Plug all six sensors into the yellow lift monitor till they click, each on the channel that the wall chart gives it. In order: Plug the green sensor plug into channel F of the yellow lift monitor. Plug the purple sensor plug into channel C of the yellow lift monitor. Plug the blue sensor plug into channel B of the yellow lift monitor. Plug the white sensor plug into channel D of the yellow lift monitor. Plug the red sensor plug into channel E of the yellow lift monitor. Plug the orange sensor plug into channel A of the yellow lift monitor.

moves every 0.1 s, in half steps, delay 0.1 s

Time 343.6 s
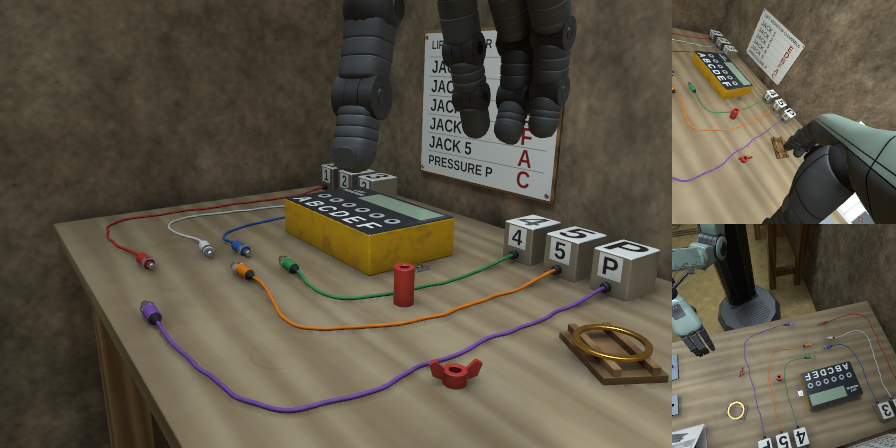C517 R513511329500600500564500577115t519487648i527625649m505626650r484626645e424497301

hold
Rm500498500
Ri497500500m500477498r500488501
Ri495500500m501448482r500451492
Ri493500499m502435455r502430465
Rm502452449r503439437
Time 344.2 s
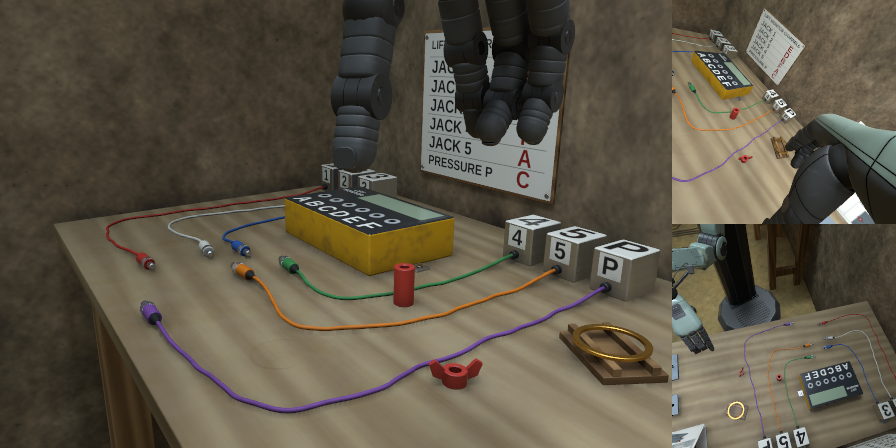C517 R513511330500600500564500577099t519487648i524624649m506587641r483593644e424497301

Rm502479463r504471444
Rm501495485
Rm501498492r500500491
Ri499500500m500500494
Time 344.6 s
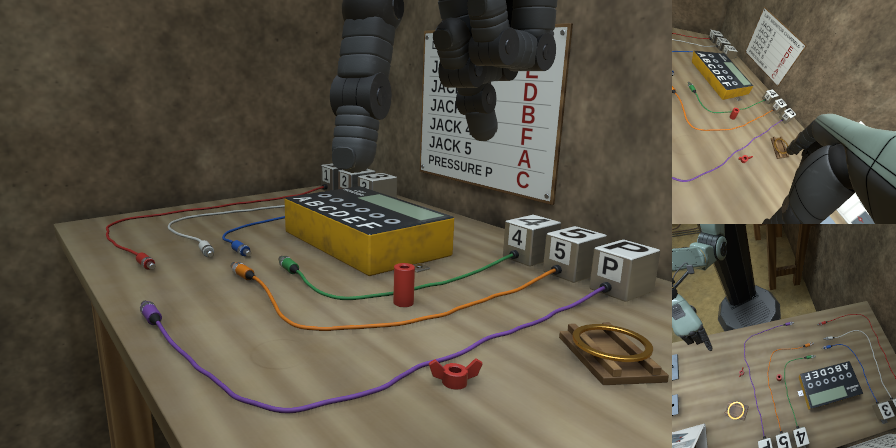C517 R513511329500600500564500577081t520487647i520621650m508553595r487549582e424497301

R490504492502504500500t500503501i500497500
R475512479506508502500t500507501i500494500
R466516468510516504500t500510501i500491500
R462520464514526509500t500511501i500491500
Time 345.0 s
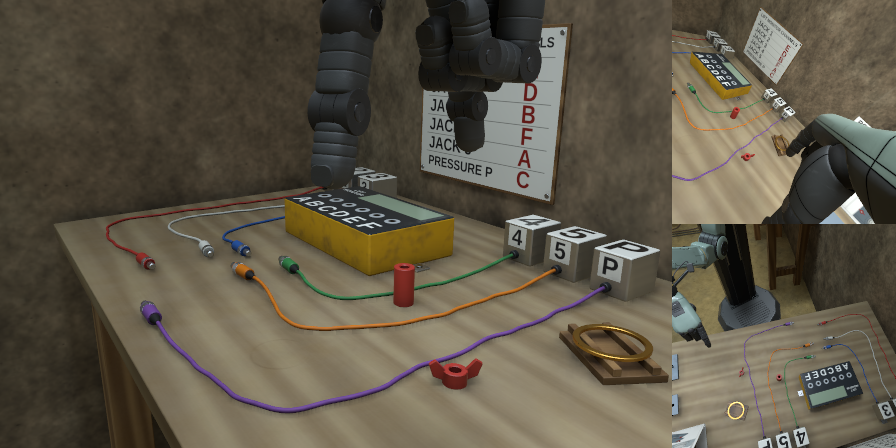C517 R511512328499600502566499575076t520490648i520617650m508553589r487548580e421499300

R462520464516530509500t500510500i500490500
R464520464518530509500t500511500i500489498
R462520462517530511500t500510500i500489492
R462520462517530511500t500508497i501490486
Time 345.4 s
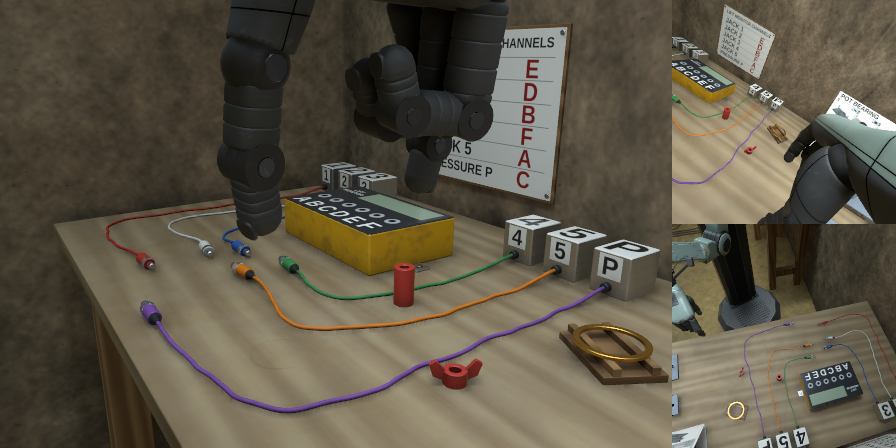C517 R501517319495598517583495556053t520505649i520602649m508553589r487548580e409504296

R462522464516530509500t500509491i502491483
R462522466516530509500t501510485i502491488
R462520464518530509500t502510482i502491494
R460520464518530509500t502509488i502490499
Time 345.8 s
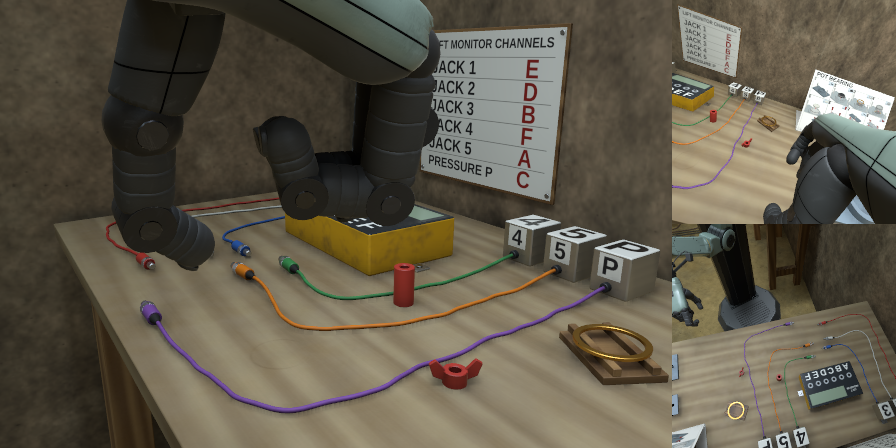C517 R492522311493595531594495535033t521518638i522588631m508553589r487548580e396508295

R460520466515528511500t501509494i501495500
R462520466515528511500t500510499i500496500
R466520468512522507500t499501500i500497498r500500499
R469518472508514504500t501509497i502487494m500499497r500500497
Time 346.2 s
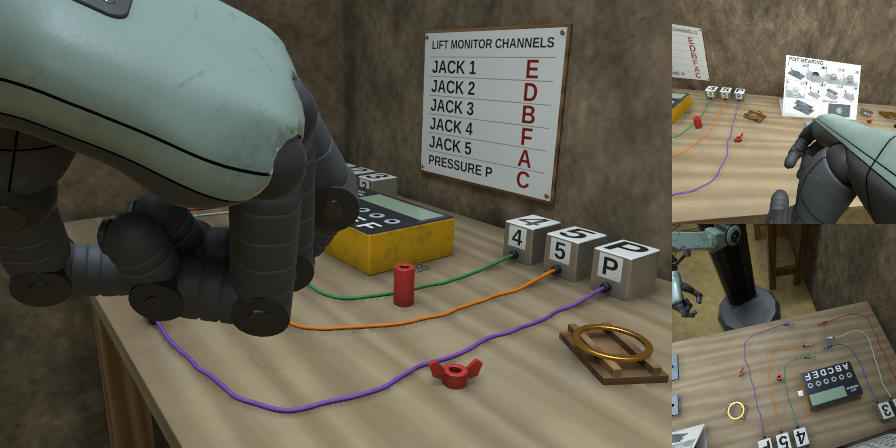C517 R485525305495590543599498515020t522528629i523581631m508553589r487548580e384511296

R479512481t500495499i500499500m500499500r500500499
R490504492500502502500t500499500i499503502m500500501r500500501
Rt500500501
Rt501507499i501496499m500501500r500500499
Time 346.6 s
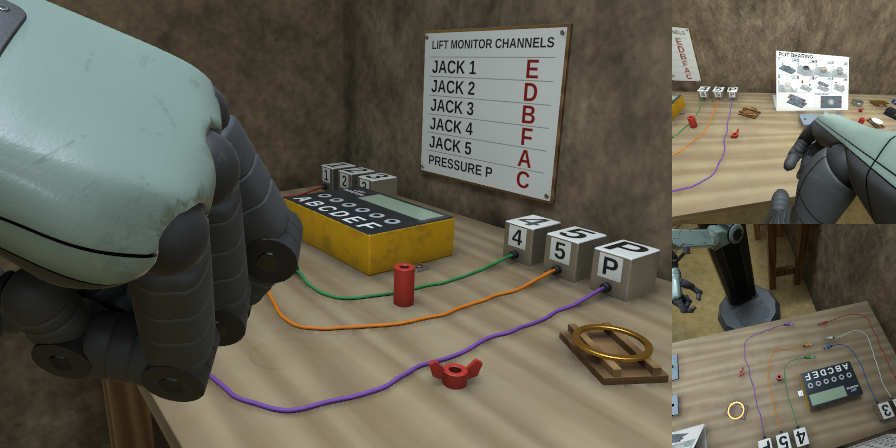C517 R480527301496588547600500508018t522528628i523579630m508552589r487548579e378511297

Rt501500500i500501500r499500500
R500500500t500501500m500500501r499500500 B500500504
Rm500500501r500500501 B500500513
B500500526
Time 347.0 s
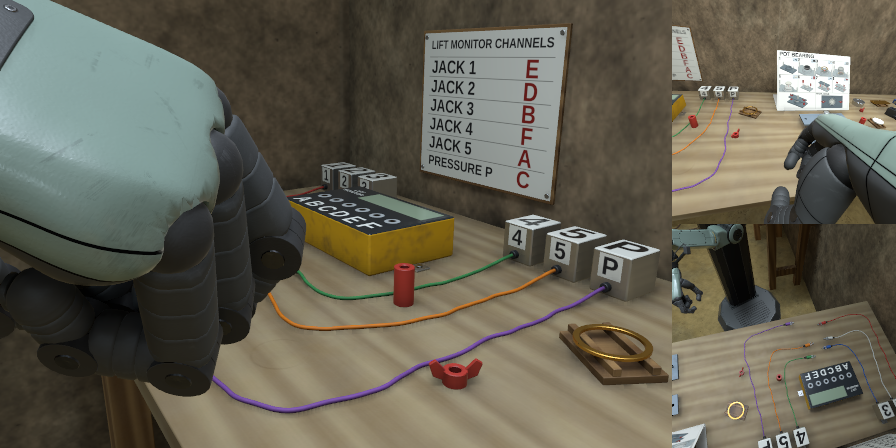C517 R480528302496588547600500509015t523532628i523580630m508553590r486548579e378511297

R500500502 B500500537
B500500547
R500500502 B500500553
B500500557
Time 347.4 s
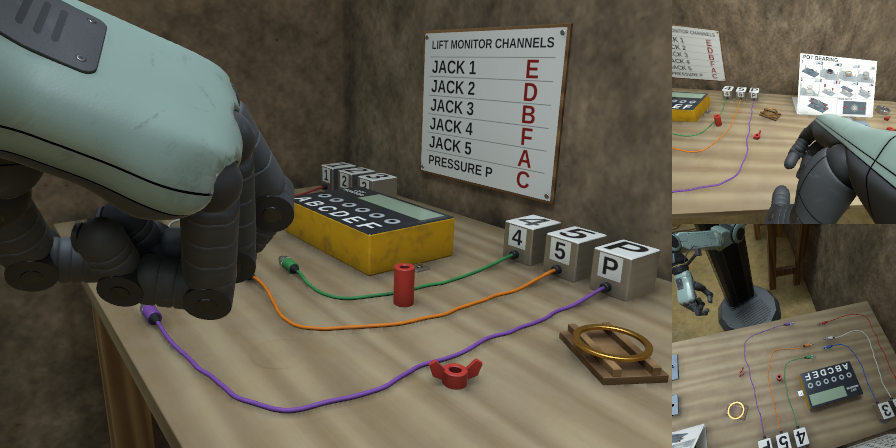C517 R477528317490588546598500521015t522533628i523580630m508553590r487548580e377511299

B500500558
B500500556
B500500551
B500500543
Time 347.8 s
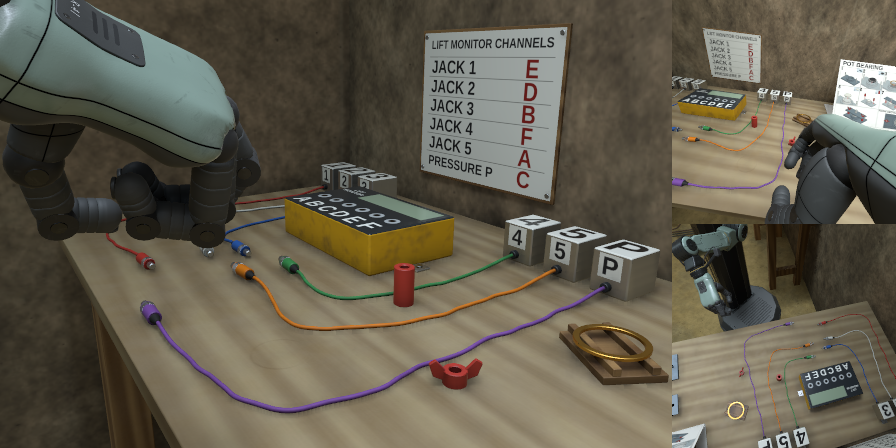C517 R469528337482588543593500538015t522533628i523580630m508553590r487548580e374511302

B500500533
B500500521
R500500498 B500500509
B505500501
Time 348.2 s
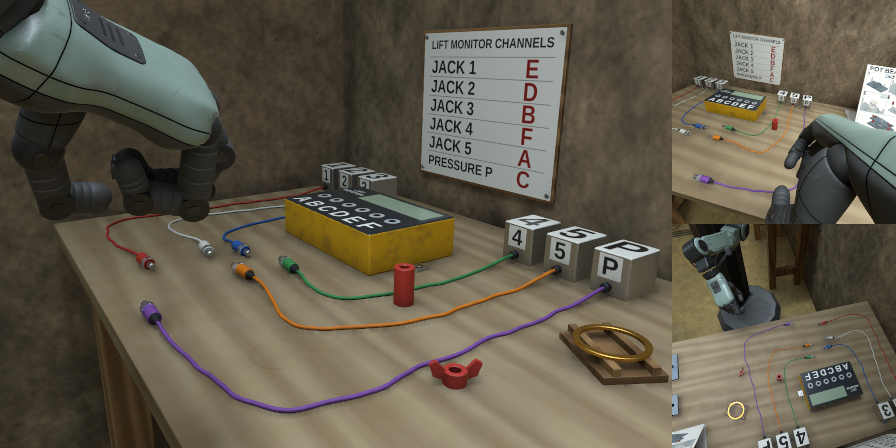C517 R464528346478588541589500546015t522533628i523580630m508553590r487548580e372511304

B513500499
B523500499
B533500500
B541500500
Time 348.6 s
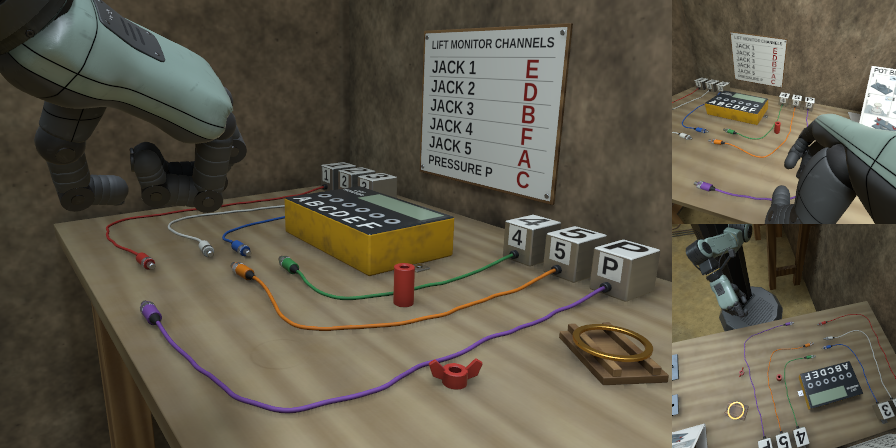C517 R466527353478588542589500546015t522533628i523580630m508553590r487548580e374511309

B547500500
B553500500
B556500500
B557500500
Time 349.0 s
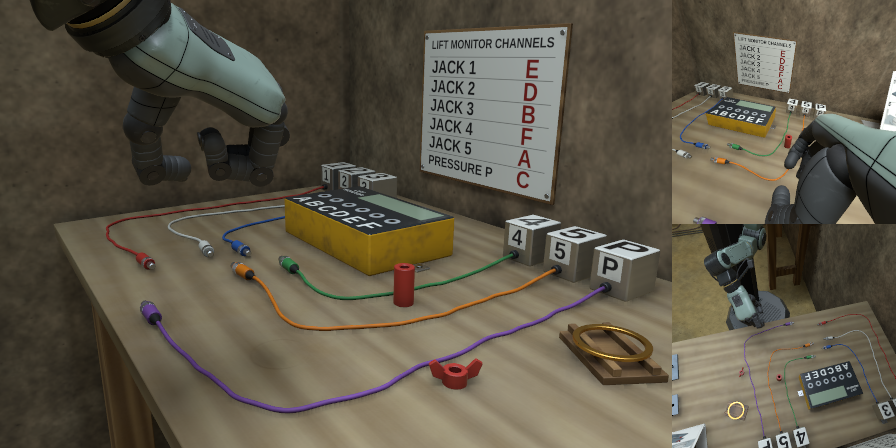C517 R472527371478588542589500546015t522533628i523580630m508553590r487548580e380511329

B557500500
B556500500
B552500500
B546500500
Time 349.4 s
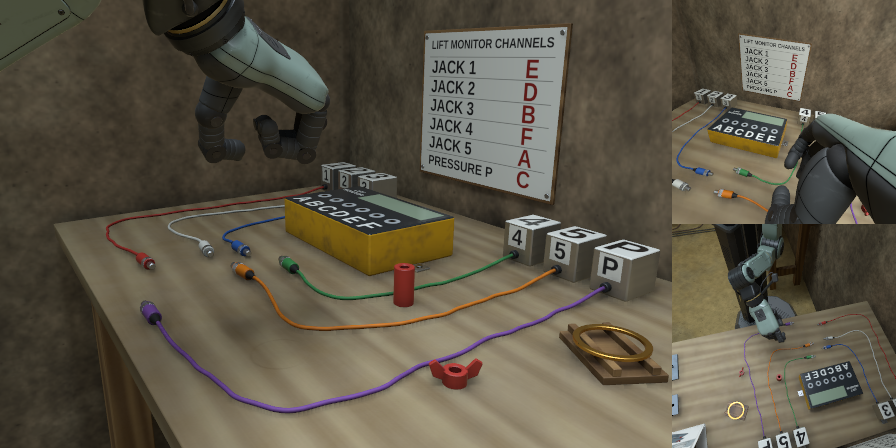C517 R479528396478588541589500546015t522533628i523580630m508553590r487548580e387511353

B539500500
B531500500
B522500500
B512500500
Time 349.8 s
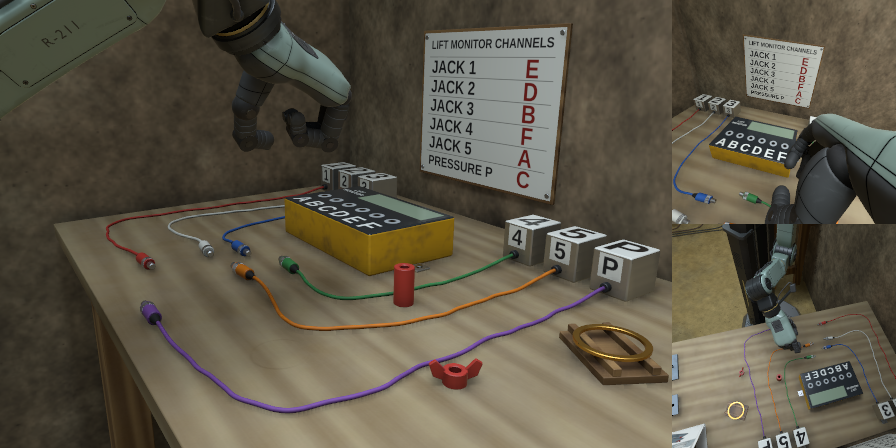C517 R485528414478588541589501546015t522533628i523580630m508553590r487548580e392511370

hold
hold
hold
R500508500e500508500
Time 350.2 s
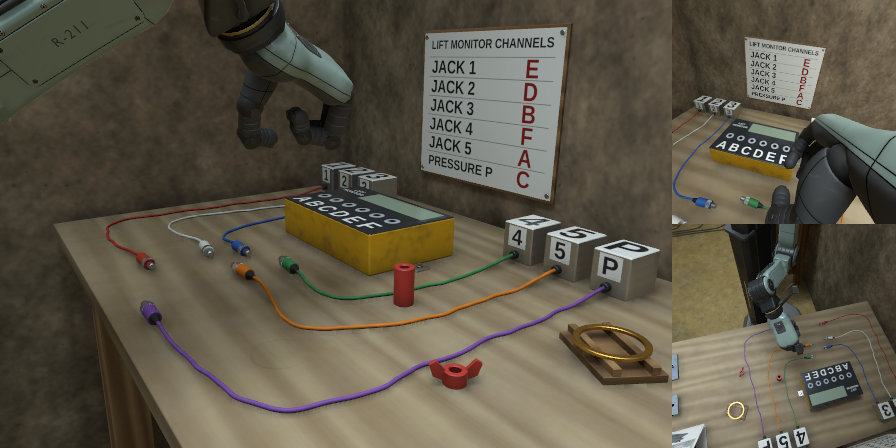C517 R485527415478588542589500546015t522533628i523580630m508553590r487548580e393511373

R500524504e500522500
R500538502e500536500
R500548500e498542500
R500550498e496542500
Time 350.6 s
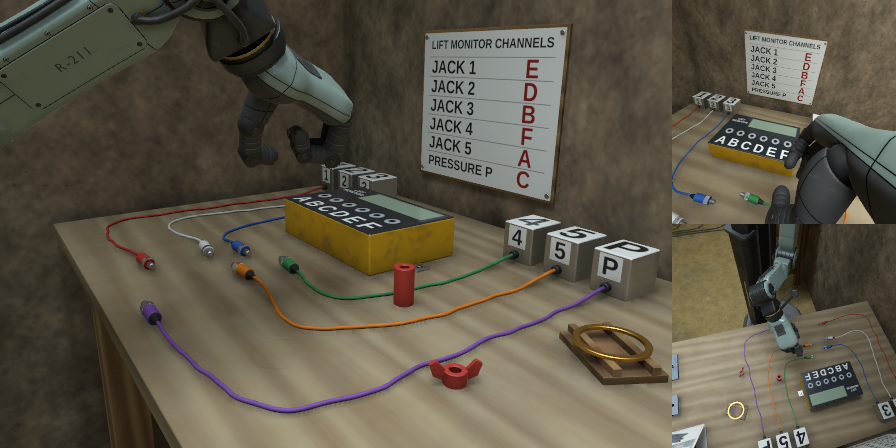C517 R485534416478588541589501546015t522533628i523580630m508553590r487548580e393516373

R500544500e498540500
R500538500e500540500
R500538500e500540500
R500532500e504540500
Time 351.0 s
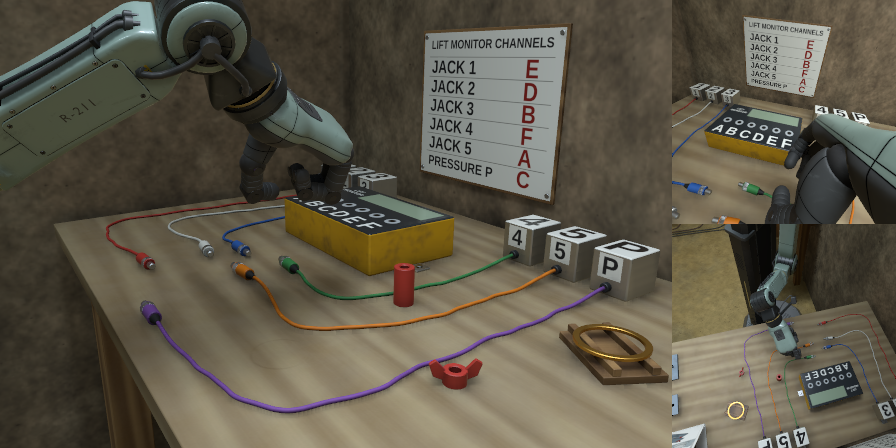C517 R485544416478588541589500546015t522533628i523580630m508553590r487548580e392525373

R500518500e506532500
hold
hold
hold
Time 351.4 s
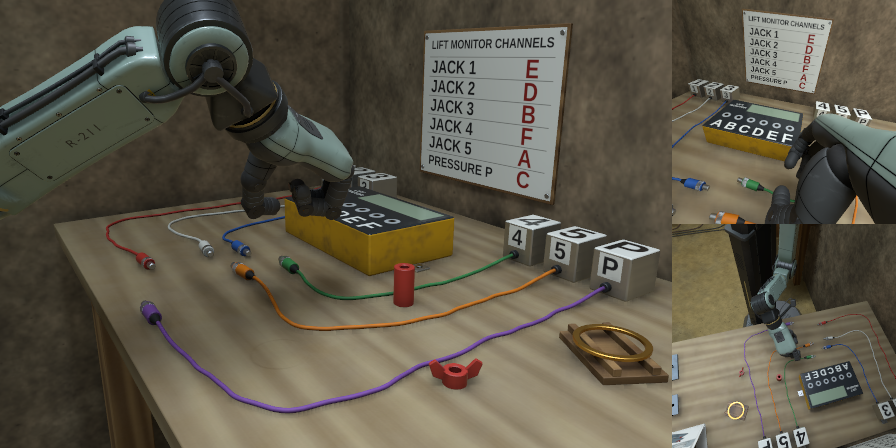C517 R485547416478588542589500546015t522533628i523580630m508553590r487548580e393531373

hold
hold
R497514512
R497530526
R496544538
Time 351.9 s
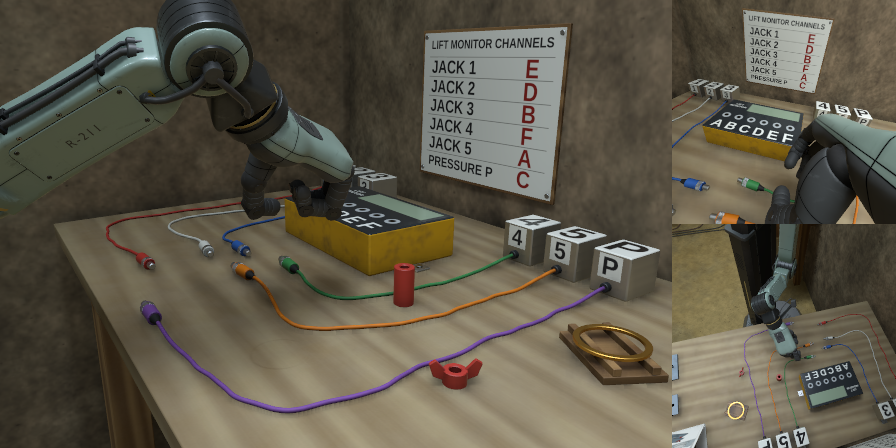C517 R485549417478588542589500546015t522533628i523580630m508553590r487548580e393531373

R496552548
R495554550
R496550544
R496538534
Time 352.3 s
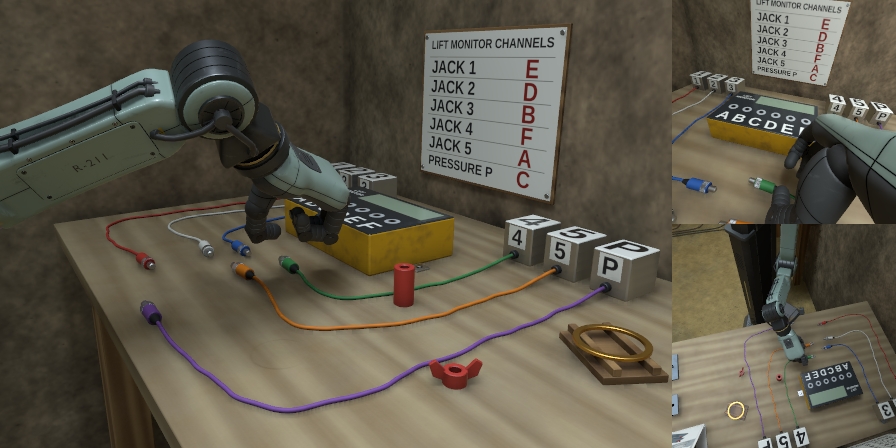C517 R484559426478588541589501546015t522533628i523580630m508553590r487548580e389531373

R497526524
R499512512
hold
R500500500
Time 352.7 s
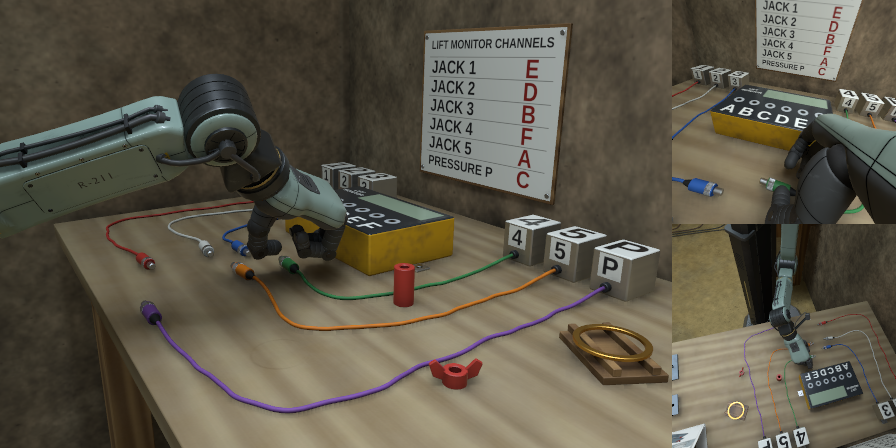C517 R484566432478588541589501546015t522533628i523580630m508553590r487548580e388531373

hold
hold
R500500500500498500500
R500510500
R502530500
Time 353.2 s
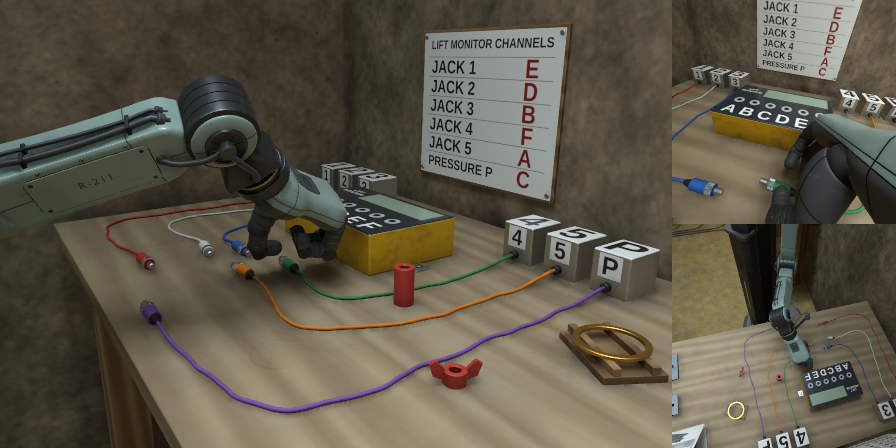C517 R484566432478588541588500547015t522533628i523580630m508553590r487548580e388531373

R502540500
R502534500
R500522500
hold
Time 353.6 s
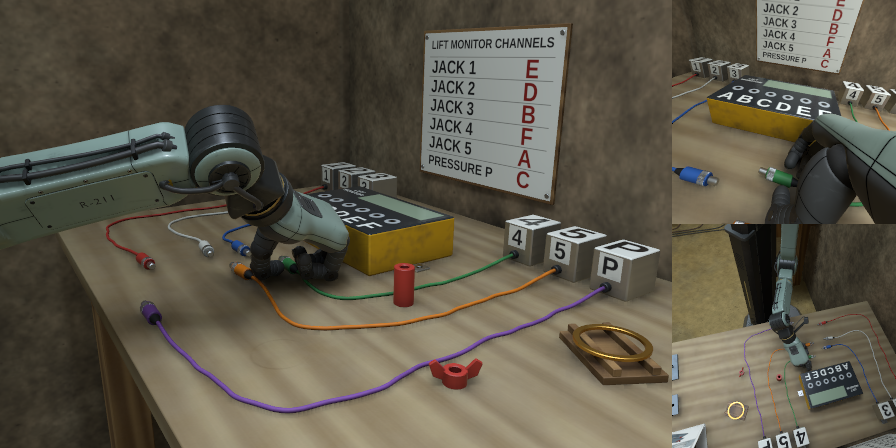C517 R484573432478588541588500547014t523533628i523580630m508553590r487548580e388531373

hold
Rt499499501
hold
Rt499503501i500497501
Rt499504501i500496501
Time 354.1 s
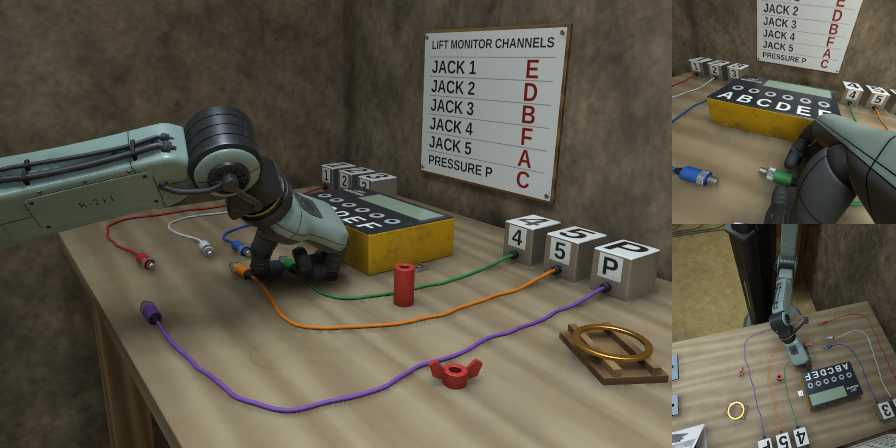C517 R484573432478588541588500547014t523533628i523580630m508553590r487548580e388531373

hold
Ri500495500
Rt499503500
Ri501495500
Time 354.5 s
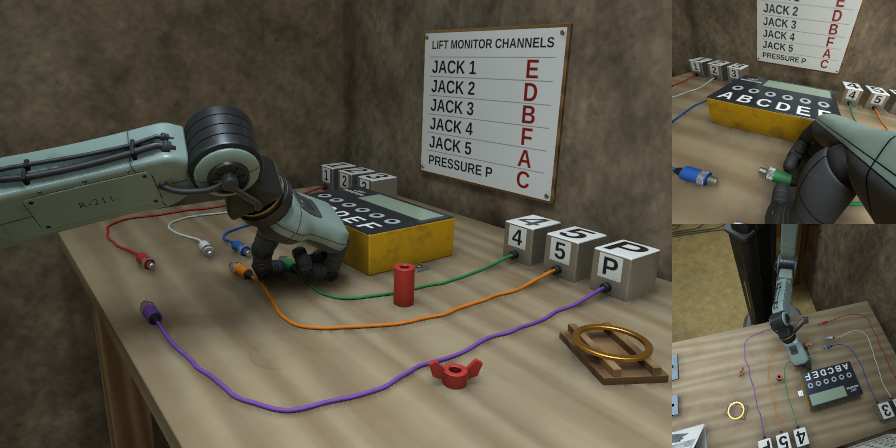C517 R484573432478588541588500547009t524536628i524575630m508553590r487548580e388531373

Rt499503500i501496500
Ri501496501
Rt499503501i500496501
Rt499502499i500497499m500500499
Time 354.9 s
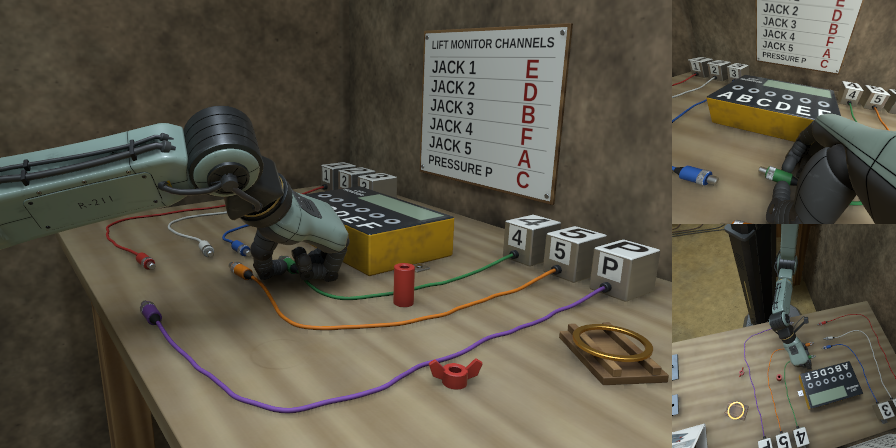C517 R484573432478588541588500547004t524538628i525571630m508553590r487548580e388531373

Rt500511495i502489494m500500496r500500497
Rt501520489i503482488r500500496
Rt502522488i504480487m500500496
Rt502523489i503479487m500500496r500500496
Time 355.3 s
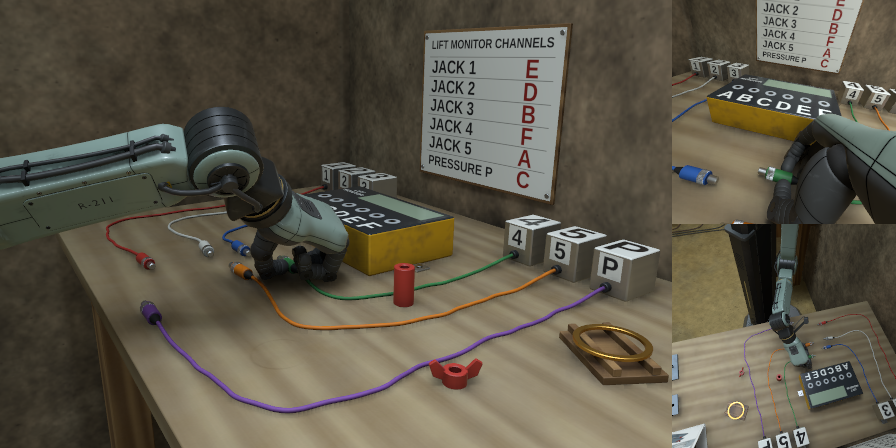C517 R484573432478588541588500547002t524540627i526569629m508553587r487549577e388531373

Rm500500496
Rm500500496r500500497
Rt502523488m500500496r500501497
R502494502498500498500
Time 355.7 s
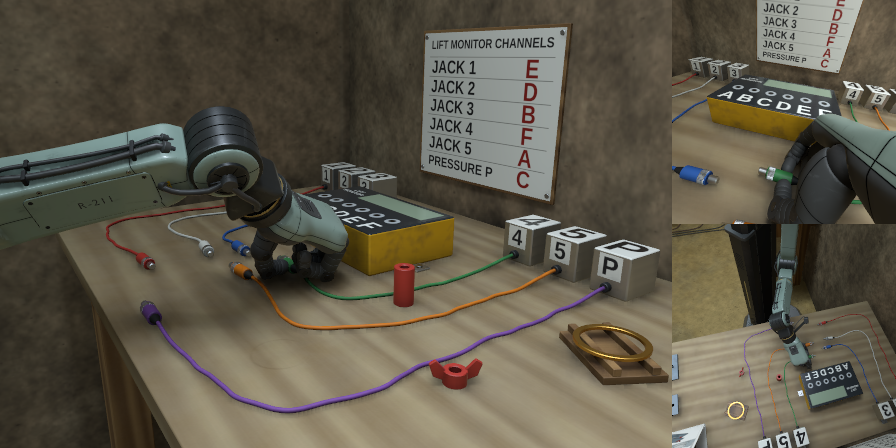C517 R484573432478588541588500547001t523540627i525568629m508553581r487549573e388531373

R508474504496500498500m500500497r500501497
R512458505490500494500t503521489i504480488m500500497r500501497
R512456505479498485500t503517492i503483491m500500497r500501497
R510462504473498481500t502514493i502486492m500501497
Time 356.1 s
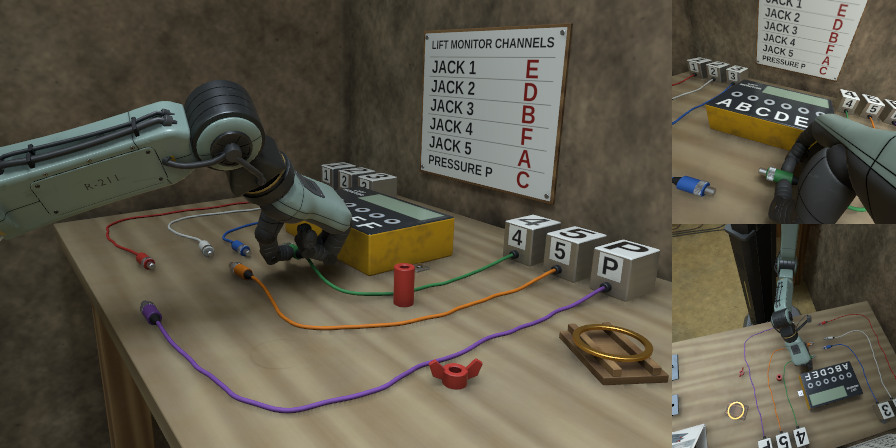C517 R486567432482592535588499547001t523541628i525569630m508553577r487550569e389531374

R512464505471498481500t502517492i503484491r500501498
R514466505471498481500t503520490i504482489r500501499
R514468505471498481500t503522488i504480487
R514468505471498481500t504523488i504478486
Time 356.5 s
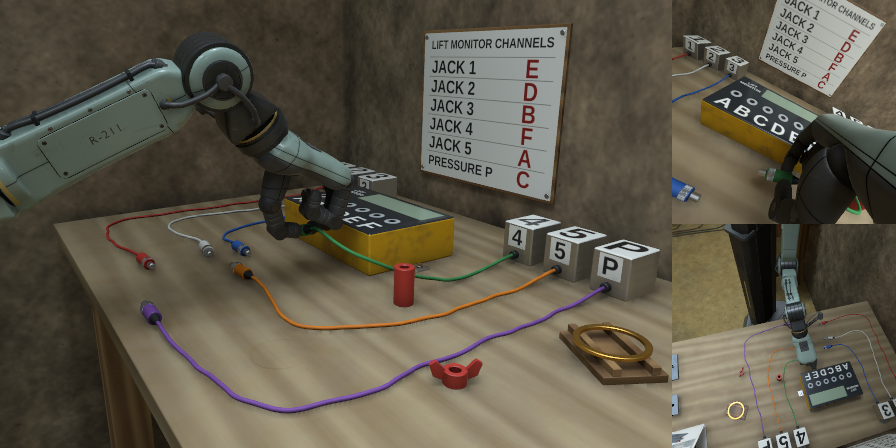C517 R489560432496599514587497548001t523541628i525569630m508554575r487551567e391531375

R514470507471496481500
R514472507471496481500
R516470507471498481500t503521488i504480487
R516470507471498481500t503517491i504484490m500501499r500501499
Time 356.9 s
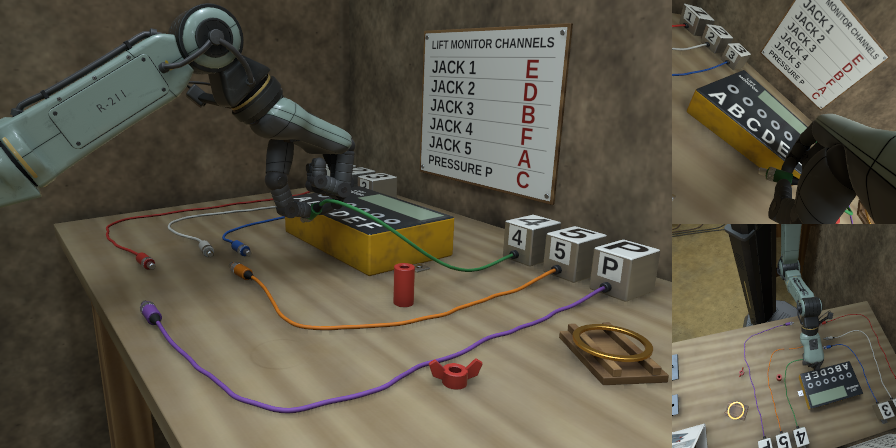C517 R493554433510599494586495551001t523541628i524569630m508554575r487551567e394531378

R518472507471498481500t502513494i502487493
R520474507471498481500t502509496i502490495
R520478507471498481500
R522478509471498481500t502510496m500499501r500500501
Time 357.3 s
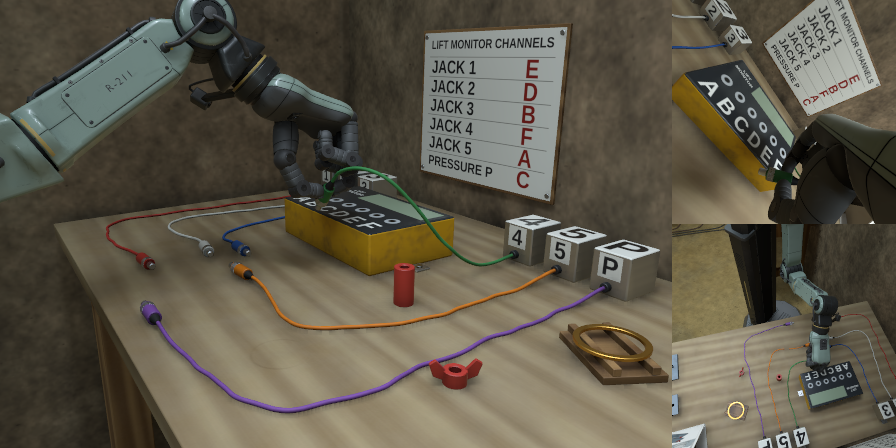C517 R498546433526592470584494554003t523540628i524569630m508555574r487552566e398530382

R526482509471498481500
R528484509471498481500
R528488509471496481500
R529492511471496479500
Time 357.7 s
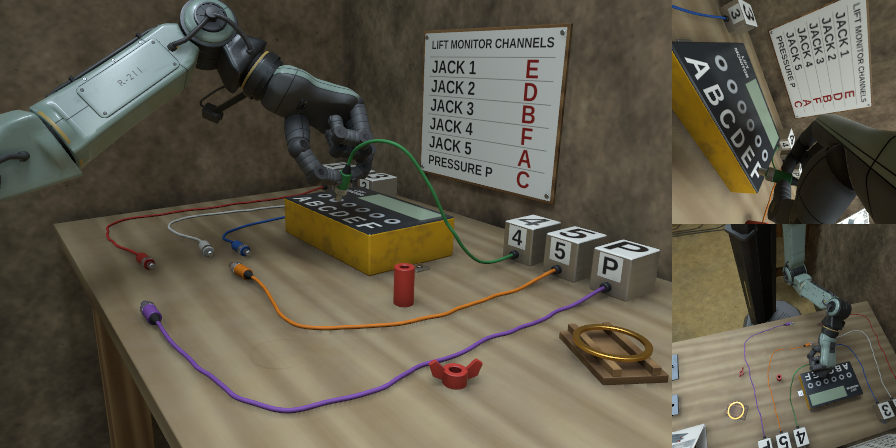C517 R504542434540578451582494557002t523540628i525569630m508554575r487552567e401529387

R529496511471498479500
R530500509471498481500t502512495i502489494
R534504510471498481500
R537510512477498483500t502511496i502490495
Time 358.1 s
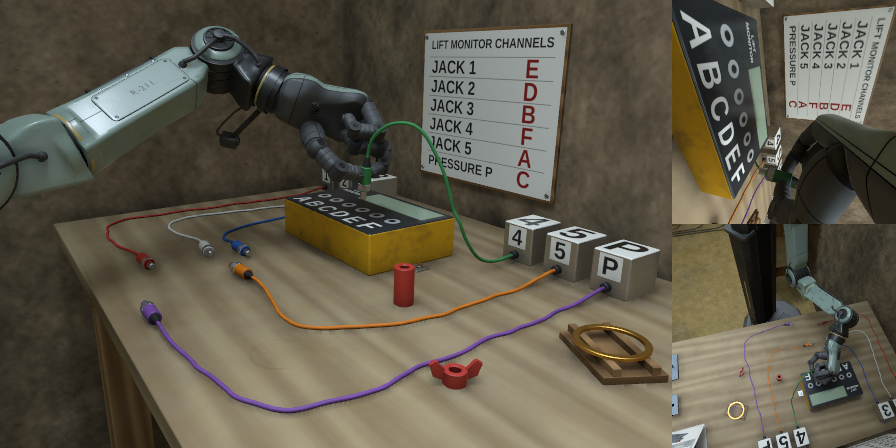C517 R512540436551558436580494559002t523540628i524569630m508554575r487552567e403528391

R543522514485498489500t502513494i503488493
R537528512490498494500t502516493i503486492
R518530505t502518491i503484490
R504522500t503520490i502481488
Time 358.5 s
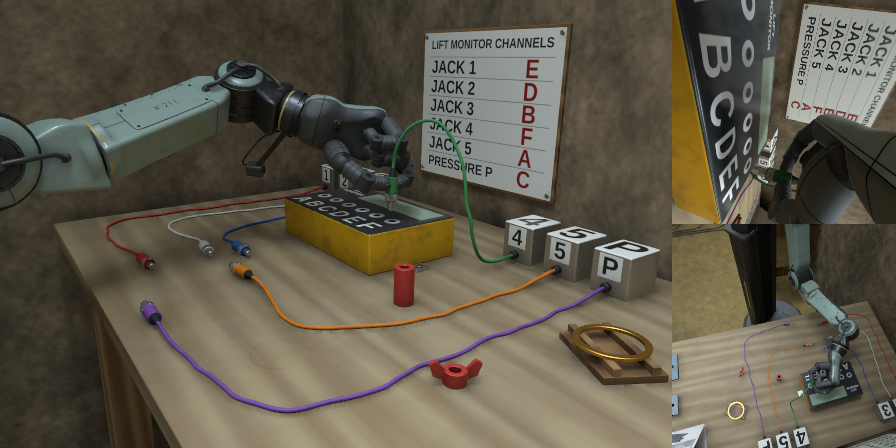C517 R520545438555546430580495560002t523540628i527569630m508554575r487552567e407527396

Rt503519490i502482488
Rt502515493i503486492m500501499r500500499
Rt502511495i502489494
Rt502510496i501490495
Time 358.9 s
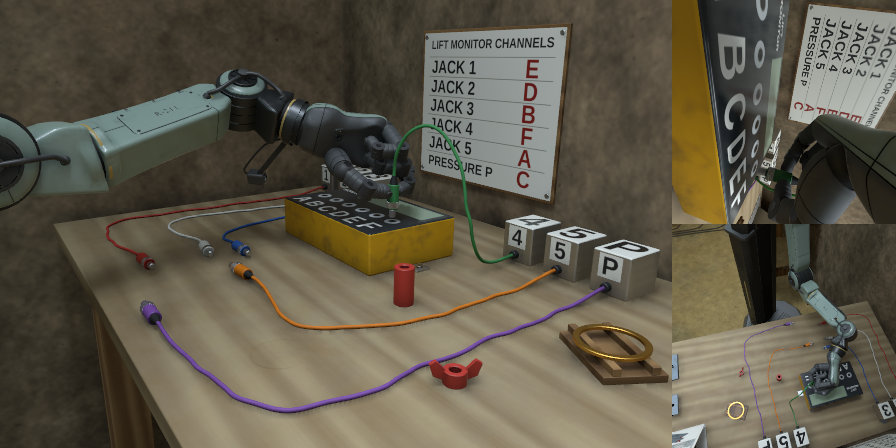C517 R520547438556546431579495561002t523540628i526569630m508554575r487552567e407527395

hold
Rm500499501r500500501
hold
hold
R500504502
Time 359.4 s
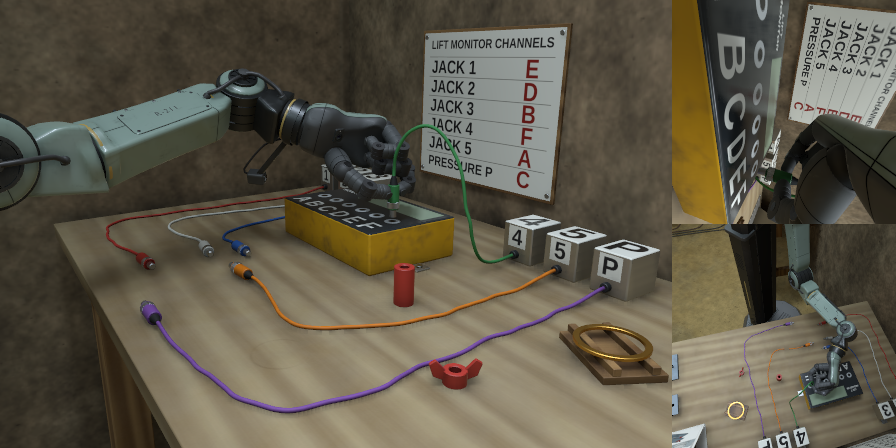C517 R520547438556546431579495561002t524540628i525569630m508554575r487552567e407527395

R498508504
R498510502
R498510500
R500510500
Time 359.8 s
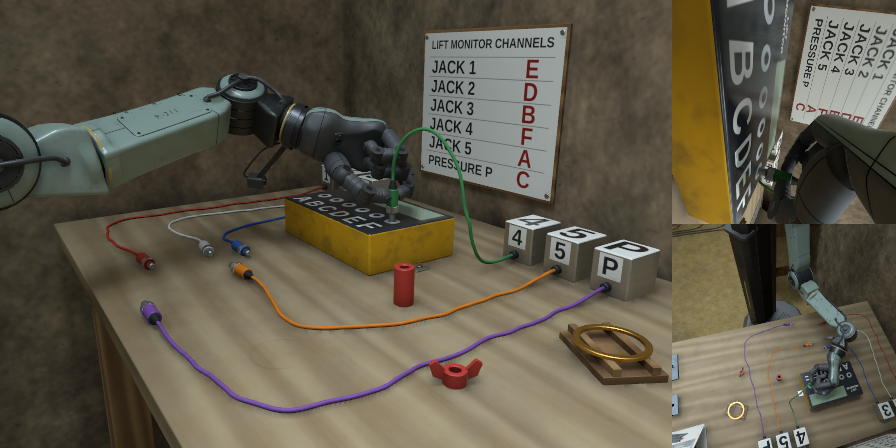C517 R520549439556546431579495561002t524540628i525569630m508554575r487552567e407527395

R500510500
R500510500t502513495i502488493
Rt503515493i503485491
Rt503517491i503483489
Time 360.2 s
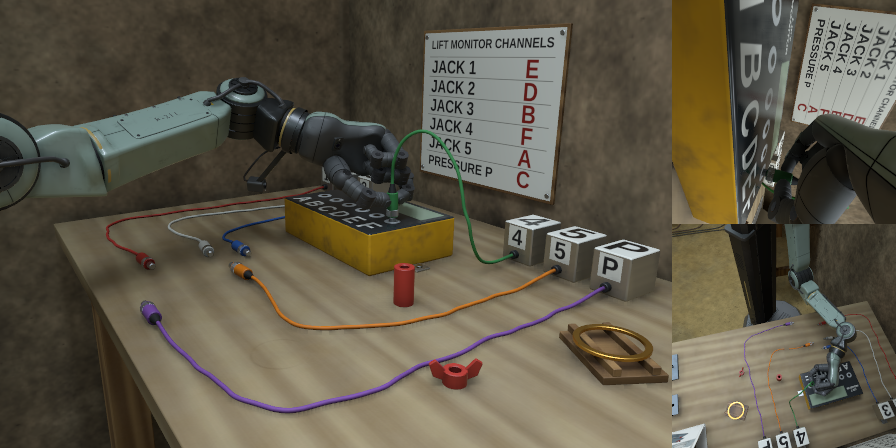C517 R520550439556546431579495561002t523540628i525569630m508554575r487552567e407527395

Rt504520490i504482488
Rt504523488i505479486
R500508498
R500514496
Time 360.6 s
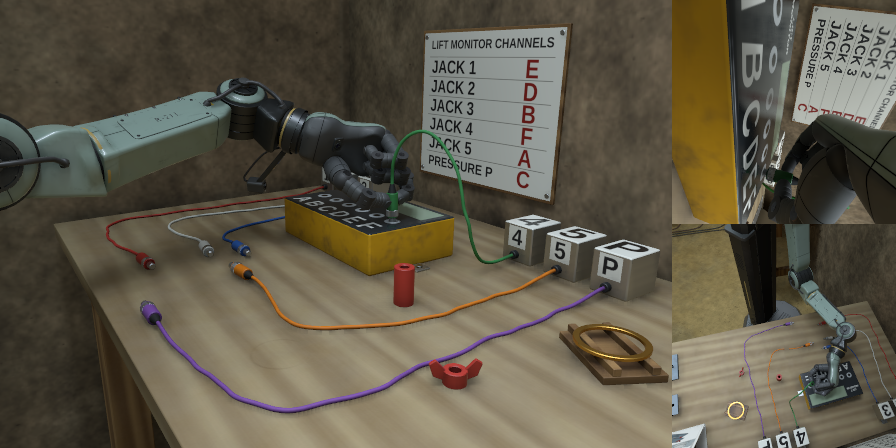C517 R520550439556546431579495561001t523541628i524569630m508554575r487552567e407527395

R498520494
R498524492500500500500
R499528490
R500524492
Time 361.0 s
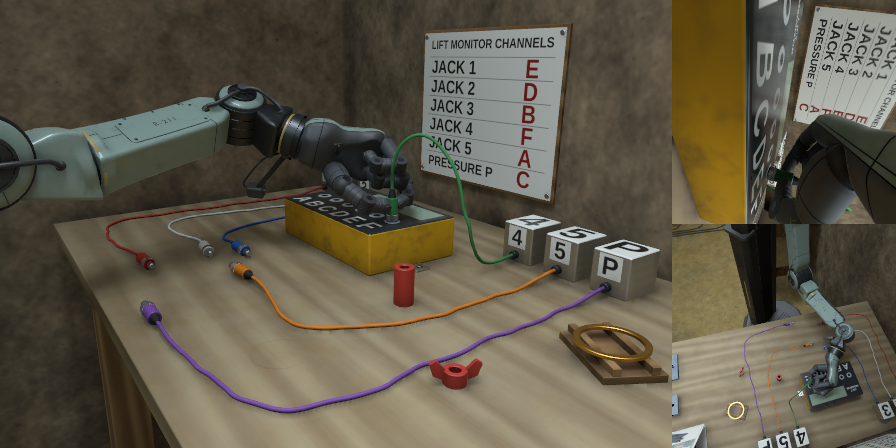C517 R520552438556546432579493561001t522541627i524569630m508554575r487552567e406527395

R500512496t503522488
R500500500
R500498502
hold
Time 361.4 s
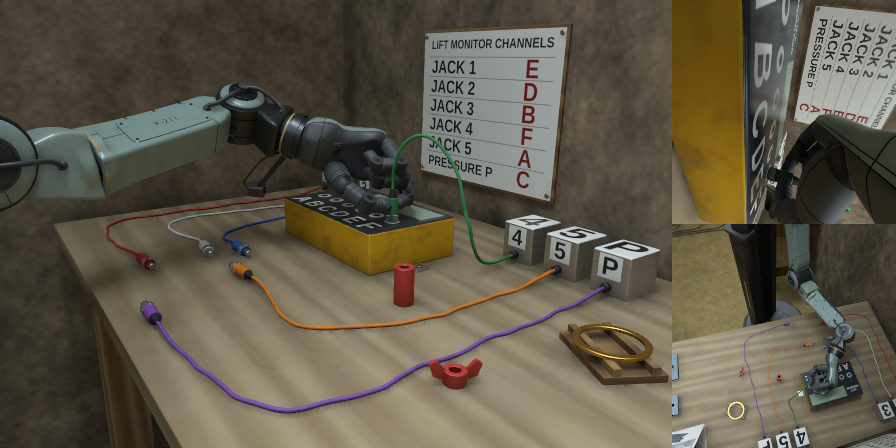C517 R520552439556547431579494561001t522541628i524569630m508554575r487552567e407527395

hold
R500500500t501512494i502488494
R500502500t500499500i500499500
Ri500501500
hold
Rt500500499
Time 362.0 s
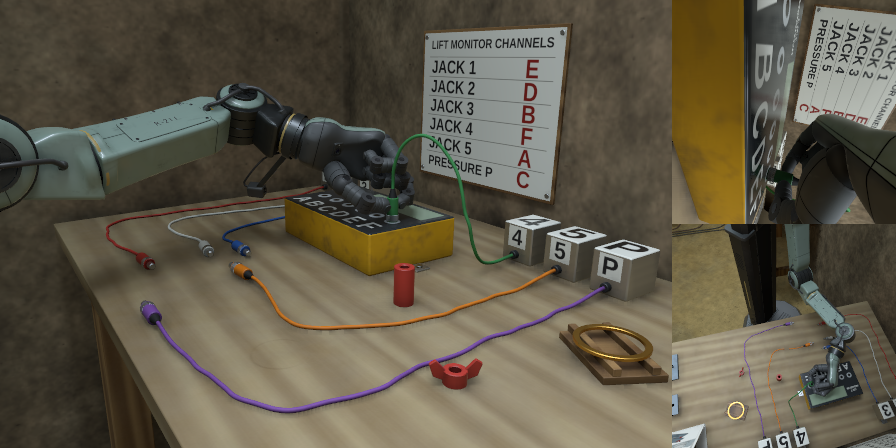C517 R520552439556546431579494561004t522539628i524571631m508554575r487552567e407527395

Rt500499500i500500499
Rt500495500i499504500m500500501r500500501
Rt501493501i499508500m500499506r500498505
Ri499509500m500499507r500496508
R498496502t500499500i499503500m500500507r500497508
R489482511t500499500i500502500m500500507r500499506
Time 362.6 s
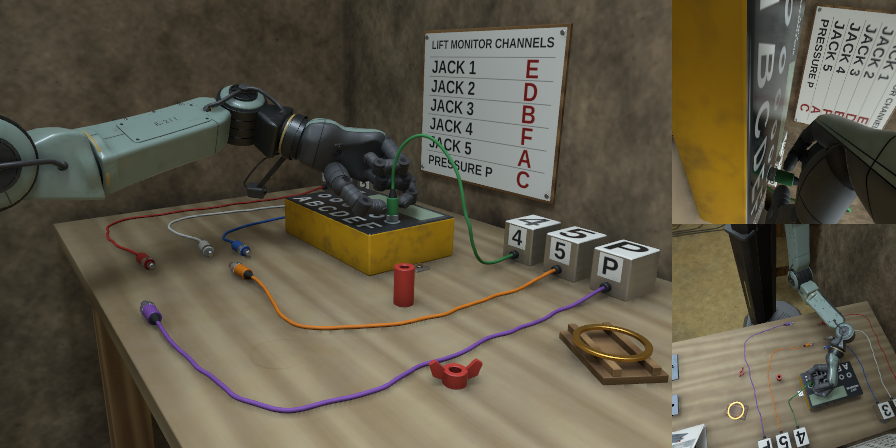C517 R520552439556546431579495561014t522532628i523578630m508553580r487550572e407527395

R483462521502500500500t500501500m500500507r500500505
R481438523508500504500
R481424513513500511500m500500503
R472432493521500517500
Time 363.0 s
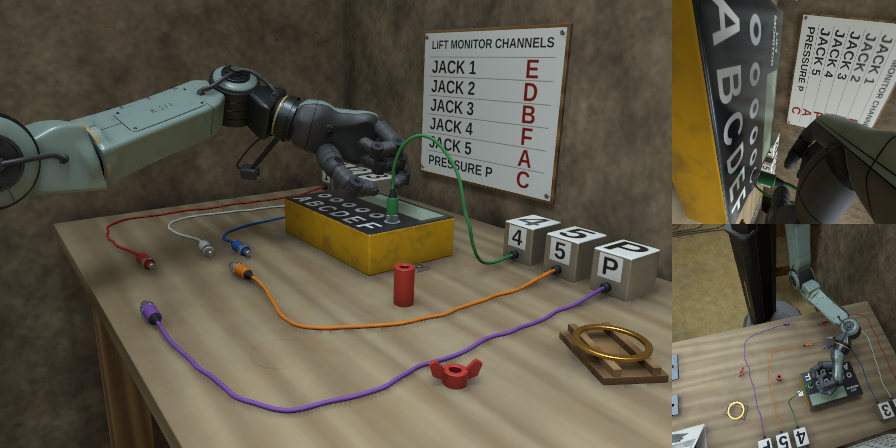C517 R517544442555549433579494561015t522533629i523580630m508553588r487549579e406527396

R459452474527502519500
R452474462527502521500
R448488455527502521500
R446500453529502521500
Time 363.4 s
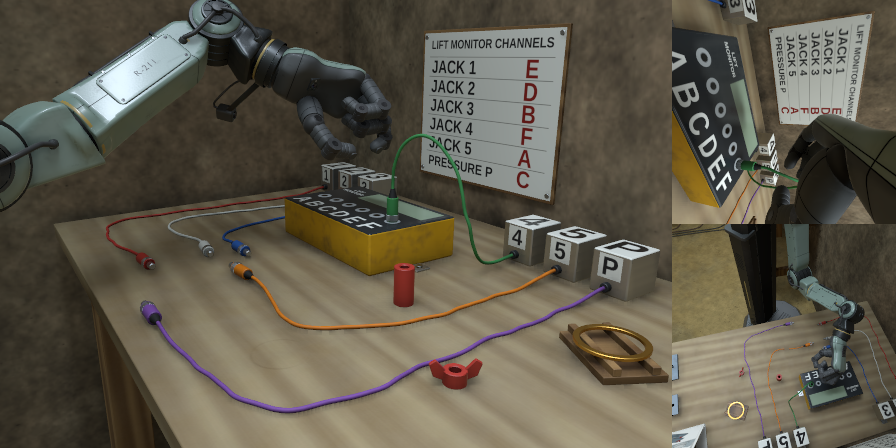C517 R508533438547568444580494560014t522533629i523580630m508553589r487549580e405528393

R446508451529502521500
R446514451527504523500
R448518453527502523500
R448524453529502521500
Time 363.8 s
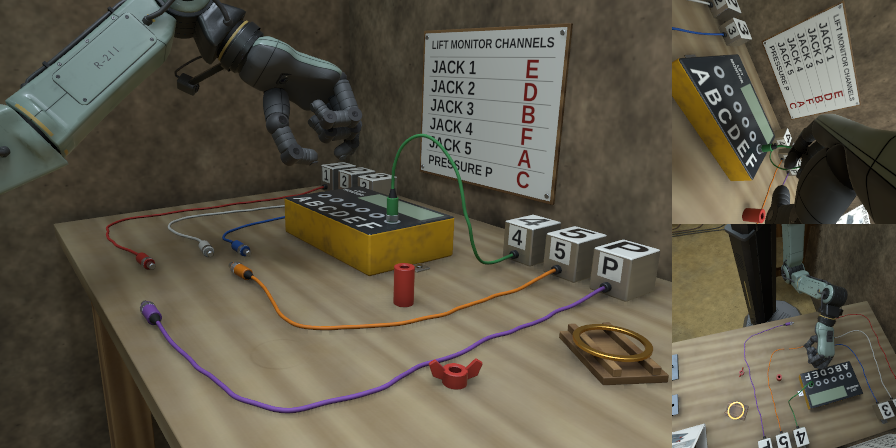C517 R496535429534585460581494558014t522533629i523580630m508553589r487549580e398530383

R448526455529502521500
R450526455527502521500
R450528455527502521500
R450528457527502521500
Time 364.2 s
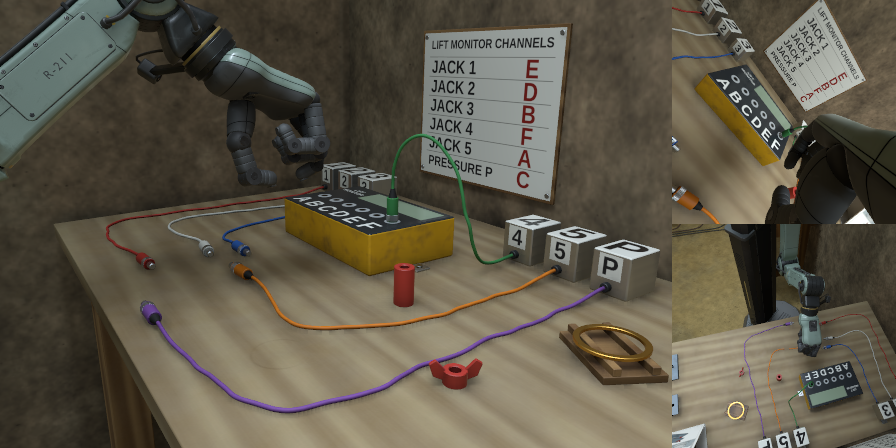C517 R485540421522595478582494556014t522533629i523580630m508553589r487549580e387531373

R450526457527502523500
R450526457529502523500
R450528457529502521500
R452528460527500519500
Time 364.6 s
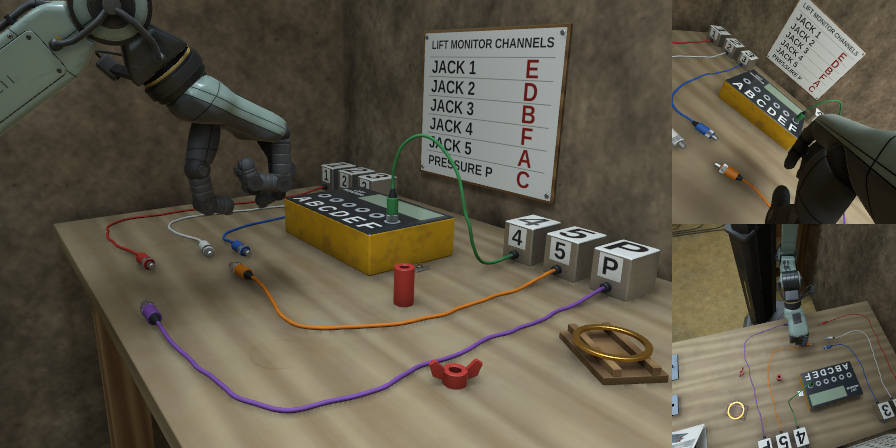C517 R471547411503600502584497554014t522533629i523580630m508553589r487549580e373530370

R454528462525500519500
R456532464525502521500
R458536464525502521500
R458540464525500519500
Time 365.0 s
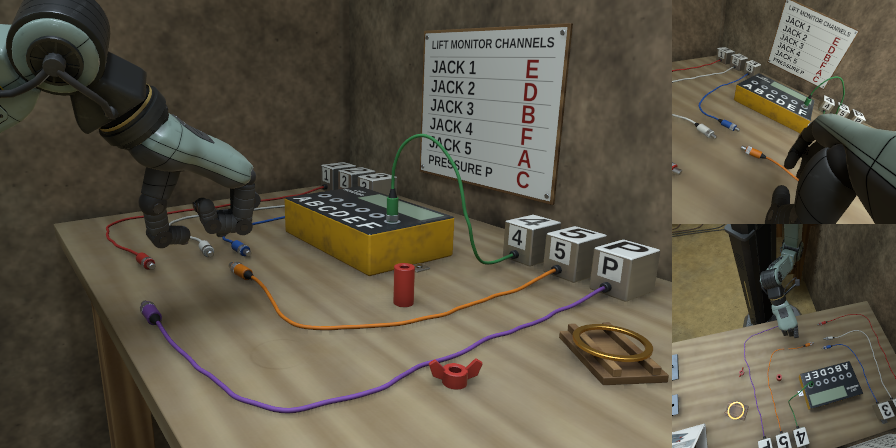C517 R460553403488597523585498553014t522533629i523580630m508553589r487549580e363529374

R458546464523500519500
R463544470515500515500
R473538479508500506500
R485524487
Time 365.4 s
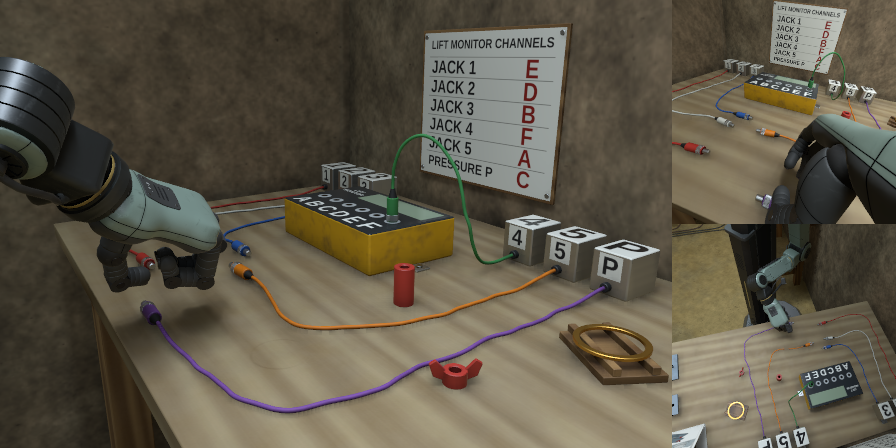C517 R451563396476589540585500552014t522533629i523580630m508553589r487549580e361528382

hold
hold
hold
R500520500
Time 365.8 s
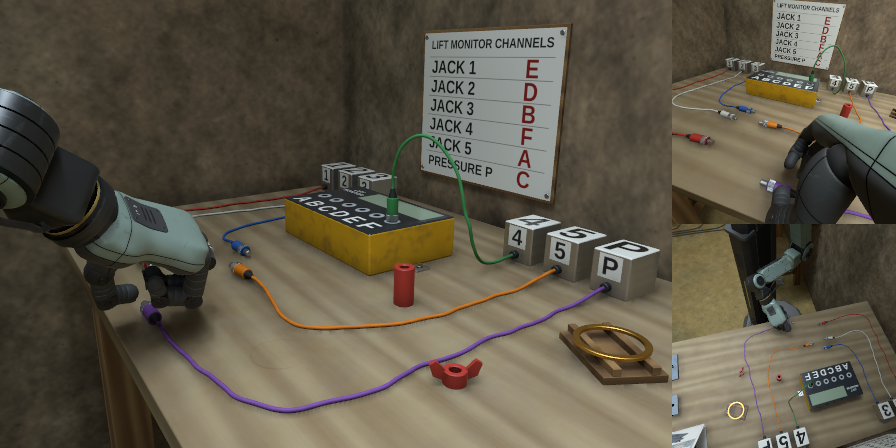C517 R448566395476588541585500552014t522533629i523580630m508553589r487549580e360527384

R500538498
R500538498
R500526500
R500514500
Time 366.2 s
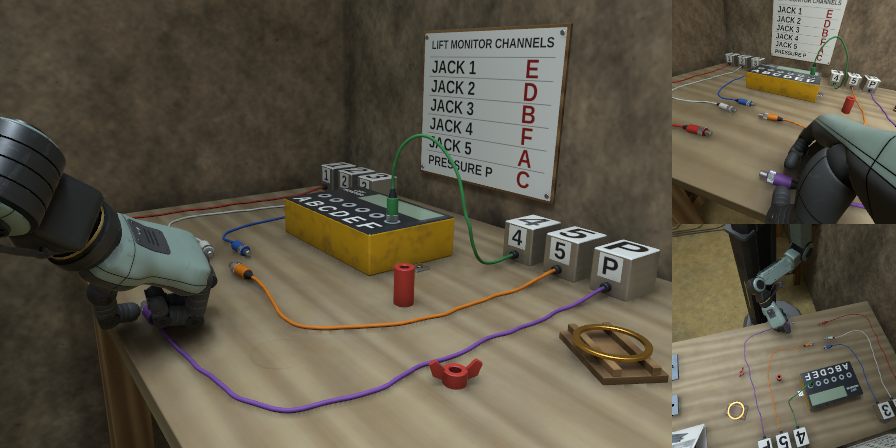C517 R449572395475588540585500552014t522533629i523580630m508553589r487549580e360527384

R498506500498498500500
Rt499499501
R500504502500500500500
Rt499501501i500499501
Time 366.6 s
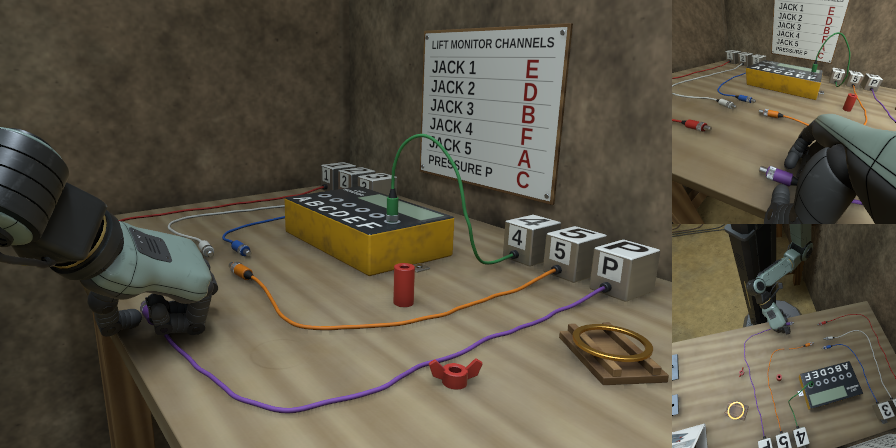C517 R449573394475589539585500553014t523533628i523580630m508553589r487549580e360527384

Rt499504501i500496501
hold
Rt499504500i500495500
Ri501495500
Rt499502500i501495500
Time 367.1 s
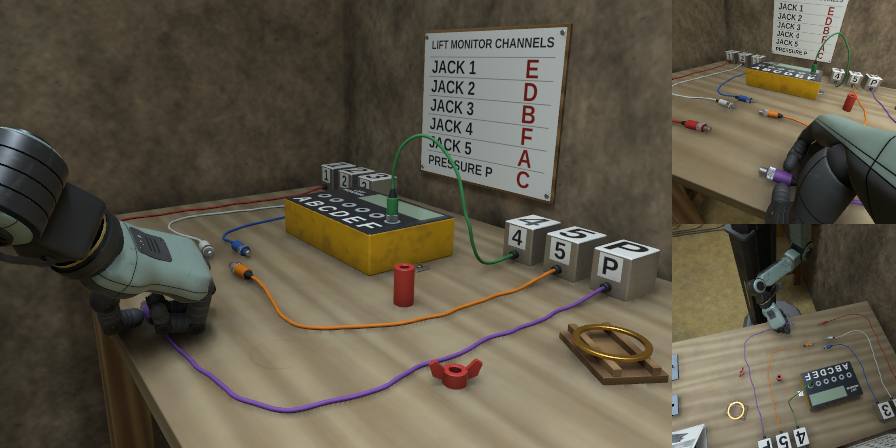C517 R449573394475588540585500553009t524536629i524576630m508553589r487549580e360527384

Rt499502500i501495500
Rt499503500i500495500
Ri500495500
Rt499503499i500497498
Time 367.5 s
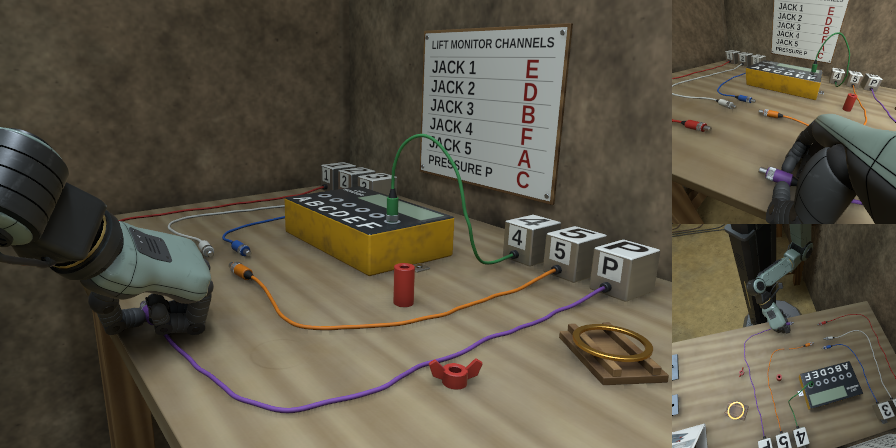C517 R449573395475588540585500553005t524538628i525570630m508553589r487549580e360527384

Rt500512494i502489493m500500497r500500497
Rt501521489i504481488m500500496
Rt502524487i505478486r500500496
Rt502523489m500500496r500500497
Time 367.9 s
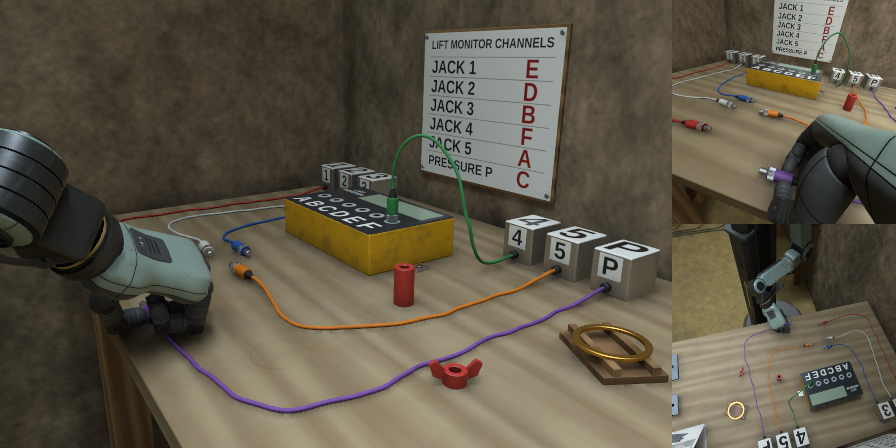C517 R449573395475588540585500553002t523540627i525568629m508553587r487549577e359527384

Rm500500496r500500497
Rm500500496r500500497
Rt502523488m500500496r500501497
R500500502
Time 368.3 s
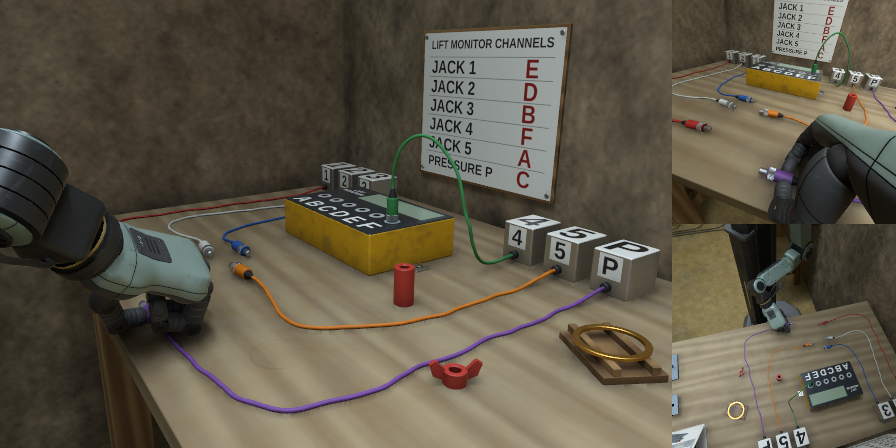C517 R449573395475588540585500553001t523540627i525568629m508553582r487549574e359527384

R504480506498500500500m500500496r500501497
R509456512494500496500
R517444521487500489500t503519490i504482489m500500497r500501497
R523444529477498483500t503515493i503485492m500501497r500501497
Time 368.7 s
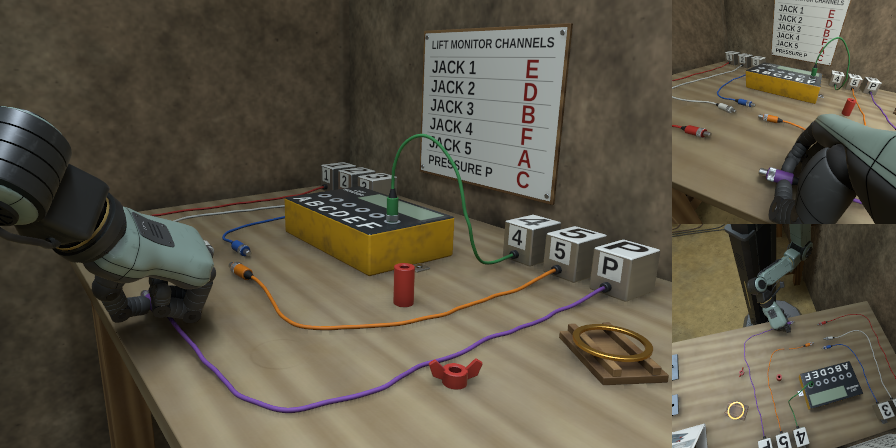C517 R450569396476590538585500553001t522540628i525568629m508553578r487550570e359527383

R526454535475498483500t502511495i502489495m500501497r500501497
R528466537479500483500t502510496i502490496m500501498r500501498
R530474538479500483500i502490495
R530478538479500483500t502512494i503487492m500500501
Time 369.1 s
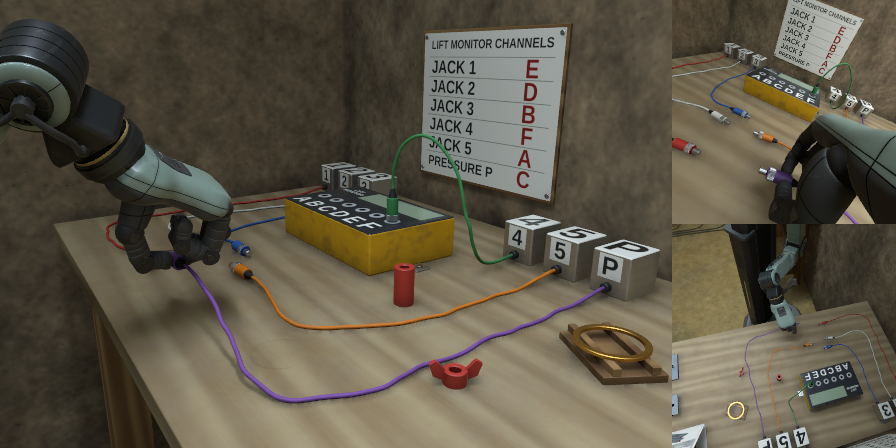C517 R455559402486596522584500554002t522540628i524568630m508554575r487551567e357527374

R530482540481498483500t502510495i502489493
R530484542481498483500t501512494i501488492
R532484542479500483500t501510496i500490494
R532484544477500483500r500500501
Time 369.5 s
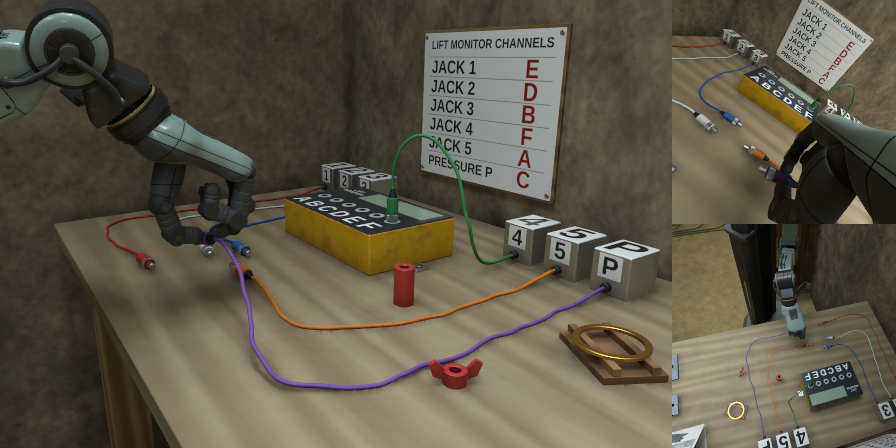C517 R463555411500600504584498555002t523540628i525568631m508554575r487552567e363528367

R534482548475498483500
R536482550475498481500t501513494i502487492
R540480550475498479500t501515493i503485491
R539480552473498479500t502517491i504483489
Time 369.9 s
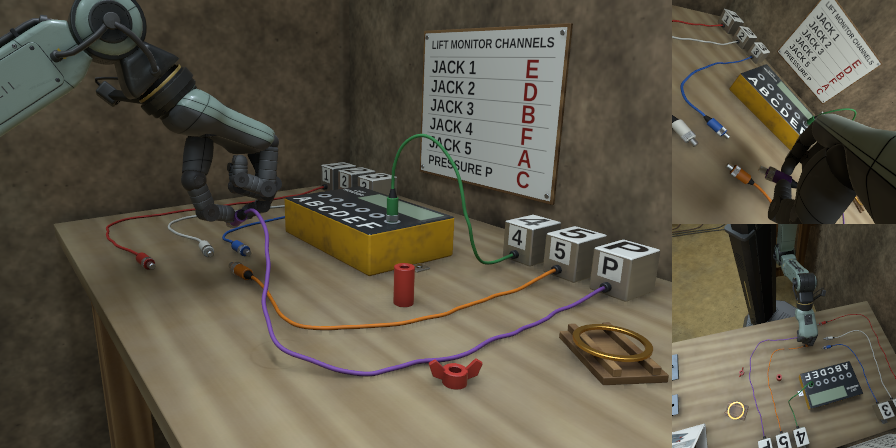C517 R471551420514598485583497555002t523540628i524568631m508554575r487552567e375530366

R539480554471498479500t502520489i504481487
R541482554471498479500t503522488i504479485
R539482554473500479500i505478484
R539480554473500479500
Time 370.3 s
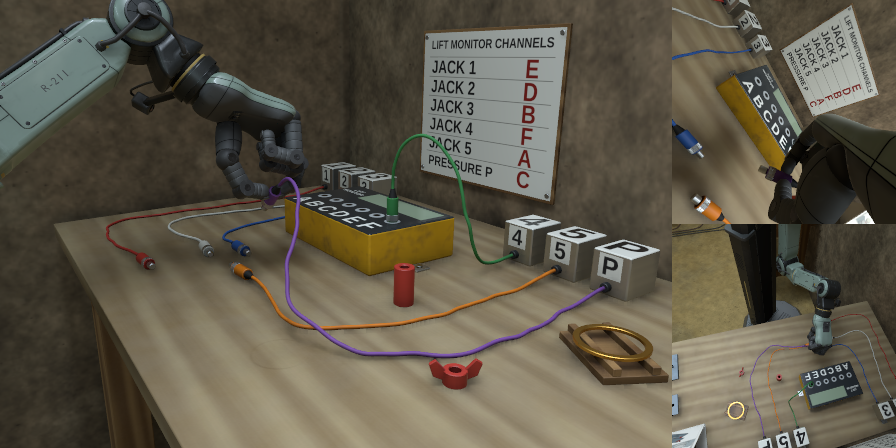C517 R481546431529589464582496557001t523541628i525568631m508554575r486552567e388531375

R539482554471498479500
R541486554471498479500
R541490556473498479500
R541494556473498479500
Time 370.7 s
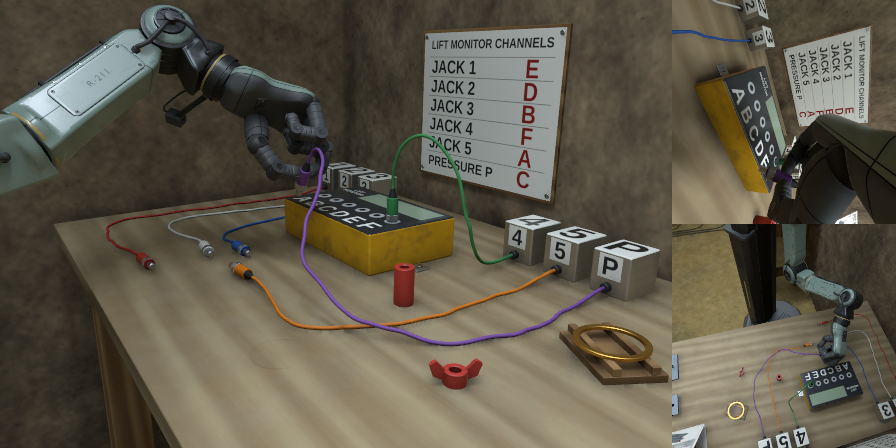C517 R491541443543573446581495558001t523541628i524568631m508554575r486552567e397530388

R541498556471498479500
R541504556473498481500
R539518554481498487500
R536528546490498492500
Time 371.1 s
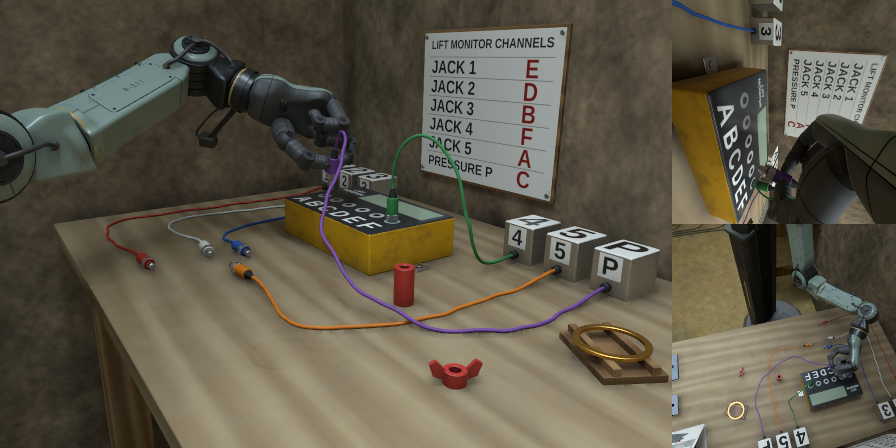C517 R501540455553552433580496560001t523541628i524568631m508554575r486552567e404526401

R523532527
R510530508500498500500
R502518498
hold
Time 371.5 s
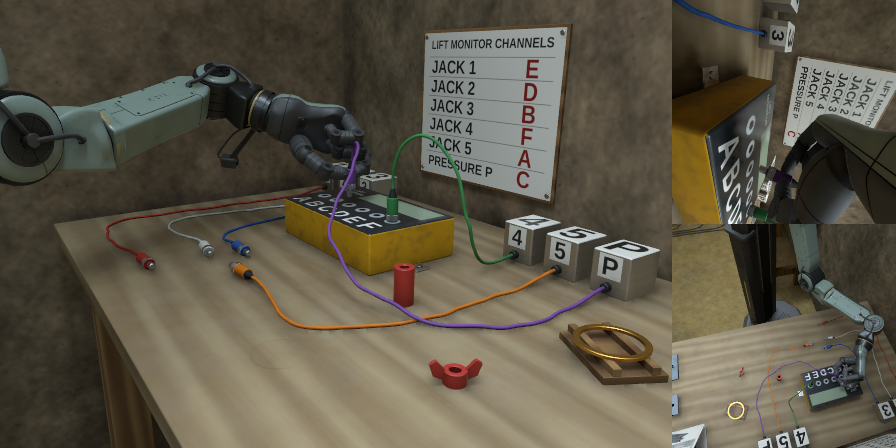C517 R506546462555546430580496560001t523541628i524568631m508554575r486552567e407523408

hold
hold
hold
hold
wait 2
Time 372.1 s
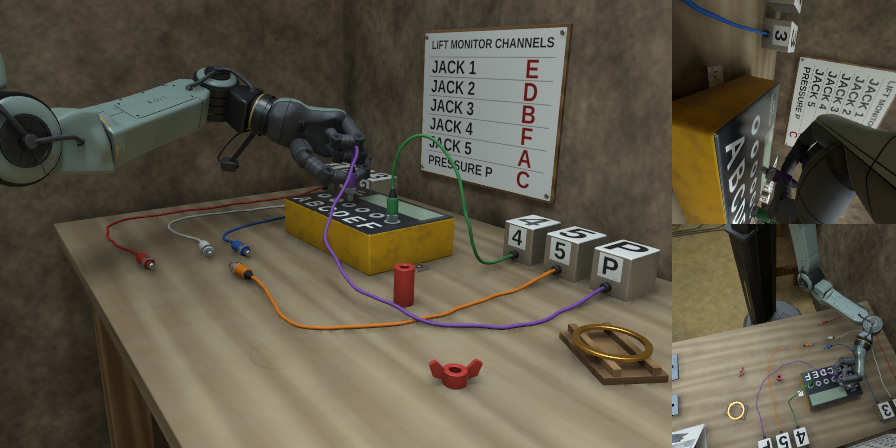C517 R506547461555546431579496561001t523541628i524568631m508554575r486552567e407523407

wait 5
R498502502494500498500
R498504504490500496500
R496504504488500495500
R496502502486500495500
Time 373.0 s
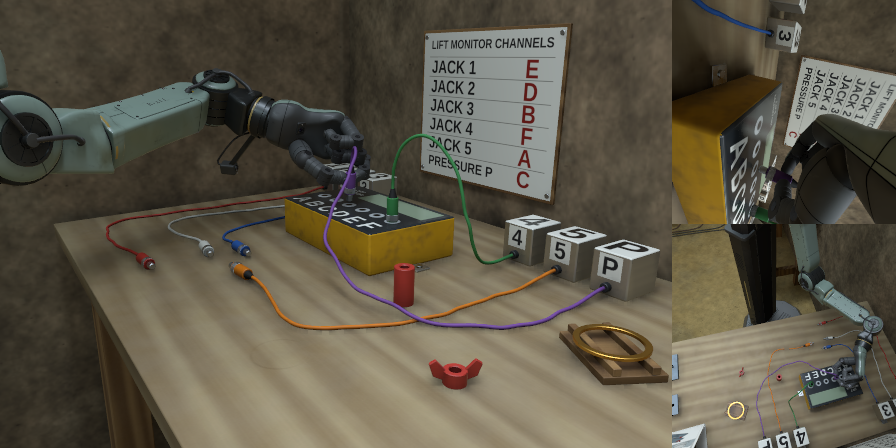C517 R506547462556543429579497561001t523541628i524568631m508554575r486552567e407523408

R498504502486500495500
R498504504490500496500
R498506502494500498500
R500510500
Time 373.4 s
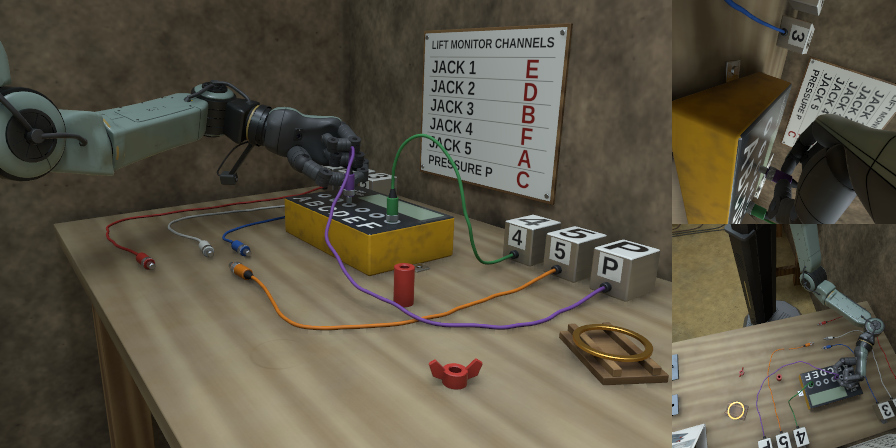C517 R505547462558534425579500561001t523541628i524568631m508554575r486552567e407522410

R500510500
R500512500
hold
hold
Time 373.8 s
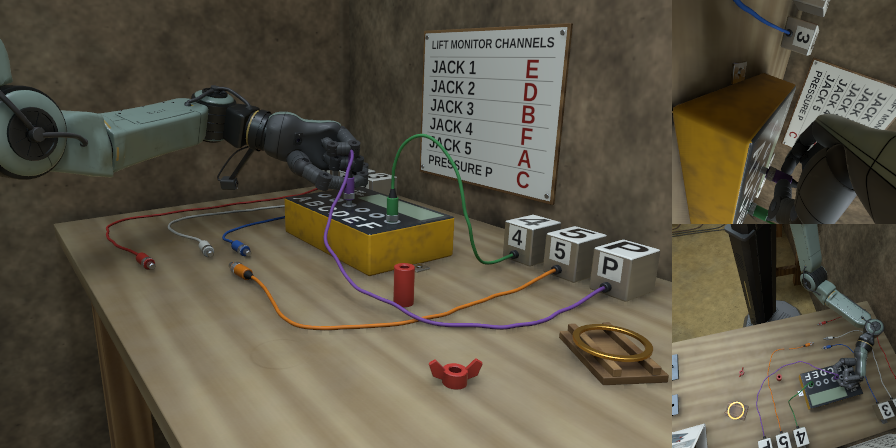C517 R505549462558533425579500561001t523541628i524568631m508554575r486552567e407522411

hold
hold
R498508498
R498514498
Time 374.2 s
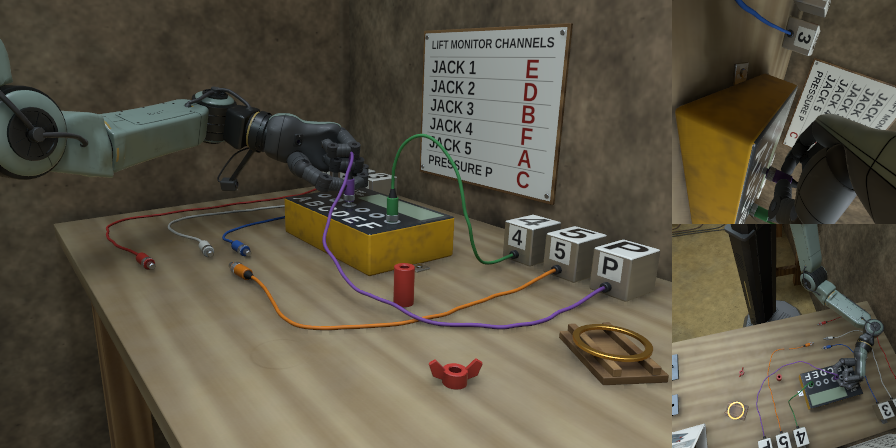C517 R505549462558533425579500561001t523541628i524568631m508554575r486552567e407522411

R498518496
R498518496
R498508498
R498500500
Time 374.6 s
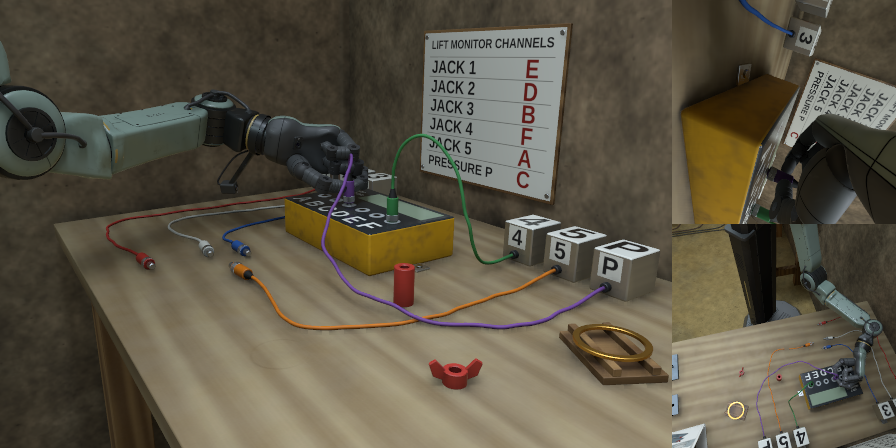C517 R505550462558533425579500561001t522541628i524569631m508554575r486552567e407522410

R498498500
R498498500
hold
hold
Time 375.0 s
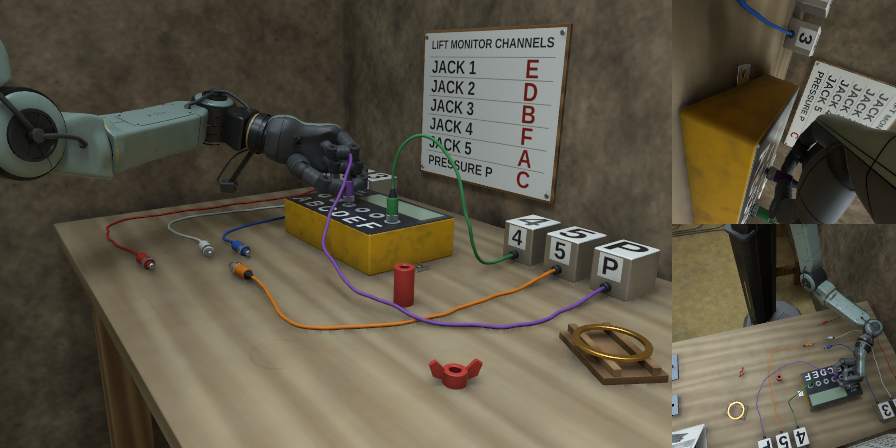C517 R505550462558533425579500561001t522541628i524568631m508554575r486552567e407522410

hold
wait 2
Rt502517492i504482488
Rt501506498i502493497
Rt500499500i500501500
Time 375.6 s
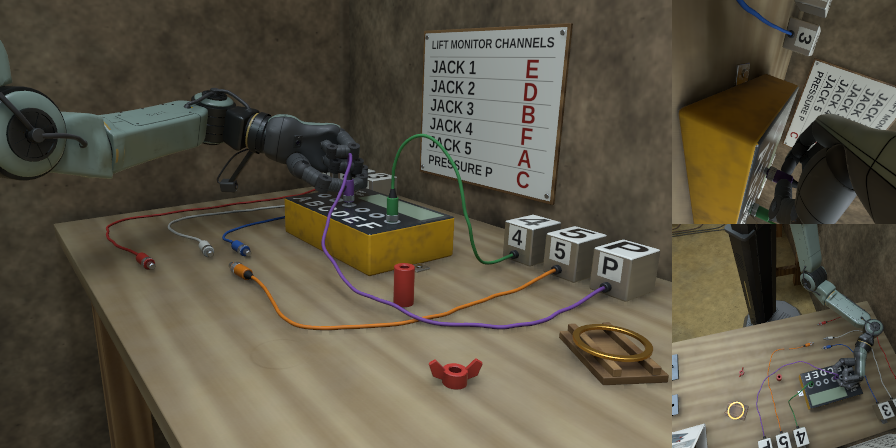C517 R505550462558533425579500561001t522541628i524568631m508554575r486552567e407522410

hold
Rt500499500
Rt500499500i500501500
Rt500496500i499503500
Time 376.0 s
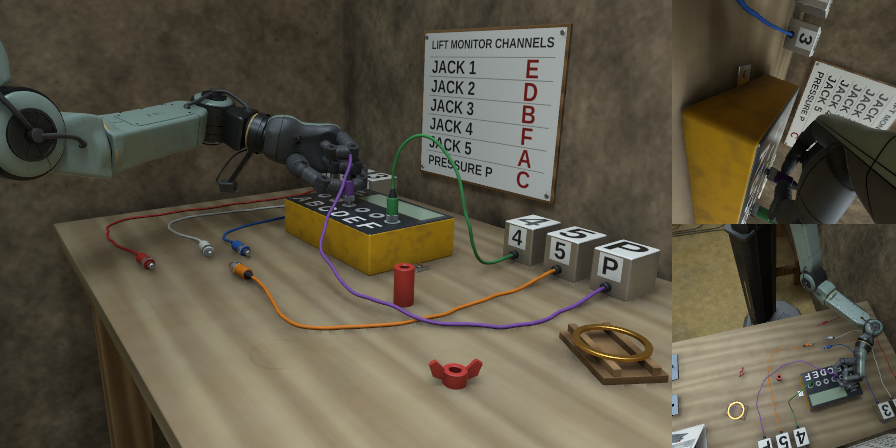C517 R505550462558533425579500561003t522540628i524570631m508554575r486552567e407522410

Rt500493500i499508499m500499504r500499503
Rt500495500m500498508r500499506
R500500500t500498501i499504500m500499510r500499506
Rt500502501m500499508r500499507
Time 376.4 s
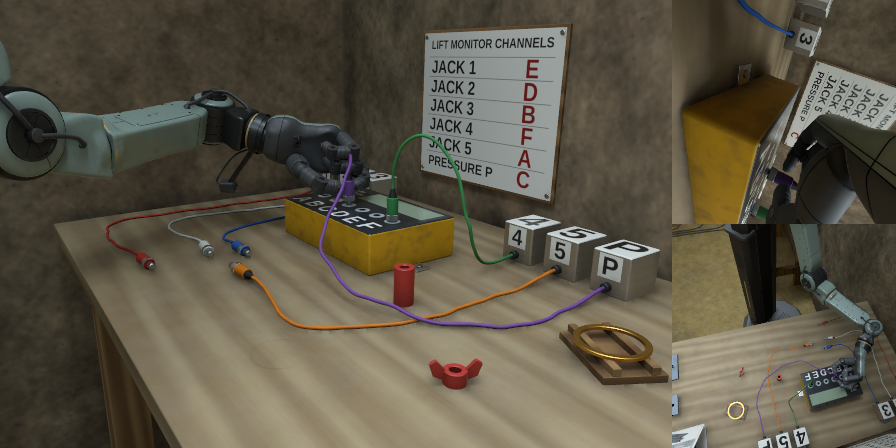C517 R505550462558533425579500561010t522535628i524575630m508553577r487551569e407522410

Rm500500506r500499506
Rt500501500r500498505
Rm500501502
hold
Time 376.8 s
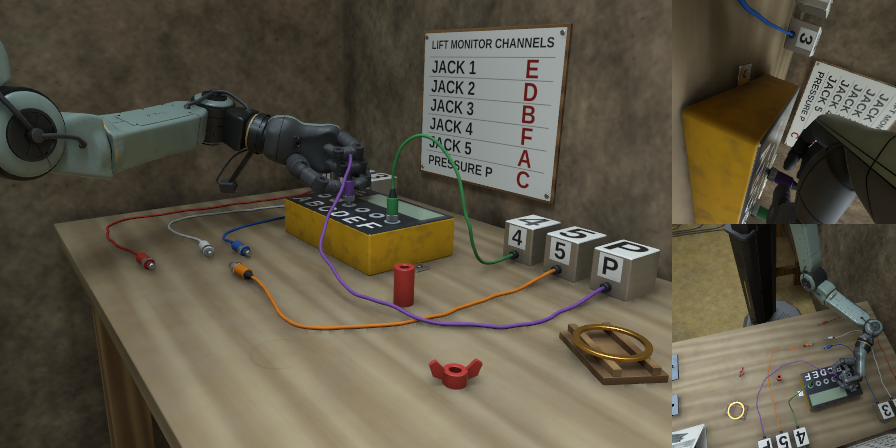C517 R505550462558533425579500561010t522536629i523577631m508552588r487549578e407522410

R500492500508500504500m500500501r500500501
R502486500515500511500
R502482498521502515500
R502482496525504519500
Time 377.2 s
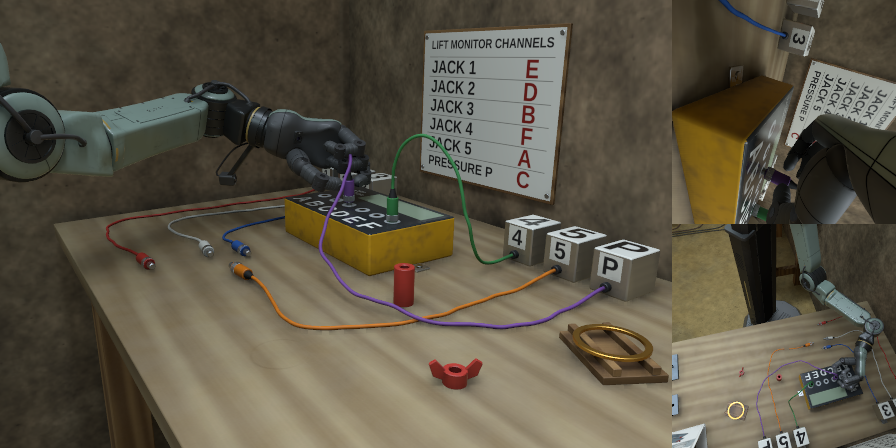C517 R505549462556539427579500561010t522535629i523577631m508552589r487548580e407522409

R502486496529502521500
R502492498529502519500
R502494498529504519500
R502494498529502521500
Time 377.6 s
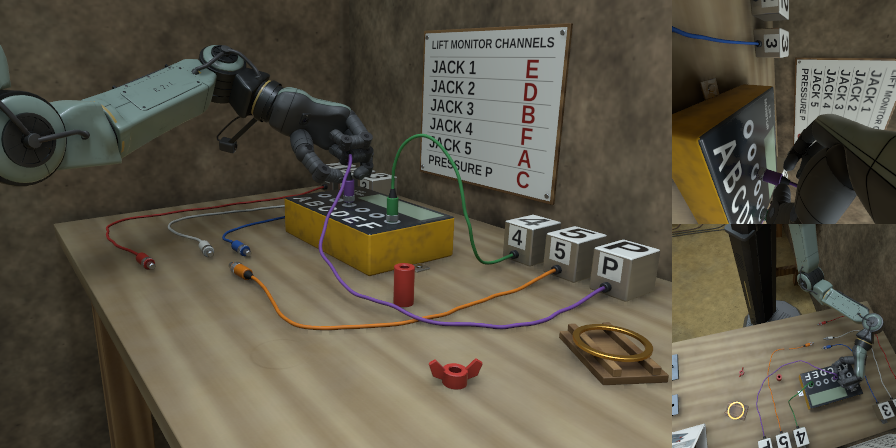C517 R505547462547562437580499560010t522535629i523577631m508552589r487549580e409523407

R504494496529502521500
R502494496529504519500
R502494498529504519500
R502494498529502521500
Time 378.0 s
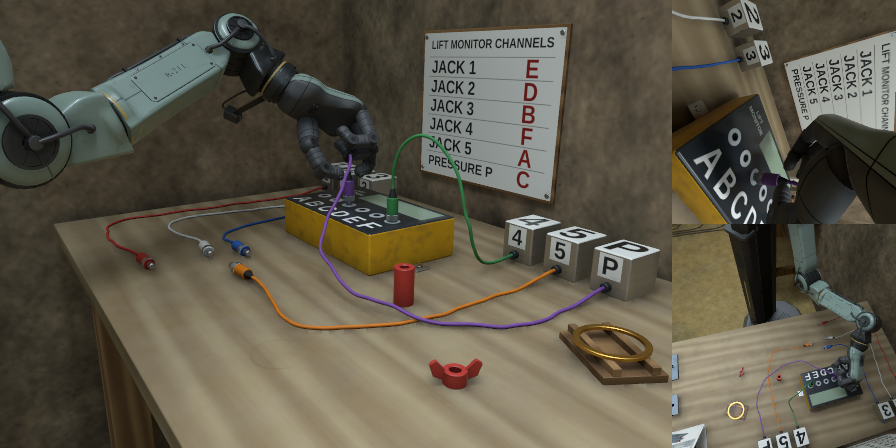C517 R505546462535581452582499558010t522535629i523577631m508552589r487549580e411523405

R504494496531502522500
R504496496531502520500
R502496498529502519500
R502494498529504521500
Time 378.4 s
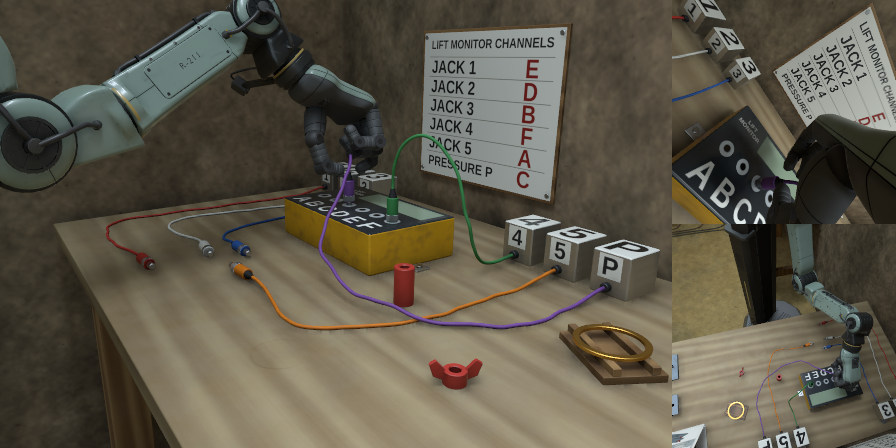C517 R505546462520594472583499556010t522535629i523577631m508552589r487549580e415523401

R502494498529504521500
R502496496527502519500
R502498498521500513500
R500498498514500509500
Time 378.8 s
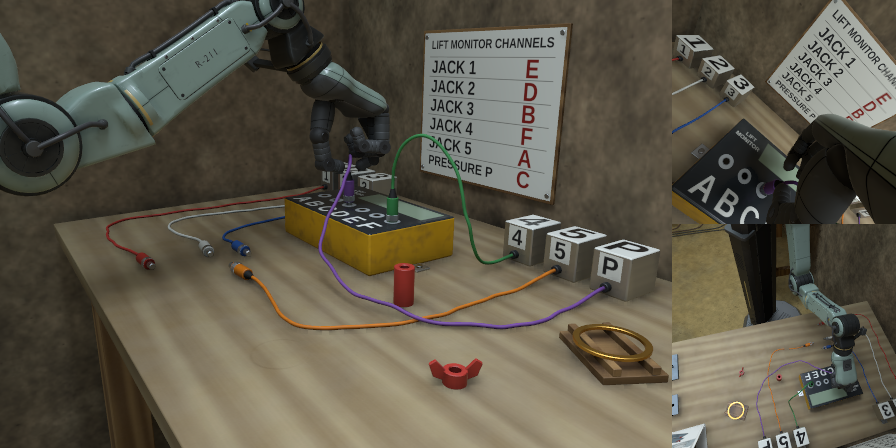C517 R505545463506599491584500554010t522535629i523577631m508552589r487549580e418523398

R500498500506502506500
hold
R500500500500500500500
hold
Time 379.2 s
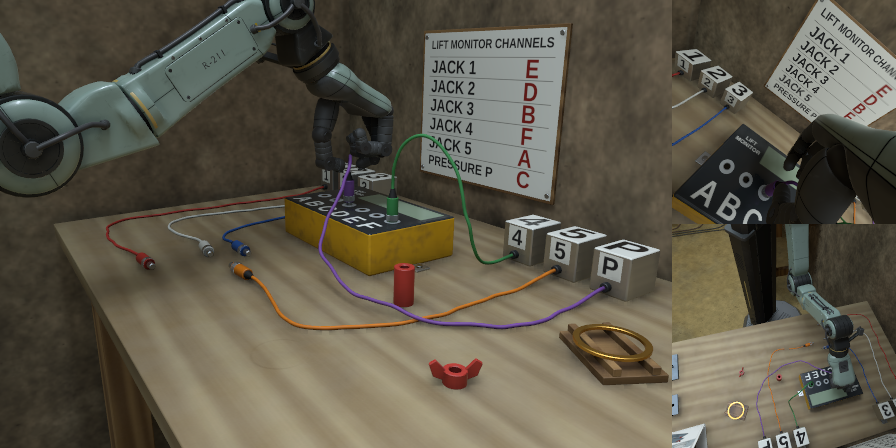C517 R505545463500600500584500554010t522535629i523577631m508552589r487549580e419523397

Rt500501500i500498500
R500500496t500505500i501495500
R500502494i501495500
R500502494i501495500
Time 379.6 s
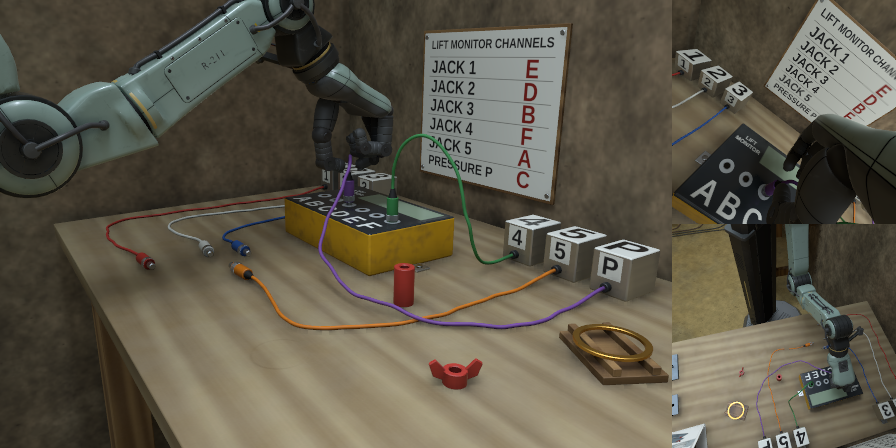C517 R505545463500600500584500554008t522537629i524576631m508552589r487549580e419523397

Ri500495500
R498500500i500495500
Rt500502500i500495500
Rt500503500i501495500
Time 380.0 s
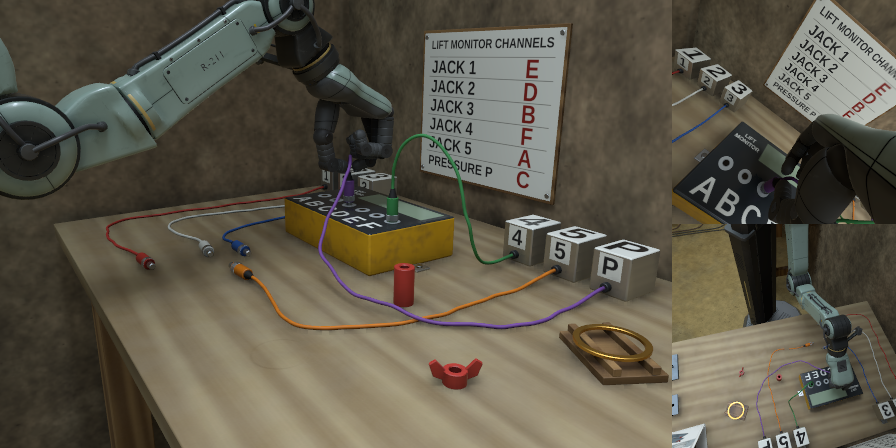C517 R505545462500600500584500554001t522541629i524569631m508552589r487549580e418523396

R500502500t500504500i501495500
R500510502t500505500
R500518504i500496499
R498524502t500499500i500499500
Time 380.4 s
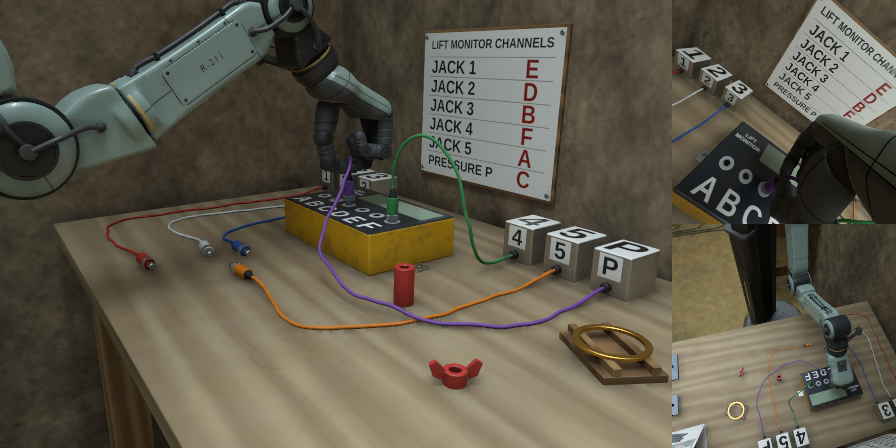C517 R505546462500600500584500554000t522544629i525564631m508552589r487549580e418523396

R496532500t501510495i502489494m500500498r500500498
R494538498t503521488i504480486m500500496r500500496
R494538498t505529482i506474480
R498520500t505527483m500500496r500500496
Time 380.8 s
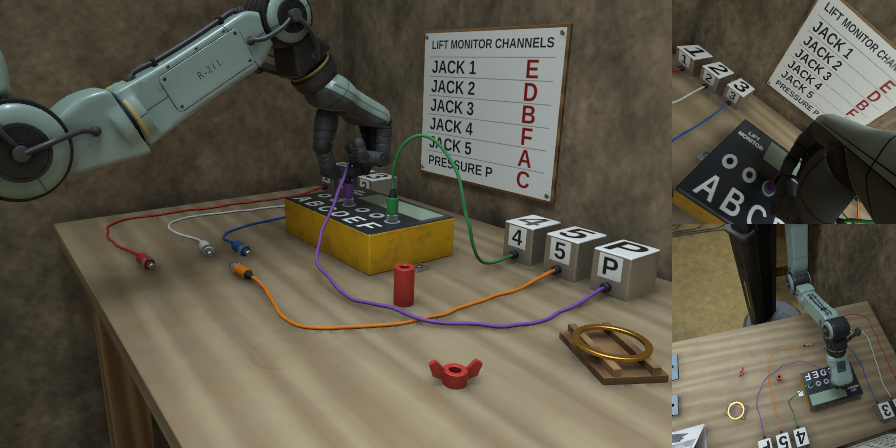C517 R504548463500600500584499554000t522545627i526563629m508552588r487549579e417524395

R500506500i505475482m500500496r500500497
R500500500m500500496r500500497
R502496500m500500496r500501497
R502498500m500500496r500501497
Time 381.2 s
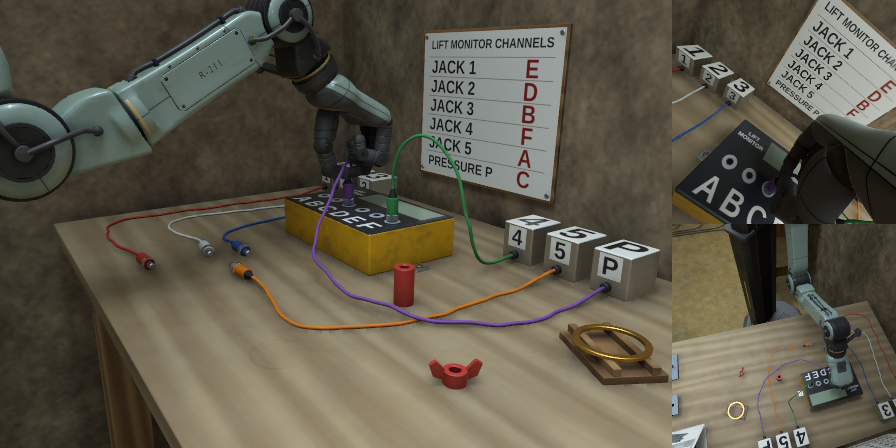C517 R504548463500600500584500554000t522546627i526562629m508553583r487549574e417524396

R500500500t505528482i506474480m500500496r500501497
Rm500500496r500501497
Rm500500497r500501497
Rt505529481i506473479m500501497
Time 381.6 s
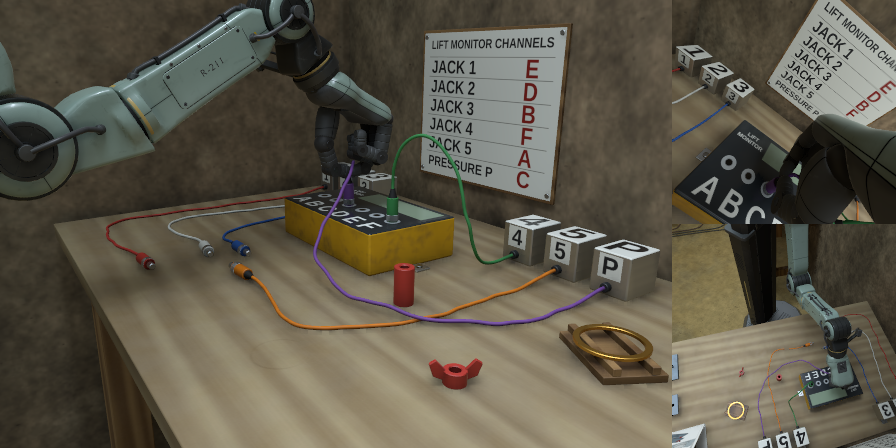C517 R505547463500600500584500554000t522546628i525562630m508553579r487550570e418524396

Rt505528481i506474479r500501499
Rt503520487i504482486m500500502r500500502
Rt501503496i500501496m500498508r500499506
Rt500490501i498514500m500499508r500500508
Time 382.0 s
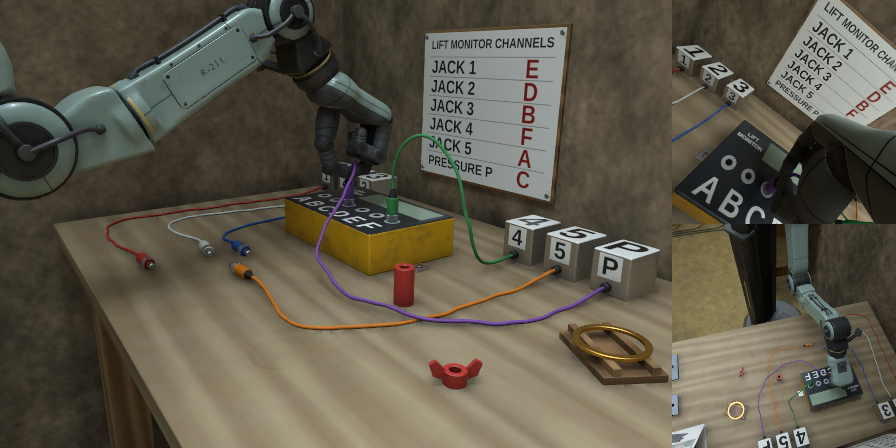C517 R505547463500600500584500554000t522546628i525562630m508554576r487551568e418524396

Rt500487502i498517501m500500506r500499507
Rt500486503i498516502m500500505r500499506
Rt500494501i499507501m499500509r500498504
Rt500499500i500501500m499501509
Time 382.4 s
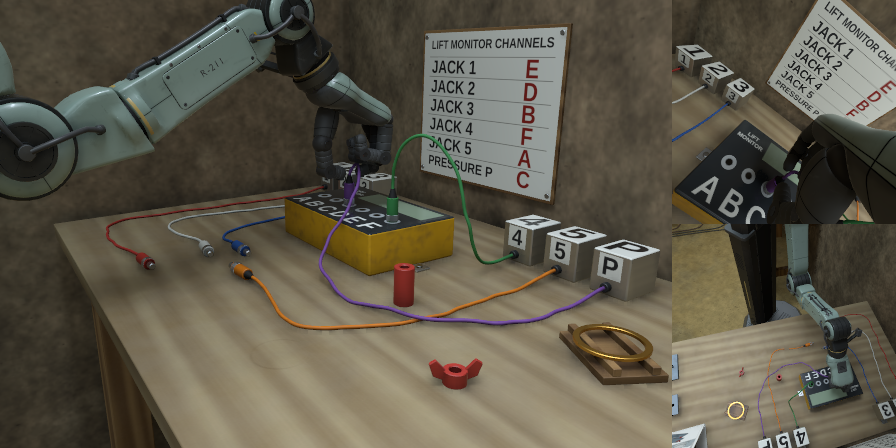C517 R505548463500600500584500554011t522535629i523578630m508552585r487549577e418524396

Rt500502500i500498500m499501507
Rt500501500i500498500m500501504
hold
Rm500500501
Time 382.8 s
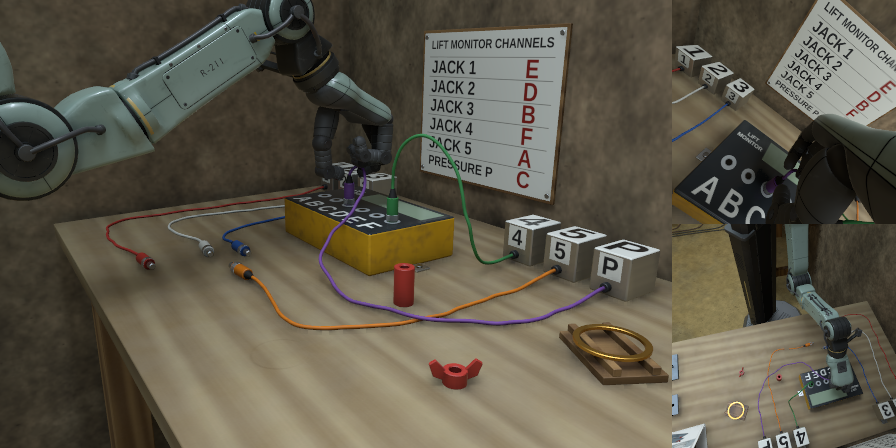C517 R505548463500600500584500554012t522534629i523579631m508552594r487548580e418524396

Ri500499500
R500498500t500498500i500501500
R500478500m500500499
R494458500
R472446495494500496500m500500498
R450448489486500491500m500500498
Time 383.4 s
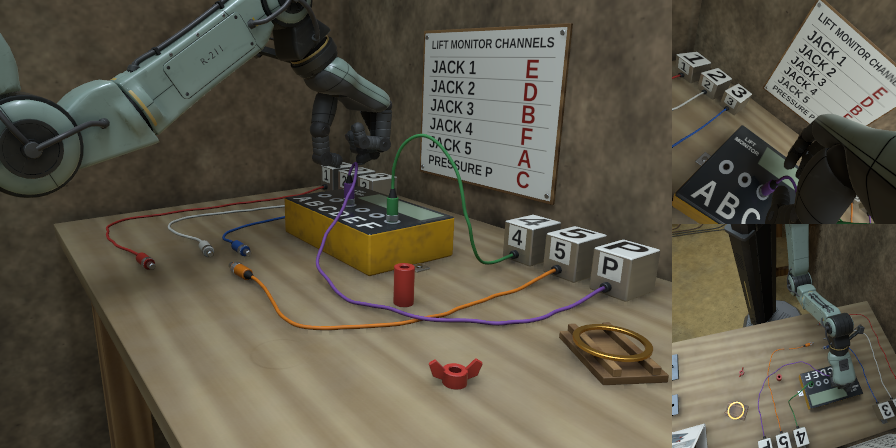C517 R503541462500600499584500554014t522533629i523580631m508552593r487548580e419523397

R437468487479500487500m500500498
R435490487473500485500m500500498
R437512487471498483500
R442528489469498482500
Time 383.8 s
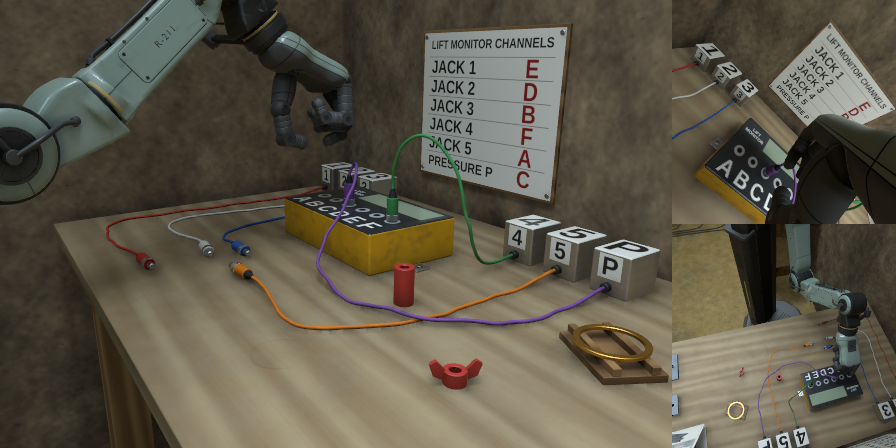C517 R490535459512598483584499554014t522533629i523580631m508553590r487548580e412525397

R446540489469500482500
R452548492471500483500
R456552492471498483500
R458552492471498483500
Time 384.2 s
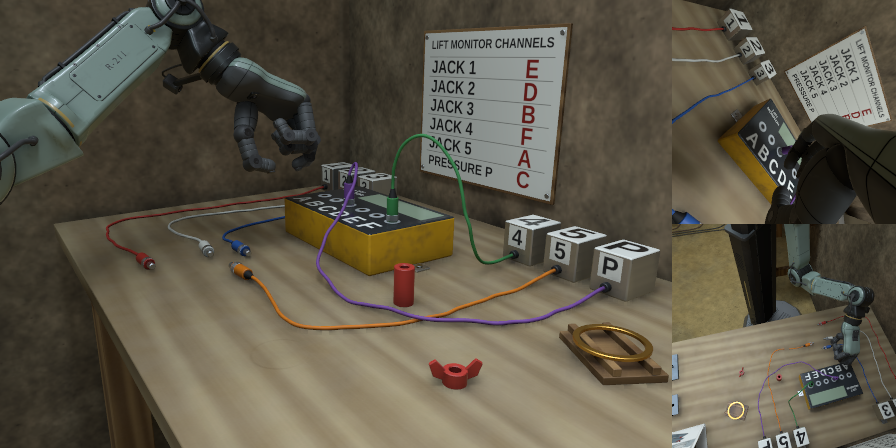C517 R480544456525589462584500554014t522533629i523580631m508552590r487548580e401528394

R458552492471500483500
R458554492473500483500
R456554492475498483500
R456552492477498485500
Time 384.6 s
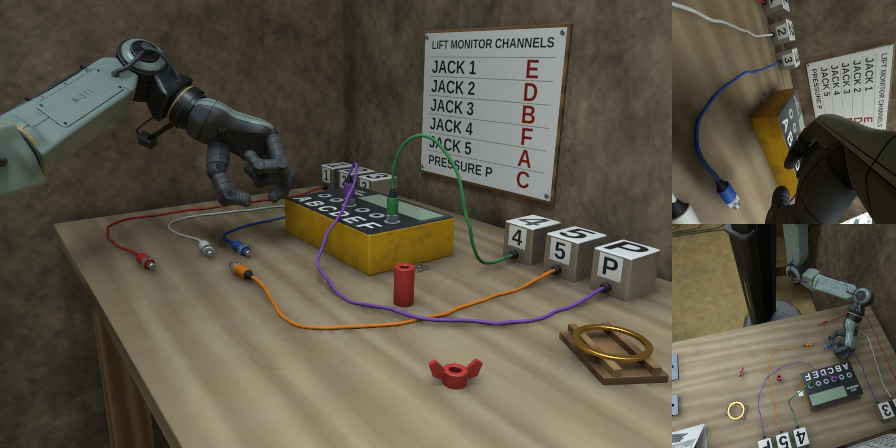C517 R472554453536576446584500555014t522533629i523580631m508552590r487548580e394530389

R464544492486500493500
R474532493
R486516497500500500500
hold
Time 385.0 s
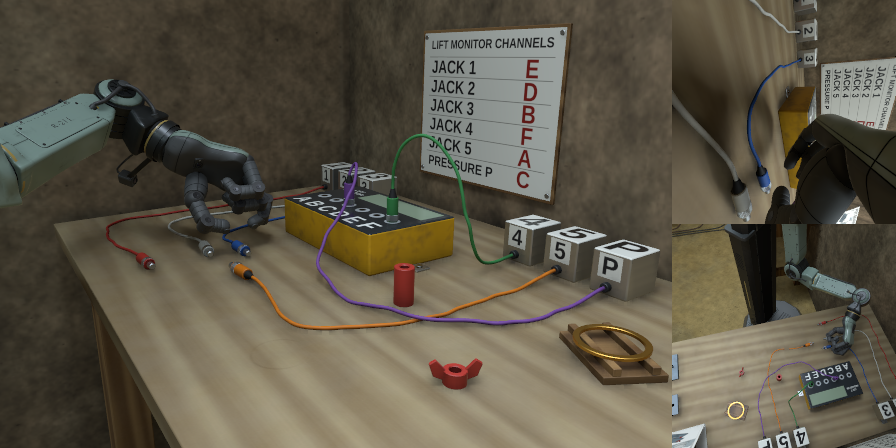C517 R464564451541567438583500555014t522533629i523580631m508552590r487548580e391530386

hold
R500500500
R500502500
R504516500
R508530502
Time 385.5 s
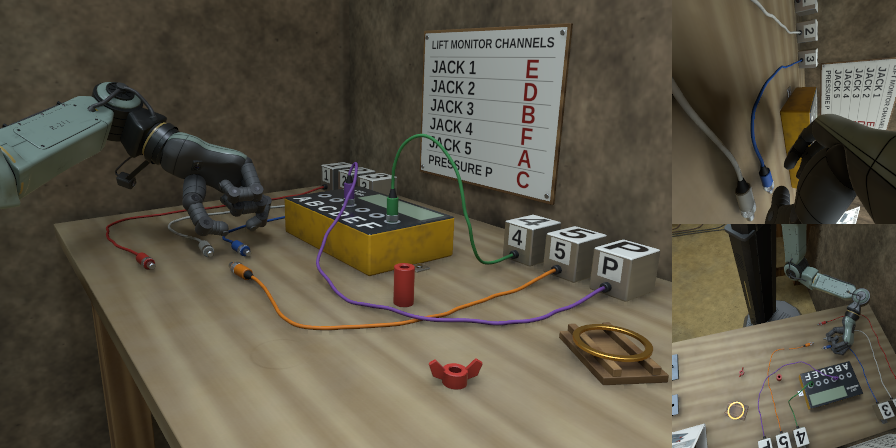C517 R464564451541567438583500555014t522533629i523580631m508552590r487548580e390530386

R506528502
R502522502
R504518502500500500500
R506516502
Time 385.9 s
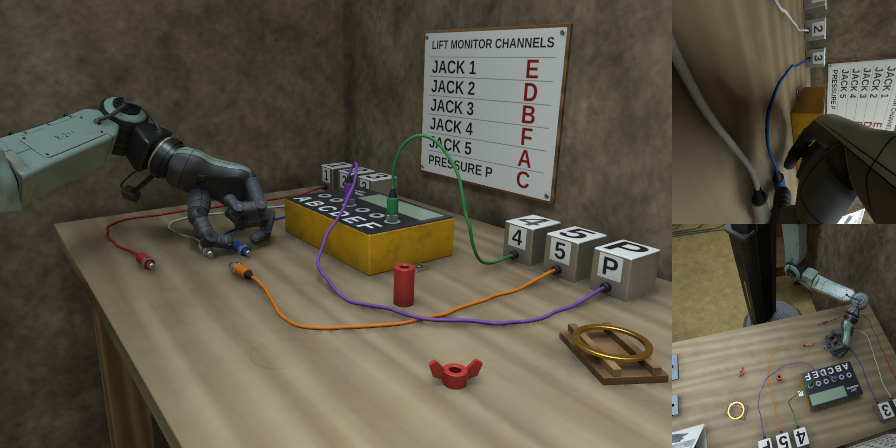C517 R465570452541567438583500555014t519533629i523580631m508552590r487548580e391530386

R510514504t504500500
R512512505t506499500
R508510502
Rt508499501
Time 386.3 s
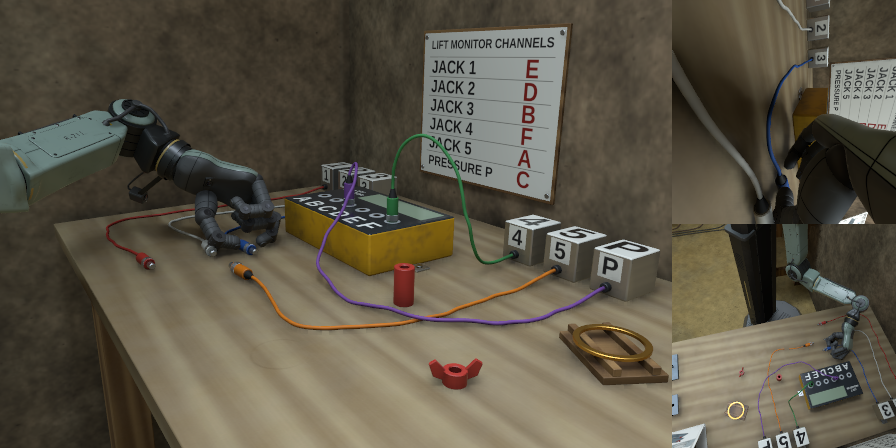C517 R467571453540567438583501555013t518533628i523580631m508552590r487548580e392530389

hold
Rt509499501
Rt509498501
R500510500t510498501
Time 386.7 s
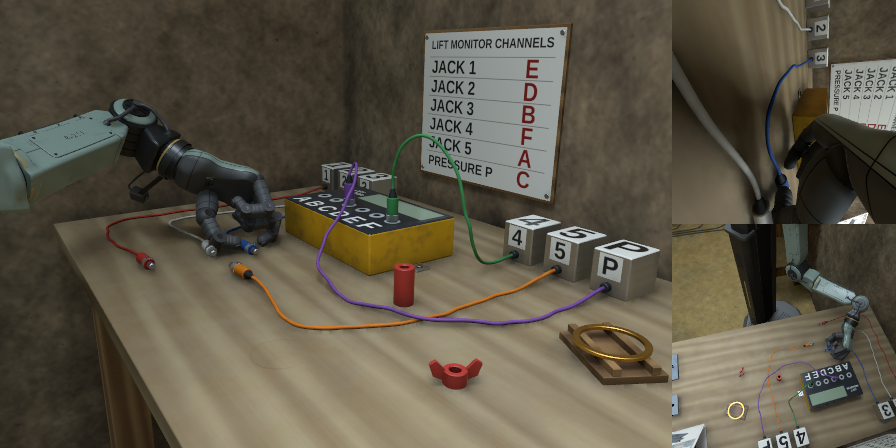C517 R467571453540567438583501555013t521533628i523580631m508552590r487548580e392530389

R502508502t504499501
R504508504
R506508504
R506508504
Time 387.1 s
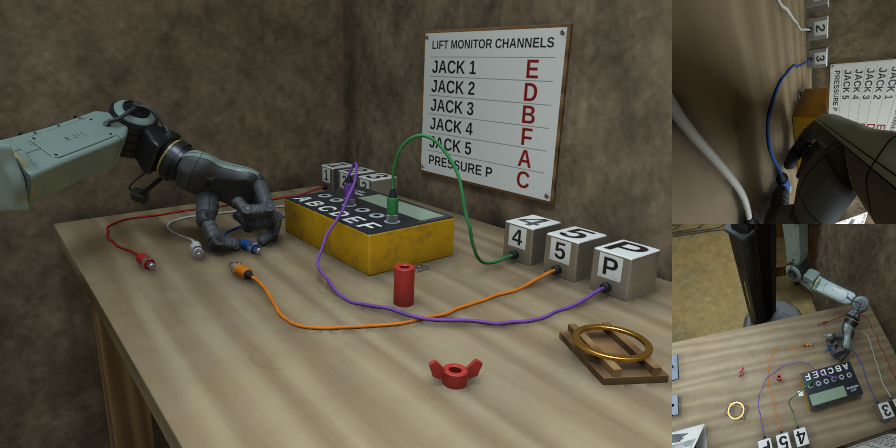C517 R468571454541567438583500555015t523532629i523580630m508552590r487548580e392530389

hold
Ri500501500
Rt504500501
Rt502502500i500499500
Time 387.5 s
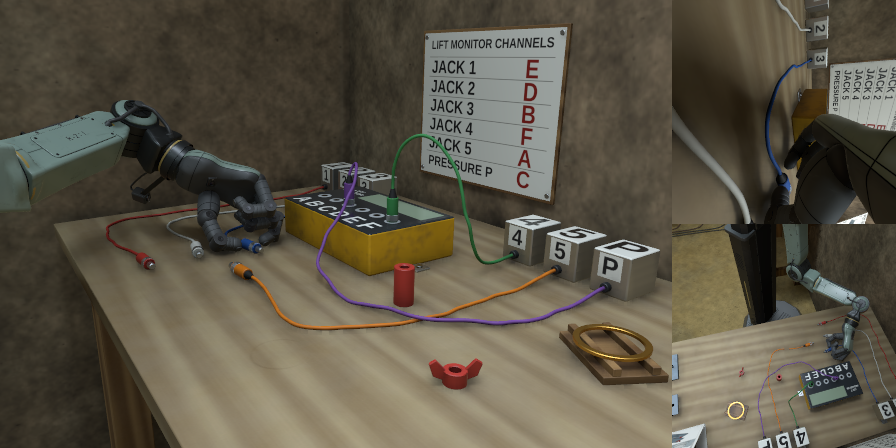C517 R468571454541567438583500555015t523532629i523580630m508552590r487548580e392530389

Rt500505500i500495500
hold
hold
Ri501495500
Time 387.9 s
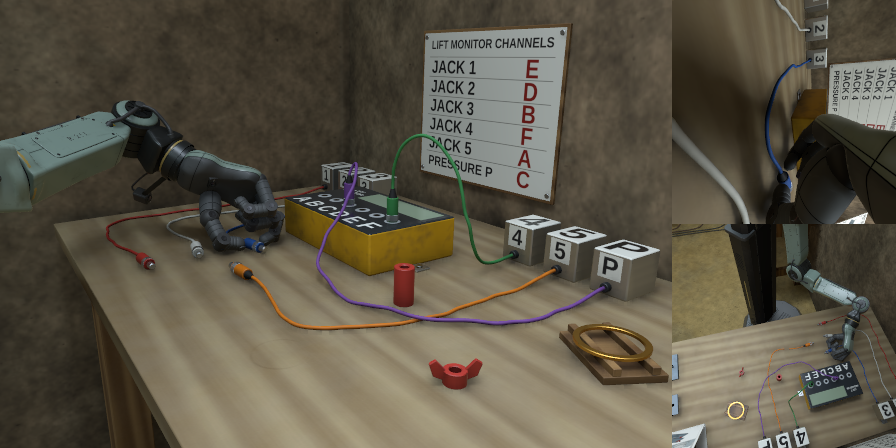C517 R468571454541567438583500555010t522536629i523578630m508552590r487548580e392530390

Rt500502500
Ri501495500
Rt500502500i501495500
Rt500503500i501495500
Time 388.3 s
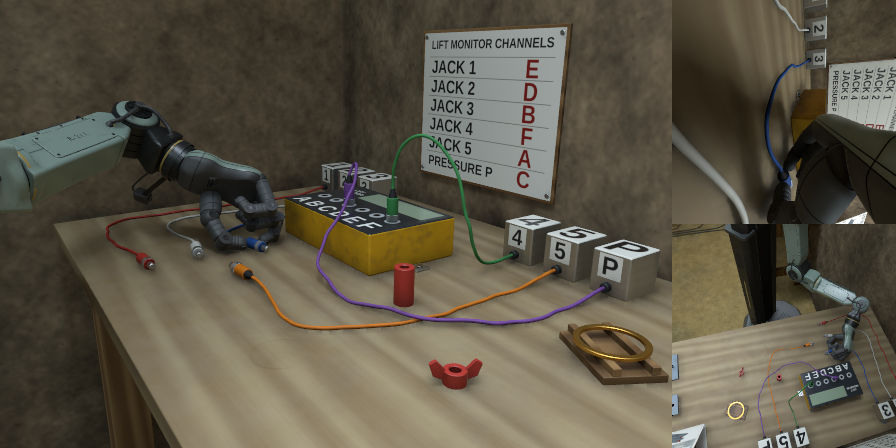C517 R469571454541567439583499555007t522538629i523576631m508552590r487548580e392530390

Ri501495500
Ri501494500
R498508496t500503500
Rt501502498i501495497m500500499
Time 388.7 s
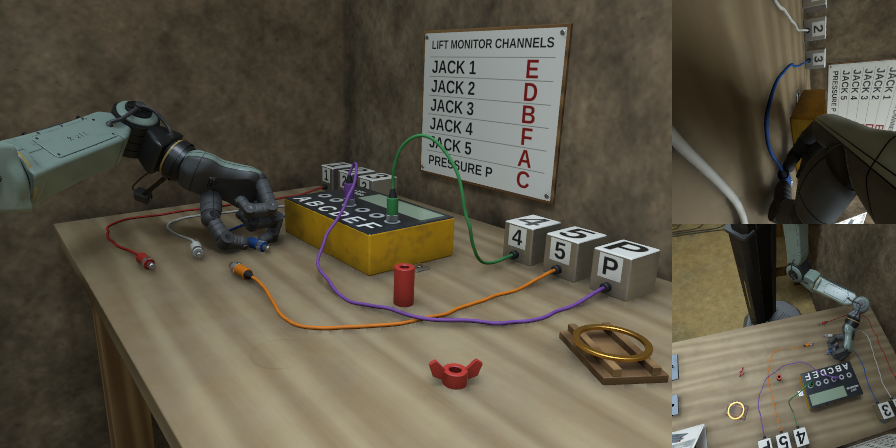C517 R469571455541567439583499555004t522540629i524574631m508552590r487548580e392530390

Rt502512494i503487493m500500497r500501497
Rt503520488i505479487m500500496r500500496
Rt503521488i505478487m500500496
Rt502521488i505477486m500500496r500500497
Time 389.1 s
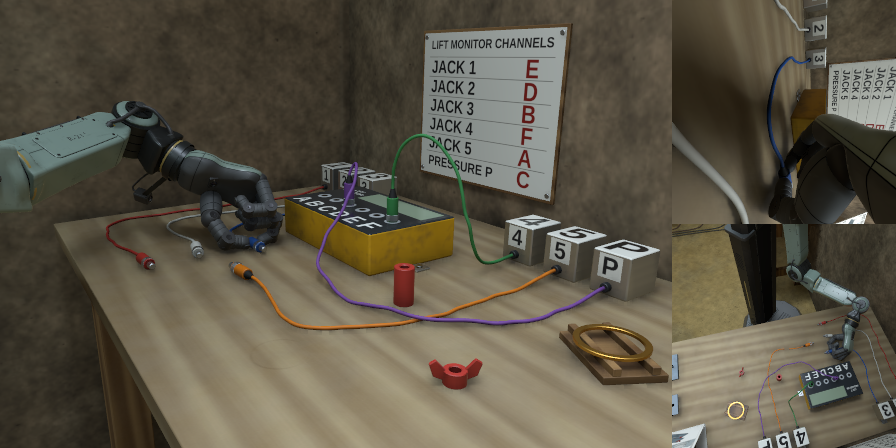C517 R469571454541567439583499555001t523542627i524573630m508552586r487549576e392530390

Rm500500496r500500497
Rm500500496r500500497
Rm500500496r500501497
Rm500500496r500501497
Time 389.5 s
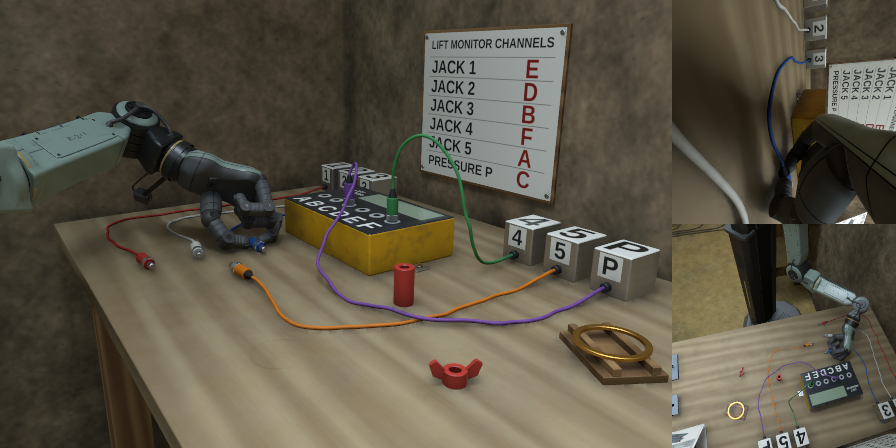C517 R469571454541567439583499555001t523543627i524573630m508552581r487549573e392530390

R498504498
R504484498500500504500m500501497r500501497
R510464501504498508500
R514454505513496517500t502519489i505478486m500501498r500501497
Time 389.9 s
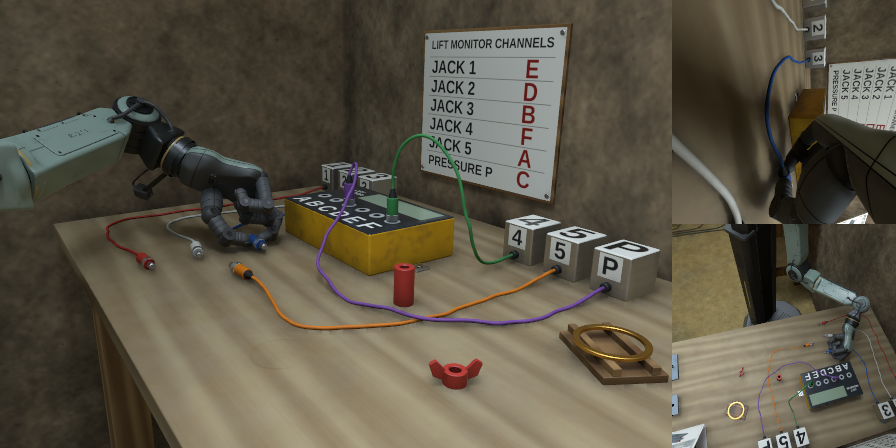C517 R469569454540568439583501555001t523543628i524572631m508553577r487550569e392530389

R514456505519494523500t502520489r500501498
R514460505521492525500t502521488i505477485r500501499
R514464505523492525500
R514466505523492527500
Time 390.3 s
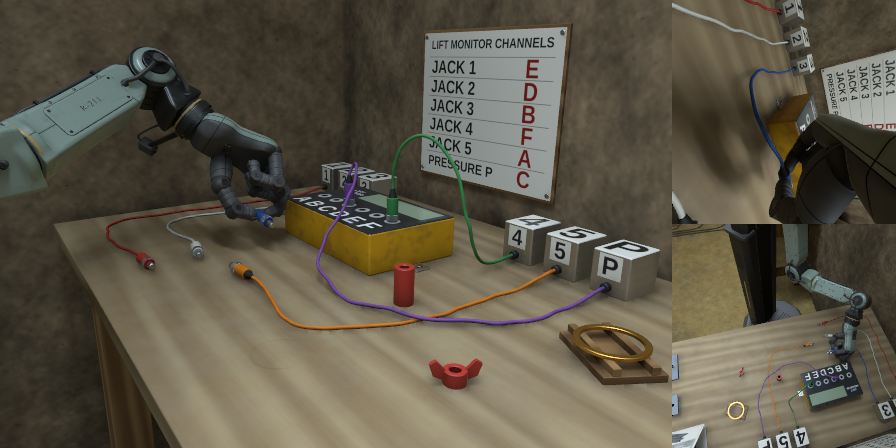C517 R472560456530582452580507560001t523543628i524572631m508554576r487551567e394530389

R516466505523492527500
R518466505523492525500
R518468505523492525500
R518468507523492527500
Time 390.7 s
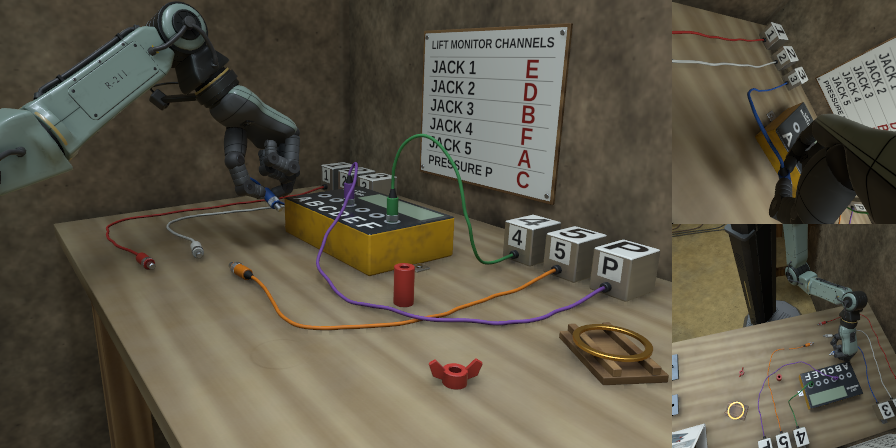C517 R474554458516593467574511566001t523543628i524572631m508554576r487551567e399529390

R518468507523492527500
R520468507523492527500
R522470507523492527500
R524472509523492527500
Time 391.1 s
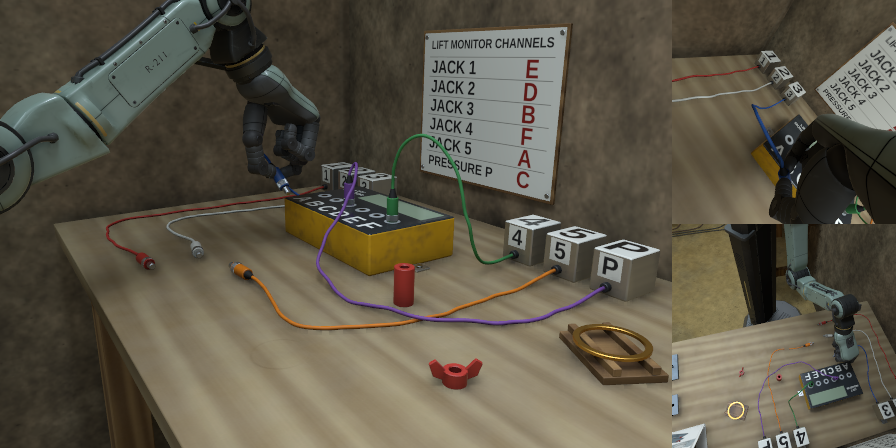C517 R478546460496599486566513574001t523543628i524572631m508554576r487551567e407527392

R526474509523492527500
R528478509523492527500
R529482511523492527500
R531486514523492527500
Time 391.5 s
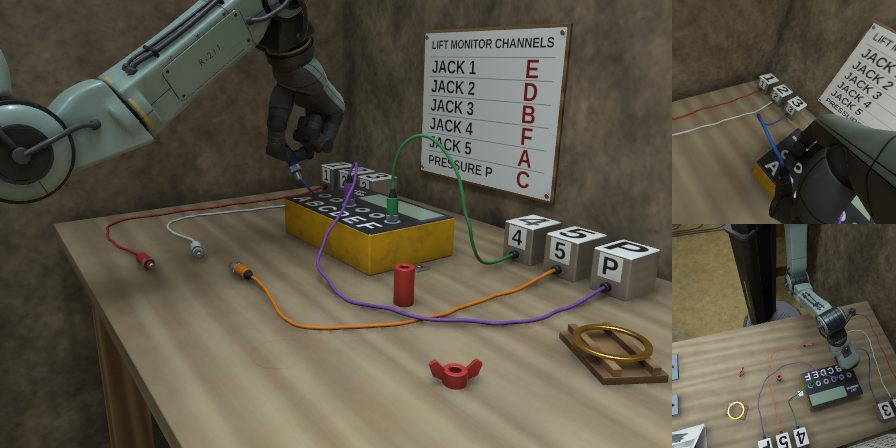C517 R483541463475597502558513580001t523543628i524572631m508554576r487551567e418524394

R533492514523492525500
R535498514523494525500
R535502514525494527500
R535506514525492527500
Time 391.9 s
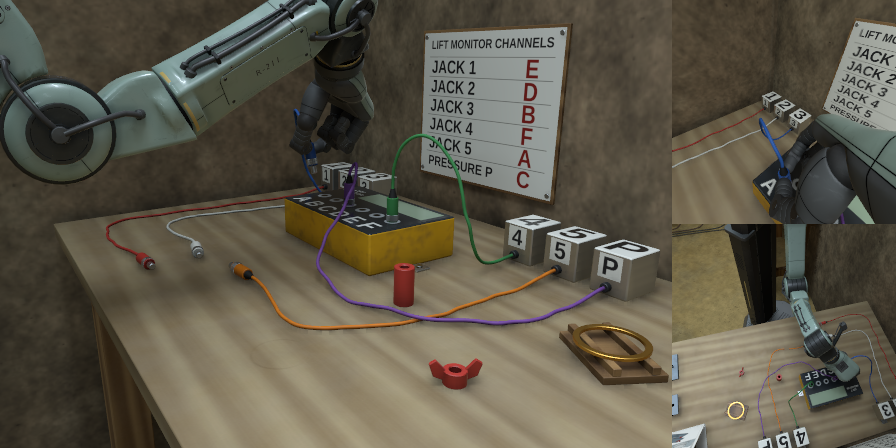C517 R490539467455588516551510586001t523543628i524572631m508554576r487551567e430519394

R535514514521492525500
R533530516517496519500
R529544513511498511500
R516544507
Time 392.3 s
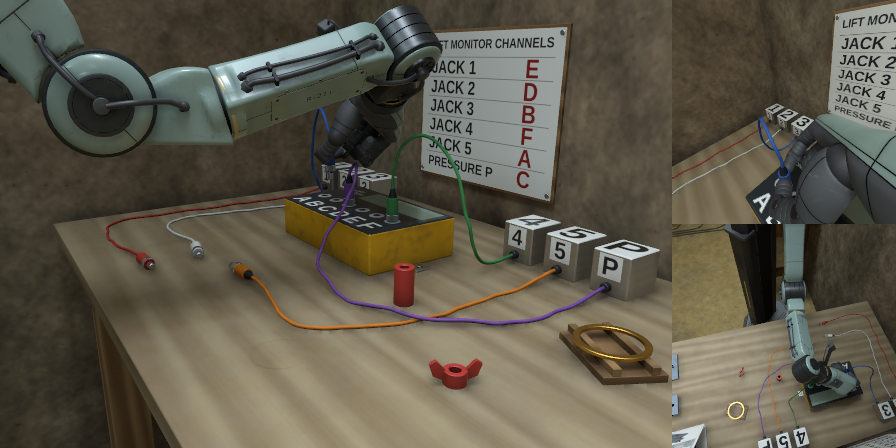C517 R496543471439575526545505589001t523543628i524572631m508554576r487551567e441513395

R504534502
R498518500
Rt502517491i504479487m500501499r500501499
Rt502515492i503482490m500501498r500501498
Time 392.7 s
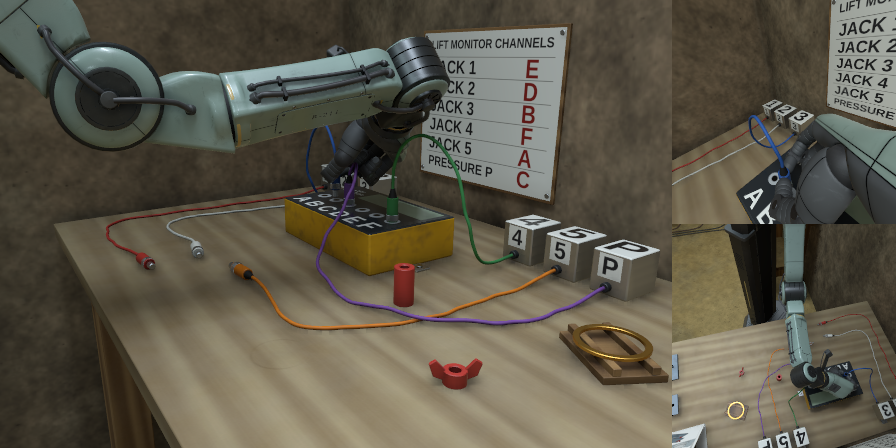C517 R498549471439575526544505590001t523543628i524572631m508554576r487551567e443511395

Rt501511495i502486493
Rt501510496i501487494
Rr500500501
Rm500500501
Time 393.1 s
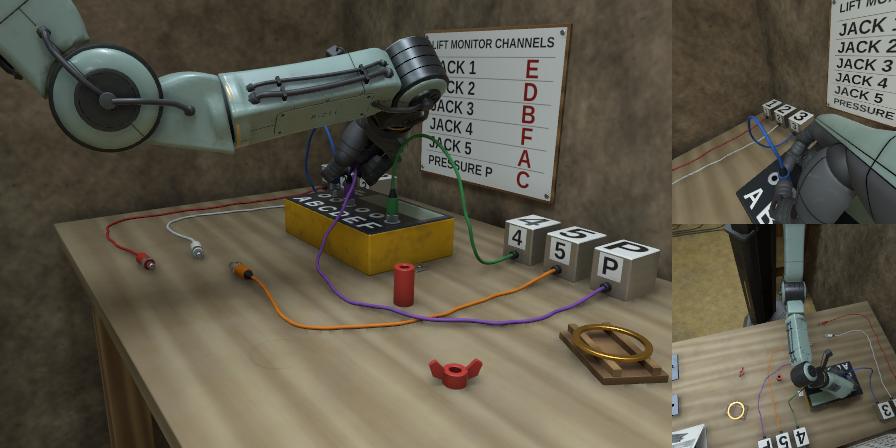C517 R498549471439575526544505589002t522542628i525572631m508555574r486552566e442511395

hold
hold
R502502498504500502500
R504504498508500504500
R504508498506500504500
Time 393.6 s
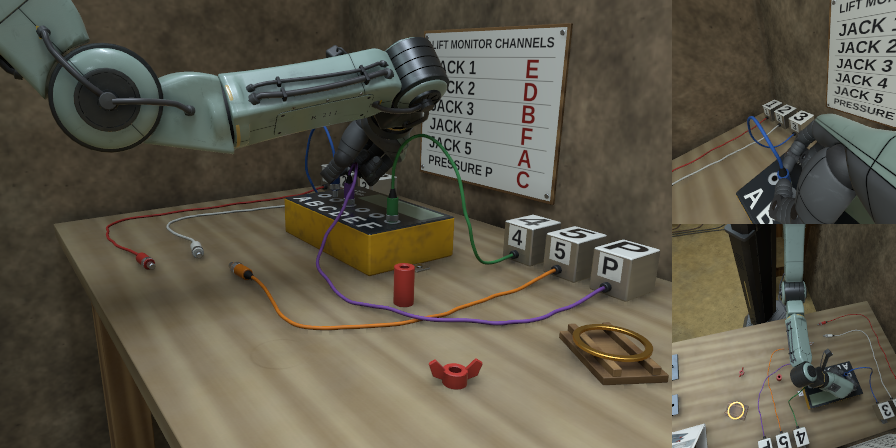C517 R498549471439574527544504590002t523542628i526571632m508555575r486552567e443511395

R502510500
R500510500
R498510500
R498510502t501513494i501486492r500499501
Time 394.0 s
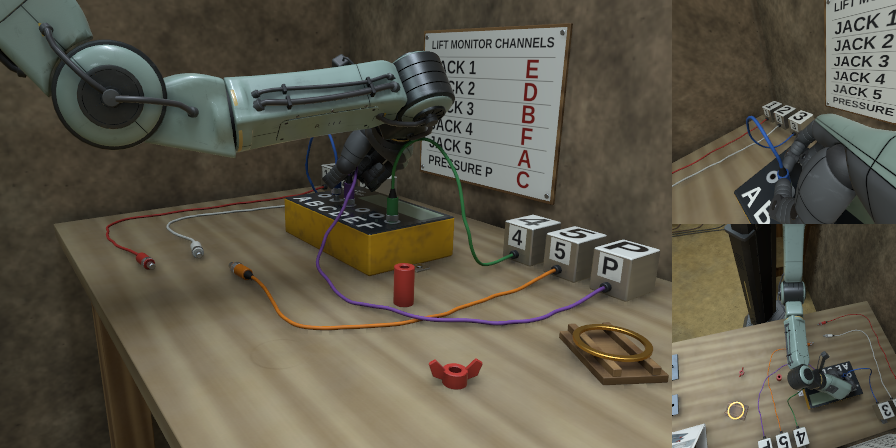C517 R498551471438572529544502590002t523542628i526571631m508555575r486552567e444511395

Rt501515492i502483490
Rt502518491i503481489
R498508500t502520489i504479487
Rt502523487i504476484
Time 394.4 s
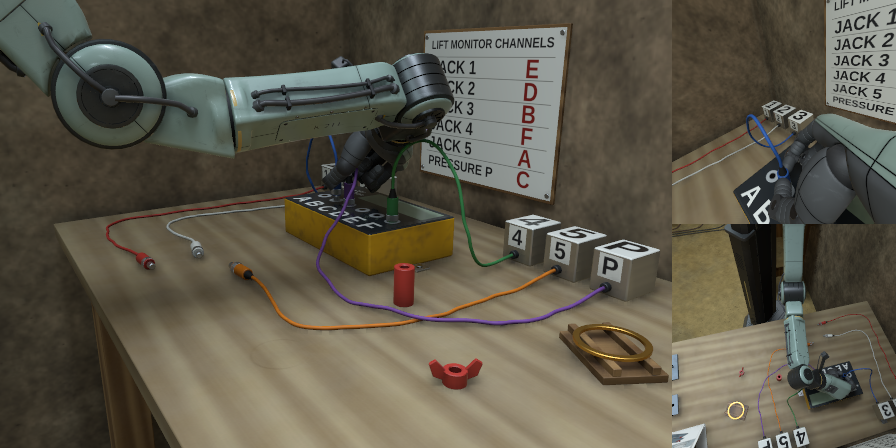C517 R498551471438573529544502590002t523542628i525571631m508555575r486551568e444511395

Rt503524486
hold
hold
R498508498t503527484i506473482
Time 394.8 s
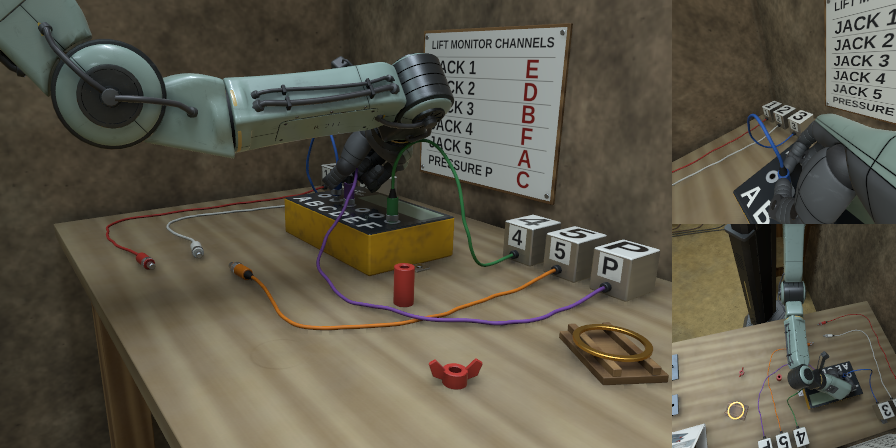C517 R498551471438573529544502590002t523542628i524571631m508555575r486551568e444511395

R496510498t504529482i507471480
R496514498t504529481i507471479
R494518496
R494520496t504530481i507470478
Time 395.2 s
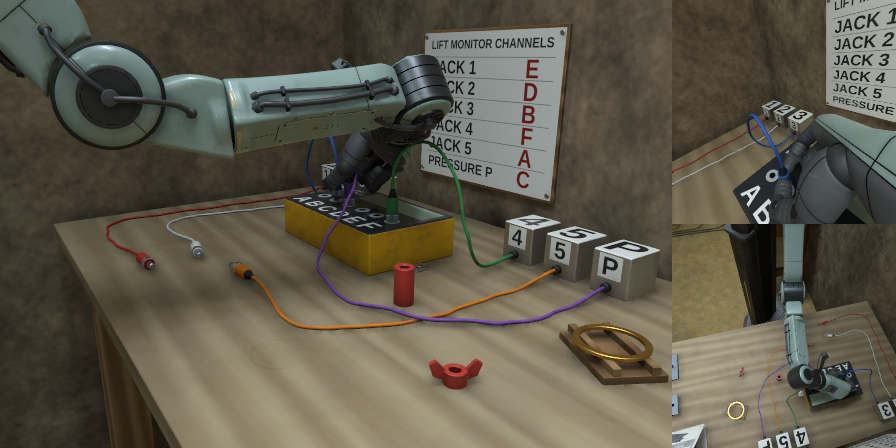C517 R498552471438573529544502590002t523542628i524572632m508555575r486551568e444511395

R494526496
R492532496
R492536496
R492532496
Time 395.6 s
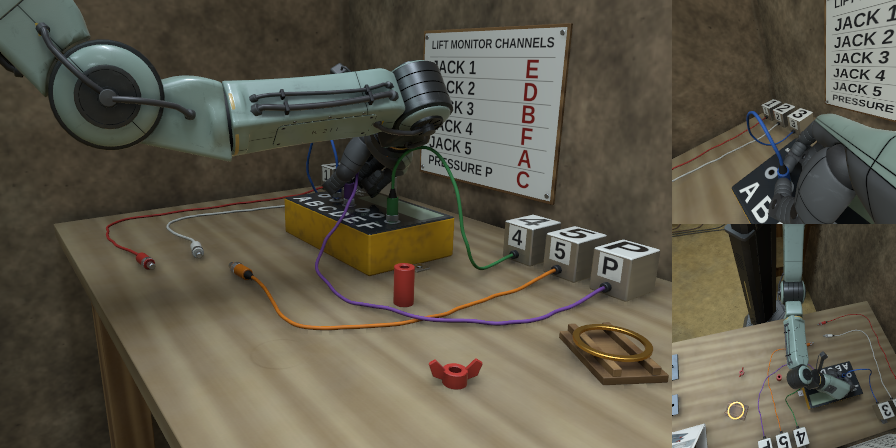C517 R498553471438573530544501590001t523543628i524572632m508555575r486551568e444511395

R490528496
R492512498
R496502502
R496500502
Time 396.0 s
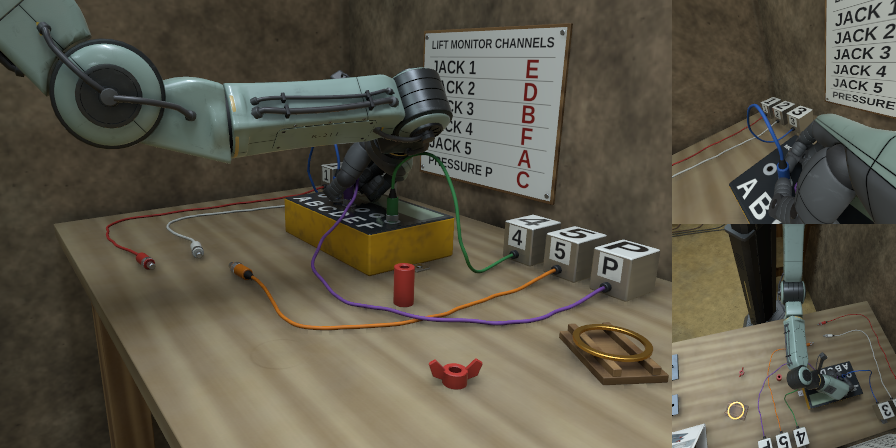C517 R499556471438573529544501590002t523543628i524572632m508555575r486551568e444511395

hold
hold
hold
Rt504529481m500499501
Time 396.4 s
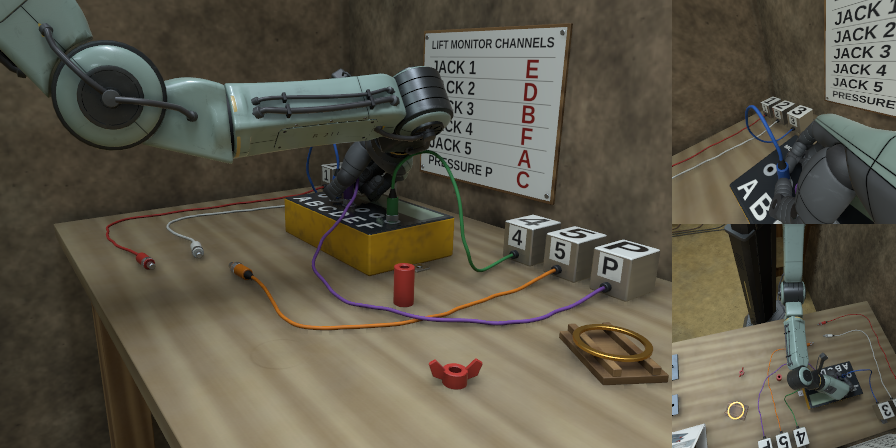C517 R498555471438573529544502590001t523543628i524572632m508555575r486551568e444511395

Rt503521487i505477484m500500502r500499502
Rt501506496i502492494m500498507r500499505
Rt500494500i500504498m500496510r500496508
Rt499492501i499505499m500499511r500498510
Rt499492501i498506499r500499509
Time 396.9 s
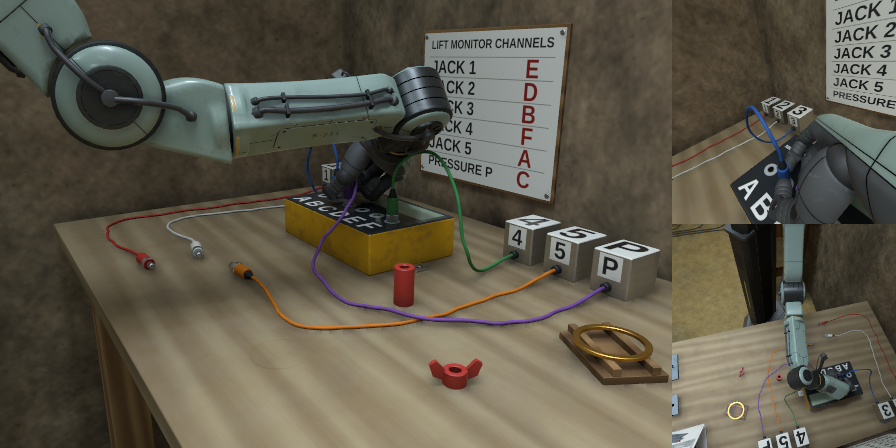C517 R498555471438573529544502590001t523542628i524572631m508552582r487549572e444511395

Rt499494501i499504500m500501504r500501507
Rt500496500i500501500m500500502r500501505
hold
Rt500499500i500499500
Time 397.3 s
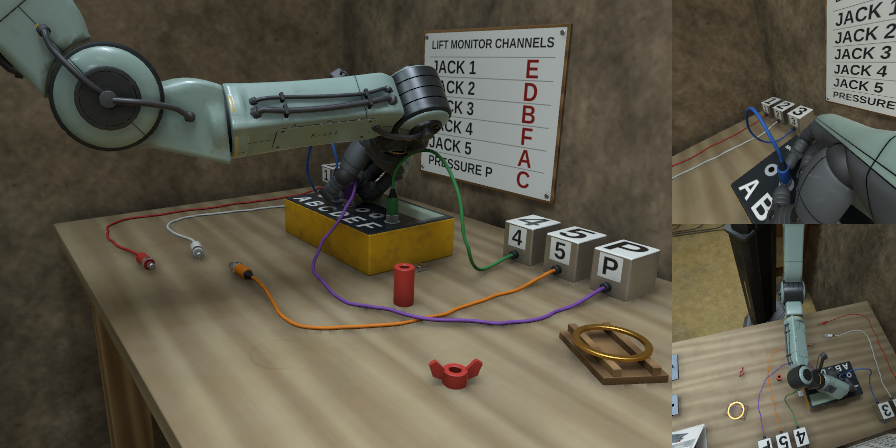C517 R498555471438573529545502590013t522533629i523578630m508552589r486548582e443511395

Rt500501500i500499500
Rr500501500
R500504502500500502500t500502500
R498496502496504498500t500502500r500501499
R498488502490508492500
R498482502487514485500t500502500r500500498
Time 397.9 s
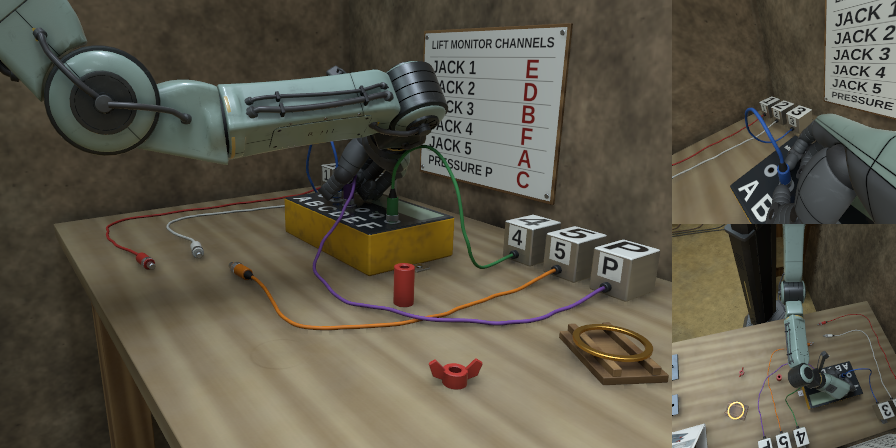C517 R498555471440575529547503588011t522534629i523578630m508552589r486549582e442512394

R496480500483518481500t500501500
R496484500481518479500r500499499
R498486502481518479500
R500486502481518479500
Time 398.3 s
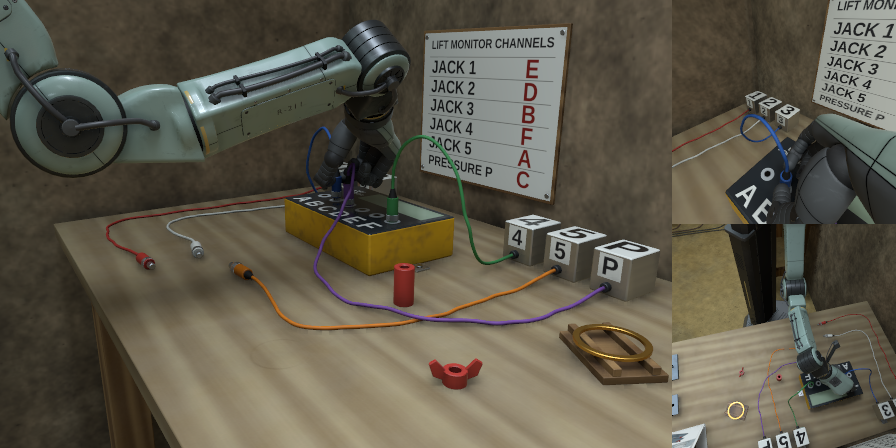C517 R498551471454585526557506582010t522536629i523578630m508552590r486549580e433517394

R498486502481518477500
R498488502481518477500
R498488502481518479500
R498488502481518479500
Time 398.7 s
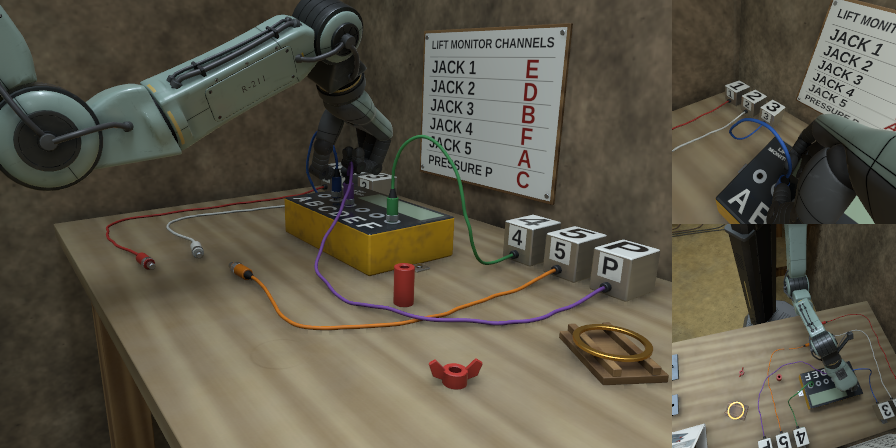C517 R499549471473594518570506571010t522536629i523578630m508552589r486548580e426521395

R498486502481518477500r500500499
R498488502481518477500
R498488502483516479500
R498490502487512485500
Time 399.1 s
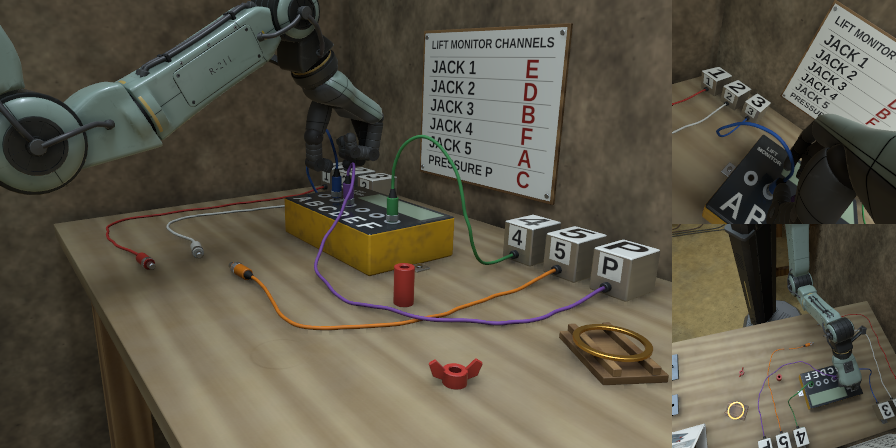C517 R500546471493600506581502559010t522536629i523578630m508552589r486548580e420522398

R498496502491508490500
R500498500494504494500
hold
hold
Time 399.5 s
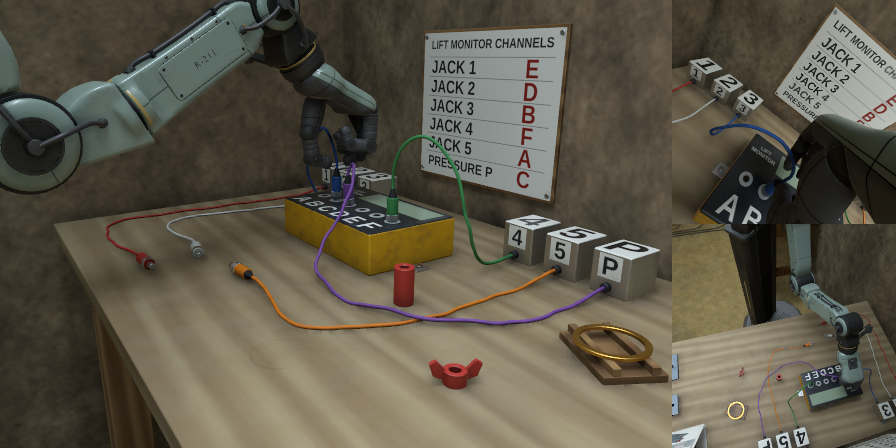C517 R500545470500600500584500554010t522536629i523578630m508552589r486548580e417523399

hold
R500502498t500503500i500497500
R502502496t500504500i500495500
Rt500504500
Ri501495500
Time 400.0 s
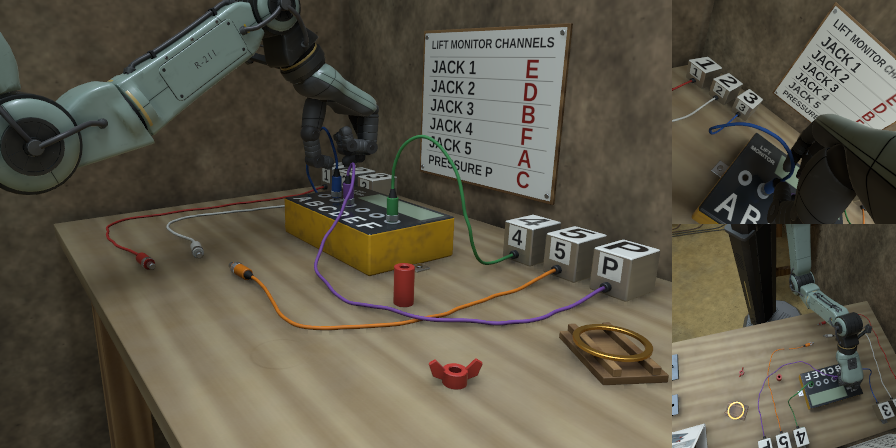C517 R500545470500600500584500554006t522539629i524574631m508552589r486548580e417523399

Ri501495500
Rt500501500i501495500
Rt500503500i500495500
R500502500t500504500i500495500
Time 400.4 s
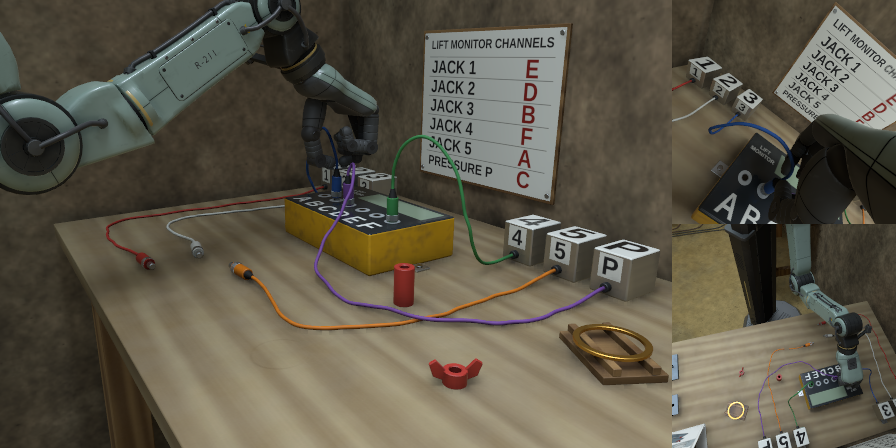C517 R500545470500600500584500554001t522540629i525569631m508552589r486548580e417523399

R498510502t500504500i500495500
R496518502t500504500i501495500
R494522500t500504500i501495500
R496526500t500504500i501495499
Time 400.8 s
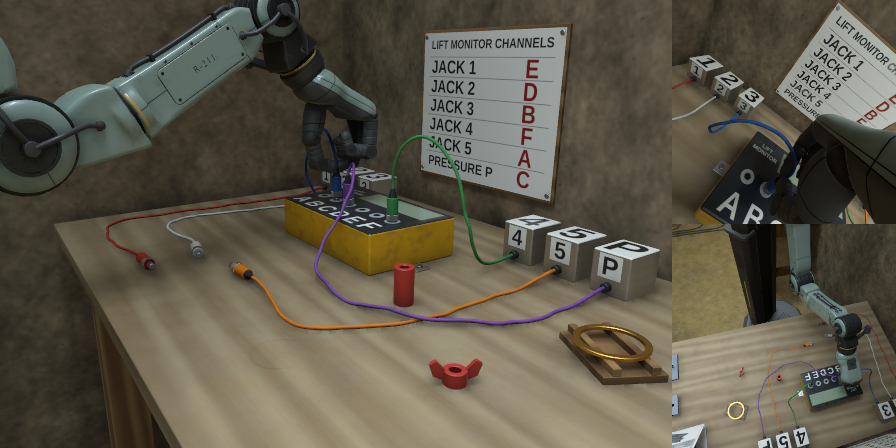C517 R500547470500600500584500554000t522545629i525564631m508552589r486548580e417523399

R496532498t501505498i501494497m500500499
R496536498t502516491i503484489m500500497r500500497
R498524500t504526484i505476482m500500496r500500496
R502510502t505528483i506474481m500500496
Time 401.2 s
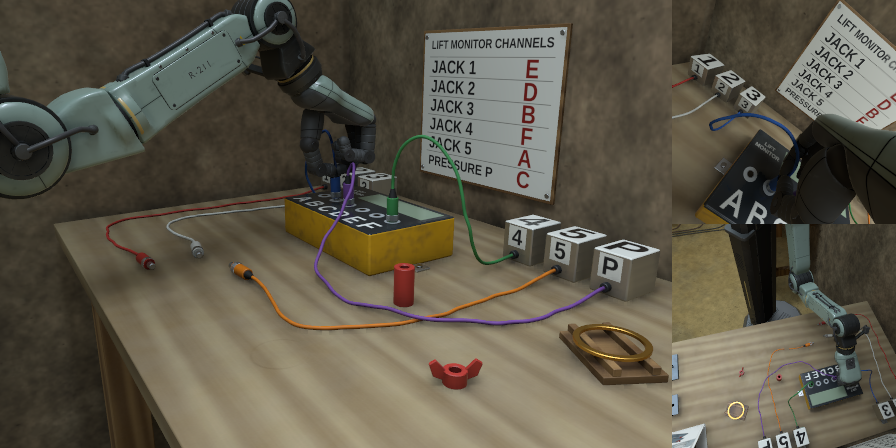C517 R499549470501600501584499554000t523546626i526563629m508552588r486548578e415524398

R504500502m500500496r500500497
R502496502t504527483m500500496r500500497
R500498500m500500496r500500497
R500500500i506474480m500500496r500501497
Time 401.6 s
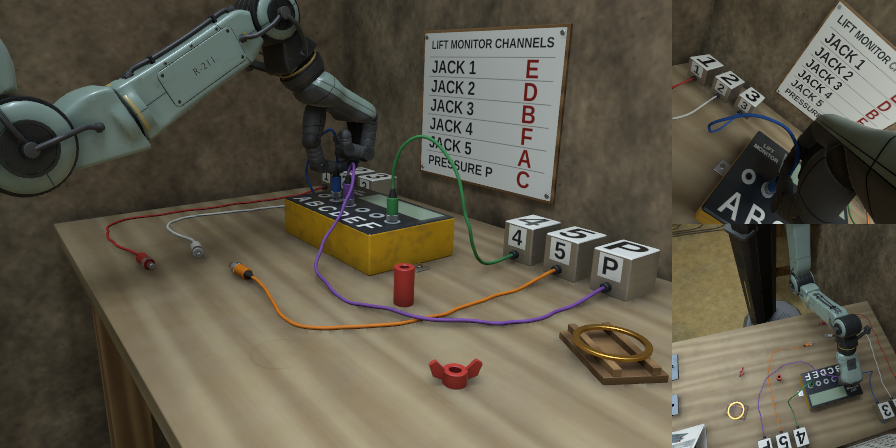C517 R500547470500600500584500554000t523547627i525562630m508553583r486548574e416523399

Rm500500496r500501497
Rt505528481m500500496r500501497
Rm500501497r500501497
R500496500m500501498
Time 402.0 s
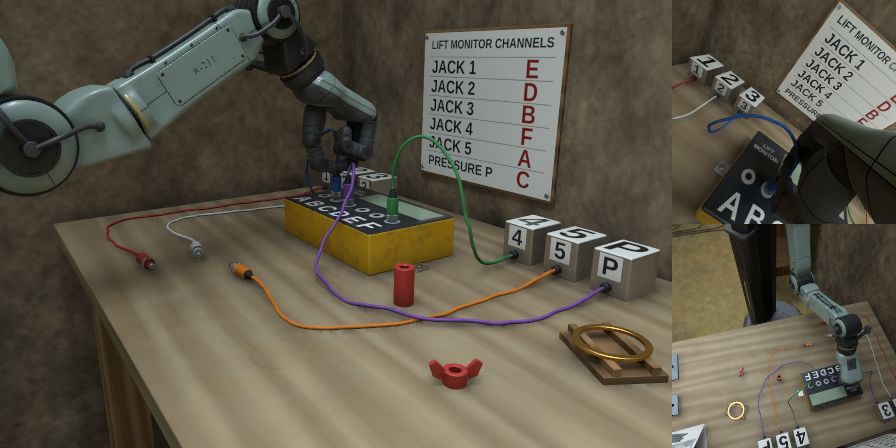C517 R500547470500600500584500554000t523547628i525562630m508553578r486550570e416523399

R498494500i506473479r500501498
R498502500m500501499r500502498
R498512498t505529480
R496520498
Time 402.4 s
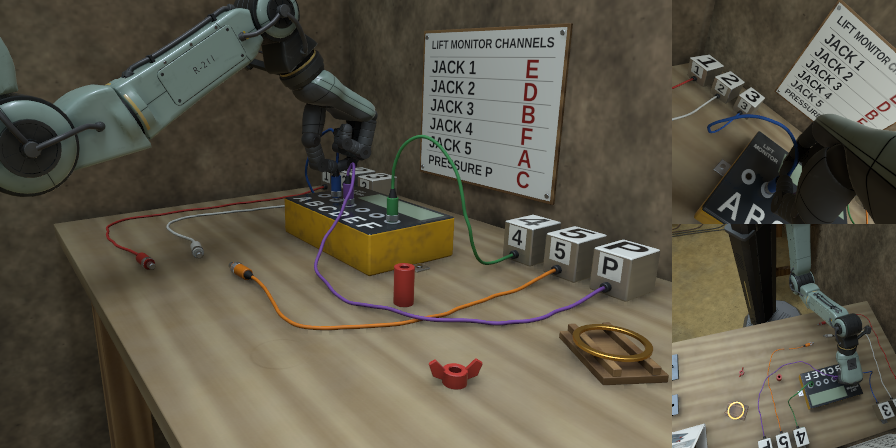C517 R500547470500600500584500554000t523547628i525562630m508554576r486552567e416523399

R496526498
R496532498
R496538498
R496542496t504528482
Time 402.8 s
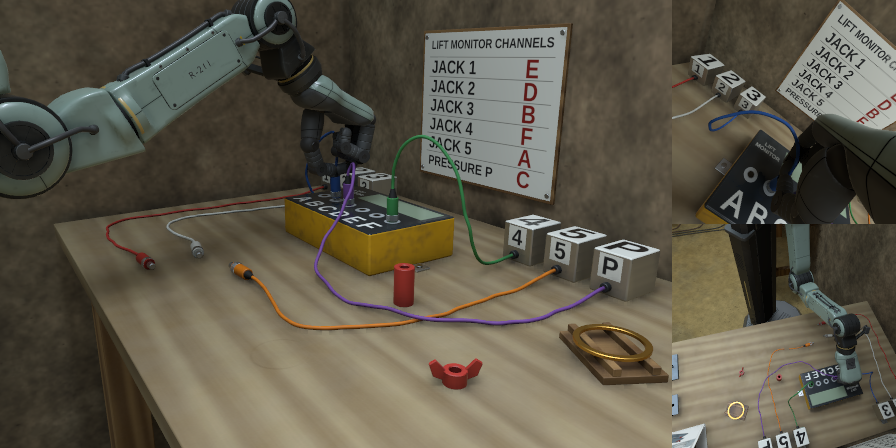C517 R499549470501600501584499554000t523547627i526562629m508554576r486552567e415524398

R496542496
R496524498i506474481
R498508498
R502496500
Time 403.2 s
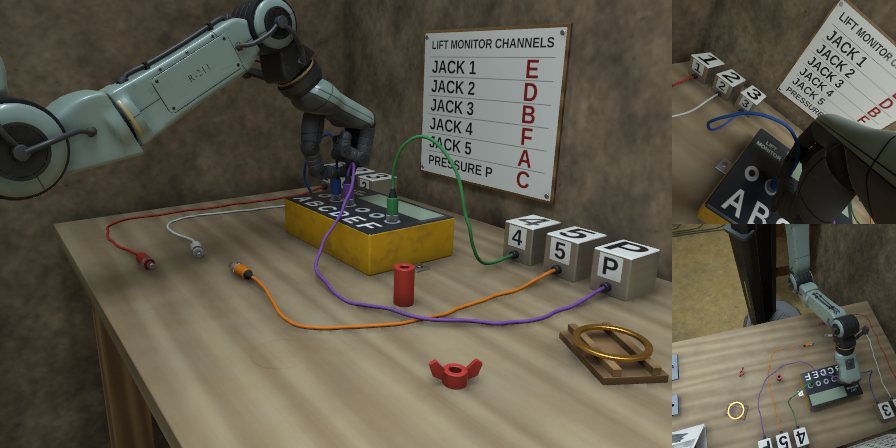C517 R499550470501600501584499554000t523547626i526562629m508554576r486552567e415524398

R502488502
R502490500
Ri506473478
Rt506529480i507473477
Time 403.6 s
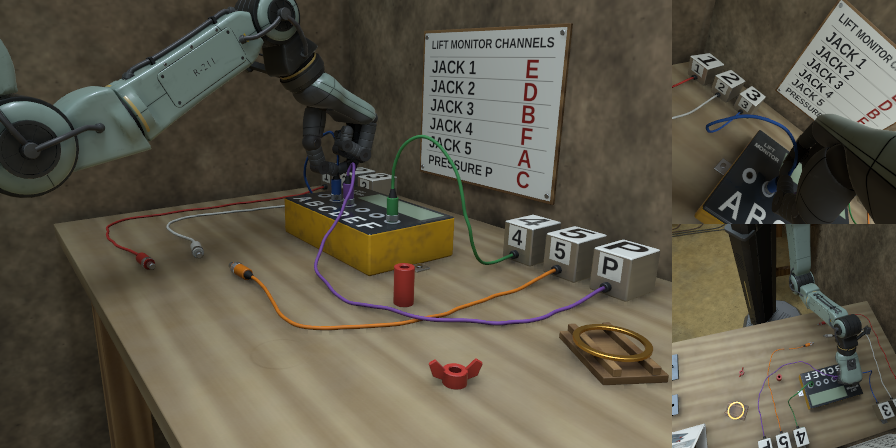C517 R500548470500600500584500554000t522547628i525562631m508554576r486552567e416524399

hold
Rt505528480
R500500500t503520487i504482485m500500502r500498503
R500502500t501502496i500500495m500498508r500498506
Rt500489500i498514499m500497510r500497510
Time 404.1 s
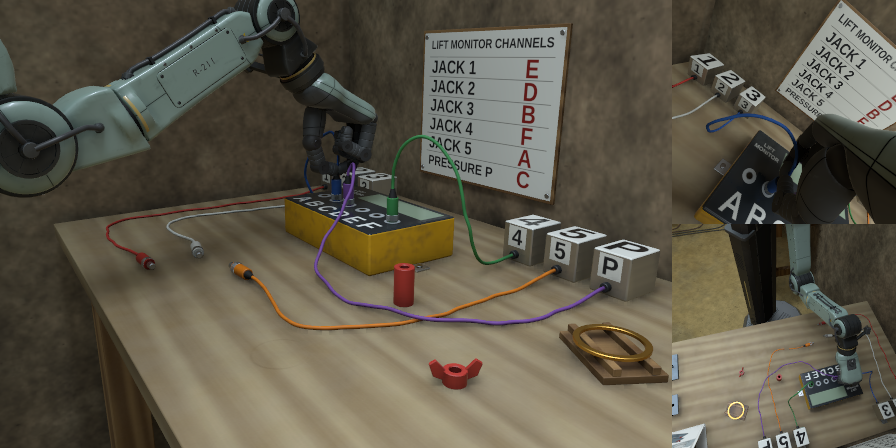C517 R500548470500600500584500554000t522547628i525562631m508554577r486551568e416523399

Rt501486501i498516500m500499510r500500508
Rt501485503i498516502r500499506
Rt500494501i499507501m500500503r500499504
R500496500t500498500m500500502
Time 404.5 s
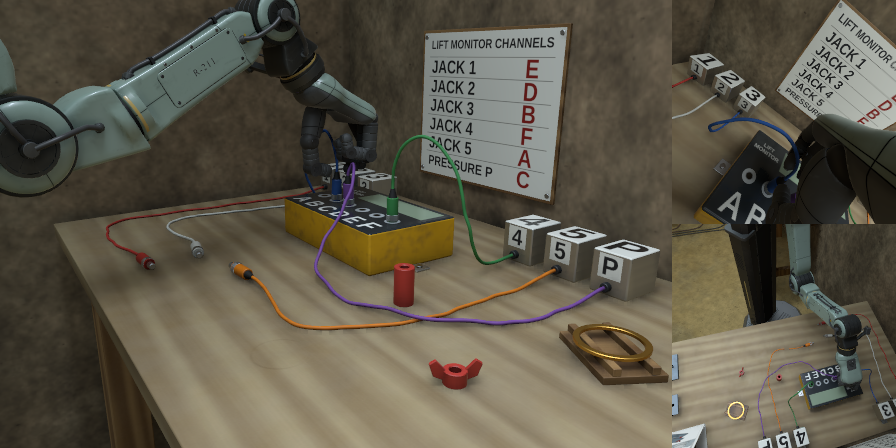C517 R500548470500600500584500554011t522535628i523578630m508552587r486550577e416523399

R498478500
R492456498
R470446491494502498500
R445448481484504493500
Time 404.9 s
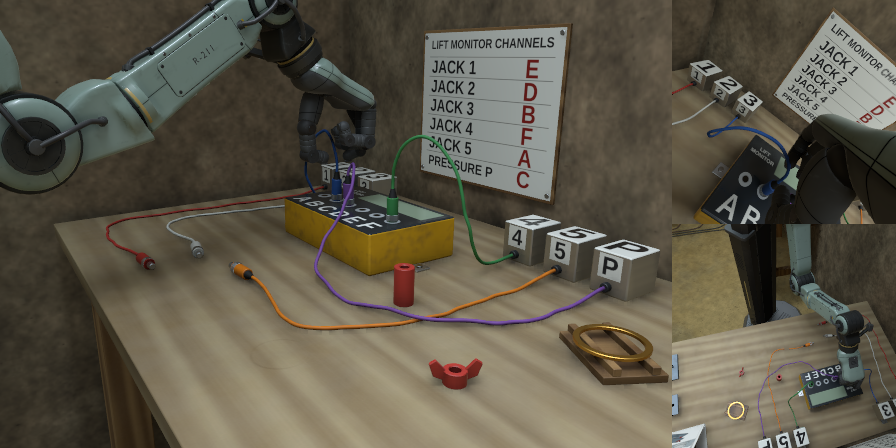C517 R499543470500600500584500554014t522533628i523580630m508552589r486548580e417523399

R429468476477506489500
R425490476471508487500
R425512476469508486500
R427526476469508486500
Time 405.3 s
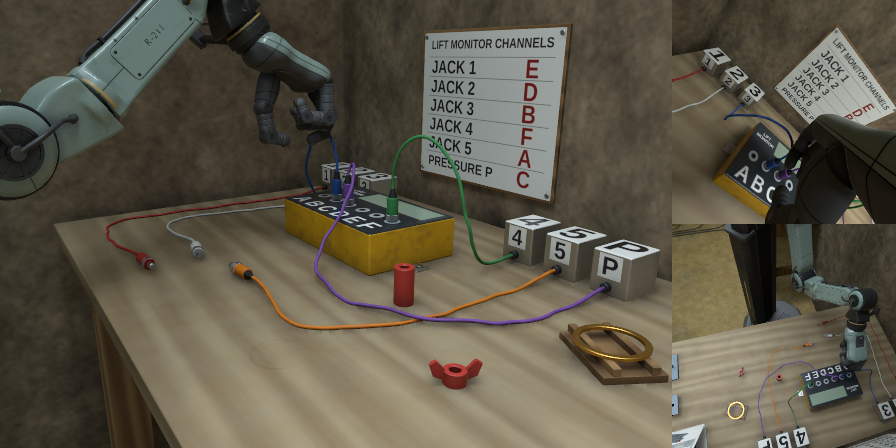C517 R485535465508598484587501550014t522533628i523580630m508552589r486548580e410525400

R431538477467508486500
R435544479467510486500
R437548481469510486500
R439552481469508486500
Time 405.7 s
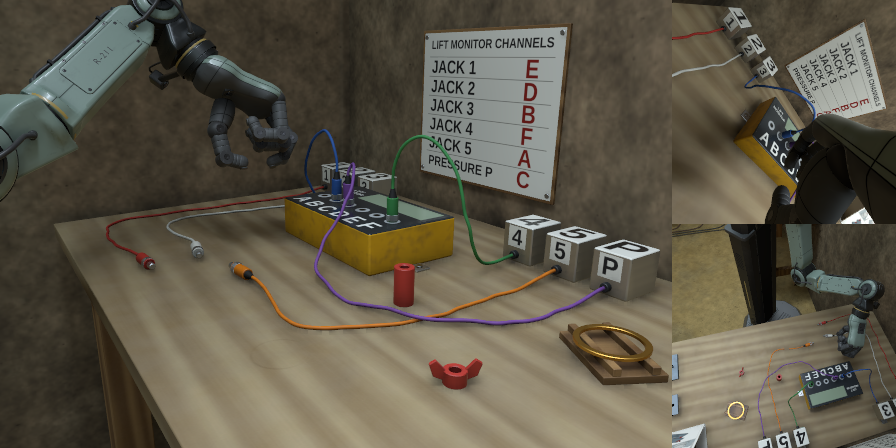C517 R469544458518589458591502542014t522533628i523580630m508552589r486548580e399528397

R443552481469508486500
R443554481469508486500
R445556481471508487500
R449556481475506489500
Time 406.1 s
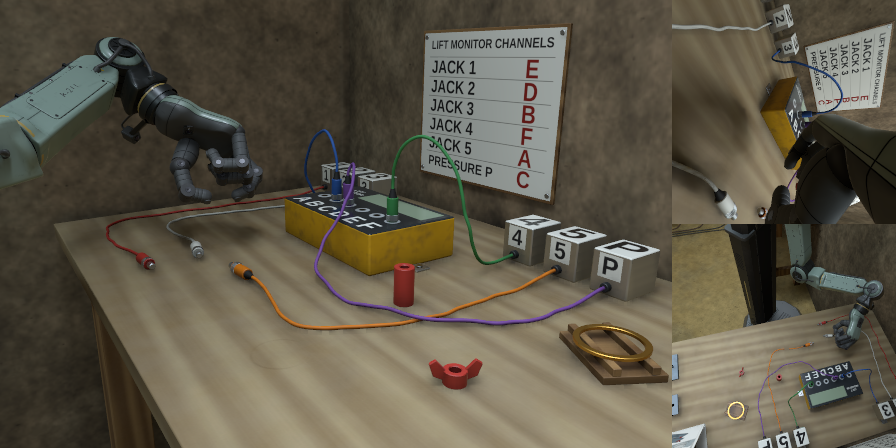C517 R456555453524574437593500536014t522533628i523580630m508552589r486548580e393529394

R459546486484504495500
R470532491
R484518495
hold
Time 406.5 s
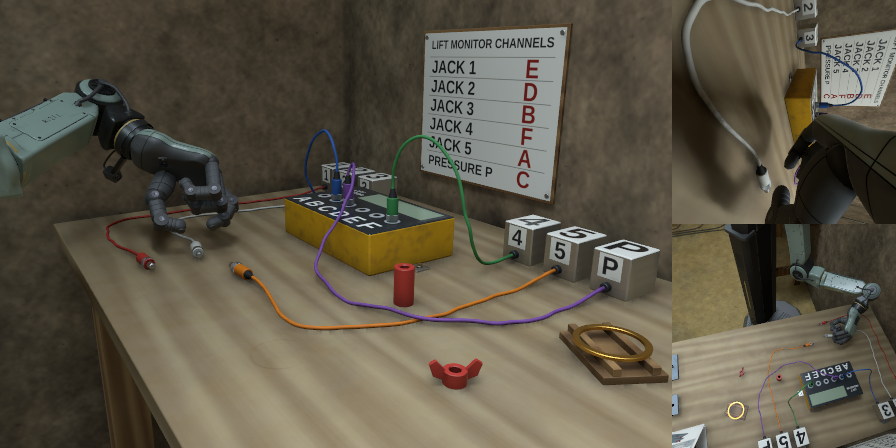C517 R448563450526567430594500534014t522533628i523580630m508552589r486548580e390529393

hold
hold
hold
R502518500
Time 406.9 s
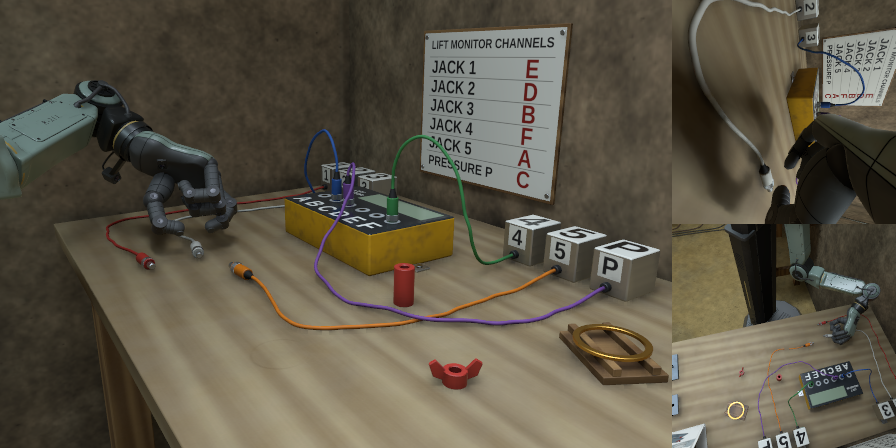C517 R448564450525567430594500534014t522533628i523580630m508552589r486548580e390529393

R502538500
R500538498
R500528500
R500514500
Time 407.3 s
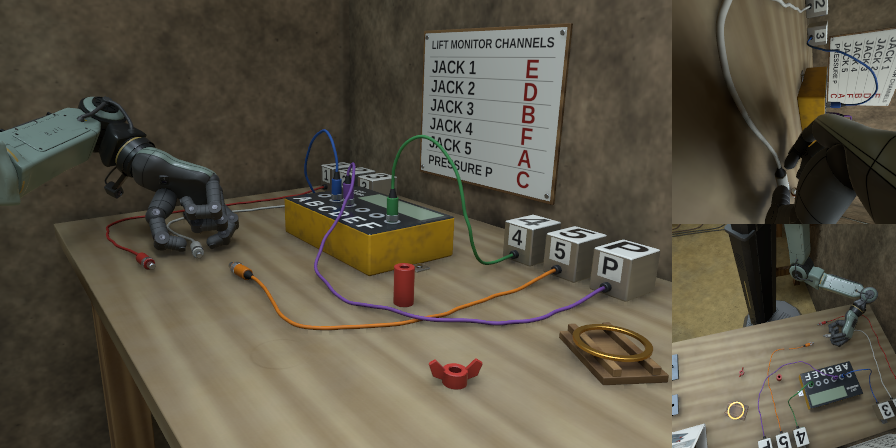C517 R448571450525567430594500534014t522533628i523580630m508552589r486548580e390529392

hold
hold
Rt500503501i500497501
Rt500505501i500496501
Ri500495500
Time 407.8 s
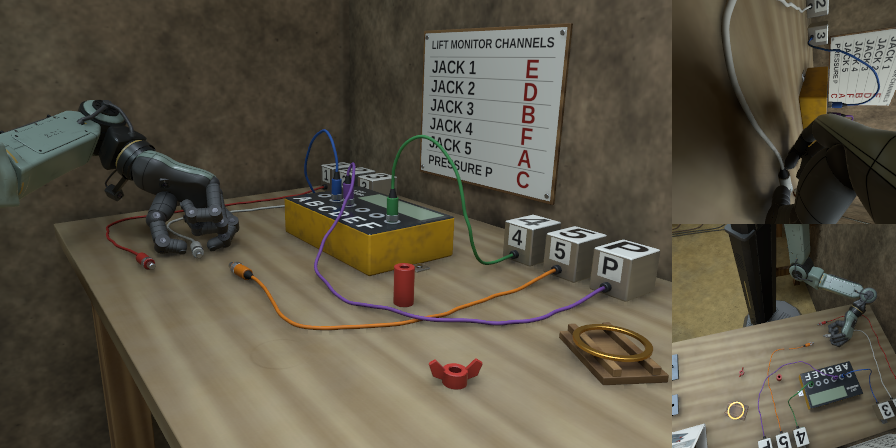C517 R448571450525567430594500534014t522533628i523580630m508552589r486548580e390529392

Ri501495500
Ri501494500
hold
Rt501502500i501494500
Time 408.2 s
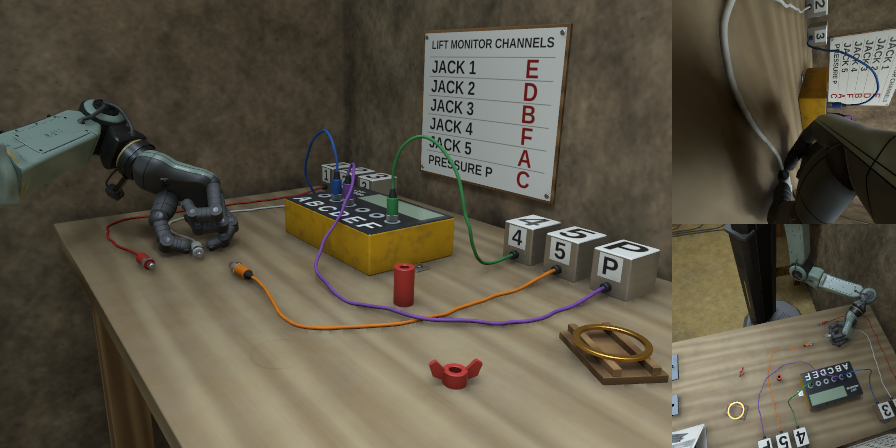C517 R448571450525567431594500534008t522538629i523577631m508552589r486548580e390529392

Rt500502499i501494499
Ri501494499
Rt500502500i501494500
Rt500502500
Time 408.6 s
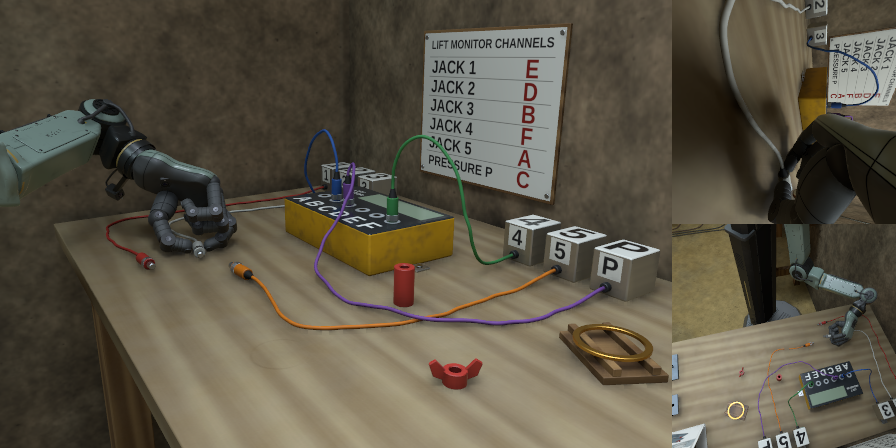C517 R448571450525567431594500534004t522540629i524573631m508552589r486548580e390529392

Rt500498500i500499500
Rt501508496i502491495m500500498r500500498
R498508496t502517490i503483489m500500496r500500496
Rt503523487i505478486
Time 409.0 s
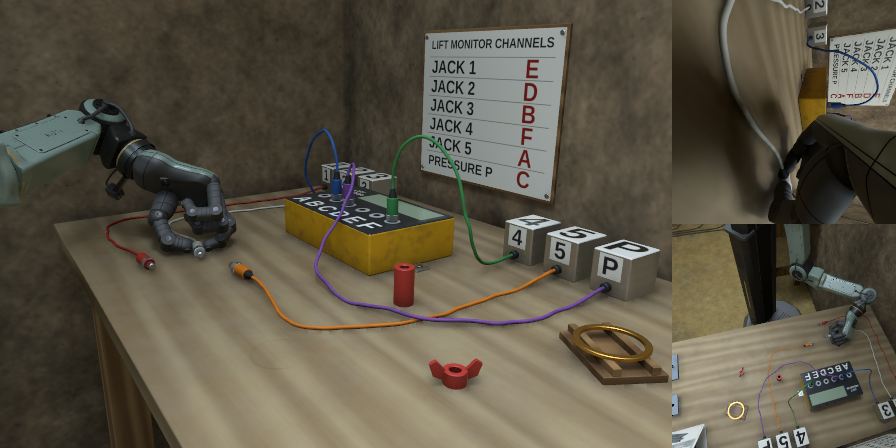C517 R448571450525567431594500534003t522540628i524572631m508552589r486548580e390529392

Rm500500496r500500496
Rt503523488i505477487m500500496r500500497
Rt503523487m500500496r500500497
Rm500500496r500501497
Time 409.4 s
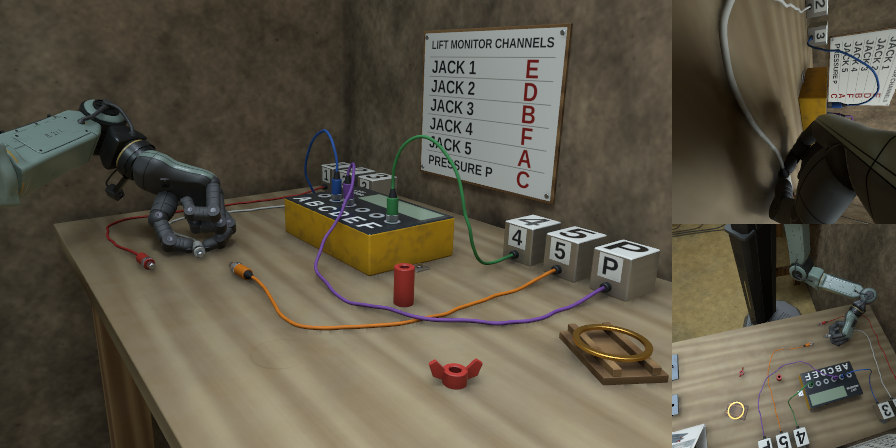C517 R448571450525567431594500534001t522541628i524571630m508552584r486548575e390529392

Ri505477486m500500496r500501497
hold
R502494496m500500497r500501497
R508472496502500502500
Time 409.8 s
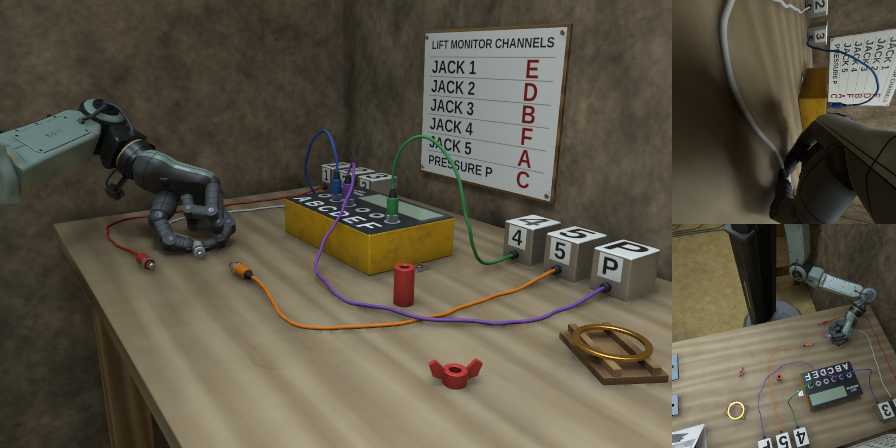C517 R448571450525567431594500534001t522542628i524571630m508552579r486549571e390529392

R518452501508496506500t504521487i505479486m500501498r500501497
R524444501517492515500t503517490i504482489m500501498r500501498
R530444500523490519500t503520489i504480488m500502498r500502498
R534448500525490519500t503522487i505478486m500501499
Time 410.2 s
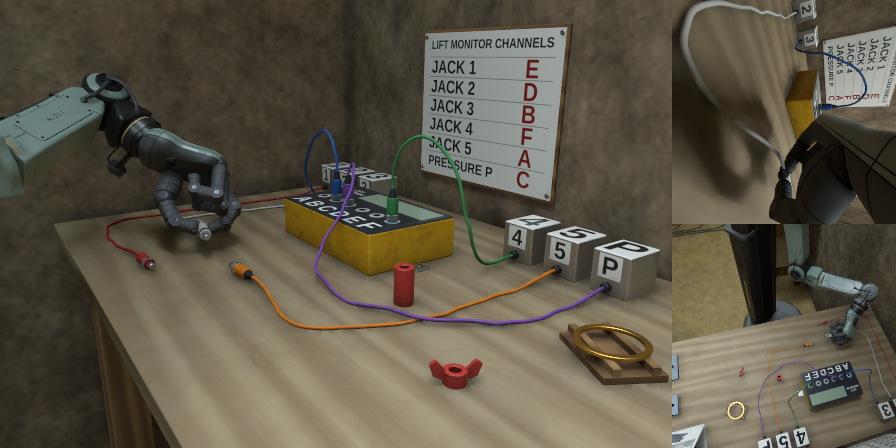C517 R451562450523574436593503537002t522541628i524571631m508553576r486550568e391530390

R538452500527490519500t503523486i505478485
R542456500527490519500
R544458500525490519500
R546460500525490519500
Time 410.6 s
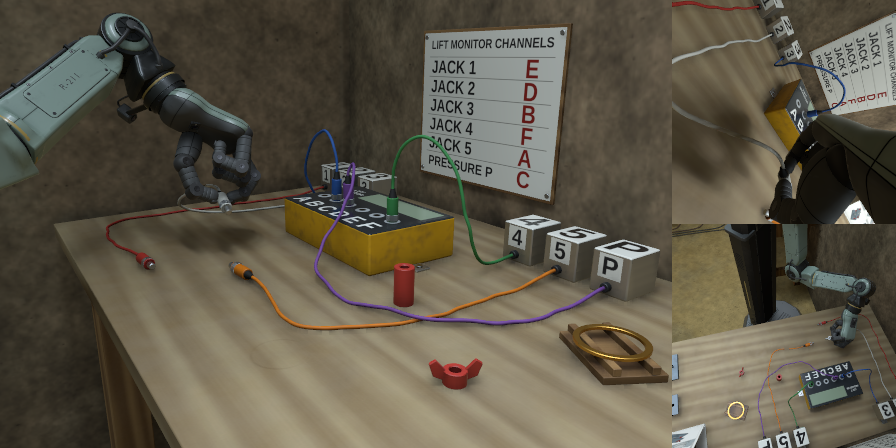C517 R460552451514588454589509546002t522541628i524571631m508554575r486552567e393530388

R548460502527490519500
R548462502527490519500
R546462500525490519500
R546462500525490519500
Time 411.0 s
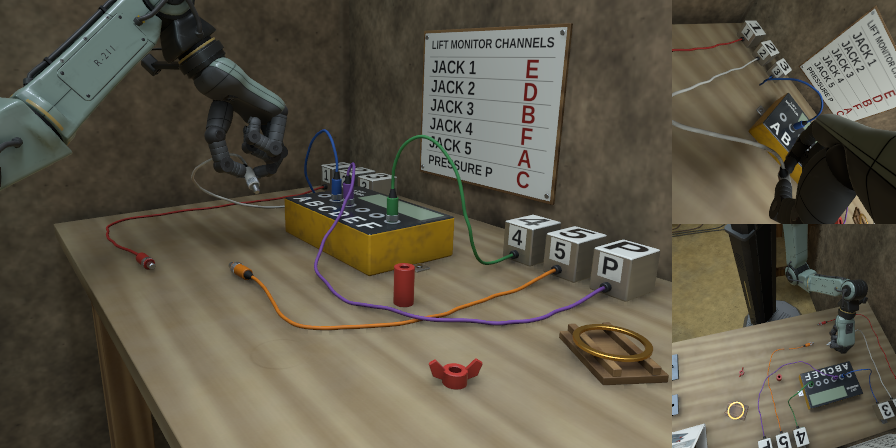C517 R470544452503596474583512555002t522541628i524571631m508554575r486552567e400529390

R546462502527490521500
R548462502527490521500
R550466501527490519500
R552470501527490519500
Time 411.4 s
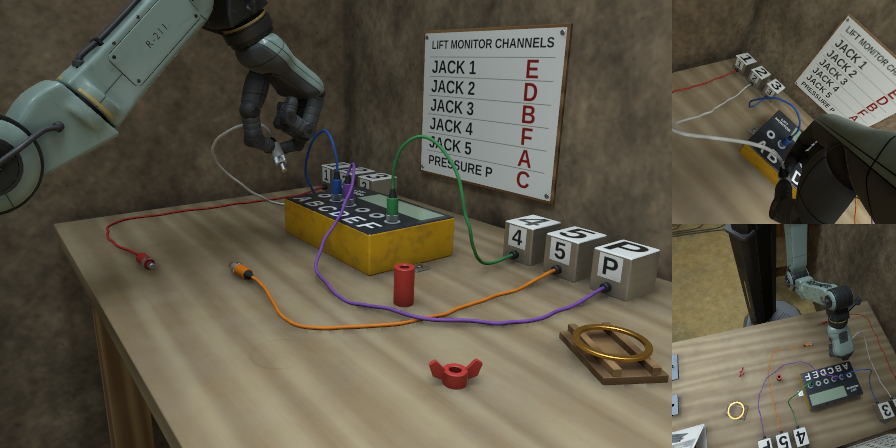C517 R479535453488599493576513564002t522541628i524571631m508554575r486552567e412526392

R554472503527490521500
R556478503527490521500
R558486503527490519500
R560494503527490519500
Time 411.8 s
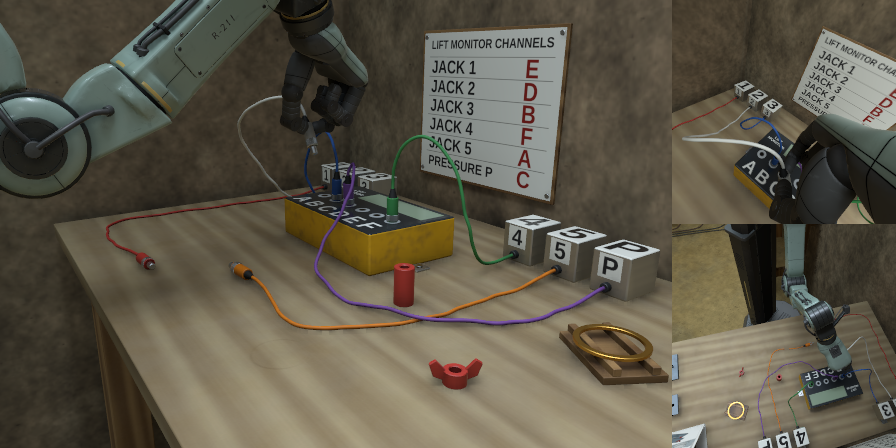C517 R491529455472595511568511572002t522541628i524571631m508554575r486552567e426521392

R558504501527490519500
R554518501527492519500
R544534502527492519500
R532548502525490519500
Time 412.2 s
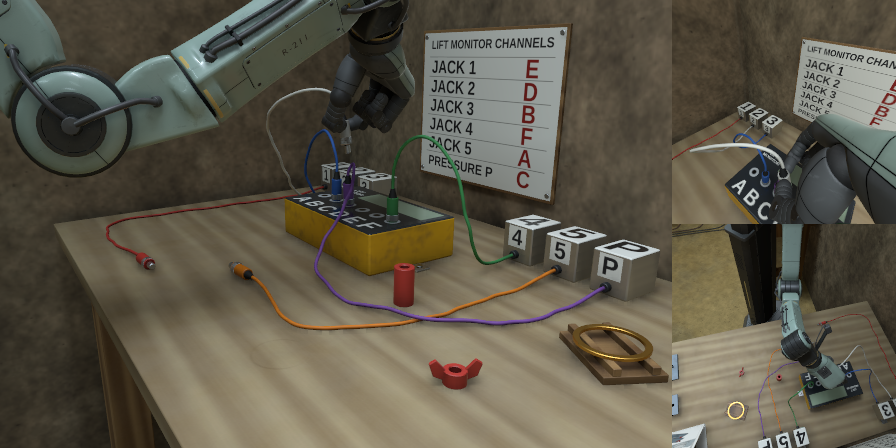C517 R503530456456586527561506579002t522541628i524571631m508554575r486552567e438516389

R520560501521492515500
R508568502514496509500
R500564502508500504500
R498546502
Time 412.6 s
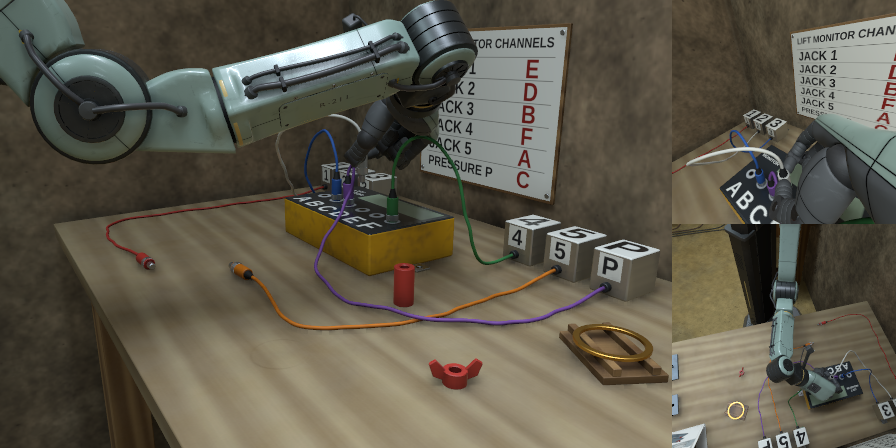C517 R508542456444574537555500583002t522541628i524571631m508554575r486552567e443513387

R498528500500500500500
R498512500i505477486
Rt503519490i504480489m500500499
Rt502515492i503484491m500501498r500501498
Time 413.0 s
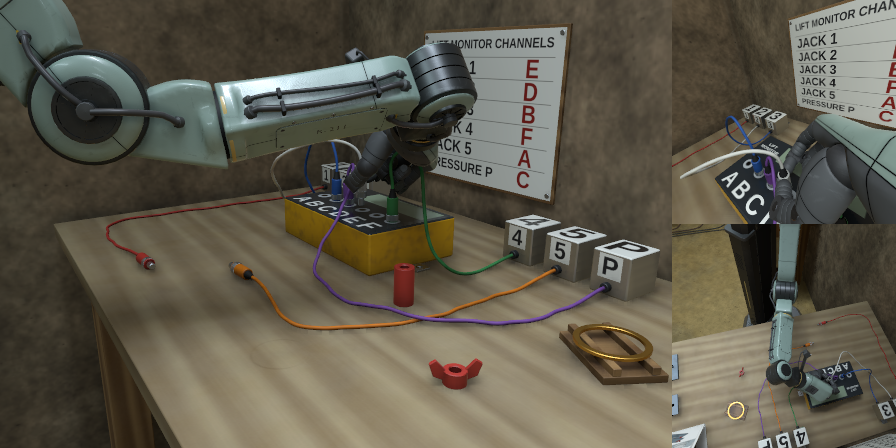C517 R508548456443573538555499583002t522541628i524571631m508554575r486552567e443513387

Rt502512494i503487493r500501499
Rm500500501
R500502500r500500501
R502506500502500500500
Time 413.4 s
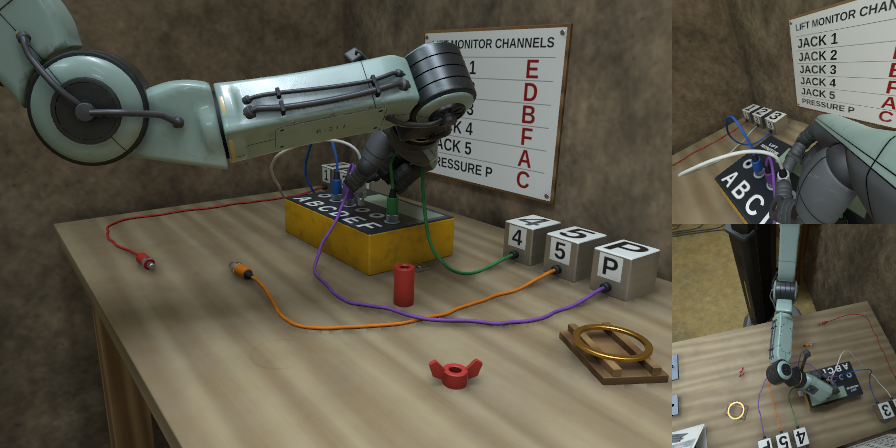C517 R507548456444573538555499583002t522541629i525570631m508555574r486553566e443513387

R504510500
R502512500
R500512500
R500512500t501513494i501486493r500499501
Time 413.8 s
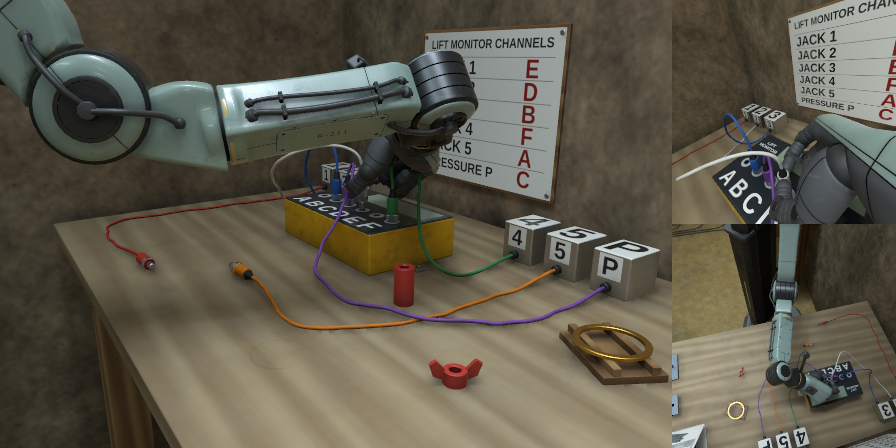C517 R508550456444573538555499583002t522541628i526570631m508554575r486553567e443513387

R498514500500500500500t502516492i502484491
Rt502518491i502481489
Rt503520489i501480487
Rt503523488i496480487
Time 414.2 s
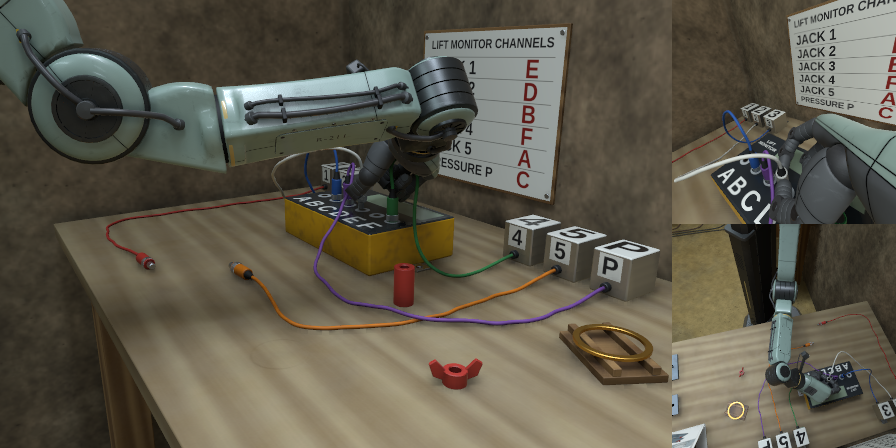C517 R508551456444573539555498583001t522541628i531569631m508554575r486552567e443513387

R498508500t504525486i501476484
hold
hold
hold
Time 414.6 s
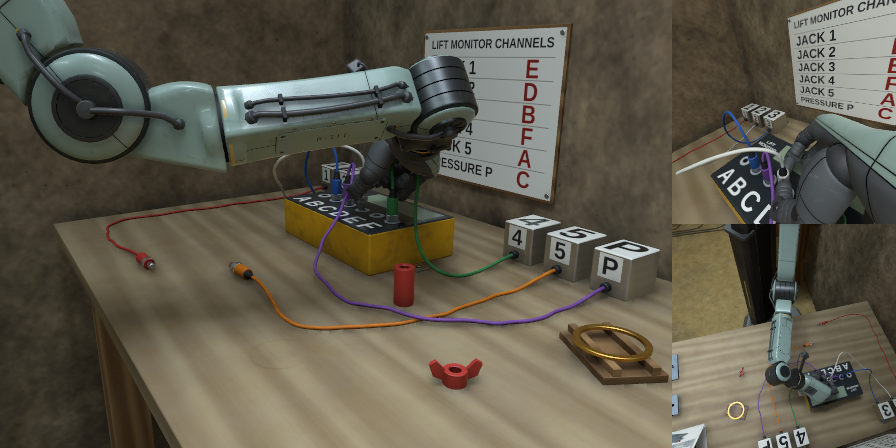C517 R508551456444573539555498583002t521541628i525570631m508554575r486552568e444513387

hold
hold
hold
R496496502
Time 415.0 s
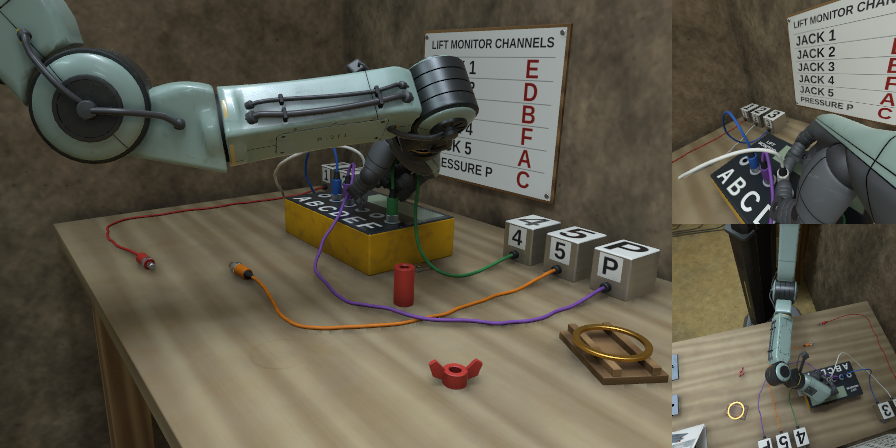C517 R508551456444573539555498583002t522541628i525570631m508554575r486552568e444513387

R496488502
R498488502t504524486i504476484
R500494500t504520489i504480487m500500499r500501499
Rt503516492i503484490m500501498r500501498
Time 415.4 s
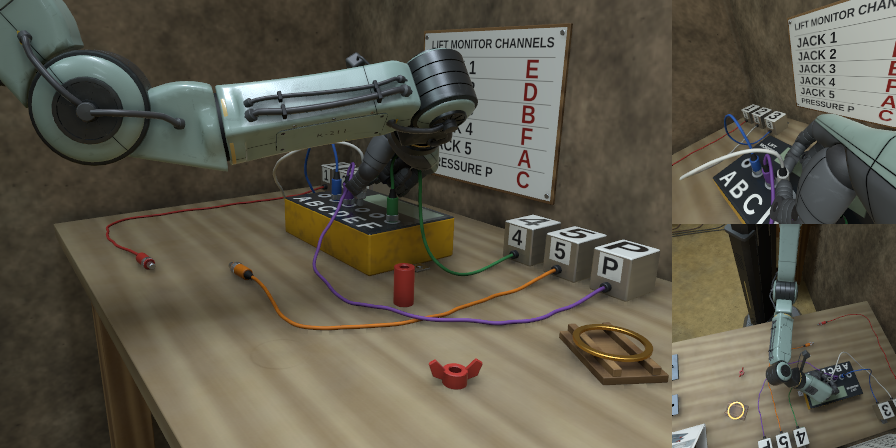C517 R508549456444573538555498583002t521541629i525570632m508554575r486552568e443513387

Rt502513495i502487493m500500499
R500500500
Rt502512494m500499501r500500501
hold
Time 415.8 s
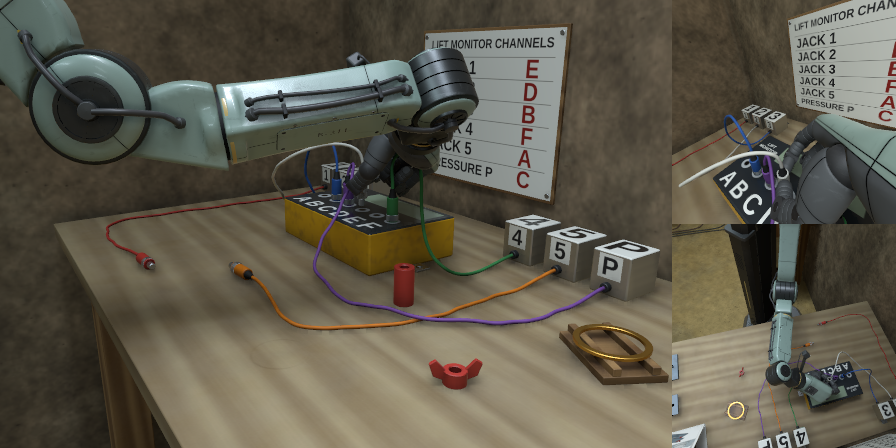C517 R508549456444573539555498583002t521541629i525570632m508555574r486553566e443513387

hold
hold
R500504500498500500500
R500508500496500500500
R500510502496500500500
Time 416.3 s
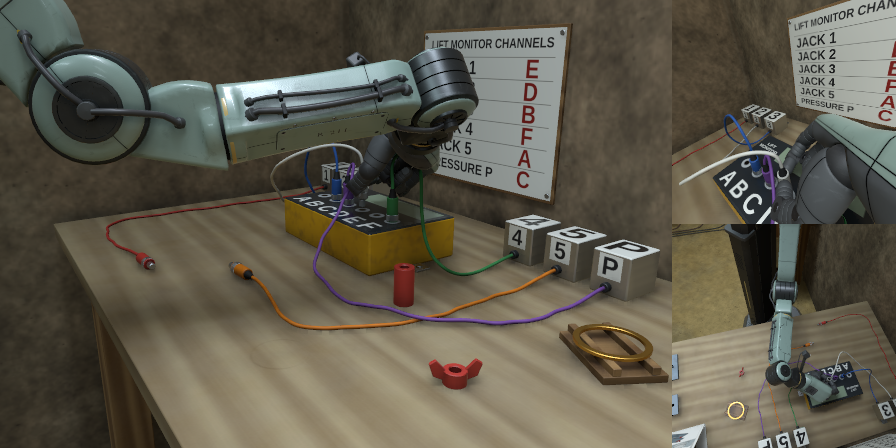C517 R508549456444573538555499583002t521541629i524570632m508554575r486553567e443513387

R500510502
R500510500
R500514500t503516493i503484491m500500501r500499500
Rt503518491i503482489
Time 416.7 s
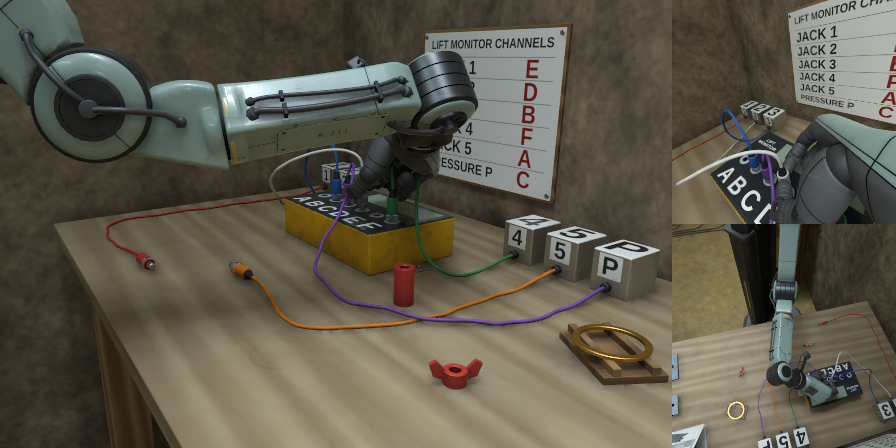C517 R508551456444574537555500583002t521541629i524570632m508554575r486553567e444512387

Rt503520490i504480488
Rt503523488i504478486
Rt503525486i502477484
Rt504526485i504476483
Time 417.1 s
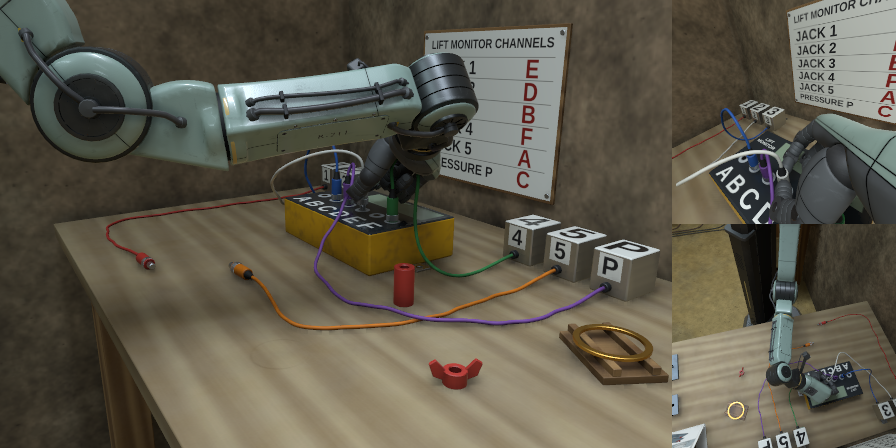C517 R509552456444574537555500583002t521541629i525570632m508554575r486552567e444512387

hold
hold
hold
hold
R496510502t505530481i506472479
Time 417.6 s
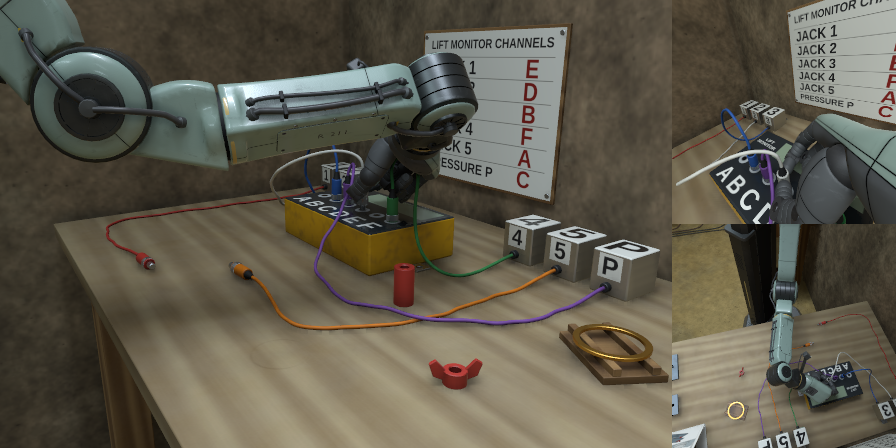C517 R508552456444574537555500583002t521541629i525570632m508554575r486552567e444512387

R496512500t505531480i506471478
R496516500
R496518500
R496522500
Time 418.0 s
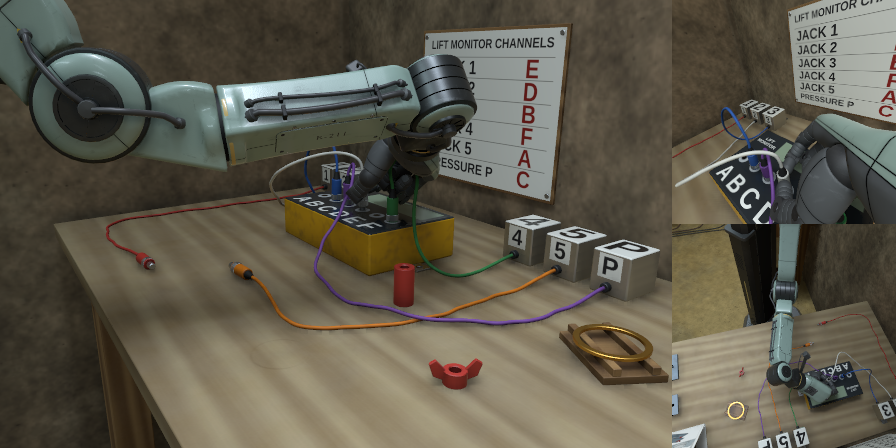C517 R508552456444574537555500583002t521541629i525570632m508554575r486552567e443513387

R494528498t506531480
R494534498
R492538500
R492536498
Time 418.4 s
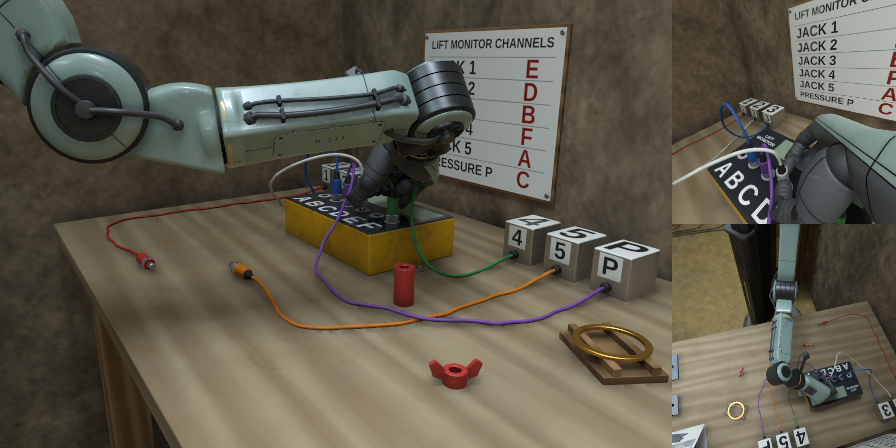C517 R508554456445575537555500583002t522542628i525570632m508554575r486552567e443513387

R492532498
R496516502
R500500504
R502498504
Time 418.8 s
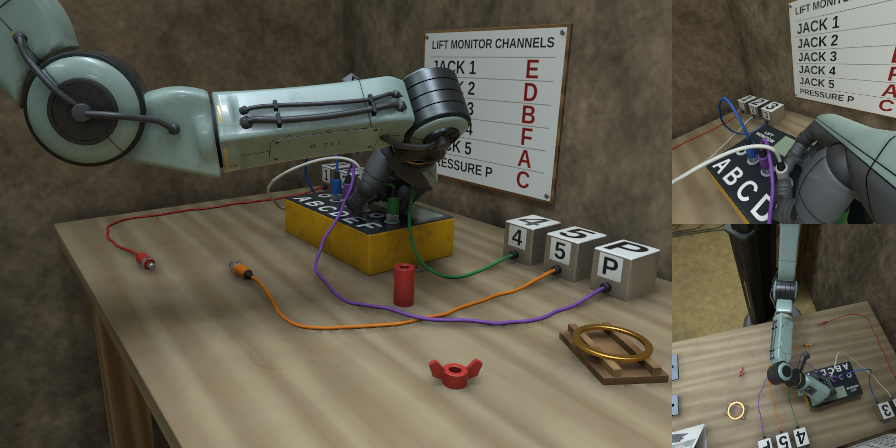C517 R508556456446576536556500583001t522542628i525571633m508554575r486552567e442513387

Rt505531480i507469476
hold
hold
R502502502t505528483i507472479m500500501r500500501
R502504502t503515492i504484489m500499506r500498506
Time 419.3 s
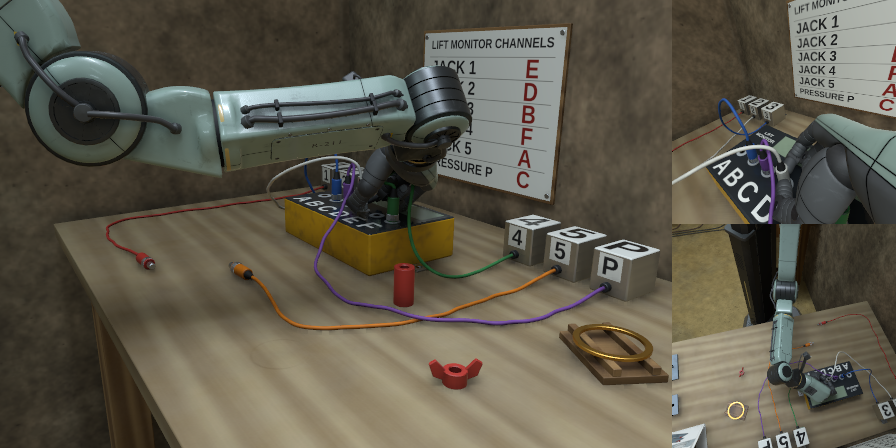C517 R508556456445575536556501583001t522542629i524571633m508554575r486552567e443513387

R502506502t501499499i500501496m500501509
Rt500492501i497508498m500499511r500497510
Rt500492501i491510499m500499509r500499509
Rt500492501i496508500r500499508
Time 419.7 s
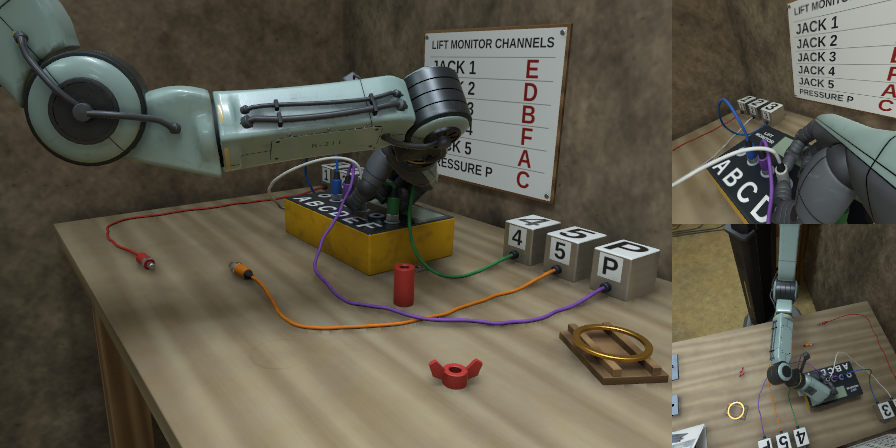C517 R508556456445575537556500583007t523537629i525575630m508553586r486548575e443513387

R500506502i499502500r500500506
Rt499498499r500501504
Rt499500499r500501503
Rt499501499i500499500r500501500
R500502500t500505500i501496500r500500498
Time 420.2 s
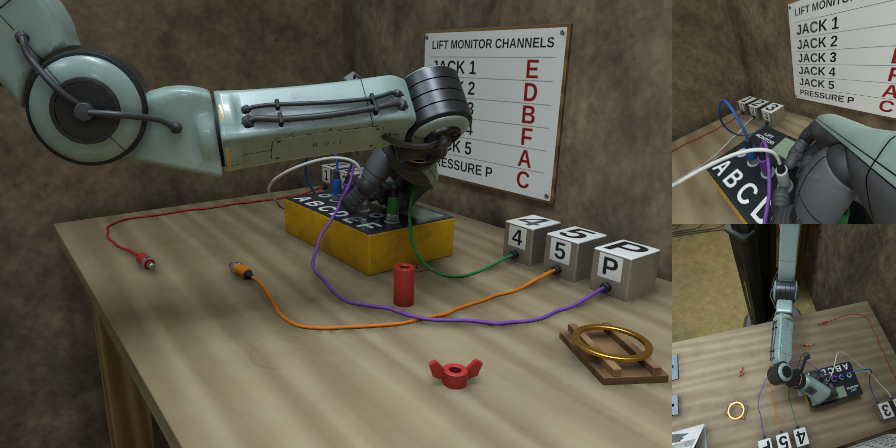C517 R508556456445575537556500583015t523531629i523579630m508552590r486548582e443513387

R500496500i501495500
hold
Rt499503500i500495500r500500499
Ri500495500
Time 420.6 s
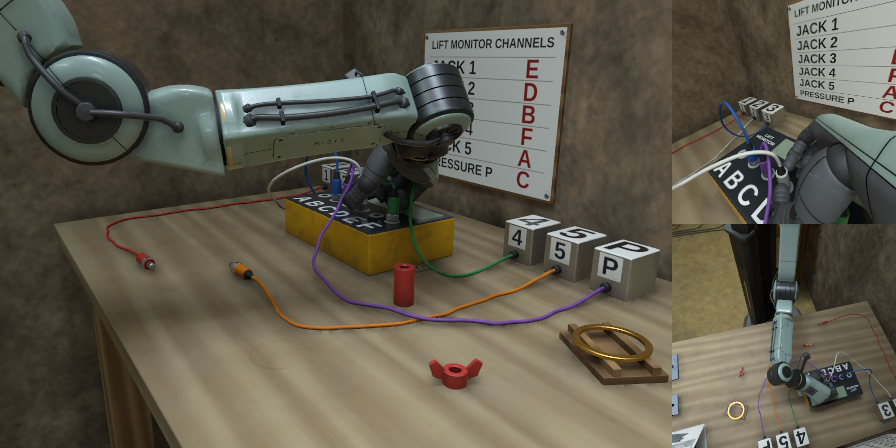C517 R508555456445575537555500583008t523536629i524574630m508552590r486548580e443513387

Rt499502500
Rt500503500i501495500
Rt500504500i500501500
R498508500t500504498i501495498
R496512498t502517492i503484491m500500497r500500497
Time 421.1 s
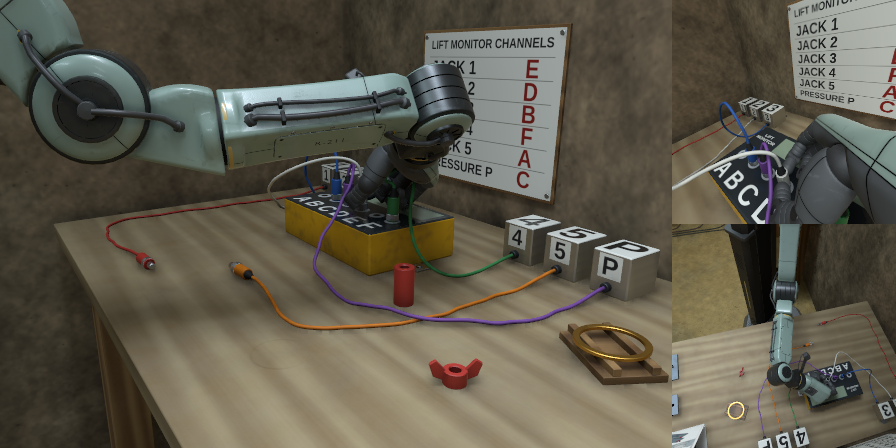C517 R508555456444575537555500583004t522538629i524570631m508552590r486548580e443513387

R496516498t503526484i505474483m500499496r500500496
R496518498t504529482i506472480
R498512498m500500496r500500496
R498504500i506471480m500500496
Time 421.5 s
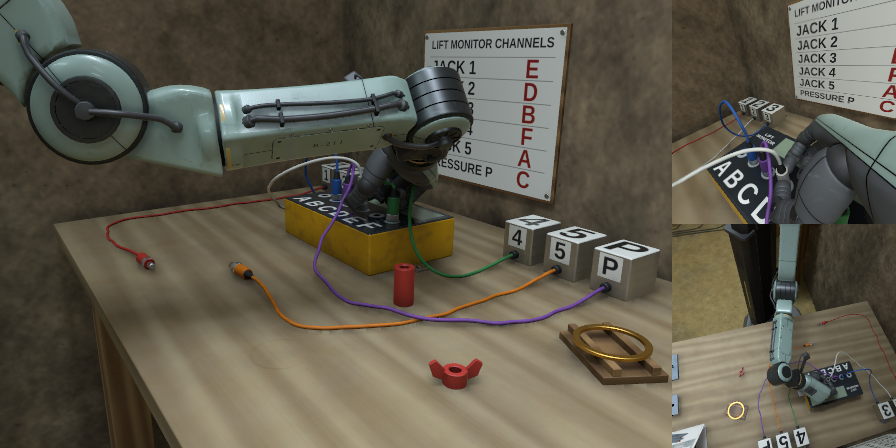C517 R508555456445575537556500583002t524540628i525570630m508552586r486548576e443513387

Rt503529482m500500496r500500497
R498504500t503530481i506470479m500500496r500501497
hold
Rm500500496r500501497
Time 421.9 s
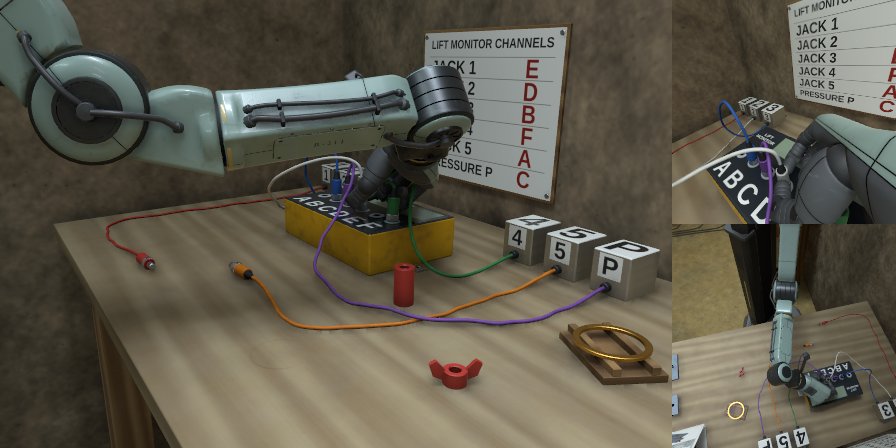C517 R508555456445575537556500583001t523540629i524570631m508552581r486549572e443513387

R498504500
R498500500i507469478m500501497r500501497
R498496500
R498494500
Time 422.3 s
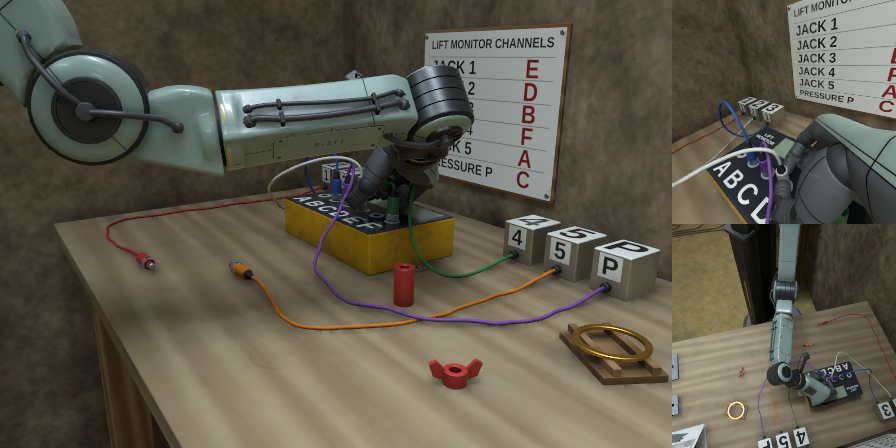C517 R508555456445575537556500583001t523541629i524570631m508552577r486550569e443513387

Rt504531479m500501499r500502499
hold
hold
R500502500t504528482i507471479m500500501r500500501
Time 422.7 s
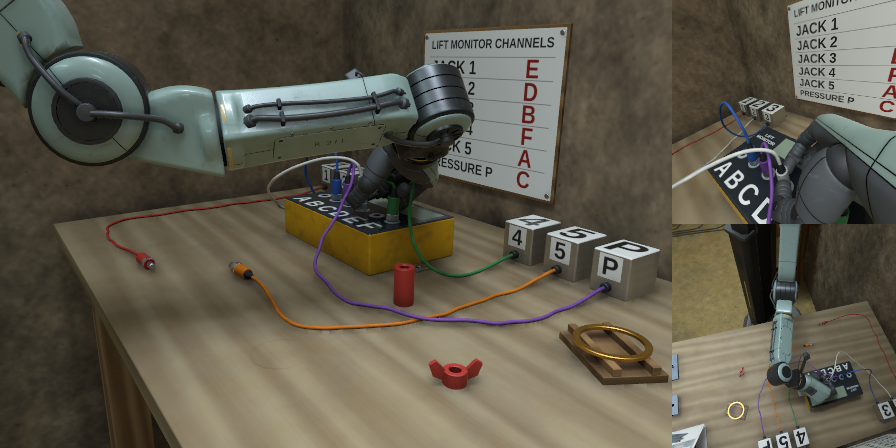C517 R508555456444574537556500583001t522542629i524570632m508554576r486552567e443513387

R500504500t502515492i503484489m500499506r500498505
R500506500t500499499i500501496m500499510r500496509
Rt500493499i499508498m500501509r500498508
R500504500t500492500i499509499m500501505r500499507
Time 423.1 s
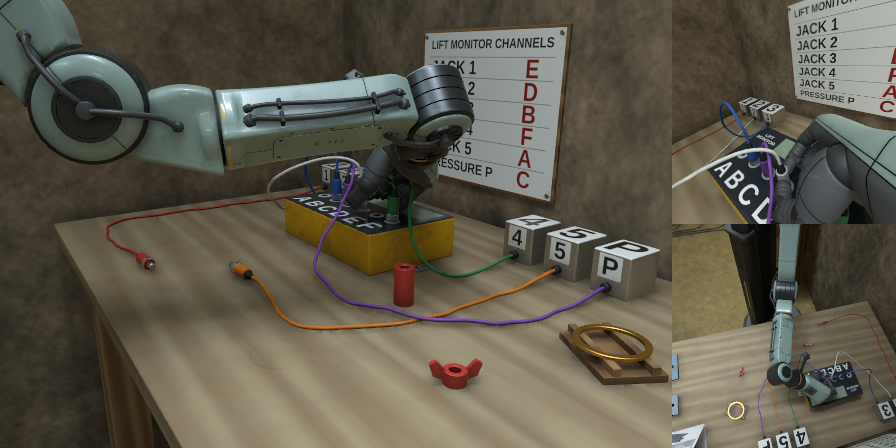C517 R508555456444574537555500583001t522541629i524571631m508553581r486550572e443513387

Rt500493500i499508500m500500503r500500504
Rt500495500i500502500m500499504
hold
R500498500t499497500i500500501r500500501
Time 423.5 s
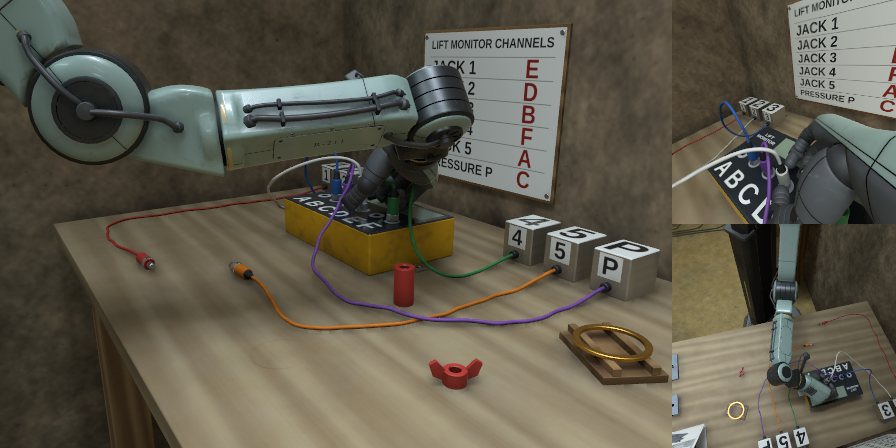C517 R508555456444574537555500583015t523533629i523580630m508553588r486549579e443513387

R504478498
R508456494500500500500t499499500
R512432491494500494500t500501500
R509420486489502487500t500502500
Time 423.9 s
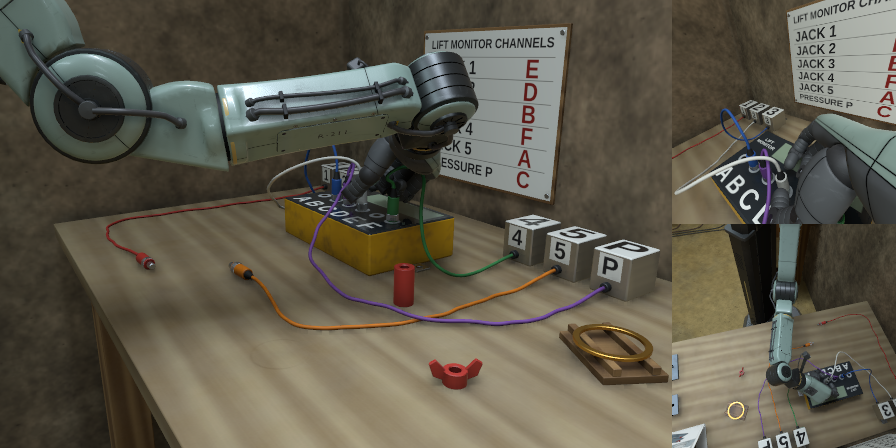C517 R509550456444575537555500583017t522530629i523580631m508553590r486549580e444513387

R487436487485504483500t500502500
R465460488481504481500t500502500
R448476491479504481500
R436486491477504479500
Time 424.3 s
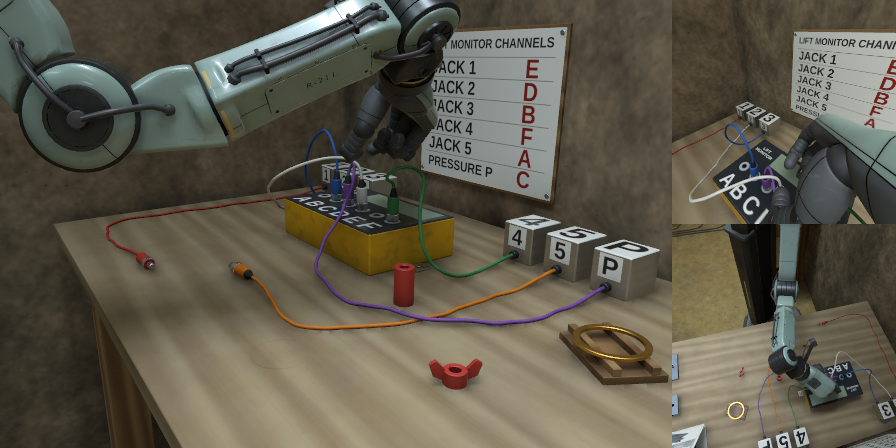C517 R507537452456585529558503581015t522532629i523580631m508553590r486549580e439515387

R430496490477504475500
R428504490475504475500
R428510492475504477500
R430516492475506477500
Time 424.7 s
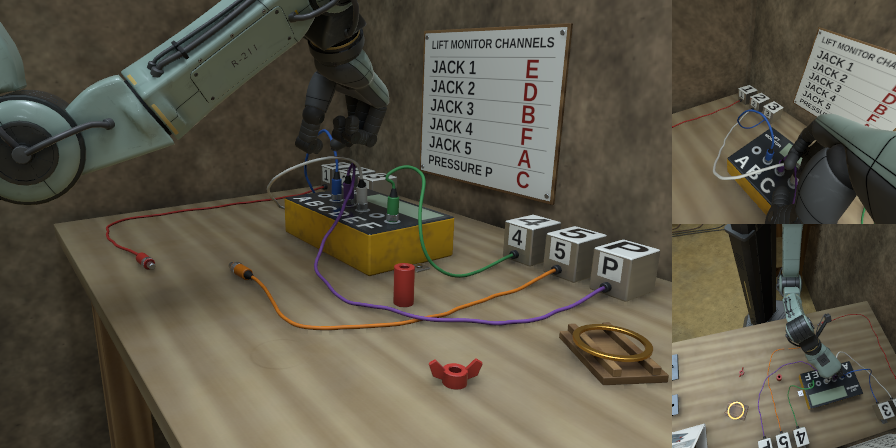C517 R493535450474595514562505578014t522533629i523580631m508553590r486549580e424523388

R430520490475506475500
R432522491475504475500
R434524493475504477500
R434526493475506477500
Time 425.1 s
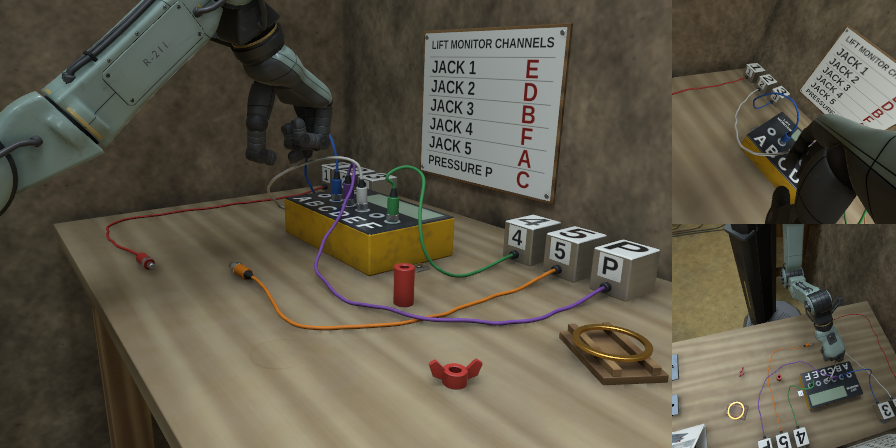C517 R479540447494600497567507574014t522533629i523580631m508553590r486549580e406529385

R434526493475506475500
R436524491477504475500
R438522491477504477500
R438522491477506479500
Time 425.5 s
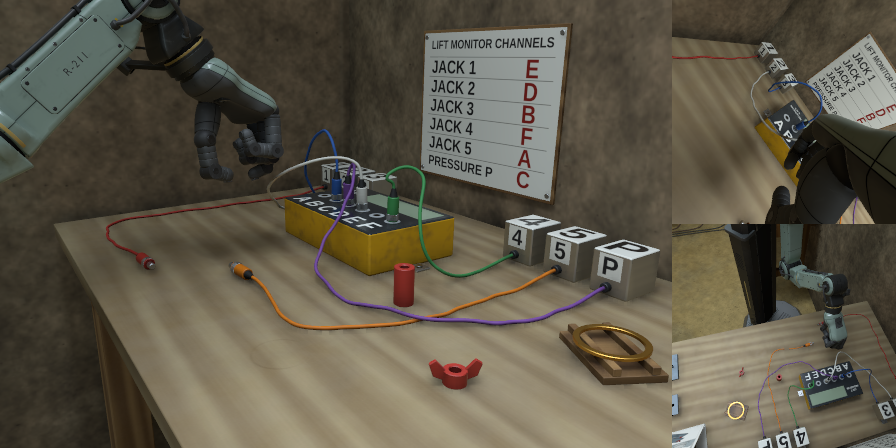C517 R465545444512597478572506569014t522533629i523580631m508553590r486549580e391531378

R440524493477506479500
R442526493477504477500
R442526493477504477500
R442530491477506479500
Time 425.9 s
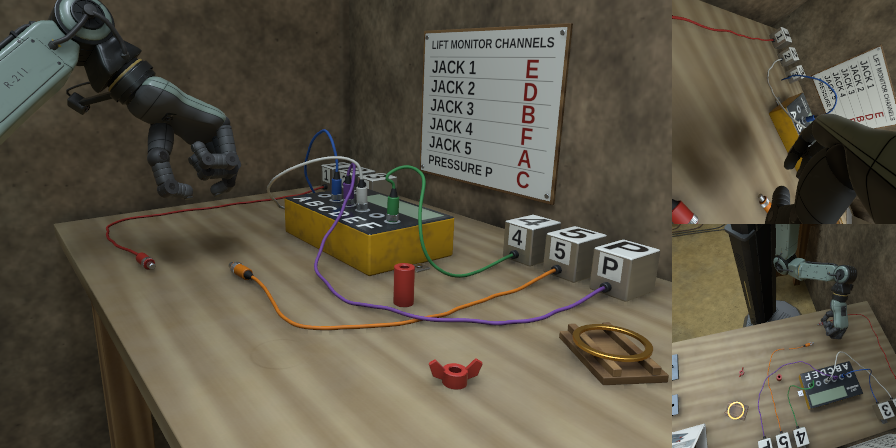C517 R452550442528588461576505565014t522533629i523580631m508553590r486549580e385531369

R442534493477506477500
R444542493477506477500
R446546493479506481500
R456542494487504487500
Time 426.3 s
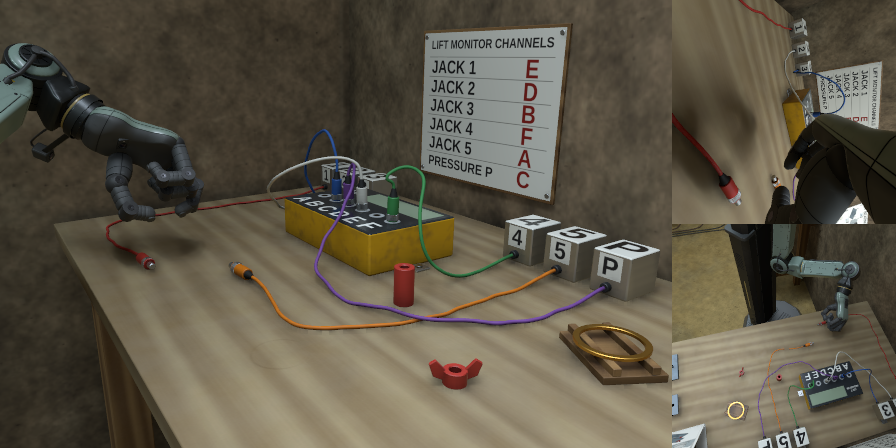C517 R440557439542573446579501562014t522533629i523580631m508553590r486549580e385531366

R468534494494502496500
R482522495
hold
hold
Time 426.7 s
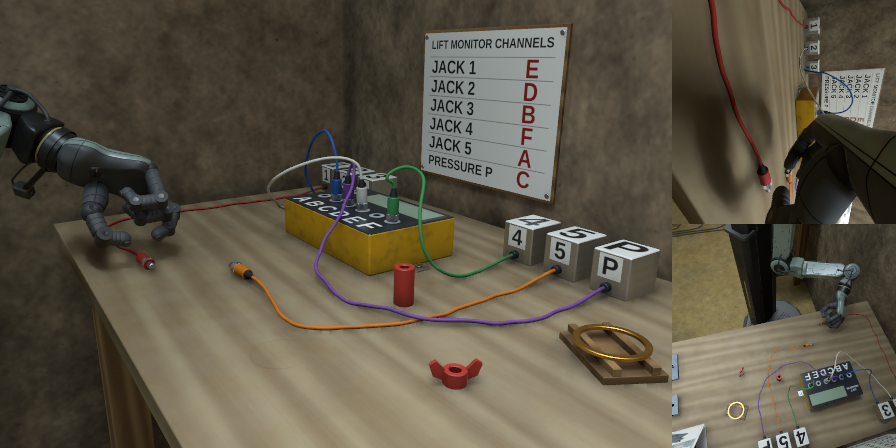C517 R433564438545566441580499560014t522533629i523580631m508553590r486549580e386531366

hold
R500520502
R500538502
R502536500
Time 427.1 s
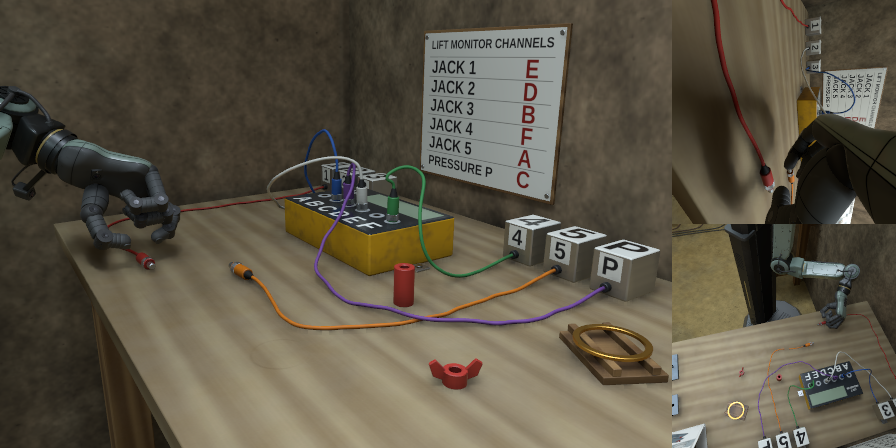C517 R433566438545567441580500560014t522533629i523580631m508553590r486549580e386531366

R502526500
R500514498
R498506498
hold
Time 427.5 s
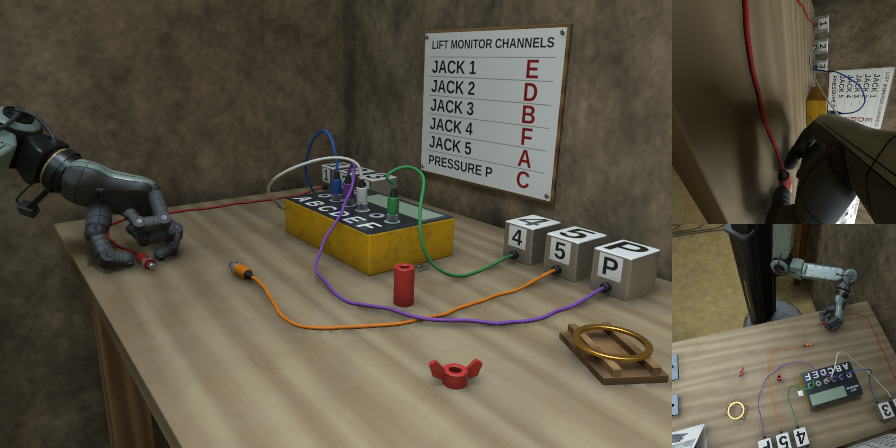C517 R433571438545567441580500560014t522533629i523580630m508553590r486549580e386531366

hold
Rt500501500i500498500
Rt501504500i501495500
hold
hold
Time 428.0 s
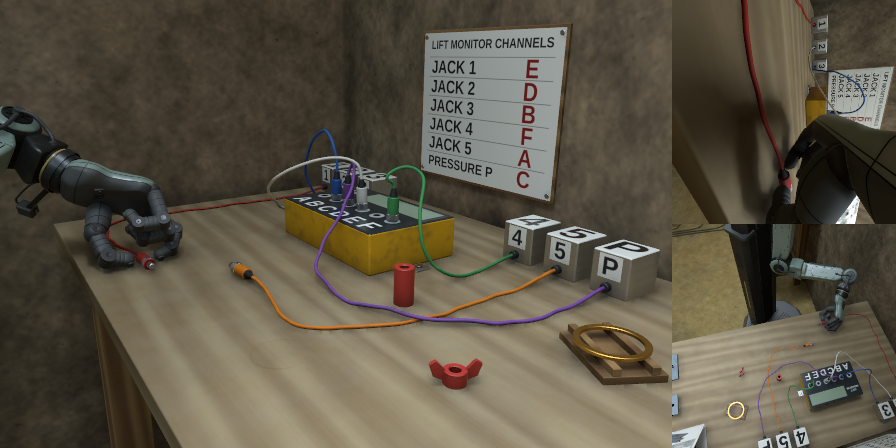C517 R433571438545567441580499560013t522534629i523580631m508553590r486549580e386531365

Rt500502500i501495500
Rt500502500i501495500
Ri501495500
Rt500502500i501494500
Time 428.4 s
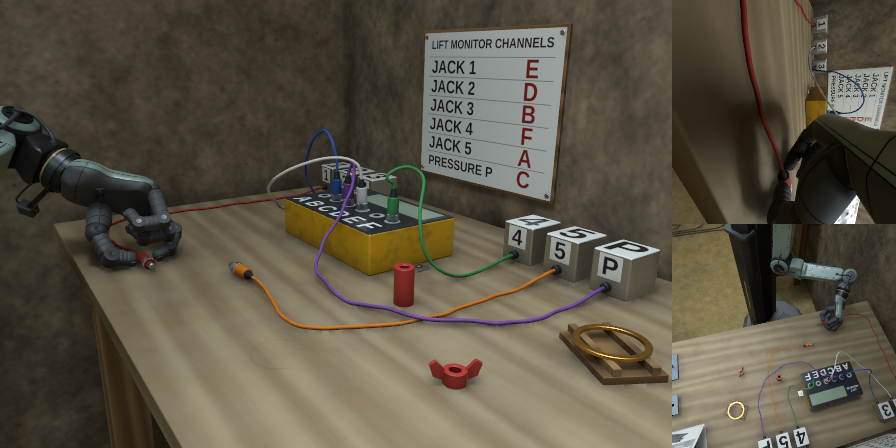C517 R433571438545567441580499560009t522537629i523577631m508553590r486549580e386531366

Rt500502500
Rt500502500i501494499
Rt500502500i501494499
Rt500502500
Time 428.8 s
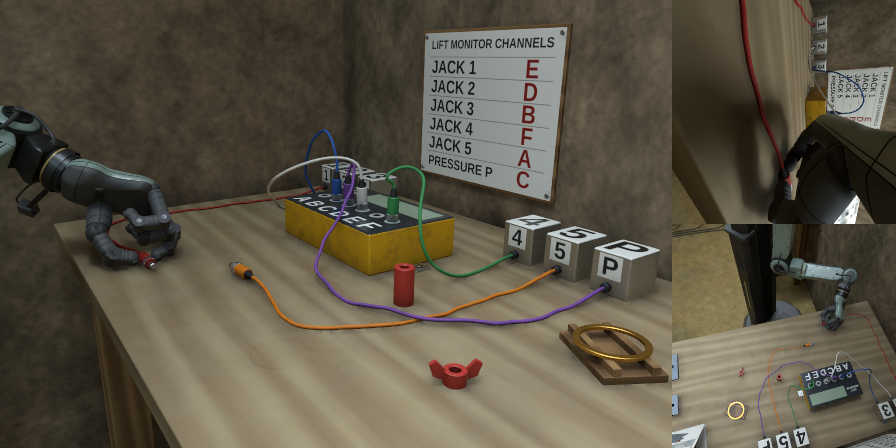C517 R433571438545567441580499560005t522539629i524574631m508553590r486549580e386531366

Rt500503500i501495500
Rt500498500i500499500
Rt501507496i502491496m500500498r500500498
Rt502516491i503483490m500499496r500500496
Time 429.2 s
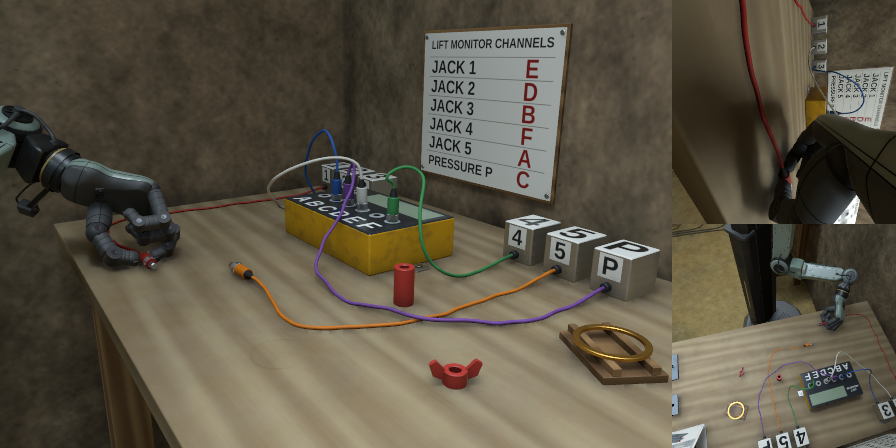C517 R433571438545567441580499560004t522540629i524573631m508553590r486549580e386531366

Rt503523487i505477486
Rm500500496r500500496
Rt503522488i505477487m500500496r500500497
Rm500500496r500500497
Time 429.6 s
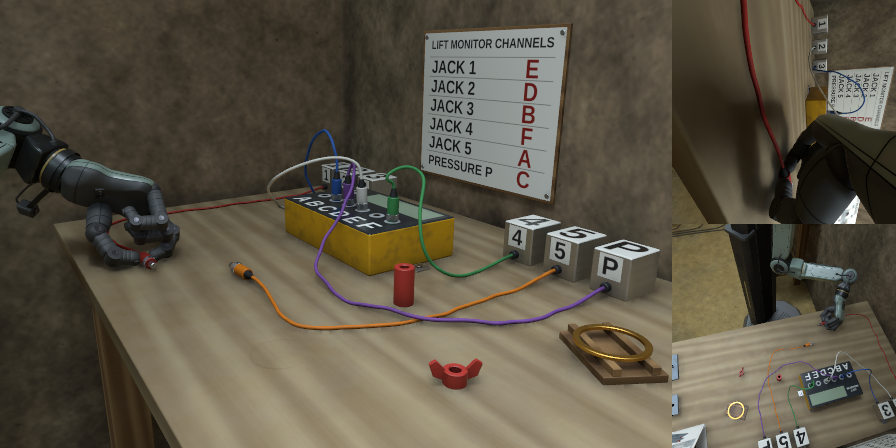C517 R433571438545567441580499560001t522542628i524572630m508552586r486549576e386531366

Rt503522487m500500496r500501497
R500502498m500500496r500501497
R506484498500500502500
R514462499502498504500m500500496r500501497
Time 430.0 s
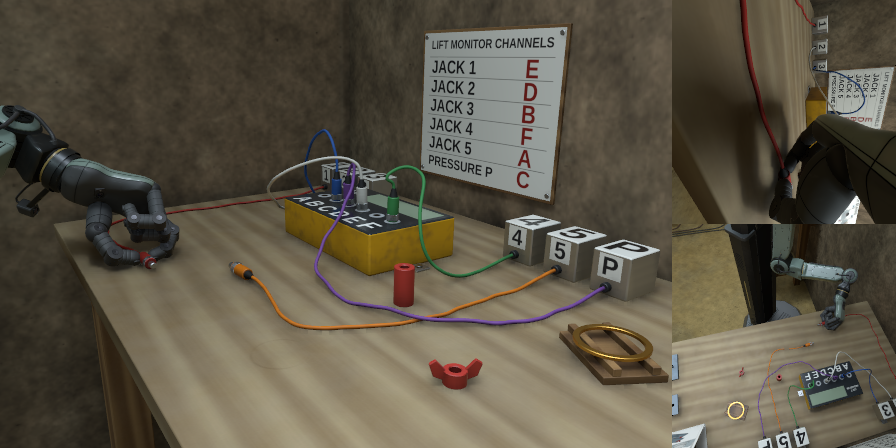C517 R433571438544567441580500560001t522542628i524571631m508552580r486550571e386531366

R526446501509496512500t503519489i504481488r500501497
R536442502517494521500t502515492i503484491m500501497r500501497
R544448502521492525500t502516491r500501498
R550456503521492525500t503518490i504482489m500502499
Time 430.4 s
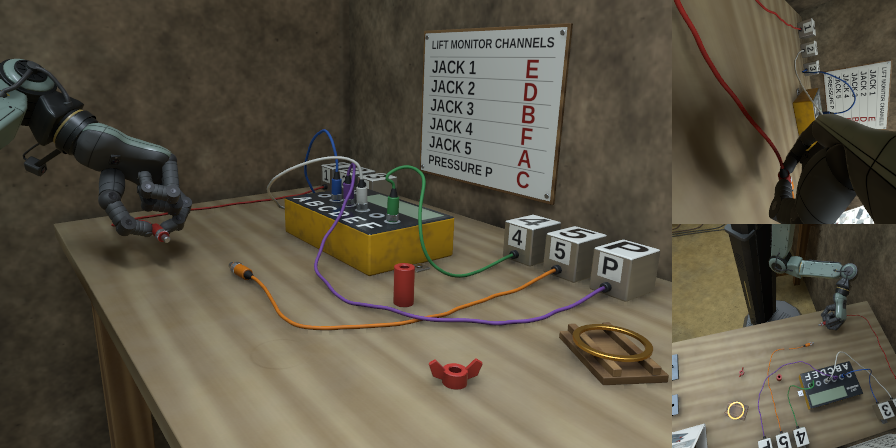C517 R439560439537578449578504563001t522542628i524571631m508553576r486551568e385531364

R554464505521492523500t503521488i505480487
R554472505519494521500t503523486i505478485
R554476505519494519500
R554476505519492519500
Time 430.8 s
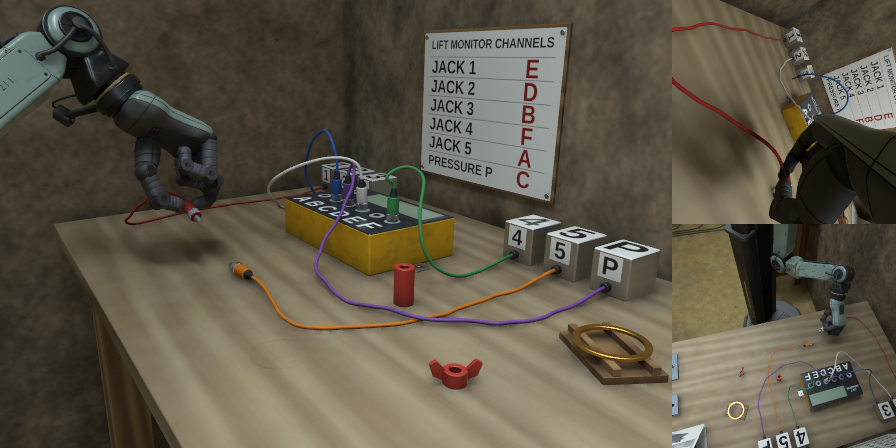C517 R450553440524590464573508568002t522542628i524571631m508554575r486551567e383531366

R554476503519494521500
R556476505519494521500
R558476505519492523500
R560476505521492523500
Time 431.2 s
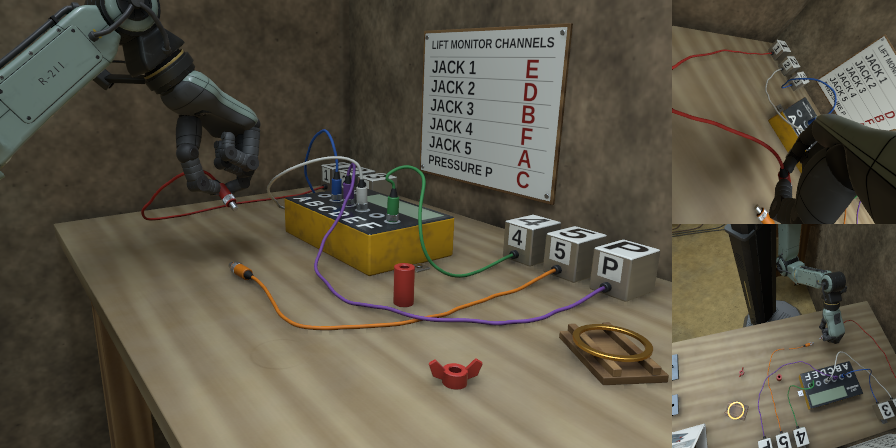C517 R461548442512597477568509572002t522542628i524571631m508554575r486551567e387531374

R562474505523494525500
R562472505521494525500
R562472505521492525500
R562474505523492525500
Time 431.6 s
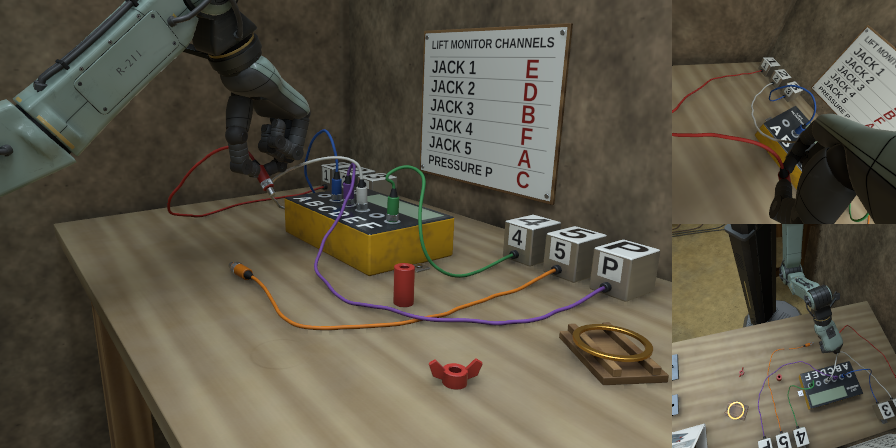C517 R475542444491599495561510578002t522542628i524571631m508554575r486551567e402530383

R564476505523494525500
R564478505521494525500
R564480505521492523500
R564484505521492523500
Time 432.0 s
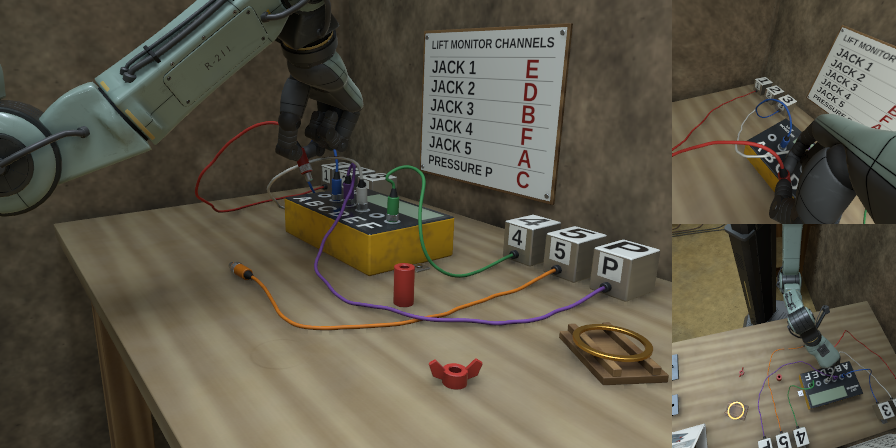C517 R489537446471595510555508583002t522542628i524571631m508554575r486551567e420525386

R566490505521494525500
R562496505521494523500
R558500505521494521500
R550510503517496519500
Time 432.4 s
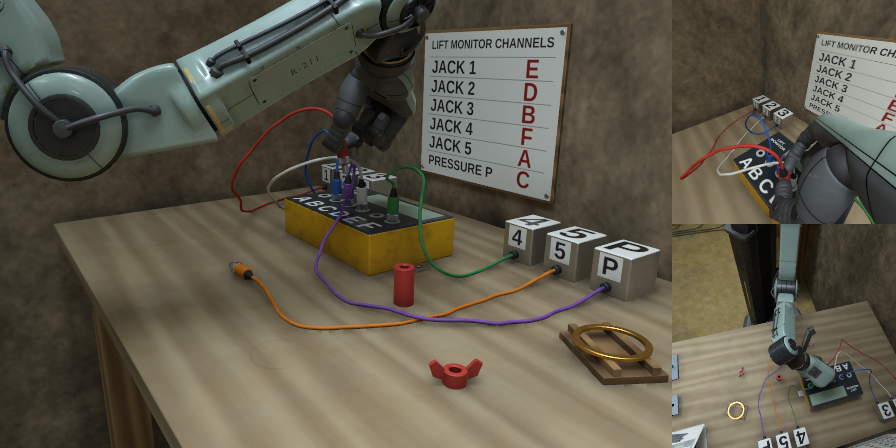C517 R502534447453585522548504588002t522542628i524571631m508554575r486551567e438516386

R542520502515496517500
R538526504513496515500
R528540503509498510500
R516556503506500506500
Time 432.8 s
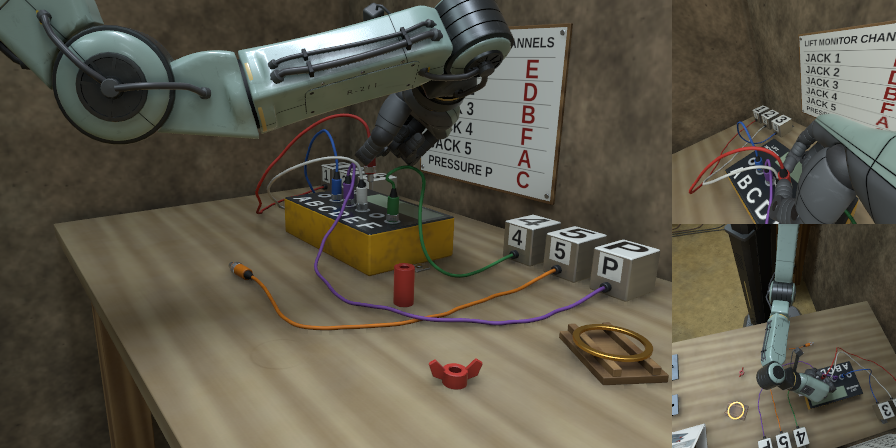C517 R511539449441575530545500590002t522542628i524571631m508554575r486551567e450508386

R506552500t504524486i505476485
R500536500
R498518500
Rt503522488i504478487r500501500
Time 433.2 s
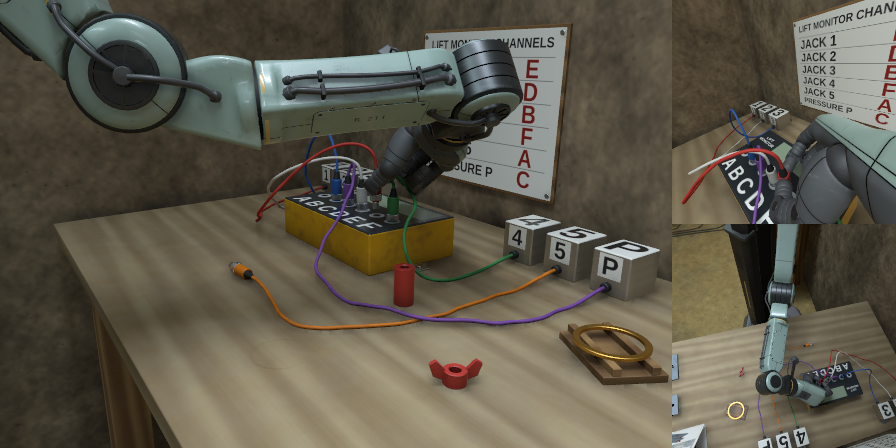C517 R512548449439573531544499590002t522542629i524571631m508555575r486551567e453506386

Rt502518491i503482490m500500498r500501498
Rt502514493i503486492
Rt502512494i501487493m500500499r500500499
Rm500500501r500500501
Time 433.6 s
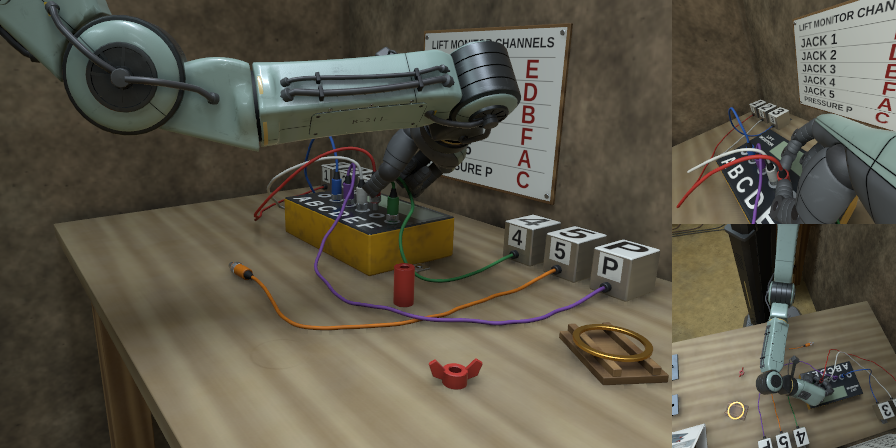C517 R512548449440574531545499589001t521542628i528570632m509555573r486552565e452506386

hold
hold
hold
hold
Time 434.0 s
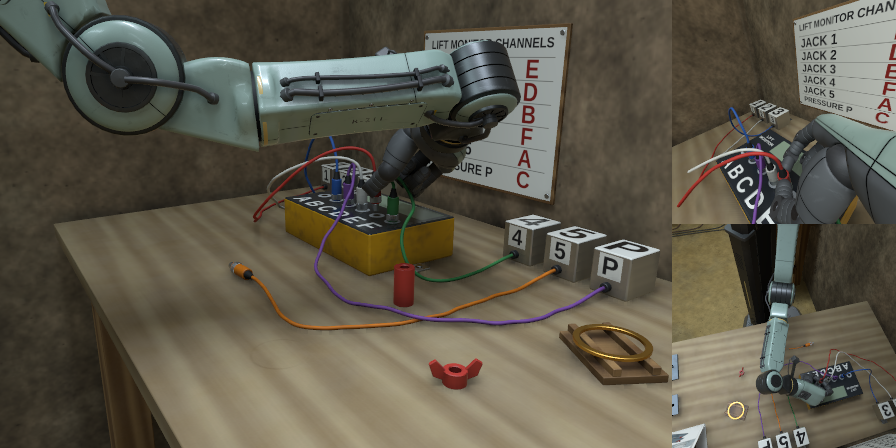C517 R512548449440574531545499589002t522542629i526571632m509555574r486552566e452506386

R502504500500500502500
R502506498498500506500
R502504498496500506500
R504504500496500506500
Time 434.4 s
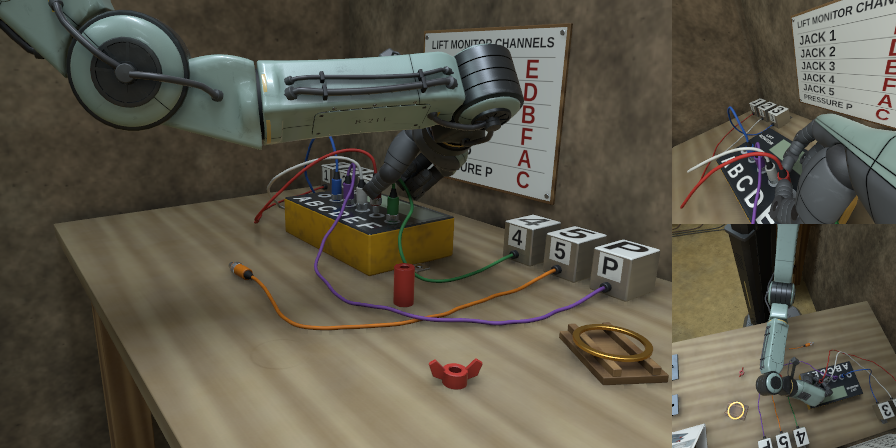C517 R512549448438573530545502589002t522542629i526571632m509555574r486552566e453505386

R502506500
R500510500
R498512500
R500510500
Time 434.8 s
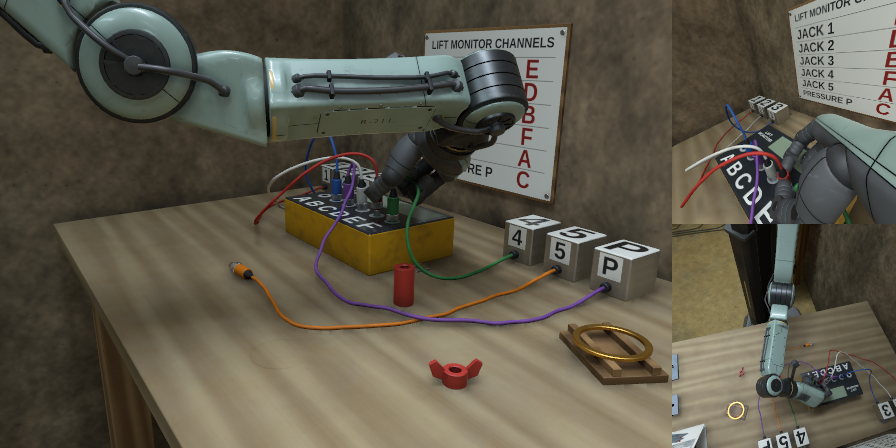C517 R513551448436572529544504589002t522542629i526571632m509555575r486552566e455503386

R500510500t502515493i501485491m500499501r500499501
Rt502517492i501483490
Rt503520490i502480488
Rt503522488i502478486
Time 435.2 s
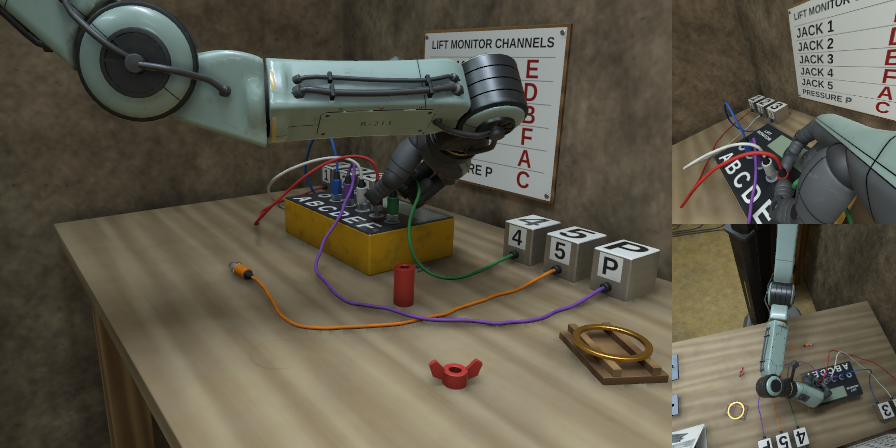C517 R513552448437572529545504589001t523542628i528570631m509554575r486552567e455503386

Rt503524486i502477484
Rt504525485i505475483
hold
Rt505528483i506473481
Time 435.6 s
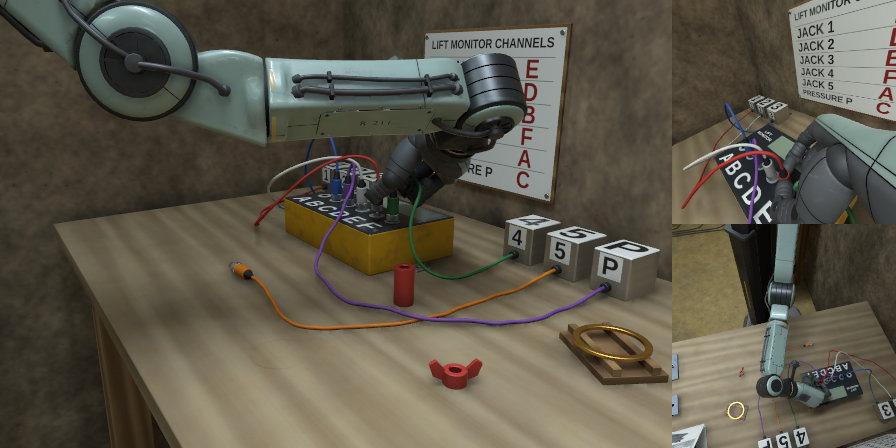C517 R513551449437572529545503589001t522542629i524571632m509554575r486551567e455503387

R498506500t505530481i506471479
R498510498t505531480
R496512498i506471478
R496516498
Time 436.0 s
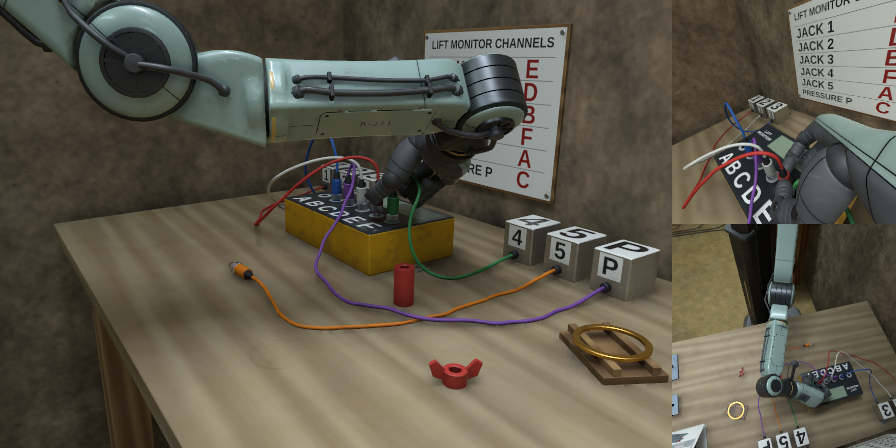C517 R513552448437572529545503589001t522542629i525571632m509554575r486551567e455503386

R494522498
R494528496
R492530496
R492532494
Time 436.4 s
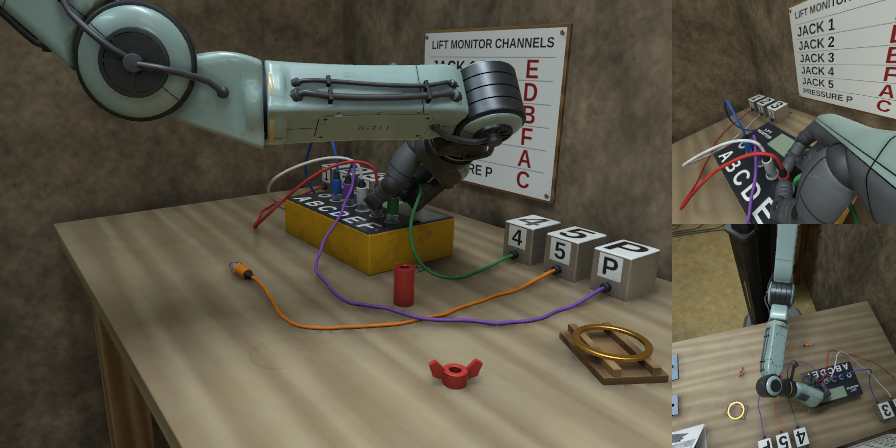C517 R513553448437572529544503590001t522542628i525571632m509554576r486551567e455503386

R492538494
R492538494
R494526498
R498512502
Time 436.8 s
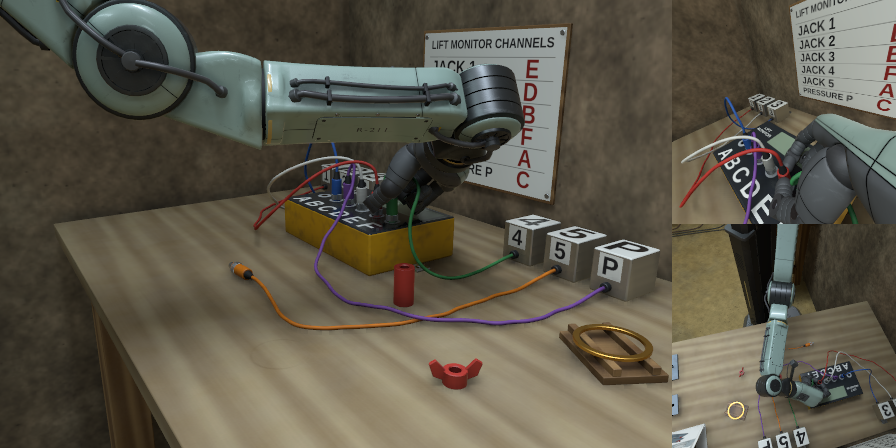C517 R513554448438572529544502590001t523543627i525572631m509554575r486551567e456503386

R498508502
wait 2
R498508500t502516492i502482491
R498506500t501500500i500499500
R498506500t501499500i501500500
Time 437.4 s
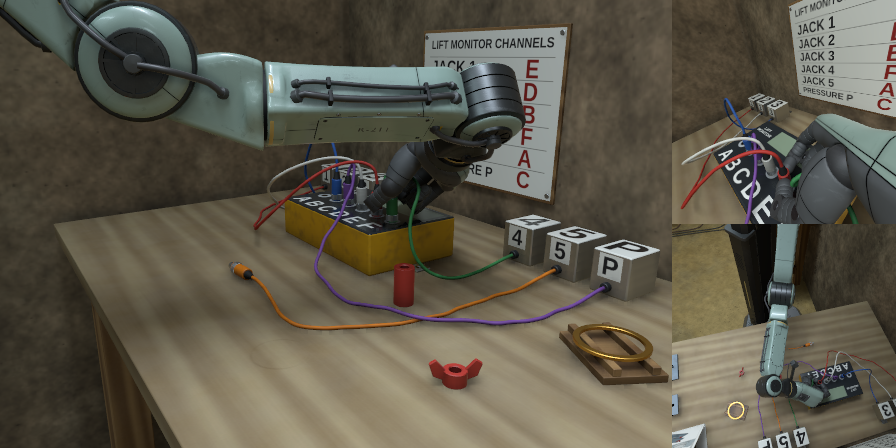C517 R513554448437572529544503590001t522543628i524572632m509554576r486551567e455503386

Ri501501500
Rt500499500i501501500
Rt500499500i500501500
R498502500t500495500i500505499m500500501r500500501
Rt500492501i499507499m500500503r500498506
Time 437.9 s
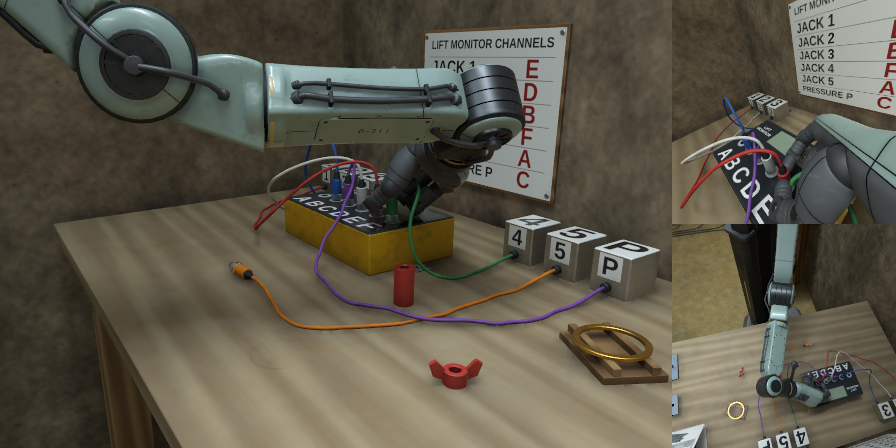C517 R513554448437572529545504589004t522541628i525574632m509554575r486551567e455503386

Ri499505499m499498511r500499506
R500496500t500498501i499500500m499499509r500499506
R504476498t500498500i499501499m499499513r500499506
R508450494t500499500m500500507r500499505
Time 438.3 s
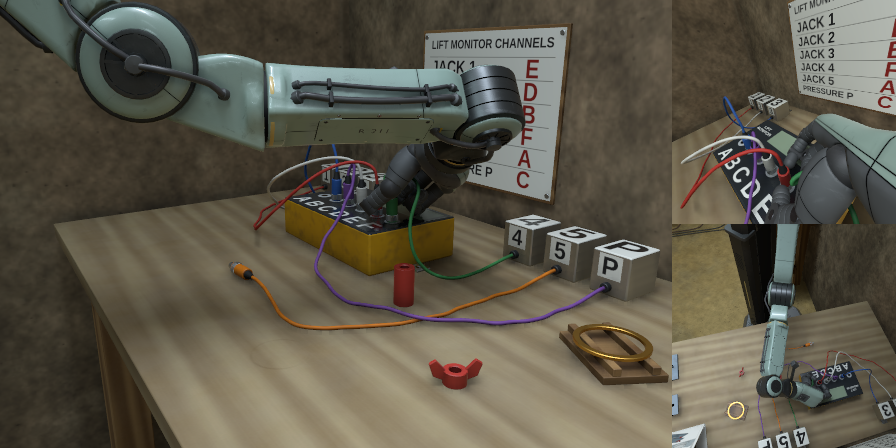C517 R512554448436572528544504590013t522534629i524580631m508553582r486550573e455503386

R510428491500504498500m500500504r500499504
R509416486498508496500
R487438481496510494500m500500499
R463470478496512494500r500500501
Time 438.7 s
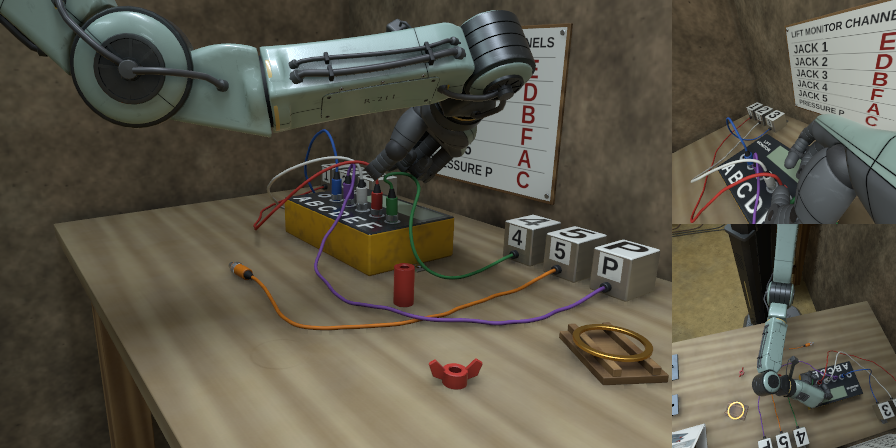C517 R515542447438573530547503588014t522533629i523581630m508552590r486549579e454505385

R449488479496512496500
R445494479496512496500
R435510473494514494500
R427526470494516494500
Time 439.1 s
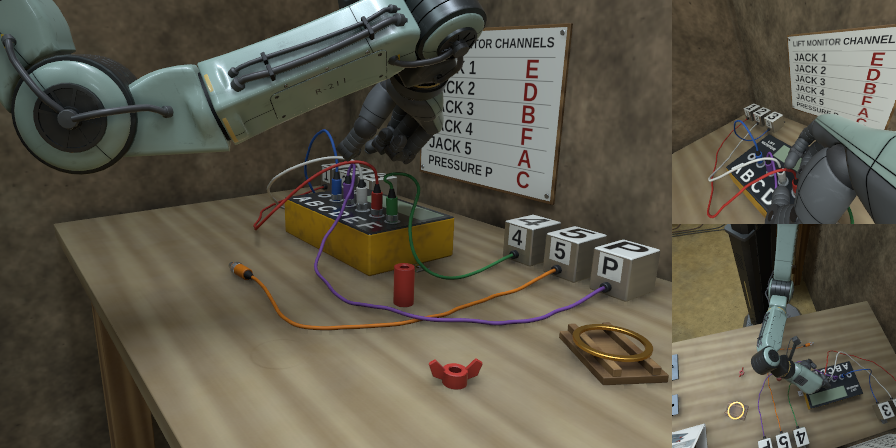C517 R505535441446578533556504583015t522533629i523581630m508552590r486549580e440515382

R423542470494516492500
R423554470495518490500
R427562472494518492500
R429566474492518492500
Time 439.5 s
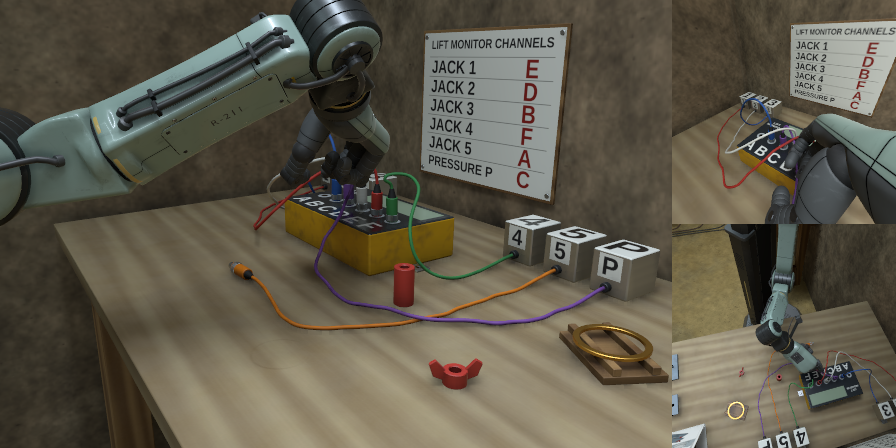C517 R489544435458583536568502574015t522533629i523581630m508552590r486549580e416527377

R431570475492518492500
R433570475493518490500
R445560477494514492500
R461544484
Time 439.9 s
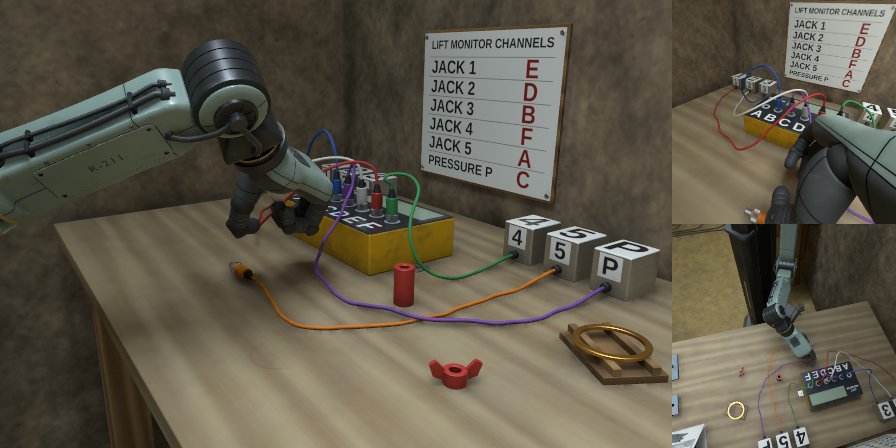C517 R475559429469588537578501563015t522533629i523581630m508552590r486549580e389531373

R480526491
R494512498
hold
hold
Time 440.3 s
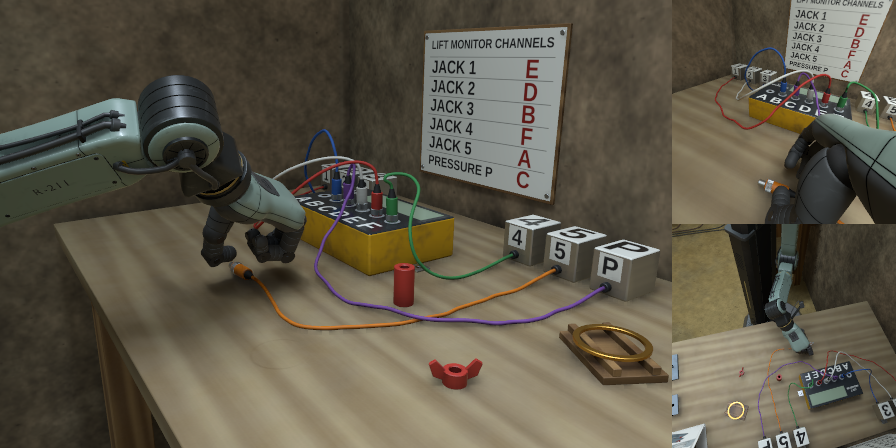C517 R469565427472588537579500561015t522533629i523581630m508552590r486549580e380531372

R500502500
R498520500
R498536500500498500500
R498536500
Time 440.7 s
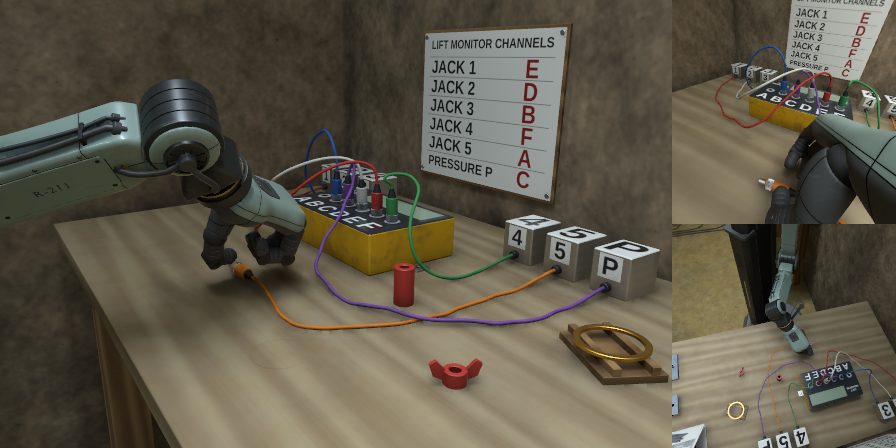C517 R469567427471588537579500561015t522533629i523581630m508552590r486549580e380531372

R500528500
hold
R500506500
hold
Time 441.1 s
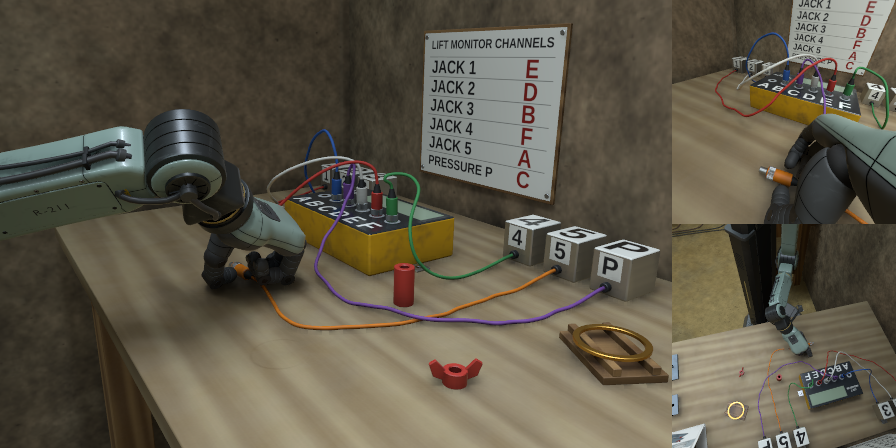C517 R469573427471588537579500562014t523533628i523580630m508552590r486549580e379531372

Rt499500501i500500501
Rt499501501i500499501
Rt499505501i500496501
hold
Ri500495500
Ri500495500
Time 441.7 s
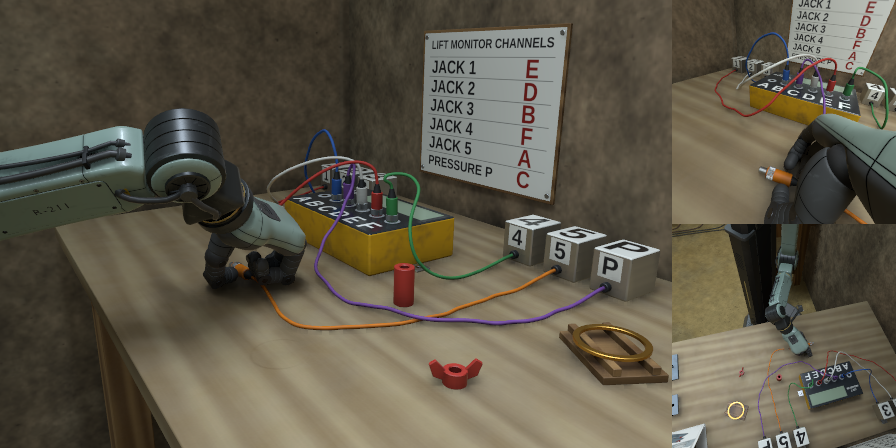C517 R469573426471588537579500562010t524535629i523577630m508552590r486549580e379531372

Ri501495500
Rt498502500i500495500
Rt498503500i500495500
Ri500495500
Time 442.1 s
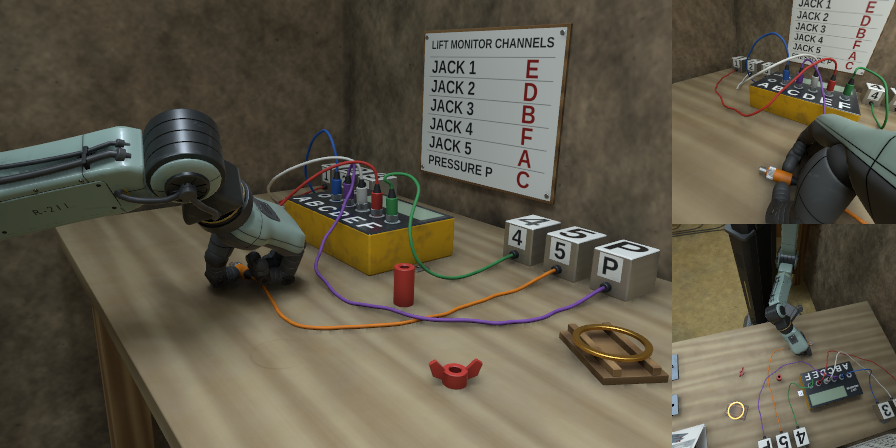C517 R469573426471588537579500562006t524537629i524572630m508552590r486549580e379531372

Rt499499500i500500501
Rt500507497i502492496m500500498r500500498
Rt501517491i503485490m500500496r500500496
Rt502524487i505479486
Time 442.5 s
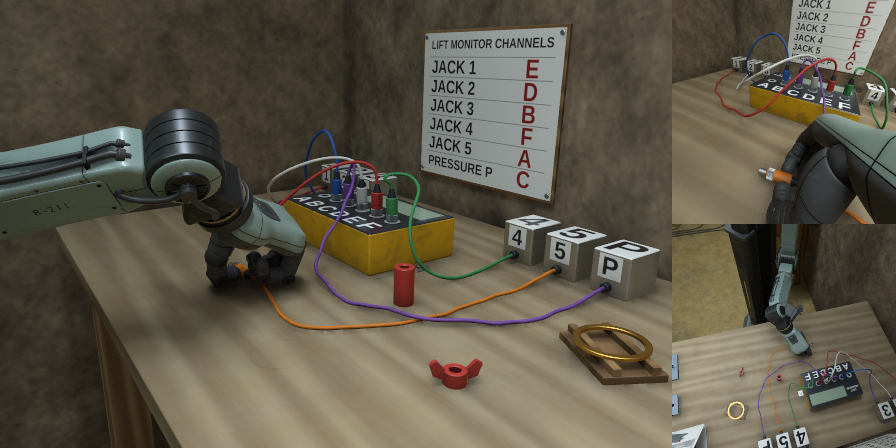C517 R469573427471588537579500561004t524538628i524570631m508552589r486549580e379531372

Rt502522489m500500496r500500496
Rt502523489i504479488m500500496r500500497
Rm500500496r500500497
Rm500500496r500501497
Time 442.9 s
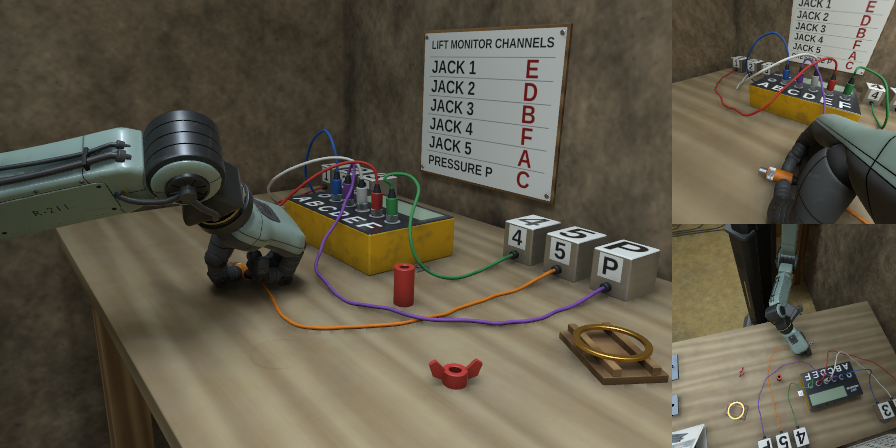C517 R469573427471588537579500562001t524540627i525568629m508552584r486549574e379531372

hold
R500500502i504479486m500500496r500501497
R502480506
R507454510498500498500m500501497r500501497
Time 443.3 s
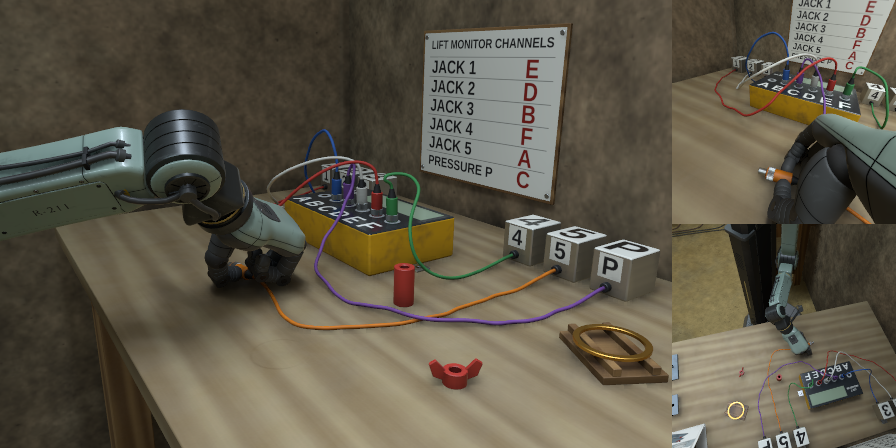C517 R469573427471588537579500561001t523540628i525568630m508552580r486550571e379531372

R520428505492500494500t503519490i504482489m500501498r500501497
R532412496487500489500t502518491i503483490m500501498
R547412482485500487500t502520489i504481488m500501499r500501499
R558422471485500487500t503523487i505479486
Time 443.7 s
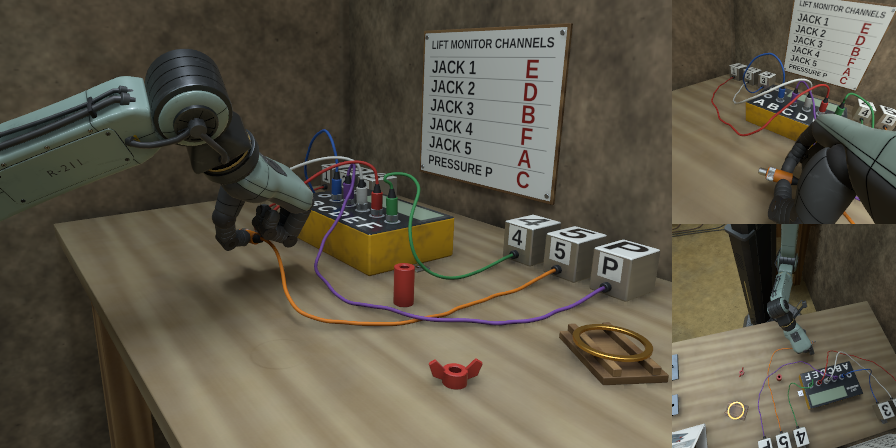C517 R472561427474591533579500561001t523540628i525568630m508553576r486551568e384531373

R562426463483500489500
R564428459483500487500i504479486
R564428459485500487500
R562430459485500487500
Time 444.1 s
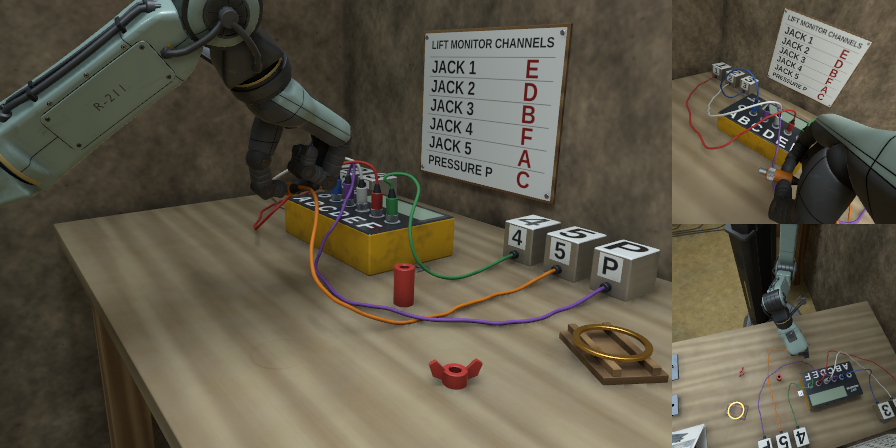C517 R487542419485597520579499561001t523541628i525568630m508554576r486552567e400530375

R562430459483500487500t503521489i504480488
R562430461483500485500t503517492i503484491m500501499r500501499
R564428461485502481500t502513494i502487493m500501497r500501498
R562428459487502479500t502509496i502490495m500501498
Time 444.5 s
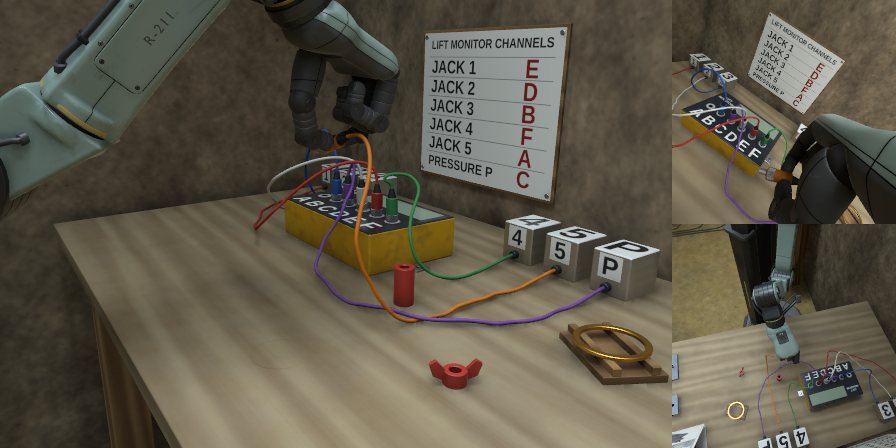C517 R502526409496600508579499561002t523541628i525568630m508554576r486552567e418526376

R560428459491502476500m501500500
R560430459494502470500r500500501
R560430459494502470500t502512495i502489494m500499502
R562430459494504470500t502514494i502487493
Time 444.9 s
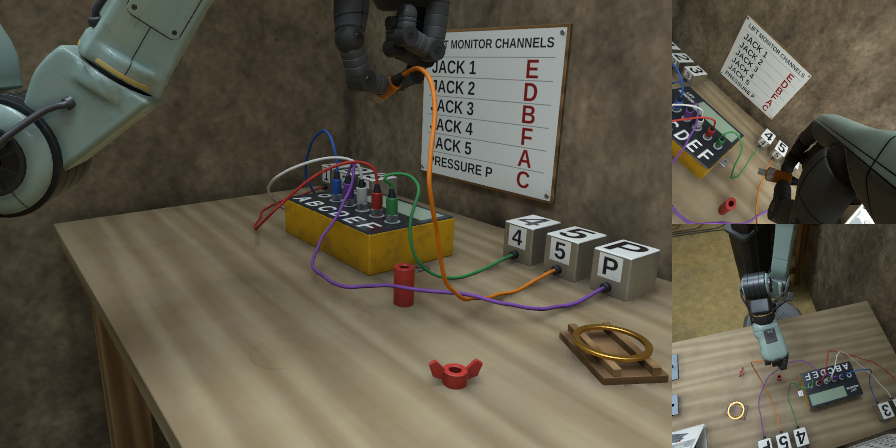C517 R516510400515599501579488560003t523540628i525568630m509555574r486552566e430521375

R564430465496506470500t502517492i503485491r500499501
R559436479494506470500t503519490i504483489
R539466524489506477500t503521489i504481488
R514500573485506485500t503523487i505479486
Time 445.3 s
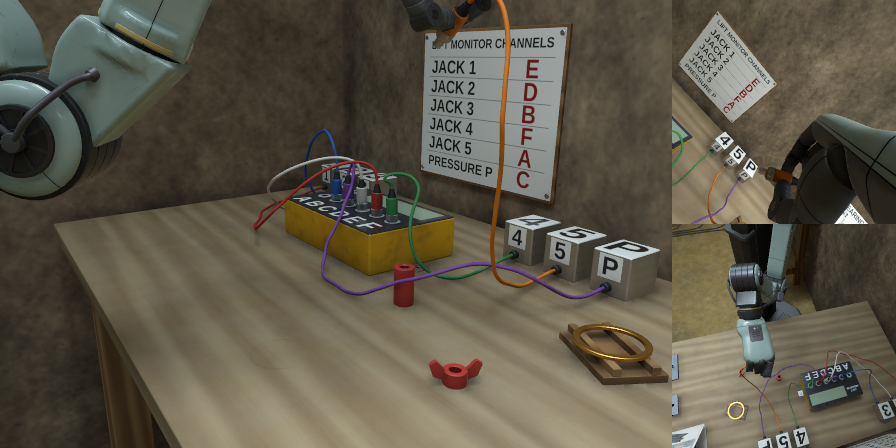C517 R530496392534594497577475558002t523540628i524568630m508554575r486552567e438517373

R495524598480506491500
R483536601478506495500
R481540599478504495500t503521489i504480488
R481540595478504495500i504480487
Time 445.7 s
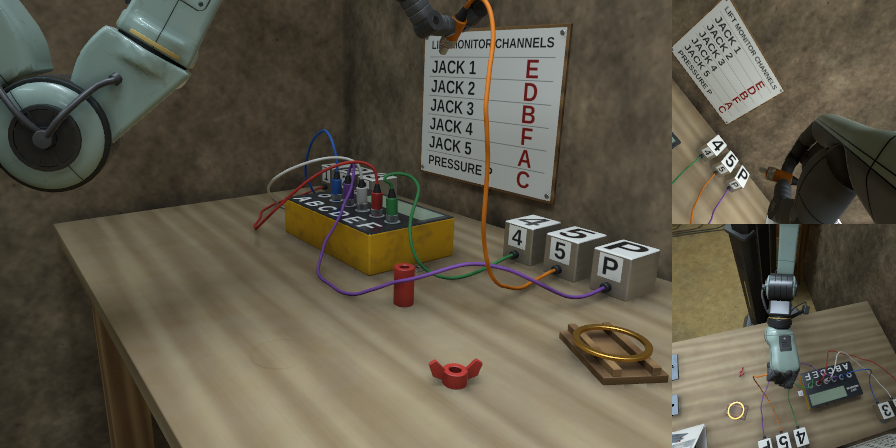C517 R532498410542589481577476558001t523541628i525568630m508554576r486552567e434519385

R481540595478504495500i504480488
R481538597478504495500i504480487
R481538599478502497500t503523487i504479486
R479536597478502497500
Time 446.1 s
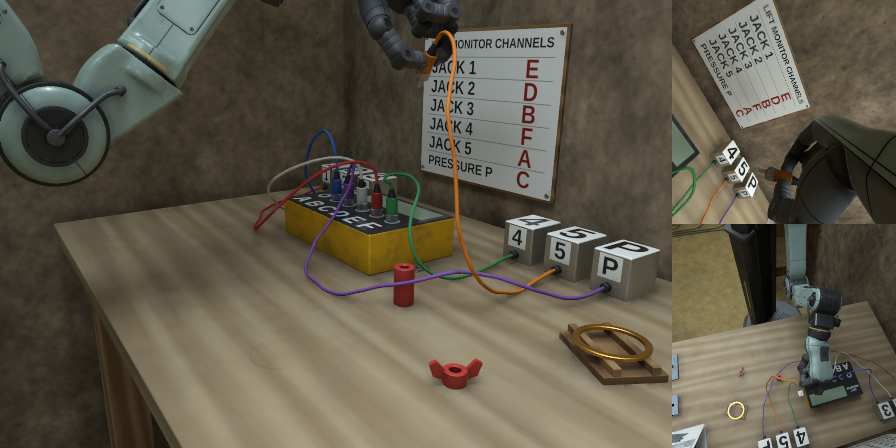C517 R529505428544583467579482559002t523541628i525568630m508554576r486552567e427520397

R469534591478502495500
R456532588480502493500t503521489i504480488
R440526579480500493500i504480487
R430520573480500491500t504523487i505479486
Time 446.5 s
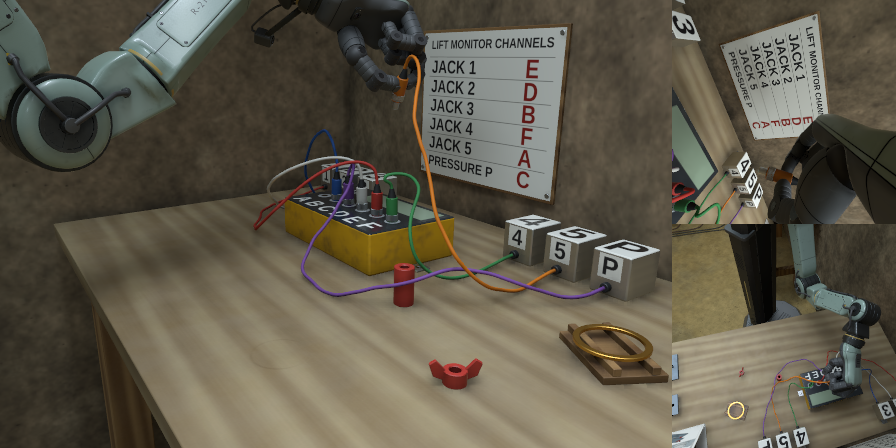C517 R522514451546574451580490560001t523541628i525568630m508554576r486552567e422519408

R422518568482500491500
R421520564482500491500
R423530558482500491500
R431544553482502491500
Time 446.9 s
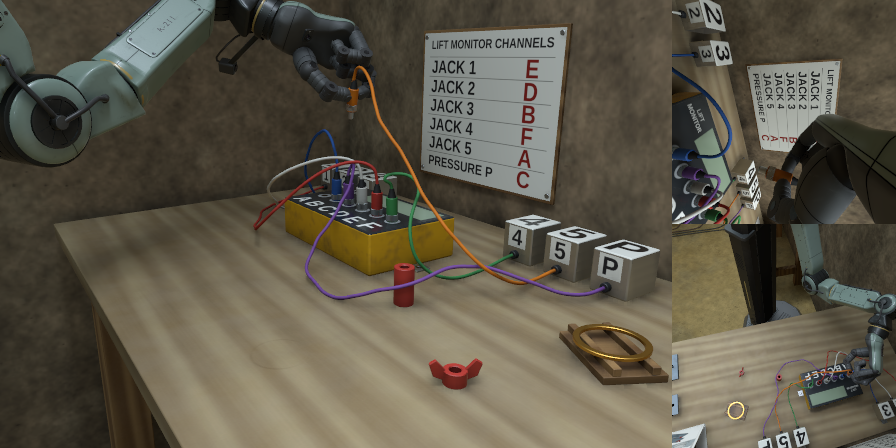C517 R505518466551562441579493561001t524541628i525568630m508554576r486552567e412519414

R450568540483502489500
R471588525485500489500
R490588509488500493500
R500574502t502524487i505477486
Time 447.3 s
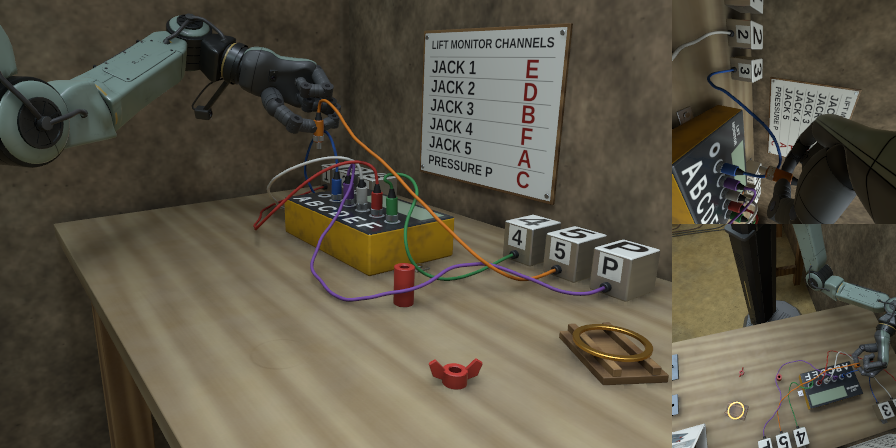C517 R494532474555549432579495561001t524541628i525568630m508554576r486552567e405520416

R504554500500500500500
R506538502
R512526507t502523488i505478487
R516516509t502519490i504481489m500500499r500501499
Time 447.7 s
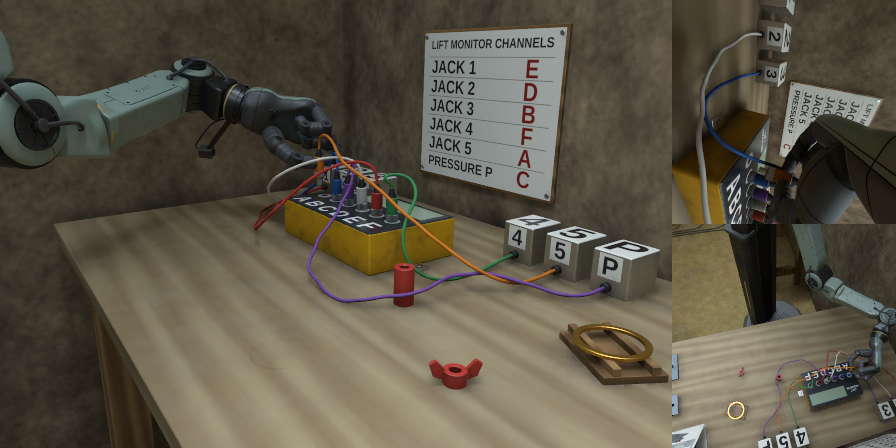C517 R494543475556546431579495561001t523541628i524568630m508554576r486552567e405520416

R512508507t501515493i503485492m500501498r500501498
R504502502t500512495i502488494
Rm501500500r499500500
Rt501512495m500499501r500500501
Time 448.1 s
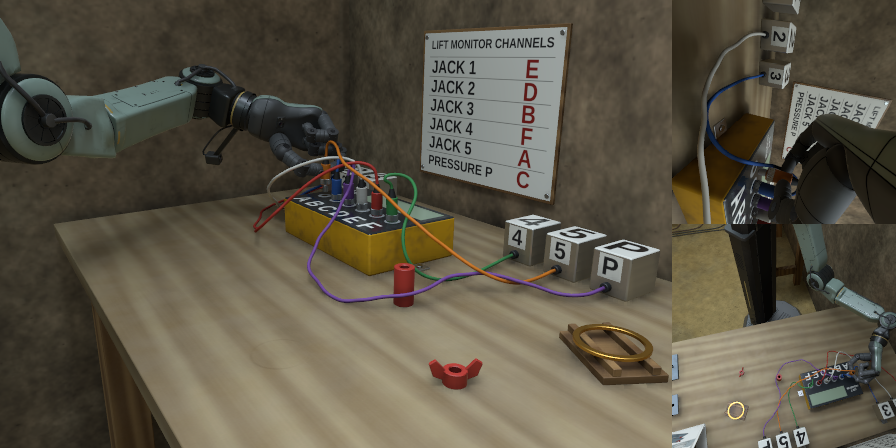C517 R496547476555547431579495561002t523540628i524568631m508555574r486552566e406519417

hold
hold
R498502502500500496500
R496506502500500494500
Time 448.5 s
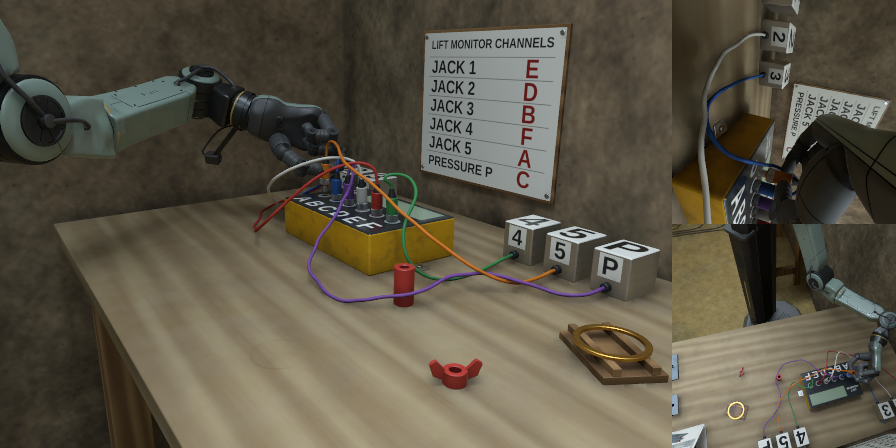C517 R496547476556547431579495561002t522540628i524568631m508554575r486552567e406519417

R496508504500500494500
R498506504500500494500
R500508502
R500510500
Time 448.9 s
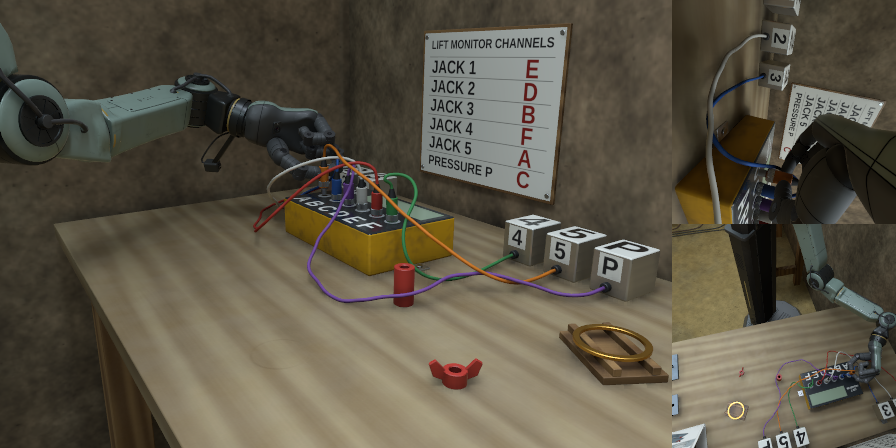C517 R496548477558545432579491561002t522540628i524568631m508554575r486552567e405519417

R500510500
R500510500t502514494i503487493m500500501r500499501
R500510498t502516492i503484491
Rt503519491i504482490
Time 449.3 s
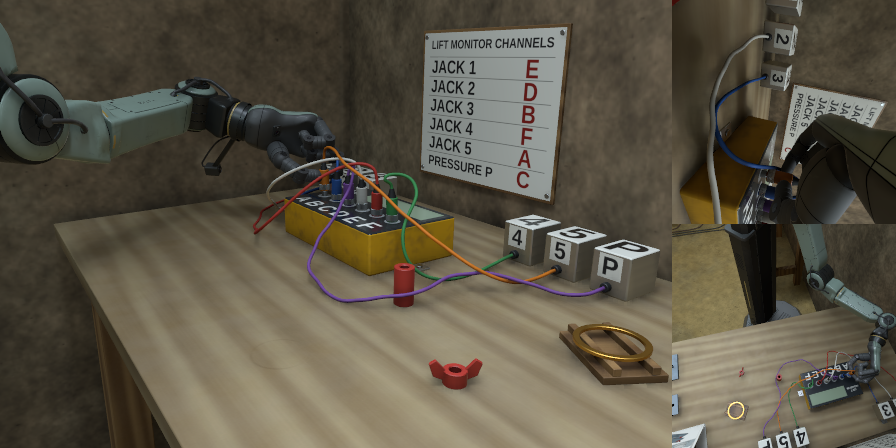C517 R496549477558544432579490561002t522540628i525569631m508554575r486552567e405519417

Rt503520489i502480487
Rt504523488i502478486
Rt505525486i505476484
hold
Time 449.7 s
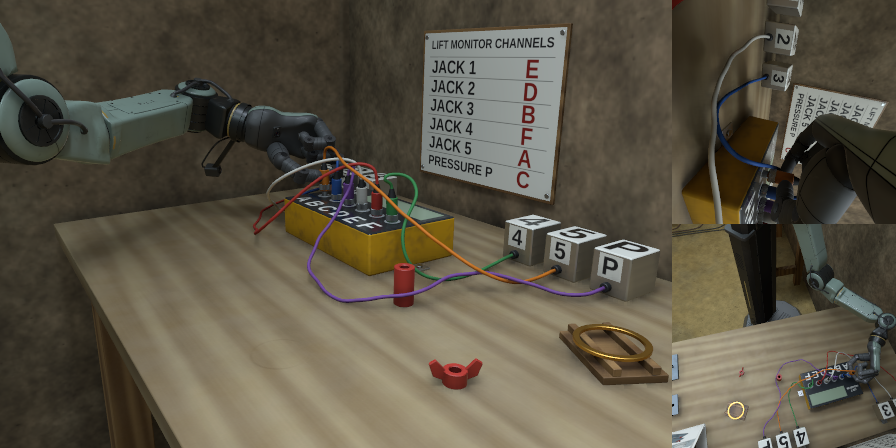C517 R496550477558545432579490561001t520541628i525569631m508554576r486552568e405519417

hold
R500510496
R498518494
R498522492
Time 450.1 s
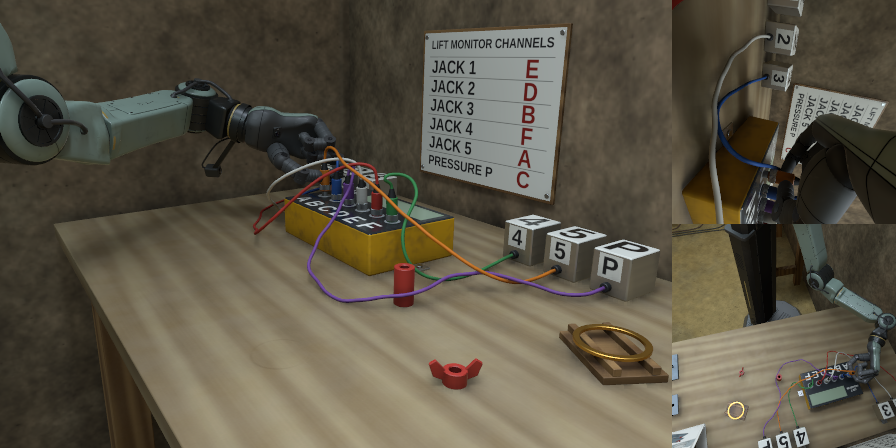C517 R496550477558545432579490561001t520541628i525569631m508554576r486552568e405519417

R498524492
R499530490
R499530490498500502500
R500514494
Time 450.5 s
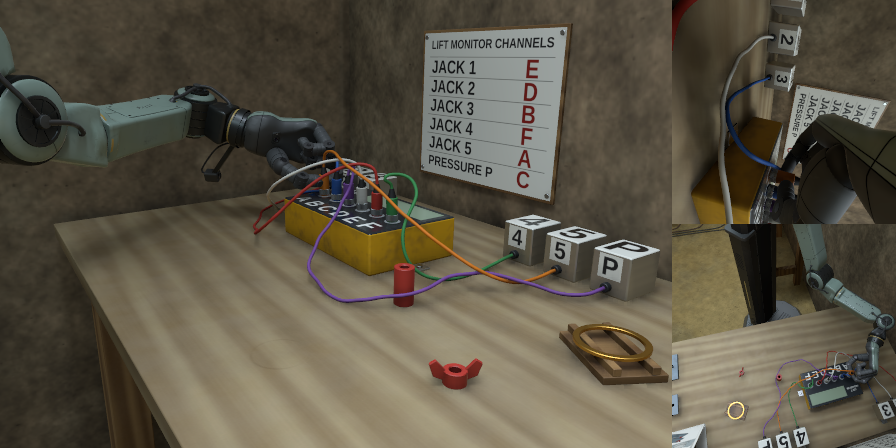C517 R496552477558545432579489561001t519542627i524569631m508554576r486552568e405519417

R500500500
R500498500
hold
R500500500
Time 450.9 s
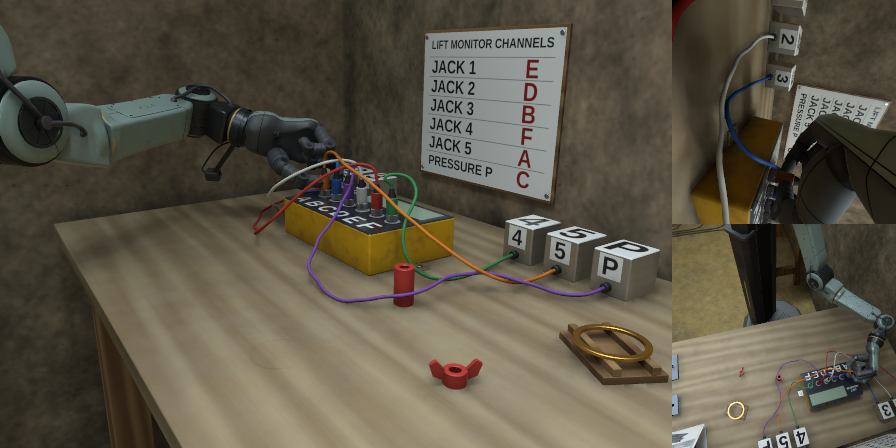C517 R496552477558545432579490561001t520541628i525569631m508554576r486552568e405520417

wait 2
Rt504517491i503483490m500499503r500499502
R500502500t503504498i501498497m500499507r500499506
Rt502494501i499508499m500497510r500497511
Rt501493502i498510500m500499509
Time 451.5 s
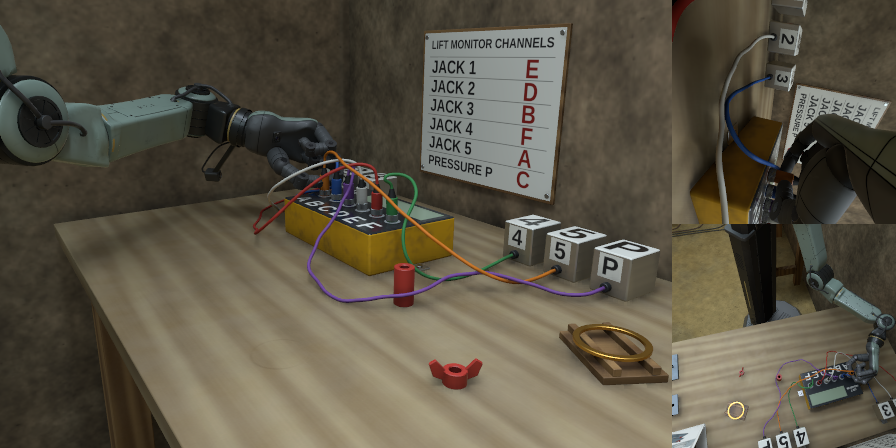C517 R496552477558545432579490561001t521541628i526569631m508553579r486551570e405519417

Rt502493501i498510500m500500507r500499506
Rt500496500i498507501
Rt500499499r500500501
hold
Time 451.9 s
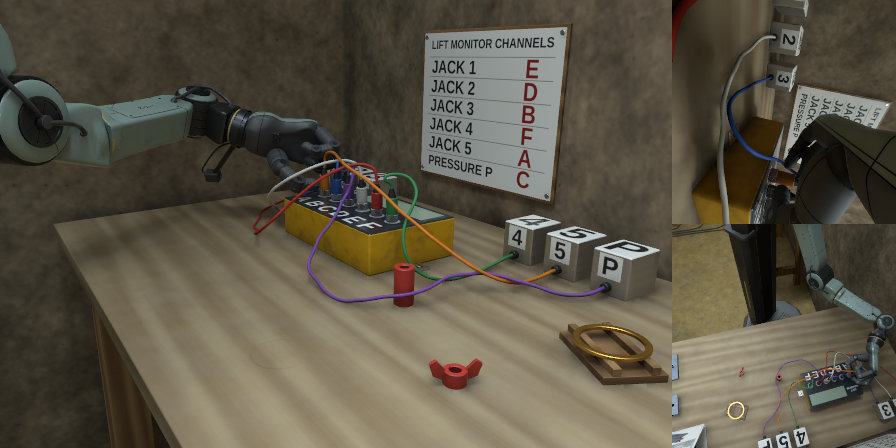C517 R496552477558545432579491561014t522534629i523581631m508552589r486549579e405519417

Rt500501500i499500500
hold
Ri499499500
Ri500498500
R498498502t500496500i499502500
R489484511t500493500i498507500
R483466519t500493500i498509499
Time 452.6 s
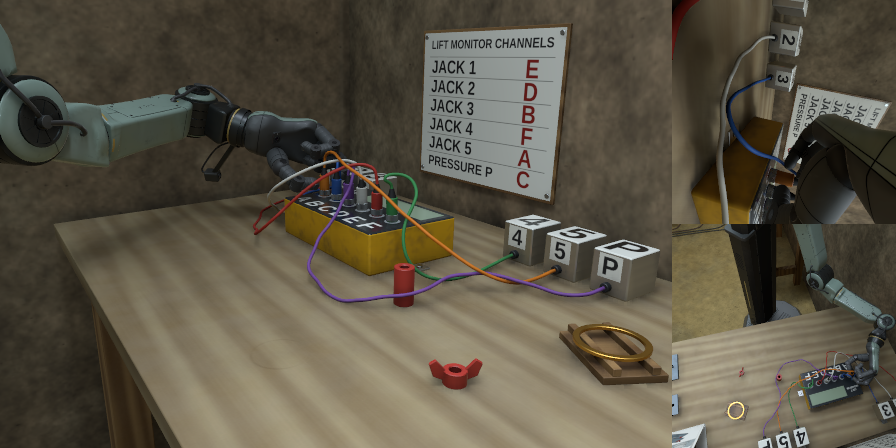C517 R495552477558545432579491561013t522534629i523580631m508552589r486548580e405519417

R483444521502500502500
R481428513506502506500t500498500
R477434489509502510500i500499500
R472450463513502515500i500497501
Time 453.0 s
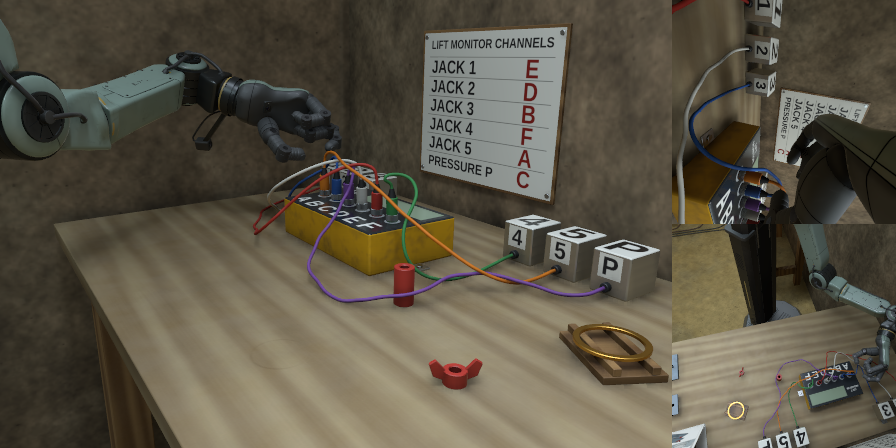C517 R491538481556549433579491560024t522527629i522589630m508552589r486548580e405518419

R469464442517504519500
R463476430519506521500i500498500
R458486422519506521500
R456490420519506521500
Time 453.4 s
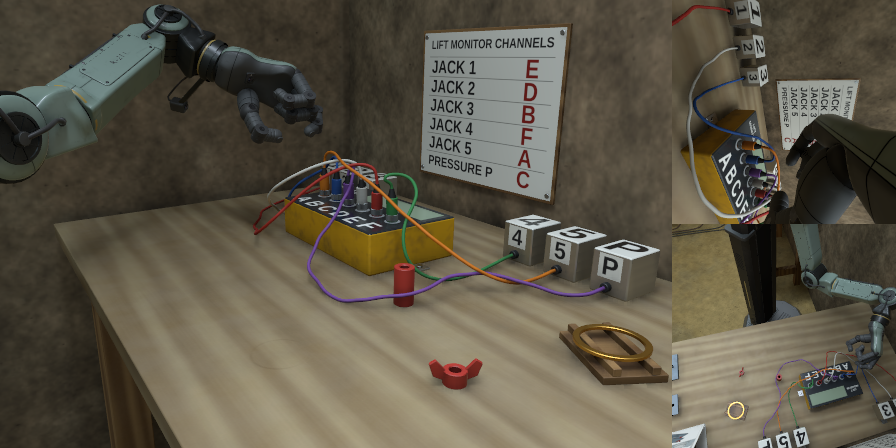C517 R483532468546565440582495558023t522527629i522586631m508552589r486548580e402523410

R458492418519506521500
R460494422519506521500
R465494432515504517500
R474496451507504510500
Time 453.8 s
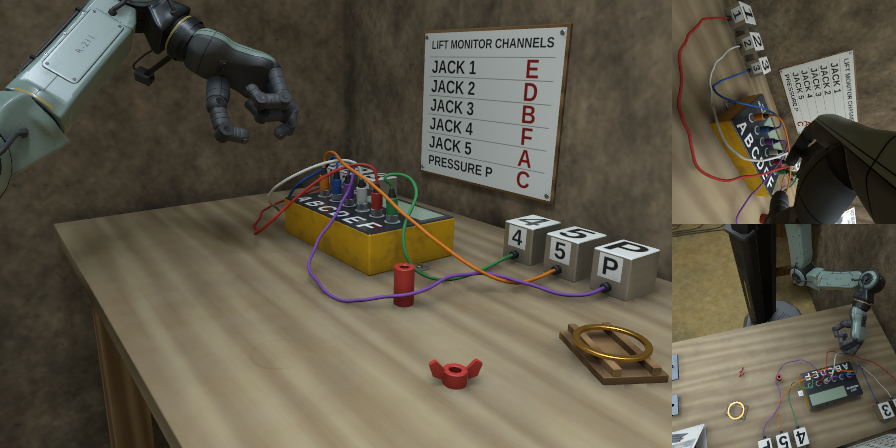C517 R474531453535579449583498555023t522527629i522586630m508552589r486548580e398528396

R484498469
hold
hold
hold
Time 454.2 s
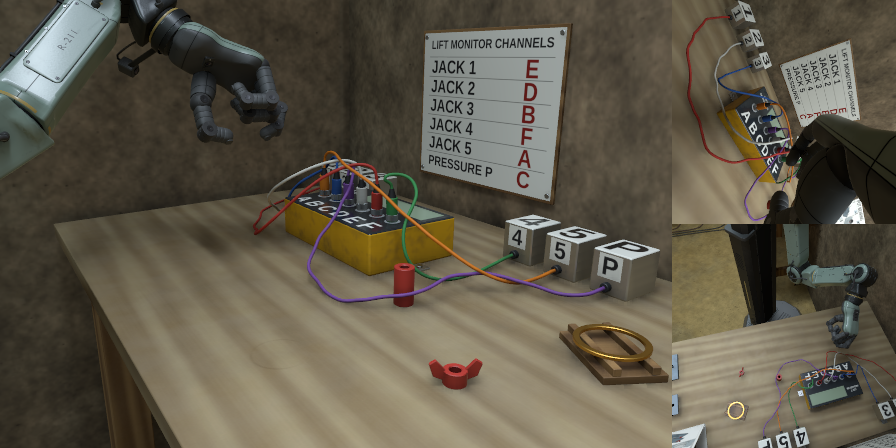C517 R470530445531582452584500554023t522527629i522586630m508552589r486548580e396529391

hold
hold
hold
hold
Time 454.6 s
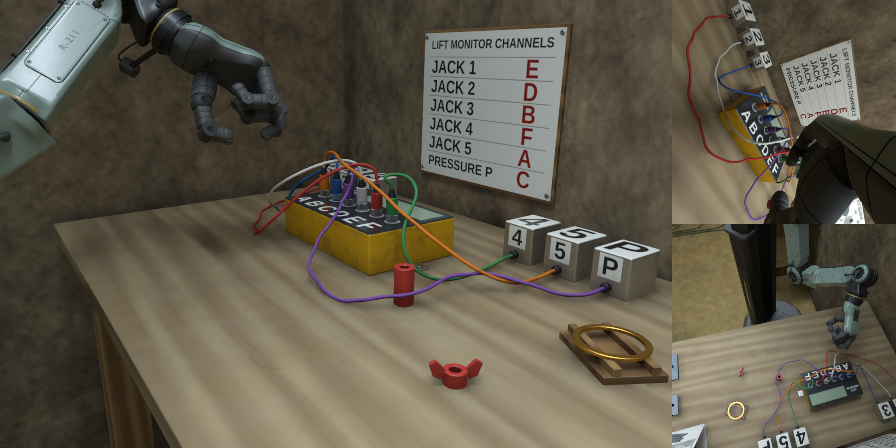C517 R470530446531582451584500554023t522527629i522586630m508552589r486548580e396529391

hold
hold
hold
hold
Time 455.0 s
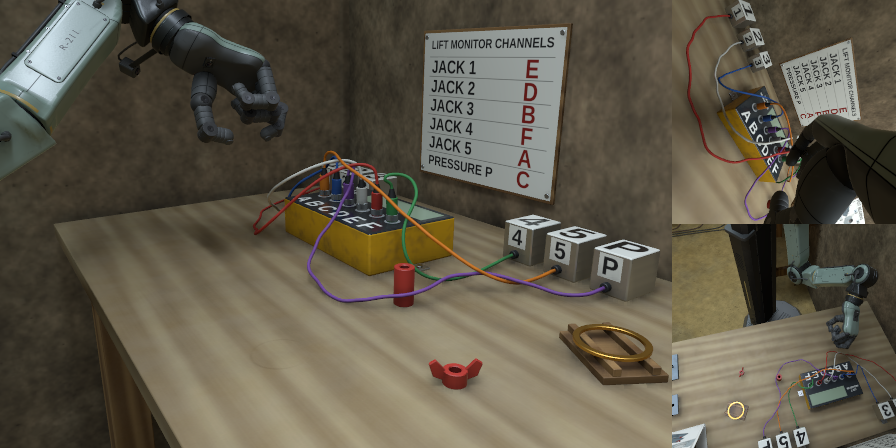C517 R470530446531582451584500554023t522527629i522586630m508552589r486548580e396529391

done
